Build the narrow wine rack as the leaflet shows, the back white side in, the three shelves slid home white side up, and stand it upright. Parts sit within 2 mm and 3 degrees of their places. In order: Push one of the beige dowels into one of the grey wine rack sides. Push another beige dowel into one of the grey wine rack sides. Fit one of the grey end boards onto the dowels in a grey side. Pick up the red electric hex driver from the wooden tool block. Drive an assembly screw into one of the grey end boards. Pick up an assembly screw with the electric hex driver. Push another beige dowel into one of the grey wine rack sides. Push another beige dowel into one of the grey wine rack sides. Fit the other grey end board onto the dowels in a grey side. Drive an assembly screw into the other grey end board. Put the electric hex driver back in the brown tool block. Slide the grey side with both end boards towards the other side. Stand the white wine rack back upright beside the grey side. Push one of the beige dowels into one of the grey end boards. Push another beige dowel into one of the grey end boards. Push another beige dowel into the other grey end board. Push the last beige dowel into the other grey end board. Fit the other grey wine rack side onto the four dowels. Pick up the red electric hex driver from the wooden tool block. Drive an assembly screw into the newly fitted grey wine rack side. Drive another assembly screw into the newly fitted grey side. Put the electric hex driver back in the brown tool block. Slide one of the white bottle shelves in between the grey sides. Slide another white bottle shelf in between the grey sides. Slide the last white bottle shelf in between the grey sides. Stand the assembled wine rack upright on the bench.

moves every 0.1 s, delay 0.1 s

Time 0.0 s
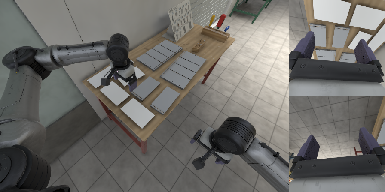C556 R557628270500600500427500568094e603590203 L476611340500600500427500568094e395575332 E543556

hold
R503499496
R508497490500501499500
R517494479501502498500
R526491468502503497500
R534488458502504496500
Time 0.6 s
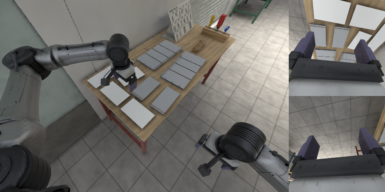C556 R561626264502600501428500570094e606589198 L476611340500600500427500568094e395575331 E543556

R539485452502504495500
R542484450502505495500
R543484450502505495500
R543484449502505496500e503481429
R542484449502505495500
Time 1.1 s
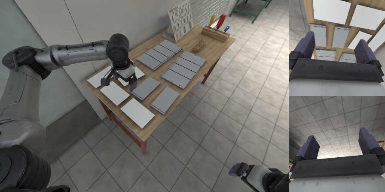C556 R584618236511599506435503576094e612581160 L476611340500600500427500568094e395575331 E543556

R542484449502505495500
R542484450502505495500
R542484450502504495500
R542484450503504495500
R543484449503505495500
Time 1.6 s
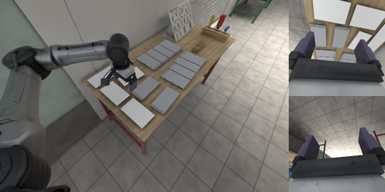C556 R605609210520598509442505581094e604573125 L476611340500600500427500568094e395575332 E543556

R543484449502505495500
R540485452502505495500
R536486456502505496500
R529489466502504497500
R521492476501502497500
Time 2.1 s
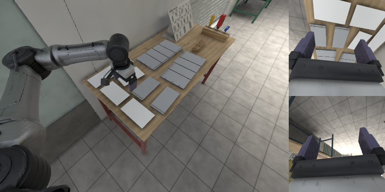C556 R625602186528595511449505586094e589568103 L476611340500600500427500568094e395575332 E543556

R512496487
R504498495500501499500
hold
hold
hold
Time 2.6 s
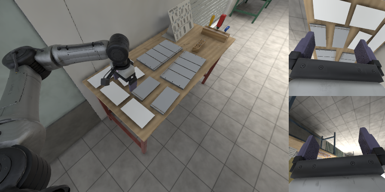C556 R628600183530595511450506586094e587567101 L476611340500600500427500568094e395575332 E543556

B502500500
B506500500
B513500500
R501500501 B520500500
B527500500
B534500500
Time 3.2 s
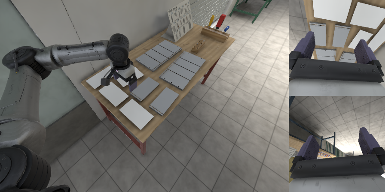C556 R627601183530595511450506586094e588567102 L476611340500600500427500568094e397575333 E543556

B540500500
B545500500
B550500499
B555499499
B560499500
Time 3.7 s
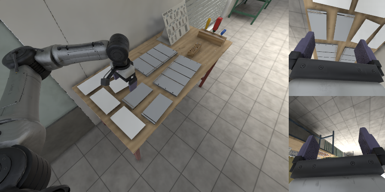C556 R627601183530595511450506586094e587567101 L476611340500600500427500568094e395575332 E543556

B564500500
B568501500
B571500499
B573499500
B575500500
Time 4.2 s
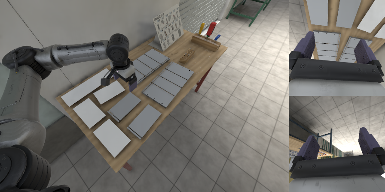C556 R627601183530595511450506586094e587567101 L476611340500600500427500568094e395575331 E543556

B576500500
B577500499
B577500499
B577500499
B575500500
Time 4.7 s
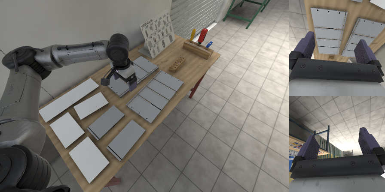C556 R627601183530595511450506586094e587567101 L476611340500600500427500568094e395575332 E543556

B573500500
B571500500
B568500499
B564500500
B561500500
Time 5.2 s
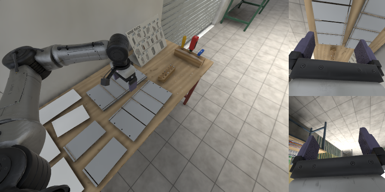C556 R628601183530595511450506586094e590567103 L476611340500600500427500568094e397575334 E543556

B556500500
B551500499
B546500500
B540500500
B534500500
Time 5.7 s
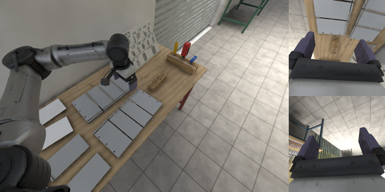C556 R628601183530595511450506586094e587567101 L476611340500600500427500568094e395575331 E543556

B527500499
B521500500
B514500500
B507500500
hold
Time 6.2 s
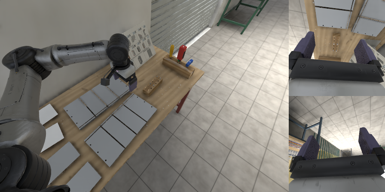C556 R628601183530595511450506586094e587567101 L476611340500600500427500568094e395575332 E543556

hold
hold
hold
L501501501500499500460
L502505504500495500460
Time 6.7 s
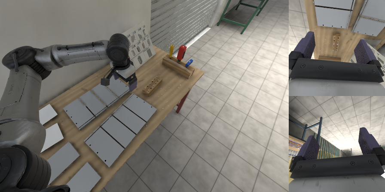C556 R627601183530595511450506586094e587567101 L476611340500600500427500568094e395575332 E543556

L505512509500490500460
L510522517500482500460
L513531524500475500460
L516538530500468500460
L518542533500464500460
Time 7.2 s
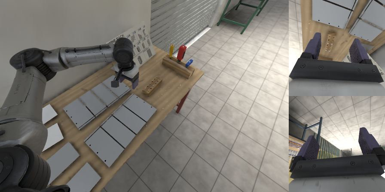C556 R627601183530595511450506586094e587567101 L480619346500600500413500549064e399578333 E543556

L519544535501463500465
L519544535501463500500
L519544535501462500500e530517505
L519545535501462500500
L519544536501462499500
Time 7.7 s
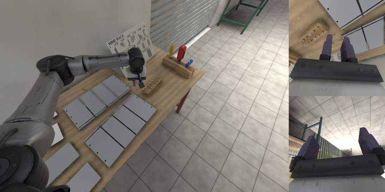C556 R627601183530595511450506586094e587567101 L490644365499600499402499479020e417589336 E543556

L519544535501463499500
L517540532501466500500
L515536528501470500500
L511526521501478500500
L508517514501486500500
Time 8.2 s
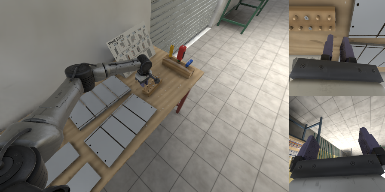C556 R628601183530595511450506586094e587567101 L499664381500600499431499428020e435600335 E543556

L504507507501493500500
hold
hold
hold
L500504500
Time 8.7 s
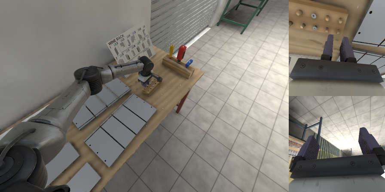C556 R627601183530595511450506586094e587567101 L500667384500600500438500422020e438601335 E543556

L500508499
L499515499500500499500
L499519499
L499520498
L500517499
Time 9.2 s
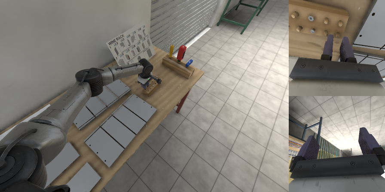C556 R627601183530595511450506586094e587567101 L500672384500600500438500422020e439603334 E543556

L500513500
L499509500e504501500
L500504500
hold
hold
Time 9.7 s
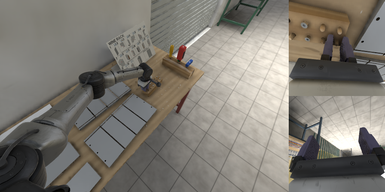C556 R627601183530595511450506586094e587567101 L500679383501600500438501422020e441606333 E543556

L500500500500500500481
hold
hold
hold
hold
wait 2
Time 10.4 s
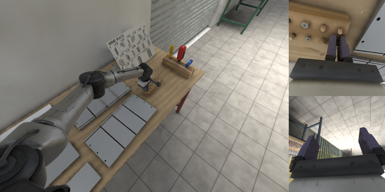C556 R627601183530595511450506586094e587567101 L500679383501600500438501422007e441606333 E543556

hold
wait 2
L500497500
L500492500
L500484500
L498478499500501500500
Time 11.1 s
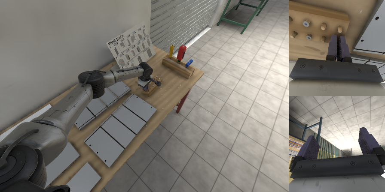C556 R627601183530595511450506586094e587567101 L500675383501600500438501422006e440604333 E543556

L493474495500506500500
L488474489499512500500
L481485482499519500500
L476500477500525500500
L474516475500526500500
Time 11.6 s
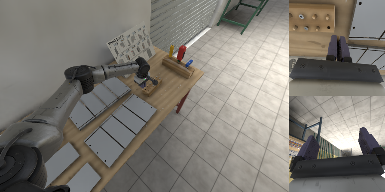C556 R628601183530595511450506586094e587567101 L494666378501600500423501436006e429600335 E543556

L477525478499523500500
L484524485499516500500e486503497
L492518491500510500500
L497509497
hold
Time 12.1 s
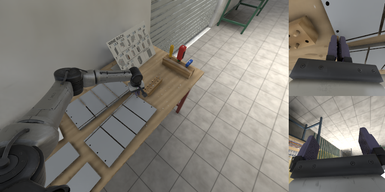C556 R627601183530595511450506586094e587567101 L485676370501600500407501463006e418601333 E543556

L500500500500500500500
hold
L500500500
L500502500
L500504500
L500507501
L500510501500500501500
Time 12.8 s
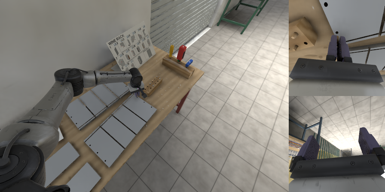C556 R627601183530595511450506586094e587567101 L485677370501600500407501463006e418602333 E543556

L499511501
L500510500
L499508500
L500507500
L500505500
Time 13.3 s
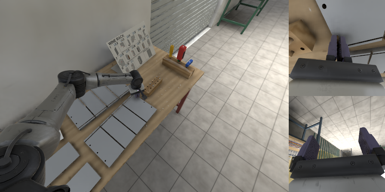C556 R627601183530595511450506586094e587567101 L485682370500600500407500463006e420604333 E543556

L500504500
hold
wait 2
L500504500
L500505500
L500508500
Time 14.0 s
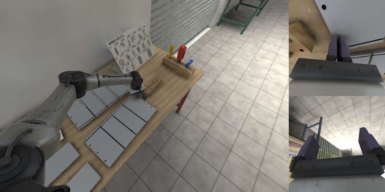C556 R627601183530595511450506586094e587567101 L485683370500600500407500463006e420604332 E543556

L500510500
L500510500
L500509500
L500507500
L500504500
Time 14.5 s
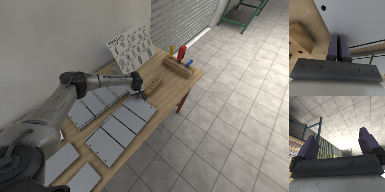C556 R627601183530595511450506586094e587567101 L485684370500600500407500463006e421605332 E543556

L500502500
L500500500500500500514
hold
hold
hold
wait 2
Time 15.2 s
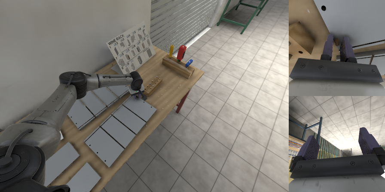C556 R627601183530595511450506586094e587567101 L485684370500600500407500463020e420605332 E543556

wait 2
L500494500
L501487500
L504475502500498500500
L509467504500494500500
L519462509500486500500
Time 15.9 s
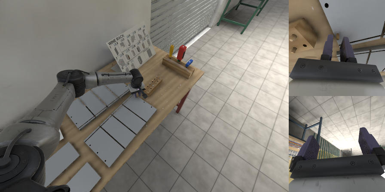C556 R627601183530595511450506586094e587567101 L487675371500600500409500460020e419602333 E543556

L530465512500479500500e524489507
L538478515500474500500e538495506
L540492516500473500500e544502502
L531503512500478500500e538506499
L520507507500485500500e527505498
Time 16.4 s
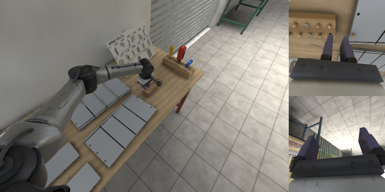C556 R628601183530595511450506586094e587567101 L504666377500600500433500426020e436600335 E543556

L508506504
L503503502
L500501501501500500500
hold
hold
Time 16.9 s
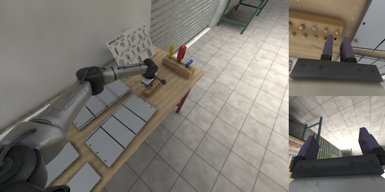C556 R627601183530595511450506586094e587567101 L506667378500600500437500422020e440601335 E543556

hold
hold
L500504500
L500508500
L500514499
L500518500500499500500
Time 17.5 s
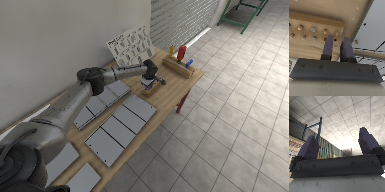C556 R627601183530595511450506586094e587567101 L506670378500600500437500422020e441602334 E543556

L500520500
L500518500
L500513500
L500508500
hold
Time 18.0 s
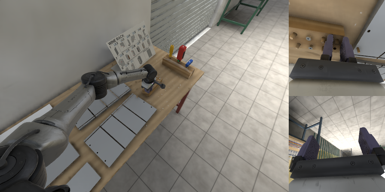C556 R627601183530595511450506586094e587567101 L506678378500600500438500422020e443606332 E543556

L500501500
L500500500499500500480
hold
L500500500500500500500
hold
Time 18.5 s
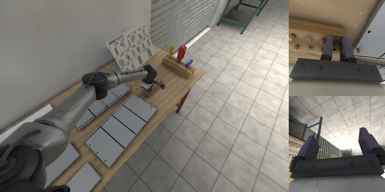C556 R627601183530595511450506586094e587567101 L506678378500600499438500422020e444606332 E543556

hold
hold
hold
hold
hold
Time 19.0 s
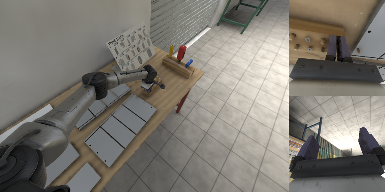C556 R627601183530595511450506586094e587567101 L506678378500600500438500422006e444606332 E543556

hold
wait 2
L500496500
L500491500
L500482499
L501475495
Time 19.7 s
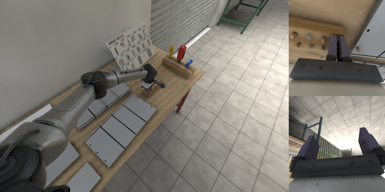C556 R627601183530595511450506586094e587567101 L506675378500600500438500422006e442605333 E543556

L503472486
L505475474e482488505
L507488460e482494502
L508502451e487502499
L508518451e494511496
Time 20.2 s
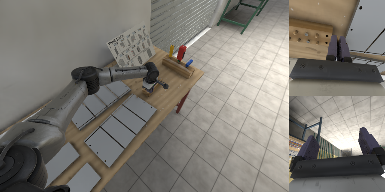C556 R627601183530595511450506586094e587567101 L509666363500600500438500422006e434601335 E543556

L507526458e498514495
L506524470
L504517482
L501509492
L500504498
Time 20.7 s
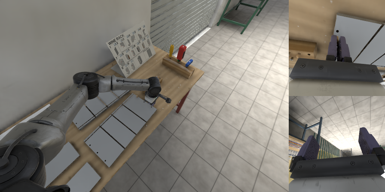C556 R628600183530595511450506586094e587567101 L511676349500600500438500422006e434607333 E543556

hold
hold
L500502500
L500504500
L500508501
L500510501
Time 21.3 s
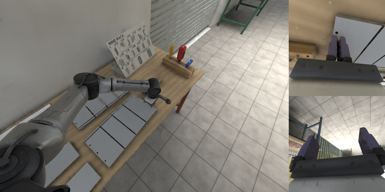C556 R627600183530595511450506586094e587567101 L511677349500600500438500422006e435607332 E543556

L500511501
L500510500
L500508500
L500507500
L500505500
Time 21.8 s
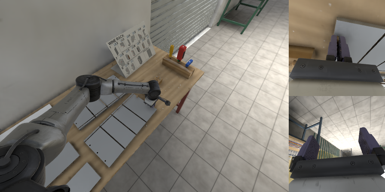C556 R627600183530595511450506586094e587567101 L511682349500600500438500422006e436610331 E543556

hold
L501502500
hold
hold
L500503501
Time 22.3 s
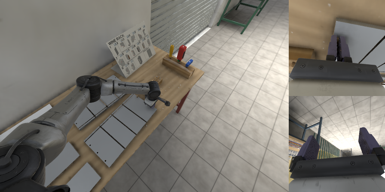C556 R627601183530595511450506586094e587567101 L511683349500600500438499422006e436610331 E543556

L500504501
L500507500
L501509500
L500509500
L500509500
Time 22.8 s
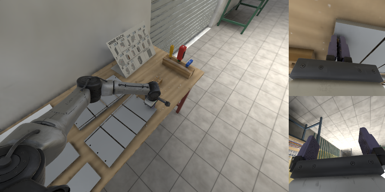C556 R627601183530595511450506586094e587567101 L511684349500600500438500422006e436611331 E543556

L500505500
L500502500
L500500500
L500498500500500500514
hold
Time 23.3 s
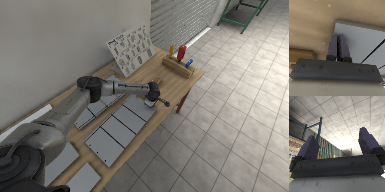C556 R627600183530595511450506586094e587567101 L511684349500600500438500422006e436611331 E543556

hold
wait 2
L500500500
hold
hold
L500494500
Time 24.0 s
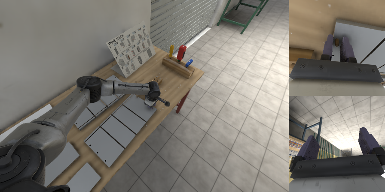C556 R627600183530595511450506586094e587567101 L511684350500600500438500422020e436611331 E543556

L499487500
L496475501501503500500
L490466501502506500500e484480508
L480458502503512501500
L469454503504517502500
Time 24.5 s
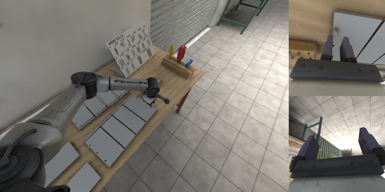C556 R628601183530595511450506586094e587567101 L507670350500600503431502427020e429603334 E543556

L461452503505522503500
L456451503505525503500
L454451504506527503500
L453451504506527503500
L453451504506527503500
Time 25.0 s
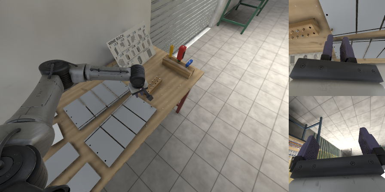C556 R627601183530595511450506586094e587567101 L487647352499599513409504459020e410591334 E543556

L453451503506527503500
L454451504506527503500
L454451504506527504500
L454451504506527504500
L455452503506527503500
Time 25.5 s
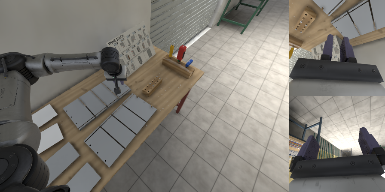C556 R627601183530595511450506586094e587567101 L461619354503597524401500511020e380574323 E543556

L459455503506524502500
L464461503505521502500
L473471502504516502500
L483482501502511502500
L492491500501505501500
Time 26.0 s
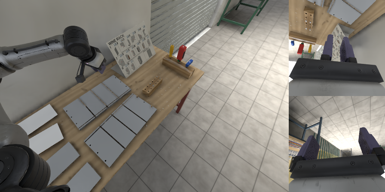C556 R627601183530595511450506586094e587567101 L445602355509595530410495542020e366568311 E543556

hold
hold
hold
B498500502
B494500510
B488500521
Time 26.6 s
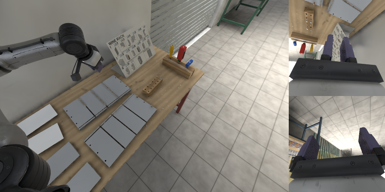C556 R628601183530595511450506586094e587567101 L444601355509595530411495545020e365567310 E543556

B481500532
B474501542
B467502552
B461503561
B457505569
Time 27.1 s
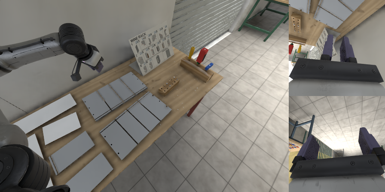C556 R628601183530595511450506586094e587567100 L444601355509595530411495544020e369567313 E543556

B453508575
B451511579
B449514582
B449518583
L500500500 B450521583
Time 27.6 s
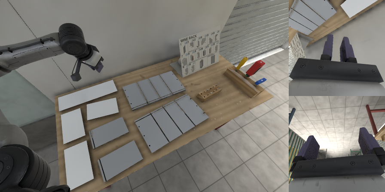C556 R628601183530595511450506586094e587567101 L444601355510595530411495544020e365567310 E543556

B452523581
B456524579
B461525574
B466525568
B471524560
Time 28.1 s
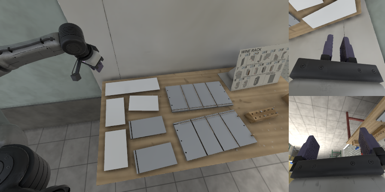C556 R627601183530595511450506586094e587567099 L444601355510595530411495545020e370567312 E543556

B477521551
B482517542
B487513531
B492509520
B496504509
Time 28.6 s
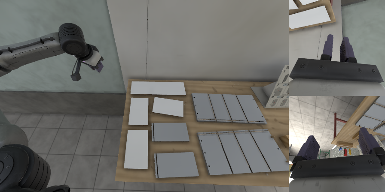C556 R627601183530595511450506586094e587567100 L444601355510595530411495545020e366567310 E543556

hold
hold
hold
hold
hold
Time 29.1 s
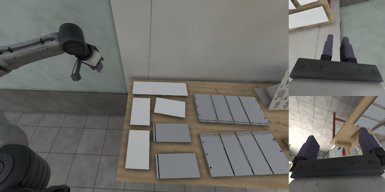C556 R628601183530595511450506586094e587567101 L444601355509595530411495544020e365567310 E543556

hold
hold
hold
R496503503498495500500
R491507507496489500500
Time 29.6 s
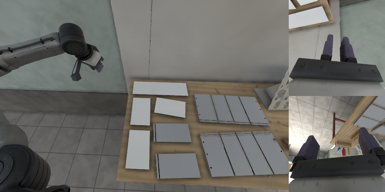C556 R627601183530595511450506586094e587567101 L444601355509595530411495544020e365567310 E543556

R484514514492479499500
R479519519489471499500
R473524523487464500500
R470526526486460500500
R469527527486458500500
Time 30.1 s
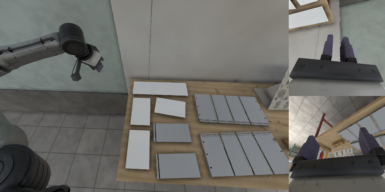C556 R616611193526596507413520544094e594570109 L444601355509595530411495544020e365567310 E543556

R469527527487458501500
R469527526488458501500
R469527526488457501500
R468527527488457502500e518514536
R468527527489458502500e516516539
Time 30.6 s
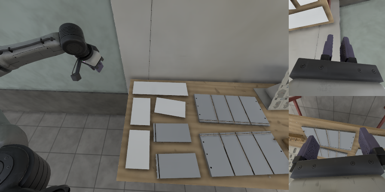C556 R601624206521598503406521474094e602577122 L444601355509595530411495544020e365567310 E543556

R469527527490457502500e514517539
R468528527490457503500
R469527527491457503500
R469527527492457503500
R469527527493456503500
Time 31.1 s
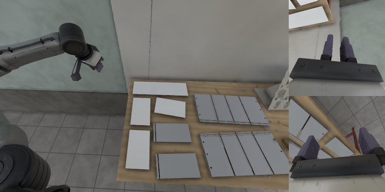C556 R584640221515599499458506409094e610588147 L444601355509595530411495544020e365567310 E543556

R468528528493456503500
R468527528494457503500
R468527528494457504500
R468527527495456504500e495513544
R468528527496456504500e493512544
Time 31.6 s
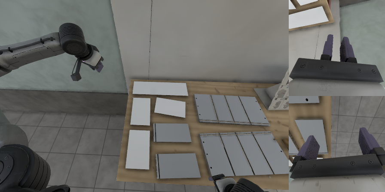C556 R567654236510599498535495406094e609598170 L444601355509595530411495544020e365567310 E543556

R468528528497456504500
R468528528497456504500
R468527528498456504500
R468527528499457505500
R470525526499460504500
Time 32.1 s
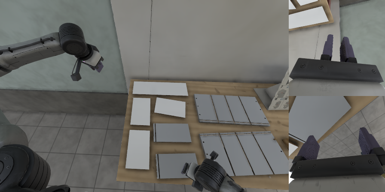C556 R551669251504600499591496459094e603604192 L444601355509595530411494544020e365567310 E543556

R474522522500464503500
R481517517501473503500
R487511511501483502500
R494505505500492501500
hold
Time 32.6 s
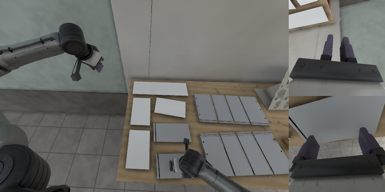C556 R541676259500600500600500501094e597607204 L444601355509595530411495544020e365567310 E543556

hold
R501500500500500500500
R500500500
hold
R500504500
R500509499
R499515499
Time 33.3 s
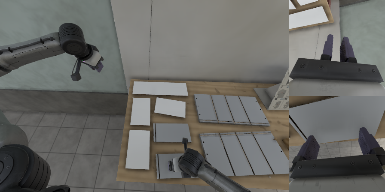C556 R542677259500600500600500501094e597608203 L444601355509595530411495544020e365567310 E543556

R498518500
R499519500
R499518499
R499513496501502500500
R499508492501505500500
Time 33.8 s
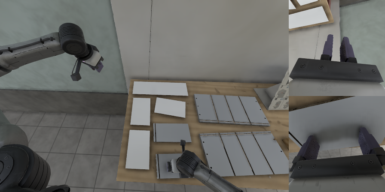C556 R541686258500600500600500501094e595612203 L444601355509595530411495544020e365567310 E543556

R499505484500511500500
R498505476499516500500
R497505474499521500500
R497505477500524500500
R498505483500527500500
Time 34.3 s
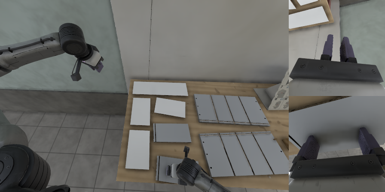C556 R540686251500600500598500479094e596615197 L444601355509595530411495544020e365567310 E543556

R498505490500528500500
R498505496500528500500
R498505500500528500500
R498505501500529500500
R498505501500529500500
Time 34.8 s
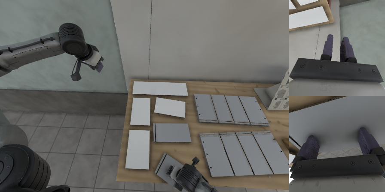C556 R539686247500600500574500433094e594622189 L444601355509595530411495544020e365567310 E543556

R498505501500529500500
R498505501500529500500
R498505501500529500500
R498505501500529500500
R498505500500529500500
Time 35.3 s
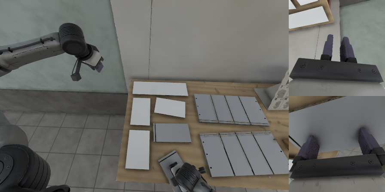C556 R539686248500600500537500407094e592626187 L444601355509595530411495544020e365567310 E543556

R499505500500529500500
R499505500500529500500
R500505500500529500500
R500505501500529500500
R500505501500530500500
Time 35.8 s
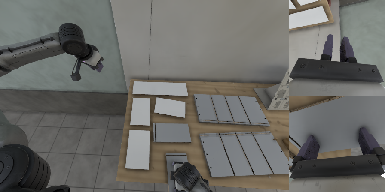C556 R539686248500600500483500402094e587633183 L444601355509595530411495544020e365567310 E543556

R500505500500529500500
R500505500500529500500
R500505500500529500500
R500505500500530500500
R500505499500529500500
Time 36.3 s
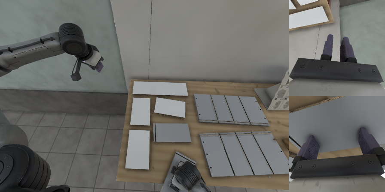C556 R539686249500600500437500422094e583638180 L444601355509595530411495544020e365567310 E543556

R500505498500529500500
R501505496500529500500
R501505495500529500500e492508490
R501505493500529500500
R502505493500529500500
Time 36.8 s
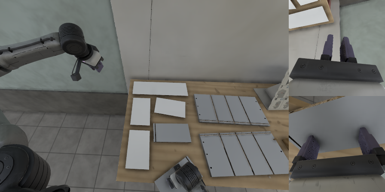C556 R539686248500600500407500463094e578643176 L444601355509595530411495544020e365567310 E543556

R502505493500527500500
R501505493500524500500
R501505495500518500500
R500505496500512500500
R500505497500506500500
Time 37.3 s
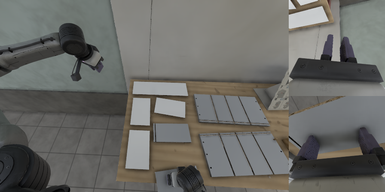C556 R540686246500600500400500499094e575646172 L444601355509595530411495544020e365567310 E543556

hold
hold
R500505499500503500500
R500505499500505500500
R500505500500507500500
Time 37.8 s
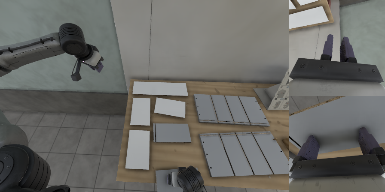C556 R540686245500600500400500506094e574646171 L444601355509595530411495544020e365567310 E543556

R500505500500508500500
R500505500500507500500
R500505500500506500500
hold
hold
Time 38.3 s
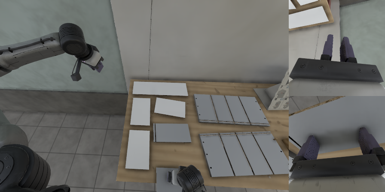C556 R540686246500600500401500515094e573647171 L444601355509595530411495544020e365567310 E543556

hold
R500503498
R500500498
R500494498
R500486499
R500479501
R500477501
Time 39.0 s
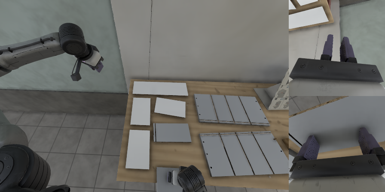C556 R540684246500600500401500516094e573647171 L444601355509595530411495544020e365567310 E543556

R500480500e508494506
R501486500e510492506
R501493500e507494504
hold
hold
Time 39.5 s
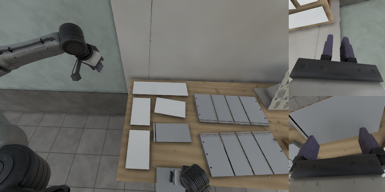C556 R541675246500600500401500516094e577644174 L444601355509595530411495544020e365567310 E543556

hold
R500500500
B499502497
B495506487
B490512472
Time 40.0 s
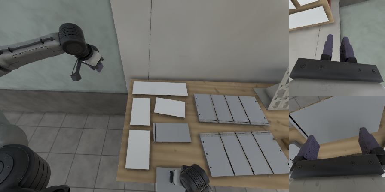C556 R541675246500600500401500516094e577644174 L444601355510595530411495544020e365567309 E543556

B484519456
B477525444
B472529434
B468531427
B465530424
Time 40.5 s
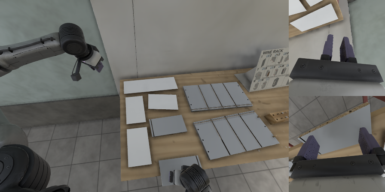C556 R541675246500600500401500516094e580644177 L444601355509595530411495544020e364567307 E543556

B463528423
B463525427
B465521433
B470516442
B476511454
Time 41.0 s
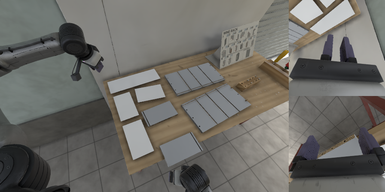C556 R540675246500600500401500516094e579644177 L444601355509595530411495544020e364567308 E543556

B483507468
B491504483
hold
hold
hold
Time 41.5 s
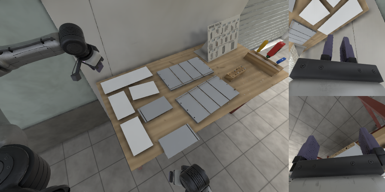C556 R541675246500600500401500516094e577644174 L444601355509595530411495544020e365567310 E543556

hold
hold
hold
hold
R500500500501501500460
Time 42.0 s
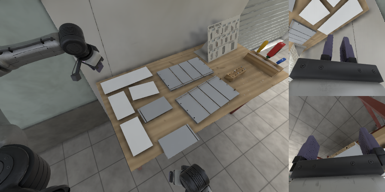C556 R541675246500600500401500516094e577644174 L444601355509595530411495544020e365567310 E543556

R501501502503504501460
R502503505507509502460
R505505509514517503460
R507507512521524505460
R508508515526528508500
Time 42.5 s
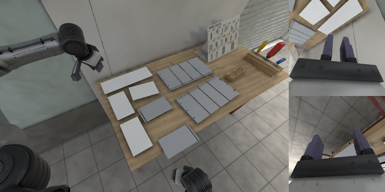C556 R542677249498599515406493533066e575645169 L444601355509595530411495544020e365567310 E543556

R510508518530529509500
R511508520532528511500
R511508520532526512500
R511507518531521513500
R511506517530516514500
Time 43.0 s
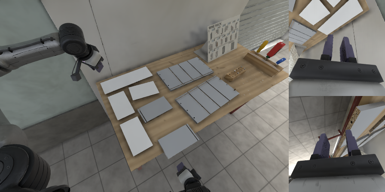C556 R548681259500574567437448558040e560653147 L444601355509595530411495544020e365567310 E543556

R511506517529511515500
R510506517527507516500
R509505516525503516500
R508505515523499517500
R508505514520495517500
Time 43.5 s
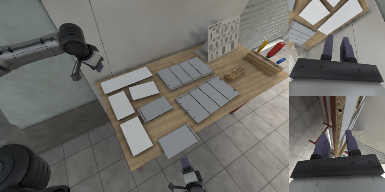C556 R552684267492536593463412531040e558653144 L444601355509595530411495544020e365567310 E543556

R508505513517492517500
R509506512513489517500e560467538
R509507511510487517500
R505506509508484516500
R505505508506484515500
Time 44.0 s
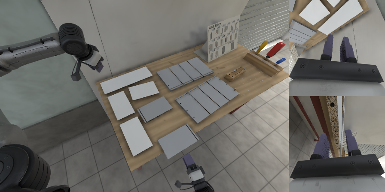C556 R555687273471510595486401506040e580641158 L444601355509595530411495544020e365567310 E543556

R504504506503487512500
R502503504501491508500
hold
R499501501500498501500
hold
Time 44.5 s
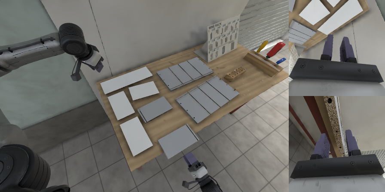C556 R557689275454500589500400500040e587635173 L444601355509595530411495544020e365567310 E543556

hold
hold
hold
R498500504
R495500509
R491499517
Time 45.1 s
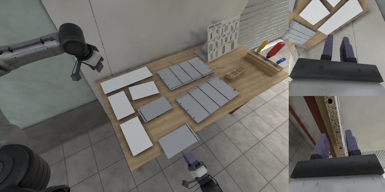C556 R556689276454500589500400500040e587635174 L444601355509595530411495544020e365567310 E543556

R488499523500501500500
R488500524
R489501522
R492500516
R495500509
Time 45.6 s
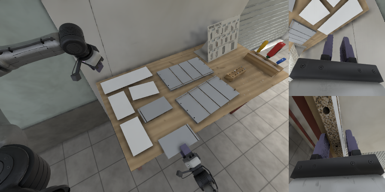C556 R551689287454500589500400500040e583637181 L444601355509595530411495544020e365567310 E543556

R498500503
hold
R500500500
R500500500500500499460
hold
R500500500
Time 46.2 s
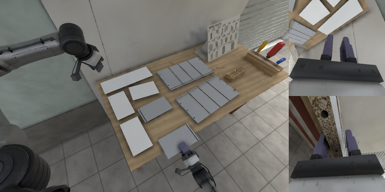C556 R550688288454500589499400500040e582638183 L444601355509595530411495544020e365567310 E543556

hold
hold
hold
hold
hold
hold
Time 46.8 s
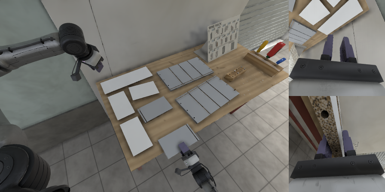C556 R550688288454501589499400500018e582638184 L444601355509595530411495544020e365567310 E543556

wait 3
R500500500500500500500
hold
hold
R500496500
R500491500
R500481500
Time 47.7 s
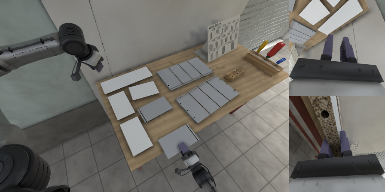C556 R550688288455501589499400501018e583637183 L444601355509595530411495544020e365567310 E543556

R501471500
R500459501
R501451501
R500449500
R500453500
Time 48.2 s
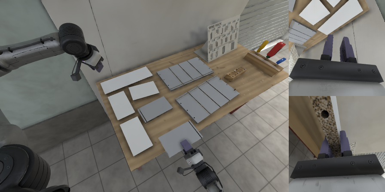C556 R550669288455501589499400501018e591630176 L444601355509595530411495545020e365567310 E543556

R500464500
R500476500
R500488500
hold
hold
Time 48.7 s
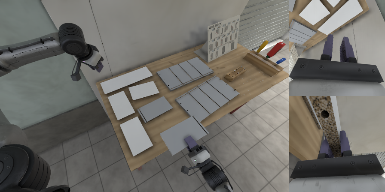C556 R550656288455501589499400501018e594627174 L444601355509595530411495544020e365567310 E543556

hold
hold
B502499503
B506498510
B512496520
R501498502 B519493532
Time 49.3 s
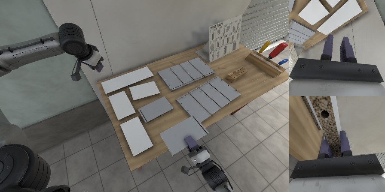C556 R550656288455501589499400501018e593627173 L444601355509595530411495544020e365567310 E543556

B525490543
R502498501501500500500 B531487553
R501499501 B536483561
B541480568
B544476574
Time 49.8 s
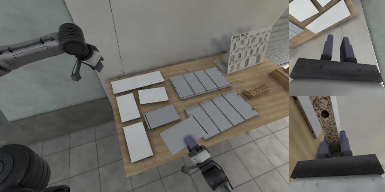C556 R550656288455500589500400500018e594627174 L444601355509595530411495544020e365567310 E543556

B545471579
B545468582
B544465583
B542462584
B539461582
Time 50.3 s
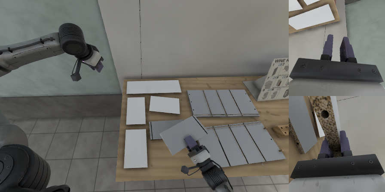C556 R550656288454500589499400500018e594627174 L444601355510595531411495544020e365567309 E543556

B535460579
B529461573
B525464567
B520468560
B516471552
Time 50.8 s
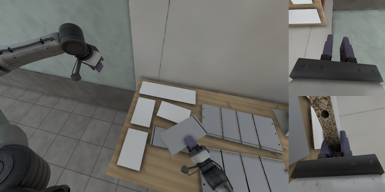C556 R550656288454500589499400500018e594627174 L444601355510595530411495544020e365567310 E543556

B512476542
B508482531
B504488520
B502495510
hold
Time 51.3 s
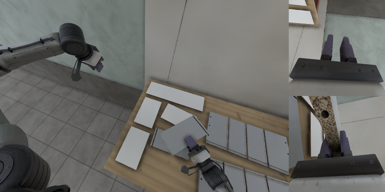C556 R550656288454500589499400500018e594627174 L444601355509595530411495544020e365567310 E543556

hold
hold
hold
hold
hold
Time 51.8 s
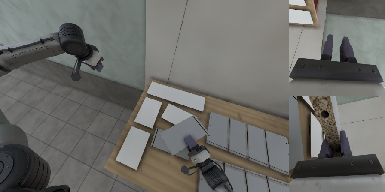C556 R550656288455500589499400500018e594627174 L444601355509595530411495544020e365567310 E543556

hold
hold
E495501
E476504
E447508
E413513
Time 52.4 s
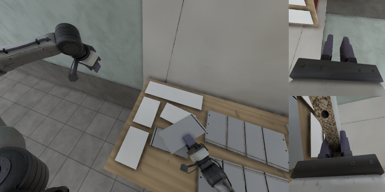C556 R545656292448500585499400500018e598627182 L434601351507595531407495537020e359567299 E538556

E382517
E359521
E345523
E343523
E352522
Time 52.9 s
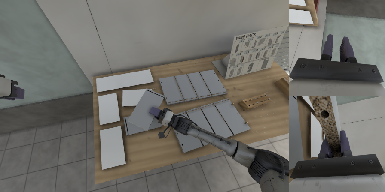C562 R499654310408500539500400500018e606625250 L375599293488595529403495477020e343565208 E503562

E373519
E402514
E438509
hold
hold
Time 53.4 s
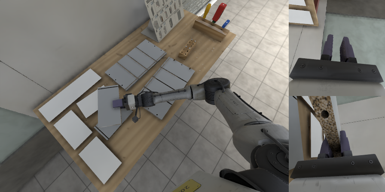C566 R456652300401500484500400499018e578623307 L360597219474595518431495428020e379563130 E470566

hold
hold
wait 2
R504495505503502498500
R510491511507504495500
R520485520512506491500
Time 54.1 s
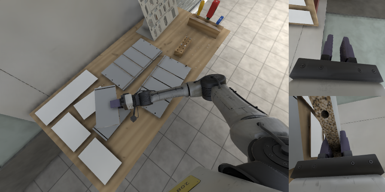C567 R455651300401503483498400497018e579622309 L360597215473595517432495426020e382563127 E469567

R529480529517508487500
R537477537522510483500
R541478541525511479500
R544480543525509477500
R546483545523507475500
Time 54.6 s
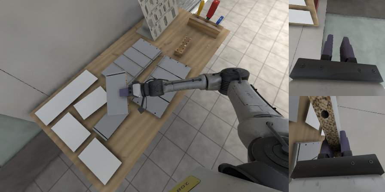C567 R470642314405531502470410469018e594612311 L360597215474595518432495427020e382563127 E469567

R548486547521505474500
R549489547520504472500e520447509
R550493546517502472500e516454505
R550495546514501471500e514462502
R551498546510499471500e511470500
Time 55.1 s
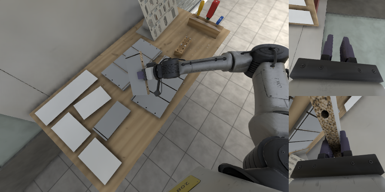C567 R497636339434569529429455445018e608582316 L360597215473595517432495426020e382563127 E469567

R551500546507497472500e507474500
R552504546504495473500
R551507545501494475500
R551510544498493477500
R550512543495493478500
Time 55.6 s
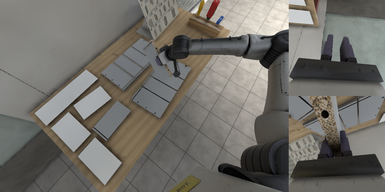C567 R521637360467588533422494438018e610574316 L360597215473595517432495426020e382563127 E469567

R549514542493492481500
R546516540491491484500
R544519538489491488500e483503509
R541521536489491490500e478505510
R536522532490491493500
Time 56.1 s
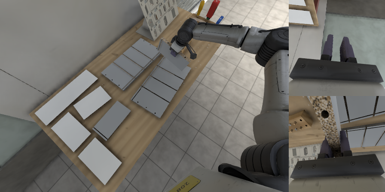C567 R548645382494599513434506425018e603574320 L360597215473595517432495426020e382563127 E469567

R530522527491492495500
R521518519493495497500
R513511512496497498500
R506505507
R503502503500499500500
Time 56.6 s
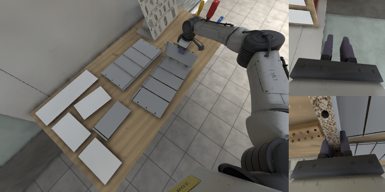C567 R560655392500600500443500418018e594581323 L360598215473595517432495426020e382563127 E469567

hold
hold
R499501501
R499502501
R499504501500500499500
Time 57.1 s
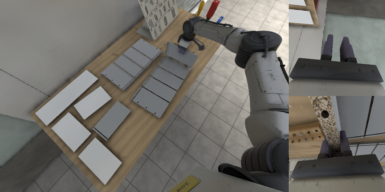C567 R561656392499600500444500417018e594581323 L360598215473595517432495426020e382563127 E469567

R500505501
R500507501
R500507501
R500506501
R500505500501500500500
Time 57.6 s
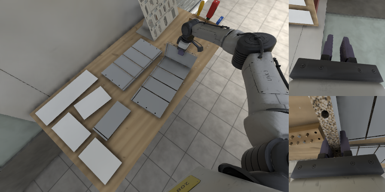C567 R560659392500600500443500417018e592583323 L360598215473595517432495426020e382563127 E469567

R500506500
R500506500
hold
R500506500
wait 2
R500507500
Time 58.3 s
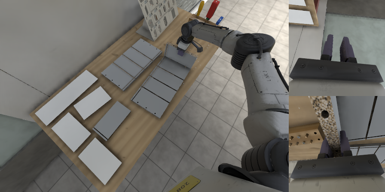C567 R560660392500600500443500417018e592583323 L360598215473595517432495426020e382563127 E469567

R500508500
R500511500
R500513500
R500516500
R500519500
R500520500
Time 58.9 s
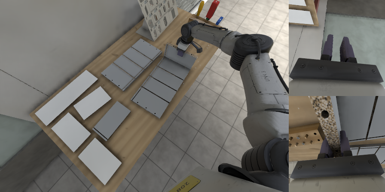C567 R560661392500600500444500417018e591584323 L360598215473595518432495426020e382563126 E469567

R501521499
R501521498
R501521498
hold
R501521498
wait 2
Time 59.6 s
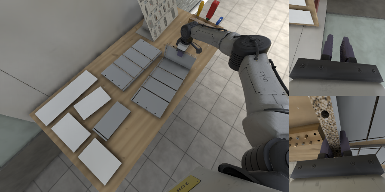C567 R560662393500600500444500417018e590585323 L360598215474595518432495426020e382563126 E469567

hold
R501518498
R501516498
R501512497
R502508497
R505504495
R509501491500501500500
R515500487500501500500e520492495
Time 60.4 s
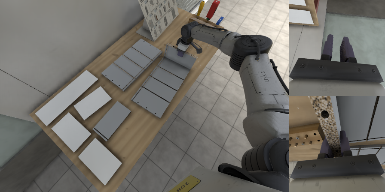C567 R561662392500600500443500418018e593585322 L360597215473595518432495426020e382563126 E469567

R519499485500500500500
R521499484500500500500
R522499483
R522499483500499500500
R523499483500499500500
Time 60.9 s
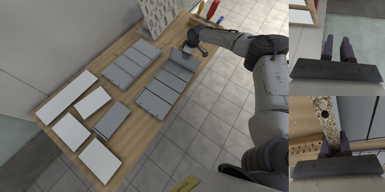C567 R570661384500600500439500421018e606581318 L360597215473595518432495427020e382563127 E469567

R523499483
R523499483500498500500
R522498483
R522498483500498500500
R520499484
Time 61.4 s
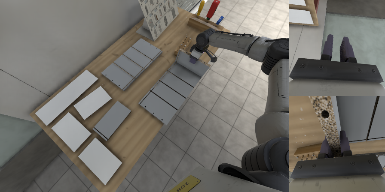C567 R580661377500600500436500423018e615579312 L360597215473595518432495426020e382563127 E469567

R518498486500498500500
R514498490
R510499493500498499520
hold
hold
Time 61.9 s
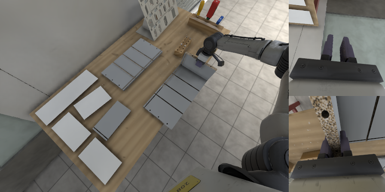C567 R588661370500600500436500423018e623577307 L360597215473595517432495426020e382563127 E469567

R501499500
hold
hold
hold
hold
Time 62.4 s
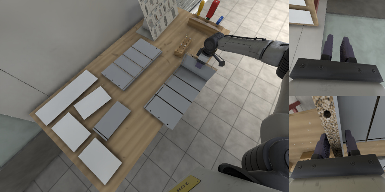C567 R588661370501600500437501422038e623577307 L360597215473595517432495426020e382563127 E469567

R500495500
R500488500
R500477500
R499469500
R498460497501502501500
R496455492503506502500
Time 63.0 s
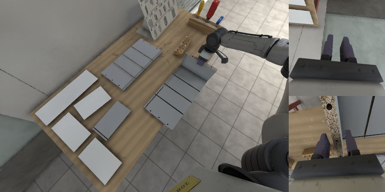C567 R588651370501600501437501422038e627573304 L360597215473595517432495426020e382563127 E469567

R493452485505511502500
R490451479507515503500
R488449474508518503500
R487448471509520504500
R486448469509521504500
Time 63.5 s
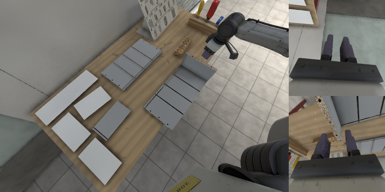C567 R584628362498599511423505437038e636568294 L360597215473595518432495426020e382563127 E469567

R486449469510521505500
R487453472509519504500
R489458476508517504500e508500490
R492468482505513503500e504501495
R495479488503509502500e502501498
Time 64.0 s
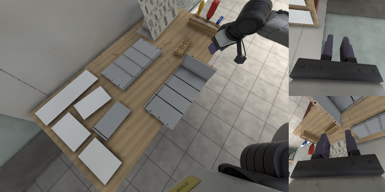C567 R577600346498595530405507471038e643565284 L360597215473595517432495426020e382563127 E469567

R497490494
hold
R499500500500500500500
hold
hold
hold
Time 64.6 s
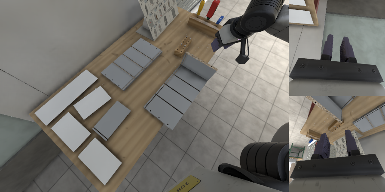C567 R576596344499595532403506476038e643565284 L360597215473595517432495426020e382563127 E469567

B500498496
B502496489
B504492481
B504488474
B506484466
B508481458
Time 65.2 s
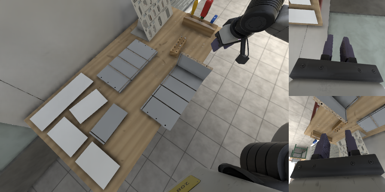C567 R575596344498595532403506476038e643565284 L360596215473595518432495427020e382563127 E469567

B510477451
B513474445
B516472438
B519469433
B522467428
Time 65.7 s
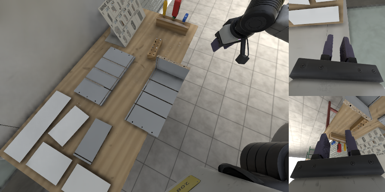C567 R576596344499595532403506476038e646565282 L360596215473595517432495427020e381563132 E469567

B526465424
B529464420
B533464417
B536465415
B539466412
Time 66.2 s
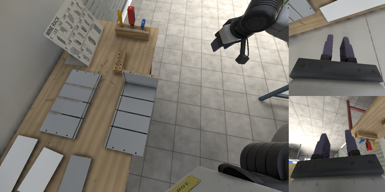C567 R576596344499595532403506476038e646565282 L360597215474595517432495426020e380563134 E469567

B542468412
B544471412
B545475413
B546478414
B546481415
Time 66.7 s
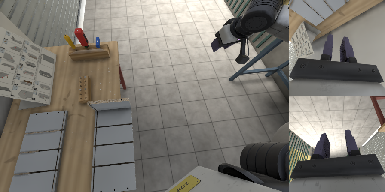C567 R576596344498595532403506476038e643565284 L360597215474595517432495426020e382563127 E469567

B545484418
B542488422
B540492426
B537495431
B534496436
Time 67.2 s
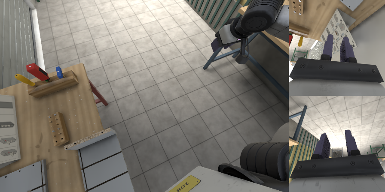C567 R576596344498595532403506476038e644565282 L360597215474595517432495426020e379563132 E469567

B530498442
B526500448
B521501456
B517501463
B514501470
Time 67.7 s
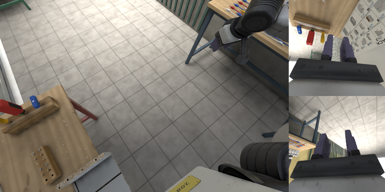C567 R576596344498595532403506476038e643565284 L360596215473595517432495426020e382563127 E469567

R501500500 B511501477
B507501486
B503501494
hold
hold
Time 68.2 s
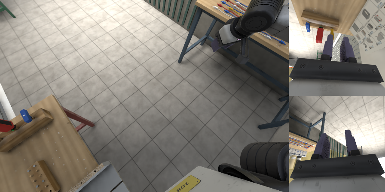C567 R576596344498595532403506476038e643565284 L360597215473595517432495426020e382563127 E469567

hold
hold
hold
E501500
E514498
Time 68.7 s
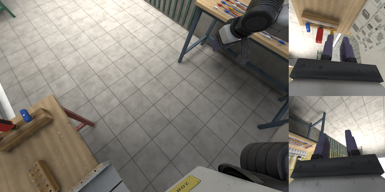C567 R576596344499595532403506476038e643565284 L360597215473595517432495426020e382563127 E469567

E541495
E575491
E608487
E632484
E644482
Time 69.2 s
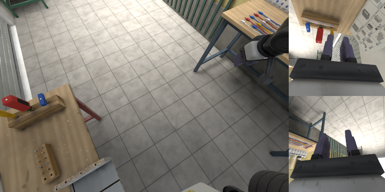C565 R601597321506595531400506500038e652566247 L360597248478595523417495445020e360564157 E483565

E642482
E625484
E596488
E559493
hold
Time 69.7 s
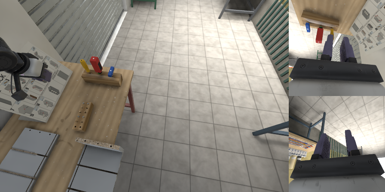C560 R635599228525595519425506566038e623568138 L407599333499595532401495514020e346565265 E524560

hold
hold
hold
hold
hold
L502502503501505501540
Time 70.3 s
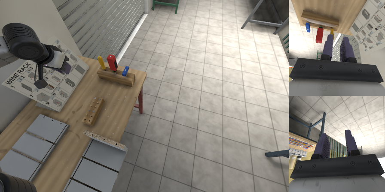C559 R634599219526595517430506571038e617568130 L413599338501595532402495520020e348566274 E528559

L504504506502511503540
L507507511503519506540
L509509516504526508540
L511511519505532510540
L513513521506536512537
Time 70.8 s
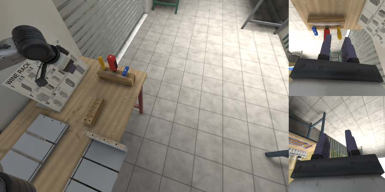C559 R634599219527595517430506571038e617568130 L417602344503593536414484549032e350566277 E528559

L513513522507537513500
L513513522507538513500
L513513522507537514500
L513513521508537515500
L513513521509536516500
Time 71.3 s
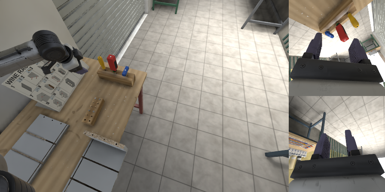C559 R634599219526595517430507571038e617568130 L424609355508590543467461586064e355570285 E528559

L512513521509536516500
L513513521508536517500
L513512522508535518500
L513512522509535518500
L512512521510534518500e511505512
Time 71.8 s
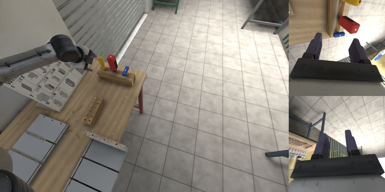C559 R634599219527595517430507571038e617568130 L430616366512586550537450578064e360574292 E528559

L512513520510534519500e511503512
L512512521510534520500
L513512521510533520500
L513512520510533520500
L512512520510532521500
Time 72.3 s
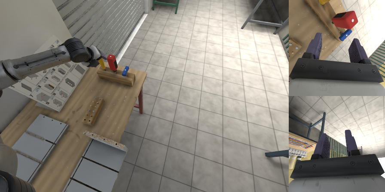C559 R634598219527595517430506571038e617568130 L437622377515581557587462530064e367577298 E528559

L512512520510532521500
L511511519509529520500
L510510516508525518500
L508507512507519513500
L505505508505513509500
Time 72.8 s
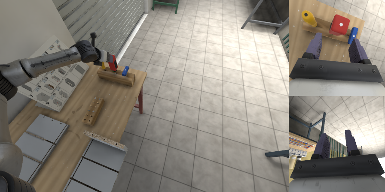C559 R634598219527595517430507571038e617568130 L443628386518577561597495478064e374580304 E528559

hold
L500500501501502501500
L500499500500500500500
hold
L500500500
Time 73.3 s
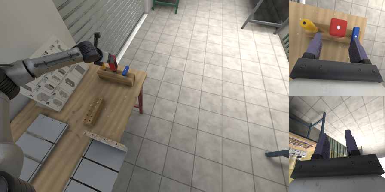C559 R634599219526595517430506571038e617568130 L444629388519576562595501470064e375580305 E528559

hold
L500504502
L502508505
L504513510
L505518514500500499500
L505522516
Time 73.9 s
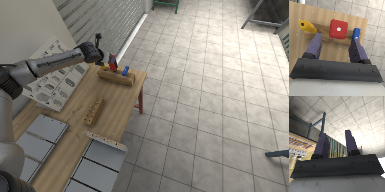C559 R634599219526595517430506571038e617568130 L444632390519576562595501470064e377582306 E528559

L505522517
L505520516
L505517513
L503512509
L501508506
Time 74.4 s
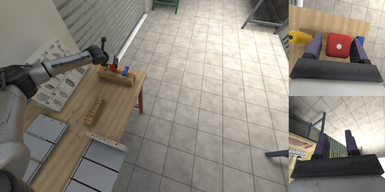C559 R634598219527595517430507571038e617568130 L447643398519576561595500470064e386587311 E528559

hold
L500501501
hold
L500500500500500500460
L500500500500500500460
L500500500500500500460
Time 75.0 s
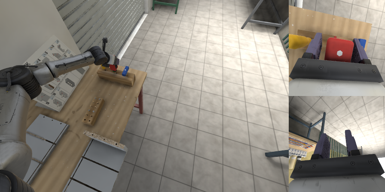C559 R634599219526595517430506571038e617568130 L447644400520576562595500470064e387588311 E528559

L500500500500500500460
L500500500500500500460
L500500500500500500460
L500500500500500500490
L500500500500500500490
L500500500500500500490
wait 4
L500495500
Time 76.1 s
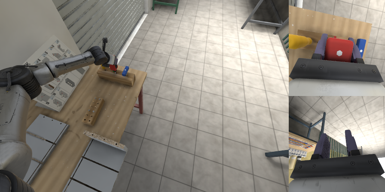C559 R634599219526595517430506571038e617568130 L447644400519576562595500470042e387588311 E528559

L500489500
L500479500
L500471500
L500463500e494482500
L500457500502500499500
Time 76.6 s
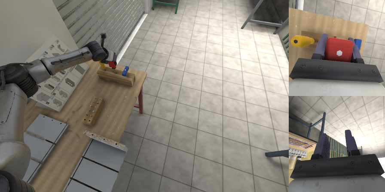C559 R634598219526595517430506571038e617568130 L447634399519576561595500470042e385583311 E528559

L498451497505499499500
L496448491509499498500
L493446483517501496500
L490446475523503494500
L488450467527507492500
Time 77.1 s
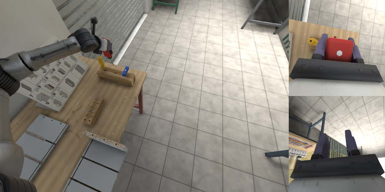C559 R634598219526595518430506571038e617568130 L445610394523563574595501470042e377577306 E528559

L488455461528511491500
L487463456526518491500
L487471453522523493500
L487482452515527496500
L489492452509529500500
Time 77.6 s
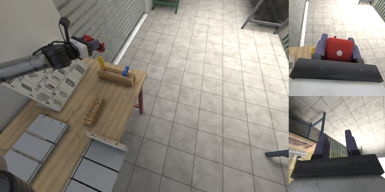C559 R634599219526595518430506571038e617568130 L439590373552522583584506446042e355571285 E528559

L489502458503525503500
L491507466499521505500
L492510471497518506500
L491514468495519509500e497474486
L486525458490521515500e499468485
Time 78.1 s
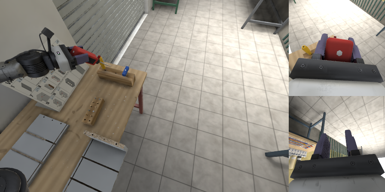C559 R634599219526595518430506571038e617568130 L434592353579525556555511418042e346560268 E528559

L482538451486521521500e503460488
L481548451484518525500
L483552457484513525500
L485552466487508523500
L488547475490504518500
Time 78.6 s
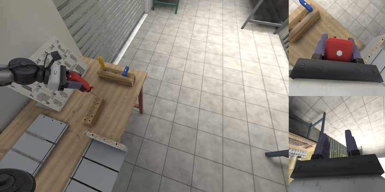C559 R634599219526595517430506571038e617568130 L425613330573565521525504403042e348541265 E528559

L492537484494502512500
L495526491497501506500
L498515497
L499507500499500501500
hold
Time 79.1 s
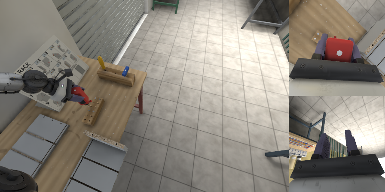C559 R634599219527595517430507571038e617568130 L423629324563577514522500402042e353538272 E528559

L499500500
hold
hold
L500503500
L500506499
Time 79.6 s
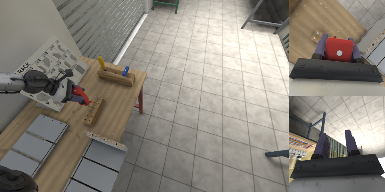C559 R634599219526595517430506571038e617568130 L422629324563577514522500402042e353539273 E528559

L500508499
L500507499
L500505500
L499503500
hold
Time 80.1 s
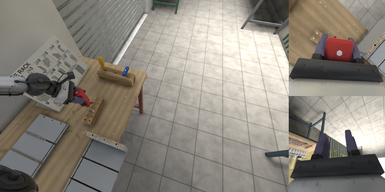C559 R634599219526595518430506571038e617568130 L423632323563577514522500402042e353541274 E528559

L500503499
L500504499
hold
L500502500
hold
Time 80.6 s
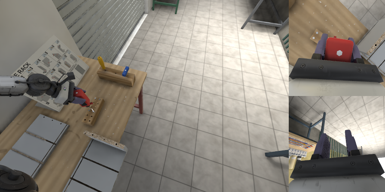C559 R634599219526595517430506571038e617568130 L422633323563577514522500402042e353541274 E528559

hold
hold
hold
hold
hold
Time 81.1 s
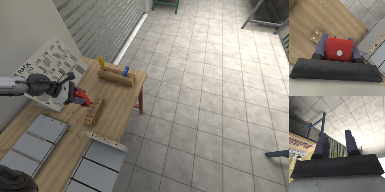C559 R634599219526595518430506571038e617568130 L422633323563577514522500402042e353541274 E528559

hold
hold
hold
hold
hold
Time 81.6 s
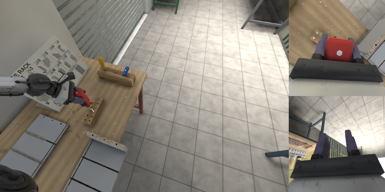C559 R634599219526595518430506571038e617568130 L422633323563577514522500402042e353541274 E528559

hold
hold
hold
hold
hold
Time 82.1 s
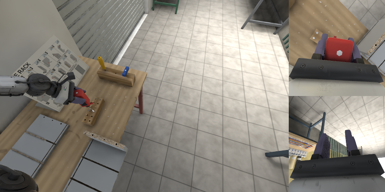C559 R634599219526595518430506571038e617568130 L422633323563577514522500402042e353541274 E528559

hold
hold
L500498499
L500493499
L501484500
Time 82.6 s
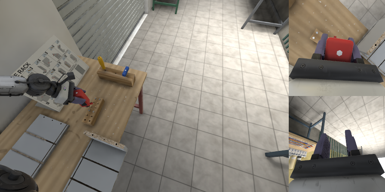C559 R634599219526595517430506571038e617568130 L422633323563577514522500402042e353541274 E528559

L500476500
L499472500
L499474500
L500480500
L500487500
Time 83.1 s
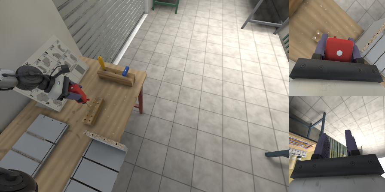C559 R634599219526595517430506571038e617568130 L422621323562577514522500402042e354532269 E528559

L500493500
hold
hold
hold
L500502501
L500506501
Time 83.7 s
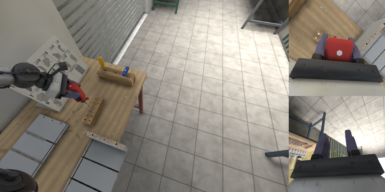C559 R634599219526595517430506571038e617568130 L422619323563577514522500402042e354532268 E528559

L500511500
L500514500501500501500
L500516500
L500516501
L499513501
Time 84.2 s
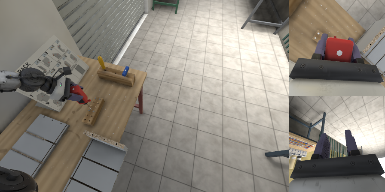C559 R634599219527595517430507571038e617568130 L423626323562577514522501402042e353535271 E528559

L499508500
L499503500
hold
hold
hold
L500503501499500500500
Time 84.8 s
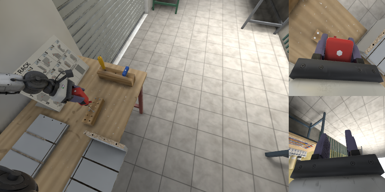C559 R634599219526595517430506571038e617568130 L422629323562577514522501402042e353538272 E528559

L500507501
L501508500
L500507500
L500504500
L499502500
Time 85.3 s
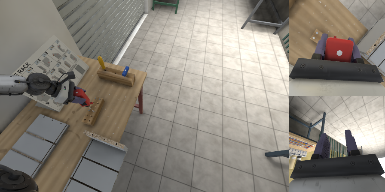C559 R634599219526595517430506571038e617568130 L423632323562577513522500402042e353541274 E528559

L500502500
L500502500500500499500
Le501501502
hold
L500502500
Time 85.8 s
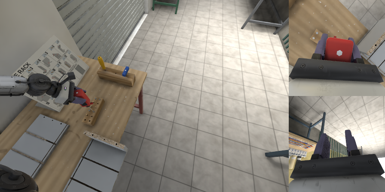C559 R634599219526595517430506571038e617568130 L423633323563577513522499402042e353541274 E528559

hold
hold
hold
hold
hold
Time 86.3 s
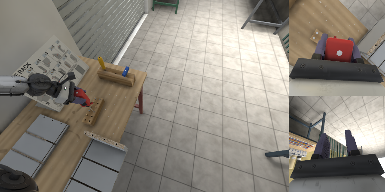C559 R634599219526595517430506571038e617568130 L423633324563577514522500402042e353541274 E528559

hold
hold
hold
hold
hold
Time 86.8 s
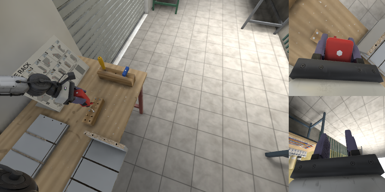C559 R634599219526595518430506571038e617568130 L423633324563577514522500402042e353541274 E528559

hold
hold
hold
hold
hold
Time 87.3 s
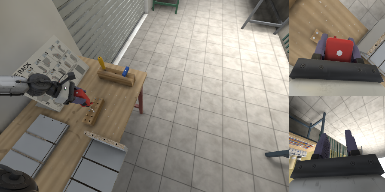C559 R634599219526595518430506571038e617568130 L422633324563577514522500402042e353541274 E528559

hold
hold
L501498499
L501493499
L501484500
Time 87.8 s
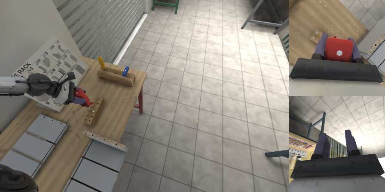C559 R634599219526595517430507571038e617568130 L423633323562577514522500402042e353540274 E528559

L500476500
L499473500
L499474500
L500480501
L500486501
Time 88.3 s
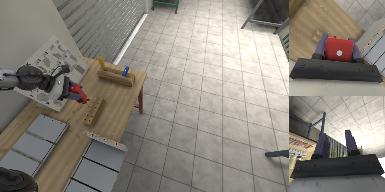C559 R634599219526595517430506571038e617568130 L422622323562577513522499402042e354533270 E528559

L500493500
L500497500
hold
hold
L500502500
L500506500
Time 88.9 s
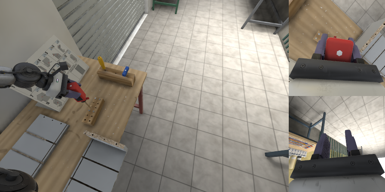C559 R634599219526595517430506571038e617568130 L423619323563577513522499402042e354531269 E528559

L499511500
L499514500
L499516500
L500516501
L499513501
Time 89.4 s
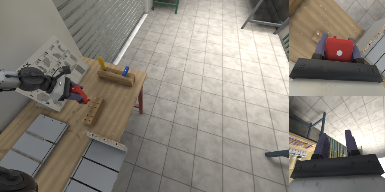C559 R634599219526595517430507571038e617568130 L423626323563577513522500402042e353537272 E528559

L499508500
L499503500
hold
hold
L500503500501500501500
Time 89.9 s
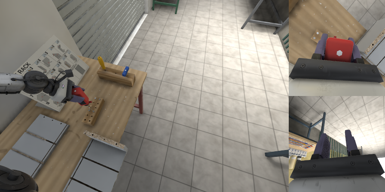C559 R634599219527595517430506571038e617568130 L422629323563577513522500402042e353538273 E528559

L500507500
L501508500
L500507501
L500504501
L499502500
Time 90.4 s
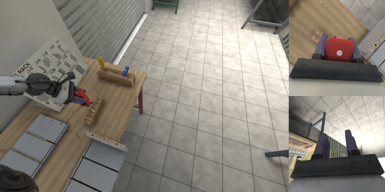C559 R634599219527595517430507571038e617568130 L423633323562577514522500402042e353541274 E528559

L500501500
hold
L500501500
hold
L499502500
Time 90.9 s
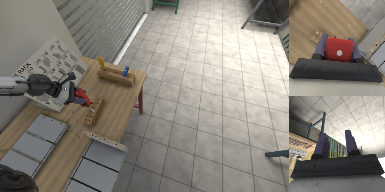C559 R634599219526595517430506571038e617568130 L423633323562577514522500402042e353541274 E528559

hold
hold
hold
hold
hold
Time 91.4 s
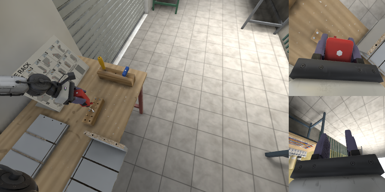C559 R634599219526595517430506571038e617568130 L422633323562577514522500402042e353541274 E528559

L500502500
hold
hold
hold
hold
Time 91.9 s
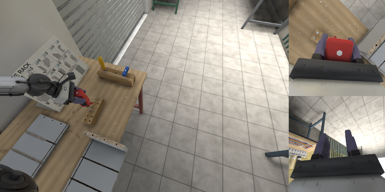C559 R634599219526595517430506571038e617568130 L422633323562577514522500402042e353541274 E528559

hold
hold
hold
hold
hold
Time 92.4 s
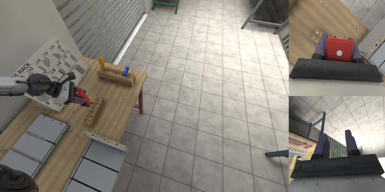C559 R634599219526595518430506571038e617568130 L422633324562577514522500402042e353541274 E528559

hold
hold
hold
L500498500
L501493500
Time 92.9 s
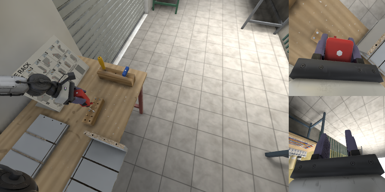C559 R634599219526595518430506571038e617568130 L422633323562577514522500402042e353541274 E528559

L501484500
L500476500
L500473500
L500474500
L500480500
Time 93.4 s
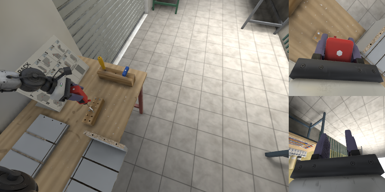C559 R634599219526595518430506571038e617568130 L423624323562577514522501402042e354535271 E528559

L500486500
hold
hold
hold
hold
L500494506500499500500
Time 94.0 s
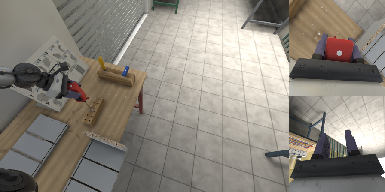C559 R634599219526595517430506571038e617568130 L423619323562577514522501402042e354531268 E528559

L500487514500498500500
L499476525500496500500e507490503
L499466533500495499500e509487503
L500456539500494499500
L501452541500493500500
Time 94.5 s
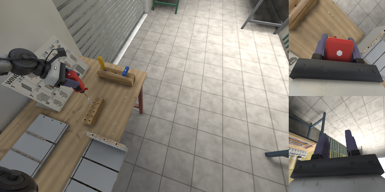C559 R634599219526595517430507571038e617568130 L423606336561577518528500404042e358526270 E528559

L502451538500493500500
L503456532501495499500
L502466522501496499500
L501477514
L501488507500498500500
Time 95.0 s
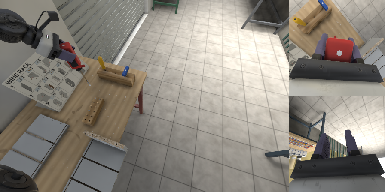C559 R634599219527595517430507571038e617568130 L424586350560577523536500407042e363520272 E528559

hold
hold
hold
B498500503
B491498511
B481496524
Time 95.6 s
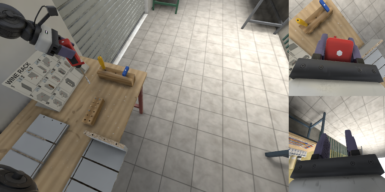C559 R634599219527595518430506571038e617568130 L424586351560577524537500407042e363519272 E528559

B471495537
B461495548
B452495558
B445496567
B439498574
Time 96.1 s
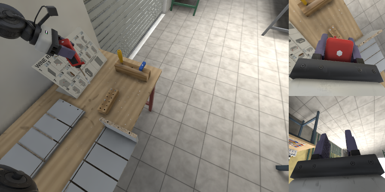C559 R634599219526595518430506571038e617568130 L424585351560577524537500407042e363519272 E528559

B434501578
B432505581
B432509582
B435513580
B439516575
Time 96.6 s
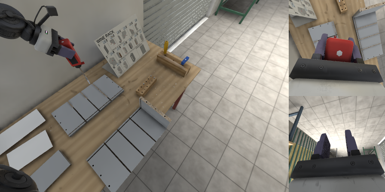C559 R634599219526595517430506571038e617568132 L424586351560577524537500407042e359519266 E528559

B445517569
B453517562
B462517553
B471515542
B479511530
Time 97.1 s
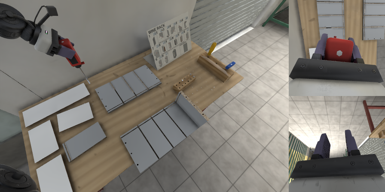C559 R634599219526595517430507571038e617568132 L424586351560577524537500407042e361519270 E528559

B488506517
hold
hold
hold
L499499500
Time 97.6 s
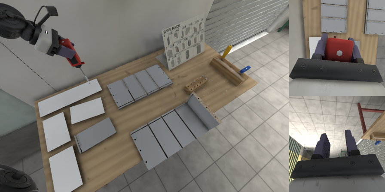C559 R634599219527595518430507571038e617568130 L424586351560577524537500407042e363519272 E528559

hold
hold
hold
R501494506502500500505
R503486513504501500500
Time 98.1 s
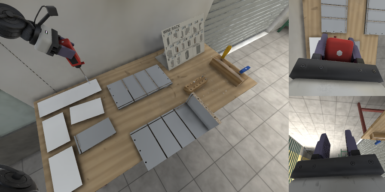C559 R634599219527595517430506571038e617568130 L424586351560577524537500407042e363519272 E528559

R506476526507502499500
R508470538511502499500
R507469550516501500500
R506474559519501501500
R501484565521501503500
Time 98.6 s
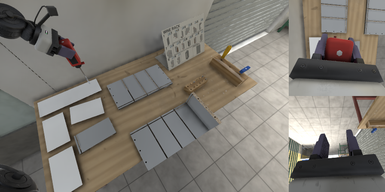C559 R638585237527590535432493573043e623566144 L424586351560577524537500407042e363519272 E528559

R495495568523500505500
R487509565524498507500
R479521560524497509500e504508522
R472532552523496512500e503510517
R467539544522495514500
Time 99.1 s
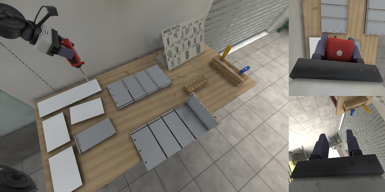C559 R633588270517572568434458562043e627569159 L424586351560577524537500407042e363519272 E528559

R463546533519494515500
R459550525517494515500
R458553517515494515500
R457554510513493516500
R457555504512493516500
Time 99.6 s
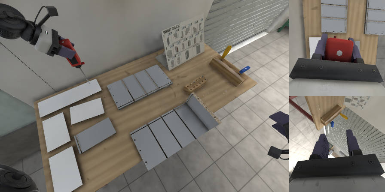C559 R613612285494549587444426538043e627581164 L424586351560577524537500407042e363519272 E528559

R458555500510493515500
R458555497509493515500
R458554494509494515500
R459554490508494515500
R460554488507494515500
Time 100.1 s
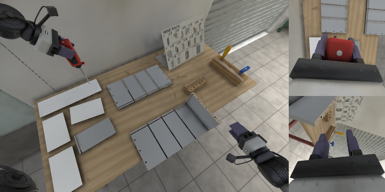C559 R594637284474530592462410519043e622600165 L424586351560577524537500407042e363519272 E528559

R462553487506494514500
R463554485505494514500
R464554483505494513500
R466555483504494513500
R470552484503495511500
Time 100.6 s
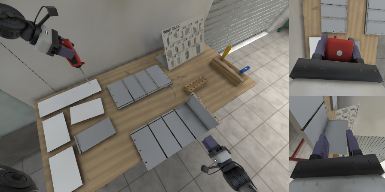C559 R574665277459511590484401505043e613620167 L424586351560577524537500407042e363519272 E528559

R475545487503496509500
R482535489502497507500
R488523493501498504500
R495511497500499502500
hold
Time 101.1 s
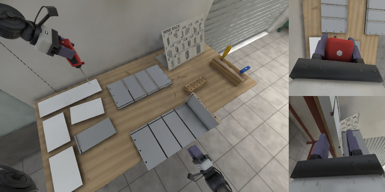C559 R562686271452500588500400500043e604632172 L424586351560577524537500407042e363519272 E528559

hold
hold
hold
hold
R498500504
R495500508
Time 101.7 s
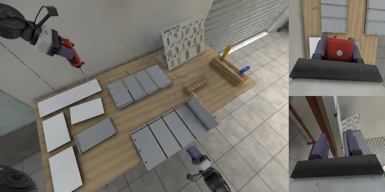C559 R562687271452500588500400500043e604632172 L424586351560577524537500407042e363519272 E528559

R491501515
R488501520
R486500524
R486500525
R487500522
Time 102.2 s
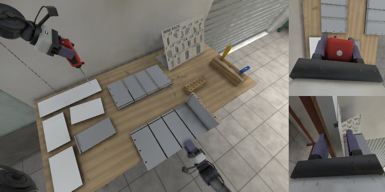C559 R556687281452500587500400500043e600636180 L424586351560577524537500407042e363519272 E528559

R489500518
R493500512
R497500508
R499500504
hold
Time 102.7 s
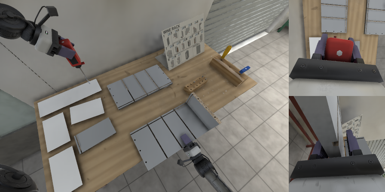C559 R553687287452500587500400500043e597638185 L424586351560577524537500407042e363519272 E528559

hold
R500500500500500500460
R500500500500500500460
R500500500500500500460
hold
R500500500500500500460
hold
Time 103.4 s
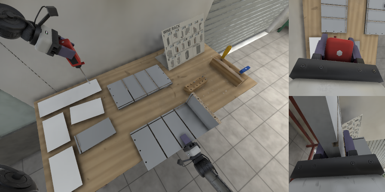C559 R553687287452500587500400500027e597638185 L424586351560577524537500407042e363519272 E528559

hold
hold
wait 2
R500497501
R499492501
R499480501499500498500
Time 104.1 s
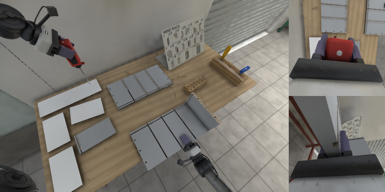C559 R553686287452501588499400501018e598638184 L424586351560577524537500407042e363519272 E528559

R499467501499500495500
R498453502501499491500
R497440504502499488500
R494435504500499486500
R493435503499499484500
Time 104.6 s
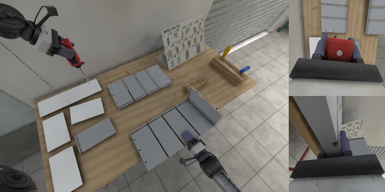C559 R552665287454522586477403512018e605630176 L424586351560577524537500407042e363519272 E528559

R492438502499497482500
R493438503499496480500e513484512
R493438504499495480500e516477523
R493440504498494479500e516472531
R492444503497493479500e514468536
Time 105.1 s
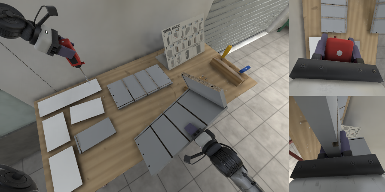C559 R548636287461551577439424520018e613618185 L424585351560577524537500407042e363519272 E528559

R491449503497491478500e510467540
R491456504498489479500e506467540
R491463504497488479500e503468539
R491471504497487480500e499470536
R490477504498484481500e497472532
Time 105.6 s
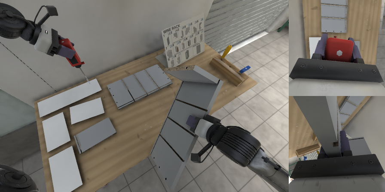C559 R544617287474576559409461511018e617599208 L424586351560577524537500407042e363519272 E528559

R489484504499482482500e495475528
R489487503500482482500e493479526
R489491503501481483500e493482522
R488493504503479485500e493485518
R488495504506478486500e495488513
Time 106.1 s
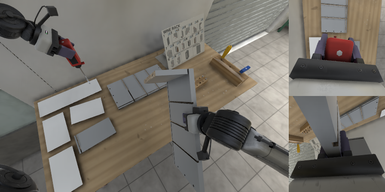C559 R539613288484586548402492480018e614589221 L424586351560577524537500407042e363519272 E528559

R488495504508478487500e496490510
R488497504511479487500e497493507
R488497505513480488500e497496505
R488501505516481489500e498500502
R488504504517482489500e499505500
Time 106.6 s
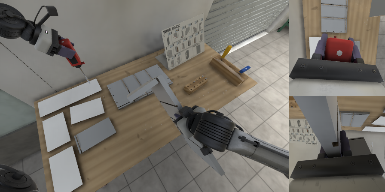C559 R531614291485580558423527443018e611585227 L424586351560577524537500407042e363519272 E528559

R489510504519483488500e497511499
R490514505520485488500e497516497
R491520505521487488500e496523495
R491524504522489487500e495528494
R491527503523491487500e492533493
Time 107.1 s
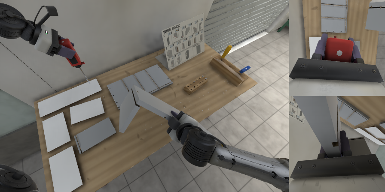C559 R527622293484562577449562440018e610592226 L424586351560577524537500407042e363519272 E528559

R491528504524492487500e490536491
R491529505524494487500e489538490
R492528504524495486500e486537491
R492527504525497485500e484537491
R492525503525498486500e483535491
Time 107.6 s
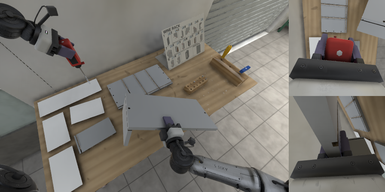C559 R521640296485527595482594471018e603612221 L424586351560577524537500407042e363519272 E528559

R493523503524500488500e482532492
R494520502521500490500e483527494
R496514502516500493500e487519496
R498508501511500497500e491513497
R500501501507500500500e495507498
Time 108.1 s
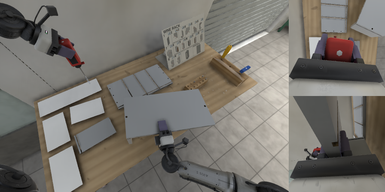C559 R519650296486502599500600498018e597623219 L424586351560577524537500407042e363519272 E528559

hold
R500496502
hold
hold
R500498501
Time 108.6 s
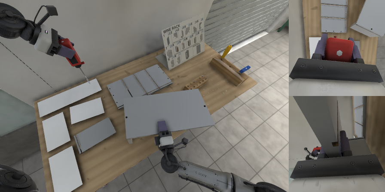C559 R519651296486501599500600499018e596624219 L424585351560577524537500407042e363519272 E528559

R500501501
R501506502503500500500
R501508503502500500500
R501508503
R500506502
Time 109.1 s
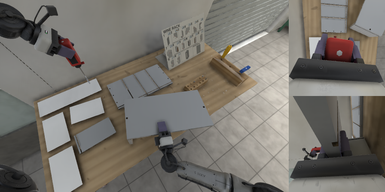C559 R519655296486502599500600498018e595626218 L424585351560577524537500407042e363519272 E528559

R500504502e496504500
R500501501503501500500e497502501
R501499501e498501501
Re499500500
R501498502502500498500
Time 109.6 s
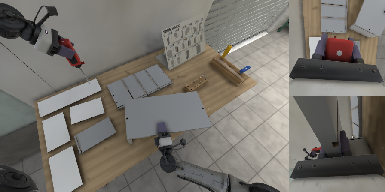C559 R519657296486500599499600499018e594627218 L424585351560577524537500407042e363519272 E528559

hold
L501499500
L506499495500503500500
L514500488500508500500
L526501477500514500500
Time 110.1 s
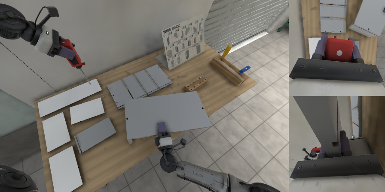C559 R519657297486500599499600499018e594627218 L427586349561577521533500405042e363519272 E528559

L537503468500520500500
L546505460500525500500e503504510
L550505455500528500500e507504515
L551505453500529500500e511504520
L552505453500529500500e516503524
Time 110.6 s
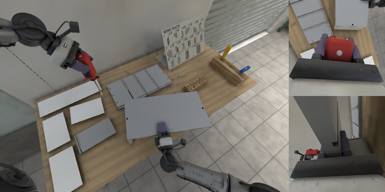C559 R519657297486500599499600499018e594627218 L449589328563577494490500401042e366521278 E528559

L551506454500528499500e523500528
L550506454500528499500
L545506458500526500500
L539508464500523500500
L528510475499516500500
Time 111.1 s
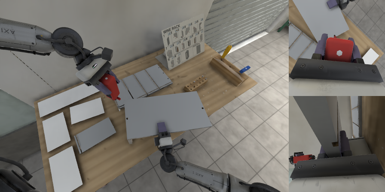C559 R519657297486500599499600499018e594627218 L473593305553577466446500416042e381520293 E528559

L518512485499510500500
L508510494500505499500
L503507499
L500502501500500500500
L500500501
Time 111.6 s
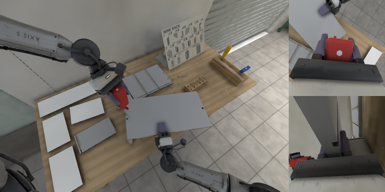C559 R519657297486500599499600499018e594627218 L478597300550577460438500421042e387521298 E528559

hold
hold
hold
hold
L501499502
hold
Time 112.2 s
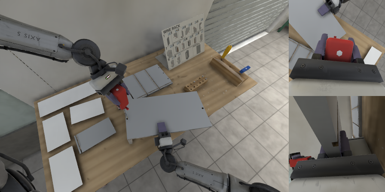C559 R519657297486500599499600499018e594627218 L478598300550577460438500421042e387521298 E528559

hold
hold
hold
hold
hold
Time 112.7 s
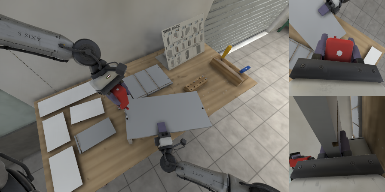C559 R519657297486500599499600499018e594627218 L478598301550577460438500421042e387521298 E528559

L500501501
L500503501
L499505500
L499505500
L500505501
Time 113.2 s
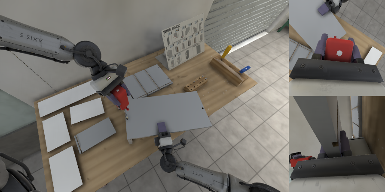C559 R519657297486500599499600499018e594627218 L478600301550577460438500421042e387522299 E528559

L500505501
L500505501
L500505501
L500505501
L501505501
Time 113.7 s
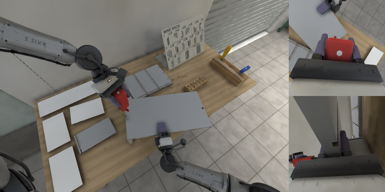C559 R519657297486500599499600499018e594627218 L478603301550577460438500421042e388523300 E528559

L500505501
L500505501
L500505501
L500504501
L500504501
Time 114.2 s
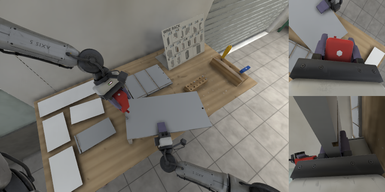C559 R519657297486500599499600499018e594627218 L478606301550577460438500421042e389525302 E528559

L500505501
L500505501
R500497501500500500500 L500499501
hold
hold
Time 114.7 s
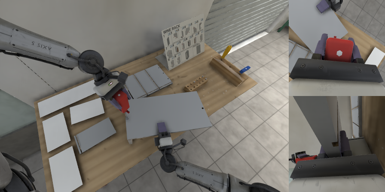C559 R519657297486501599498600499018e594627218 L478606301551577461439500421042e389525302 E528559

hold
hold
hold
hold
hold
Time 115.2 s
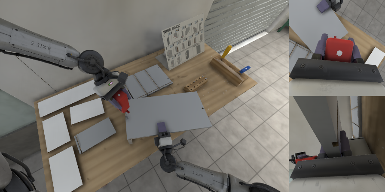C559 R519657297486501599498600499018e594627218 L478606301550577461439500421042e389525302 E528559

hold
hold
hold
hold
hold
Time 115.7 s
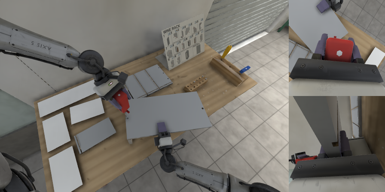C559 R519657297486501599498600499018e594627218 L478607301550577461439500421042e389525302 E528559

L501500500
L501503500
L500505500
R501497501 L500506501
L500506501
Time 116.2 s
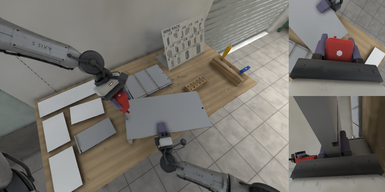C559 R519657297486500599499600500018e594627218 L478607301550577460439499421042e389525302 E528559

hold
L501507500
hold
hold
L500507500
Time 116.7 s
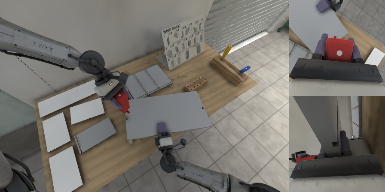C559 R519657297486500599499600500018e594627218 L478607301550577460439499421042e389526303 E528559

hold
hold
L501506500502501500500
L501506500
L501506500
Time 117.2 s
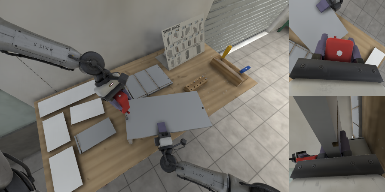C559 R519657297486500599499600500018e594627218 L478608301550577460439499421042e390526303 E528559

L500506501
L500506501
hold
L501506500
L501506500
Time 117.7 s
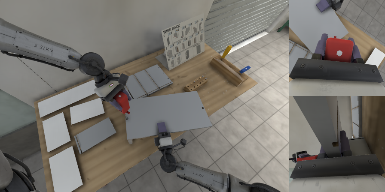C559 R519657297486500599499600500018e594627218 L478609301551577461440499420042e390526303 E528559

L501506501
L500506501
hold
L501506500
L501506500
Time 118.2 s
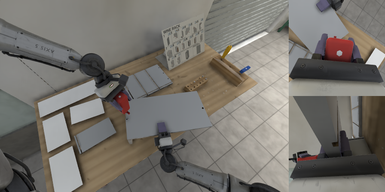C559 R519657297486500599499600500018e594627218 L478610301551577461440499420042e390527303 E528559

hold
L500506501
hold
L501506501
R501497501 L501506500
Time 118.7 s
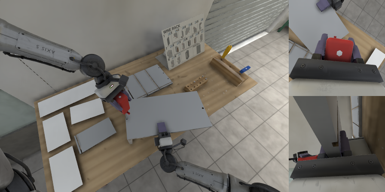C559 R519657297486500599499600500018e594627218 L478610301551577461440499420042e390527304 E528559

hold
L500506500
hold
L501506501
L501506500
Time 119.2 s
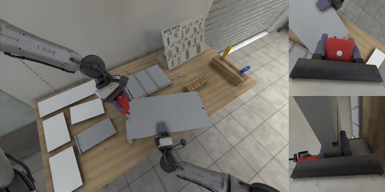C559 R519657296486500599499600500018e594627218 L478611301551577461440499420042e390527304 E528559

L501506500
hold
L500506500
L500506500
L501506501
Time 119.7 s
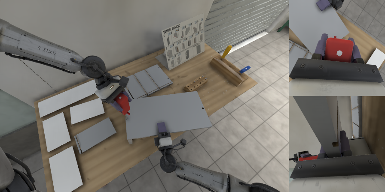C559 R519657296486500599499600500018e594627218 L478612301551577461441499420042e390528304 E528559

L501506500
L501506500
L500507500
hold
hold
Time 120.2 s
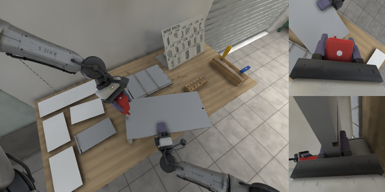C559 R519657296486500599499600500018e594627218 L478612301551577461441499419042e390528304 E528559

L501507500
hold
hold
L500507499
hold
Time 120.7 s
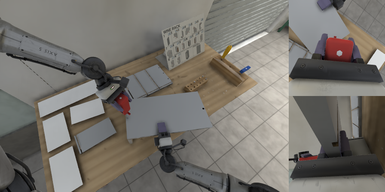C559 R519657297488500599500600500018e594627218 L478613301552577462441500419042e390528305 E528559

L500507499
hold
L500507499
hold
L500507498
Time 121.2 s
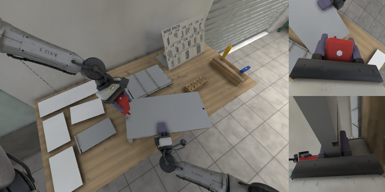C559 R519658297488500599501600500018e594627218 L478614301552577462442500419042e390529305 E528559

hold
hold
hold
hold
L500506498
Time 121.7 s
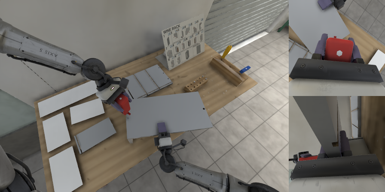C559 R519658297488501599501600500018e593627218 L478614301553577463442500418042e390528305 E528559

hold
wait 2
L500505498500504501500
L500503498
L500500498500503501500
L500494498500502501500
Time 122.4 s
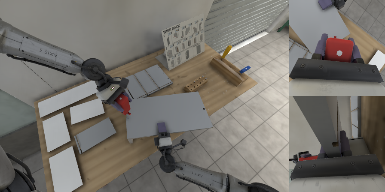C559 R519658297488501599501600499018e593627218 L478614301553577464443500418042e390528305 E528559

L500487498
L499475500500502500500
L495464502500501500500
L487455505500499500500
L479453509500495500500
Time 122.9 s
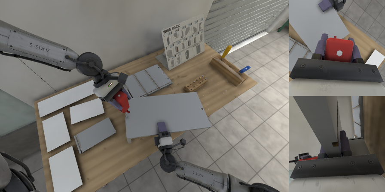C559 R519657296486504599499600496018e595626218 L477603301552577464443500418042e385522297 E528559

R500493501 L469454514500491500500e461493461
R499489502 L460457519500488500500e458498457
R500480502501500503500 L455462524500485499500e459503456
R503474502498500505500 L453467529500482499500e465505458
R506468502492501509500 L452472534500480500500e473503463
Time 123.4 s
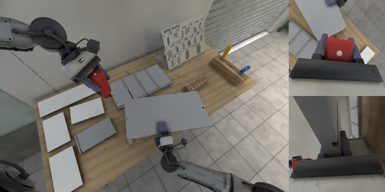C559 R519653296486507599498600493018e597623219 L458581310559577475460500408042e364521276 E528559

R507466502488501512500 L452477538500479500500e481500469
R508464501485502515500 L454485544500477500500e490497478
R508465500483502517500 L457494549500475500500
R509465500481504517500e515469506 L462506552500475501500
R509464500482506516500e512467508 L469516553501475501500
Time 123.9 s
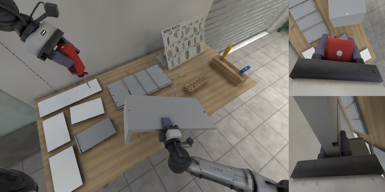C559 R523638295484537592473588460018e605607223 L435574331564577499498500400042e359521267 E528559

R510464500482508516500e510467507 L477524551501478500500
R510463499482509516500e509468505 L485527544501481500500
R511464499482510516500e508470503 L492524532500486500500
R511466499483512515500e506472503 L497517521500491500500
R511470499484514515500e505478501 L499509511
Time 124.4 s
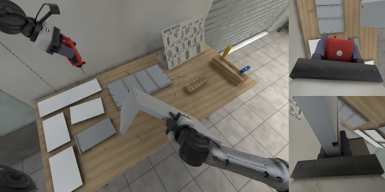C559 R527621293484568572444554437018e609589227 L427585351561577519530500404042e362524275 E528559

R511475499484516514500e503483501
R512480498485517515500e504490497
R513485498487519515500e504495495
R513490498489521515500e505500493
R513494498490522515500e506503491
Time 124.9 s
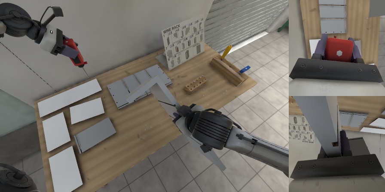C559 R533612291485584552416517448018e611584227 L427587353560577520531500405042e362525276 E528559

R513496498493522515500e505508489
R513496498496523516500e508509485
R512497499499523517500e508512483
R512497499501522518500e509515479
R511500499504520518500e509517476
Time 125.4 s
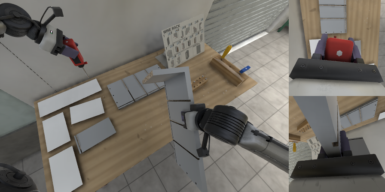C559 R539612290482586549402486489018e614590220 L427587353560577520531500405042e362524276 E528559

R510503498506519520500e508520472
R510508498507518521500e508526467
R510512498507517522500e505529465
R509520499509515523500e501533461
R508526499510513524500e497537457
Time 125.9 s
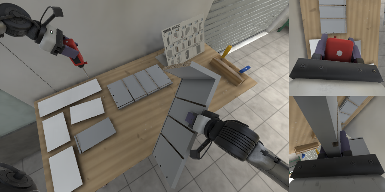C559 R545618289474571565415451520018e616604204 L427587353560577520531500405042e362524276 E528559

R507534498510511524500e494539453
R507540498510509524500e489539454
R506546498511508524500e483539455
R505549498510506524500e479537458
R505552497510505524500e475535464
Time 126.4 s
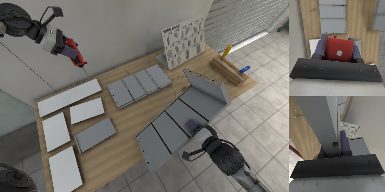C559 R548639289465543583449417522018e608626180 L427587353560577520531500405042e362524276 E528559

R504553497510503524500e475530472
R505553497510503523500
R504552498510502522500
R504548499510501519500
R502541500510501516500
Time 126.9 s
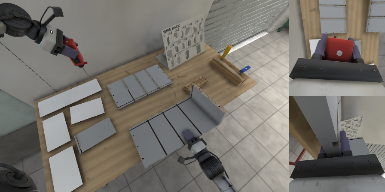C559 R551668287459515590487401511018e597638173 L427587353560577520531500405042e362525276 E528559

R502528501509501512500
R502516501507501508500
R500505501
hold
hold
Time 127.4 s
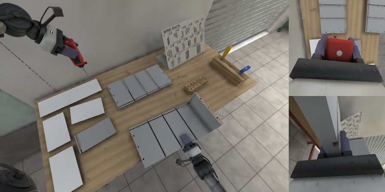C559 R552681286458503591501400504018e594641176 L427587353560577520531500405042e362525276 E528559

R500495501504500502500
hold
hold
hold
hold
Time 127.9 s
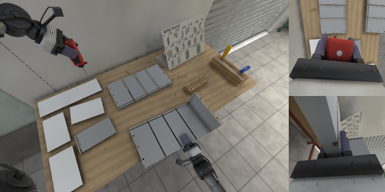C559 R552681286458503591501400504018e594641175 L427587353560577520531500405042e362525276 E528559

R500498502504500501500
R501501502504501501500
R501506502504502500500
R501508501504502500500
R500508501504501500500
R500506501
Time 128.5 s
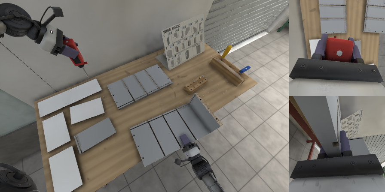C559 R552685286460503592500400503018e591644176 L427587353560577520531500405042e362525276 E528559

R501503502
R501504502502500501524
hold
R500502501
hold
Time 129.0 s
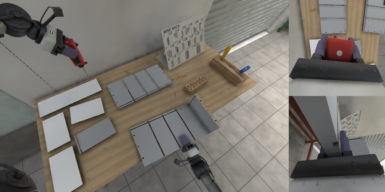C559 R552686287460499592500400499027e590645177 L427587353560577520531500405042e362525276 E528559

hold
hold
hold
hold
R503500494
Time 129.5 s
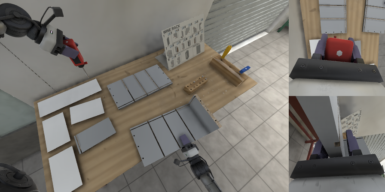C559 R552687286460499592500400499042e590645177 L427587353560577520531500405042e362525276 E528559

R506500486
R511500474
R516499466
R522497463499502499500
R529493466497503498500
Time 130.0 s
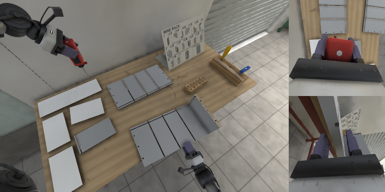C559 R557687275461500592500400500042e593642169 L427587353560577520531500405042e362525276 E528559

R537485477494506496500
R546477489492508494500
R552472498489510492500
R558469502486512491500
R560467501484512491500
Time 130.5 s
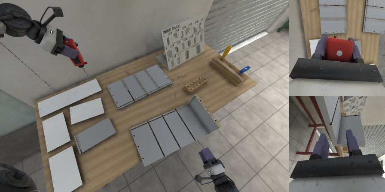C559 R583675267477520595490402518042e604628151 L427587353561577520531500405042e362525276 E528559

R559466497484512492500
R558464494484511492500e514472485
R557464491483511492500e519465489
R556461488483510492500
R553459485482509493500
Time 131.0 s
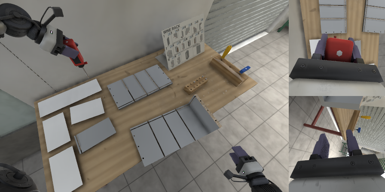C559 R612657262500549587483414549042e613610144 L427587353560577520531500405042e362525276 E528559

R548456481481508493500
R543454477480507494500
R537452473480506494500
R533450470479505494500
R526449466477503494500
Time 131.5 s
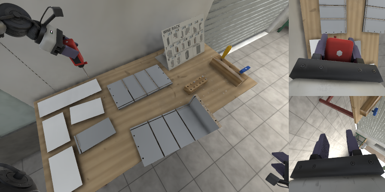C559 R632635251515573566483436575042e620587141 L427587353560577520531500405042e362525276 E528559

R518448462475501494500
R510448459473500493500
R503451456472499493500
R496458456473498493500
R492466459474497493500
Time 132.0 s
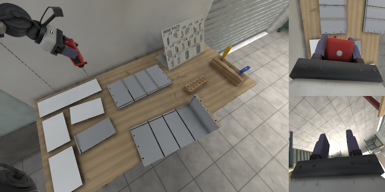C559 R638609230525593527479478595042e620568136 L427587353560577520531500405042e362525276 E528559

R491477468480497494500
R493487479486498496500
R496495489492499498500
hold
hold
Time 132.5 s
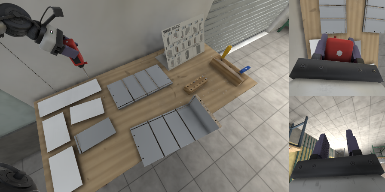C559 R635600218532595503475506597042e619564135 L427587353560577520531500405042e362525276 E528559

hold
hold
hold
B502499496
B508495484
B517490466
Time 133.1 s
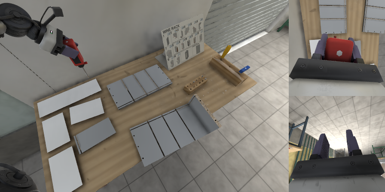C559 R635600218532595503475506597042e620565136 L426587353560577520531500405042e362525275 E528559

B526485450
B533482438
B537481432
B538483431
B536486436
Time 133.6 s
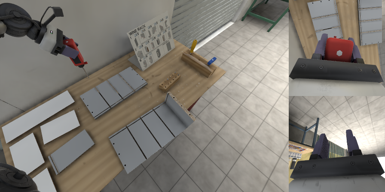C559 R635600218532595503475505597042e619564137 L427587353560577520531500405042e358525271 E528559

B530490447
B522494462
B512498479
hold
hold
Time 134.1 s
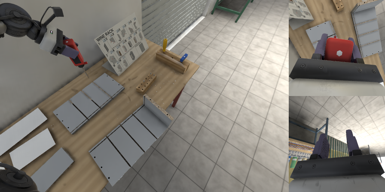C559 R635600218532595503475505597042e619565135 L427587353560577520531500405042e362525276 E528559

hold
hold
hold
hold
hold
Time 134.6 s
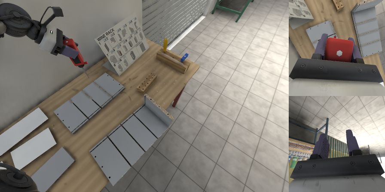C559 R635600218532595503475505597042e619565135 L427587353560577520531500405042e362525276 E528559

L500499496501498497500
L501499492502495493500
L504499487502490486500
L507499483503486480500
L512501483504481475500
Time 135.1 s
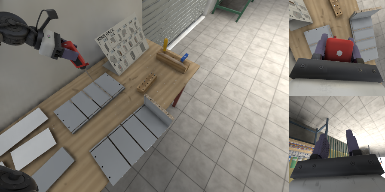C559 R635600218532595503475505597042e619565135 L428587348570564531543496410042e355530269 E528559

L517503485504478472500
L523506490501476472500
L528509495498477474500
L532513502494479479500
L535515507492482484500
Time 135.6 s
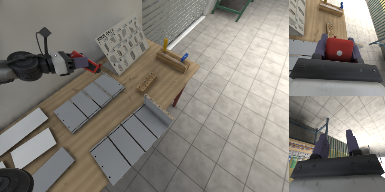C559 R635600218532595503475505597042e619565135 L439590344574533559567473431042e347546265 E528559

L534516510491486490500e512530536
L533516512491490495500e512542534
L529515513491494499500
L526515515491497502500e516575523
L528516517492499505500e525579524
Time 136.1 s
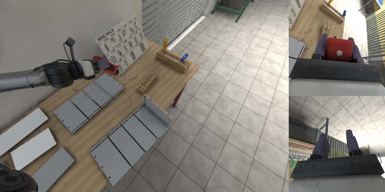C559 R635600218532595503475506597042e619565135 L456600350564537567576455453042e354575283 E528559

L535516519493502508500
L540520524493503512500
L543522529493504515500
L545524533494505518500
L545524535496505519500
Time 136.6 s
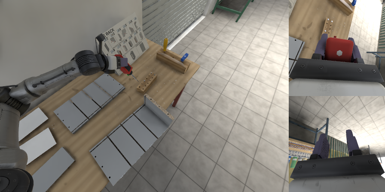C559 R635600218532595503475506597042e619565135 L475610361558557559582465454042e373599297 E528559

L543523537498504520500
L541523539500504520500
L536522537501503518500
L529522532501502515500
L519519523501500510500
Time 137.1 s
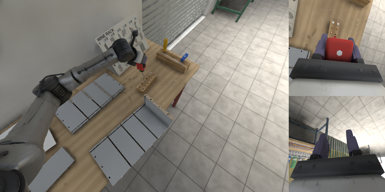C559 R635600218532595503475506597042e619565135 L498623380538576553585495447042e411604315 E528559

L510517515501500506500
L502513507
L499508503
L498503501
hold
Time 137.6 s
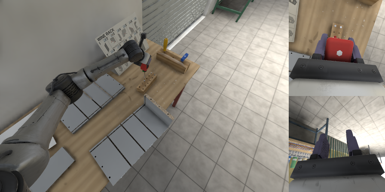C559 R635600218532595503475506597042e619565135 L501629384534577554585500447042e417605316 E528559

hold
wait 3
L499500500
hold
L499499499
hold
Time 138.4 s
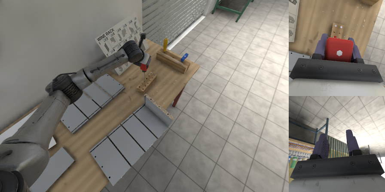C559 R635600218532595503475505597042e619565135 L500629384534577554585500447042e417605316 E528559

hold
L500503501
L500506501501500501500
L500508501
L500507500
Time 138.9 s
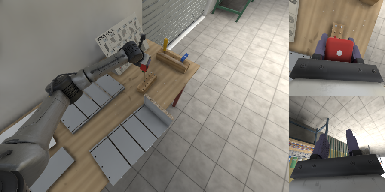C559 R635600218532595503475505597042e619565135 L500630384534577554585500447042e417606316 E528559

hold
L500502500
hold
L500503500
hold
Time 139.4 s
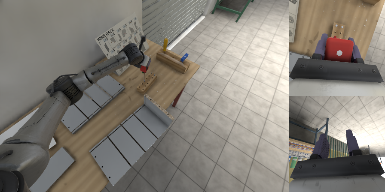C559 R635600218532595503475505597042e619565135 L500632384533577555585501447042e417607315 E528559

hold
hold
hold
hold
hold
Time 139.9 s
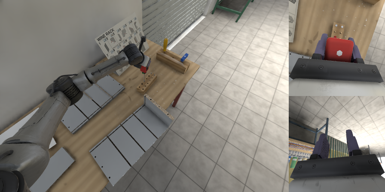C559 R635600218532595503475506597042e619565135 L500633384533577555585501447042e417607315 E528559

hold
hold
L500501500
hold
hold
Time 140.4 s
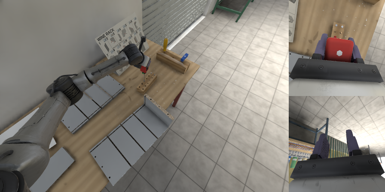C559 R635600218532595503475505597042e619565135 L500633384533577554585501447042e417607315 E528559

hold
hold
hold
hold
hold
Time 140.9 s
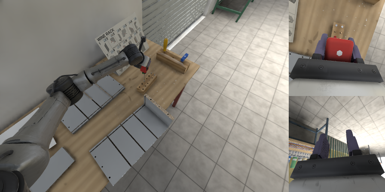C559 R635600218532595503475505597042e619565135 L500633384533577554585501447042e417607315 E528559

hold
L500497500
L500492500
L500483501
L500475501
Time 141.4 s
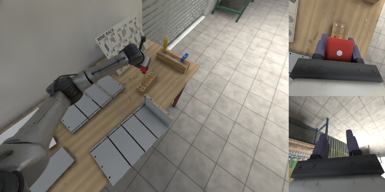C559 R635600218532595503475506597042e619565135 L500632384533577554585501447042e417606316 E528559

L500472501
L500473500
L500479500
L500486500
hold
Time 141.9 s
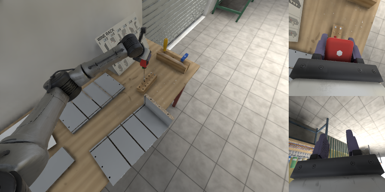C559 R635600218532595503475505597042e619565135 L500620384533577555585501447042e417601318 E528559

L500497500
hold
hold
L494496497
L486491493
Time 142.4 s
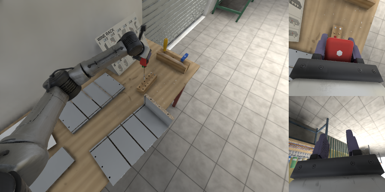C559 R635600218532595503475505597042e619565135 L500619384533577555585501447042e417601318 E528559

L473484487500501500500
L463478483500503500500
L453473479500503500500
L449470477500503499500
L447468476500503499500
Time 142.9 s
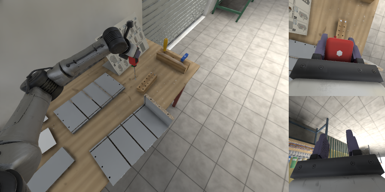C559 R635600218532595503475505597042e619565135 L483609376535577554583501445042e401597315 E528559

L447468476499504500500
L446468476500504500500
L447469477500503500500
L451471478500503500500
L457473481
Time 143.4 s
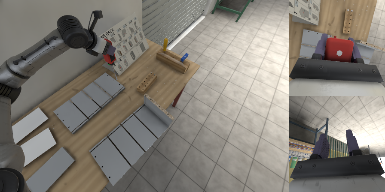C559 R635600218532595503475505597042e619564135 L454592363539577551580500439042e369582299 E528559

L467480486500502500500
L478487491
L490494495
L497497498
hold
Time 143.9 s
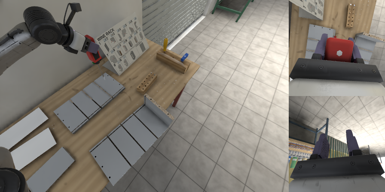C559 R635600218532595503475505597042e619565135 L444586358540577550578500438042e360575292 E528559

hold
hold
B500500505
B501499513
B502499523
B503500533
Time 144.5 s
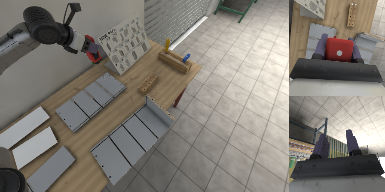C559 R635600218532595503475505597042e619565134 L443586358540577551579500438042e361575293 E528559

B504499542
L499498501 B505498551
B506498558
B506498565
B507498571
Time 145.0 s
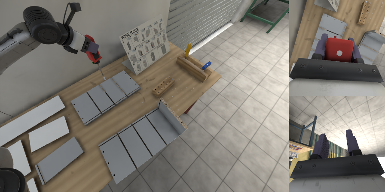C559 R635600218532595503475506597042e619565135 L444586358540576551579500438042e360575292 E528559

B508497576
B508496580
B508495583
B508495585
B507494586
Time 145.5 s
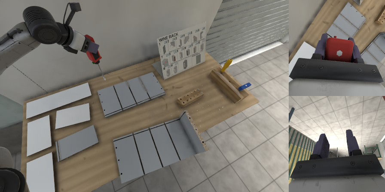C559 R635600218532595503475506597042e620565135 L443586358540576551579500438042e360575292 E528559

B507494585
B507494583
B506494580
B505493577
B504494572
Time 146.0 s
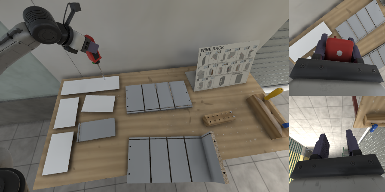C559 R635600218532595503475506597042e620565135 L443586358540576551579500438042e360575292 E528559

B504494566
B503495559
B502495550
B502496542
B501497533
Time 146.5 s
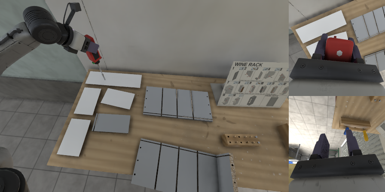C559 R635600218532595503475506597042e620565135 L443586358540577551578500438042e360575292 E528559

B501498523
B501499514
hold
hold
hold
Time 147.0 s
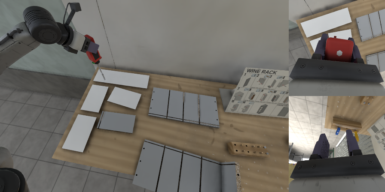C559 R635600218532595503475506597042e619565135 L444586358540577551579500438042e360575292 E528559

hold
hold
R499506505499497501478
R498514510499493502500
R497526520498487503500
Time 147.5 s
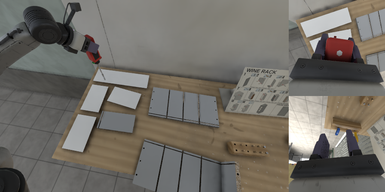C559 R635603220530595503470506595042e620568137 L444586358540577551579500438042e360575292 E528559

R497536526497481504500
R495545533496477505500
R494548535495475505500
R494551537495473505500
R494551537495473505500
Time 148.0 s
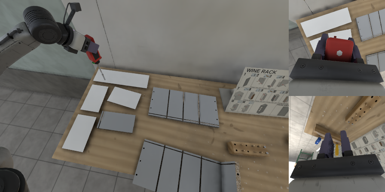C559 R632625236520598506434508575020e622592152 L443586358540577551579500438042e360575292 E528559

R494551537495473506500
R494550537495474506500
R495550536496474506500
R495550536496474505500
R495546533496475505500
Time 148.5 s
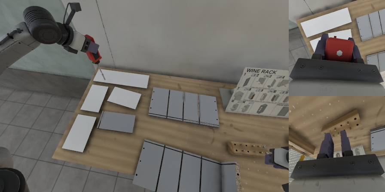C559 R630651254506600504407504536020e619610171 L444586358540577551579500438042e360575292 E528559

R495540529496478504500
R497530521497484503500
R499520514498490502500
R500509507500495501500
hold
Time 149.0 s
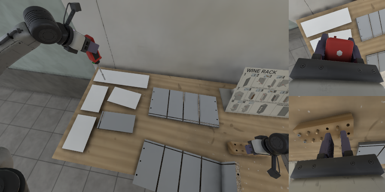C559 R628665265500600500401500510020e615616184 L443586358540577551579500438042e360575292 E528559

hold
hold
hold
R500504500
R500508500
R500514501
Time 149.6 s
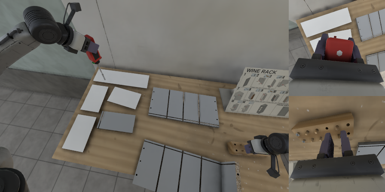C559 R628666264500600500401500510020e615617184 L443586358540577551579500438042e360575292 E528559

R500518501
R499520501499500500500
R499518500
R499513501
R500508500
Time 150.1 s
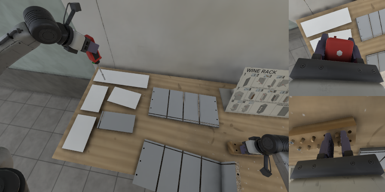C559 R628675265500600499401500511020e612620185 L443586358540577551579500438042e360575292 E528559

hold
R501501500
R500500500500500500480
R500500501
hold
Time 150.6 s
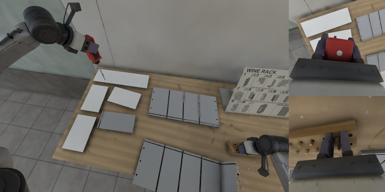C559 R628676265500600499401500510020e612620185 L443586358540577551579500438042e360575292 E528559

hold
R500500500
hold
hold
hold
hold
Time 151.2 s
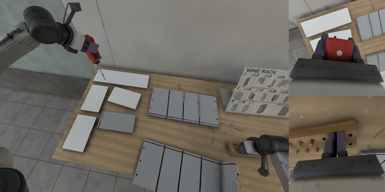C559 R628676265500600499401500510006e612620185 L443586358540577551579500438042e360575292 E528559

hold
R500496500
R500492500
R499483501500499500500
R496476502500496500500
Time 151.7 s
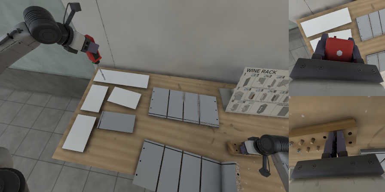C559 R628673265500600499401500510006e613619185 L443586358540577551579500438042e360575292 E528559

R487472504499489501500
R477474506498481501500
R464481509497471502500
R455489511496463502500
R448496512496458503500e497499520
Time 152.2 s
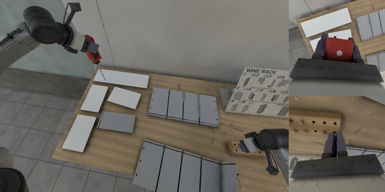C559 R614662268499600495405498470006e614616188 L444586358540577551579500438042e360575292 E528559

R446499511496457503500
R446501509497457503500
R445502508497457504500
R445503507497457504500
R445502506498456505500
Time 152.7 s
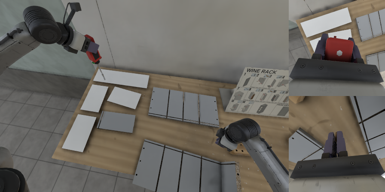C559 R586662273500599489453490412006e610618200 L443586358540577551579500438042e360575292 E528559

R444503505499456505500
R444503503499457505500
R444504503499457504500
R444504502500456505500
R444504501500456505500
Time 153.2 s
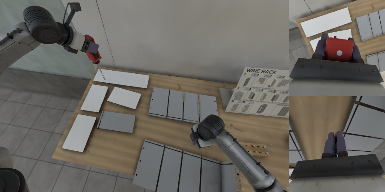C559 R557664275501599488530488405006e603621213 L443586358540577551579500438042e360575292 E528559

R444504499500457505500
R444505498501457504500
R445505498502457504500
R445506497502456505500
R445507495502456505500
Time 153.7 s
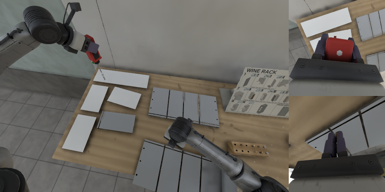C559 R528667274502600491589494455006e591623227 L444586358540577551579500438042e360575292 E528559

R446508494502457504500
R447509494503457503500
R451511494503460503500
R458512494504465503500
R469510494503474502500
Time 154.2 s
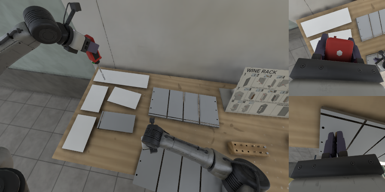C559 R502672271501600498597499526006e577623238 L443586358540577551579500438042e360575292 E528559

R480507496502483502500
R491504499501491501500
hold
R500500500
hold
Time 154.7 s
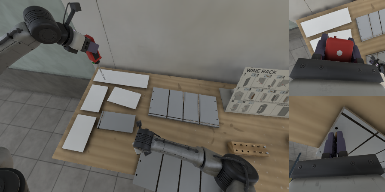C559 R497674270500600500591500541006e573623241 L444586358540577551579500438042e360575292 E528559

hold
R500502501
R500504501
R499507500
R499509500
R499510500
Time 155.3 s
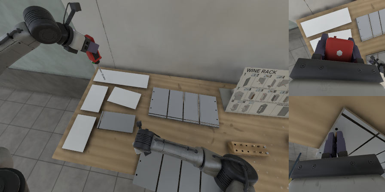C559 R497676270500600500591500541006e573624240 L443586358540577551579500438042e360575292 E528559

R500510500
R500509500
R500507500
R500504500
R500503500
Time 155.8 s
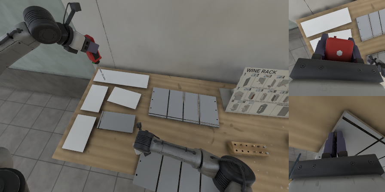C559 R497680270500600500591500541006e572626239 L444586358540577551579500438042e360575292 E528559

hold
R500502500
hold
hold
R500502500
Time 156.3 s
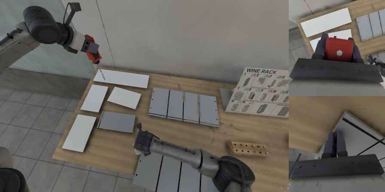C559 R497681270500600500591500541006e572626239 L443586358540577551579500438042e360575292 E528559

R500503500
R499506500
R500508500
R499508500
R499508500
R500505500
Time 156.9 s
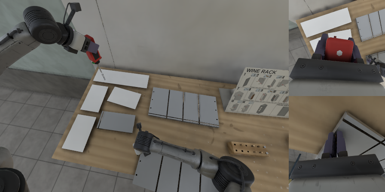C559 R497683270500600500591500541006e571626239 L444586358540577551579500438042e360575292 E528559

R500501500
R500499500
R500497500499500500514
hold
R500497501500500500500
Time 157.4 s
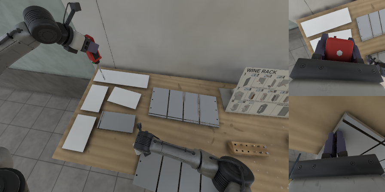C559 R497682270500600499591500541011e572626239 L443586358540577551579500438042e360575292 E528559

hold
hold
hold
R500495500
R501488500
R505479501500503500500
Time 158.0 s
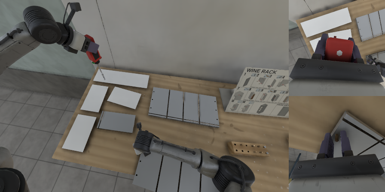C559 R497680270500600500591500541020e572625239 L443586358540577551579500438042e360575292 E528559

R512473501500506500500
R525472501500511500500e523492492
R538474501500517500500
R551481501500523500500
R559486502500527500500
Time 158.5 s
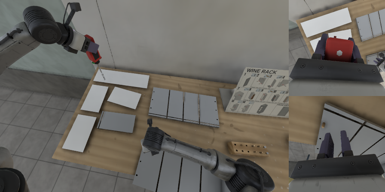C559 R509667270500600500597500522020e581622237 L443586358540577551579500438042e360575292 E528559

R563489501499529499500
R564490501499529499500
R563492502500529500500
R564494502500529500500
R564495501500529499500
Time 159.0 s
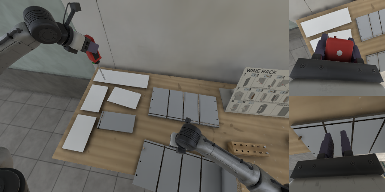C559 R545662271500600500594500466020e605615215 L443586358540577551578500438042e360575292 E528559

R564496501500529499500
R564497502500529500500
R564498502500529500500
R563500502500529499500
R563501502500530499500
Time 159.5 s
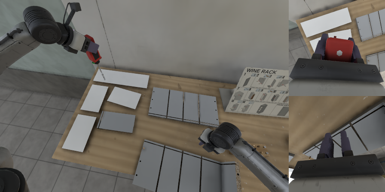C559 R578660271500600500565500424020e616609199 L443586358540577551579500438042e360575292 E528559

R564502502500530500500
R564503502500529500500
R564505501500529499500
R562506501500529499500
R558507501500527499500
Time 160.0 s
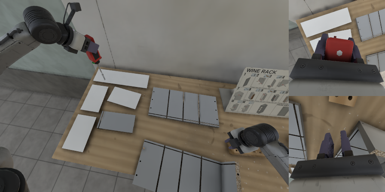C559 R611662271500600499517499401020e619605191 L443586358540577551579500438042e360575292 E528559

R551508502500523499500
R538507502500517500500
R524505502501511500500
R511503501501505499500
hold
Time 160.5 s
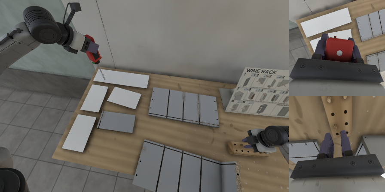C559 R628665271499600500489500401020e619605191 L444586358540577551579500438042e360575292 E528559

hold
hold
R500503501
R500507502
R499514502
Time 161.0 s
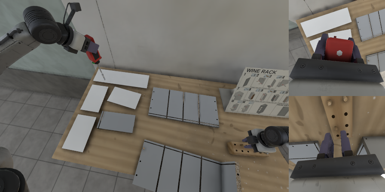C559 R629667271500600500489500401020e619606192 L444586358540577551579500438042e360575292 E528559

R499518502
R499519502
R499517502
R500513501
R500508500
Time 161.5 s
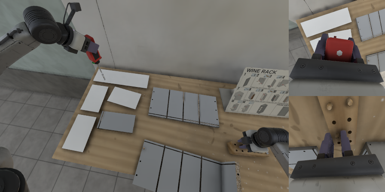C559 R628675272500600500489500401020e617610194 L443586358540577551579500438042e360575292 E528559

R500504500
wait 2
R500499501500500500480
hold
R500500500
hold
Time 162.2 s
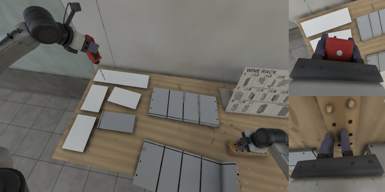C559 R628676272500600500489500401020e616610194 L443586358540577551579500438042e360575292 E528559

R500500500
hold
hold
hold
hold
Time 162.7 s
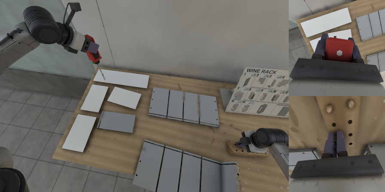C559 R628676272500600500489500401006e616610194 L443586358540577551579500438042e360575292 E528559

hold
hold
R500497500
R500492500
R499483500500499500500
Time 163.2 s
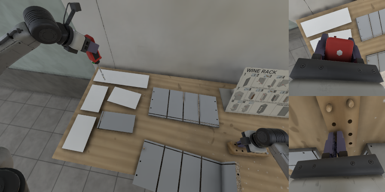C559 R628675272500600500489500401006e617610193 L443586358540577551579500438042e360575292 E528559

R496475500500498500500
R487468498500494500500
R477465495500490501500
R463467491499485501500
R453471488499480500500
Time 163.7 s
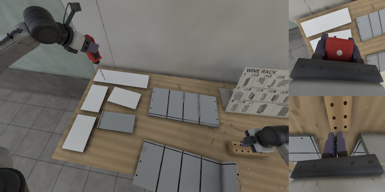C559 R622661271500600500500500400006e619605190 L443586358540577551579500438042e360575292 E528559

R444478487500476500500
R441483486500474501500
R439487485499474501500e500499502
R438489485499474501500e499500507
R437492485500473501500
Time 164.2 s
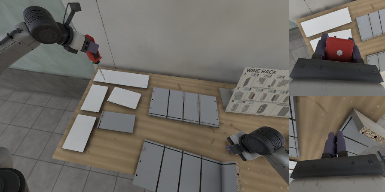C559 R593651264501600500541500409006e621603187 L443586358540577551579500438042e360575292 E528559

R437495485500473501500
R437497485499473501500
R437500485499473500500
R437503486500473500500
R437505486500474501500
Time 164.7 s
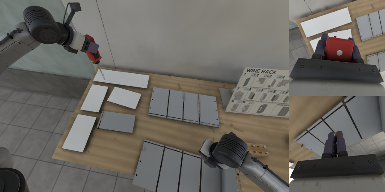C559 R557649255501600500582499442006e616609199 L444586358540577551579500438042e360575292 E528559

R438508485500474501500
R439510485500474501500
R439513485500474500500
R439515486500474500500
R440518486500475501500
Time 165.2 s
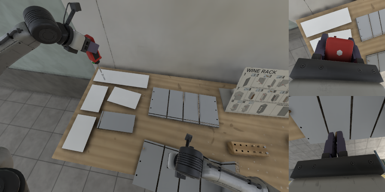C559 R525655248501600500599499485006e600620218 L444586358540577551579500438042e360575292 E528559

R442520486500475501500e460510539
R443523486500476500500e457507538
R445525487500477500500
R449527488499479501500
R457526489500481501500
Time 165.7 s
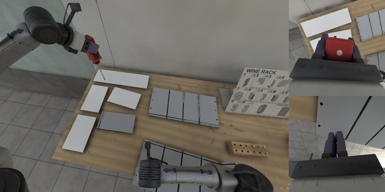C559 R497668241500600499596500527006e578627234 L443586358540577551579500438042e360575292 E528559

R470520493500486501500
R481514496500492500500
R491507498500496500500
R497502499
hold
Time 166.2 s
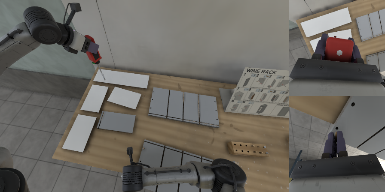C559 R487674239500600500591500541006e569630237 L443586358540577551579500438042e360575292 E528559

hold
hold
R500502500
R500504500
R500508499
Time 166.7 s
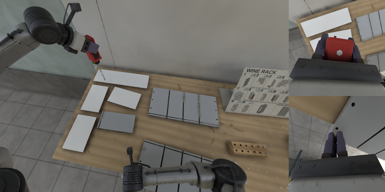C559 R487675239500600500591500541006e569630237 L443586358540577551579500438042e360575292 E528559

R500510499
R501511499
R500510500
R500509500
R500507500
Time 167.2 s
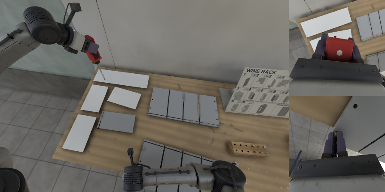C559 R487680238500600500591500541006e569632235 L443586358540577551579500438042e360575292 E528559

R500504500
R500503501
hold
hold
hold
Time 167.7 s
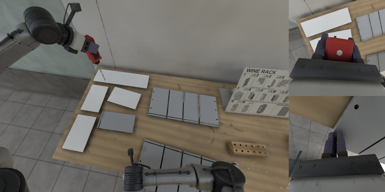C559 R487681238500600499591500541006e569632235 L443586358540577551579500438042e360575292 E528559

hold
R499502501
R499503501
R499506501
R499508501
R499509501
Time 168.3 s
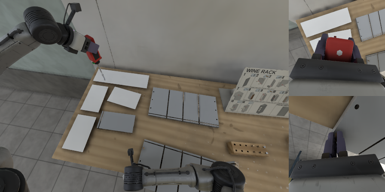C559 R487682238500600500591500541006e569632235 L444586358540577551579500438042e360575292 E528559

R499509501
R499504501
R499501500
R499499500
R499498500500500500514
R499497501
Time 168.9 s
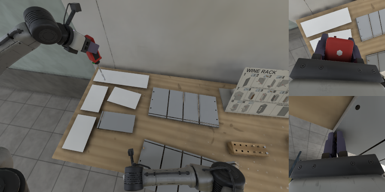C559 R488683238500600500591500541006e569632235 L443586358540577551579500438042e360575292 E528559

hold
hold
hold
hold
hold
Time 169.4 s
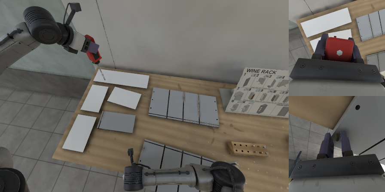C559 R487682239500600500591500541020e569632235 L444586358540577551579500438042e360575292 E528559

R500500500
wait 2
R500494500
R500488500
R500481501e501497503
R500477501
R500479500
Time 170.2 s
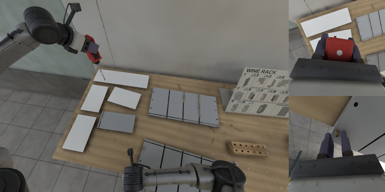C559 R487676239500600500591500541020e569631236 L443586358540577551579500438042e360575292 E528559

R500484500
R500492500
hold
hold
B499501500
B497508504
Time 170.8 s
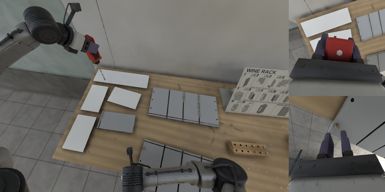C559 R487671238500600500591500541020e569629237 L443586358540577551579500438042e360575292 E528559

R499500500 B493520512
B489535521
B485547528
B483556533
B484559535
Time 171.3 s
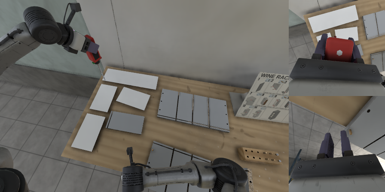C559 R487671239500600500591500541020e565629239 L443586359540576551579500438042e356575291 E528559

B486558533
B489551529
B492540523
B496526516
B499512507
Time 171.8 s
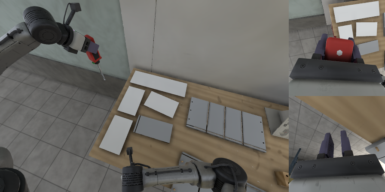C559 R487671239500600500591500541020e568629238 L443586359540577551578500438042e360575291 E528559

hold
hold
hold
hold
hold
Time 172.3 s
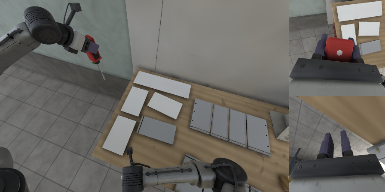C559 R487671238500600500591500541020e569629238 L444586358540577551579500438042e360575292 E528559

hold
hold
hold
hold
R503497507500502500540
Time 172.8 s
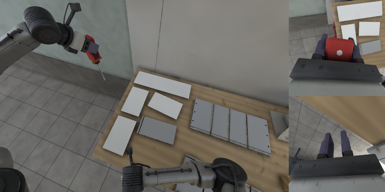C559 R487671238500600500591500541020e569629238 L443586358540577551579500438042e360575292 E528559

R507494515500505500540
R514490529500510500540
R519488540500514500540
R524490550500517500540
R527493555500519500540
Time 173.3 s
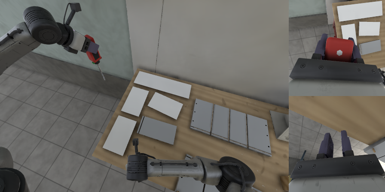C559 R494667251500600500596500526031e575624239 L443586358540577551579500438042e360575292 E528559

R528498558501521500540e513491499
R528502558501521500540
R528507557500520500540
R528511556500520500532
R525515552501518499500
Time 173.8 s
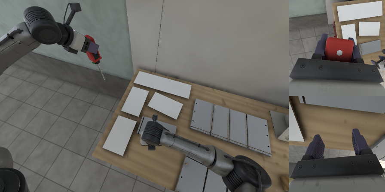C559 R508667281500600499600500490076e579620240 L443586358540577551579500438042e360575292 E528559

R521517546501516499500
R515514533501512500500
R510510521501508500500
R505506510
R501503503
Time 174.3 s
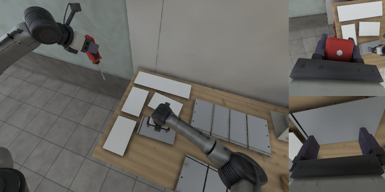C559 R517674298500600500595500469094e576619242 L444586358540577551579500438042e360575292 E528559

hold
hold
R500504500
R500509500
R499515500
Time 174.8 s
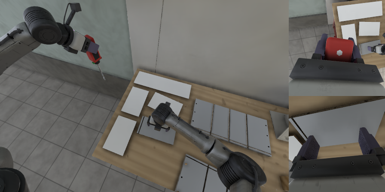C559 R518675299500600500595500468094e576620242 L443586358540577551579500438042e360575292 E528559

R498520500
R499521500
R499518499
R499512497
R498507493
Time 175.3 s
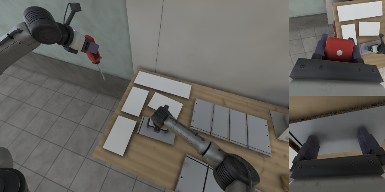C559 R517684298500600500595500468094e573624240 L443586358540577551579500438042e360575292 E528559

R495505485
R492505477
R490505470
R489505467499501500500
R489505466
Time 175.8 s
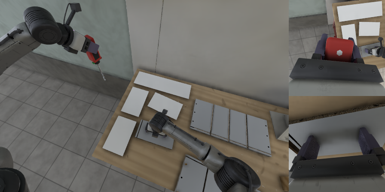C559 R514685289500600500595500468094e575627236 L444586359540576551579500438042e360575292 E528559

R489505465
R489505465500500500500
R489505466 L500499500
R488505466
R488505465
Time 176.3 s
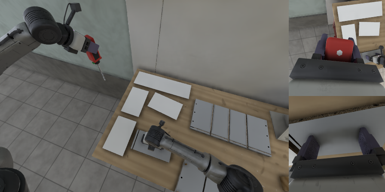C559 R508685274500600501594500467094e577631230 L444586359540576551579500438042e360575292 E528559

R489505465499501500500
R489505465
R489505465
R489505465
R489505466500501500500
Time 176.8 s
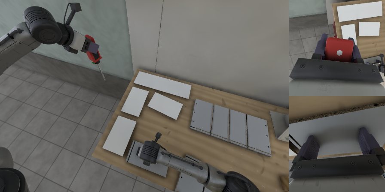C559 R503685259500600500594500467094e577634226 L444586359540577551579500438042e360575292 E528559

R489505467
R489505468
R491505471e496512486
R493505478
R496505484
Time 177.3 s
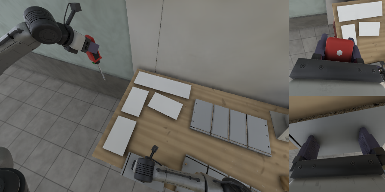C559 R497685244500600500594500466094e576639221 L444586359540577551579500438042e360575292 E528559

R498505491
hold
hold
R500503497
R500500497
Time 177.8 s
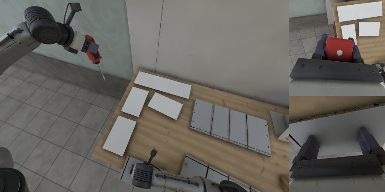C559 R496685240500600500594500466094e575641219 L444586359540576551579500438042e360575292 E528559

R500494497
R500486499
R500478502
R500476502
R500481500
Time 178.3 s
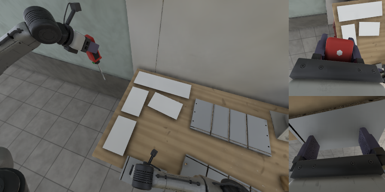C559 R496678240500600500594500466094e575640220 L444586359540577551579500438042e360575292 E528559

R500486499
R500493500
hold
hold
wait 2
R500496501e500496499 L500495500e500495500
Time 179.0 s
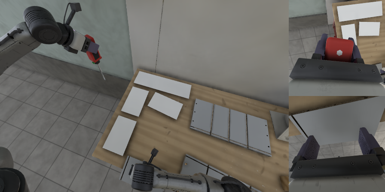C559 R496673240500600500594500466094e575638223 L444586359540577551579500438042e361575292 E528559

R500488501e500489499 L500488500e500488500
R500480500e500481500 L500479500e500481500
R500475500e500478501 L500473500e501478501
R500473501e500477502 L499472500e501478501
R500476501e500478501 L499476501e500478501
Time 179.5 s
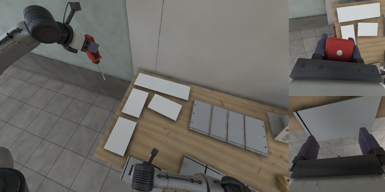C559 R496672240500600500594500466094e575637223 L444584358540576551579500438042e361574292 E528559

R500478500e500478500 L500477500e500478500
R500479500e500478500 L500477500e500478500
R500479500e500478500 L500478500e500478500
R500479501e500479500 L500479500e500478500
R500481501e500480499 L500480500e499479499
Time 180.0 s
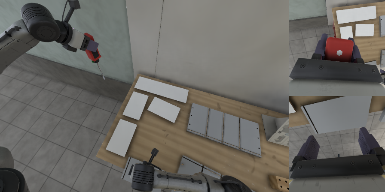C559 R496672240500600500594500466094e575638223 L444584359540577551579500438042e361575292 E528559

R500486500e500481497 L500485500e498480498
hold
hold
hold
hold
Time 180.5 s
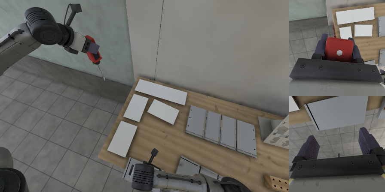C559 R496674240500600500594500466094e575639222 L444586359540577551579500438042e360575292 E528559

hold
R496496494498499505460
R492493485496498512460
R487490474494497522460
R484489467493497531460
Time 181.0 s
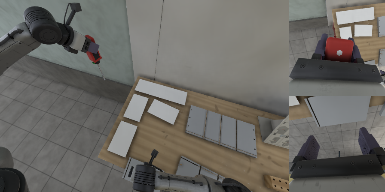C559 R494672236489599497594510467085e579640217 L444586359540577551579500438042e361575292 E528559

R482489463492499537460
R481491464493501540468
R482494469496505540500
R485497474499509538500
R488499479501513535500
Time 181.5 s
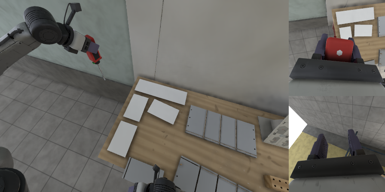C559 R484667219430571489569562463041e592642186 L444586359540577551578500438042e361575292 E528559

R490502482502515531500
R492504486503518527500
R494505490504519523500
R496506493504518518500e501497476
R497506496503516514500e504496499
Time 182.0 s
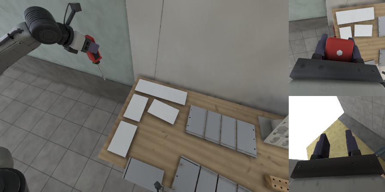C559 R480668211406529516519587455040e595640165 L444586359540577551579500438042e361575292 E528559

R498508498503517511500e508495524
R500510500504519509500e504498528
R501512499505522509500e493507505
R500516498505527508500e480515479
R501521499506533506500e469521462
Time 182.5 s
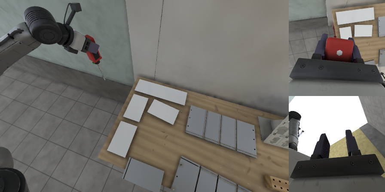C559 R480674210414510549488591460040e593642169 L444586359540577551579500438042e360575292 E528559

R504526503507539503500e457524455
R506531506507543498500e447525455
R508536507506545493500e438523459
R510540509504545489500e431521467
R512543512502544485500e426519478
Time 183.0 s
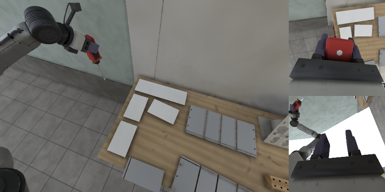C559 R482687211459501591470594485040e573651152 L444586359540577551579500438042e361575292 E528559

R513543514501541482500e426516489
R513542515500537482500e430513501
R511535513498529485500e442509509
R508525511498520489500
R506515507498511494500
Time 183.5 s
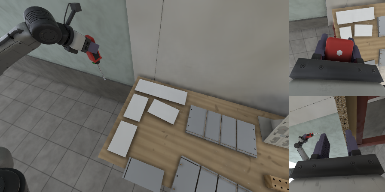C559 R489709218528500596496600501040e535659150 L444586359540577551579500438042e361575292 E528559

R503507503499505498500
hold
hold
hold
R502501505
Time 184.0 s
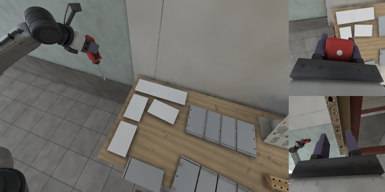C559 R489711219534500594499600500040e532660151 L444586359540577551579500438042e361575292 E528559

R504501511
R507501519500500499500
R509500525
R509500526
R508500524
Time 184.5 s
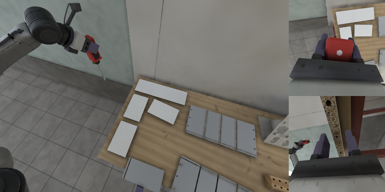C559 R493712227535500594500600500040e534661155 L444586359540577551579500438042e361575292 E528559

R506501517e506502511
R504501510
hold
R500500501
R499500500499500500460
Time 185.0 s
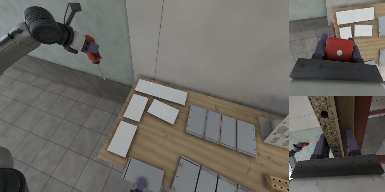C559 R495712233534500594500600500040e535661159 L444586359540577551579500438042e361575292 E528559

hold
R500500500500500500500
hold
hold
R500500501
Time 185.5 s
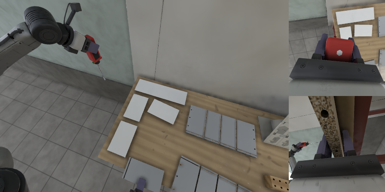C559 R495712233534500594500600500019e535661158 L444586359540577551579500438042e361575292 E528559

hold
hold
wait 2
R500496501
R500491501
R500479501501500500500
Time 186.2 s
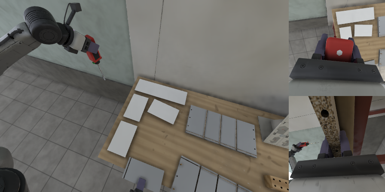C559 R495711233534501594500600499018e536661157 L444586359540577551579500438042e361575292 E528559

R501467500503499499500
R502453501507498498500e521496489
R504443501512498497500e524496493
R507436503519496495500e527497499
R509434503525494492500e531497506
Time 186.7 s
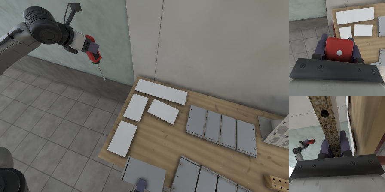C559 R496690233532490594503599510018e547659153 L444586359540577551579500438042e361575292 E528559

R512432502532493490500e535497514
R513433501536491488500e537496522
R513437500539489487500e540494529
R514441499540488485500e542491535
R514447499540487484500e542488538
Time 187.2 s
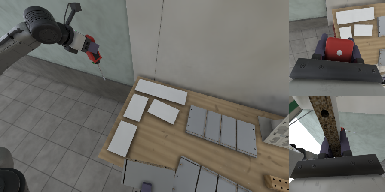C559 R501659234513440579515580559018e562657160 L444586359540577551579500438042e361575292 E528559

R513453498539486483500e542484541
R513460497538485481500e541480542
R513466497537485480500e540475542
R513472497536485478500e539471542
R513478497535485477500e537468541
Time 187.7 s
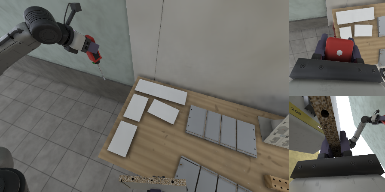C559 R509635231469406515508513599018e588645184 L444586359540577551579500438042e361575292 E528559

R513484497534485475500e535464539
R513489497533486474500e532461536
R514496498532487472500e530459532
R515501499531488471500e528458528
R516507501530489469500e525456524
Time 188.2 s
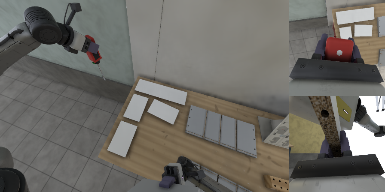C559 R515629229435440454476459588018e605625201 L444586359540577551579500438042e361575292 E528559

R516511502529491468500e522456520
R517516503529493467500e520457515
R517520503528494467500e518459512
R518524504527496466500e516461508
R519527505527498467500e513465505
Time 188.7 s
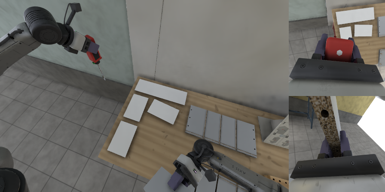C559 R524637229429514431436448556018e615604208 L444586359540577551579500438042e361575292 E528559

R519530506526500468500e511469502
R519532506525502469500e508474502
R518533506523503471500
R517533506522503473500
R516533506521504475500
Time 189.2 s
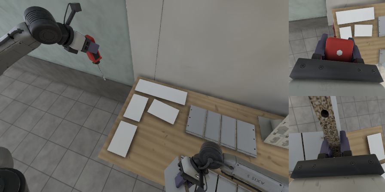C559 R533651232451571450414469540018e618593209 L444586359540577551579500438042e361575292 E528559

R515533506520505477500
R514536506518505479500
R513538505517505481500
R512538505516505484500
R510535504514504486500
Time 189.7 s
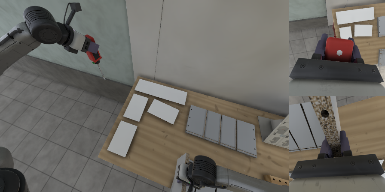C559 R541672235486598486409493541018e616598210 L444586359540577551579500438042e361575292 E528559

R508526503510503489500
R505517502506502493500
R503508502503501497500
hold
hold
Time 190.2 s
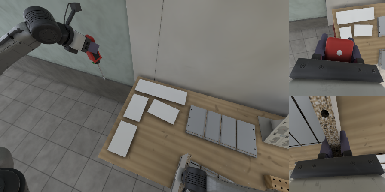C559 R544682236499600499411500545018e614604209 L444586359540577551579500438042e361575292 E528559

hold
R501501500
R501502501501501499500
R502504501
R501505501
R501507501
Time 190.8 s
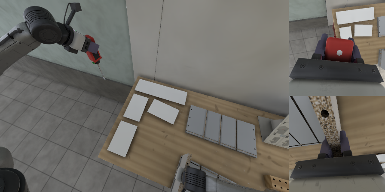C559 R544683236500600500411500546018e614604209 L444586359540577551579500438042e361575292 E528559

R501507501
R500506500
R501505500500500499500
R501506500
R501506500e498501503
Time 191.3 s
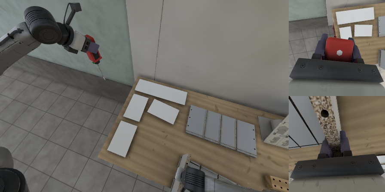C559 R544686236500600500411500545018e613606209 L444586359540577551579500438042e361575292 E528559

Re498501503
hold
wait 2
R501506500
R501508500
R501510500
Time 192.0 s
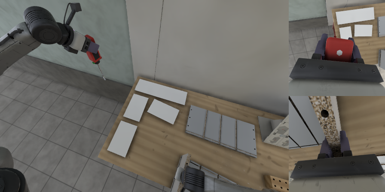C559 R544687236500600500411500545018e613606210 L444586359540577551579500438042e360575292 E528559

R501513500
R501516500
R501518500
R501519500
R501520500
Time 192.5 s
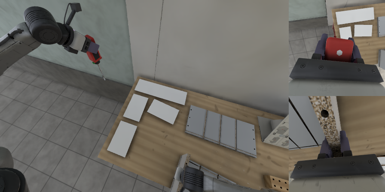C559 R544688236500600500411500545018e613607210 L444586359540577551579500438042e360575292 E528559

R501519500
R501519500
hold
R501519500
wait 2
R501517500
R501515500
R501511500
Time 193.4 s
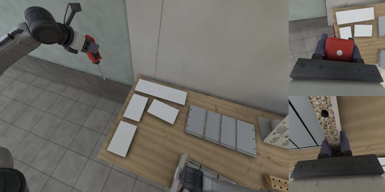C559 R544689236500600500411500545018e612607210 L444586359540577551579500438042e360575292 E528559

R500507499
R499504496501498499500
R497501492501496499500
R495500487501493499500
R495499486501491499500
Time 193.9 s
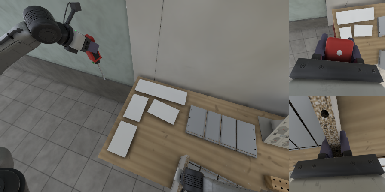C559 R544689234500600500410500544018e613607209 L444585359540577551579500438042e361575292 E528559

R497499490501492499500
R497500494501494499520
R498500497500495500500
hold
hold
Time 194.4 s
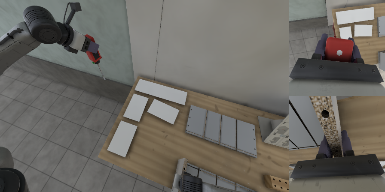C559 R542689230500600500406500535032e613608209 L444586359540577551579500438042e361575292 E528559

hold
hold
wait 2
R500495501
R500489501
R501479500
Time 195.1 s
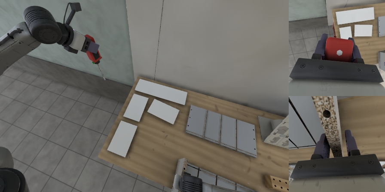C559 R542687230500600500406500534038e613607209 L444586359540577551579500438042e361575292 E528559

R501472500
R500468500
R499469501e505482505
R499476501
R500485501
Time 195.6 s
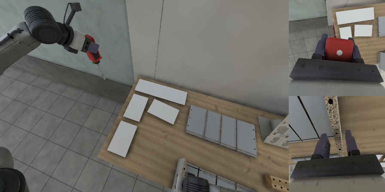C559 R542674230500600500406500535038e616600209 L444586359540577551579500438042e361575292 E528559

R500493500
hold
hold
hold
B500499498
B500499490
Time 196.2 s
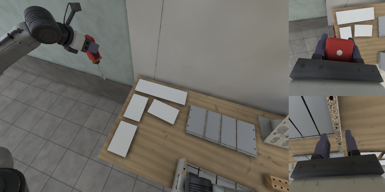C559 R542670230500600500406500534038e617597210 L444586359540577551579500438042e361575292 E528559

R500500499 B500499480
B500498468
B500497458
L500499499 B501496448
B501496440
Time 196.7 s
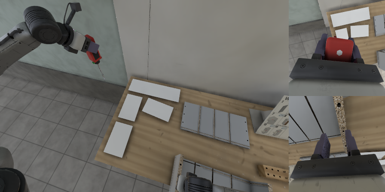C559 R542670230500600500406500534038e617598210 L444586359540577551579500438042e361575292 E528559

B501496433
B501495426
B502495421
B503495418
B503495417
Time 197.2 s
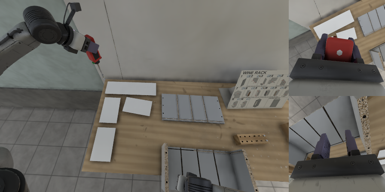C559 R542670230500600500406500534038e617598210 L444586358540577550579500438042e361575292 E528559

B503495417
B503495417
B503495420
B503496424
B503497431
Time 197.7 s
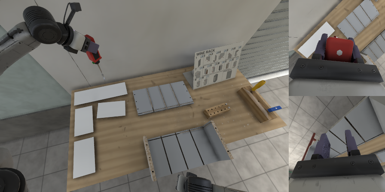C559 R542670230500600500406500534038e617598206 L444586358540577550579500438042e363575295 E528559

B503497438
L499499500 B503498446
B503498455
B502498465
B501499475
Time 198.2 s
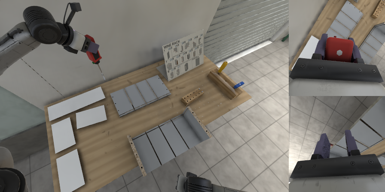C559 R542670230500600500406500534038e616598210 L444586358540577551579500438042e360575292 E528559

B501500487
hold
hold
hold
hold
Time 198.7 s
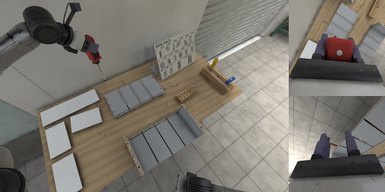C559 R542670230500600500406500534038e617598210 L443586358540577551579500438042e360575292 E528559

R500500501
hold
hold
hold
R502502497500505502505
R504505494499511506500
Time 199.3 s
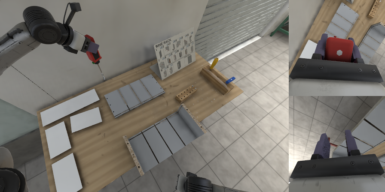C559 R542670230500600500406500534038e616598210 L443586358540577551579500438042e360575292 E528559

R507509490497519510500
R509512488496526514500
R509515488495533517500
R508516490494537519500
R507516493493538519500
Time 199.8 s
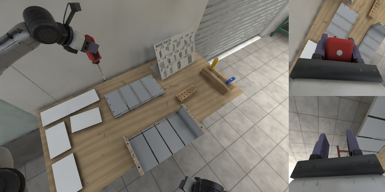C559 R546676224477597499432485572043e622599186 L443586358540577551578500438042e360575292 E528559

R506516496492538519500e503500463
R505516499490538519500e502500471
R505515501489537520500e500501477
R504515503489536520500
R503514505489534520500
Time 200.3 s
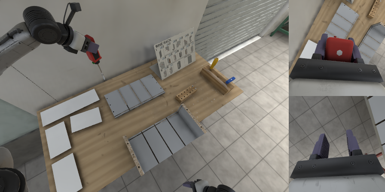C559 R548684223447584510498488599043e623600171 L443586358540577551579500438042e360575292 E528559

R502514506489531519500
R502512507490529517500
R501512507490526517500
R500511507490524517500
R500511509490523517500
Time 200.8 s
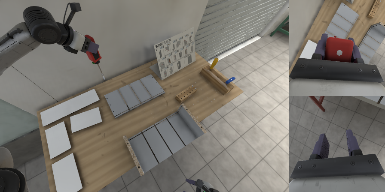C559 R549690226433569526545511588043e621605167 L443586358540577551579500438042e360575292 E528559

R500511511490524518500
R499512513489525521500
R498513515488527523500
R497514518488528526500
R496515521488528529500
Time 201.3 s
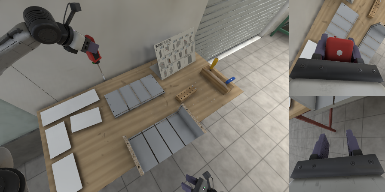C559 R549697233427549548569551552043e610621156 L443586358540577551579500438042e360575292 E528559

R495516524488528531500
R495516527489527532500
R494517531490525534500
R492517534492523535500
R489516537494521534500
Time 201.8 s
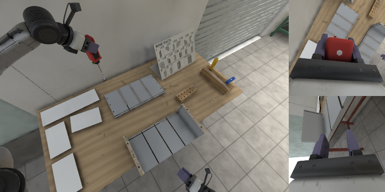C559 R547706246436521574541590510043e590642156 L443586358540577551579500438042e360575292 E528559

R489514536496518531500
R491510529498512524500
R493506521499508516500
R497503511499504507500
R498501504
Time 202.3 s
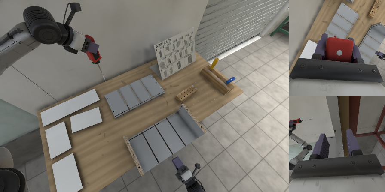C559 R543711260451500587500600500043e575653164 L443586358540577551579500438042e360575292 E528559

R500500501500500500500
hold
hold
hold
hold
R498500504
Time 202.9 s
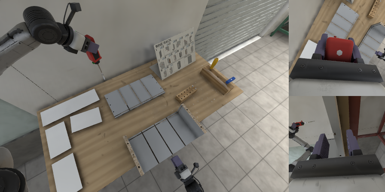C559 R543712260452500588500600500043e575653164 L443586358540577551579500438042e360575292 E528559

R496500508
R492500515
R489500521
R486499525
R486500525
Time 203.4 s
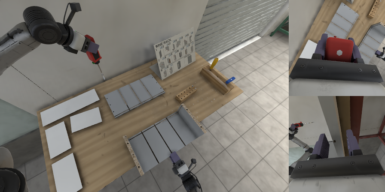C559 R539712268452500588500600500043e572655170 L443586358540577551579500438042e360575292 E528559

R487500522
R490500517
R493500512
R496500508e501500508
Re503499504
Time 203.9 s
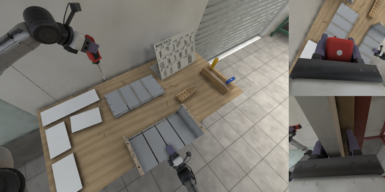C559 R534712277452500587500600500043e569656177 L443586358540577551579500438042e360575292 E528559

R500500501
hold
R499500500499500500460
R500500501500500500460
R501500500500500500460
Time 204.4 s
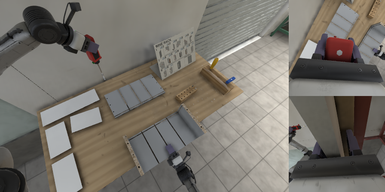C559 R534712277452500588500600500039e569656178 L443586358540577551579500438042e360575292 E528559

R500500500500500500462
hold
hold
hold
hold
hold
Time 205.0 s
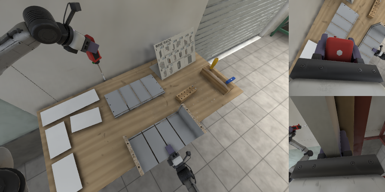C559 R534712277452500588500600500018e569656178 L444586358540577551579500438042e360575292 E528559

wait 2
R500497501
R500491501499500499500
R500480501499500497500
R500468502499499495500
R501453504501499491500
R501442507502498487500
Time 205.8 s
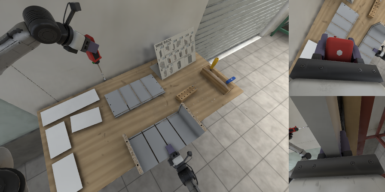C559 R534707276453510588506600492018e575654173 L443586358540577550579500438042e361575292 E528559

R501432509501497484500
R500432508500496481500
R500432508500495480500
R500435508499494479500e540465528
R499438509498492479500
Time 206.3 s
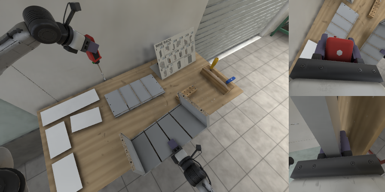C559 R535676278459540582547586481018e601635177 L443586358540577551579500438042e361575292 E528559

R500441510498491479500
R500446511499491479500
R500452510499490480500
R499460510498488480500
R500466510498487480500
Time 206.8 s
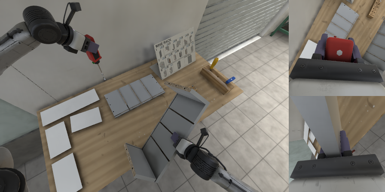C559 R536652281469570565583553483018e614611202 L443586358540577551579500438042e361575292 E528559

R500472511499485481500
R500477511500483483500
R500481511501482484500
R501483511502481484500
R501484511504480485500
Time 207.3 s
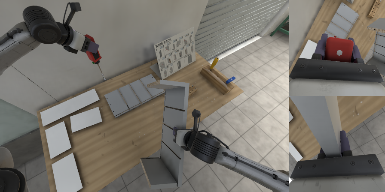C559 R536643284481585549598516510018e613593220 L443586358540577551579500438042e361575292 E528559

R501484511506479486500
R501484511509479488500
R501484511510479489500
R501485511512480489500
R501485512515481489500
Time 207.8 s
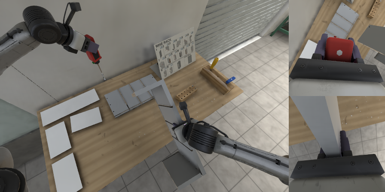C559 R536638289485585550586486550018e612582226 L443586358540577551579500438042e361575292 E528559

R500486511517482490500
R500488510518483490500
R501493510519485489500
R501497510521487488500
R501503510522489488500
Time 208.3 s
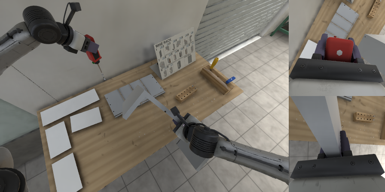C559 R536634294483572568561454564018e613582224 L443586358540577550579500438042e360575292 E528559

R500509509523490488500e499521494
R500518509523492488500e494528496
R501525509523494487500e492538493
R501533509523496486500e488547491
R501538508524497486500e484551489
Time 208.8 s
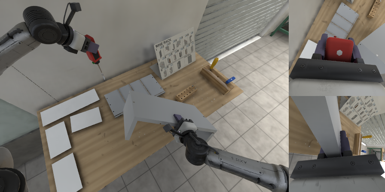C559 R536645300482541590529415544018e610600220 L443586358540577551579500438042e361575292 E528559

R501543507524498487500e479553489
R501546507523500488500e474550492
R502544506521501489500e472545495
R501538505520502491500e471541494
R500526503515501495500
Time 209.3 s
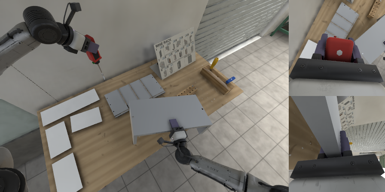C559 R536669303483509598504401510018e598623217 L443586358540577551579500438042e361575292 E528559

R500515502511502498500
R501503503
R501498503506501501500
hold
hold
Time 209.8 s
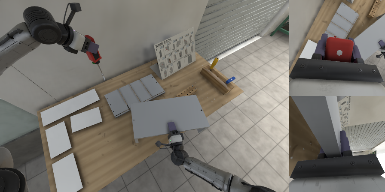C559 R536677303485501599500400501018e594628216 L443586358540577550579500438042e360575292 E528559

hold
R501497502
R501500503504500501500
R502505503
R502508503503500500500
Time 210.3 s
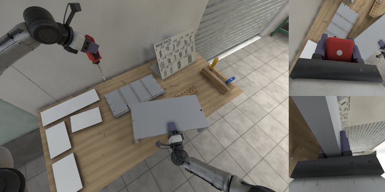C559 R536678304484501599500400501018e594628216 L443586358540577551579500438042e360575292 E528559

R502509502
R501507502503501500500
R501503502
R500501502
hold
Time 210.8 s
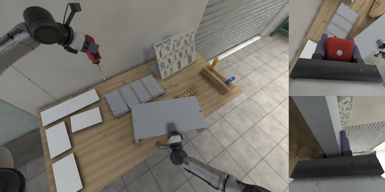C559 R537683304485500599499400500018e591631217 L443586358540577551579500438042e360575292 E528559

hold
hold
L508497499
L518495497500501500500
L534494493500503500500
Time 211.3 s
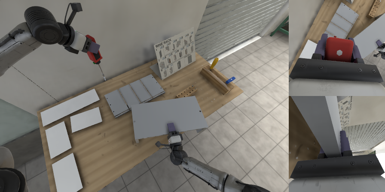C559 R537683304485500599499400500018e591631217 L446586358540577551578500438042e361576292 E528559

L546494490500503500500
L558495488500504500500
L564497487500504500500
L567500486500505500500
L566502486500505499500
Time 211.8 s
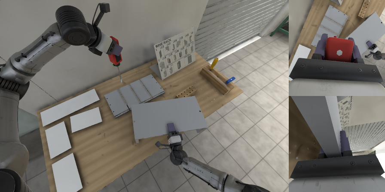C559 R536683304485500599499400500018e591631217 L472584352543577548574500433042e380584307 E528559

L566504486500505499500
L566506486500505500500
L566508486500505500500
L565510486500504500500
L565511486501504500500
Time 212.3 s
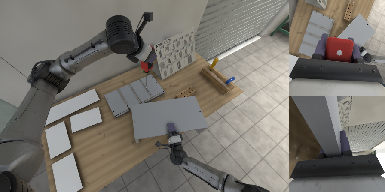C559 R536683304485500599499400500018e591631217 L507588344547577544568500427042e410590319 E528559

L564513486500504500500
L564515486500505499500
L564517486500505499500
L563518486500504500500
L563519487500504500500
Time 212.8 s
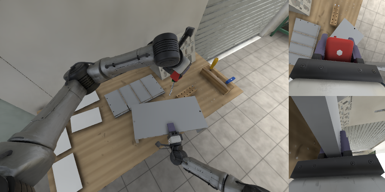C559 R536683304485500599499400500018e591631217 L540596336550577540562500422042e439593321 E528559

L562521487500505500500
L561523487500505499500e552508483
L560525488500504499500
L559527488500504500500
L553528489501504500500
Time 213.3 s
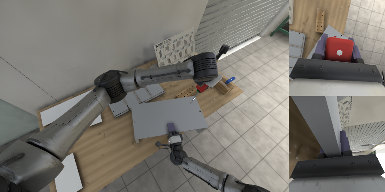C559 R536683304485500599499400500018e591631217 L572608329553577536556500417042e467596313 E528559

L544528491501503500500
L530526494500502499500
L518521497
L507515500
L502509501
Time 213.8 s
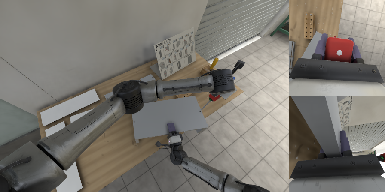C559 R537683304485500599499400500018e591631216 L590622324555577534553500415042e484598302 E528559

hold
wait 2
L500499501
hold
L501499502
hold
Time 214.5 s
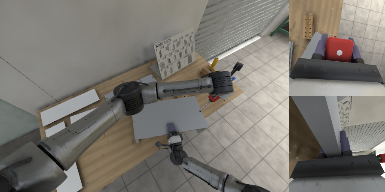C559 R537683304485500599499400500018e591631216 L590623325555577534553500415042e484599302 E528559

hold
hold
L500500500
L499502500
L499504499
L499505500500500501500
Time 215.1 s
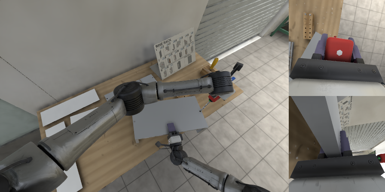C559 R537683304485500599499400500018e591631216 L590624325555577534553500415042e484599302 E528559

L499506500
L500505500
L500505500
L500505500
L499505501
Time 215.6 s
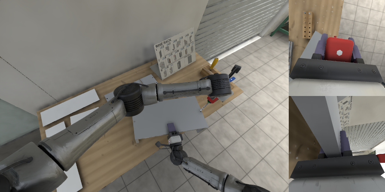C559 R537683304485500599499400500018e591631216 L590627325554577534553500415042e484601302 E528559

L500505501
L500505501
L500505500
L500504500
L500504500
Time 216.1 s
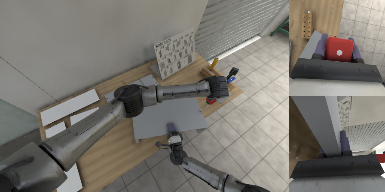C559 R537683304485500599499400500018e591631216 L589630325554577534553500415042e484602301 E528559

L500505500
L500505500
L500505501
L500506500
R500496500500500500500 L500499500
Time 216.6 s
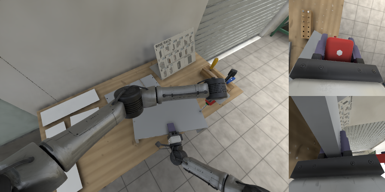C559 R536683304485500599499400500018e591631216 L590632325554577534553500415042e483603301 E528559

L499499500
L500499500
hold
hold
hold
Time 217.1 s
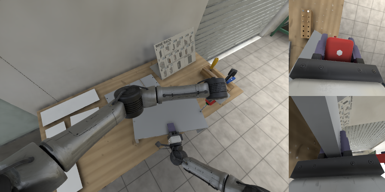C559 R536682304485501599499400501018e591631216 L590632325554577534553500415042e484603301 E528559

hold
L500502501
L500506501
L500508501
L499510500
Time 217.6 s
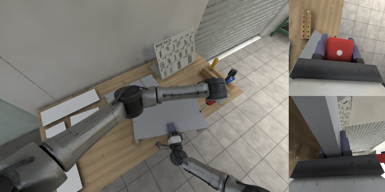C559 R537683304485500599499400500018e591631216 L590632325554577534553500415042e484603301 E528559

L499510501
L499511501
L499511501
hold
L499511501
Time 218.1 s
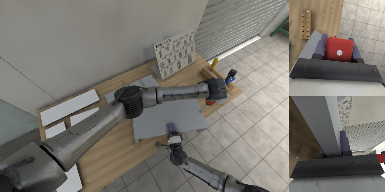C559 R537683304485500599499400500018e591631216 L590632324554577534553500415042e484603301 E528559

hold
L499511501
hold
hold
L499510501
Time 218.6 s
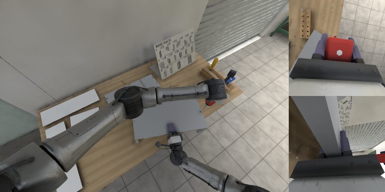C559 R537682304485500599499400500018e591631216 L590633324554577534554500416042e484603300 E528559

hold
L499510501
hold
L499510501
hold
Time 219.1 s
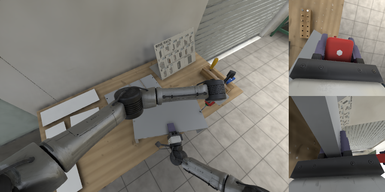C559 R537682304485500599499400500018e591631216 L590634324554577534554500416042e483604300 E528559

L499510501
hold
hold
L499510501
hold
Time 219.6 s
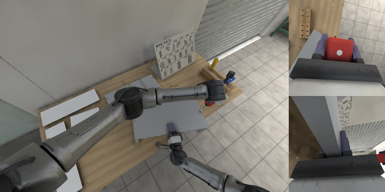C559 R536682304485500599499400500018e591631216 L590635324554577534554499416042e483604300 E528559

L499510501
hold
L499510501
hold
L500510501
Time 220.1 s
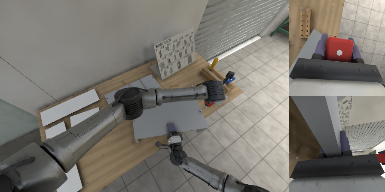C559 R536682304485500599499400500018e591631216 L590635325554577534554499416042e483605300 E528559

hold
L499510501
L499510501
L499510501
hold
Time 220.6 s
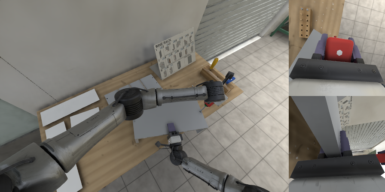C559 R536682304485500599499400500018e591631216 L590636325554577534555499416042e484605300 E528559

L499510500
L499510500
L499510501
L499510501
L499510501
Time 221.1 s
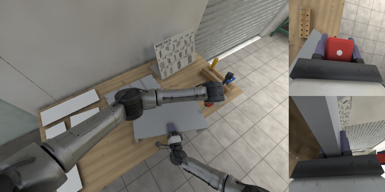C559 R536682304485500599499400500018e591631216 L590637325554577535555499417042e484605299 E528559

L499510500
L499510500
L499510500
L500510501
L500510501
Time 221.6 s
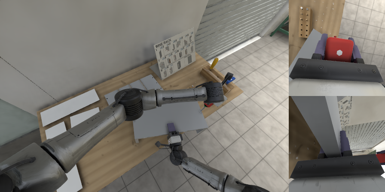C559 R536682304485500599499400500018e591631216 L590637325554577535555499417042e484605299 E528559

L499510500
L499510500
L499510500
hold
L499510500
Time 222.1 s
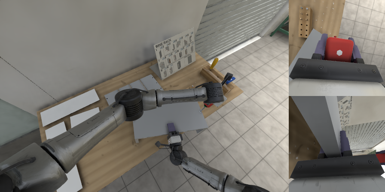C559 R536682304486500599499400500018e591631216 L590638325554577535556499417042e484606299 E528559

L499510500
R500497500 L499510500
L499510500
L499510500
L499510500
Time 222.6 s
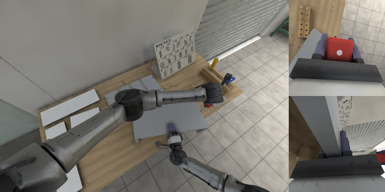C559 R537683304486500599500400500018e591631216 L589638325554577535556499417042e484606299 E528559

L499510500
hold
hold
L499509500
L499509500
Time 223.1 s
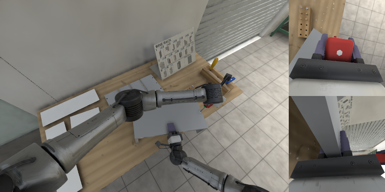C559 R537683304486500599501400500018e591631216 L590639325554576536556499417042e484606299 E528559

L499509500
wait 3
L499508500501505502500
L499506500501503502500
L499503500501502501500
L499496500501502501500
L499488500501502501500
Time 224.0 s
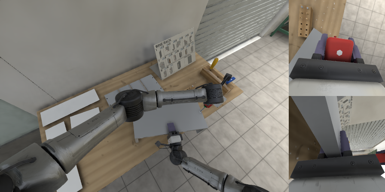C559 R537683304486501599500400501018e591631216 L589639325553577537558499418042e484606299 E528559

L497475501
L493464504501501501500
L482461506
L467465510500500502500
L452479514500498501500
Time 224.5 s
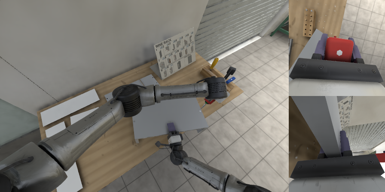C559 R536682304485502599499400502018e592630216 L586627326553577537557500418042e481602303 E528559

L442485518500497500500
L436489519500497500500
L434490519500496500500
L435492519500496500500
L435491520500497500500e440502509
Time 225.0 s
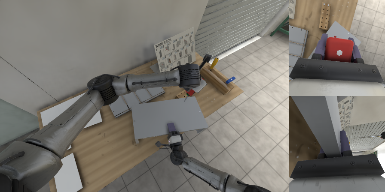C559 R537682304485502599499400502018e592630216 L557619334551577540561501421042e454603315 E528559

L434490520500497501500
L434491519500496501500
R500495502 L435491519500496500500
R500491502 L435490519500497500500
R500482502501500501500 L434490519500497500500
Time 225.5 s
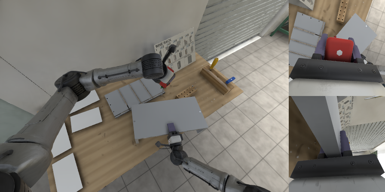C559 R536682304485503599499400503018e592630216 L521614344548577543566501425042e417601318 E528559

R500472501500500503500 L434490519500496500500
R501458501496500507500 L435490519500496500500
R500449501492500510500e523474500 L435490520500497500500
R500443500488501513500e524466505 L435489520500497500500
R499443499486502515500e523460508 L436490519500497501500
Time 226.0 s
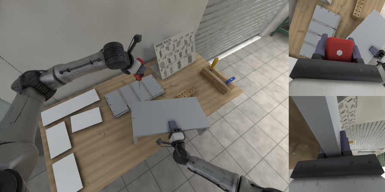C559 R536666303486520597509403521018e603617216 L487609354545577545570501428042e387592310 E528559

R498444498484502516500e519455512 L436490519500496501500
R497447498484503517500e515446518 L436490519500496500500
R498454497484505516500e510448517 L440490518501497500500
R499461496483507516500e509453511 L447490516501497500500
R500469495483508515500e506465505 L462494511
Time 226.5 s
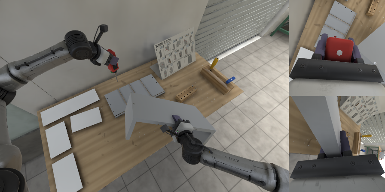C559 R535645300486550585535422552018e610594224 L457605362543577548573501432042e368583299 E528559

R501475495483510515500e504471503 L475495508
R501483495484513515500 L488497505
R501489494485515514500
R501495493485516514500
R501499492486517514500
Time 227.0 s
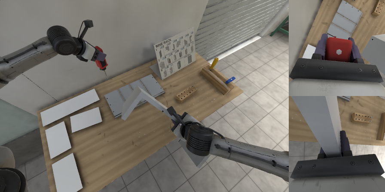C559 R535636295487578562566460563018e610578229 L445603366542577549575502434042e362578293 E528559

R501502492488519515500
R501503491490520514500
R500504491492521515500
R500504491494521515500
R500504491497521517500
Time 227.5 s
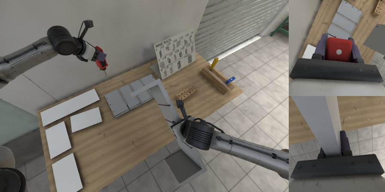C559 R535640290488587547592493537018e611584227 L446603365542577549575502434042e362578294 E528559

R500504491499521518500
R500505491502520519500
R499505492503519520500
R499507492505517521500
R499509493506516522500
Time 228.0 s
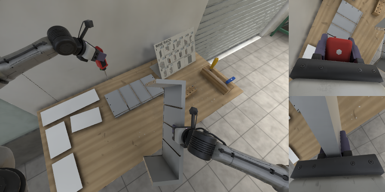C559 R535644286481582553598521503018e613596218 L446603366542577549575502434042e362578293 E528559

R500515493507514523500
R499520493508512525500
R499527494508510525500
R499531494509509526500
R499538493509507527500
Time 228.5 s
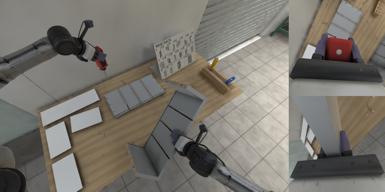C559 R535657282467561572575563481018e610621193 L446603365542577549575502434042e362578293 E528559

R500543493509505527500
R499548492509503527500
R499549493509502527500 L500498501
R500550494509503526500 L500498501
R500551494509502525500e450537482
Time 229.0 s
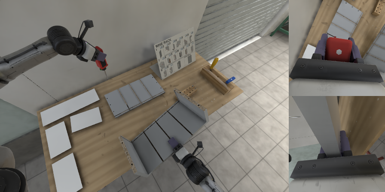C559 R535682278452531582536592487018e592643172 L446603365542577549575502434042e362578293 E528559

R500546495509502523500e455530496
R500538497509502519500e461525506
R500525500508502514500e470519509
R498515500507501510500e478513509
R498503502e488507508
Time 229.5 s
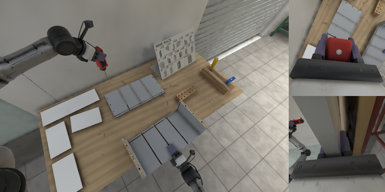C559 R535705275448507585505600495018e577653174 L446603365542577549575502434042e362578293 E528559

hold
hold
hold
hold
hold
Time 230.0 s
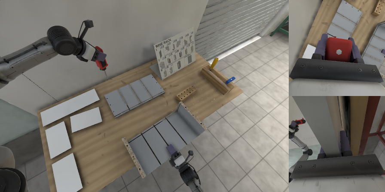C559 R535706276448505585504600496018e576653174 L446603365542577549575502434042e362578293 E528559

R500497502
R500500504504501503500
R499505505504501504500
R498507506505502504500
R498507505
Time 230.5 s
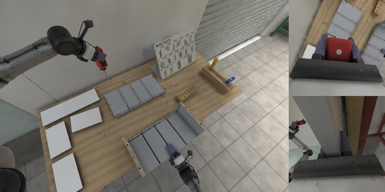C559 R535709277449504586502600497018e573654176 L446603365542577549575502434042e362578293 E528559

R499505504504501503500
R500503503
R501505502502501502524
R501503502501501501500
hold
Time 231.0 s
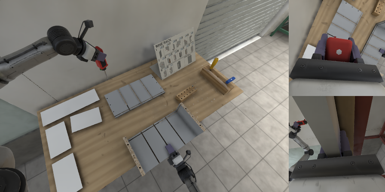C559 R534712278450499587500600501019e569656180 L446604365542577549575502434042e362578293 E528559

R500502500
hold
hold
hold
hold
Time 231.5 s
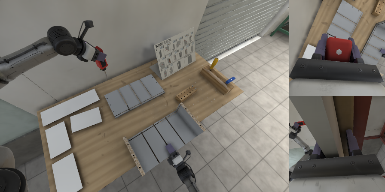C559 R534712278450499587499600501042e569656179 L446604366542577549575502434042e362578293 E528559

R504501495
R508501487
R514500476
R518499469
R520498466499500499500
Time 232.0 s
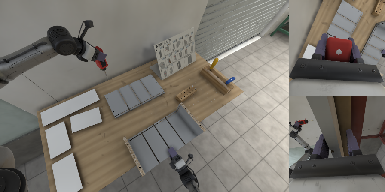C559 R538712271451499587499600500042e571655175 L446603366542577549575502434042e362578293 E528559

R519495469497499498540
R512490480493499496540
R505484493490499494540
R497479506488499493540
R493477514486499492540
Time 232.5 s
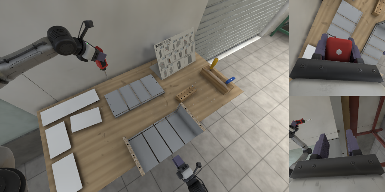C559 R544706261450515585508599487050e584647161 L446603365542577549575502434042e362578293 E528559

R490480518488499493540
R489486519492500495535
R488493519495500497500
R487497520
R487499521
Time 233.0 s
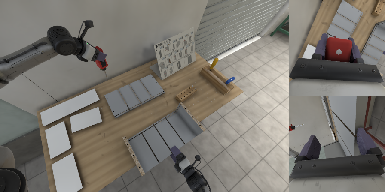C559 R539700270452532582516595473094e589644168 L446604365542577549575502434042e362578293 E528559

R486499524
R485499524
R486499524
R486499523
R486499523
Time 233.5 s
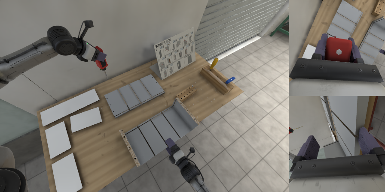C559 R533700280452532582516595473094e586647175 L446604365542577549575502434042e362578293 E528559

R486499523
R486499523
R487499521
R488499519
R492499514
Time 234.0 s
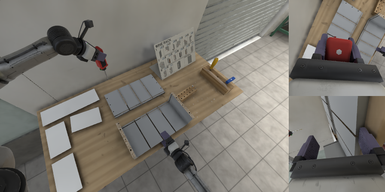C559 R527700290452531582516595473094e582649185 L446603365542577549575502434042e362578293 E528559

R494499510
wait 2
R498499503
hold
R498499502
R500499500
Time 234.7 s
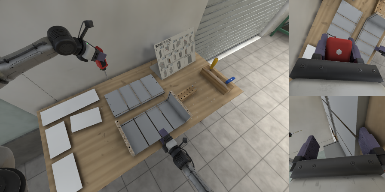C559 R525700293452532582516595473094e580650189 L446604365542577549575502434042e362578293 E528559

R502497497
R506491492502499500500
R510483486503498498500
R515475483507496494500
R518468482512492489500
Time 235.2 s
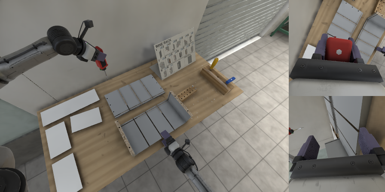C559 R529693288450529582520595478094e586647183 L446603366542577549575502433042e362578293 E528559

R523466482520487482500
R527467481525482477500
R529469480528479474500e535470489
R530469479529478472500e535466491
R530470479529477471500
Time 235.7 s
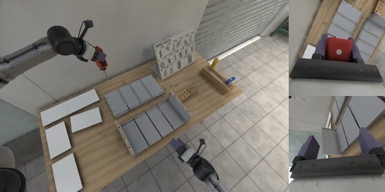C559 R542677277436519574556578528094e603633175 L446603366542577549575502434042e362578293 E528559

R531470478528477470500
R532470478526477470500
R533470477525476469500
R535470476523476468500
R537469476522475467500
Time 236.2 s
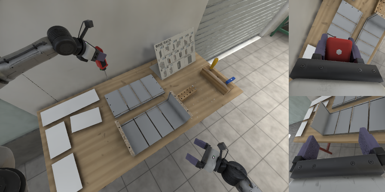C559 R559661265422530554561517578094e618612169 L446603366542577549575502434042e362578293 E528559

R538469475520475467500
R540468474519475466500
R542467474517476465500
R544466473515476463500
R547464473513476463500
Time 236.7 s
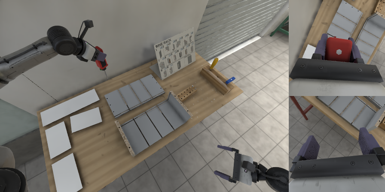C559 R578646252429560537521467592094e624593161 L446603366542577549575502433042e362578293 E528559

R548463472510477463500
R550462472507479463500
R551461472505481463500
R551460472503483465500
R551459472501485466500
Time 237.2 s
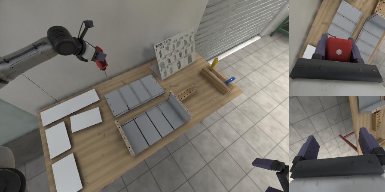C559 R603627237468591527460461583094e623576145 L446603366542577549575502434042e362578293 E528559

R552459472498487468500
R552459472497489469500
R548461474496492473500
R541465477496494477500
R531474484496496483500
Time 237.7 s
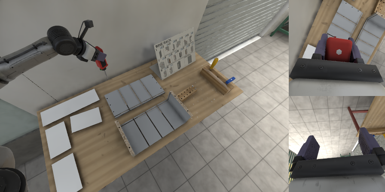C559 R628606223513597521432494573094e618566132 L446603366542577549575502434042e362578293 E528559

R520483490497498489500
R510492495
R504497498
hold
hold
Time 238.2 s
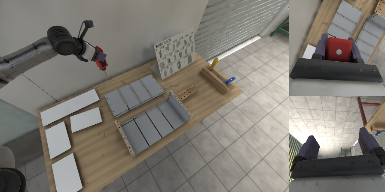C559 R635600219526595518430506571094e616564129 L446603366542577549575502434042e362578293 E528559

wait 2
B502499497
B507495489
B515491476
B525486463
B533482451
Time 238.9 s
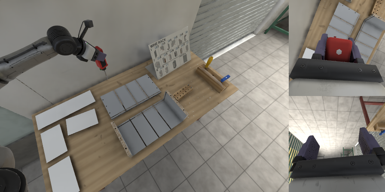C559 R635600218526595518430505571094e617564129 L445603365542577549575502433042e362578293 E528559

B541478440
B548477432
B554478425
B558480422
B561482420
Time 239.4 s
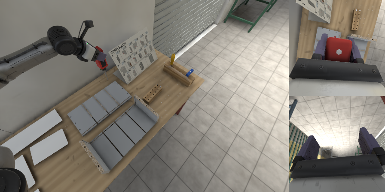C559 R635600219526595518430505571094e616564129 L446603366542577549575502433042e362579293 E528559

B562485420
B560489423
B556493427
B550497434
B543500443
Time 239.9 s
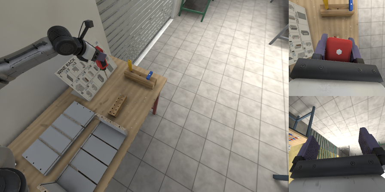C559 R635600219526595518430505571094e616564129 L446603366542577549575502434042e362579293 E528559

B535502454
B526502466
B515501479
hold
hold
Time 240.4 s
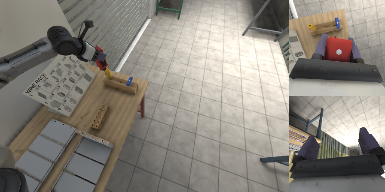C559 R635600219526595518430505571094e616564129 L446603366542577549575502434042e362579293 E528559

hold
hold
hold
hold
hold
L500500501
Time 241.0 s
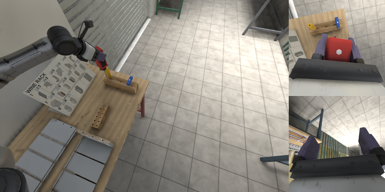C559 R635600219526595518430505571094e616564129 L446603366542577549575502434042e362578293 E528559

L501506505500499500500
L502514510500497500500
L503526519500494500500
L505536527500491500500
L506545534500489499500
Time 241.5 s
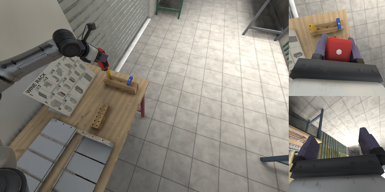C559 R635600219526595518430505571094e616564129 L446609370540577551577502437042e365581295 E528559

L507550537500488499500
L507552538500487500500
L507553538500487500500
L506548536500488500500
L505542531500489500500
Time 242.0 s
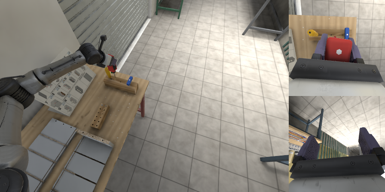C559 R635600219526595518430506571094e616564129 L450638390528577558590501456042e383599305 E528559

L504531523500492500500
L502520515500495500500
L500509508500497500500
hold
L500499501
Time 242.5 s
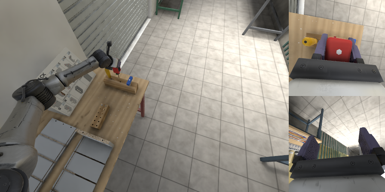C559 R635600219526595518430506571094e616564129 L452650399522577560594500465042e391604308 E528559

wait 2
L500500500
L500502500
L501506500501500499500
L501508500
L500508499
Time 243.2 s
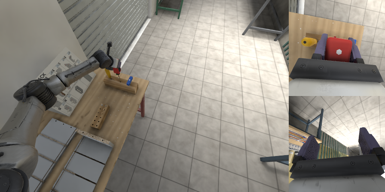C559 R635600219526595518430505571094e616564129 L452651399522576561594500466042e392605308 E528559

L499507499
L500505500
L500503501
hold
hold
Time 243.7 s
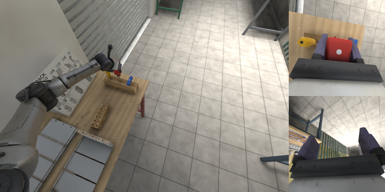C559 R635600219526595518430505571094e616564129 L452655399522576561594500466042e392607307 E528559

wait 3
L500498499
hold
L499499499
hold
hold
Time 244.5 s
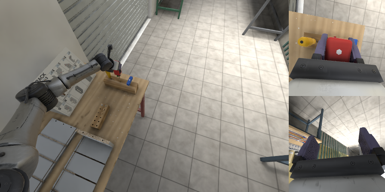C559 R635600219526595518430505571094e616564129 L452655399522576561594500466042e392607307 E528559

L500502501
L500506501
L500513500
L500519499
L501522499
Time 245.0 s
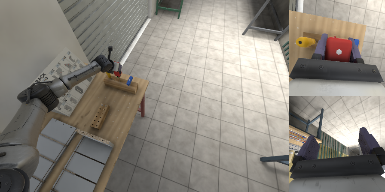C559 R635600219526595518430505571094e616564129 L452660399522576561594500466042e393609307 E528559

L500521500
L500517500
L500513500
L500508500
L500505500500500500522
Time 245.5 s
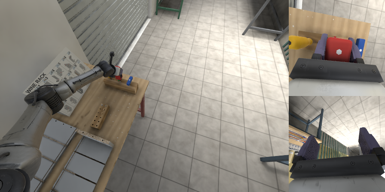C559 R635600219526595518430505571094e616564129 L452668399522576561594500466042e396612306 E528559

hold
hold
hold
hold
L500502500
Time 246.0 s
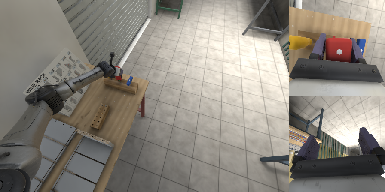C559 R635600219526595518430505571094e616564129 L452669399522576561594500466057e396612306 E528559

hold
hold
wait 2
L499495496
L497489492
L494481485
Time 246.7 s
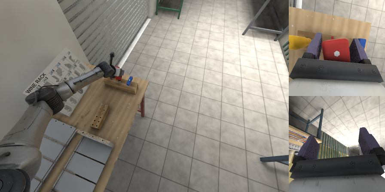C559 R635600219526595518430505571094e616564129 L452669398522576561594500466064e396612306 E528559

L492474480
L491471477
L492472477
L494477482
L496485488
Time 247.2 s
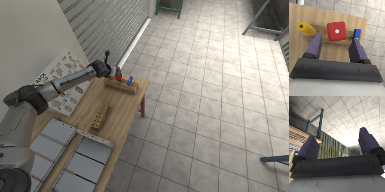C559 R635600219526595518430505571094e616564129 L448656388522576561594500466064e383606302 E528559

L498493494
hold
hold
hold
B499500502
B496500509
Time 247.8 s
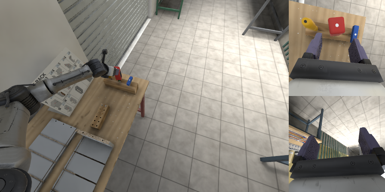C559 R635600219526595518430505571094e616564129 L447652385522576561594500466064e379603301 E528559

B493499518
B489498528
B484498537
B480498547
B477498555
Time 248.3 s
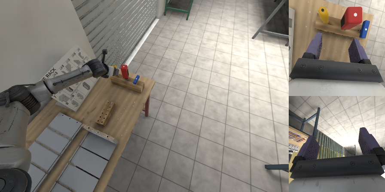C559 R635600219526595518430505571094e616564129 L447652385522576561594500466064e379603300 E528559

B473499562
B470501568
B467502574
B465503579
B463505582
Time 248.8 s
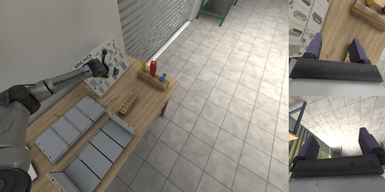C559 R635600219525595518430505571094e616564129 L447652385522576561594500466064e379603301 E528559

B462508585
B462511586
B463514586
B464515585
B466516582
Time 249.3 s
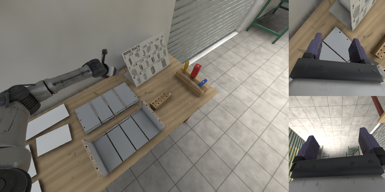C559 R635600219525595518430505571094e616564129 L447652385522576561594500466064e379603301 E528559

B469518578
B473519574
B476518568
B479516561
B483515554
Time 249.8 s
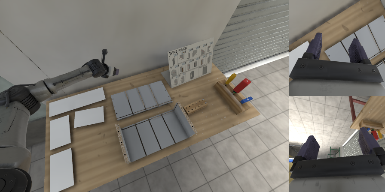C559 R635600219525595518430505571094e617564129 L447652385522576561594500466064e379603300 E528559

B487514546
B490511537
B492508527
B495505517
B498503508
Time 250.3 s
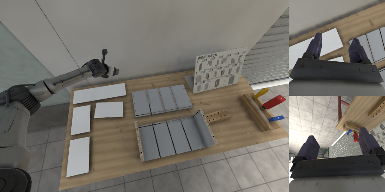C559 R635600218526595518430506571094e617564130 L447652385522576561594500466064e378603300 E528559

hold
hold
hold
hold
hold
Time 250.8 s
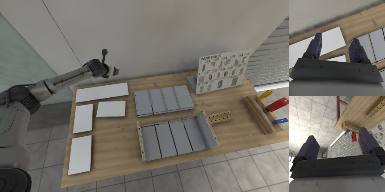C559 R635600219526595518430506571094e616564129 L447652385522576561594500466064e379603301 E528559

hold
hold
L495506499501502503503
L489513498502503507500
L479525495504506513500
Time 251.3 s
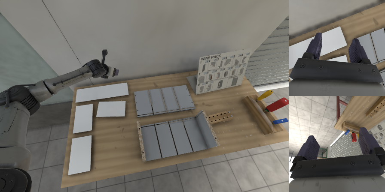C559 R635600219526595518430505571094e616564129 L446654385521576561593503464064e379603300 E528559

L471533493505509518500
L463540490506512523500
L460543488506514526500
L458544484506515528500
L457542482505516528500
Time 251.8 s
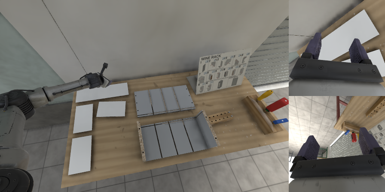C559 R635600219526595518430505571094e616564129 L429672381505575566577539449067e375604297 E528559

L456540479503517528500
L457537478502518529500
L462532478501517528500
L469525481500516525500
L479516487500513518500
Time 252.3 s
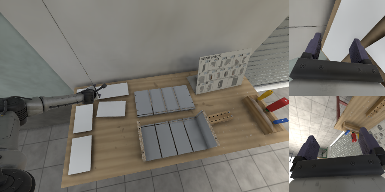C559 R635600219526595518430505571094e616564129 L406692369489569571526571435067e370606291 E528559

L487510492499509512500
L495504496499505506500
L499501499
hold
hold
hold
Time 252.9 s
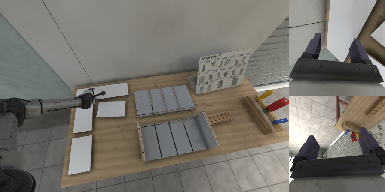C559 R635600219526595518430505571094e616564129 L403695367488569572511573432067e369606290 E528559

hold
L501500500
hold
L501501500
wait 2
L499504501
L499509501
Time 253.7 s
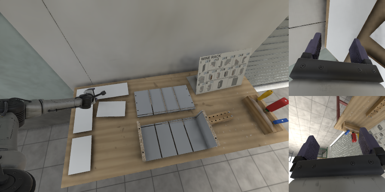C559 R635600219526595518430505571094e616564129 L403695367488569572512573432067e370607290 E528559

L499516501
L499520501501500501500
L499521503
L498518505
L498511507
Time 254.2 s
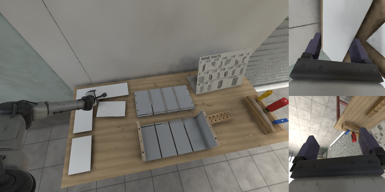C559 R635600219526595518430505571094e616564129 L403704368488568572511574433067e375614290 E528559

L498505507
L499501506
L499500505
hold
hold
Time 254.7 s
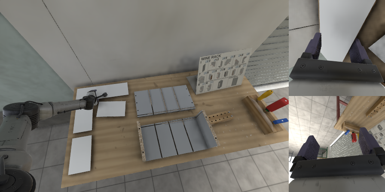C559 R635600219526595518430505571094e616564129 L402706371487568572511573433067e377615291 E528559

hold
L500499500501500500500
L500498500504500500500
L500495500507500501500
L500494499509500502500
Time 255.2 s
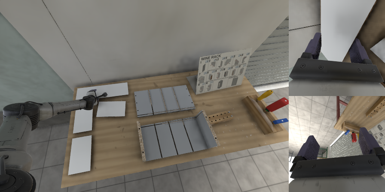C559 R635600219526595518430505571094e616564129 L402705371487564576510577437067e376616290 E528559

L501493499511500502500
L501493499513500502500
L501493499513500502500
L500494499511500502500
L499496499508499502500
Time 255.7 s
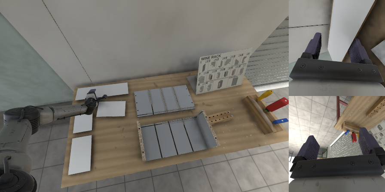C559 R635600219526595518430505571094e616564129 L402702371485548586508588452067e376619287 E528559

L499498499506499501500
L500499500
hold
hold
L500499500500500500460
L500500500500500500460
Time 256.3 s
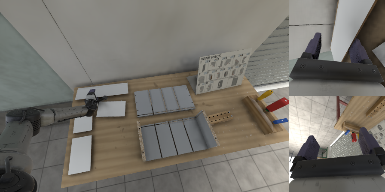C559 R635600219526595518430505571094e616564129 L402701371484542589507591459067e376620286 E528559

L500500500500500500460
hold
L500500500500500500460
L500500500500500500460
L500500500500500500460
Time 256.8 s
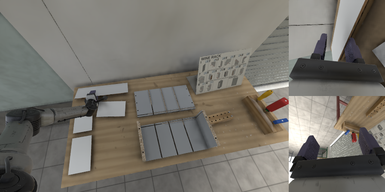C559 R635600219526595518430505571094e616564129 L402701371484542589507591459035e376621286 E528559

L500500500500500500465
hold
hold
hold
hold
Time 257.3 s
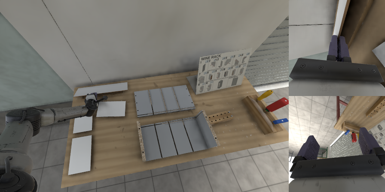C559 R635600219526595518430505571094e616564129 L402701370484542589507591458004e376621286 E528559

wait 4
L499499500
hold
hold
hold
L501496499
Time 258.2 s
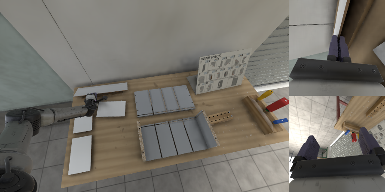C559 R635600219526595518430505571094e616564129 L402701370484542589507591458003e376620286 E528559

L501491498
L500484497
L500479495
L501475494
L501476494
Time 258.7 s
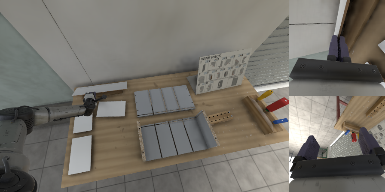C559 R635600219526595518430505571094e616564129 L402693368484542589507591458003e371614286 E528559

L501481496
L501488497
L501494499
L500498500
hold
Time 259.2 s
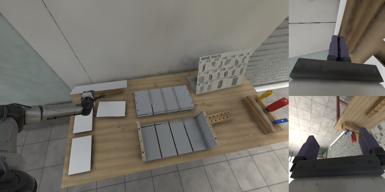C559 R635600219526595518430505571094e616564129 L403687367484542589507591458003e368610286 E528559

hold
B501499500
B506492500
B515481500
B525469500
B530461500
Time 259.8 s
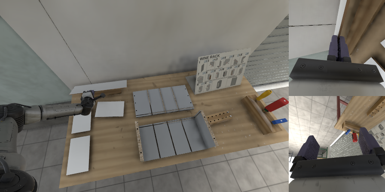C559 R635600218525595518430505571094e615564129 L402687367484542589507591458003e366610286 E528559

B531460499
B526467499
B517479500
hold
hold
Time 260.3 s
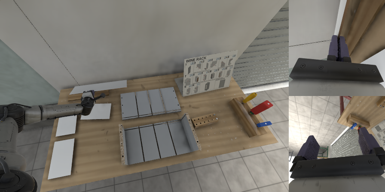C559 R635600219526595518430506571094e616564129 L403687367484542589507591458003e367610286 E528559

hold
hold
hold
hold
hold
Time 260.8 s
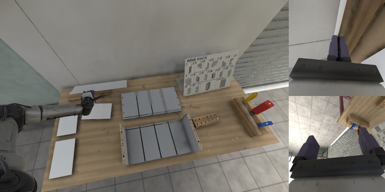C559 R635600219526595518430505571094e616564129 L403687367484542589507591458003e368610286 E528559

hold
hold
hold
Le502495506
Le503491510
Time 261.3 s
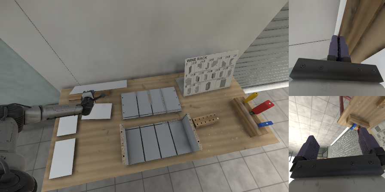C559 R635600219526595518430505571094e616564129 L403687367484543589507590458003e368609287 E528559

Le504490511
Le504491510
Le504492510
Le504492509
L501497500500501500500e503491508
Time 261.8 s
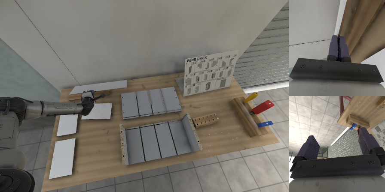C559 R635600219526595518430505571094e616564129 L403687367484542589507591458003e370605292 E528559

L504490499500503499500
L509480497500506498500
L515466495500510496500
L522454494500515495500
L527446492499519494500
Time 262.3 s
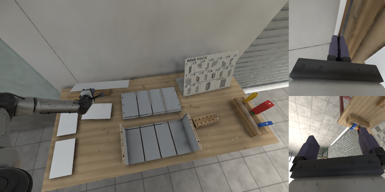C559 R635600219526595518430505571094e616564129 L409675365499544590505590456003e364594291 E528559

L532443491500522494500
L536442489500525494500
L539443487500528494500
L541445485501529495500
L543447483502531496500
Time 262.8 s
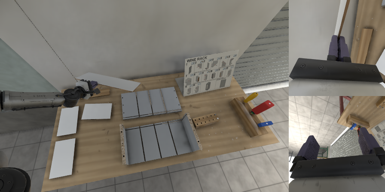C559 R635600219526595518430505571094e616564129 L427646358542543580493589455003e354577283 E528559

L546448482502533496500
L541455484502530497500
L526472490502519499500
L513487495502509500500
L508494497501505499500
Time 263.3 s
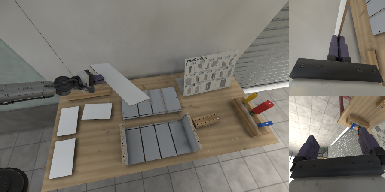C559 R635600219526595518430505571094e616564129 L442628351572539557479591464003e352572281 E528559

L507494498500504499500
L507494498500504499500
L507494498500504500500
L507494498501504500500
L507494498501504500500
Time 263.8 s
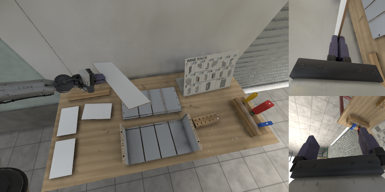C559 R635600219526595518430505571094e616564129 L445626350576539552476591466003e352572281 E528559

L507494498500504500500
L507494497500504499500
L507494497501504499500
L507494497501505499500
Re500501500 L506494497501505499500e501501501
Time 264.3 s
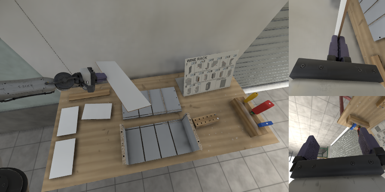C559 R635599219526595518430505571094e616564129 L449622349579539547473591469003e352572281 E528559

L505494497501505499500e501498502
L506494498501505499500e502497504
L508498497500505499500e502504504
L510490496501507500500e502502503
L525481488504519502500
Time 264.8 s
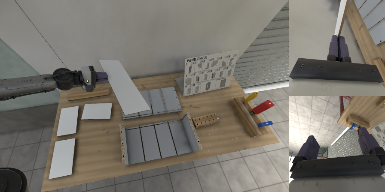C559 R635600219526595518430505571094e616564129 L452620347584538539471592473003e353573282 E528559

L541472481507531503500
L550471477509537506500e522526525
L552475475511539508500e531544530
L553484473513541511500
L554490474515540512500
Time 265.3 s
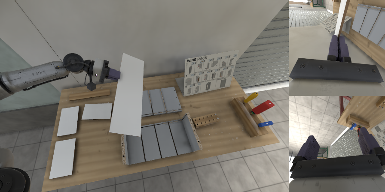C559 R635600219526595518430505571094e617564129 L472609336589545495455589508003e361582291 E528559

L553496475517538514500
L552505476518536516500
L551513477520534518500
L550520478521532519500
L548528479523528520500e574494527
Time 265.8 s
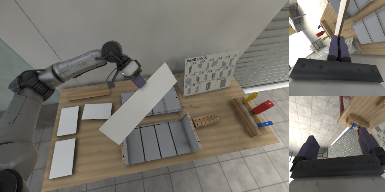C559 R635600219526595518430506571094e616564129 L501613323551578464459559569003e402595315 E528559

L546534481524525520500
L542540484523521519500
L538545487521518517500
L532547489518513515500
L525545491515509512500e544505497
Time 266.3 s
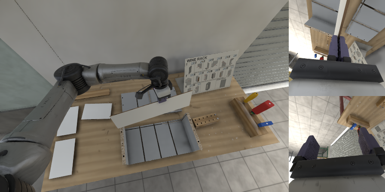C559 R635600219526595518430506571094e616564129 L522634315512599488478514597003e435595321 E528559

L516537494510506508500e530503497
L509528497506503504500
L503517499503501502500
L501509499
hold
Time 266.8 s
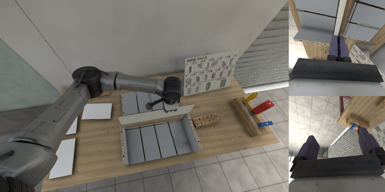C559 R635600219526595518430505571094e616564129 L527647313504600499483501599003e444597319 E528559

hold
L499500500
L500502500
L500503499501501500500
L500505498
L499506498
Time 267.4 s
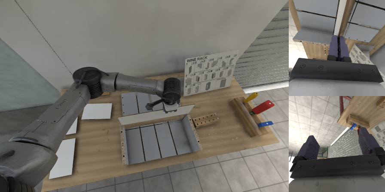C559 R635600219526595518430505571094e616564129 L527648313504600500483501599003e444597319 E528559

L499506499
L500504501
L500502502
L500500502
L500499502
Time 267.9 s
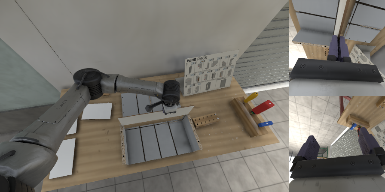C559 R635600219526595518430505571094e616564129 L527651312504600500484501599003e444599319 E528559

L500499503
L500499503
L499499503
hold
L499500501
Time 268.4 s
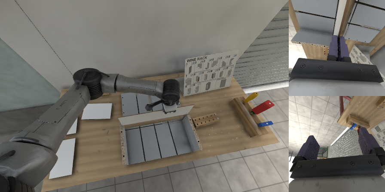C559 R635600219526595518430505571094e616564129 L527651313505600500483501599003e443598319 E528559

L500500499
L500501497
L500500497
hold
hold
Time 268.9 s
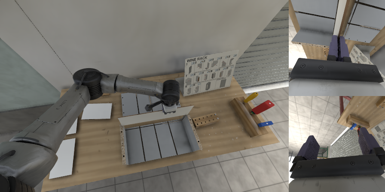C559 R635600219526595518430505571094e616564129 L527651313504600500484501599003e444599319 E528559

hold
L499501500
L498502499501500500500
L497503499
L498504499501500501500
L498504500
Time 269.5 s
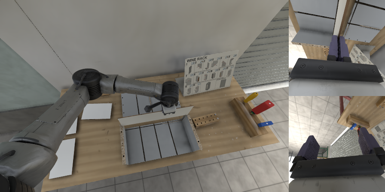C559 R635600219526595518430505571094e616564129 L526652312506600501484499599003e443599319 E528559

hold
L498502500500499502500
L499501501
hold
L499501501
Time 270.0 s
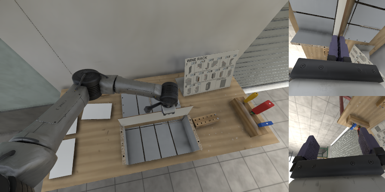C559 R635600219526595518430505571094e616564129 L526653313506600502484499599003e442599319 E528559

L499501501
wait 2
L500501500
L500501499
L501501499500500503500
hold
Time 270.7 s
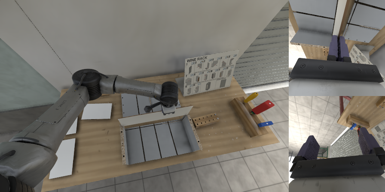C559 R635600219526595518430505571094e616564129 L526653313506600502484499599003e443599318 E528559

hold
hold
L499500500
L498498500
L498499500501499503500
hold
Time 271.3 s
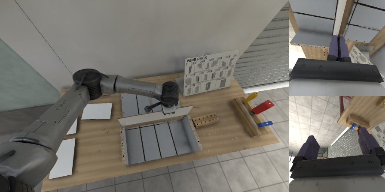C559 R635600219526595518430505571094e616564129 L526652313504600503483498599003e443599319 E528559

L499501500
L499502500
L499502499
L499501498500501502500
hold
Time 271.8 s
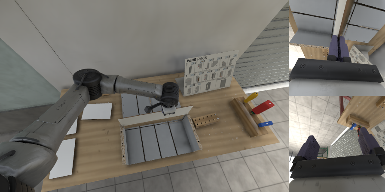C559 R635600219526595518430505571094e616564129 L526653313504600503483498599003e443599318 E528559

L499501498
L500501498499501502500
hold
L500501500
L500501501
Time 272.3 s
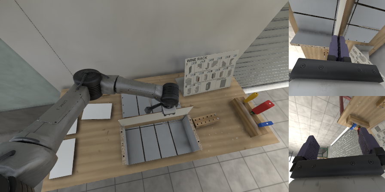C559 R635600219526595518430505571094e616564129 L526653312504600503483498599003e443599318 E528559

L500501502
L500501502500500502500
hold
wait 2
L500499499
L499498499499501503500
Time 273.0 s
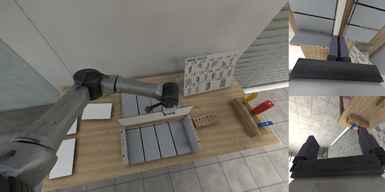C559 R635600219526595518430505571094e616564129 L526653313504600503483498599003e443599318 E528559

hold
L499500500
L498501500
L498502500
hold
L498501501500500501500
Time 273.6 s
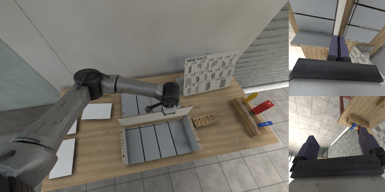C559 R635600219526595518430505571094e616564129 L526653312503600502484499599003e444599318 E528559

L498500502500499501500
hold
L498500502
hold
hold
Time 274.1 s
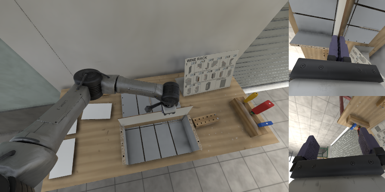C559 R635600219526595518430505571094e616564129 L526653313503600502483499599003e444599318 E528559

L499500500
L500500499500500502500
hold
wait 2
L500501500
L500503500
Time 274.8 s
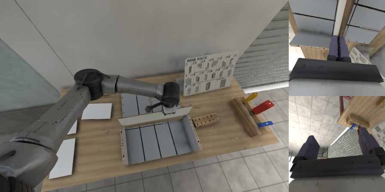C559 R635600219526595518430505571094e616564129 L526653313502600502483499599003e444599318 E528559

L501506500500500502500
L501510500499500502500
L501514500499500502500
L500517500
L499519500
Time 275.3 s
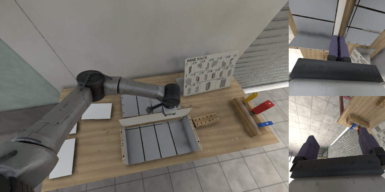C559 R635600219526595518430505571094e616564129 L527658313500600501483499599003e446602317 E528559

L499521500
L499522500500500501500
L499522499
L499522499
L499522499
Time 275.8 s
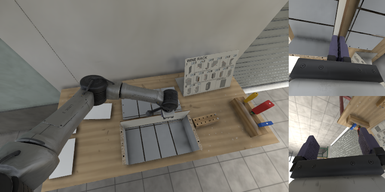C559 R635600219526595518430505571094e616564129 L527669313500600501483499599003e447607315 E528559

L499521500
L499518500
L499514500
L499510500
L499507500
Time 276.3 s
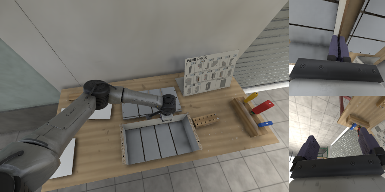C559 R635600219526595518430505571094e616564129 L527679312500600501483499599003e448611313 E528559

L499506500
L499505500
L499503500
L499501500
hold
hold
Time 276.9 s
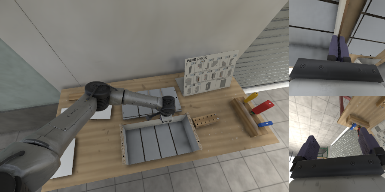C559 R635600219526595518430505571094e616564129 L527681313500600501483499599003e448612312 E528559

hold
hold
L499500500
L499499500
hold
L499499500500500501517
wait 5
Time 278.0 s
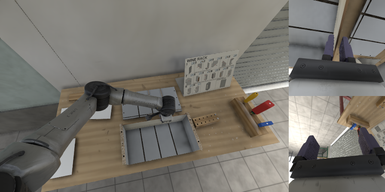C559 R635600219526595518430505571094e616564129 L527681313500600501483499599020e448611312 E528559

L501499500
L500495500
L499489500
L495480501501498500500
L489472503501496499500
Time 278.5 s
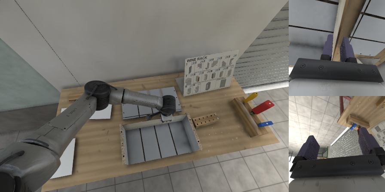C559 R635600219526595518430505571094e616564129 L526678313500600501483499599020e447609314 E528559

L477467506501493499500e471488509
L465464508502490499500
L455465510503487498500
L449466512503485497500
L445466513503484497500
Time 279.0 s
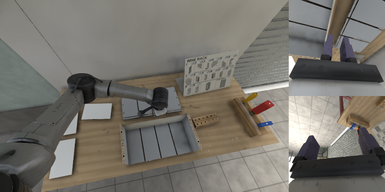C559 R635600219526595518430505571094e616564129 L511661316502600506467496594020e426601318 E528559

L445465512504483498500
L445466512504483498500
L445466512503484498500
L444466513503484497500
L445466513503484497500
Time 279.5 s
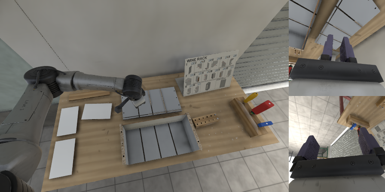C559 R635600219526595518430505571094e616564129 L483643323504599513441492580020e396590315 E528559

L445466512504483497500
L446466512504483498500
L445465512503484498500
L445466513503484498500
L445466512503484497500
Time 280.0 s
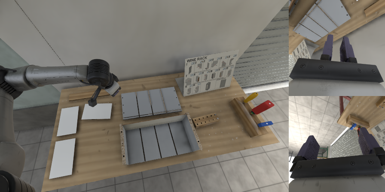C559 R635600219526595518430505571094e616564129 L454625330505598521420491559020e370578301 E528559

L445466512504484497500
L445466512504484498500
L446466512504484498500
L450468512503485498500
L456472510503487498500
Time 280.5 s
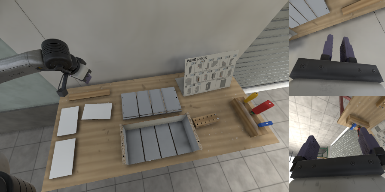C559 R635600219526595518430505571094e616564129 L426607336502596528406492533020e353568282 E528559

L467480507502490498500
L479487505502493499500
L490493503
hold
hold
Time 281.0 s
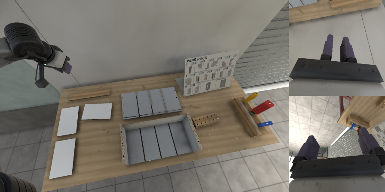C559 R635600219526595518430505571094e616564129 L414599339501595532402494521020e349566275 E528559

L500501500
B499500501
B499500509
B500500525
B501500543
B500500557
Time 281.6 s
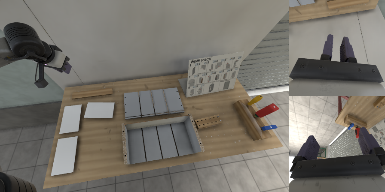C559 R635600219526595518430505571094e615564127 L413599339501595532402494521020e350566277 E528559

B500500566
B500500570
B500500567
B500500559
B500500547
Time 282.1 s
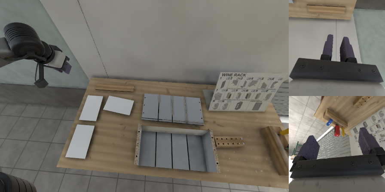C559 R635600219526595518430505571094e616564129 L413599339501595532402494521020e349566275 E528559

B500500530
B500500513
hold
hold
R501506505500502501460 B500500500
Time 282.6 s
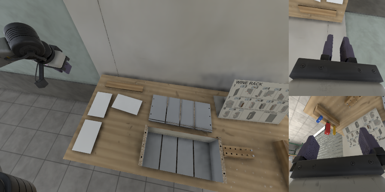C559 R635600219526595518430506571094e616564129 L414599339501595532402494521020e349566275 E528559

R502513511500505502460
R503524519499510503460
R505533525499513505500
R506543531499515506500
R506548533499517506460
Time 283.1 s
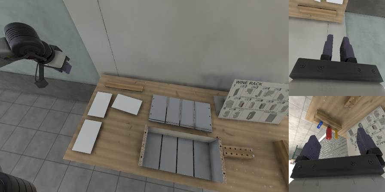C559 R637614229521597513443502582077e622571141 L414599339500595532402494521020e349566275 E528559

R505552533499517505460
R505552532499516505460
R505553531499516505461
R506553530500516506500
R505554529500515505500
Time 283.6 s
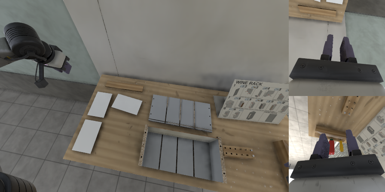C559 R640641245514599505470499595032e626586162 L413599339500595532402494521020e349566275 E528559

R505554529499514505500e497526538
R505554529499514505500
R505554528500514505500
R505555526500513504500
R504555525500513504500
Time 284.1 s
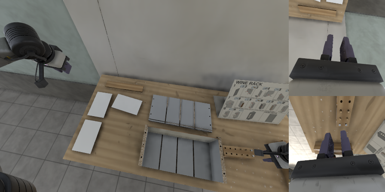C559 R642666258506600502492499600020e624597178 L414599339500595532402494521020e349566275 E528559

R504551524500512504500
R504545521500510503500
R503533515500507502500
R502521510500505501500
R502510505
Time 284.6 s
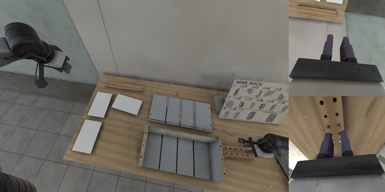C559 R644689268500600500510500600020e615611198 L413599339500595532402494521020e349566275 E528559

hold
R501500499
hold
R500501500
R500504500
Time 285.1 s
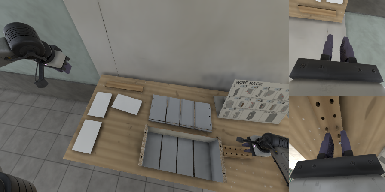C559 R644691269500600500511500599020e614612200 L414599339501595532402494521020e349566275 E528559

R501508500
R500514500
R500518500
R500519500
R500517500
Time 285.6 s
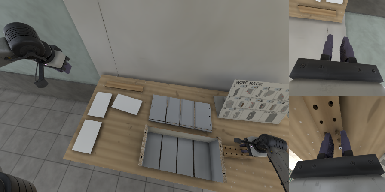C559 R645697269500600500511500599020e611614203 L413599339500595532402494521020e349566275 E528559

R500513501
R500508500
R500504500
hold
hold
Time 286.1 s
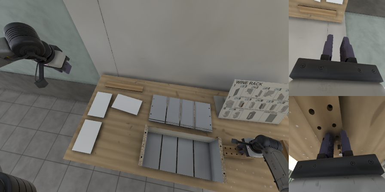C559 R644702269500600500511500599020e608617207 L413599339501595532402494521020e349566275 E528559

R500500500500500500480
hold
hold
hold
hold
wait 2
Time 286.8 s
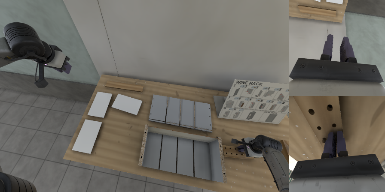C559 R645702269500600500511500599007e608617207 L413599339501595532402494521020e349566275 E528559

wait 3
R500496500
R500491500
R500482500
R497473500
R490464501
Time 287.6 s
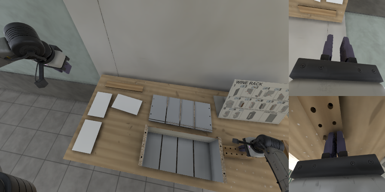C559 R644697269500600500511500599006e612614202 L413599339501595532402494521020e349566275 E528559

R480459501
R467458501
R456461501
R447468502
R443475502
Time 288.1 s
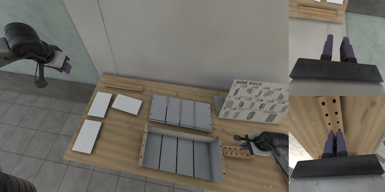C559 R629676270501600501511499599006e619606191 L414599339501595532402494521020e349566275 E528559

R444485502
R449493501499500501500
R462500501
R475502501
R488502501
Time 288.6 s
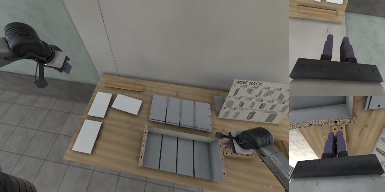C559 R606671271500600500511500599006e618607192 L413599339501595532402494521020e349566275 E528559

hold
hold
hold
R500502501
R500504501
R500507501
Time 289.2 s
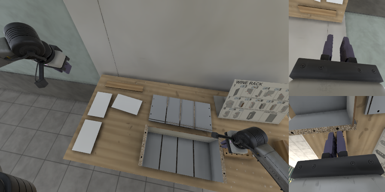C559 R603672271500600500511500599006e618608193 L414599339501595532402494521020e349566275 E528559

R501509500
R501510500
R500509500
R500508500
R500507500
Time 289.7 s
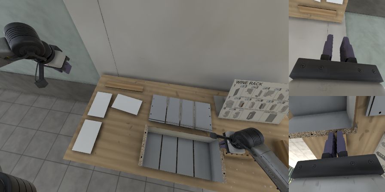C559 R603676271500600500511500599006e617610193 L413599339501595532402494521020e349566275 E528559

R500505500
R500503500
R500503500
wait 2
R500503500
R500505500
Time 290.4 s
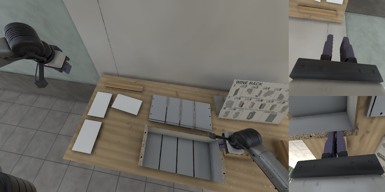C559 R603678271500600500511500599006e616610193 L414599339501595532402494521020e349566275 E528559

R500508500
R500509500
R500509500
R500509500
R500507500
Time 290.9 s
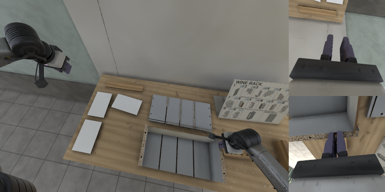C559 R603679271500600500511500599006e616611194 L414599339501595532402494521020e349566275 E528559

R500504500
R500502500
R500500500500500500514
hold
hold
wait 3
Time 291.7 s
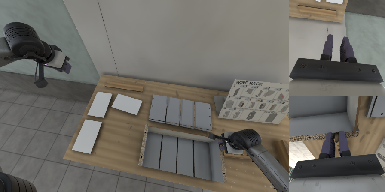C559 R603679271500600500511500599020e616611193 L413599339501595532402494521020e349566275 E528559

R500499500
R500497501
R500494501
R500492504
R501491506
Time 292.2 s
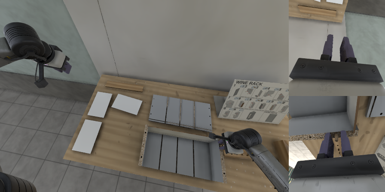C559 R603678271500600500511500599020e616610194 L413599339501595532402494521020e349566275 E528559

R501494508
R500499508
R500504505
R500507503
R500509501
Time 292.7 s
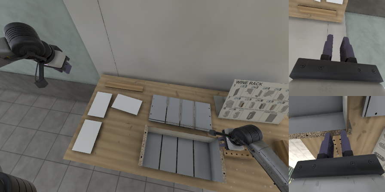C559 R604676275500600500511500599020e616610197 L413599339501595532402494521020e349566275 E528559

R500513500
R500517500
R500519500
R500519500
R500519500
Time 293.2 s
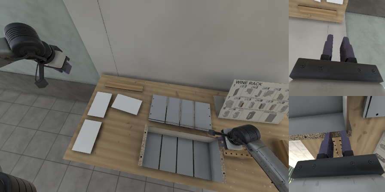C559 R604678275499600499511501599021e615611197 L414599339501595532402494521020e349566275 E528559

hold
hold
R500517500
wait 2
R500511500
R502504499
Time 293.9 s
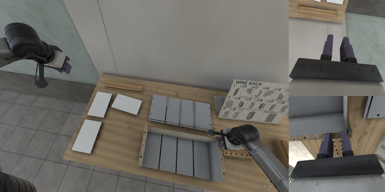C559 R604679275499600498511502599021e615611198 L414599339501595532402494521020e349566275 E528559

R511496497
R523488493
R539488488
R549495485
R555510483
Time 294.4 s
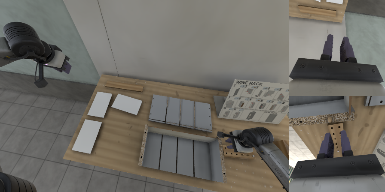C559 R618675270500600499511501599020e618607192 L414599339501595532402494521020e349566275 E528559

R556522482
R550530483
R542531486
R529526491501499499500
R518519494
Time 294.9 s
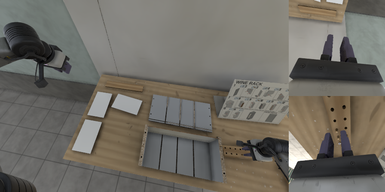C559 R640687263499600500511500599020e618609191 L413599339501595532402494521020e349566275 E528559

R508510497
R503504499
hold
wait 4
R499501501
hold
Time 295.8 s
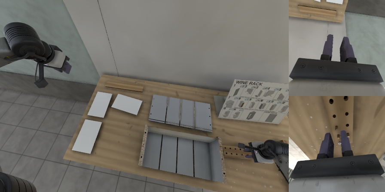C559 R644691262500600500510500599020e616611192 L413599339501595532402494521020e349566275 E528559

hold
hold
R501503500
R501508499
R500514499499501500500
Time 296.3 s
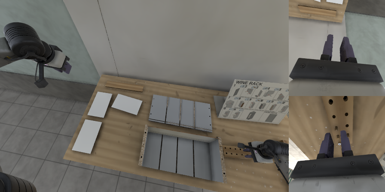C559 R644692262500600500510500599020e616612193 L414599339501595532402494521020e349566275 E528559

R500518499
R500518500
R501517499
R501513499
R500509500
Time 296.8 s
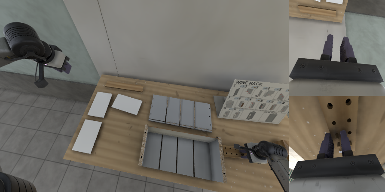C559 R644700262500600499511501599020e613615196 L413599339501595532402494521020e349566275 E528559

hold
hold
R501500499
R501500499500500500480
hold
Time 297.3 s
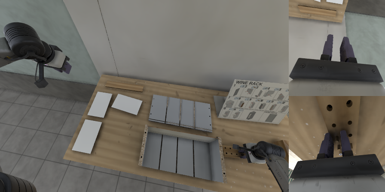C559 R644702262500600500511500599020e612616197 L414599339501595532402494521020e349566275 E528559

hold
hold
hold
hold
hold
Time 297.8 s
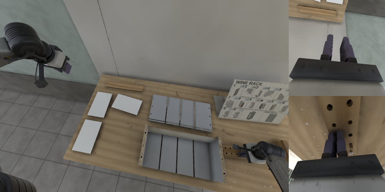C559 R644702262500600500511500599006e612616197 L413599339501595532402494521020e349566275 E528559

hold
R500497500
R500492500
R499483500
R497475499500501501500
R492467496500503501500
R484463492500505500500
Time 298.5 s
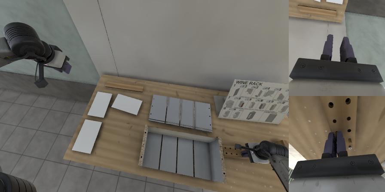C559 R643694261500600500512500599006e616611191 L413599339501595532402494521020e349566275 E528559

R473462487500508500500
R463465482500512501500
R455469478499515501500
R450473476499516501500
R448479475500516501500
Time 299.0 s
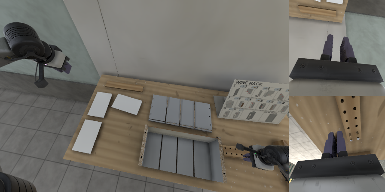C559 R628677254500600500528500596006e621604178 L413599339501595532402494521020e349566275 E528559

R447485474500517501500
R449492475500517501500
R455498478499515501500
R466502483499511501500
R478503490500507500500
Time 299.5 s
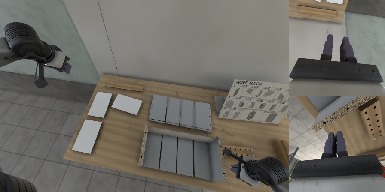C559 R603670242500600500554500584006e622601166 L413599339501595532402494521020e349566275 E528559

R489502495
hold
hold
hold
R500502500
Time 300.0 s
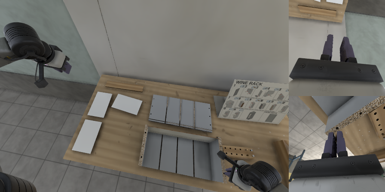C559 R597671239500600500559500581006e622602165 L413599339501595532402494521020e349566275 E528559

R500505500
R501508500
R501510500
R501511500
R501510499
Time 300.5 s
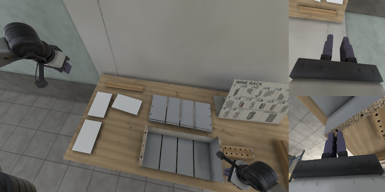C559 R597675239500600500559500581006e621604165 L413599339501595532402494521020e349566275 E528559

R501508500
R500507500
R499505500
R500504500
hold
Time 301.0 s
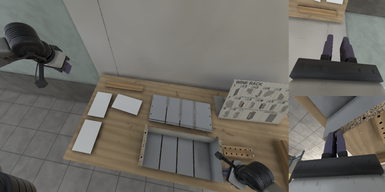C559 R597678239500600500559500581006e621605166 L414599339501595532402494521020e349566275 E528559

hold
hold
hold
R500503500
R500504500
R500507500
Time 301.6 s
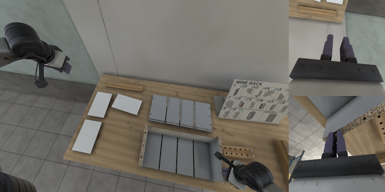C559 R597678239500600500559500581006e621605166 L414599339501595532402494521020e349566275 E528559

R500509500
R500509500
R500508500
R500506500
R500503500
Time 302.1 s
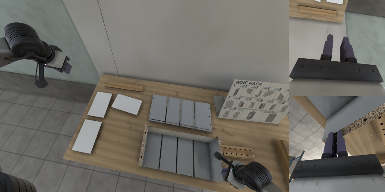C559 R597679239500600500559500581006e620606166 L414599339501595532402494521020e349566275 E528559

R500500500
R500498500500500500514
hold
hold
hold
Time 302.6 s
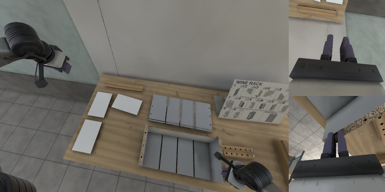C559 R597679239500600500559500581013e620605166 L413599339501595532402494521020e349566275 E528559

hold
hold
hold
R500497500
R500494501
R502492503
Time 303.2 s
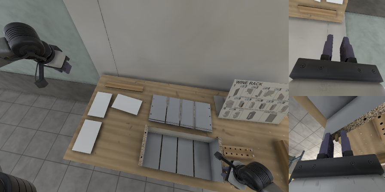C559 R597678239500600500559500581020e620605166 L413599339501595532402494521020e349566275 E528559

R504492505
R505495506
R505499507
R503504505
R501507503
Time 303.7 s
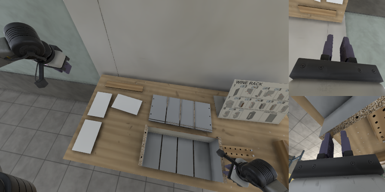C559 R600676242500600500559500581020e621605167 L413599339501595532402494521020e349566275 E528559

R500509500
R500513500
R500517499
R499519499
R499519499
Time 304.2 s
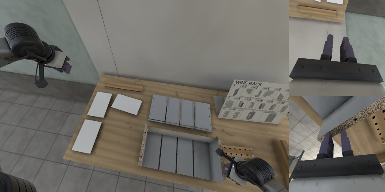C559 R600678243499600499559501581021e620606168 L414599339501595532402494521020e349566275 E528559

R499519499
hold
hold
hold
R499511499
R501505500
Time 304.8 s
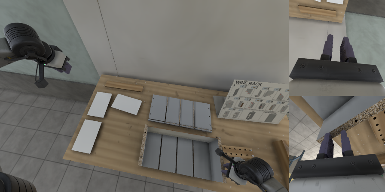C559 R600679242498600499559502581021e620606168 L414599339501595532402494521020e349566275 E528559

R507496503501498499500
R517488508501495499500
R531485516501491499500
R542489522501488499500
R549498525501486500500
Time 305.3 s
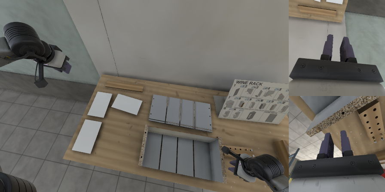C559 R611674248500600499549501587020e621604171 L414599339501595532402494521020e349566275 E528559

R551506527501485500500
R552513527500485499500
R551518527500485499500
R548522525500486500500
R544524523500487500500
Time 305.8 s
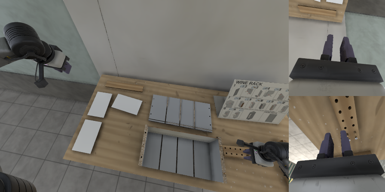C559 R638681261499600499525501597020e619607187 L414599339500595532402494521020e349566275 E528559

R537524520501489499500
R529522516501491499500
R520518510500494499500
R512512506500497499500
hold
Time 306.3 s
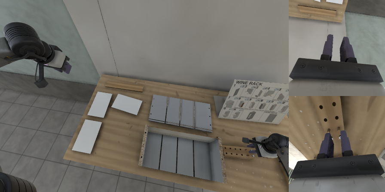C559 R651691268499600500511501599020e612612204 L413599339500595532402494521020e349566275 E528559

R502502500
hold
hold
R499504501
R500508501
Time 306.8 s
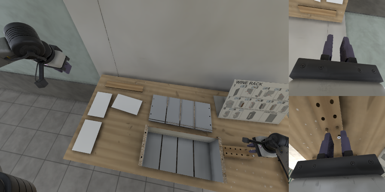C559 R652691268500600500511500599020e612612205 L414599339501595532402494521020e349566275 E528559

R500514501500499500500
R501517500
R500519500
R500517500500500499500
R500512501
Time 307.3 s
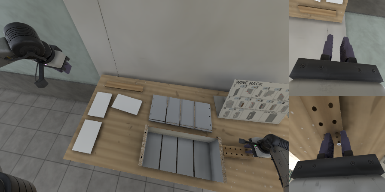C559 R652700268500600500510500599020e607616212 L413599339500595532402494521020e349566275 E528559

R500508500
hold
R500501500
hold
R500500500500500500480
R500500500
hold
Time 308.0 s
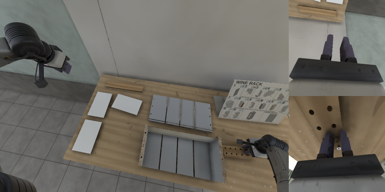C559 R652702269500600500510500599020e605617214 L413599339501595532402494521020e349566275 E528559

hold
hold
hold
hold
hold
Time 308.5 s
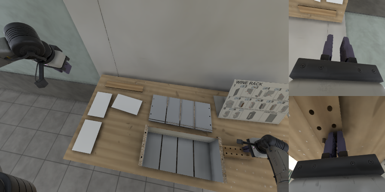C559 R652702268500600500510500599006e605617214 L413599339501595532402494521020e349566275 E528559

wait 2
R500497500
R500492500
R499482500
R497473501
R489463501499501501500
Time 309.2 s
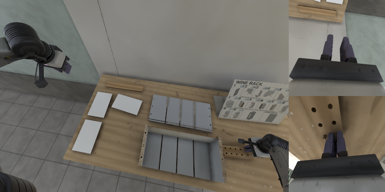C559 R651697269501600500510500599006e608615210 L413599339501595532402494521020e349566275 E528559

R480458502499502502500
R468456504498502502500
R458457505497503503500
R450460506496504503500
R446463506495504503500
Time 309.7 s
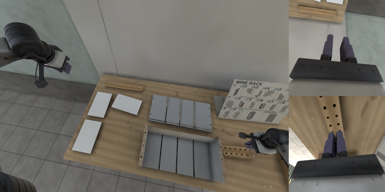C559 R637675271498600497514503599006e617606197 L413599339501595532402494521020e349566275 E528559

R443467507495504502500
R442470507496504502500
R440473508496505501500
R439475508496505501500
R438479509497505500500
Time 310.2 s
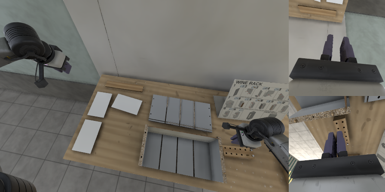C559 R604658275496599489522511597006e618603199 L413599339501595532402494521020e349566275 E528559

R437482508497505500500
R435485508498505499500
R436488509499505499500
R436492509499505498500
R436495509499506498500
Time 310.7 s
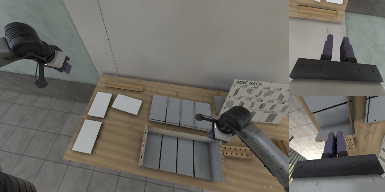C559 R572651279497599487531514594006e611606213 L414599339501595532402494521020e349566275 E528559

R435499509500506498500
R435503509502507498500
R436507509502507498500e470508534
R436511509503507498500e468505534
R438514509503507499500
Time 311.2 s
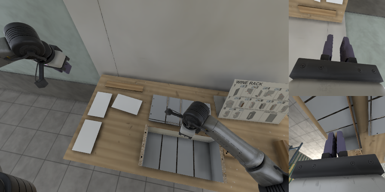C559 R539653284500599489543510590006e596611231 L413599339500595532402494521020e349566275 E528559

R438518509504507499500
R440522508504507499500
R442526508505508500500
R449528508505507500500
R456528506504506500500
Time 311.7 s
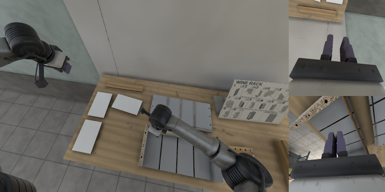C559 R508665289501600496555503584006e574620242 L413599339500595532402494521020e349566275 E528559

R469522505504504500500
R481516503503503501500
R492508501
hold
R500500500500500500500
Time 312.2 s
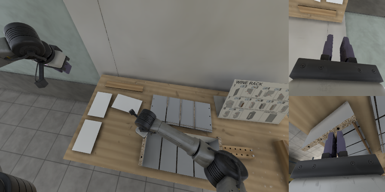C559 R499672290500600500559500581006e566624244 L414599339501595532402494521020e349566275 E528559

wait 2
R500500500
R500501500
R500503501
R501505501
R502508502
R502509502
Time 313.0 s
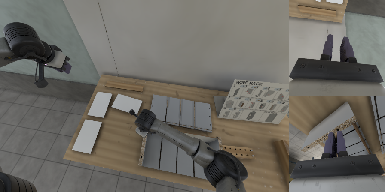C559 R499673291500600500559500581006e566624243 L413599339501595532402494521020e349566275 E528559

R501509501
R500508500
R500508500
R500506500
R500504500
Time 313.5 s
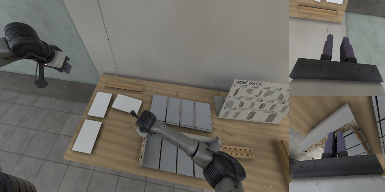C559 R500677291500600500559500581006e565625243 L413599339501595532402494521020e349566275 E528559

hold
R500503500
hold
hold
R500503500
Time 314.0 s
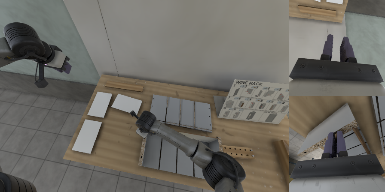C559 R500678291500600500559500581006e565626243 L413599339501595532402494521020e349566275 E528559

R500504500
R500507500
R500509500
R500508500
R500507500
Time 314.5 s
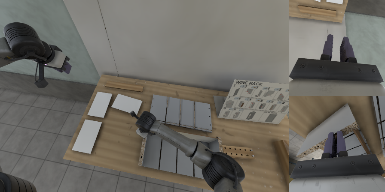C559 R499679291500600500559500581006e565626242 L414599339501595532402494521020e349566275 E528559

R500505500
R500503500
R500500500
R500499500500500500514
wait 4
R500499500
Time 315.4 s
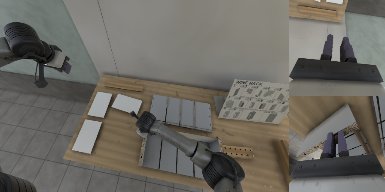C559 R499679291500600500559500581019e565626242 L413599339501595532402494521020e349566275 E528559

R500499500
R500497500
R501494501
R503492503
R504492505
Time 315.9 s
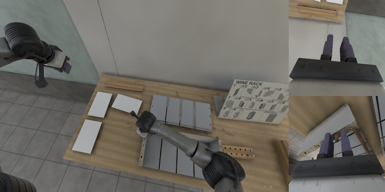C559 R500677291500600500559500581020e566625243 L413599339501595532402494521020e349566275 E528559

R504495506
R504498507
R503503505
R502507502
R501510500
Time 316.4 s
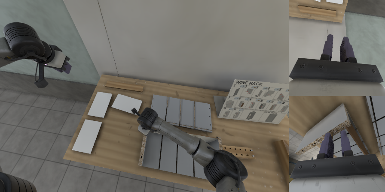C559 R502676294500600500559500581020e566624244 L413599339501595532402494521020e349566275 E528559

R500515500
R500518499
R501519499
R501519499
R501519499
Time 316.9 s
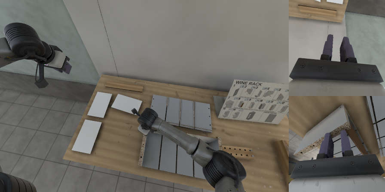C559 R501678294499600499558501581021e565625243 L414599339501595532402494521020e349566275 E528559

hold
R501517498
R501517498
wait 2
R501511498e499507495
R503504497
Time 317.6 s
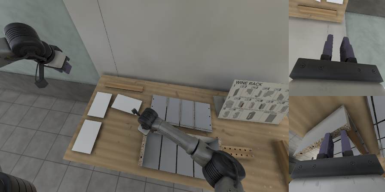C559 R501679294499600499558502581020e565625243 L414599339501595532402494521020e349566275 E528559

R512492496500499499500
R523480493499498499500
R538471492498496500500
R549472490497494500500
R558478487496492501500
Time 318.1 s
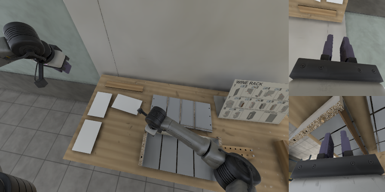C559 R515669291500600496554503584020e578620240 L413599339501595532402494521020e349566275 E528559

R563483486495492501500
R565487485496492502500
R565490486497493502500
R566494485497493502500
R566497485497493502500
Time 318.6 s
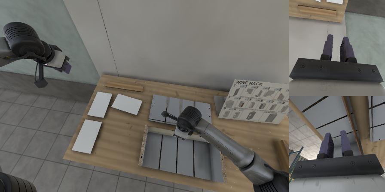C559 R549662283497599490542510590020e601611225 L413599339501595532402494521020e349566275 E528559

R566500486498493502500
R566502486499494502500
R566505486500494502500
R567508486501494502500
R566511486502494501500
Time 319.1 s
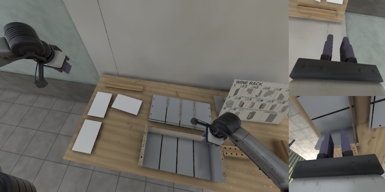C559 R583664275494599488530513594020e615604206 L413599339501595532402494521020e349566275 E528559

R565513487502494501500
R564516487502494501500
R564518487503495500500
R563521487504495499500
R562523487504495498500
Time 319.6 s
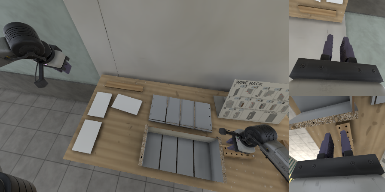C559 R616672268494600493521508597020e620602194 L413599339501595532402494521020e349566275 E528559

R562526488504495498500
R560529489504495497500
R553530490503495497500
R545528491503496497500
R533523494503497498500
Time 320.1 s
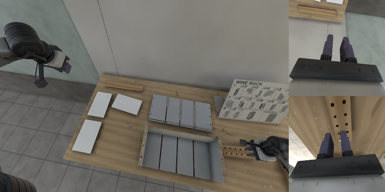C559 R643685263498600497513503599020e619605193 L413599339501595532402494521020e349566275 E528559

R521516496502498498500
R510508499
R502503501
hold
hold
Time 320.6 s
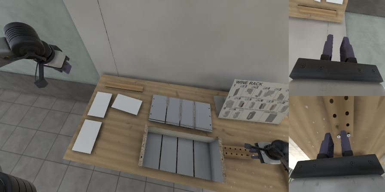C559 R651690261500600500511500599020e617608196 L413599339501595532402494521020e349566275 E528559

R500504500
R500509500
R500514500
R500518500
R500519500
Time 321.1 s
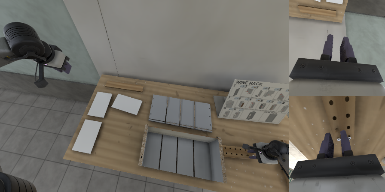C559 R651695261500600500511500599020e616610198 L413599339501595532402494521020e349566275 E528559

R500518500
R500513501
R500509500
hold
hold
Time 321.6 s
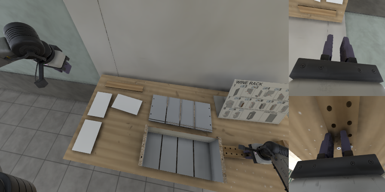C559 R651702261500600500511500599020e612614202 L413599339501595532402494521020e349566275 E528559

hold
R500500500500500500480
hold
R500500500
hold
hold
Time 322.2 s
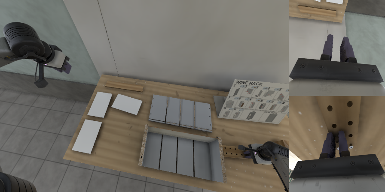C559 R651702261500600500511500599007e612614202 L413599339501595532402494521020e349566275 E528559

hold
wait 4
R500496500
R500491500
R499482500
R496473500
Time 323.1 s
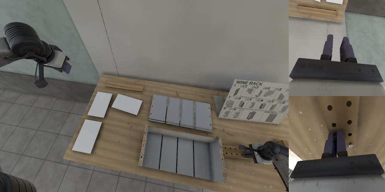C559 R651699261500600500511500599006e614612200 L413599339501595532402494521020e349566275 E528559

R488463500
R479457499
R467456499
R456457499
R448460499
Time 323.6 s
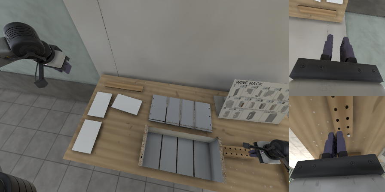C559 R640679261501600500511500599006e622601186 L414599339501595532402494521020e349566275 E528559

R444464499
R442467499
R440470499
R439473499
R438476499
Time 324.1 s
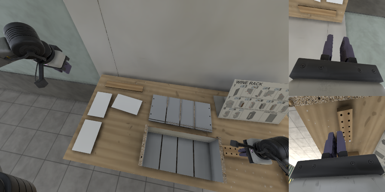C559 R611662260501600500511500599006e624596182 L413599339501595532402494521020e349566275 E528559

R436478499
R435482499
R434485499
R433489499
R433492499
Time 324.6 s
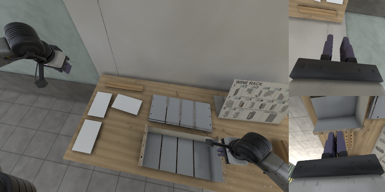C559 R579652260501600500511500599006e621600192 L414599339501595532402494521020e349566275 E528559

R433496499
R433500498
R434503498
R434507498
R434510499
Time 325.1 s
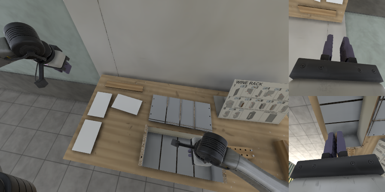C559 R544651259501600500511500599006e608612214 L413599339500595532402494521020e349566275 E528559

R435514498
R436518498
R438522498
R441526498
R447528498
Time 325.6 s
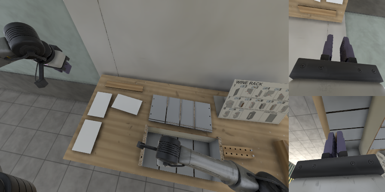C559 R511660259501600500511500599006e584625230 L413599339500595532402494521020e349566275 E528559

R455528499
R468522499
R480515499
R491508500
hold
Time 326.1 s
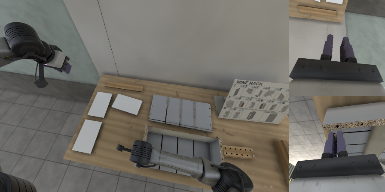C559 R493671258500600500511500599006e571632234 L413599339500595532402494521020e349566275 E528559

hold
hold
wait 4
R501501500
R501503500
R501507500
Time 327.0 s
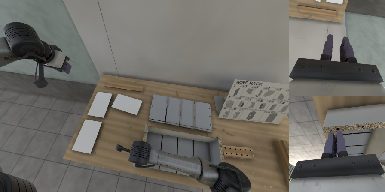C559 R493672259500600500511500599006e571632234 L413599339501595532402494521020e349566275 E528559

R501509501
R501510501
R501509501
R500508500
R500506500
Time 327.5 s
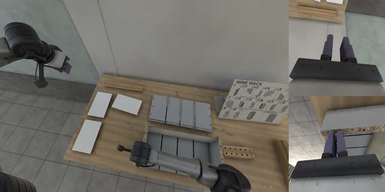C559 R494677259500600500511500599006e571633232 L413599339501595532402494521020e349566275 E528559

R500504500
R500504500
hold
R500502499
hold
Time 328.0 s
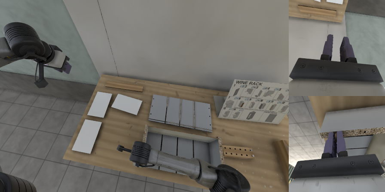C559 R494678259500600500511500599006e571633232 L414599339501595532402494521020e349566275 E528559

hold
R500503499
R500504499
R500507499
R500509499
R500509499
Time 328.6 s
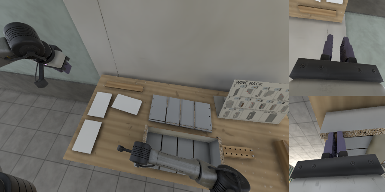C559 R494679259500600500511500599006e571634232 L414599339501595532402494521020e349566275 E528559

R500508499
R501504499
R501501500
R502499500
R501497500500500500514
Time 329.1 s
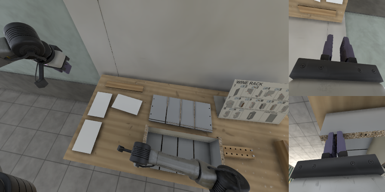C559 R493680259500600500511500599006e571634232 L413599339500595532402494521020e349566275 E528559

hold
R501497500
hold
hold
hold
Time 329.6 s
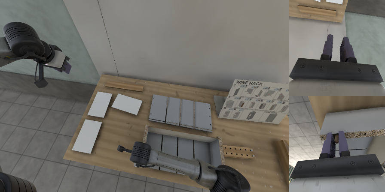C559 R494679259500600500511500599017e571634232 L413599339501595532402494521020e349566275 E528559

hold
R500498500
R500494501
R500491504
R501492506
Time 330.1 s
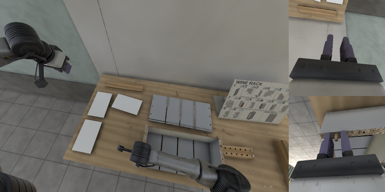C559 R494677259500600500511500599020e571633233 L414599339501595532402494521020e349566275 E528559

R501495508
R501498508
R500502506
R500506503
R500510500
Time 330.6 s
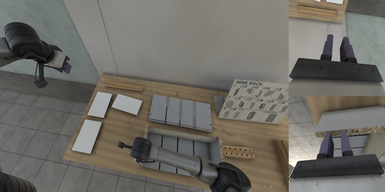C559 R494676263500600500511500599020e571632234 L413599339501595532402494521020e349566275 E528559

R500513500
R500517500
R500518500
R501518500
R501518500
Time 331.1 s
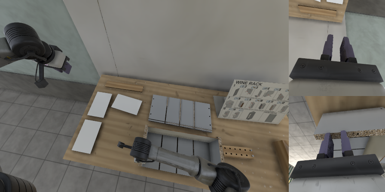C559 R494678263500600499510501599021e570632234 L414599339501595532402494521020e349566275 E528559

hold
R501516500
hold
hold
R501509500 L499493500
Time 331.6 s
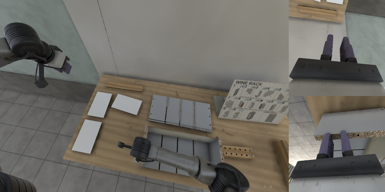C559 R494679263499600498510502599021e570632234 L414599339501595532402494521020e349566275 E528559

R502501500 L499485500
R502484500 L500472500
R502463500501500500500 L501463499
R500444501e505473521 L501454500
R499437501e507458531 L500450501
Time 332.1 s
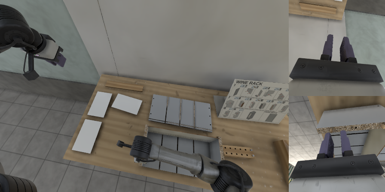C559 R494666263500600500510500599020e572627238 L414584339501595532402494521020e351565278 E528559

R500438501e508444537 L500452501
R501444500e506444533 L500458500
R500458500e504454524 L500469500
R499472499e502465516 L500480500
R500487499e501480508 L500491500
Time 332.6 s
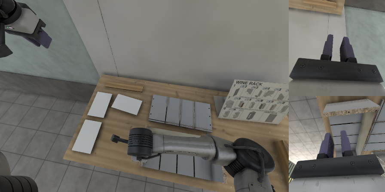C559 R494642263500600500510500599020e575606251 L413565339501595532402494521020e355565285 E528559

hold
hold
R500500500
hold
hold
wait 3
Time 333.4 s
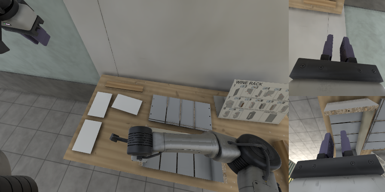C559 R494640263500600500510500599020e575601253 L413564339501595532402494521020e356565286 E528559

B500501498
B499502491
B498504479
B498507467
B497510456
B495512447
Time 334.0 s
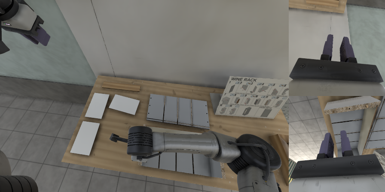C559 R494640263500600500510500599020e575601251 L413564339501595532402494521020e357565289 E528559

B494514439
B493516431
B491517425
B490517420
L499501499 B489517418
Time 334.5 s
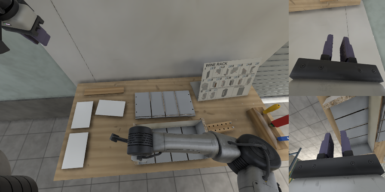C559 R494640263500600500510500599020e576601250 L413564339501595531402494521020e358565290 E528559

B487517416
B486516417
B485515419
B485514422
B486512428
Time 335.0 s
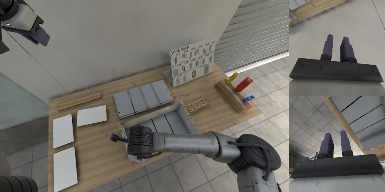C559 R494640263500600500510500599020e575601253 L413564339500595531402494521020e356565286 E528559

L500500500 B487509435
B488507442
B490506451
B492505462
B494503473
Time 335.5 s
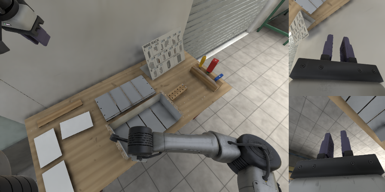C559 R494640263500600500510500599020e575601251 L413564339500595531402494521020e357565287 E528559

B497501484
hold
hold
hold
hold
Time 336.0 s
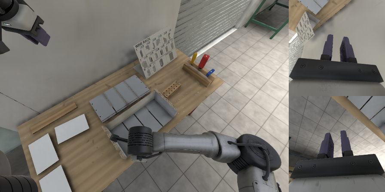C559 R494640263500600500510500599020e575601253 L413564339500595532402494521020e356565286 E528559

hold
hold
hold
R500502500 L500502500
R500507500e500507500 L500507500e500507500
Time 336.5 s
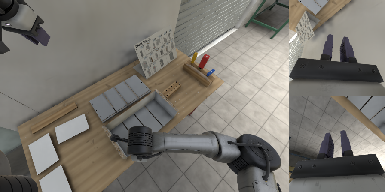C559 R494640263500600500510500599020e575601253 L413565339501595532402494521020e356565286 E528559

R500513500e500513500 L500513500e500513500
R500518499e500519500 L500518500e500519501
R500522500e500521500 L500522500e500521499
R500527500e500525499 L500527500e498523498
R500526500e500524499 L500526500e498522498
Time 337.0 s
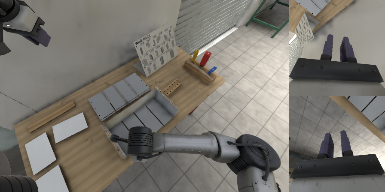C559 R494641263500600500510500599020e575602252 L413566339500595532402494521020e355565285 E528559

R500522500e500521500 L500522500e500521500
R500521500e500521500 L500521500e500521500
R500521500e500521500 L500521500e500521500
R500520500e500521500 L500520500e500521501
R500520500e500521500 L500520500e500521500
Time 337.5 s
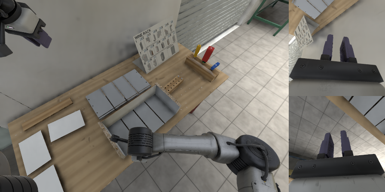C559 R494642263500600500510500599020e575602252 L413566339501595532402494521020e355565285 E528559

R500520500e500521500 L500520500e500521501
R500521500e500521500 L500522500e500521500
R500520500e500520500 L500521500e500521500
R500521500e500520500 L500521500e500520500
R500520500e500520500 L500519500e500520500
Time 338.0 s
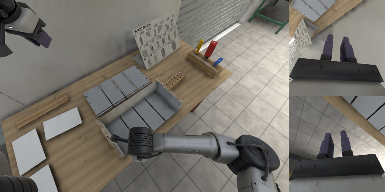C559 R494642263500600500510500599020e575602252 L413566339501595532402494521020e355565285 E528559

R500520500e500520500 L500519500e500520500
R500519500e500520500 L500519500e500520501
R500520500e500520500 L500521500e500520500
R500520500e500520500 L500520500e500520500
R500519500e500519500 L500519500e500520500
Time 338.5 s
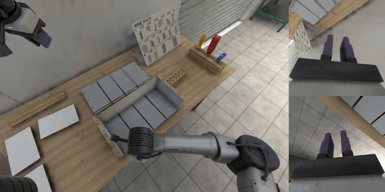C559 R494642263500600500510500599020e575601252 L413566339501595532402494521020e355564285 E528559

R500518500e500519500 L500518500e500519501
R500516500e500518501 L500517500e501519501
R500513500e500516502 L500512500e502518503
R500507500 L500507500e502511503
L501502500
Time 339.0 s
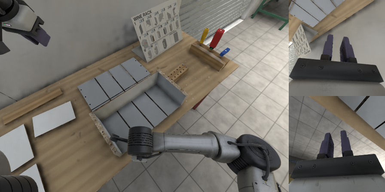C559 R494640263500600500510500599020e575601253 L413564339501595532402494521020e356564286 E528559

hold
hold
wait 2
L500501501
L502503504499498498500
L505507508496495496500
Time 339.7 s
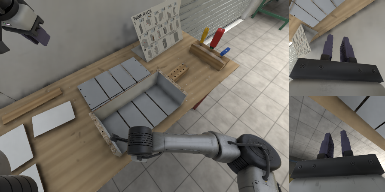C559 R494640263500600500510500599020e575601253 L413564339501595532402494520020e356565286 E528559

L508512513493491494500
L511517519491487493500
L515522524489484491500
L518528527487480490500e517504518
L520534530484476490500e519505520
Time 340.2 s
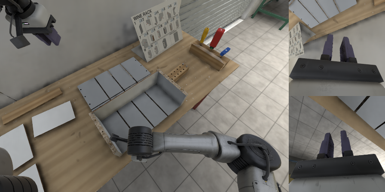C559 R494640263500600500510500599020e575601253 L418571347506598520400506503020e361566292 E528559

L521539531483471491500e523506523
Re501500500 L523545532481468493500e525507524
L523551533480465495500e527507524
L522554532480462498500e531509525
L520557530481460501500e532511523
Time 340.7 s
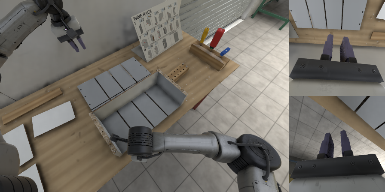C559 R494640263500600500510500599020e575601253 L430595364518598491418510443020e376570306 E528559

L518558528482459503500e533513521
L515558525483459505500e534511520
L511556523485459508500e534513517
L508553521487460510500e534511515
L505549519490462511500e532512512
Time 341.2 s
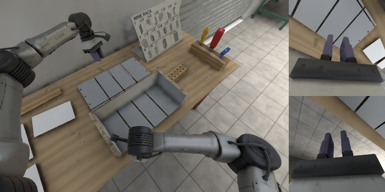C559 R494640263500600500510500599020e575601253 L438624378522595476478480404020e394577316 E528559

L502543517493464511500e529511511
L499537515494467511500e527511507
L497531514496471510500e526508507
L497524512498475509500
L498518510499479508500
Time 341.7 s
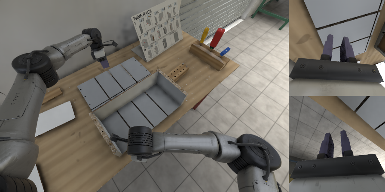C559 R494640263500600500510500599020e575601253 L439644386519595476538470412020e409582321 E528559

L498514508500484506500
L498510505500489504500
L498505503500494502500
hold
hold
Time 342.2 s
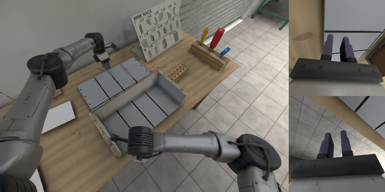C559 R494640263500600500510500599020e575601253 L438650389516596479558473423020e413584321 E528559

hold
hold
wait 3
R501503507503498503540 L501499500500500500540
R501507514507495507540 L501500500500500500540
R504512525513491511540 L501500500500500500540
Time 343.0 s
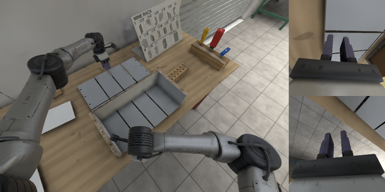C559 R494641265497600503509498600020e577602251 L438649389516596479558474423020e413584321 E528559

R506515534519486514540 L500500500500500500540
R511515541525482515540 L500500500500500500540
R514513542528479514540 L500500500500500500535
R518509538531478510540
R521505533532478506540
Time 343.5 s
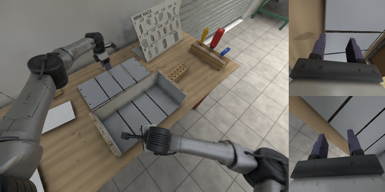C559 R499647283470589534485460590056e592606239 L438649389516596479558474423058e413584321 E528559

R522502526531479502534
R520500519528481499500
R515499512521486499500
R510500507514491499500
R505500503
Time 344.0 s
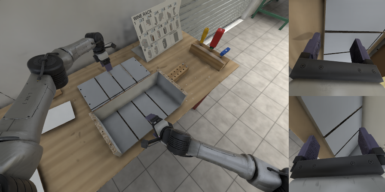C559 R509648293453566558461425554094e602606228 L438649389516596479558474423070e413584321 E528559

R502500501502499500500
hold
hold
R498502502 L500506500
R497505503 L500513500
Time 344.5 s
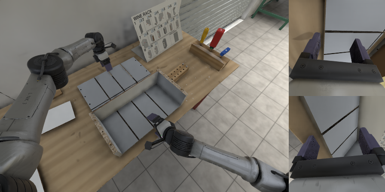C559 R509648294452564560460423551094e602607227 L438650389516596479559474423070e413585321 E528559

R496508505 L500521500
R495510507 L501524499501500501500
R495508508e493502507 L503521496
R495505507e494500507 L505514494
R496502505 L506506493
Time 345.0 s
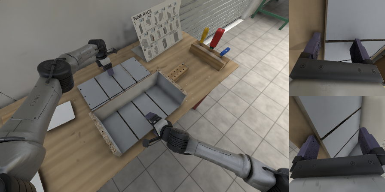C559 R507652297452564560460423551094e600609229 L439659388515597480559475423070e417590321 E528559

R497501503 L507502491
L507500490
L508500490
L509500490
L509500490e491494498
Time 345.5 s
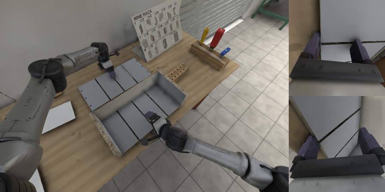C559 R506652298452564560460423551094e599608230 L442660383515597480559475423071e410588320 E528559

L509500490e492494499
L508500489499499499500e492495499
L509500489
L508500490
L508500490
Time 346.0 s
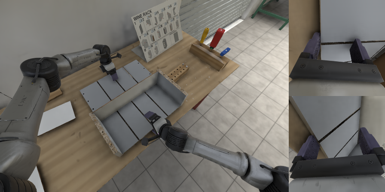C559 R506653298452564560460423551094e598609230 L447660378516597480559475424071e405586319 E528559

L508500490500500500500
L509500490500499500500
L508500491
R500500500 L508500491
L508500491
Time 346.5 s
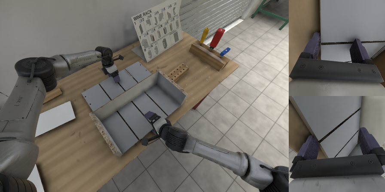C559 R506653298452564560460423551094e598609230 L450660373515597480560475424071e403585318 E528559

L507499492500500500500
R500500500501500500500 L507497493500500500500
L507492494501500501500
R498499502 L507487495503500502500
L507483495505501503500
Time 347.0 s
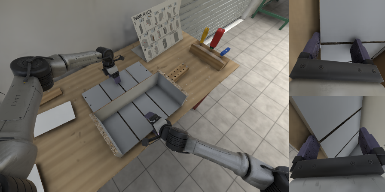C559 R507653297453565559459424551094e599608230 L451659372513598484561479424072e401583318 E528559

L507480494506501504500
L508478493506500505500
L509477492507500506500
L510476491508501506500
L511475489508501507500
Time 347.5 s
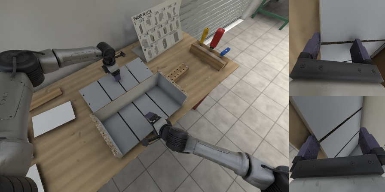C559 R507653297453566559459425552094e599608231 L452647370501600499562499422072e396575317 E528559

L513473486509500508500
L514473484510500508500
L516473482511500509500
L518474480511500509500e508481503
L519476478511500509500e511483504
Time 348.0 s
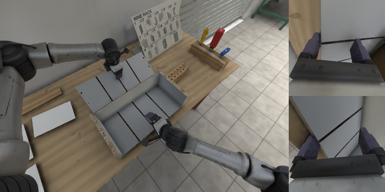C559 R507653297454567559459425552094e599607231 L457633364484596521560526425072e396566317 E528559

L520479477511500509500
L521482476511500509500
L521484474511500509500
L521488474510500509500
L521491475510500508500
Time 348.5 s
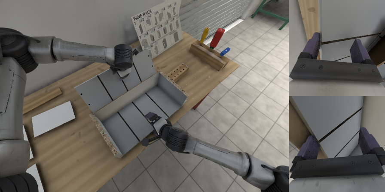C559 R507653297454566559459425552094e599608231 L466621354467585542553553434072e404559320 E528559

L519495476509500507500
L518498477508501507500
L517500479507500506500
L516502480506500505500e527498505
L514504483505501505500e528492503
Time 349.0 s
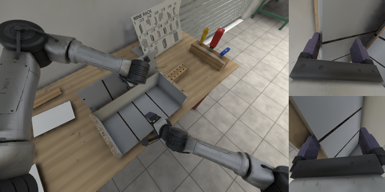C559 R507653297453566559459425552094e599608231 L474617343455570556544571446072e418557323 E528559

L512505485505501504500e529488501
L511506486504501503500e524494501
L510506487503501503500e524493500
L507506490502501502500e520493499
L505506493501500501500e515494499
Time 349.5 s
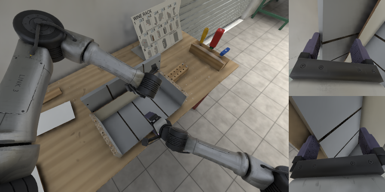C559 R507653298453566559459425552094e598608231 L480616336450560563537580454072e432550323 E528559

Le506499500
hold
L498506501498501499500
hold
hold
L498504501
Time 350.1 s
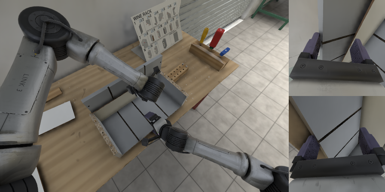C559 R507653297453566559459425551094e598608231 L481617335449558564536581455072e435550322 E528559

L498500501
L496492500495501499500
L494482497491502499500
R498499502 L490469494485505499500
R500498499 L487461490478507498500
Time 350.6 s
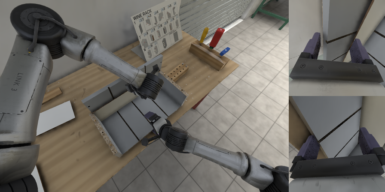C559 R507653298453565559460424551094e599608231 L480612334451564559536577447070e428545321 E528559

R504496495 L482456486471510497500
R508492489 L479455483466513496500
R513483484 L477456483465516493500
R514473483 L476458484465518490500
R512461486e518472495 L473459486468521487500e445502479
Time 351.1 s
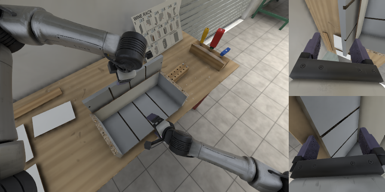C559 R511647292452564560460423550094e605605225 L470589326467591526523534409070e401539314 E528559

R509451490 L470459488472523484500
R505444494 L467462491478525482500
R502441497 L464466493484526481500
R500442500e505456509 L462473497492528482500
R499448500 L462480501499529485500
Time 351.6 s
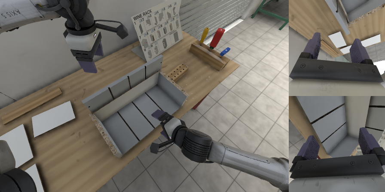C559 R514620288452564560460423550094e611585227 L453570321500600494483494402070e375546302 E528559

R499462500 L464488504506530490500
R500476500 L466495507510530494500
R500488500 L467502509513531498500
L469507511514531502500
L472510511514531505500
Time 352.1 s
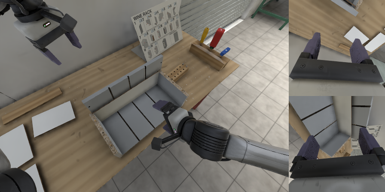C559 R514606288452564560460423550094e611576228 L437566324512599502439509422070e363554293 E528559

L474512512514531507500
L476516513513531509500
L477518513512530510500
L479521513510530511500
L480524514509530512500
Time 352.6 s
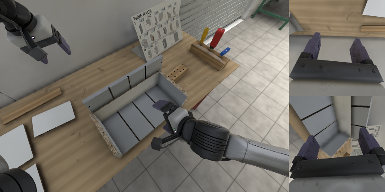C559 R514606288452564560460423550094e611576228 L423573330507598520406513469070e355562285 E528559

L482526515507529511500
L485526514506525510500
L489521510504519508500
L493514507503512505500
L497507504502506502500
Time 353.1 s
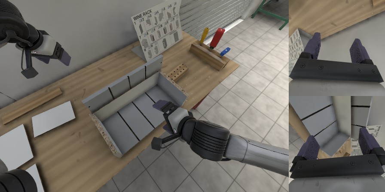C559 R514606288452564560460423550094e611576228 L414586337501595531402495518070e350568278 E528559

hold
hold
hold
B499501503
B494503511
B486506524
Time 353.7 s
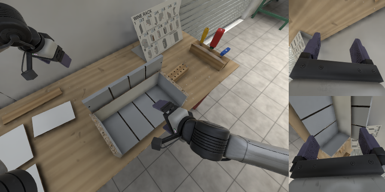C559 R514606288452564560460423550094e610576229 L414587338501595532402494521070e349568277 E528559

B477510537
B470514549
B465517559
B460521568
B458526574
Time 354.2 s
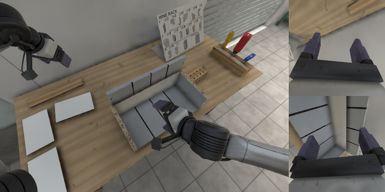C559 R514606289452564560460423550094e608576230 L414587338501595532402494520070e346568273 E528559

L498500499 B456530579
B456533581
B459536581
B463537578
B466536574
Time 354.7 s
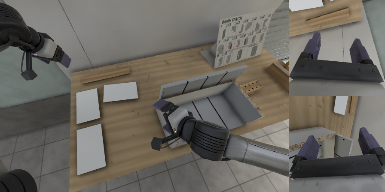C559 R514606288452564560460423550094e607576232 L414587338501595532402494520070e345568274 E528559

B471534566
B478531558
B483526548
B488519537
B493513524
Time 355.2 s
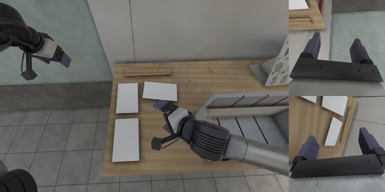C559 R514606289452564560460423550094e610576229 L414587338501595532402494521070e349568276 E528559

hold
hold
hold
hold
hold
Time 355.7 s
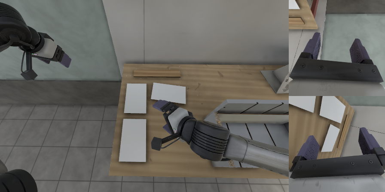C559 R514606288452564560460423550094e611576228 L414587338501595532402494521070e350568278 E528559

hold
hold
hold
hold
hold
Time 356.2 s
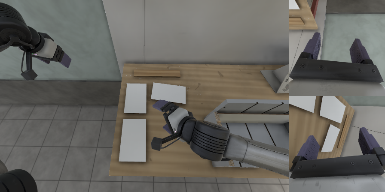C559 R514606288452564560460423550094e611576228 L414587338501595532402494520070e350568278 E528559

R507496501499501500477
R517492502497503499500
R532488504494505497500
R543485506491506497500
R555483508489508496500
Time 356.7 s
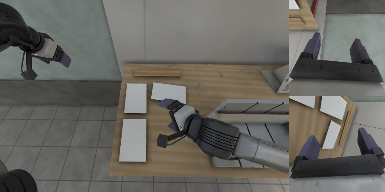C559 R523602289457569558461427557081e615569222 L414587338501595532402494520070e350568278 E528559

R561484509487509496500
R564487509487510495500
R565489509487510495500e509483477
R566492509487510495500e507484480
R567494509486510495500e504490487
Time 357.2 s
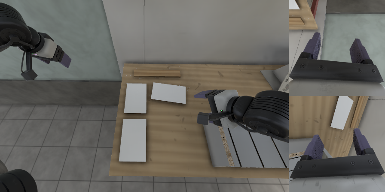C559 R551596293470582549467443575071e621560210 L414587338501595532402494520070e350568278 E528559

R567497509486511495500e503495491
R567499509486511495500e501493495
R567503509487510495500
R567505509487510495500
R566508509486510494500
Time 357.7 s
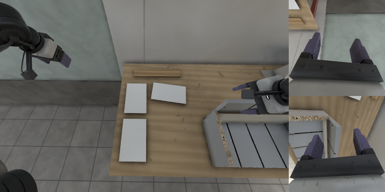C559 R589594298484594529479468592071e622556207 L414587338501595532402494520070e350568278 E528559

R566510509486511494500
R565513509487511494500
R563516508487510495500
R557518507488509495500
R550517507490508495500
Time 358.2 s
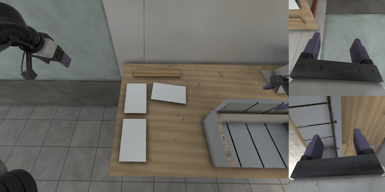C559 R623600301495600508495492600071e617558218 L414587338501595532402494520070e350568278 E528559

R536515505493505496500
R523511503495503497500
R511507502
R503503501499501498500
hold
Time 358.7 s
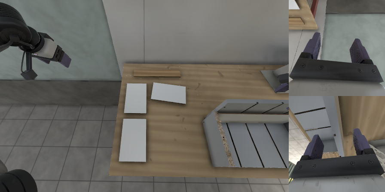C559 R636605303499600498502502600071e613560225 L414587338501595532402494520070e350568278 E528559

R500500500
hold
R500504501
R500508500501500500500
R500514499
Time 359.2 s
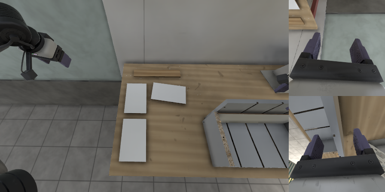C559 R637607303500600498503502600071e613560225 L414587338501595532402494520070e350568278 E528559

R500519499501500500500
R500524499
R500526500501500500500
R500525500
R500523500
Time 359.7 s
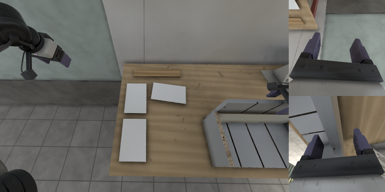C559 R637619302500600500503500600071e614566224 L414587338501595532402494520070e350568278 E528559

R500517500
R500511500
hold
R500501500
R500500500500500500460
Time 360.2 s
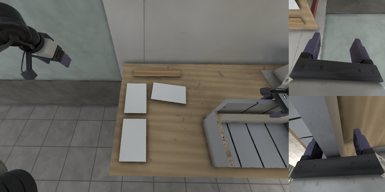C559 R637624302500600500503500600071e614569224 L414587338501595532402494520070e350568278 E528559

R500500500500500500460
R500500500500500500460
R500500500500500500460
R500500500500500500460
R500500500500500500460
R500500500500500500460
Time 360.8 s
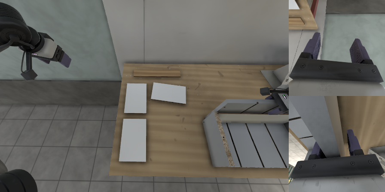C559 R637624302500600500503500600037e614569224 L414587338501595532402494520070e350568278 E528559

hold
hold
hold
hold
hold
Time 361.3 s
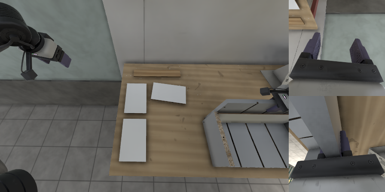C559 R637624302500600500503500600018e614569224 L414587338501595532402494520070e350568278 E528559

R500498502
R500495503
R500490506501500500500
R501484507504500500500
R501478506508500499500e507488490
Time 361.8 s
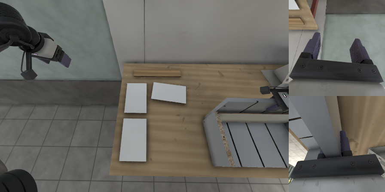C559 R636622304500600501502499600018e613568226 L414587338501595532402494520070e350568278 E528559

R502474501512500499500e514486476 Le500499500
R501475495517500500500e521489462 Le500502500
R500479489521500500500e524495449
R499479485524500500500e523499444 Le500499500
R498480483524500501500e520503443
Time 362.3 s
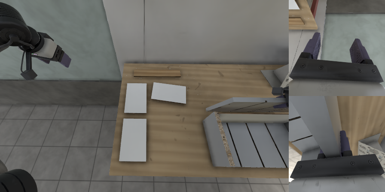C559 R636613301502595533502467594018e623565205 L414587338501595532402494520070e350568278 E528559

R498482480525499501500e516505441
R499484477525500500500
R499487474525500500500
R499489473525500500500
R498493472525499500500
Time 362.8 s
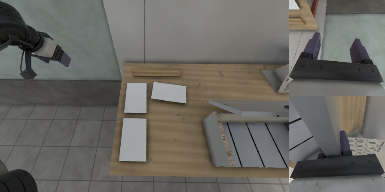C559 R635607289502572569501431572018e628569176 L414586338501595532402494520070e350568278 E528559

R499496470525500500500
R499500469525500500500
R499503470524500500500
R499503478518500500500
R500501488511500500500
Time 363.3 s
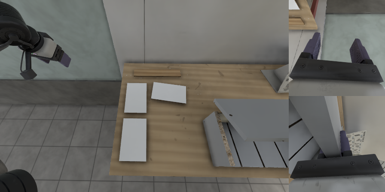C559 R634609275502541591501409541018e626573153 L414586338501595532402494520070e350568278 E528559

R501499495507500500500
R502499496507500500500
R502500494507501500500
R501500494507500500500
R500501495507499500500
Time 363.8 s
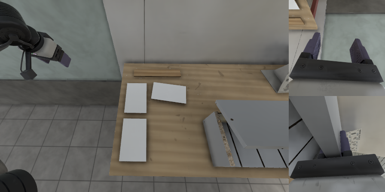C559 R633611271503533594501406533018e625575149 L414586338501595532402494520070e350568278 E528559

R500499496508499500500e496511493
R502499494508501499500e496517490
R503500493508501500500
R502501493509500500500
R502499494510499500500
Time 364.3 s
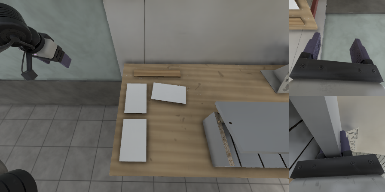C559 R632613269503525597501403525018e623580146 L414587338501595532402494520070e350568278 E528559

R504499495509500500500
R504499495508500500500
R503498496508500499500e495514495
R502499497508500499500e495513494
R502501496509501500500
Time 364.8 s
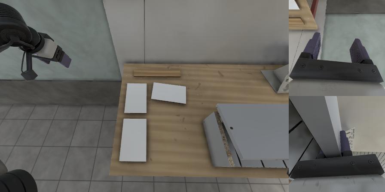C559 R632615265502515599500401515018e620588141 L414587338501595532402494520070e350568278 E528559

R501506492512500500500
R501508489514500500500
R501507490512500500500
R501503494508501500500e492516495
R501499499505500500500e495510497
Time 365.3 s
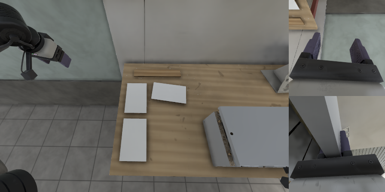C559 R632620260503499600500400499018e615598137 L414587338501595532402494520070e350568278 E528559

R501497501e497507499
hold
R502496501
hold
R501498501
R501501501
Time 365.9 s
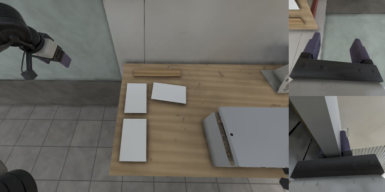C559 R632620260502499600500400499018e615599137 L414587338501595532402494520070e350568278 E528559

R502504501502501499500
R502505501
R502506501
R501506501
R501504501
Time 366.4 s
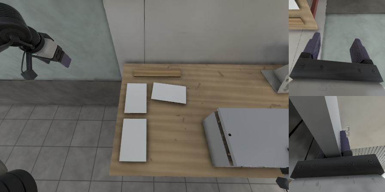C559 R633624260503499600499400499018e615601138 L414587338501595532402494520070e350568278 E528559

R501503501
R501503501502500500500
R501503501501500500500
R502502501
R502503501500501499500
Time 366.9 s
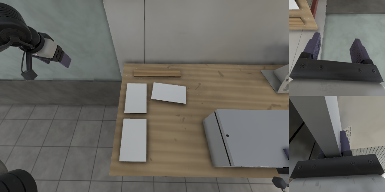C559 R633627260503500600500400500018e614602138 L414587338501595532402494520070e350568278 E528559

R502503500
R502504500499501499500
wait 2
R502503500
R502502500
R502501500
R502500500500501499500
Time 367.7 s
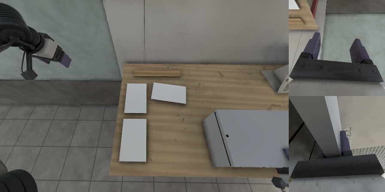C559 R633627260503500600500400500018e614602138 L414587338501595532402494520070e350568278 E528559

R502499500
R502500500498501499522
hold
hold
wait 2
R499502500499500500500
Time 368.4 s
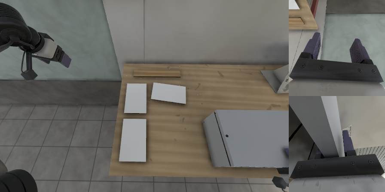C559 R633627260503501600499400501033e614602138 L414587338501595532402494520070e350568278 E528559

R499501499
R500500494
R500500486
R500500475
R499500468
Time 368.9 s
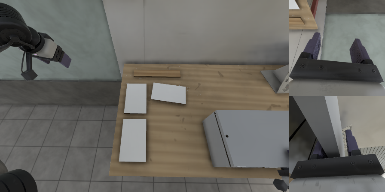C559 R633627258503502600499400502040e614600136 L414587338501595532402494520070e350568278 E528559

R499500467
R499500470
R499499473e494483482
R499499475e490492480
R499500478e488499481
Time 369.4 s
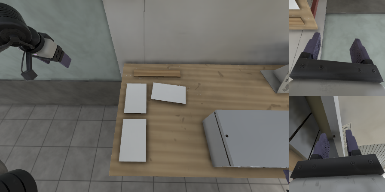C559 R632627241503502600499400502040e611588124 L414587338501595532402494520070e350568278 E528559

R500500484e491500487
R500499493e496499494
Re499500498
hold
hold
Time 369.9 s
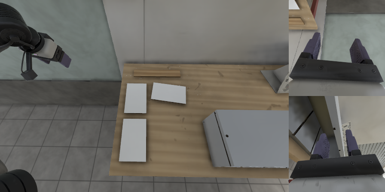C559 R632627235503502600499400502040e609587120 L414587338501595532402494520070e350568278 E528559

B501497498
B506488490
B513474479
B521461469
R507497499 B526452463
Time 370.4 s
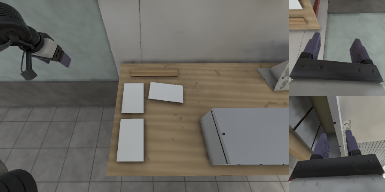C559 R631627235504502600499400502040e611588118 L414586338501595532402494521070e355568280 E528559

B529449460
B529453462
B525462468
B518474477
B509488488
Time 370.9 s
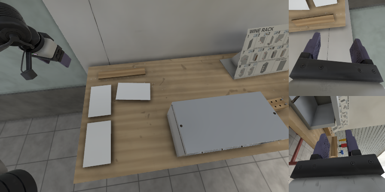C559 R632626235503502600499400502040e608588120 L414587338501595532402494520070e350568278 E528559

hold
hold
hold
hold
hold
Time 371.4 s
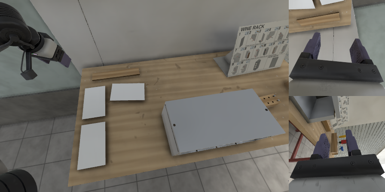C559 R632627235504502600499400502040e609587120 L414587338501595532402494520070e350568278 E528559

hold
hold
hold
hold
R501495502499501500500 L507502497500502500500
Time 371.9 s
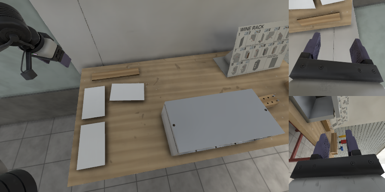C559 R632627235504502600499400502040e609587120 L414587338501595532402494520070e350568278 E528559

R500490505498503500500 L516504493499504501500
R500482508495506501500 L529507488498508502500
R501475512494508502500 L540510483497512502500
R502472514492510502500 L549513479496514502500
R502472515491510502500 L554514477496515502500
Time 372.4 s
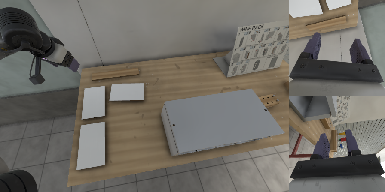C559 R633619239513509599501400509040e605593118 L427590332503596529406493533070e355565286 E528559

R501473517490510503500 L556514476496516503500
R500475519490509505500 L556514476496517503500e536484537
R500475522488509506500 L557514476496517502500
R500476524486509508500 L557514476496516502500
R500477524486507508500 L555515476496516502500
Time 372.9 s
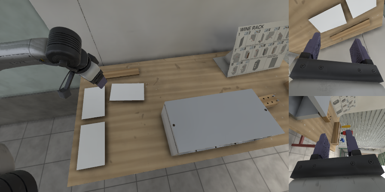C559 R633605249527529592512404527040e609604129 L456597319505598521420491559070e375558305 E528559

R499480523486505508500e535443528 L551513478496515502500
R500485518488503507500 L545511480496513501500
R501489513491502506500 L538510483497511501500
R500494511493500506500 L533509485498510501500e537497516
R498494514492498506500e506519528 L535509485498510502500e542497516
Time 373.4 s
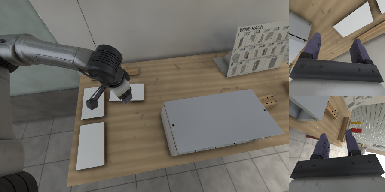C559 R633597258529549582526414543040e619586139 L477603309505599515435492576070e394557316 E528559

R497493519488496507500e506528542 L543511482497512502500e553498515
R497492526484493508500e507529558 L551513478496515502500e560501515
R496494534480489508500e506522574 L555513476496516502500e565503512
R494500540476484508500e504511584 L556514476496516502500e568506508
R493508544472479506500 L556515476496516502500e567507502
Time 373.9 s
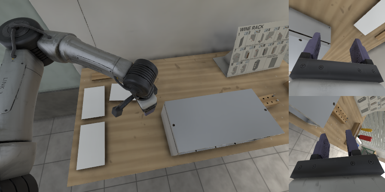C559 R632594269513571569531431565040e623597164 L500609299504600508454495589070e422556323 E528559

R494516545469476502500 L554515476496516502500
R495526543468476498500 L550513478497515502500
R496534540470478494500 L543511481497513502500
R497540534474482492500 L531508486498509501500
R499538526479487491500e481488546 L519505492499506500500
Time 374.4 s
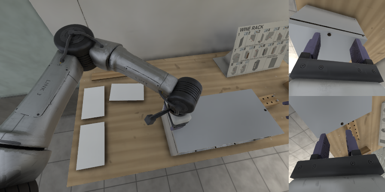C559 R629604292492597524499476597040e619592207 L527616287500600501480499598070e453560321 E528559

R500531517486493493500e487490529 L508502497
R502520509492497495500
R502511503
hold
L500500500
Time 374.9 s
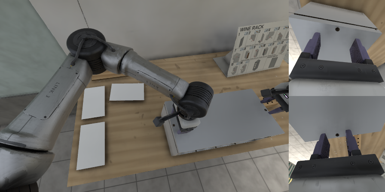C559 R629617300500600500485500599040e613588222 L532617285500600500485500599070e459562320 E528559

hold
R501501500 L500501500
R501503500 L500503500
R500507500500499500500 L500507500
R499512499 L499512500499500500500
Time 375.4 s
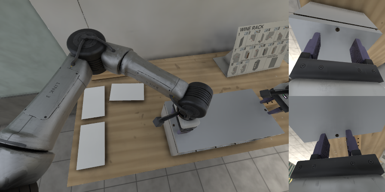C559 R629618300500600500485500599040e613589222 L532618285500600500485500599070e459562320 E528559

R499515499 L499515500
R500516499 L499515500
R500515500 L500514500
R500512500 L500512500
R500510501 L500510500
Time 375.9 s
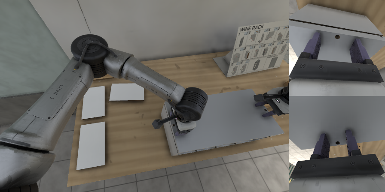C559 R629625300500600500484500599040e613592221 L532625285500600499485501599070e459566320 E528559

R500513500 L500512500
R500515500 L500514500
R500516500 L500515500
R500517500 L500516500
R500517500 L500516500
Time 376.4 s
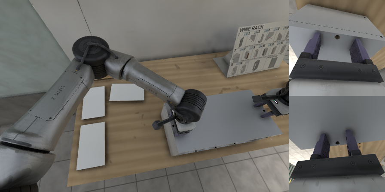C559 R629627300500600500484500599040e613593220 L532627285500600500485500599070e459568320 E528559

R500517500 L500516500
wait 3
R500514500 L500513500
R500511500 L500509500
R500505500 L500502500
R500498501 L500492500
R500488501 L499479501499499500500
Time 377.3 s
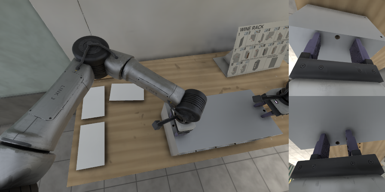C559 R629626300500600500484500599040e613592221 L531626285500600500485500599070e459567320 E528559

R500476501 L497468502498498499500
R500470501 L488465505495495497500
R500470500 L477468509491491494500e459487508
R499477500 L463475514486485491500e436499510
R499485500500500500500 L453481518483481489500e419508507
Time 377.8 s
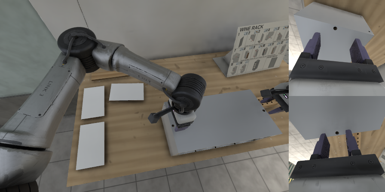C559 R629615300500600500484500599040e613587222 L527612287505600493478508597070e449561322 E528559

R499493500 L446486522483477488500
L444487523485475489500
L442488524488473491500
L442488525490473493500
L442488527494473495500e423501467
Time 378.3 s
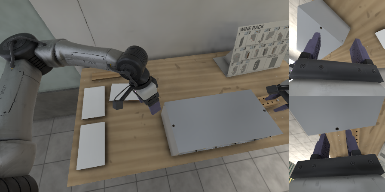C559 R629611300500600500484500599040e614585222 L497603300534591475443541571070e396567318 E528559

L442488527497474497500e430497462
L441488527500475500500e439496460
L440489528502476503500e449498460
L440489529505478506500
L440490529507481508500
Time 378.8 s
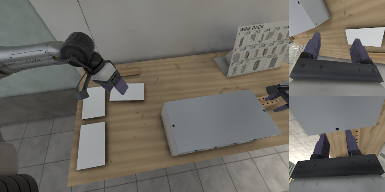C559 R629611300500600500484500599040e614585222 L467597314543590491419543539070e366566298 E528559

L438489529509483511500
L437488529511486514500
L437488529512489516500
L438489529512492517500
L442489527511496517500
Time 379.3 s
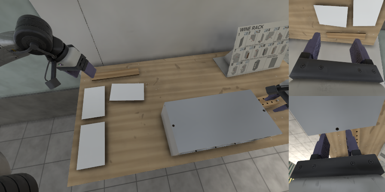C559 R629611300500600500484500599040e614585222 L438591327526595515405522522070e355566285 E528559

L448490524510499517500
L462493518508500513500
L475496512506500509500
L488498506503501505500
L496499503
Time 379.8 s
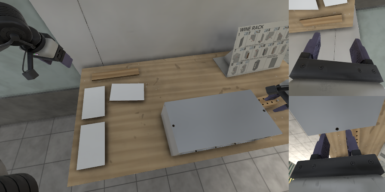C559 R629611300500600500484500599040e614585222 L414587338502595531402496520070e350567277 E528559

L500500501500500501500
hold
hold
L500500500
B503496503
B508489507
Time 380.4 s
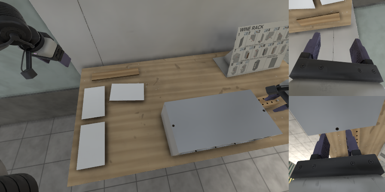C559 R629612300500600500484500599040e614585222 L413587339501595531402494520070e350567277 E528559

B514481512
B521473517
B526465521
B530458525
B533452529
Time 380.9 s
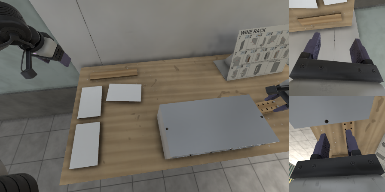C559 R628612300500600500484500599040e616585224 L413587339501595531402494520070e352567277 E528559

B535447532
B536442534
B537439535
B536438535
B534437535
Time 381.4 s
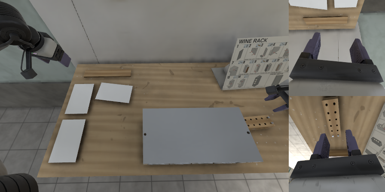C559 R629612300500600500484500599040e614585222 L413587339501595531402494520070e350567278 E528559

B531438534
B528440533
B524444531
B521450528
B517457523
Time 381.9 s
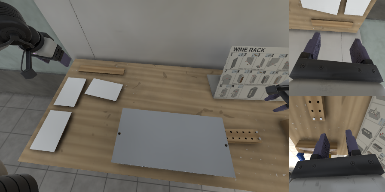C559 R629611300500600500484500599040e616585223 L414587339501595531402494520070e352567276 E528559

B513464519
B510472515
B506482510
B502492504
hold
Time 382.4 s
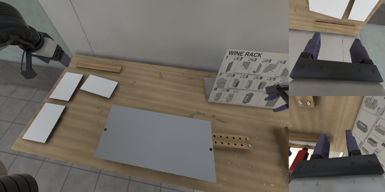C559 R629611300500600500484500599040e613585222 L414587339501595531402495520070e350567277 E528559

hold
hold
hold
hold
hold
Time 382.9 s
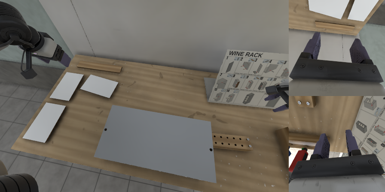C559 R628611300500600500484500599040e614585222 L413587339501595531402494520070e350567278 E528559

hold
E495500
E477498
E447496
E412494
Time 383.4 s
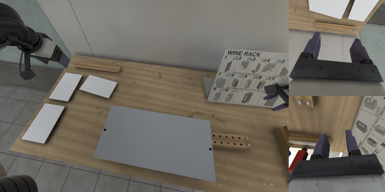C559 R627612303500600500482500598040e614585225 L411587337500595531402494518070e349567274 E527559

E381492
E360490
E353489
E360490
E380492
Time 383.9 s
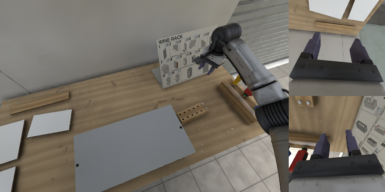C557 R554613366500600500426500567040e592586296 L363588261481595525411494454070e352568174 E489557

E411494
hold
hold
hold
hold
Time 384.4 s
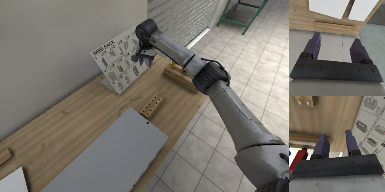C555 R499613377500600500406500535040e560587326 L360588208473595516435494425070e383568123 E467555

hold
hold
hold
R508499501503500499524e511496501
R519498503506501498500e524494501
R536496505511501495500e539493500
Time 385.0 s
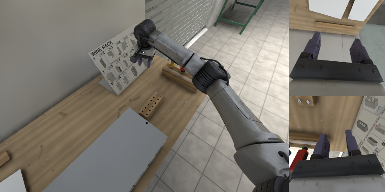C555 R500613377501600503406500534040e561586326 L360588208473595516435494424070e383568123 E467555

R548496507515501494500e548498497
R559494508518501492500
R565493509520502492500
R568492509521502491500
R568492509521502491500
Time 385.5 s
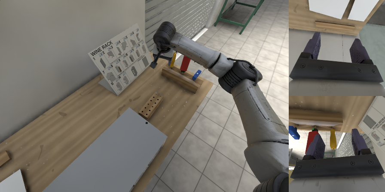C555 R532610382515592536407501537064e592583322 L360589208473595516435494424070e383568123 E467555

R562493508519502491500
R554493507517501493500
R540494505513501495500
R526496503509501496500
R512498502
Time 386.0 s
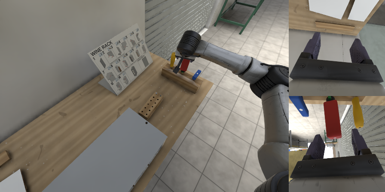C555 R556606384527577558408502540064e612581313 L361589208473595516435494424070e383568123 E467555

hold
R500500501500500500500
hold
hold
R501503502
R503507506
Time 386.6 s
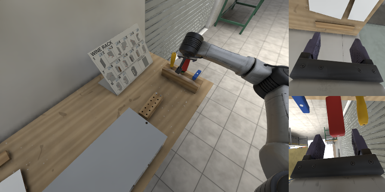C555 R557606385527576559408502540064e613581313 L361589208473595516435494424070e383568123 E467555

R505513510500499500500
R506518514
R507521516
R507522517
R507520516
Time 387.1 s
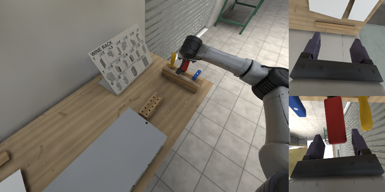C555 R560614391527576559408502539064e612583313 L361589208473595516435494424070e383568123 E467555

R506517513
R504511509
R503507506
hold
R500502501
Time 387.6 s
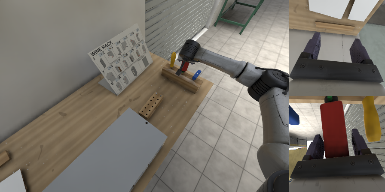C555 R563621397527576559408502539064e611585313 L360589208473595516435494424070e383568123 E467555

hold
R500500500500500500460
R500499500500500500460
R500499500500500500460
hold
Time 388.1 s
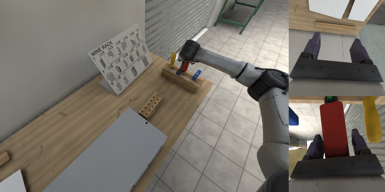C555 R563621397527576559408502539064e610585313 L361589208473595516435494424070e383568123 E467555

hold
R500500500500500500460
R500500500500500500460
R500500500500500500490
R500500500500500500490
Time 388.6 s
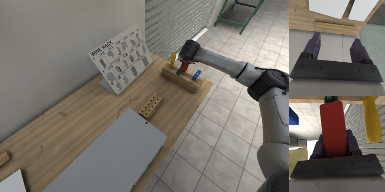C555 R563621397527576559408502539042e610585313 L361589208473595516435494424070e383568123 E467555

R500500500500500500490
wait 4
R500496500
R499490500
R499480500
R499472500
R499463500
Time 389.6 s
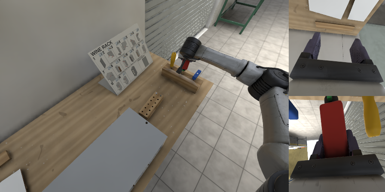C555 R563616397527576559408502539042e610584314 L360589208473595516435494424070e383568123 E467555

R498461499500499500500
R491463495500496501500
R483470489500493501500
R470481480500488500500
R459492472500483500500
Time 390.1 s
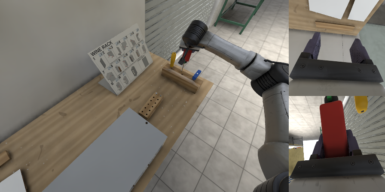C555 R556598392520576562404501529042e610579314 L361589208473595516435494424070e383568123 E467555

R452500463499479500500
R451503457499477501500
R453505452499477501500
R456505450500477501500
R463506453500479501500
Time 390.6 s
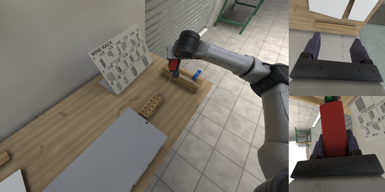C555 R534599373497577564400501495042e610580314 L361589208473595516435494424070e383568123 E467555

R470508458500482501500
R480510470499487500500
R488511481499492500500
R494510492500496500500
R498508497
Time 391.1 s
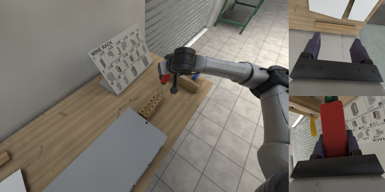C555 R522605356481577561404500471042e610582314 L360589208473595516435494424070e383568123 E467555

hold
hold
hold
R500503501
R500507501499500501500
R500508500
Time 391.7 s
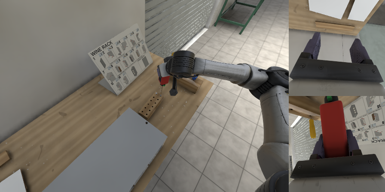C555 R522607356481577561404500471042e610583314 L360589208473595516435494424070e383568123 E467555

R501507500
R501504500
R500502500
R500503500
hold
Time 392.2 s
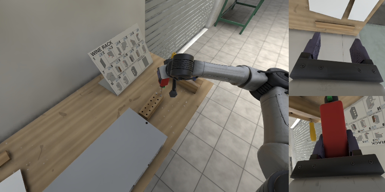C555 R522609356481577561404499471042e611584313 L360589208473595516435494424070e383568123 E467555

R500504500
hold
hold
hold
hold
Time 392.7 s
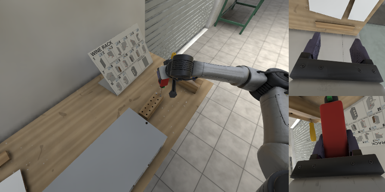C555 R522610356481577561404499470042e611584313 L361589208473595516435494424070e383568123 E467555

R500501500500500500500
hold
hold
hold
hold
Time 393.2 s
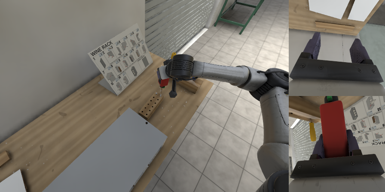C555 R522610356481577561405500470042e611584313 L361589208473595516435494424070e383568123 E467555

hold
hold
hold
hold
hold
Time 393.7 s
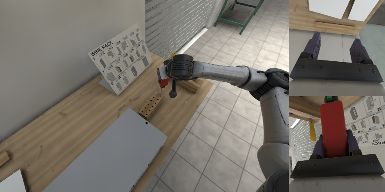C555 R522610356481577561404500470042e611584313 L361589208473595516435494424070e383568123 E467555

hold
hold
R500498500
R500493499
R500483500
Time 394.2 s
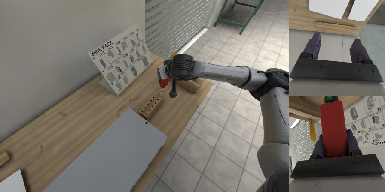C555 R522610356481577561404500470042e611584313 L361589208473595516435494424070e383568123 E467555

R500475500
R500473501
R500475500
R500480500
R500486500
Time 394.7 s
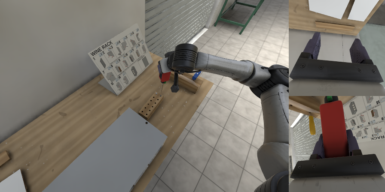C555 R522598356481577561404499470042e610580315 L360589208473595516435494424070e383568123 E467555

hold
R500497500
hold
hold
R500502500
R500505500
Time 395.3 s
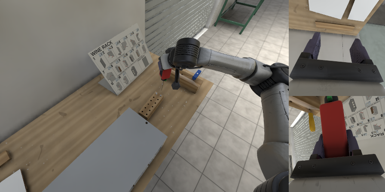C555 R522596356481577561404499470042e609580315 L360589208473595516435494424070e383568123 E467555

R500511500
R500514500
R500517500500500499500
R500516500
R500512500
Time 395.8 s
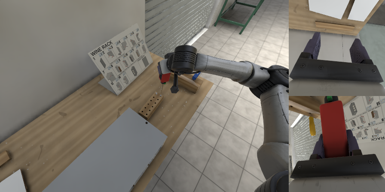C555 R522603356481577561404500470042e610582314 L361589208473595516435494424070e383568123 E467555

R500508500
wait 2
R500499500
hold
R500500500
R500503500
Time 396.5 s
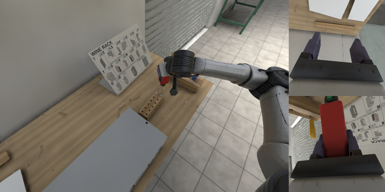C555 R522606356481577561404500470042e610583314 L360589208473595516435494424070e383568123 E467555

R500506501
R501508501
R501507500
R500505500
R500502500501500500500
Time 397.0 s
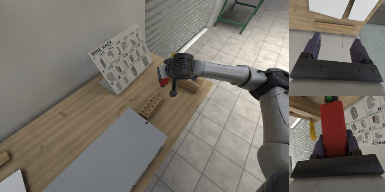C555 R522609356481577561405500470042e611584314 L361589208473595516435494424070e383568123 E467555

R500503500
hold
R500504500500500500500
hold
R500504500
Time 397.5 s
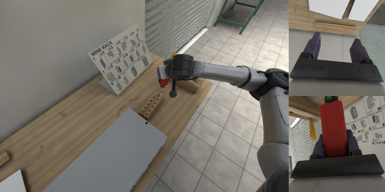C555 R522609356481577561405500470042e611584313 L360589208473595516435494424070e383568123 E467555

R500502500
hold
hold
hold
hold
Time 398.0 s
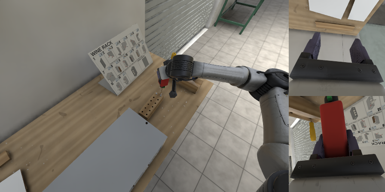C555 R522610356481577561405500470042e611584313 L360589208473595516435494424070e383568123 E467555

hold
hold
hold
hold
hold
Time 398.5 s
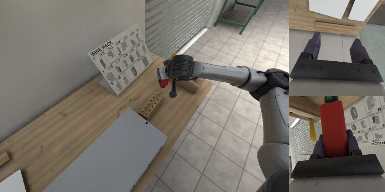C555 R522610356481577561405500470042e611584313 L360589208473595516435494424070e383568123 E467555

hold
hold
hold
R500498500
R500493499
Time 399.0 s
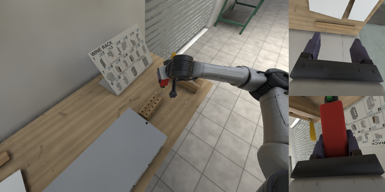C555 R522610356481577561405500470042e611584313 L360589208473595516435494424070e383568123 E467555

R500484499e499490502
R500476500e500490502
R500472501e497490503
R500474500
R500480500
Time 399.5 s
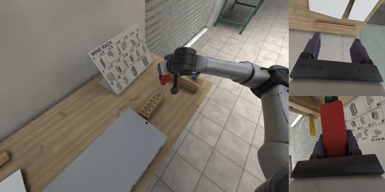C555 R522600356481577561405500470042e610580315 L361588208473595516435494424070e383568123 E467555

R500487500
R500493500
hold
hold
hold
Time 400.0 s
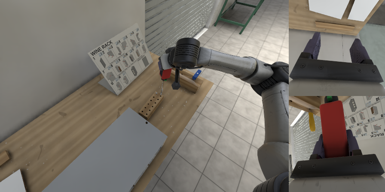C555 R522595356481577561405500470042e609579315 L360588208473595516435494424070e383568123 E467555

B499504495
B495516481
B490531463
R498501497 B486542449
B484543447
B485536455
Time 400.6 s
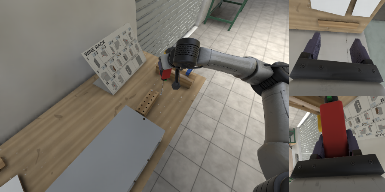C555 R522595356481577561405500470042e610579311 L360588208473595516435494424070e380568124 E467555

B490521473
hold
hold
hold
hold
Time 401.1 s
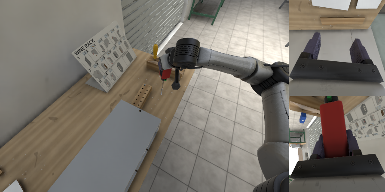C555 R522595356481577561405500470042e609579315 L361588208473595516435494424070e383568123 E467555

hold
hold
hold
hold
hold
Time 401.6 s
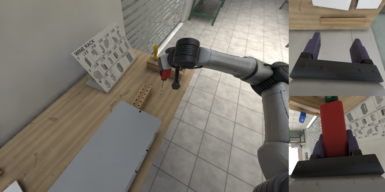C555 R522595356481577561405500470042e609579315 L361588208473595516435494424070e383568123 E467555

hold
R498493497500498500500
R494484493500495500500
R488472486500491500500
R483465479500488500500
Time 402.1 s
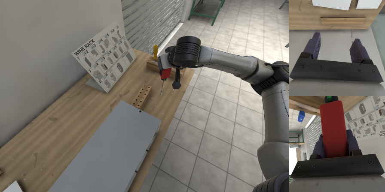C555 R520591354478577560406500466042e608577316 L361588208473595516435494424070e383568123 E467555

R478458472500483500500
R474457466500480500500
R470459462500477500500
R467464459500475500500
R465472455500473500500
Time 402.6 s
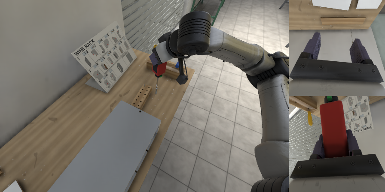C555 R509573340462577551420500440042e601571320 L361588208473595516435494424070e383568123 E467555

R465481453500472501500
R468493456500474501500
R473503462500478500500
R481511474500485500500
R489514485500491500500
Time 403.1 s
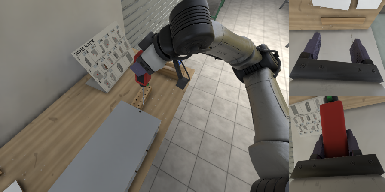C555 R491566316442577528457501410042e587570325 L360588208473595516435494424070e383568123 E467555

R496512494499496500500 L501500500
R499507498
R500503501500500500500
hold
hold
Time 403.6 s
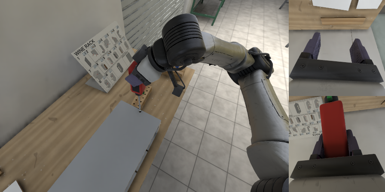C555 R489571314441577525461500408042e586572325 L361588208473595516435494424070e383568123 E467555

hold
R500501500
R500503500
R500505501
R500505501
R500505501
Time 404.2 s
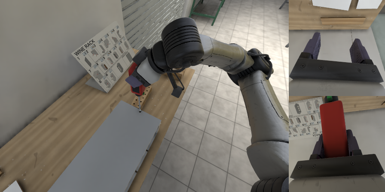C555 R489573314441577525461500408042e587573325 L361588208473595516435494424070e383568123 E467555

R500505500
R501505500
R501505500
R500505500499500500500
R500505500
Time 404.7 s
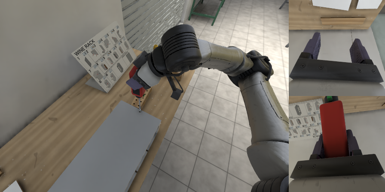C555 R489576314441577525461500408042e588575324 L361588208473595516435494424070e383568123 E467555

R500505500
R500505500
R500505500
R500505500
R500505500
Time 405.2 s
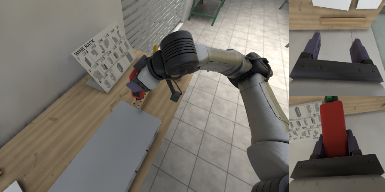C555 R489578314441577524461500408042e589576324 L361588208473595516435494424070e383568123 E467555

R500506500
R500499500
hold
hold
R500499500 L500499500
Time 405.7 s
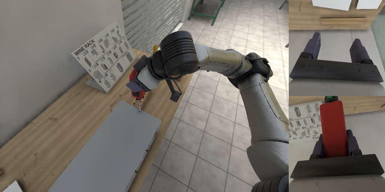C555 R489578314441577524462500408042e589576324 L361588208473595516435494424070e383568123 E467555

hold
hold
R500500500
R500504500
R501507500
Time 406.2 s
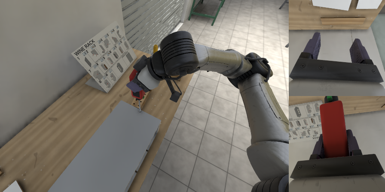C555 R489579314441577524462500408042e589576324 L361588208473595516435494424070e383568123 E467555

R501509500
R500510499
R500511499
hold
R499511499
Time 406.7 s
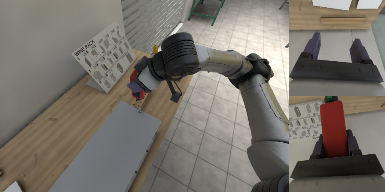C555 R490579314440576524462499407042e590577323 L361588208473595516435494424070e383568122 E467555

hold
hold
R499510499
R499510499
R500510499
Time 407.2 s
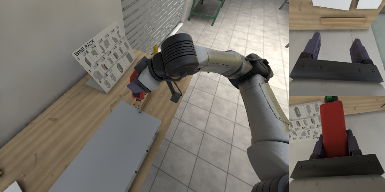C555 R490580314440577524462500407042e589577323 L361588208473595516435494424070e383568122 E467555

R500510500
R499510500
R499510499
R499510499
hold
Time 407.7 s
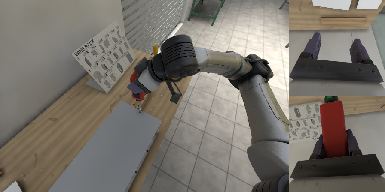C555 R490580314440577524463500407042e590577323 L361588208473595516435494424070e383568122 E467555

R500510500
R500510500
hold
R499510499
hold
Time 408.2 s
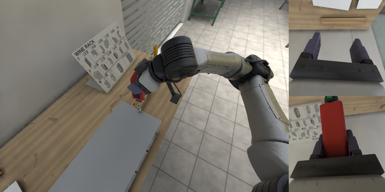C555 R490581314440577523463500407042e590578323 L361588208473595516435494424070e383568123 E467555

R499510499
hold
R500510500
R500510500
R500511500
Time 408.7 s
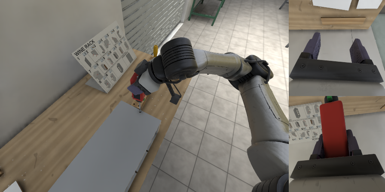C555 R490582314440576523463500407042e590578323 L361588208473595516435494424070e383568122 E467555

hold
hold
R499510500
R499510500
R499510500
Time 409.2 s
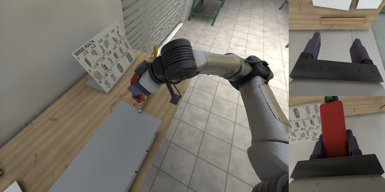C555 R490583314440577523464500407042e590579323 L361588208473595516435494424070e383568123 E467555

R500510499
R500510499
R500510500
R499510500
R499511500
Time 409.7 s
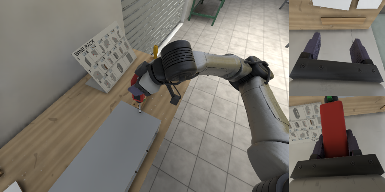C555 R490583314440576523464500407042e591579323 L361588208473595516435494424070e383568123 E467555

hold
R500511500
hold
R500511500
hold
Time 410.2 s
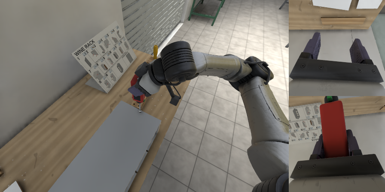C555 R490584314440576523464500407042e591580323 L361588208473595516435494424070e383568122 E467555

R499511500
R499511500
hold
R500511500
R500511500
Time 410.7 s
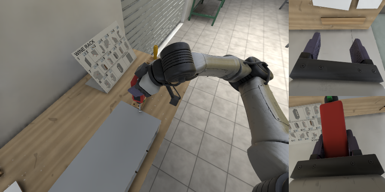C555 R490585314440576523464500407042e591580323 L361588208473595516435494424070e383568122 E467555

hold
R499511500
hold
R500511500
R500511500
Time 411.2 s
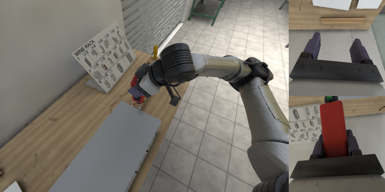C555 R490585314440576523465500406042e591580323 L361588208473595516435494424070e383568122 E467555

hold
hold
hold
hold
hold
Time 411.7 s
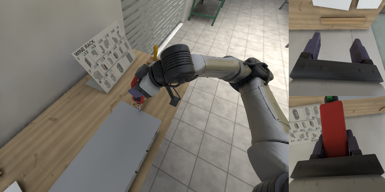C555 R490586314440576523465500406042e591580322 L361588208473595516435494424070e383568123 E467555

R500509500
R500509501
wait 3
R500508500499505499500
R500506500499504499500
R500504500499503499500
R500498500499502500500
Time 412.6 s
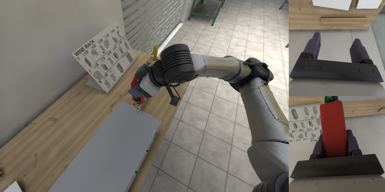C555 R490586314439577522467500406042e592580322 L361588208473595516435494424070e383568123 E467555

R500491500499502500500
R500480501
R500469504500503500500
R502475514500507500500
R504485524500514500500
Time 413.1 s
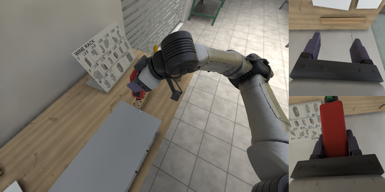C555 R490577316441577524462500408042e589576324 L361588208473595516435494424070e383568123 E467555

R507501537500523500500
R508515548500530500500
R510524555500535500500
R511528557500536499500
R512529557500537499500
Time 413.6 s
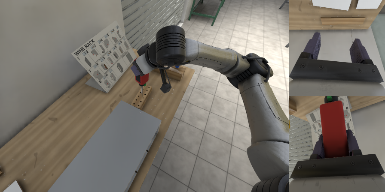C555 R494584341461577550421499439042e588578324 L361588208473595516435494424070e383568123 E467555

R512529557501537499500
R512529556501537500500
R513529554500536500500
R512528548500532500500
R509527540501527499500
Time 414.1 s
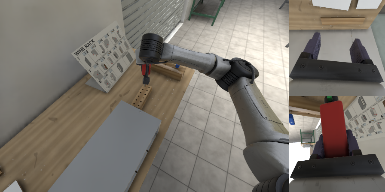C555 R501599368499578563400500498042e580583325 L361588208473595516435494424070e383568123 E467555

R506523527501519499500
R504519515500511500500
R502513506500505500500
R501508502
hold
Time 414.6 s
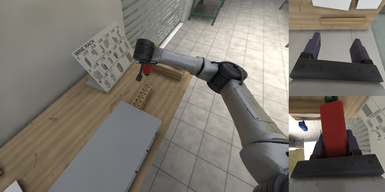C555 R503607376512577563402501518042e575586326 L361588208473595516435494424070e383568123 E467555

hold
hold
R496498501
R492498502500500501500
R491500501
R494502501
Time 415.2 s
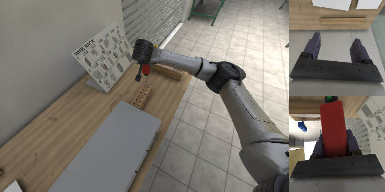C555 R501608377511577563402500518042e573586326 L361588208473595516435494424070e383568123 E467555

R498503500
R500503500
R500502500
hold
R500503500
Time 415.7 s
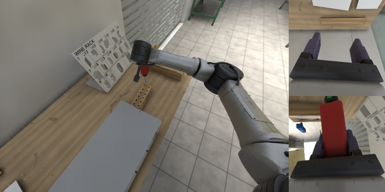C555 R500609377511577563402500518042e572587326 L361588208473595516435494424070e383568123 E467555

hold
hold
hold
hold
R500501500
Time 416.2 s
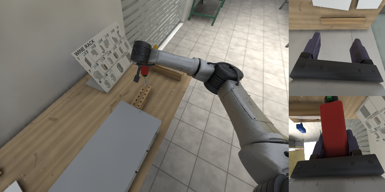C555 R500609377511577563402500518042e572587326 L361588208473595516435494424070e383568123 E467555

hold
hold
hold
hold
hold
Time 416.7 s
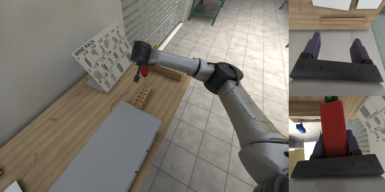C555 R500609377511577563402500518042e572587326 L361588208473595516435494424070e383568123 E467555

hold
hold
hold
hold
hold
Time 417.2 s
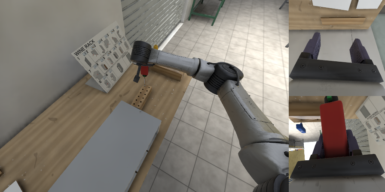C555 R500609377511577563402500517042e573587326 L361588208473595516435494424070e383568123 E467555

hold
hold
R500497500
R500492500
R500483500
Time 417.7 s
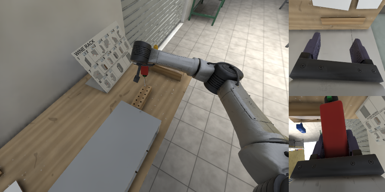C555 R500609377511577563402500518042e572586326 L361588208473595516435494424070e383568123 E467555

R500476500
R500473501
R500474501
R500480500
R499486500
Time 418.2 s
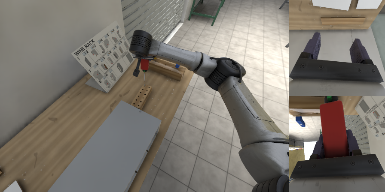C555 R500598377511577563402500518042e571581327 L361588208473595516435494424070e383568123 E467555

R499493500
hold
hold
R500502500
R500505500
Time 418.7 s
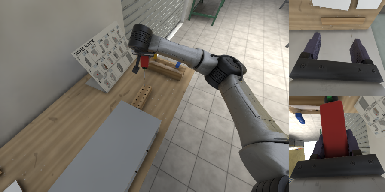C555 R500596377511577563402500518042e571580327 L361588208473595516435494424070e383568123 E467555

R501510500501500500500
R501514500
R501517500
R500516500
R500512500
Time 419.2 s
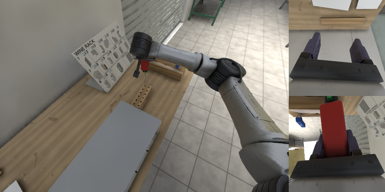C555 R500603377511577563402500518042e572584326 L361588208473595516435494424070e383568123 E467555

R500508500
hold
R500500500
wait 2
R499503500
R499507500
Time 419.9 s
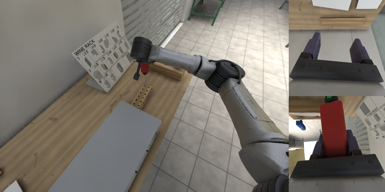C555 R500605377511577563402500518042e573585326 L361588208473595516435494424070e383568123 E467555

R499508500
R500506500
R500504500
R500503500
R500502500
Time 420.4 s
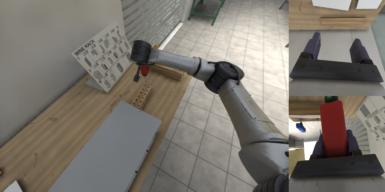C555 R500609377511577563402500518042e573586326 L361588208473595516435494424070e383568123 E467555

hold
R500501501
hold
R500501500
hold
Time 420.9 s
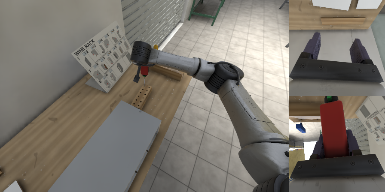C555 R500609377511577563402500518042e573586326 L361588208473595516435494424070e383568123 E467555

hold
hold
R500497500
R500492500
R500483500
R499476500
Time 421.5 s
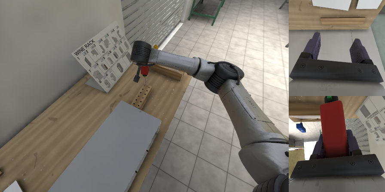C555 R500608377511577563402500518042e573585326 L361588207473595516435494424070e383568123 E467555

R499472500
R500473500
R500479500
R500486500
R500493501
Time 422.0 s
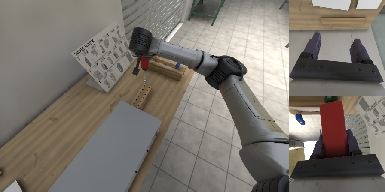C555 R500597377511577563402500518042e572580327 L361588208473595516435494424070e383568123 E467555

hold
hold
hold
R500497500 L500498501
R500492500e500490500 L500493501e500492500
R500483500e500482500 L500484500e500484500
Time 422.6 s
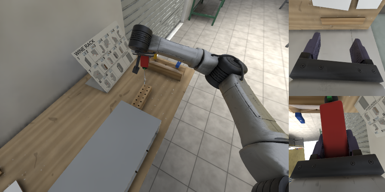C555 R500595377511577563402500518042e571578327 L361588208473595516435494424070e383568123 E467555

R500475500e500476500 L500477500e500478500
R500472500e499475500 L500473500e499477501
R500471500e499474500 L500472501e499476501
R499474500e499475500 L500474501e500476501
R499476500e499476500 L500477500e500476500
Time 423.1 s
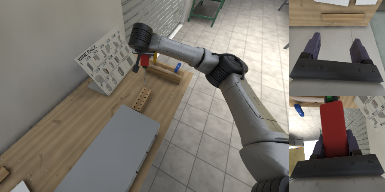C555 R500593377511577563402500518042e571579327 L361587208473595516435494424070e383568123 E467555

R500476500e500476500 L500477500e500476500
R500476500e500476500 L500477500e500476500
R500479500e500478500 L500480500e501477499
R500486500e501483500 L500487500e501481498
hold
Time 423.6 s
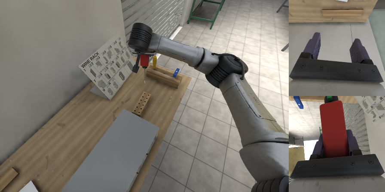C555 R500594377511577563402500518042e571578327 L361587208473595516435494424070e383568123 E467555

hold
hold
hold
hold
E505502
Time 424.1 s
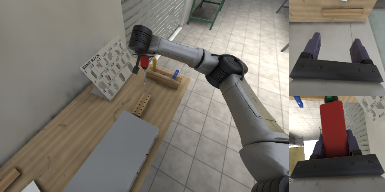C555 R500595377511577563402500518042e572579327 L361588208473595516435494424070e383568123 E467555

E525508
E557518
E592528
E618536
E628539
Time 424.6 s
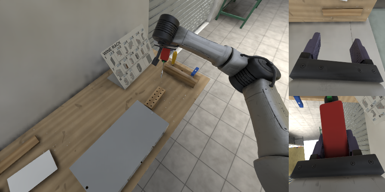C561 R545593370530577557411500546042e598577301 L361586251479595523415494447070e357566163 E484560

E619537
E594529
E558518
hold
hold
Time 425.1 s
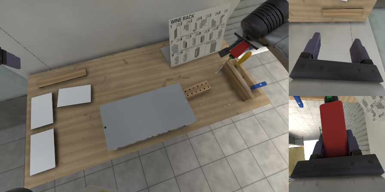C569 R603590337552577538441500581042e620574251 L385583312492595530401494491070e342564235 E511569

hold
hold
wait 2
R493496497500497500500
R484492494500492500500
R470487488500486500500
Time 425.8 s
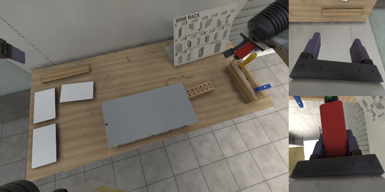C569 R602590335551577539440500580042e620574250 L386583313492595530400494492070e342564237 E512569

R459485484499481500500
R448483479499477500500
R442483477500474500500
R438484475500472500500
R437486474500471500500
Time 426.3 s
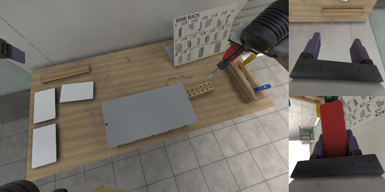C569 R581583327536577553417500556042e621572249 L386583313492595530400494492070e342564237 E512569

R436488474500471500500
R436490474500472500500
R436492474499472501500e484500517
R436492473499471501500e481500519
R435494472500471500500e479501521
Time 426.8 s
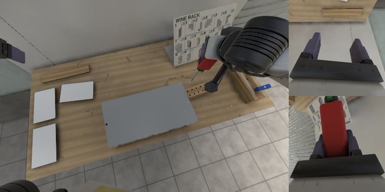C569 R545577312502577564400500504042e614571256 L386584313492595530400494492070e342564237 E512569

R435496471500471500500
R435497471500471500500
R435498471500470500500
R435500471500470501500
R436501470500471501500
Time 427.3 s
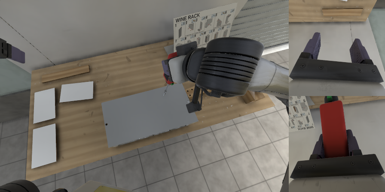C569 R515575299474577558409501459042e603570266 L386583313492595530400494492070e342564237 E512569

R436503470499471500500
R436505470499471500500
R437506470500471501500
R437507469500471501500
R438510469500471500500e449512515
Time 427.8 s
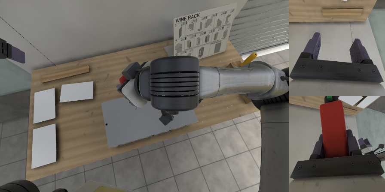C569 R483578284448577538441500419042e582572277 L386583313492595530401494492070e342564237 E512569

R439512470500472500500
R445515472499475501500
R454516476499479501500
R469518483500485500500
R481516490500490500500
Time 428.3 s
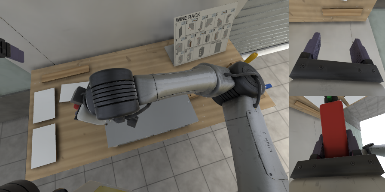C569 R454584270437577510483499401042e558577283 L386582313492595530401494492070e342563237 E512569

R491513496
R497508499
R500504500
hold
R500499500
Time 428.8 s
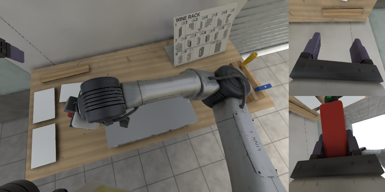C569 R449590267436577505492499400042e554580283 L386583313492595530400494492070e342563237 E512569

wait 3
R500500501
R499503501
R499505502501500500500
R499505501
R499505501
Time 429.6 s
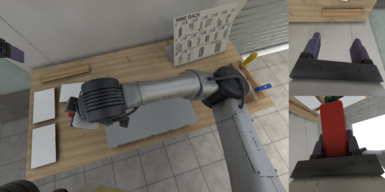C569 R448591268436577505492500400042e554581283 L386583313492595530400494492070e342563237 E512569

R499505501
R500505501
R500505500
R500505500
R500505500
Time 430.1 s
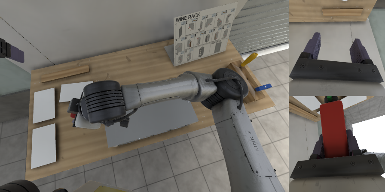C569 R448594268436577506491500400042e554583282 L386583313492595530400494492070e342563237 E512569

R501505500
R501506500
R500506500
R500505500
R500505500
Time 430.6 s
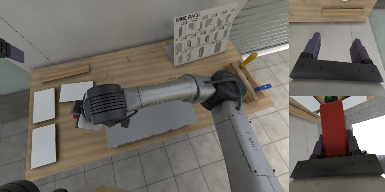C569 R448597268436577506492500400042e554585282 L386583313492595530400494492070e342563237 E512569

R500505500
R500499500
hold
hold
R500499501
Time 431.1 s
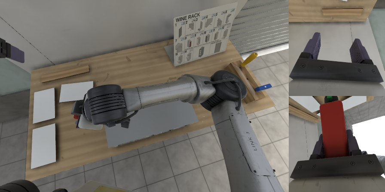C569 R448598268436577505492500400042e554585282 L386583313492595530400494492070e342563237 E512569

hold
R500499500
hold
R500502500
R500505501
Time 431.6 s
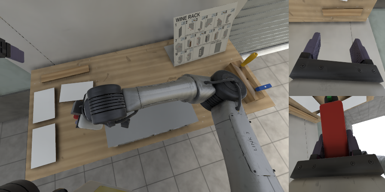C569 R448598268436577505492500400042e554585282 L386582313492595530400494492070e342563237 E512569

R500507501
R500509500
hold
R501510500
hold
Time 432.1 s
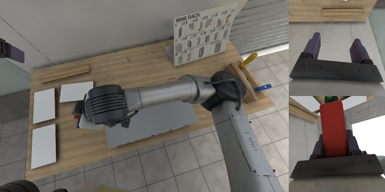C569 R448598268436577505492500400042e555585282 L386583313492595530400494492070e342564237 E512569

hold
R499509500
R499509500
R499509500
R499509500
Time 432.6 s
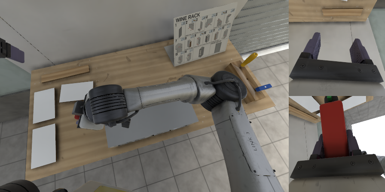C569 R448599268436577505493500400042e555585282 L386583313492595530400494492070e342564237 E512569

R499509500
L500500499
R500509501
R500509501
R500509501
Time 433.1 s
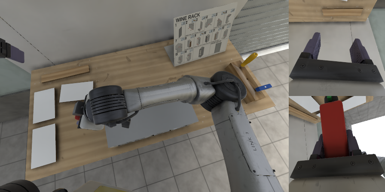C569 R448600268436577504493500400042e555586281 L386583313492595530400494492070e342564237 E512569

R499509500
R499509501
R499509501
R500509501
R500509501
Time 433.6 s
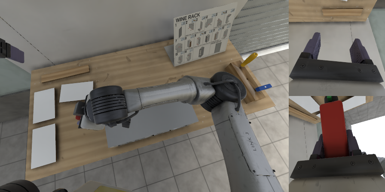C569 R448600268436577504493500400042e555586281 L386583313492595530400494492070e342564237 E512569

R500509501
R499509501
R499509501
R499509501
R500509501
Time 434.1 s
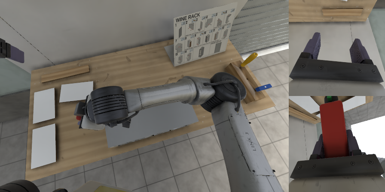C569 R448601268436577504494500400042e555587281 L386583313492595530400494492070e342564237 E512569

R500509501
R500509501
R499509501
R499509501
R499509501
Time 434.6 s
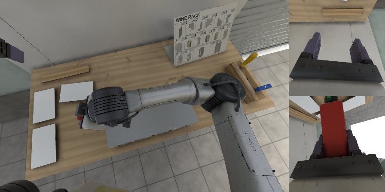C569 R448602268436577504494500400042e555587281 L386583313492595530400494492070e342563237 E512569

R500509501
R500509501
R500509501
R499509501
R499509501
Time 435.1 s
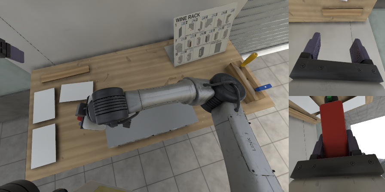C569 R448602268436577504494500400042e556588281 L386582313492595530400494492070e342563237 E512569

R500509501
R500509501
R500509501
R499509501
R499509501
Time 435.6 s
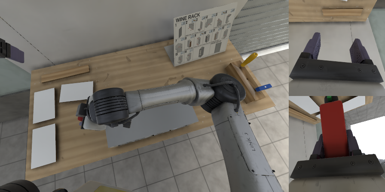C569 R448603268436577503495500400042e556588281 L386582313492595530400494492070e342563237 E512569

R500510501
hold
hold
R499510501
hold
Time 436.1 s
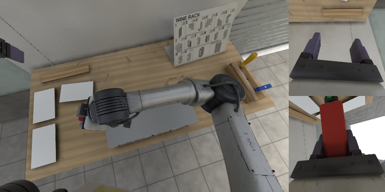C569 R449604268436577503495500400042e556589281 L386582313492595530400494492070e342564237 E512569

R499510501
hold
R500510501
hold
hold
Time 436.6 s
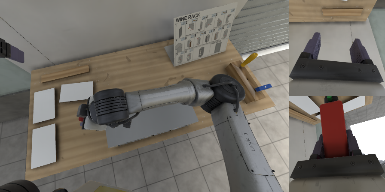C569 R448604268436577503495500400042e556589281 L386582313492595530400494492070e342564237 E512569

hold
R499509502
hold
hold
R500508501
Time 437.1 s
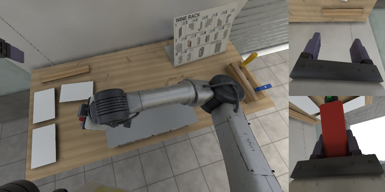C569 R448605268436577503495500400042e556589281 L386582313492595530400494492070e342564237 E512569

R500508501
hold
hold
R499507502500505500500
R499506502
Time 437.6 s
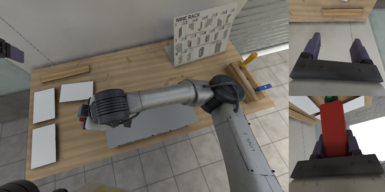C569 R448605268436577502497500400042e556589281 L386582313492595530400494492070e342563237 E512569

R500504502500504500500
R500501501500503500500
R500495501500502500500
R500487501
R502474502
R506462503500504501500
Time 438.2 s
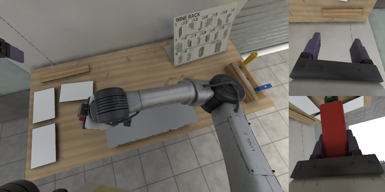C569 R448603268437577502498501400042e556586282 L386582313492595530400494492070e342563238 E512569

R516461507500508502500
R530472511500512500500
R545481515500517500500
R555489519500521500500
R562496521500523500500e554501485
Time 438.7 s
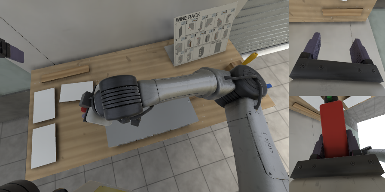C569 R460589272437577513480500402042e565578282 L386582313492595530400494492070e342563237 E512569

R564499521500524500500
R564502521499525500500
R564502522499526499500
R565503522500525499500
R565504522500525499500
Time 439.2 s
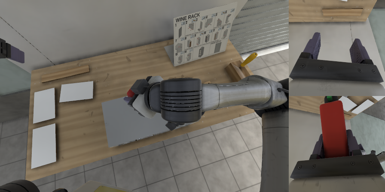C569 R492588282448577538441500419042e594579271 L386583313492595530400494492070e342564237 E512569

R566505521500525500500
R565505521500525500500
R566506521500525500500
R565507520500525499500
R566508520500525499500
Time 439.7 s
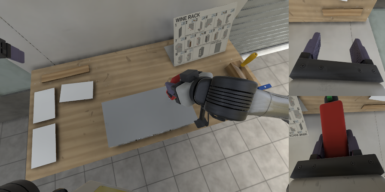C569 R529591294472576558410500457042e621579248 L386583313492595530400494492070e342564237 E512569

R565508520500525500500
R566509520499525500500
R565509519499525500500
R565509519500525500500
R565511518500525499500
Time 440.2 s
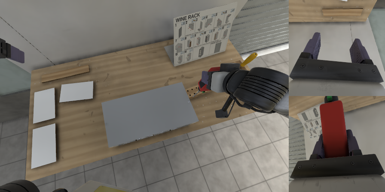C569 R560595303497577564400500495042e630580234 L386583313492595530400494492070e342563237 E512569

R565512518500525499500
R564512518500524500500
R564513518500524500500
R565514518500524500500
R564515517500524499500
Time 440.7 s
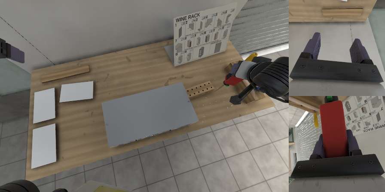C569 R593601311524577559408500538042e635580223 L386583313492595530400494492070e342563237 E512569

R563515517500525499500
R563516517500525500500
R562516517500524500500
R562517516500524500500
R561518516500523500500
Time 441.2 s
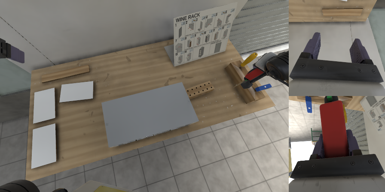C569 R630610320549577541436500577042e634583225 L386583313492595530400494492070e342564237 E512569

R559520516500523500500
R556520515500522499500
R549519513500519499500
R541517512500516500500
R529512509500512500500
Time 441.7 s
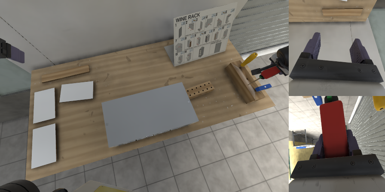C569 R659620327561577520469500595042e627586237 L386583313492595530401494492070e342564237 E512569

R518507506500507500500
R508503503500503500500
hold
hold
hold
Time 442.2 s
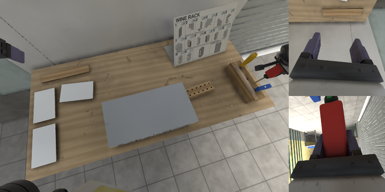C569 R665623329562577514478500598042e624586241 L386583313492595530400494492070e342563237 E512569

hold
R500500501
R500500502
hold
hold
hold
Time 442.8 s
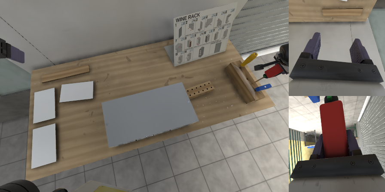C569 R665623329562577514478500598042e624586242 L386583313492595530400494492070e342564237 E512569

R499499502
R498499505
R497498509500499499500
R496498512500498499500
R496498514500498500500
R495498516500498500500
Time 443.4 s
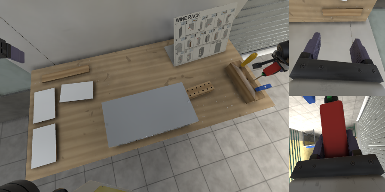C569 R664623334562577515476500597042e621585246 L386583313492595530401494492070e342563237 E512569

R496500514500498500500
R496502511
R498505506500499500500
R499505504
R500505501
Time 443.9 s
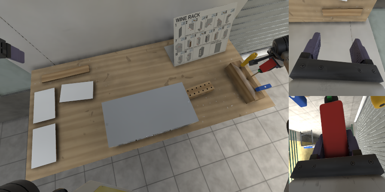C569 R662625339562577517474500597042e617585251 L386583313492595530400494492070e342563237 E512569

R500503501
hold
hold
hold
R500502500
R500507500
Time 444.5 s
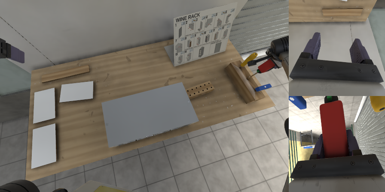C569 R662626339562577517474500597042e616586251 L386583313492595530400494492070e342564237 E512569

R500513500
R500518500
R500521500
R500521500
R500518499
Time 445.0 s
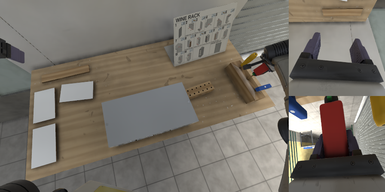C569 R662636339562577517474500597042e614590252 L386583313492595530400494492070e342563237 E512569

R499513500
R500507500
R500505500499500500522
hold
hold
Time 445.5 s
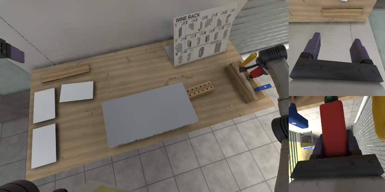C569 R662641339562576517474500597042e613592253 L386583313492595530400494492070e342564237 E512569

hold
hold
hold
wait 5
R500500499
hold
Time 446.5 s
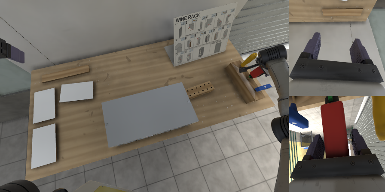C569 R662640339562577516474501597064e613592253 L386583313492595530400494492070e342564237 E512569

hold
hold
R497496500
R492490498
R485480496
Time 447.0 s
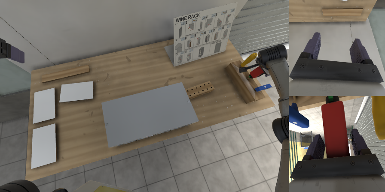C569 R661639338562577516474501597064e614591252 L386583313492595530400494492070e342564237 E512569

R479474494
R476470493
R476471493
R482477495
R488485497500500500500
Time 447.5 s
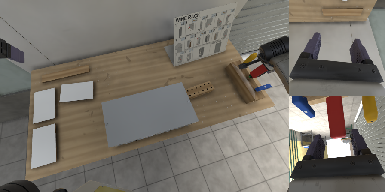C569 R650625335562576517474501596064e621587246 L386583313492595530400494492070e342564237 E512569

R494493499
hold
hold
hold
B499504497
B496509492
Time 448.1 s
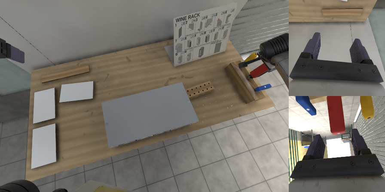C569 R648623335562576517474501596064e621587245 L386583313492595530400494492070e342564237 E512569

L499499501 B491516485
B487524479
L499500499 B483531474
B479536468
B476541463
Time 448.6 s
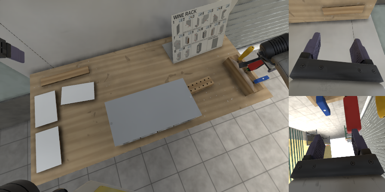C569 R648623335562576517474500596064e621587245 L386583313492595530401494492070e342564237 E512569

B472546459
B466550455
B462553452
R499501498 B458555449
B454555447
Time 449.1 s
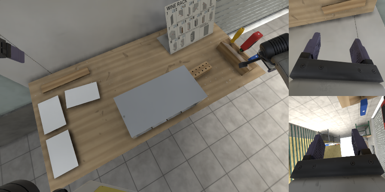C569 R648623335562576517474501596064e623586249 L386583313492595530401494492070e345563237 E512569

B451555445
B449554445
B446552445
B444549445
B444546446
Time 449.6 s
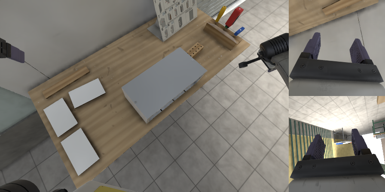C569 R648623335562576517474500596064e621586245 L386583313492595530400494492070e342563237 E512569

B446542449
B448537452
B451531456
B454527459
B459523464
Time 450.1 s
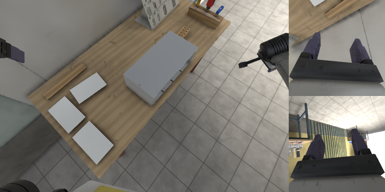C569 R648623335562576517474500596064e622586249 L386583313492595530400494492070e344563237 E512569

B464518469
B470514475
B477511480
B484507486
B492503493
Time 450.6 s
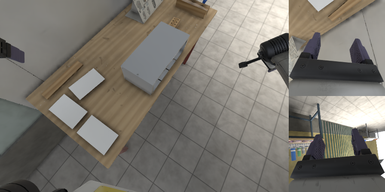C569 R648623335562576517474500596064e621586245 L386583313492595530401494492070e343563238 E512569

hold
hold
hold
hold
hold
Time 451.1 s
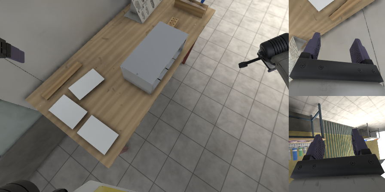C569 R648623335562576517474501596064e621586245 L386583313492595530400494492070e342563237 E512569

hold
hold
R495502494503501504530
R489505486506503509500
R479509475511506517500
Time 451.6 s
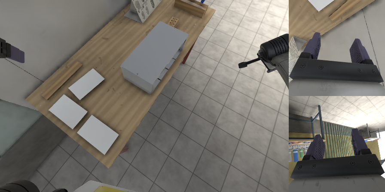C569 R646624332558579519476495597064e623587242 L386583313492595530400494492070e342564237 E512569

R469512468515509524500
R458514462516513531500
R452515459515516536500
R448515459511519539500
R447514461507521540500
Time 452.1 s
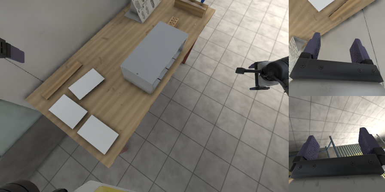C569 R625631314518593532511465593094e633593219 L386583313492595530400494492070e342563237 E512569

R446512463502523540500
R447512465498524539500
R448511467493525538500
R448510468490525538500
R448509469486525537500
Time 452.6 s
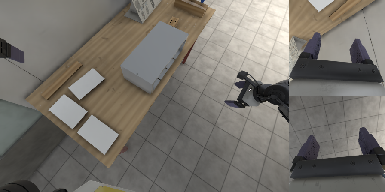C569 R600636298473591533561490579094e636595206 L386583313492595530400494492070e342563237 E512569

R450509470483525536500
R450509472480525535500
R450508473478524533500
R451508474476523532500
R452507475474523531500
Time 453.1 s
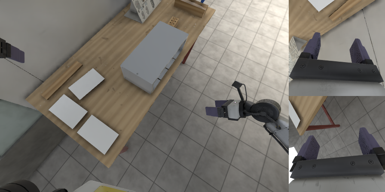C569 R575640284436572527575553539094e635600196 L386583313492595530400494492070e342563237 E512569

R452507476472522530500
R452506477470521528500
R453507479469519527500
R454507480468519526500
R454507480467518526500
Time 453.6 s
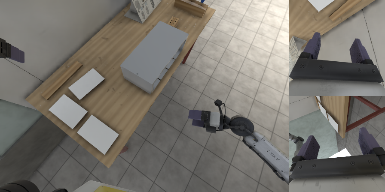C569 R548644271414543526535589470094e631610191 L386583313492595530400494492070e342564237 E512569

R454506480466517525500
R455506481465516524500
R455506482464515524500
R455506483464514523500
R454507483464513523500
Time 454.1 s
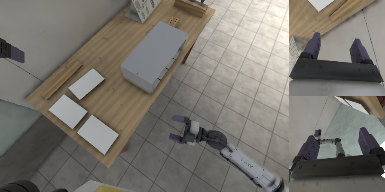C569 R526647263408523531489562422094e625619190 L386583313492595530400494492070e342563237 E512569

R454507484463513522500
R454507484462512522500
R454507485462511522500
R454508486461511522500
R453508486461510521500
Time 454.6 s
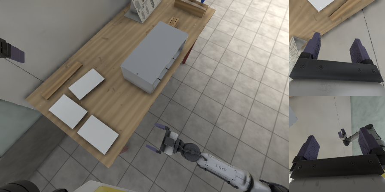C569 R502651255409509541458490410094e615631195 L386583313492595530400494492070e342563237 E512569

R453508486461510520500
R452509486461509520500
R451509487461509520500
R449509488461509520500
R448509489461509520500e445528483
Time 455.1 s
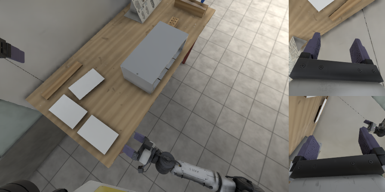C569 R474656248415509552465417456094e590649195 L386583313492595530401494492070e342563237 E512569

R450509490463508518500
R455508492467507515500
R467506495476506511500
R479504497485504507500
R490502498492502504500
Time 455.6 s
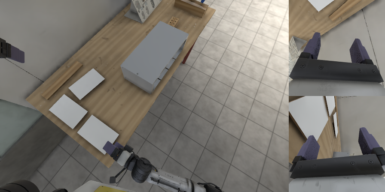C569 R454659244419515556486401507094e567657187 L386583313492595530401494492070e342563237 E512569

hold
hold
hold
hold
hold
R500504500
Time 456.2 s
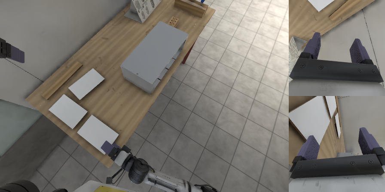C569 R453659244419516556487401509094e566658187 L386583313492595530400494492070e342563237 E512569

R500509500
R499516501
R498521501
R497522501
R496519503500499499500
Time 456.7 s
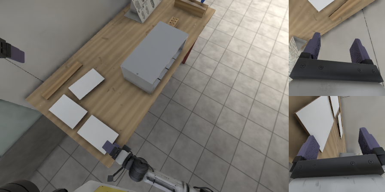C569 R453666245419515556487401509094e564658184 L386583313492595530400494492070e342563237 E512569

R493513504e493502505
R492506507e492502507
R491502506e491501506
R492501505e493501506
R494500503e494501504
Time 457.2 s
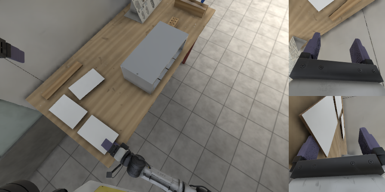C569 R449671247418516555487401509094e560659185 L386583313492595530400494492070e342564237 E512569

R496500503e496501503
Re498500502
hold
hold
hold
hold
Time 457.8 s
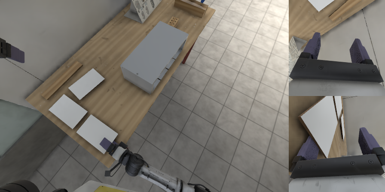C569 R448671248418516555487401509094e559659186 L386583313492595530400494492070e342563237 E512569

R499500500499500499500
R498500501498501497500
R497499502497500495500e503500518
R497499503496500494500
R498499503497500495500
R498500501498500496500
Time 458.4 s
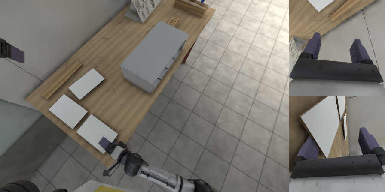C569 R447671249420523555480403513094e559659192 L386583313492595530401494492070e342563237 E512569

hold
R499500500499500499500e501500507
hold
R500500500500500500460
R500500500500500500460
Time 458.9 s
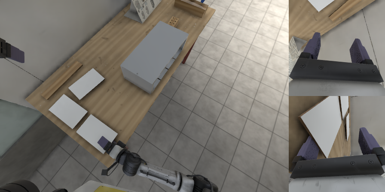C569 R446671249421528554477404515094e560659196 L386583313492595530400494492070e342563237 E512569

R500500500500500500460
hold
R500499500500500500460
R500500500500500500460
R500500500500500500460
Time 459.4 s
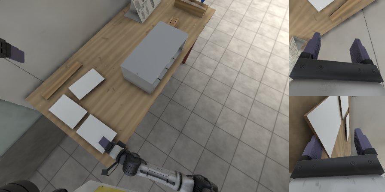C569 R446671249421528554477404516066e560659196 L386583313492595530400494492070e342563237 E512569

R500500500500500500460
R500500500500500500460
R500500500500500500460
R500500500500500500466
hold
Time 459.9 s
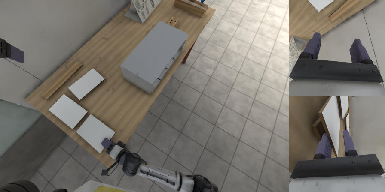C569 R446671249421528554477404515021e560659196 L386583313492595530400494492070e342563237 E512569

hold
hold
hold
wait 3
R501496500
R502491499
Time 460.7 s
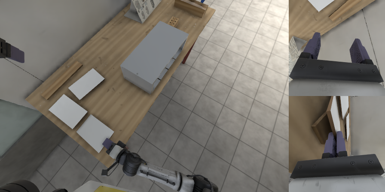C569 R446671249421528554477404515005e560659196 L386583313492595530400494492070e342563237 E512569

R503484498
R504479497
R505475496
R505476496e507498507
R504482498
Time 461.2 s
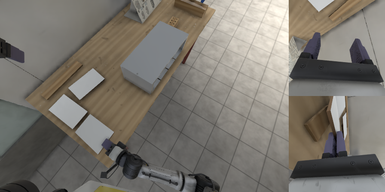C569 R448661247421529554476404516005e563658199 L386583313492595530400494492070e342563237 E512569

R502488499
R501493499
R500497499
R500499500501500501500
hold
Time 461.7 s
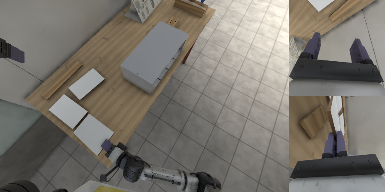C569 R449657247421528554476404516005e563658200 L386583313492595530400494492070e342563237 E512569

hold
R500500500 B501500501
B507497506
B518492517
B531487530
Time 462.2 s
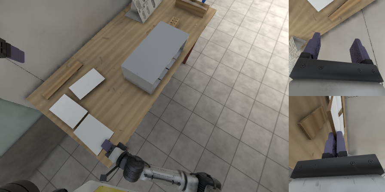C569 R449657247421528554477404515005e563658198 L386583313492595530401494492070e342563238 E512569

B543482540
B551477548
B556472554
B557469557
B555467555
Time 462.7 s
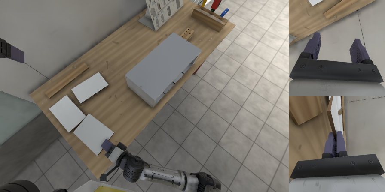C569 R449657247421528554477404515005e563658199 L386583313492595530400494492070e342564237 E512569

B549468550
B540471543
B530477533
B519485522
B508493510
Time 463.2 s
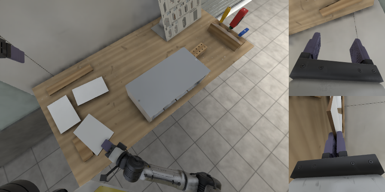C569 R449657247421528554477404515005e563658199 L386583313492595530400495492070e342564237 E512569

hold
hold
hold
hold
hold
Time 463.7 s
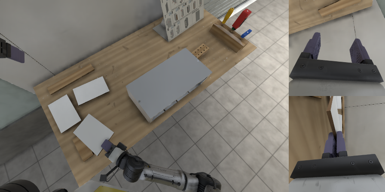C569 R449657247421528554477404515005e563658199 L386583313492595530400494492070e342564237 E512569

hold
hold
hold
R507499496503501499500
R515498490505502496500
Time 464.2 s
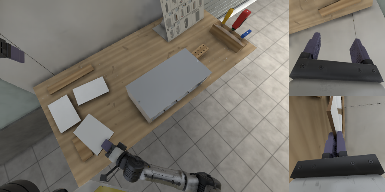C569 R450657247421527555476404514005e564658198 L386583313492595530400494492070e342564237 E512569

R528497480509504493500
R538495474514505490500e528494463
R548494469518506486500e536489457
R554494468521507482500e540484452
R558494469523508478500e541478451
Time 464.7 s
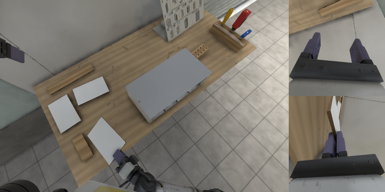C569 R470655233433528569456410493005e579654179 L386583313492595530400494492070e342564237 E512569

R559494470525508474500e542473455
R560495473526508471500e541469461
R560495475526507468500e541466468
R558495477525506465500e539466476
R557496479524506463500e536465482
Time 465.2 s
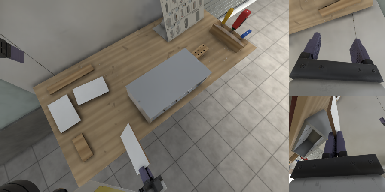C569 R498652220454523586420448472005e596641162 L386583313492595530400494492070e342564237 E512569

R554497483524505462500
R551497486523504461500
R548497489521504460500
R546498491520503460500
R543499494519502459500
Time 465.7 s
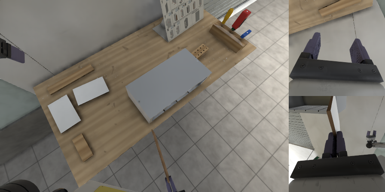C569 R524651212474512596407522472005e613624155 L386583313492595530400494492070e342564237 E512569

R540500497518502458500
R537500500518501458500
R535501502517500458500
R532501505517500458500
R530502507516499458500
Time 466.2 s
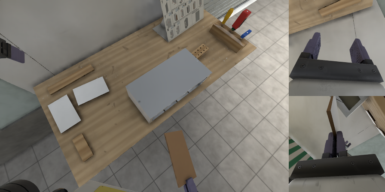C569 R544651211479499598450586490005e623611156 L386583313492595530400494492070e342564237 E512569

R527502509516498459500
R525503511515498458500
R522504514516498459500
R520504517516497458500
R518505520516496459500
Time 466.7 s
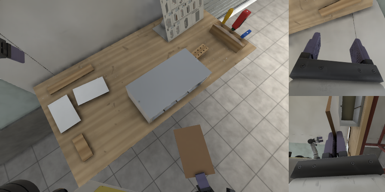C569 R558653217470491595529594519005e630601161 L386583313492595530400494492070e342563237 E512569

R516506521516495459500
R513507524516494459500
R511507528516493459500
R506508533517492460500
R502510535517491462500
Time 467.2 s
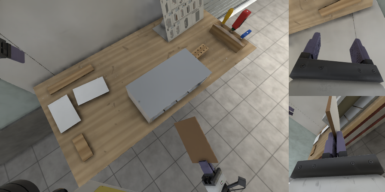C569 R564656229454493589576549543005e633597165 L386583313492595530400494492070e342564237 E512569

R497512535514492468500
R495512531511493475500e498512512
R493511524507496485500e497514510
R493510517504498492500
R494508510
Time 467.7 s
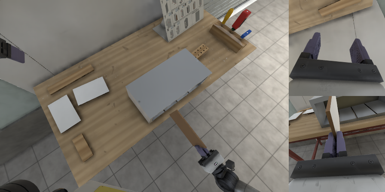C569 R562662245442501581581501558005e632603171 L386583313492595530400494492070e342564237 E512569

R496505506
hold
hold
R500500500
R500500500501500500500
R499501500
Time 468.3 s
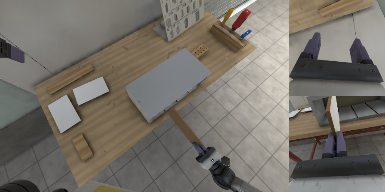C569 R561664247442501581581500558005e631605172 L386583313492595530400494492070e342563237 E512569

R498504502500499499500
R497507504499499499500
R496510506498499499500
R496511506498499499500
R496508507498500499500
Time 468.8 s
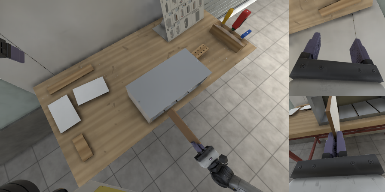C569 R559667249441504580581500559005e630608173 L386583313492595530400494492070e342564237 E512569

R497503507499500500500
R497500505
R497500503
hold
R498500499
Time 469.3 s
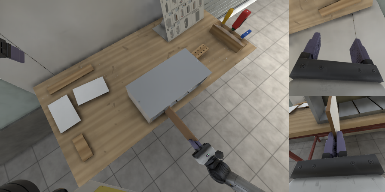C569 R558669251441505580580500559005e629610174 L386583313492595530400494492070e342563237 E512569

hold
R498499498
R497499498500499501500
hold
R498500499
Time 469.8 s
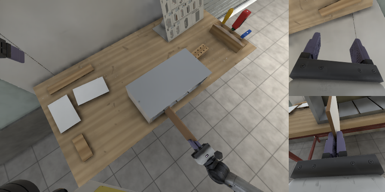C569 R557669251441505581581500559005e629611173 L386583313492595530400494492070e342564237 E512569

hold
R500500501
R501500502
R501500502
hold
hold
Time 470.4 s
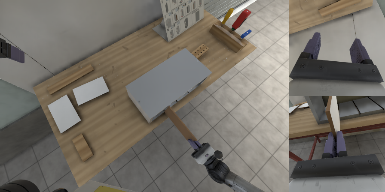C569 R557669251441505580580501559005e629611174 L386583313492595530400494492070e342563237 E512569

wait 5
R499501500
R499502501500499500500
R498502502
R498501502
R498501501500499500500
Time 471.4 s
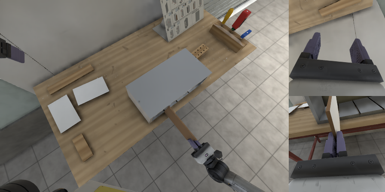C569 R557669252440504580580500560005e628612174 L386583313492595530400494492070e342564237 E512569

R498501500500499499500
R498500500501499498500
hold
R499500500500499498500
R499500500
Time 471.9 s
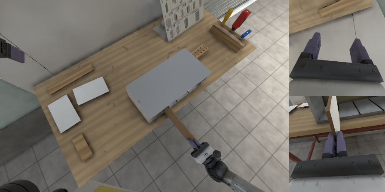C569 R557670252441504580580498560005e628612174 L386583313492595530400494492070e342563237 E512569

R499500500
R499499500499499500500
R499498500498499501500
R500498501497499501500
hold
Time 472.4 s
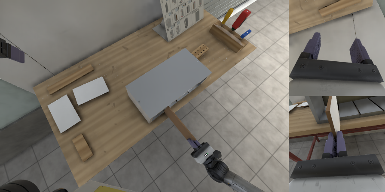C569 R557669252440505580580499560005e628611174 L386583313492595530400494492070e342563237 E512569

hold
hold
R499501499500499500500
R499502499501499500500
hold
R498501500
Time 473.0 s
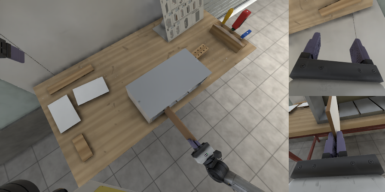C569 R557669252440505580580498560005e628611174 L386583313492595530400494492070e342563237 E512569

R498501501
hold
R499501501499499501500
R500500500498499502500
R500500501
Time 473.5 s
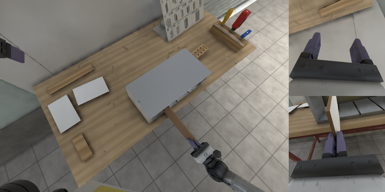C569 R557670252440504580580500560005e628612174 L386583313492595530400494492070e342564237 E512569

R500500500498499501500
R500500500498499501500
R500500500498500502500
R500499500498500501500
R499499499499500500500
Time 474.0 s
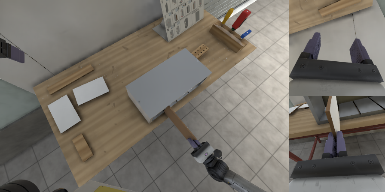C569 R557670252440504580580501560005e628612175 L386583313492595530400494492070e342563237 E512569

R499498499499499499500
R499498498500499498500
hold
R499500499
hold
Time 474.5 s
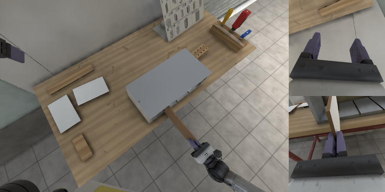C569 R557669252440506580580500560005e629611174 L386583313492595530400494492070e342564237 E512569

hold
R500501499500499501500
R501502499
R500502499500499501500
R499501500
hold
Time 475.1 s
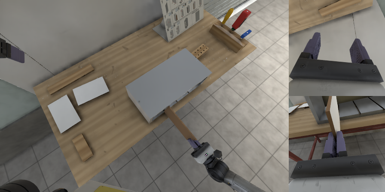C569 R557670252440504580580500560005e628612174 L386583313492595530400494492070e342563237 E512569

R498500501
R498500500500499499500
R498500500501499498500
R498501499501499498500
R498500499501499498500
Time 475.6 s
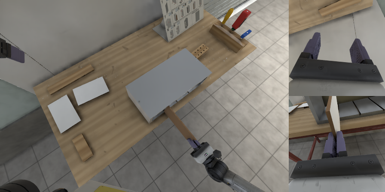C569 R557670252441504580580499559005e628612174 L386583313492595530400494492070e342563237 E512569

R498500499501499498500
R499500499
hold
R500499500500498499500
R500498500499498499500
R500498500498499500500
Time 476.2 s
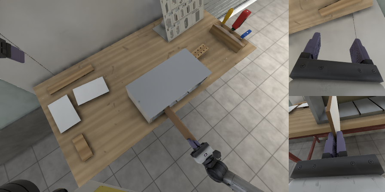C569 R556669252441504580580499559005e628612174 L386583313492595530400494492070e342564237 E512569

hold
hold
R500501499501499500500
R501502498502499499500
R500501498
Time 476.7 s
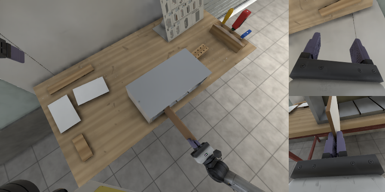C569 R557669252440505580580499560005e628612174 L386583313492595530400494492070e342564237 E512569

R499501500
hold
R499501501499499501500
R499500501498499502500
R500500501498499502500
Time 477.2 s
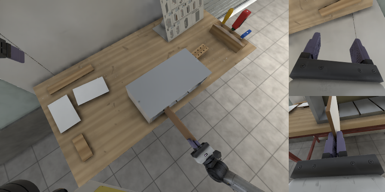C569 R557670252440504580580499560005e628612174 L386583313492595530400494492070e342564237 E512569

R500500501498499502500
R500500500498499502500
R500500500498499502500
hold
R499499500
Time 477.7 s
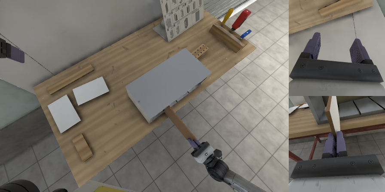C569 R557670252440504580580501560005e628612175 L386583313492595530400494492070e342564237 E512569

R498498499499500500500
R498498499499500499500
R498498499500499499500
R499499499
hold
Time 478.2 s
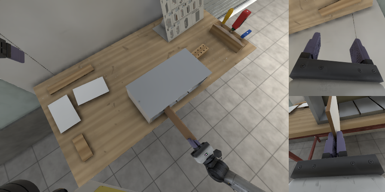C569 R557669252440506580580500560005e629611174 L386583313492595530400494492070e342564237 E512569

hold
R499499500500499500500
R498498501
R497497503499499499500
R495497505499499499500
R494497506499499499500
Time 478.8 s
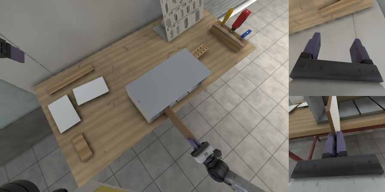C569 R556668253440507580580500560005e629611174 L386583313492595530400494492070e342563237 E512569

R494497507499499499500
R491497510
R488498515
R484499519
R483499521
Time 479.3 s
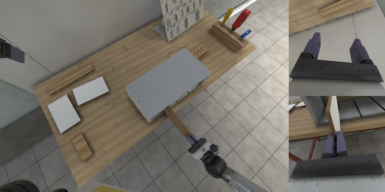C569 R552667259440509580580500560005e626616176 L386583313492595530400494492070e342563237 E512569

R482500522
R482499522
R482499522
R482500522
R482500522
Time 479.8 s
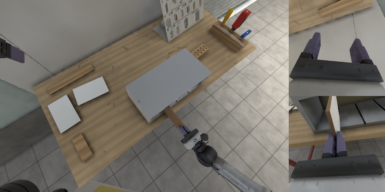C569 R543667270441509580580500560005e619626181 L386583313492595530400494492070e342563237 E512569

R482500522
R482500522
R482500522
R482500522
R482500521
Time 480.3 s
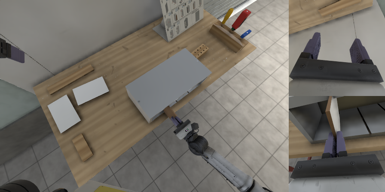C569 R535667282440509580580500560005e611635187 L386583313492595530400494492070e342563237 E512569

R483500519
R486500516
R489500512
R492500508
R494500505
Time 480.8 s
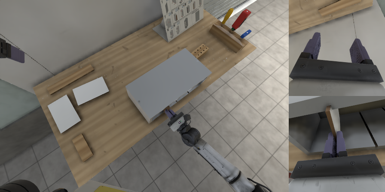C569 R528667291440509580580500560005e604641192 L386583313492595530400494492070e342564237 E512569

R495500504
R495500504
R496500503
R497500501
hold
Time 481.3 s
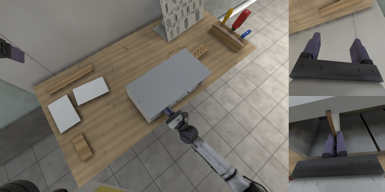C569 R527667293441509580580500560005e602642193 L386583313492595530400494492070e342564237 E512569

hold
hold
R499500498
hold
R500500498500499500523
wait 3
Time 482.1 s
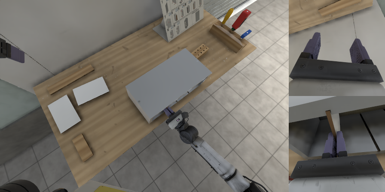C569 R527667293441509580580500560008e602642193 L386583313492595530400494492070e342563237 E512569

hold
hold
hold
R503500496
R507499491
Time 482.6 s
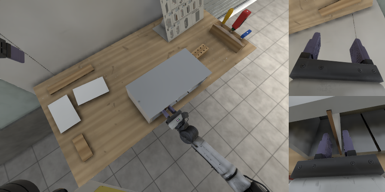C569 R527667292440509579580500560028e603641193 L386583313492595530400494492070e342564237 E512569

R513497483
R517493478
R517483477
R515471481
R508456488
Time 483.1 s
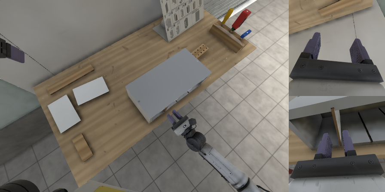C569 R534662283440509579580500560028e610636186 L386583313492595530400494492070e342564237 E512569

R503445494e472517461
R500442498e465521470
R500447500e470518485
R501459501e479513496
R501473501
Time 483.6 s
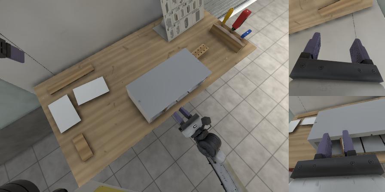C569 R536636281440509579580500560028e599642171 L386583313492595530400494492070e342563237 E512569

R500487500
hold
hold
hold
B499501500
B495505501
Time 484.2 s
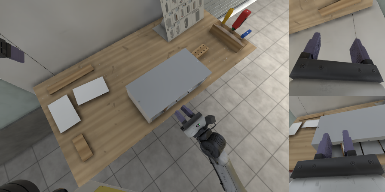C569 R536631281440509579580500560028e595644171 L386583313492595530400494492070e342563237 E512569

B489510502
B483515504
B477520505
B472525507
B467530508
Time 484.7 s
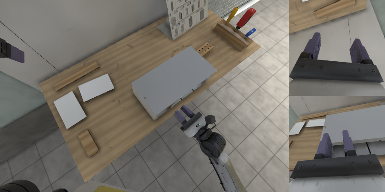C569 R536631281440509579580500560028e595644171 L386583313492595530400494492070e342564237 E512569

B462535508
B458539509
B455542510
B452545511
B450548512
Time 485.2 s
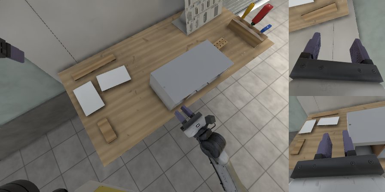C569 R536631281440509579580500560028e595644171 L386583313492595530400494492070e342564237 E512569

B448551512
B447553512
B447554512
B448554513
B448554513
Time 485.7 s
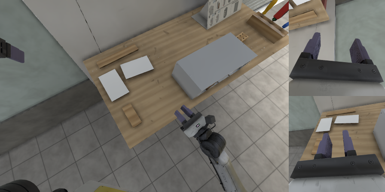C569 R536631281440509579580500560028e595644171 L386583313492595530400494492070e342563237 E512569

B450553512
B452552512
B455550511
B458548511
B461545510
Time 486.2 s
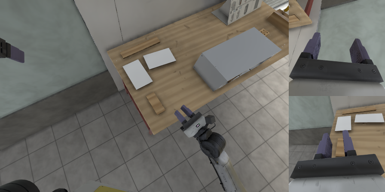C569 R536631281440509579580500560028e596644171 L386583313492595530400494492070e342563237 E512569

B465541509
B470536508
B474531507
B478525505
B483520504
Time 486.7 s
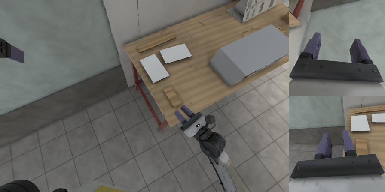C569 R536631281440509579580500560028e596644171 L386582313492595530400494492070e343563237 E512569

B489514503
B494508502
hold
hold
hold
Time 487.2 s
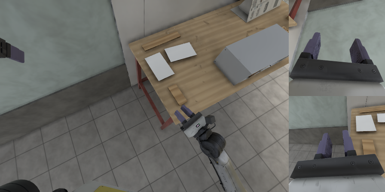C569 R536631281440509579580500560028e595644171 L386583313492595530400494492070e342563237 E512569

hold
hold
hold
hold
R500503507502499496540
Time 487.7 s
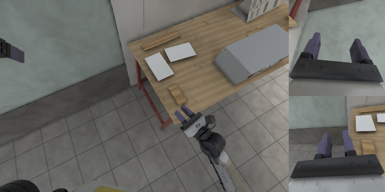C569 R536631281440509579580500560028e595644171 L386583313492595530400494492070e342563237 E512569

R499507515504498491540
R499512528506497484540
R499516539509496478540
R499520548511495473540
R499522552512495469540
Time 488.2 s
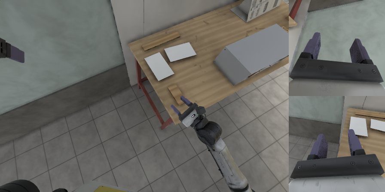C569 R535638296439518577571469563059e599644189 L386583313492595530401494492070e342563237 E512569

R499523554513495468535
R499524555513494468500
R499524555513494468500
R499523555513494468500
R499523555513494468500
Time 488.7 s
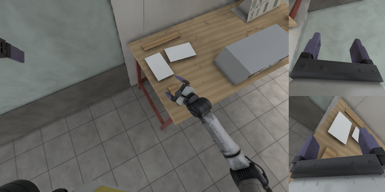C569 R535648322445532577538427557094e600641212 L386583313492595530401494492070e342563237 E512569

R499523554513495468500e488484551
R500521551512495470500e485484547
R500518545510495474500e483486540
R500514533507497480500e485490529
R499510521505498487500
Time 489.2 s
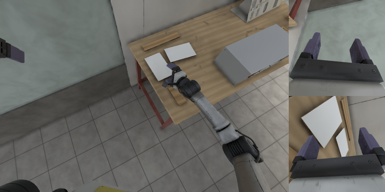C569 R535659349458542580487409540094e592632239 L386583313492595530401494492070e342564237 E512569

R499505509503499494500
R500502503501500498500
hold
hold
R500503500
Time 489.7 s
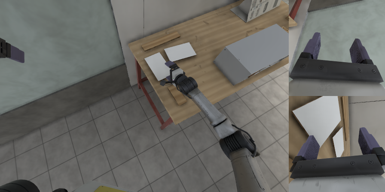C569 R535661352460542581481409538094e591631242 L386583313492595530400494492070e342563237 E512569

R500508500
R499515501
R499519501
R498520502
R498519504
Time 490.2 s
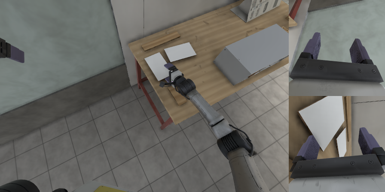C569 R535667352460542581481409538094e589632242 L386583313492595530400494492070e342563237 E512569

R497514506
R497508507
R497504507
R496502507
R496501505
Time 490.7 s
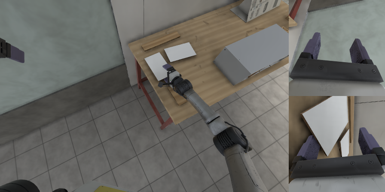C569 R533672355460542581481409538094e585632246 L386583313492595530400494492070e342563238 E512569

R496501506
hold
hold
hold
R500500499
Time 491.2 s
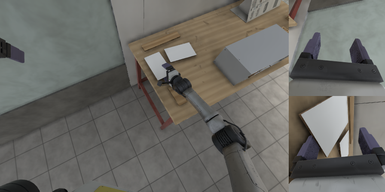C569 R532672357460542581481409538094e584631247 L386583313492595530400494492070e342563237 E512569

R500498500
R499495501
R499492503
R497491507
R495492511
R492494515
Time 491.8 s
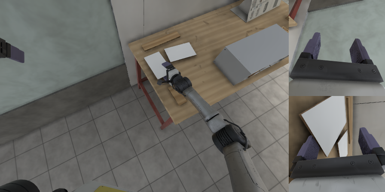C569 R532670358460542581481409538094e584630248 L386583313492595530400494492070e342563237 E512569

R490497518
R490499519
R490500519
R491500518
R492500516
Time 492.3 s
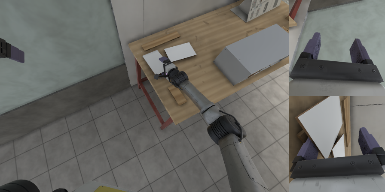C569 R527668366459542581481409538094e577624257 L386583313492595530401494492070e342563237 E512569

R492500513
R494500511
R496500508
R499500505
R500500502
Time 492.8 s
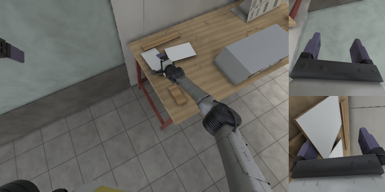C569 R524668373460542581481409538094e570617266 L386583313492595530401494492070e342563237 E512569

hold
hold
R500500501500500500460
R500500501500500500460
R500499500500500500460
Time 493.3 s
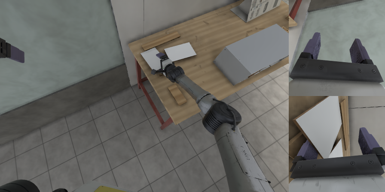C569 R524668374460542581481409538094e570616267 L386583313492595530400494492070e342563237 E512569

R499500500499500500460
R500501500499500500460
R500499501500500500460
R500500500500500500460
R500500499500500500460
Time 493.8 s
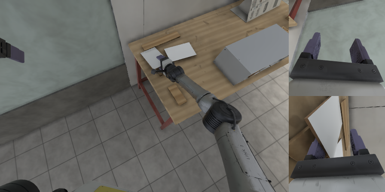C569 R524668374460542581481409538054e570615267 L386583313492595530400494492070e342563237 E512569

R500500500500500500460
R500500500500500500460
hold
hold
hold
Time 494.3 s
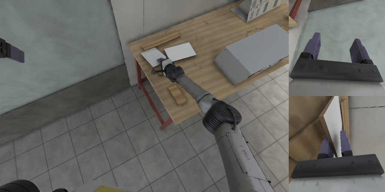C569 R524668374459543581481410538010e570615267 L386583313492595530400494492070e342563237 E512569

hold
hold
R501504499498500499500
hold
hold
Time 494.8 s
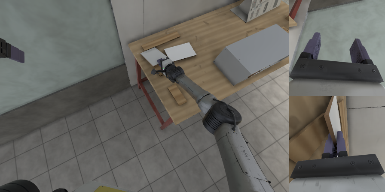C569 R524668374459540582482408536006e570615267 L386583313492595530400494492070e342563237 E512569

R500503499
hold
hold
R500500498
R501496497
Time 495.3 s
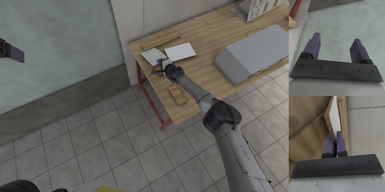C569 R523667374459540582482408536006e570616266 L386583313492595530400494492070e342564237 E512569

R502488495
R503480493
R503474494
R504475495
R502480497
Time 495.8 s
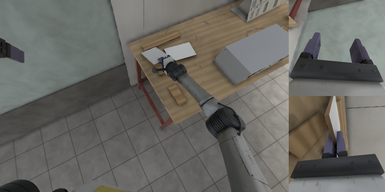C569 R525659371460543581481410539006e577620261 L386583313492595530400494492070e342563237 E512569

R502488498
R500494499
hold
hold
hold
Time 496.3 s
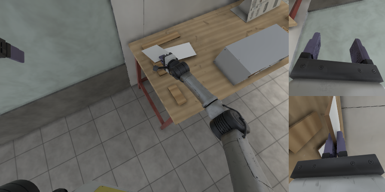C569 R525655370459543581481410538006e579620260 L386583313492595530400494492070e342563237 E512569

hold
hold
hold
R500500501
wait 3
R500493500
R500485500
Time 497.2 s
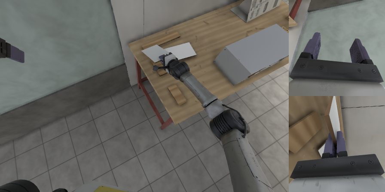C569 R525654371459543581481410538006e579620261 L386583313492595530400494492070e342563237 E512569

R501472500
R501463500
R500453501
R499449501
R499451501
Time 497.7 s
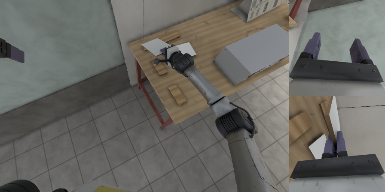C569 R525637371460543581481410538006e583616261 L386583313492595530400494492070e342563237 E512569

R500457500
R500468500
R500478500
R499490500
hold
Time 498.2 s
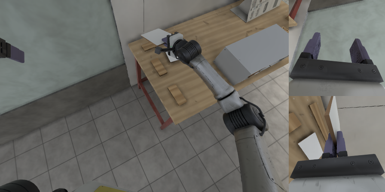C569 R525620370459543581481410538006e587609264 L386583313492595530400494492070e342563237 E512569

hold
hold
B503497498
B508491495
B513483492
R504498502 B518477488
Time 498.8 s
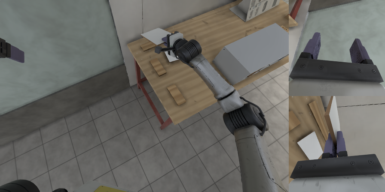C569 R525620370459543581481410538006e586609264 L386582313492595530401494492070e342563237 E512569

B524471485
B529465481
B534461479
B539457476
B542453475
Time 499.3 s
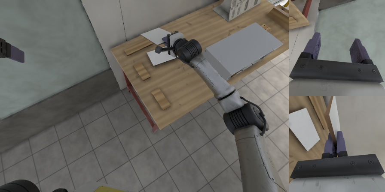C569 R525620371459543581481410538006e587609264 L386583313492595530400494492070e342563237 E512569

B546450473
B550450471
B553449470
B554449470
B555450470
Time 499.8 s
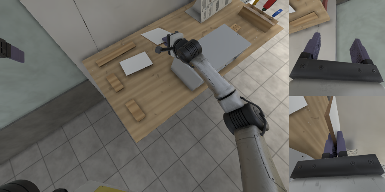C569 R525620371459543581481410538006e587609264 L386583313492595530400494492070e342564237 E512569

B555453470
B555455471
B553458472
B550462474
B547467476
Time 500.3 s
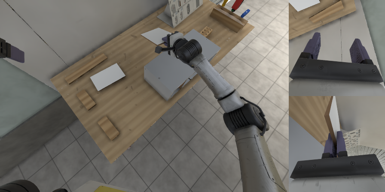C569 R525620371459543581481410538006e586609264 L386583313492595530400494492070e342564237 E512569

B542471479
B537475482
B531480485
B524484488
B517489491
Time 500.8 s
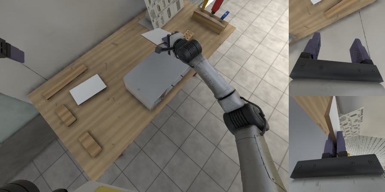C569 R525619371459543581481410538006e586609264 L386583313492595530400494492070e342564237 E512569

B511494495
hold
hold
hold
hold
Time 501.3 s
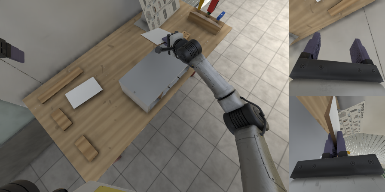C569 R525620370459543581481410538006e587609264 L386583313492595530401494492070e342563238 E512569

hold
hold
hold
R505497494499500501500
R511492488498500502500
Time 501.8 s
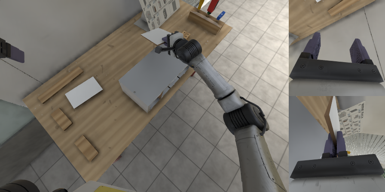C569 R525620370459543581481410538006e587609264 L386583313492595530400494492070e342563237 E512569

R521487478496499504500
R529483470493499505500
R536480462491499507500
R539478457490499508500
R541480454489498510500
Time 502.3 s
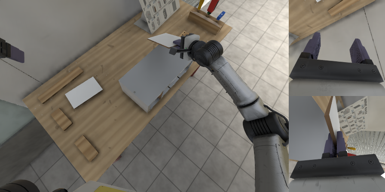C569 R538612356455548575488413548006e601607256 L386583313492595530400494492070e342563237 E512569

R541483452488498511500
R541486452487498513500
R541489451487499514500
R541491451487499515500
R541495449486499516500
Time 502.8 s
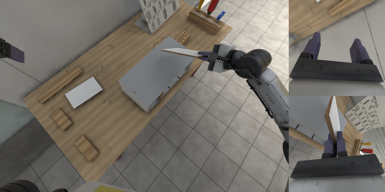C569 R559604331442552563504425566006e623601235 L386583313492595530400494492070e342563237 E512569

R540499450486499519500
R539504450487500520500
R536510452487501522500
R533517454487502523500
R528527459488504524500
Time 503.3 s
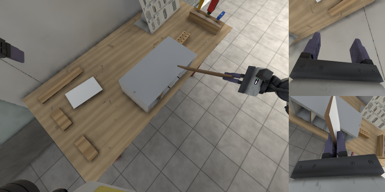C569 R580607303424540551529451582006e636596201 L386583313492595530400494492070e342563237 E512569

R524536463489506525500
R517545470491508525500
R510552477492509524500
R502557486493509521500
R496560493495509519500
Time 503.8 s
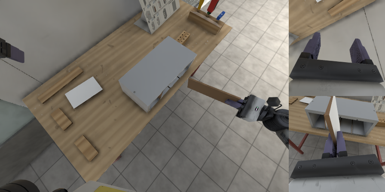C569 R588627289419516556553479582006e635601185 L386583313492595530400494492070e342563237 E512569

R490559501496509516500
R486558506497509513500
R483550511498507509500
R482542513498505506500
R485529512499503503500e482521512
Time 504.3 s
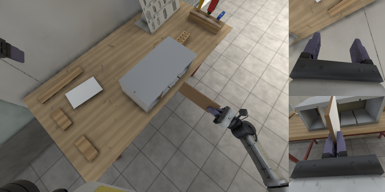C569 R580658292426501567567499574006e617629184 L386583313492595530401494492070e342563237 E512569

R489519510500502502500
R493511507
R495506504
R498502502
R500501501500500500500
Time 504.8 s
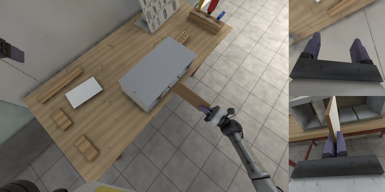C569 R577664295427500568568500573006e613633187 L386583313492595530401494492070e342563237 E512569

hold
hold
R498502502501500501500
R496506504501500502500
R493508506502500503500
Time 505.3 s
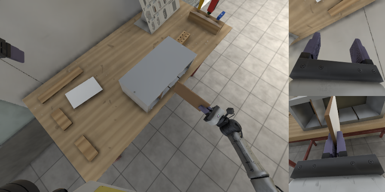C569 R576665296427499568568500573006e612635189 L386583313492595530400494492070e342563237 E512569

R493508507502500503500
R494505507
R496502507500500501500
R497500505
R497500502
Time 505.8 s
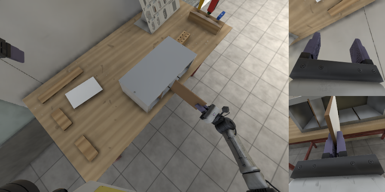C569 R573668299427496568568501573006e608638192 L386583313492595530400494492070e342563237 E512569

R498500499
R497500499
R498499499500500501500
R498499498
hold
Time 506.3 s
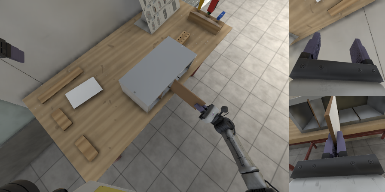C569 R572668299428496569569502572006e608638191 L386583313492595530400494492070e342563237 E512569

R498500498
hold
hold
R500500501
R501501502
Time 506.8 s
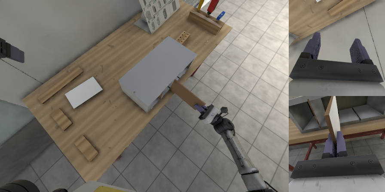C569 R572668298428496569569501572006e607638191 L386583313492595530400494492070e342563237 E512569

hold
R500500501
hold
hold
R500501501
R499502502
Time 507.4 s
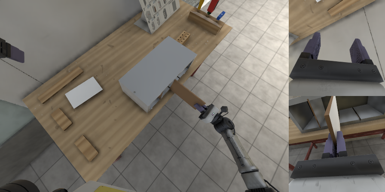C569 R572668299427496568568502573006e607638192 L386583313492595530400494492070e342563237 E512569

hold
R498501502
R498501501501500499500
hold
R498500500501500498500
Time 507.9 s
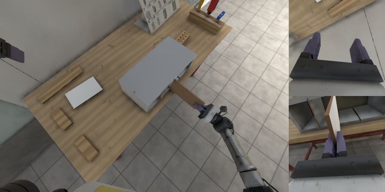C569 R572669300427495568568501573006e606639193 L386583313492595530400494492070e342563237 E512569

hold
R500500499501500498500
hold
R500500499500499499500
R500499500
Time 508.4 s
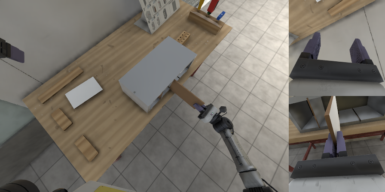C569 R571668300427495569569499573006e606639192 L386583313492595530400494492070e342563237 E512569

R500498500499499500500
R500498500498499500500
hold
hold
hold
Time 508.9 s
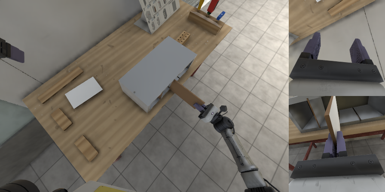C569 R572668300427496568568500573006e607638193 L386583313492595530400494492070e342563237 E512569

hold
hold
R500500499
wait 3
R499499500
R498499501
R496498503499499499500
R495497504
R494496505498499499500
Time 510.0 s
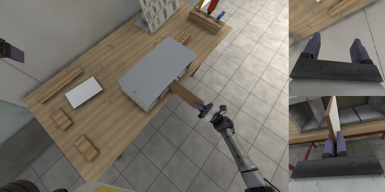C569 R571667301427498568568500573006e608638193 L386583313492595530400494492070e342563237 E512569

R492497506
R489498509499500499500
R484499513
R481499517
R480500518
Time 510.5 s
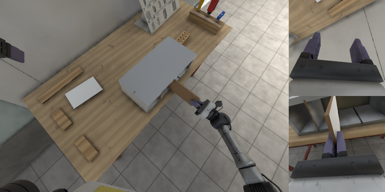C569 R564666306427500569569500573006e606639198 L386583313492595530400494492070e342563237 E512569

R480500519
R479500518
R479500518
R479500518
R479500519
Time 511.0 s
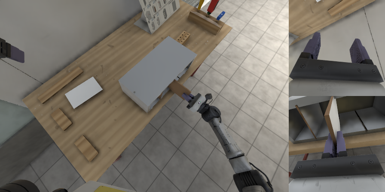C569 R554666316427500569569500573006e600642207 L386583313492595530401494492070e342563237 E512569

R479500519
R479500518
R479500518
R479500518
R479500518
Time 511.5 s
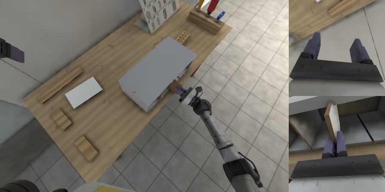C569 R543666326427500568568500573006e593643218 L386583313492595530401494492070e342563237 E512569

R481500516
R484500514
R488500510
R492500507
R494500505
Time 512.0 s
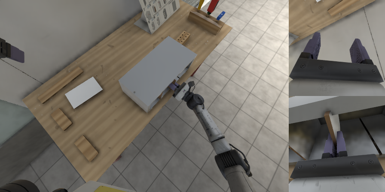C569 R536666333427500568568500573006e587644224 L386583313492595530400494492070e342563237 E512569

R495500504
R496500503
R497500502
hold
hold
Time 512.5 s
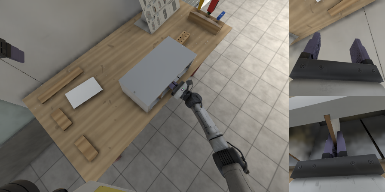C569 R535666334427500568568500573006e586644226 L386583313492595530400494492070e342563237 E512569

hold
hold
R500500499
Re503498500
R501501499500500500523
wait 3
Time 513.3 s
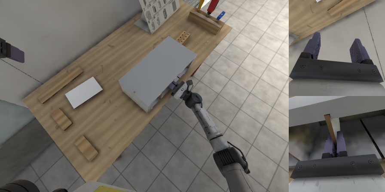C569 R535666334427500568568500573006e587643226 L386583313492595530400494492070e342563237 E512569

hold
hold
hold
hold
R501499499
R504500496
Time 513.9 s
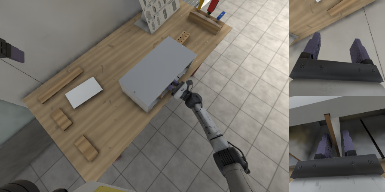C569 R535667334427500568568500573029e587643226 L386583313492595530400494492070e342563237 E512569

R508500493
R514500487
R519497483
R521490481
R519480483
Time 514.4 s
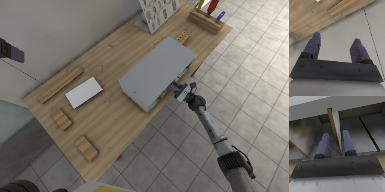C569 R541666328427500568568500573029e594643219 L386583313492595530400494492070e342563237 E512569

R513466489
R506454494
R502444498
R501440500
R500439501
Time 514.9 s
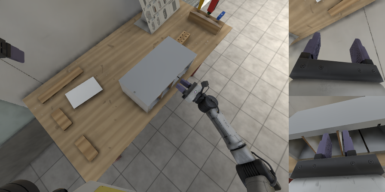C569 R546647324427500569569500573029e606635216 L386583313492595530400494492070e342563237 E512569

R500440501
R500444500
R500450500
R500463500
R500476500
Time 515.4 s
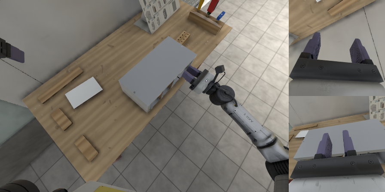C569 R546618324427500569569500573029e621615222 L386583313492595530400494492070e342563237 E512569

R499489499
hold
R500500500
hold
hold
hold
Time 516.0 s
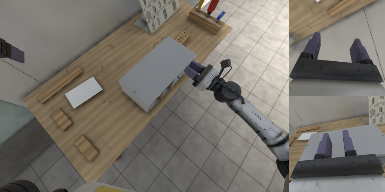C569 R546612324427500568568500573029e624610224 L386583313492595530400494492070e342563237 E512569

B500500501
B501499506
B503498512
B506497519
B508495525
B510493532
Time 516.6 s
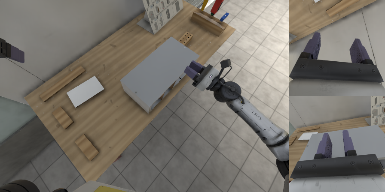C569 R546612324427500568568500573029e624610224 L386583313492595530400494492070e342563237 E512569

B512492538
B515490544
B516488549
B518486555
B520483560
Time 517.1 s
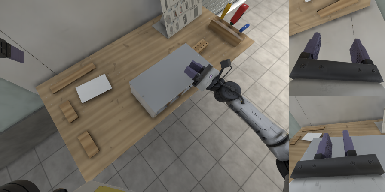C569 R546612324427500568568500573029e624610223 L386583313492595530400494492070e342564237 E512569

B521480565
B522477569
B523474573
B524471577
B524468581
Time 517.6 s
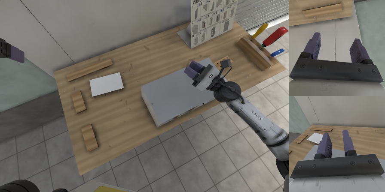C569 R546612324427500568568500573029e625610228 L386583313492595530400494492070e343563234 E512569

B523464584
B521461585
B520459587
B518457589
B515454589
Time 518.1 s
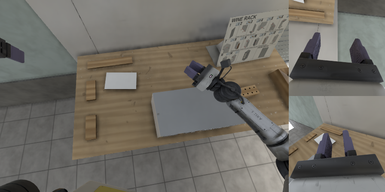C569 R546612324427500568568500573029e625610228 L386583313492595530400494492070e343563233 E512569

B512453590
B509453590
B506453590
B503453588
B500454586
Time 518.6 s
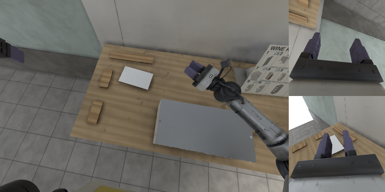C569 R546612324427500568568500573029e624610223 L386583313492595530400494492070e342564237 E512569

B497457584
B495460582
B493462579
B491465576
B490468572
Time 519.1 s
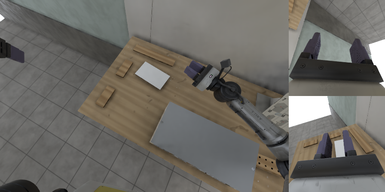C569 R546612324427500568568500573029e624610223 L386583313492595531400494492070e342564237 E512569

B490471568
B489475563
B489479557
B490481552
B491484547
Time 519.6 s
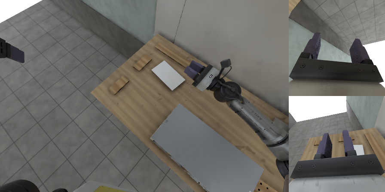C569 R546612324427500568568500573029e624610224 L386583313492595530400494492070e342563237 E512569

B491487541
B492490535
B494492529
B496493522
B497495516
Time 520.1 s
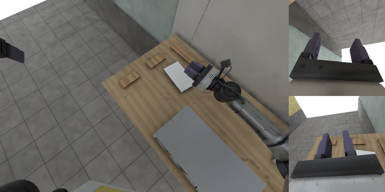C569 R546612324427500568568500573029e624610224 L386583313492595530400494492070e342563236 E512569

B497498509
hold
hold
hold
hold
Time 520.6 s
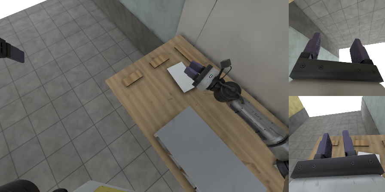C569 R546612324427500568568500573029e624610223 L386583313492595530400494492070e342563237 E512569

hold
hold
hold
R505498503502502496540
R510496506505505490540
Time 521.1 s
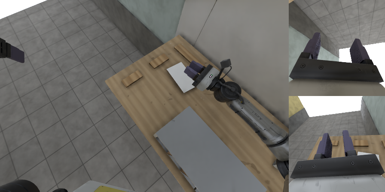C569 R546612324427500568568500573029e624609224 L386583313492595530400494492070e342564237 E512569

R519496511510508482540
R527499515514510475540
R533507516517512469540
R536515514520512465540
R535526510521510463540
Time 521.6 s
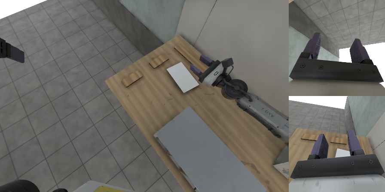C569 R558612330442510581570456556056e631592227 L386583313492595530400494492070e342563237 E512569

R532535505520507464533
R526543500519503465500
R521550497517500467500
R515555494515497470500
R511557492513496473500
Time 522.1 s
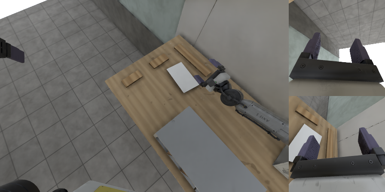C569 R572633332456512589529408527094e629598224 L386583313492595530400494492070e342563237 E512569

R507555491510495478500
R505551492507495482500
R503538494504496487500e493507508
R502526496503498492500
R501512499501499496500
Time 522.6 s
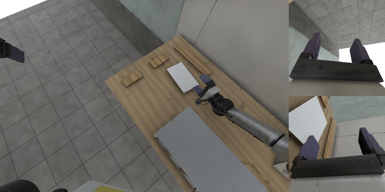C569 R575657327453515587495401514094e625605226 L386583313492595530401494492070e342563237 E512569

hold
hold
hold
hold
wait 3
R500504501
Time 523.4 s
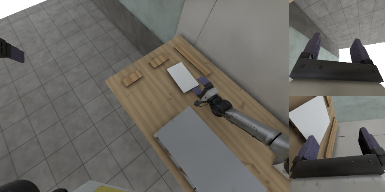C569 R575659327453516587492401514094e625605227 L386583313492595530400494492070e342563237 E512569

R500509501
R499516501
R499521502
R498522503
R497519505
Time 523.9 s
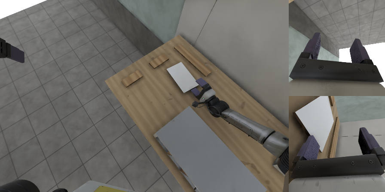C569 R575667328453516587493401514094e622609230 L386583313492595530400494492070e342563237 E512569

R496513507501500500500
R496507509
R496502509500500500500
R495501509
R495501509
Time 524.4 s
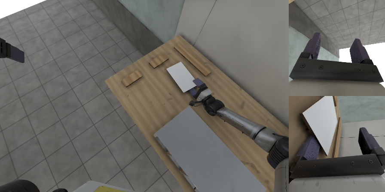C569 R574671331453516587493401514093e618611234 L386583313492595530400494492070e342563238 E512569

R495501510
hold
hold
R496500507
R497500505
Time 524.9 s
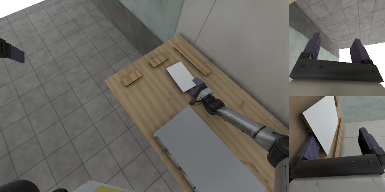C569 R574671332452518586492402516093e618610234 L386583313492595530400494492070e342563238 E512569

R499499501
R501497497
R503491494
R505484491
R505479492
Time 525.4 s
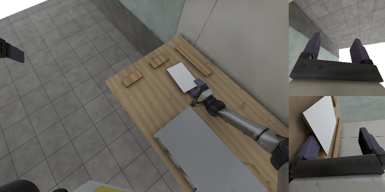C569 R574669330453516587492401514094e620610232 L386582313492595530400494492070e342563237 E512569

R503478496
R501482498
R500487499
hold
R500498500
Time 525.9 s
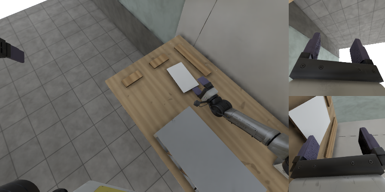C569 R576660328453515587492401513094e625605227 L386583313492595530400494492070e342563237 E512569

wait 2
B501500499
B505505491
B512514475
B520524457
B527533443
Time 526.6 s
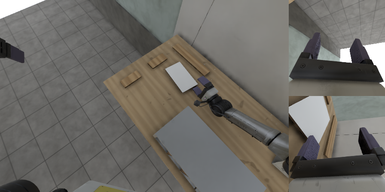C569 R576660327453516587492401514094e624605226 L386583313492595530400494492070e342563242 E512569

B530540435
B530543431
B527542433
B522539440
B515531454
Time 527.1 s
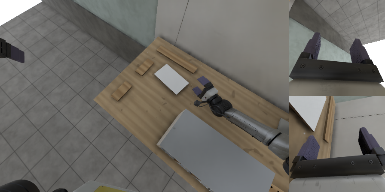C569 R576660328453515587493401513094e625605227 L386583313492595530400494492070e343563237 E512569

B509520470
hold
hold
hold
hold
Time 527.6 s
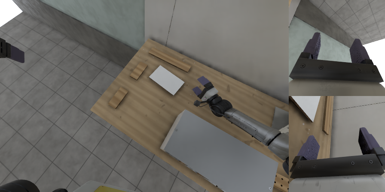C569 R576660328453515587493401513094e625605227 L386583313492595530400494492070e342563237 E512569

hold
hold
hold
R500500500500500500486
R497498504498500498500
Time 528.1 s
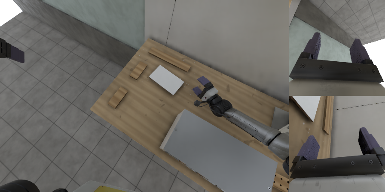C569 R576660328453515587492401513094e625605227 L386583313492595530400494492070e342563237 E512569

R493495509495499496500
R488493516492498493500
R484493521490498491500
R483495519489498491500e488521501
R485498514490498492500e484533494
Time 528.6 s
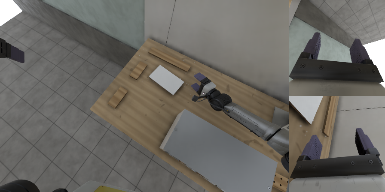C569 R570657335453530583482405525080e622607230 L386583313492595530400494492070e342564237 E512569

R489501510491498492500e483530497
R489500513491498492500e483516509
R483501519486497488500
R474504523480496483500
R467508522475494479500
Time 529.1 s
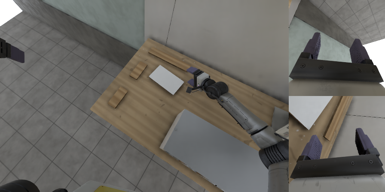C569 R562658342457555572465417543080e612614238 L386583313492595530400494492070e342564237 E512569

R463511518471493477500
R462514510468492475500
R462516503467492474500
R464519496469492476500
R469519492473493480500
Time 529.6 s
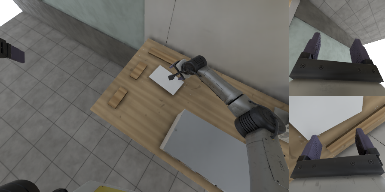C569 R546664349479593531435463566080e592606263 L386583313492595530401494492070e342564237 E512569

R478517491481495486500
R487512493488497491500
R496506496494499496500
hold
hold
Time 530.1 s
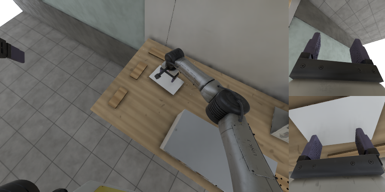C569 R535671346500600500425500566080e568603274 L386583313492595530401494492070e342564237 E512569

R500500500
hold
hold
R500501500
hold
hold
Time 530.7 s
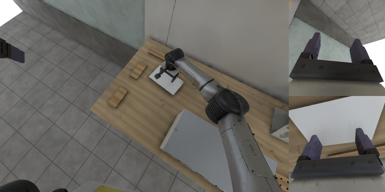C569 R535671346499600500425500566080e568603274 L386583313492595530400494492070e342563237 E512569

hold
R500504500500500499500
R500509500
R499515500
R499519500
R500520500
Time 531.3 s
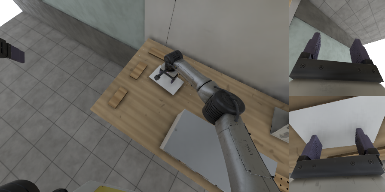C569 R535675346500600500425500566080e566604274 L386583313492595530400494492070e342563237 E512569

R500518500
R501512499
R502508498
R506506495
R509506492
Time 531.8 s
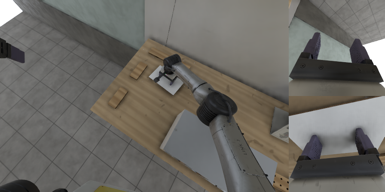C569 R536681346500600500425500566080e562607273 L386583313492595530400494492070e342564237 E512569

R512505490
R511502489
R507495492
R503487496
R501478500
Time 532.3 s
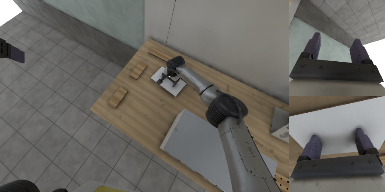C569 R539678342500600500425500566080e571607271 L386583313492595530400494492070e342563237 E512569

R501475501
R500479500
R500487499
R499494499
hold
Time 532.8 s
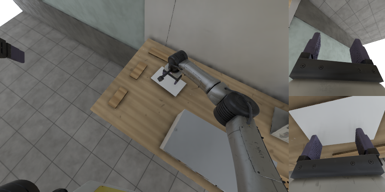C569 R540670342500600500425500566080e576603272 L386583313492595530400494492070e342563237 E512569

hold
hold
R505496505504502501514
R510490510510505502500
R520483518519509505500
R526479522527511508500
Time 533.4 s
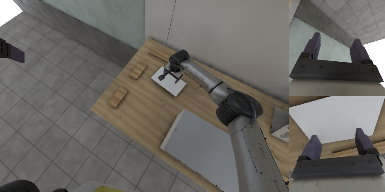C569 R542667345499600510428492569088e583602269 L386583313492595530400494492070e342564237 E512569

R531476524533512513500e549508471
R531475521536511517500
R527477512535507521500
R521479502533502523500
R515485491529497524500
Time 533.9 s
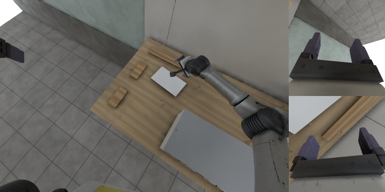C569 R556655354480575563451437559094e605608251 L386583313492595530400494492070e342563237 E512569

R510490484524494523500
R505496479518492519500
R501499478513491516500
R499502477510490514500
R501504478507491511500e516458510
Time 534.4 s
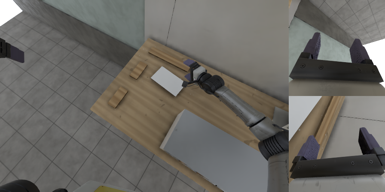C569 R559651346454540579472409530094e615609239 L386583313492595530400494492070e342563237 E512569

R503506478505492510500e509470509
R499511473504490509500e505483504
R497515469505487509500e502491503
R497517469504486507500
R497515475503489505500
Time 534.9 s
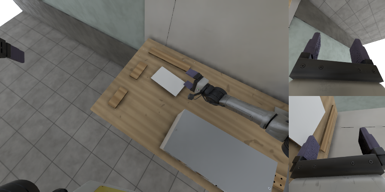C569 R559655333435521573485402515094e620596242 L386583313492595530400494492070e342563237 E512569

R498509485502493503500
R498505493
hold
hold
hold
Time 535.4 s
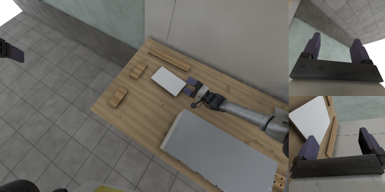C569 R558659326426516566488401511094e620597242 L386582313492595530400494492070e342563237 E512569

R500504500
R500509501
R499516501
R498521502
R498522503501500499500
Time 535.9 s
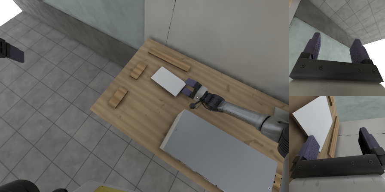C569 R558665326426516565488401511094e617601243 L386582313492595530400494492070e342563237 E512569

R496519504
R495512506500500500500
R492506507
R492502507
R492501506
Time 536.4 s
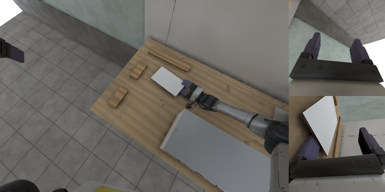C569 R556671329426516565488401510094e613605246 L386583313492595530400494492070e342563237 E512569

R493501505
R494501504
hold
hold
hold
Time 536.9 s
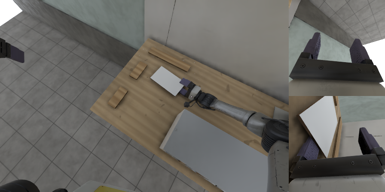C569 R554671330426516565487401511094e611605248 L386583313492595530400494492070e342563237 E512569

R497501501500500499500
R496501502498500498500
R496501503496500496500
R495500503496500495500
R496500502496500495500
R498500501497500496500
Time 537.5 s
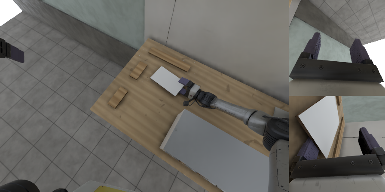C569 R553671331427523565482403515094e611603249 L386582313492595530400494492070e342563237 E512569

hold
hold
hold
R500499500500500500460
R500499501500500500460
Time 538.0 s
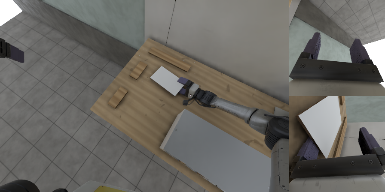C569 R552671332428528564479404518094e611601250 L386582313492595530400494492070e342563237 E512569

R500500501500500500460
hold
R499500500500500500460
R499500500500500500460
R500500500500500500460
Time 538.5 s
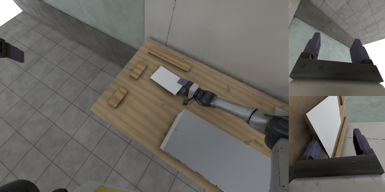C569 R552671332428528564479404518066e611601250 L386582313492595530400494492070e342563237 E512569

R500500500500500500460
R500500500500500500460
R500499500500500500460
R500500500500500500466
hold
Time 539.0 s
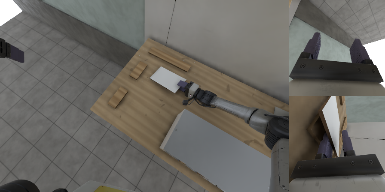C569 R552671332428528564479404518017e611601250 L386582313492595530400494492070e342563237 E512569

R500500500
hold
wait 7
R500499500
hold
hold
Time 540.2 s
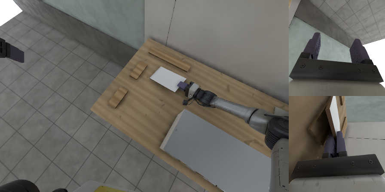C569 R552671332428528564479404518005e611601250 L386582313492595530400494492070e342563237 E512569

hold
R501496500
R502491499
R504484497
R505479496
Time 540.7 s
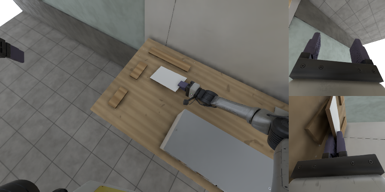C569 R553667331428528564478404518005e614599249 L386582313492595530400494492070e342563237 E512569

R505476496
R505476496
R503481497
R502488498
R500494499
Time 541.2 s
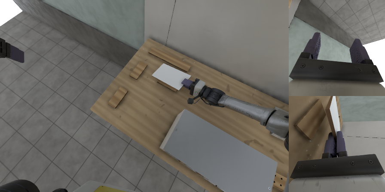C569 R555658329428528564478404518005e619593246 L386583313492595530400494492070e342563237 E512569

hold
hold
hold
R501493500
R500485500
R501473501
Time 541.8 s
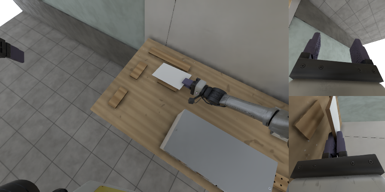C569 R555654329428528564478404518005e621590245 L386582313492595530400494492070e342563237 E512569

R500463501
R500453500
R500449500
R501451500
R500457501
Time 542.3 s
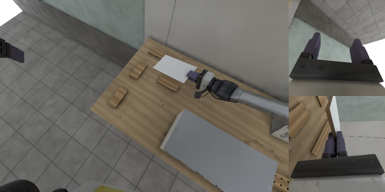C569 R555634329428528564478404518005e625579242 L386582313492595530400494492070e342563237 E512569

R500469500
R499479500
R500490500
hold
hold
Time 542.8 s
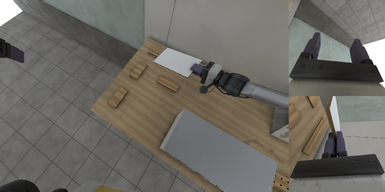C569 R555622329428528564478404518005e627569240 L386582313492595530400494492070e342563237 E512569

hold
R500499500
B500500497
B499499491
B499499483
B500499476
B500499469
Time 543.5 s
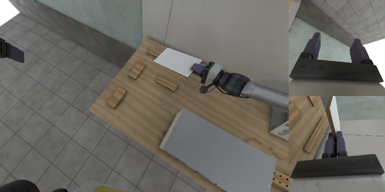C569 R555622329428528564478404518005e627569240 L386582313492595530400494492070e342563237 E512569

B499498463
B499498456
R501500499500500501500 B500498450
B500498444
B499497439
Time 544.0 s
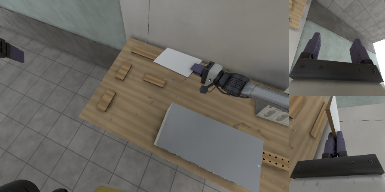C569 R555622329428528564479404518005e627569240 L386583313492595530400494492070e342563238 E512569

B499496434
B500496429
B500496425
B500496421
B500496418
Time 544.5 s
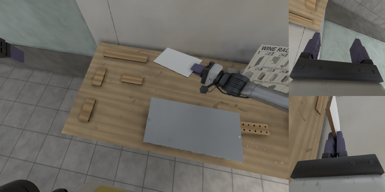C569 R555622329428528564479404518005e629569236 L386582313492595530400494492070e344564242 E512569

B500495416
B501495413
B501495412
B501495411
B502495411
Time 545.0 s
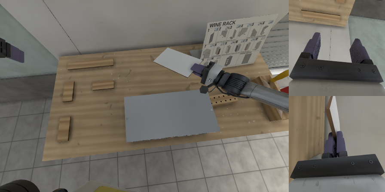C569 R555622329428528564479404518005e627569240 L386582313492595530400494492070e342563237 E512569

R500500500 B502496412
B502496412
B503496413
B503496415
B503496419
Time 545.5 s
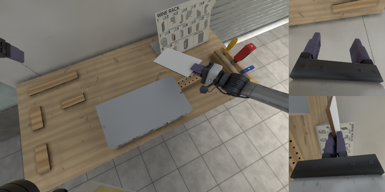C569 R555622329428528564479404518005e628569240 L386582313492595530400494492070e342563238 E512569

B503497421
B503497425
B502497429
B502498434
B502499438
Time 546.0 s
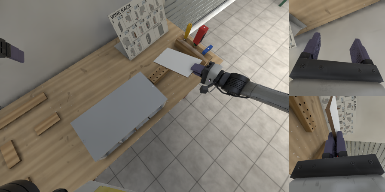C569 R555622329428528564479404518005e627569240 L386582313492595530400494492070e342563237 E512569

B502499444
B502499450
B502499456
B502499462
B501499469
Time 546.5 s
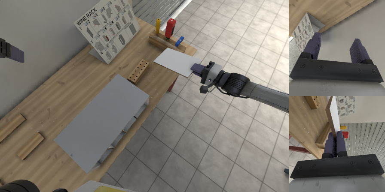C569 R555622329428528564479404518005e627569240 L386583313492595530400494492070e342563238 E512569

B501500476
B501500483
B500500490
hold
hold
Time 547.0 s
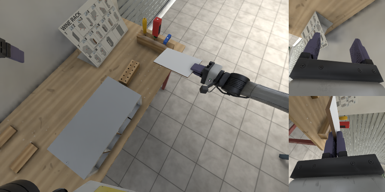C569 R555622329428528564479404518005e627569240 L386582313492595530401494492070e342563237 E512569

hold
hold
hold
hold
hold
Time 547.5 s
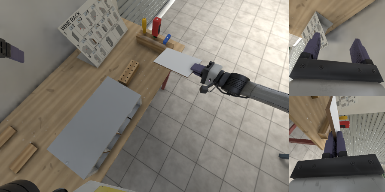C569 R555622329428528564479404518005e627569240 L386582313492595530400494492070e342563237 E512569

R503502493499500502500
R506504484496500504500
R510509469492501508500
R512513458489501511500
R512518448486501515500
R509520442483501517500
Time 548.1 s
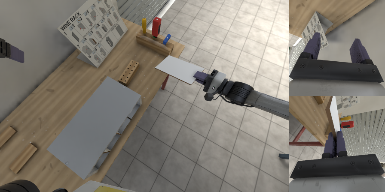C569 R558625318426527562489405528005e632569232 L386582313492595530400494492070e342563237 E512569

R504523439481501519500
R499524439480501520500e511514467
R493525440480501521500e509521467
R489526441479501522500e506524470
R483526443478501522500e503525475
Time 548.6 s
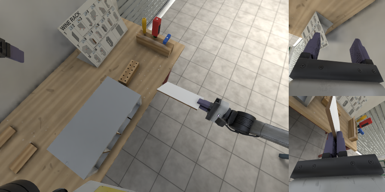C569 R559638285419519555523424560005e639577212 L386582313492595530400494492070e342563237 E512569

R477526446478501522500
R471527449477502522500e496530491
R465526453478502522500e492535498
R460526459479501522500
R457524466480501521500
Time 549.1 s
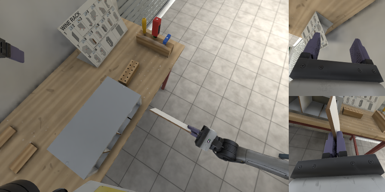C569 R547651260415509553546462580005e637590208 L386583313492595530400494492070e342563237 E512569

R458522476483501517500
R462520485487501512500
R471516495493500507500
R480512501497500504500
R489508504
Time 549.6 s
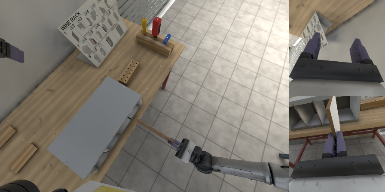C569 R527662249415500553553498585005e628609214 L386582313492595530401494492070e342563238 E512569

R494505503
hold
hold
hold
R497503502500500501500
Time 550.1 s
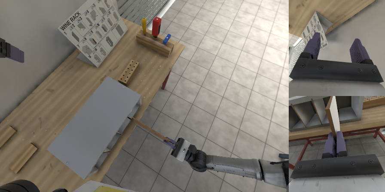C569 R523664250415499553553499585005e625613216 L386582313492595530400494492070e342563237 E512569

R494506504500500502500
R491508505501500503500
R491508505501500503500
R493506506
R494503506
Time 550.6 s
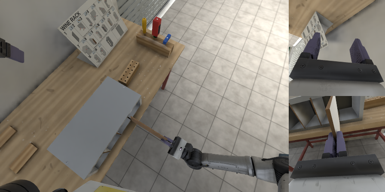C569 R520668253415496553553501585005e622617219 L386582313492595530401494492070e342563237 E512569

R496501504500500501500
R497500502
R498500499
R498500498
hold
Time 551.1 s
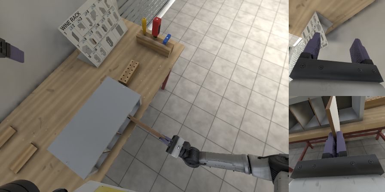C569 R518669254416495553553501584005e620619220 L386582313492595530400494492070e342563237 E512569

R498499498
R498499498
R498499497
R499500498
R499500499
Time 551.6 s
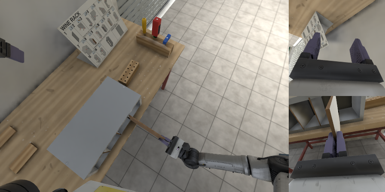C569 R518668253416496554554501584005e620619219 L386582313492595530400494492070e342563237 E512569

R500500501
R500500503
hold
hold
R500500500
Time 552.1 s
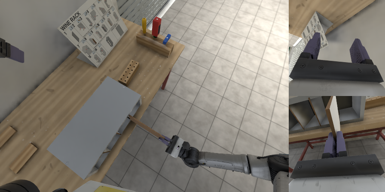C569 R518669254416495553553501585005e619619220 L386582313492595530400494492070e342563237 E512569

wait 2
R500501501
R500502501500499501500
R499502502
R497501502
R497501501500500499500
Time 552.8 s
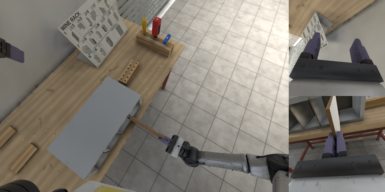C569 R517669254415494553553501585005e619619221 L386582313492595530400494492070e342563237 E512569

R498501500501500498500
hold
R499500500501500498500
R500500499501500498500e500498502
hold
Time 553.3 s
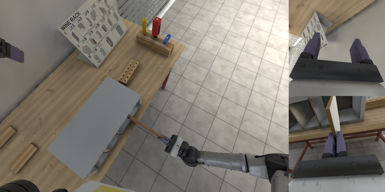C569 R517669255415494553553499585005e618620221 L386582313492595530400494492070e342563237 E512569

R500500499
R500499500499499499500
hold
R500498500498499499500
hold
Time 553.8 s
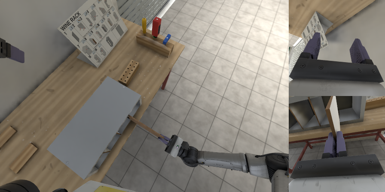C569 R517669254415495553553499585005e619619221 L386583313492595530400494492070e342563237 E512569

hold
hold
hold
R499500501
R498499501
R496498502499500499500
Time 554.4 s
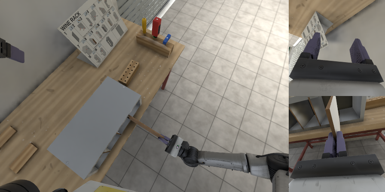C569 R517669255415496553553500585005e619619222 L386583313492595530400494492070e342563237 E512569

R495497503498500498500
R493497504
R492497505
R488498507499500499500
R483499510
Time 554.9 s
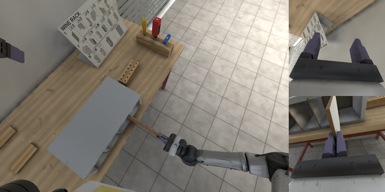C569 R514667257415499553553500585005e618620223 L386583313492595530400494492070e342563237 E512569

R479500512
R477500514
R476500515
R476500515
R476500514500499500500e482509515
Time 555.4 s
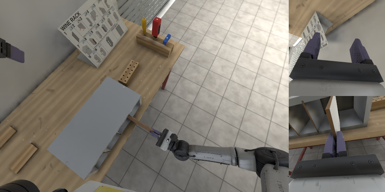C569 R504667263415499553553501585005e612624227 L386583313492595530400494492070e342563237 E512569

R476500514e482508515
R476500514e481509513
R476501514e481509511
R476501514e480509511
R475501514e480508511
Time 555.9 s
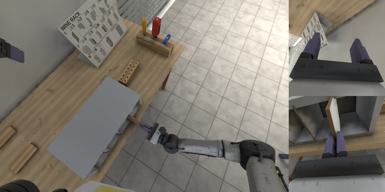C569 R490667271415499553553500585005e600630234 L386583313492595530400494492070e342563237 E512569

R475501514e480507512
R476501514e480507511
R479501512e482506510
R482501510e484504509
R487501508e488502507
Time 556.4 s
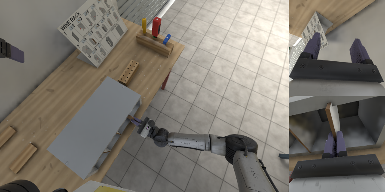C569 R479667279415499553553500585005e590633240 L386582313492595530400494492070e342563237 E512569

R490501505e491501505
R493501503
R494501503
R496501502
R497501501
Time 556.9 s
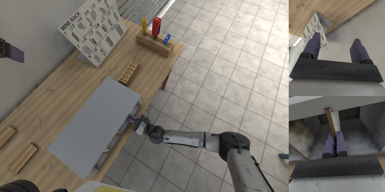C569 R475667281415499553553500585005e587634241 L386583313492595530400494492070e342563237 E512569

hold
R499501500
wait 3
R500501499
hold
hold
R501501498
R501501498500500500523
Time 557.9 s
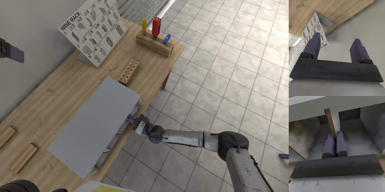C569 R474667282415499553553500585005e587634241 L386582313492595530400494492070e342563237 E512569

hold
hold
hold
hold
hold
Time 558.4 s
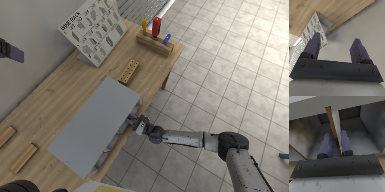C569 R474667281415500553553500585028e587634241 L386582313492595530400494492070e342563237 E512569

R501500500
R504500498
R508500495
R514500491
R519500488
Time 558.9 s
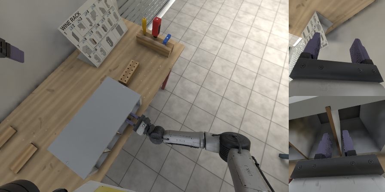C569 R476667280415499553553500585028e590634239 L386582313492595530400494492070e342563237 E512569

R522500486
R522500487
R517501490
R511500494
hold
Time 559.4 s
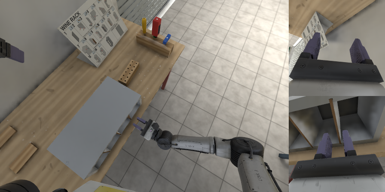C569 R486667274415500553553500585028e598631235 L386583313492595530400494492070e342563237 E512569

R501500499
hold
hold
B496501500
B486505500
B472510500
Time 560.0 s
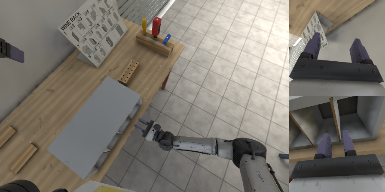C569 R487667274415499553553500585028e597631233 L386582313492595530400494492070e342564236 E512569

B458515500
B448519500
B444520500
B445520501
B452518501
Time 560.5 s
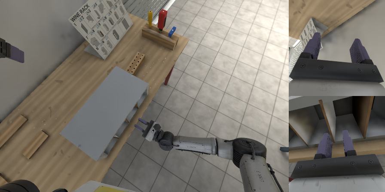C569 R487667273415499553553501585028e597631232 L386582313492595530401494492070e341563235 E512569

B462513500
B476508500
hold
hold
hold
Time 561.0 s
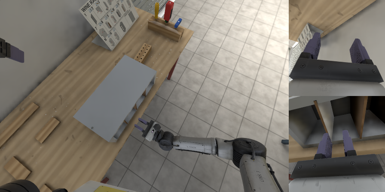C569 R487667273415500553553501585028e599631235 L386582313492595530400494492070e343563238 E512569

hold
hold
hold
hold
hold
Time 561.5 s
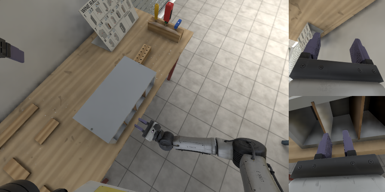C569 R487667273415499553553500585028e598631235 L386582313492595530400494492070e342563237 E512569

hold
hold
R508500501500500500514
R518500503
R532500507
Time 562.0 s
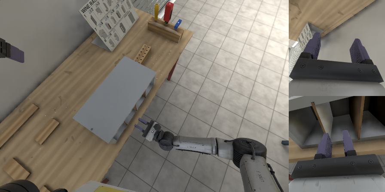C569 R489667273415499553553500585028e601630234 L386582313492595530401494492070e343563237 E512569

R542499513
R549499523
R551499532
R547499541e514468517
R540499547e506472521
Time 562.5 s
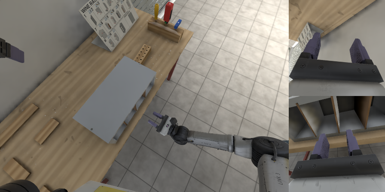C569 R509667282415500553553500585042e611619236 L386583313492595530400494492070e342563237 E512569

R529499554e496478525
R520499559e487484528
R510499562500501499500e479489531
R502499562
R494499557
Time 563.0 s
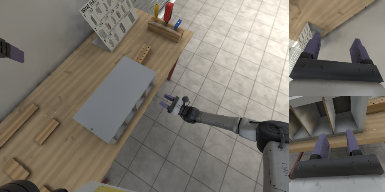C569 R524666310415500553553500585042e607608249 L386582313492595530401494492070e342563237 E512569

R489499550
R489500537
R491500524
R495501511
hold
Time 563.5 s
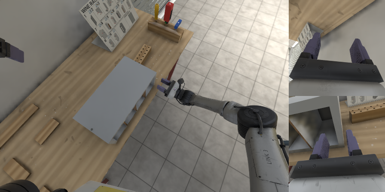C569 R520666333415500553553500585042e592607262 L386582313492595530401494492070e342563237 E512569

hold
hold
R497500502
R492500505
R485501509
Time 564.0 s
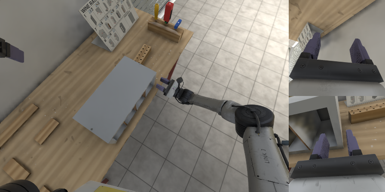C569 R519666334416500554554500584042e591608262 L386582313492595530400494492070e342563238 E512569

R479501512
R475501515
R475500516
R477500514
R481500512
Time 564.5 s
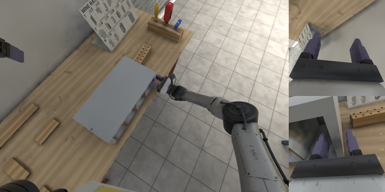C569 R509666340415500553553500585042e582610266 L386582313492595530401494492070e342563238 E512569

R487501508
R492501505
R496501502
R499500501
hold
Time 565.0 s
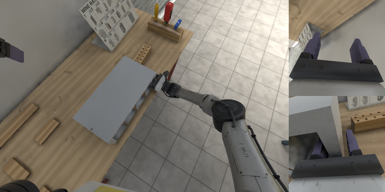C569 R503666344416500554554500584042e574611268 L386582313492595530400494492070e342563238 E512569

R500500500500500500460
R500500500500500500460
R500500500500500500460
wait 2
R500500500500500500466
hold
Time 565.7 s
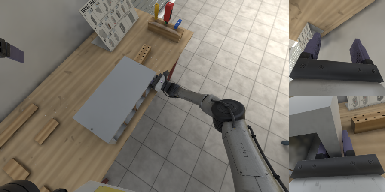C569 R503666344416500554554500584018e574611268 L386582313492595530400494492070e342563237 E512569

hold
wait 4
R499497499501500500500
R499494499
R499487499503500499500
R498479500505499498500
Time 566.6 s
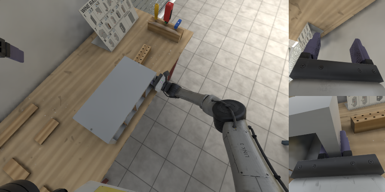C569 R503666343416500555555499584018e576611268 L386582313492595530400494492070e342563238 E512569

R497469502507499496500
R498464504508499496500
R501460505509499495500
R505453508510500494500
R509448513512500494500
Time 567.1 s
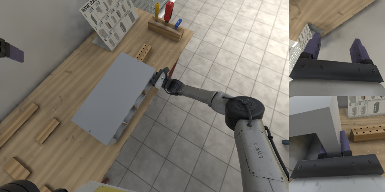C569 R502652343416500554553487584018e583604269 L386582313492595530400494492070e343563238 E512569

R510446516513500493500
R511446518513501493500
R511446519513502493500
R513446522513503493500
R513445523515503492500
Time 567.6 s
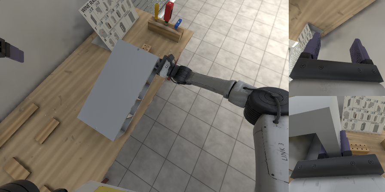C569 R506626349414501551547462579018e592586271 L386582313492595530400494492070e342563238 E512569

R514445525515503492500
R514446525516503492500
R514445524517504491500
R512445522518504490500
R509444518521504489500
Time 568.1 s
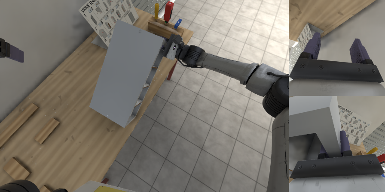C569 R512602358414500551539436566018e594570272 L386582313492595530400494492070e342563238 E512569

R506446511522503488500
R500450500523503487500
R494455490523503487500
R488466481521502488500
R484476474517499490500
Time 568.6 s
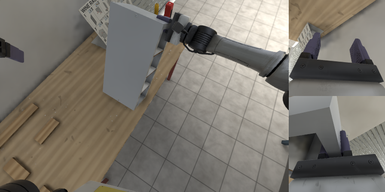C569 R509580355417500555525411538018e600564268 L386582313492595530400494492070e342563238 E512569

R482484469514498492500
R481489469511498494500
R483492471510499495500
R484494473509499495500
R485495475508500496500
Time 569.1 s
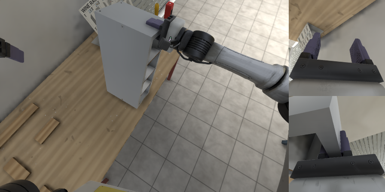C569 R499576339415500553513403521018e604576265 L386582313492595530400494492070e342563238 E512569

R486496477508500496500
R487497480507500496500
R488498482506500497500
R489498484505500497500
R490499485505500498500
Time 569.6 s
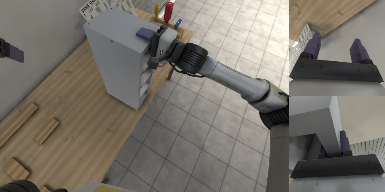C569 R493575328415500553507401512018e603587264 L386582313492595530400494492070e342563238 E512569

R491499486505500498500
R491499488504501498500
R492499490503501498500
R493499492503501499500
R494499493502501499500e492517498
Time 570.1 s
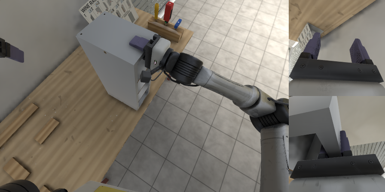C569 R488576320415500553502400504018e600595263 L386582313492595530400494492070e342563238 E512569

R494499493502501499500
R494499494502501499500
R495498495e492514499
R496498498501501500500e492515498
R497498499
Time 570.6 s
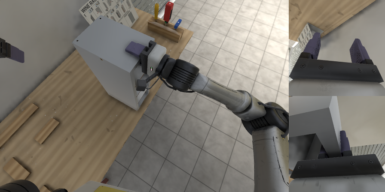C569 R485577316415500552500400500018e597602262 L386583313492595530400494492070e342563238 E512569

hold
hold
hold
R500497501500500500500
hold
hold
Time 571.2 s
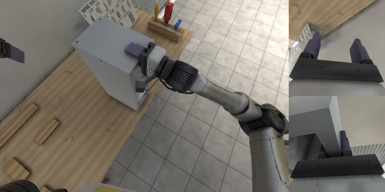C569 R485577315415500553500400500018e596603262 L386583313492595530400494492070e342563238 E512569

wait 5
R500497501500500500525
R500500501
hold
hold
hold
hold
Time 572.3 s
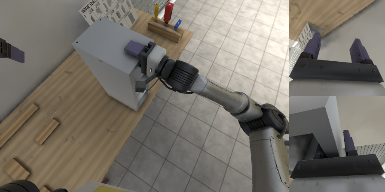C569 R485577316415500553500400500040e596603261 L386583313492595530400494492070e342564237 E512569

hold
R502501499
R506500497500501500500
R513500492
R520501487
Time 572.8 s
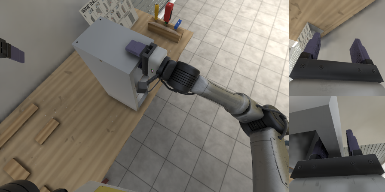C569 R487577315416500554500400500043e597603261 L386583313492595530400494492070e342564237 E512569

R528500482
R534500478
R536500477
R536500478
R529500482
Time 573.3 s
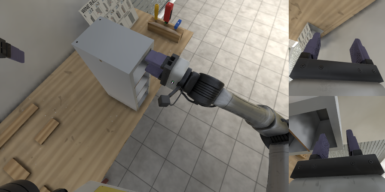C569 R503577304416500554500400500043e611603249 L386583313492595530400494492070e342563237 E512569

R521500487
R511500493
R505500497
hold
hold
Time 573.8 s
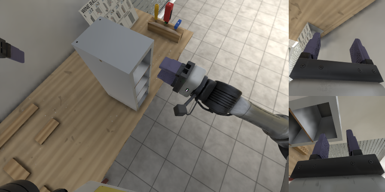C569 R510578299416500554500400500043e620599240 L386583313492595530400494492070e342563237 E512569

hold
hold
hold
hold
hold
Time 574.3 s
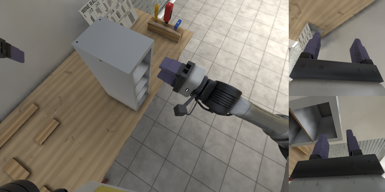C569 R510578299416500553500400500043e620599240 L386583313492595530400494492070e342563237 E512569

hold
hold
hold
hold
hold
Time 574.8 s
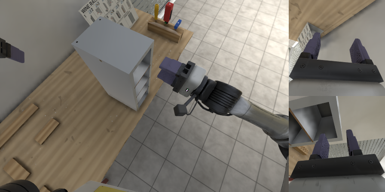C569 R510578299416500554500400500043e620599240 L386583313492595530400494492070e342563237 E512569

done
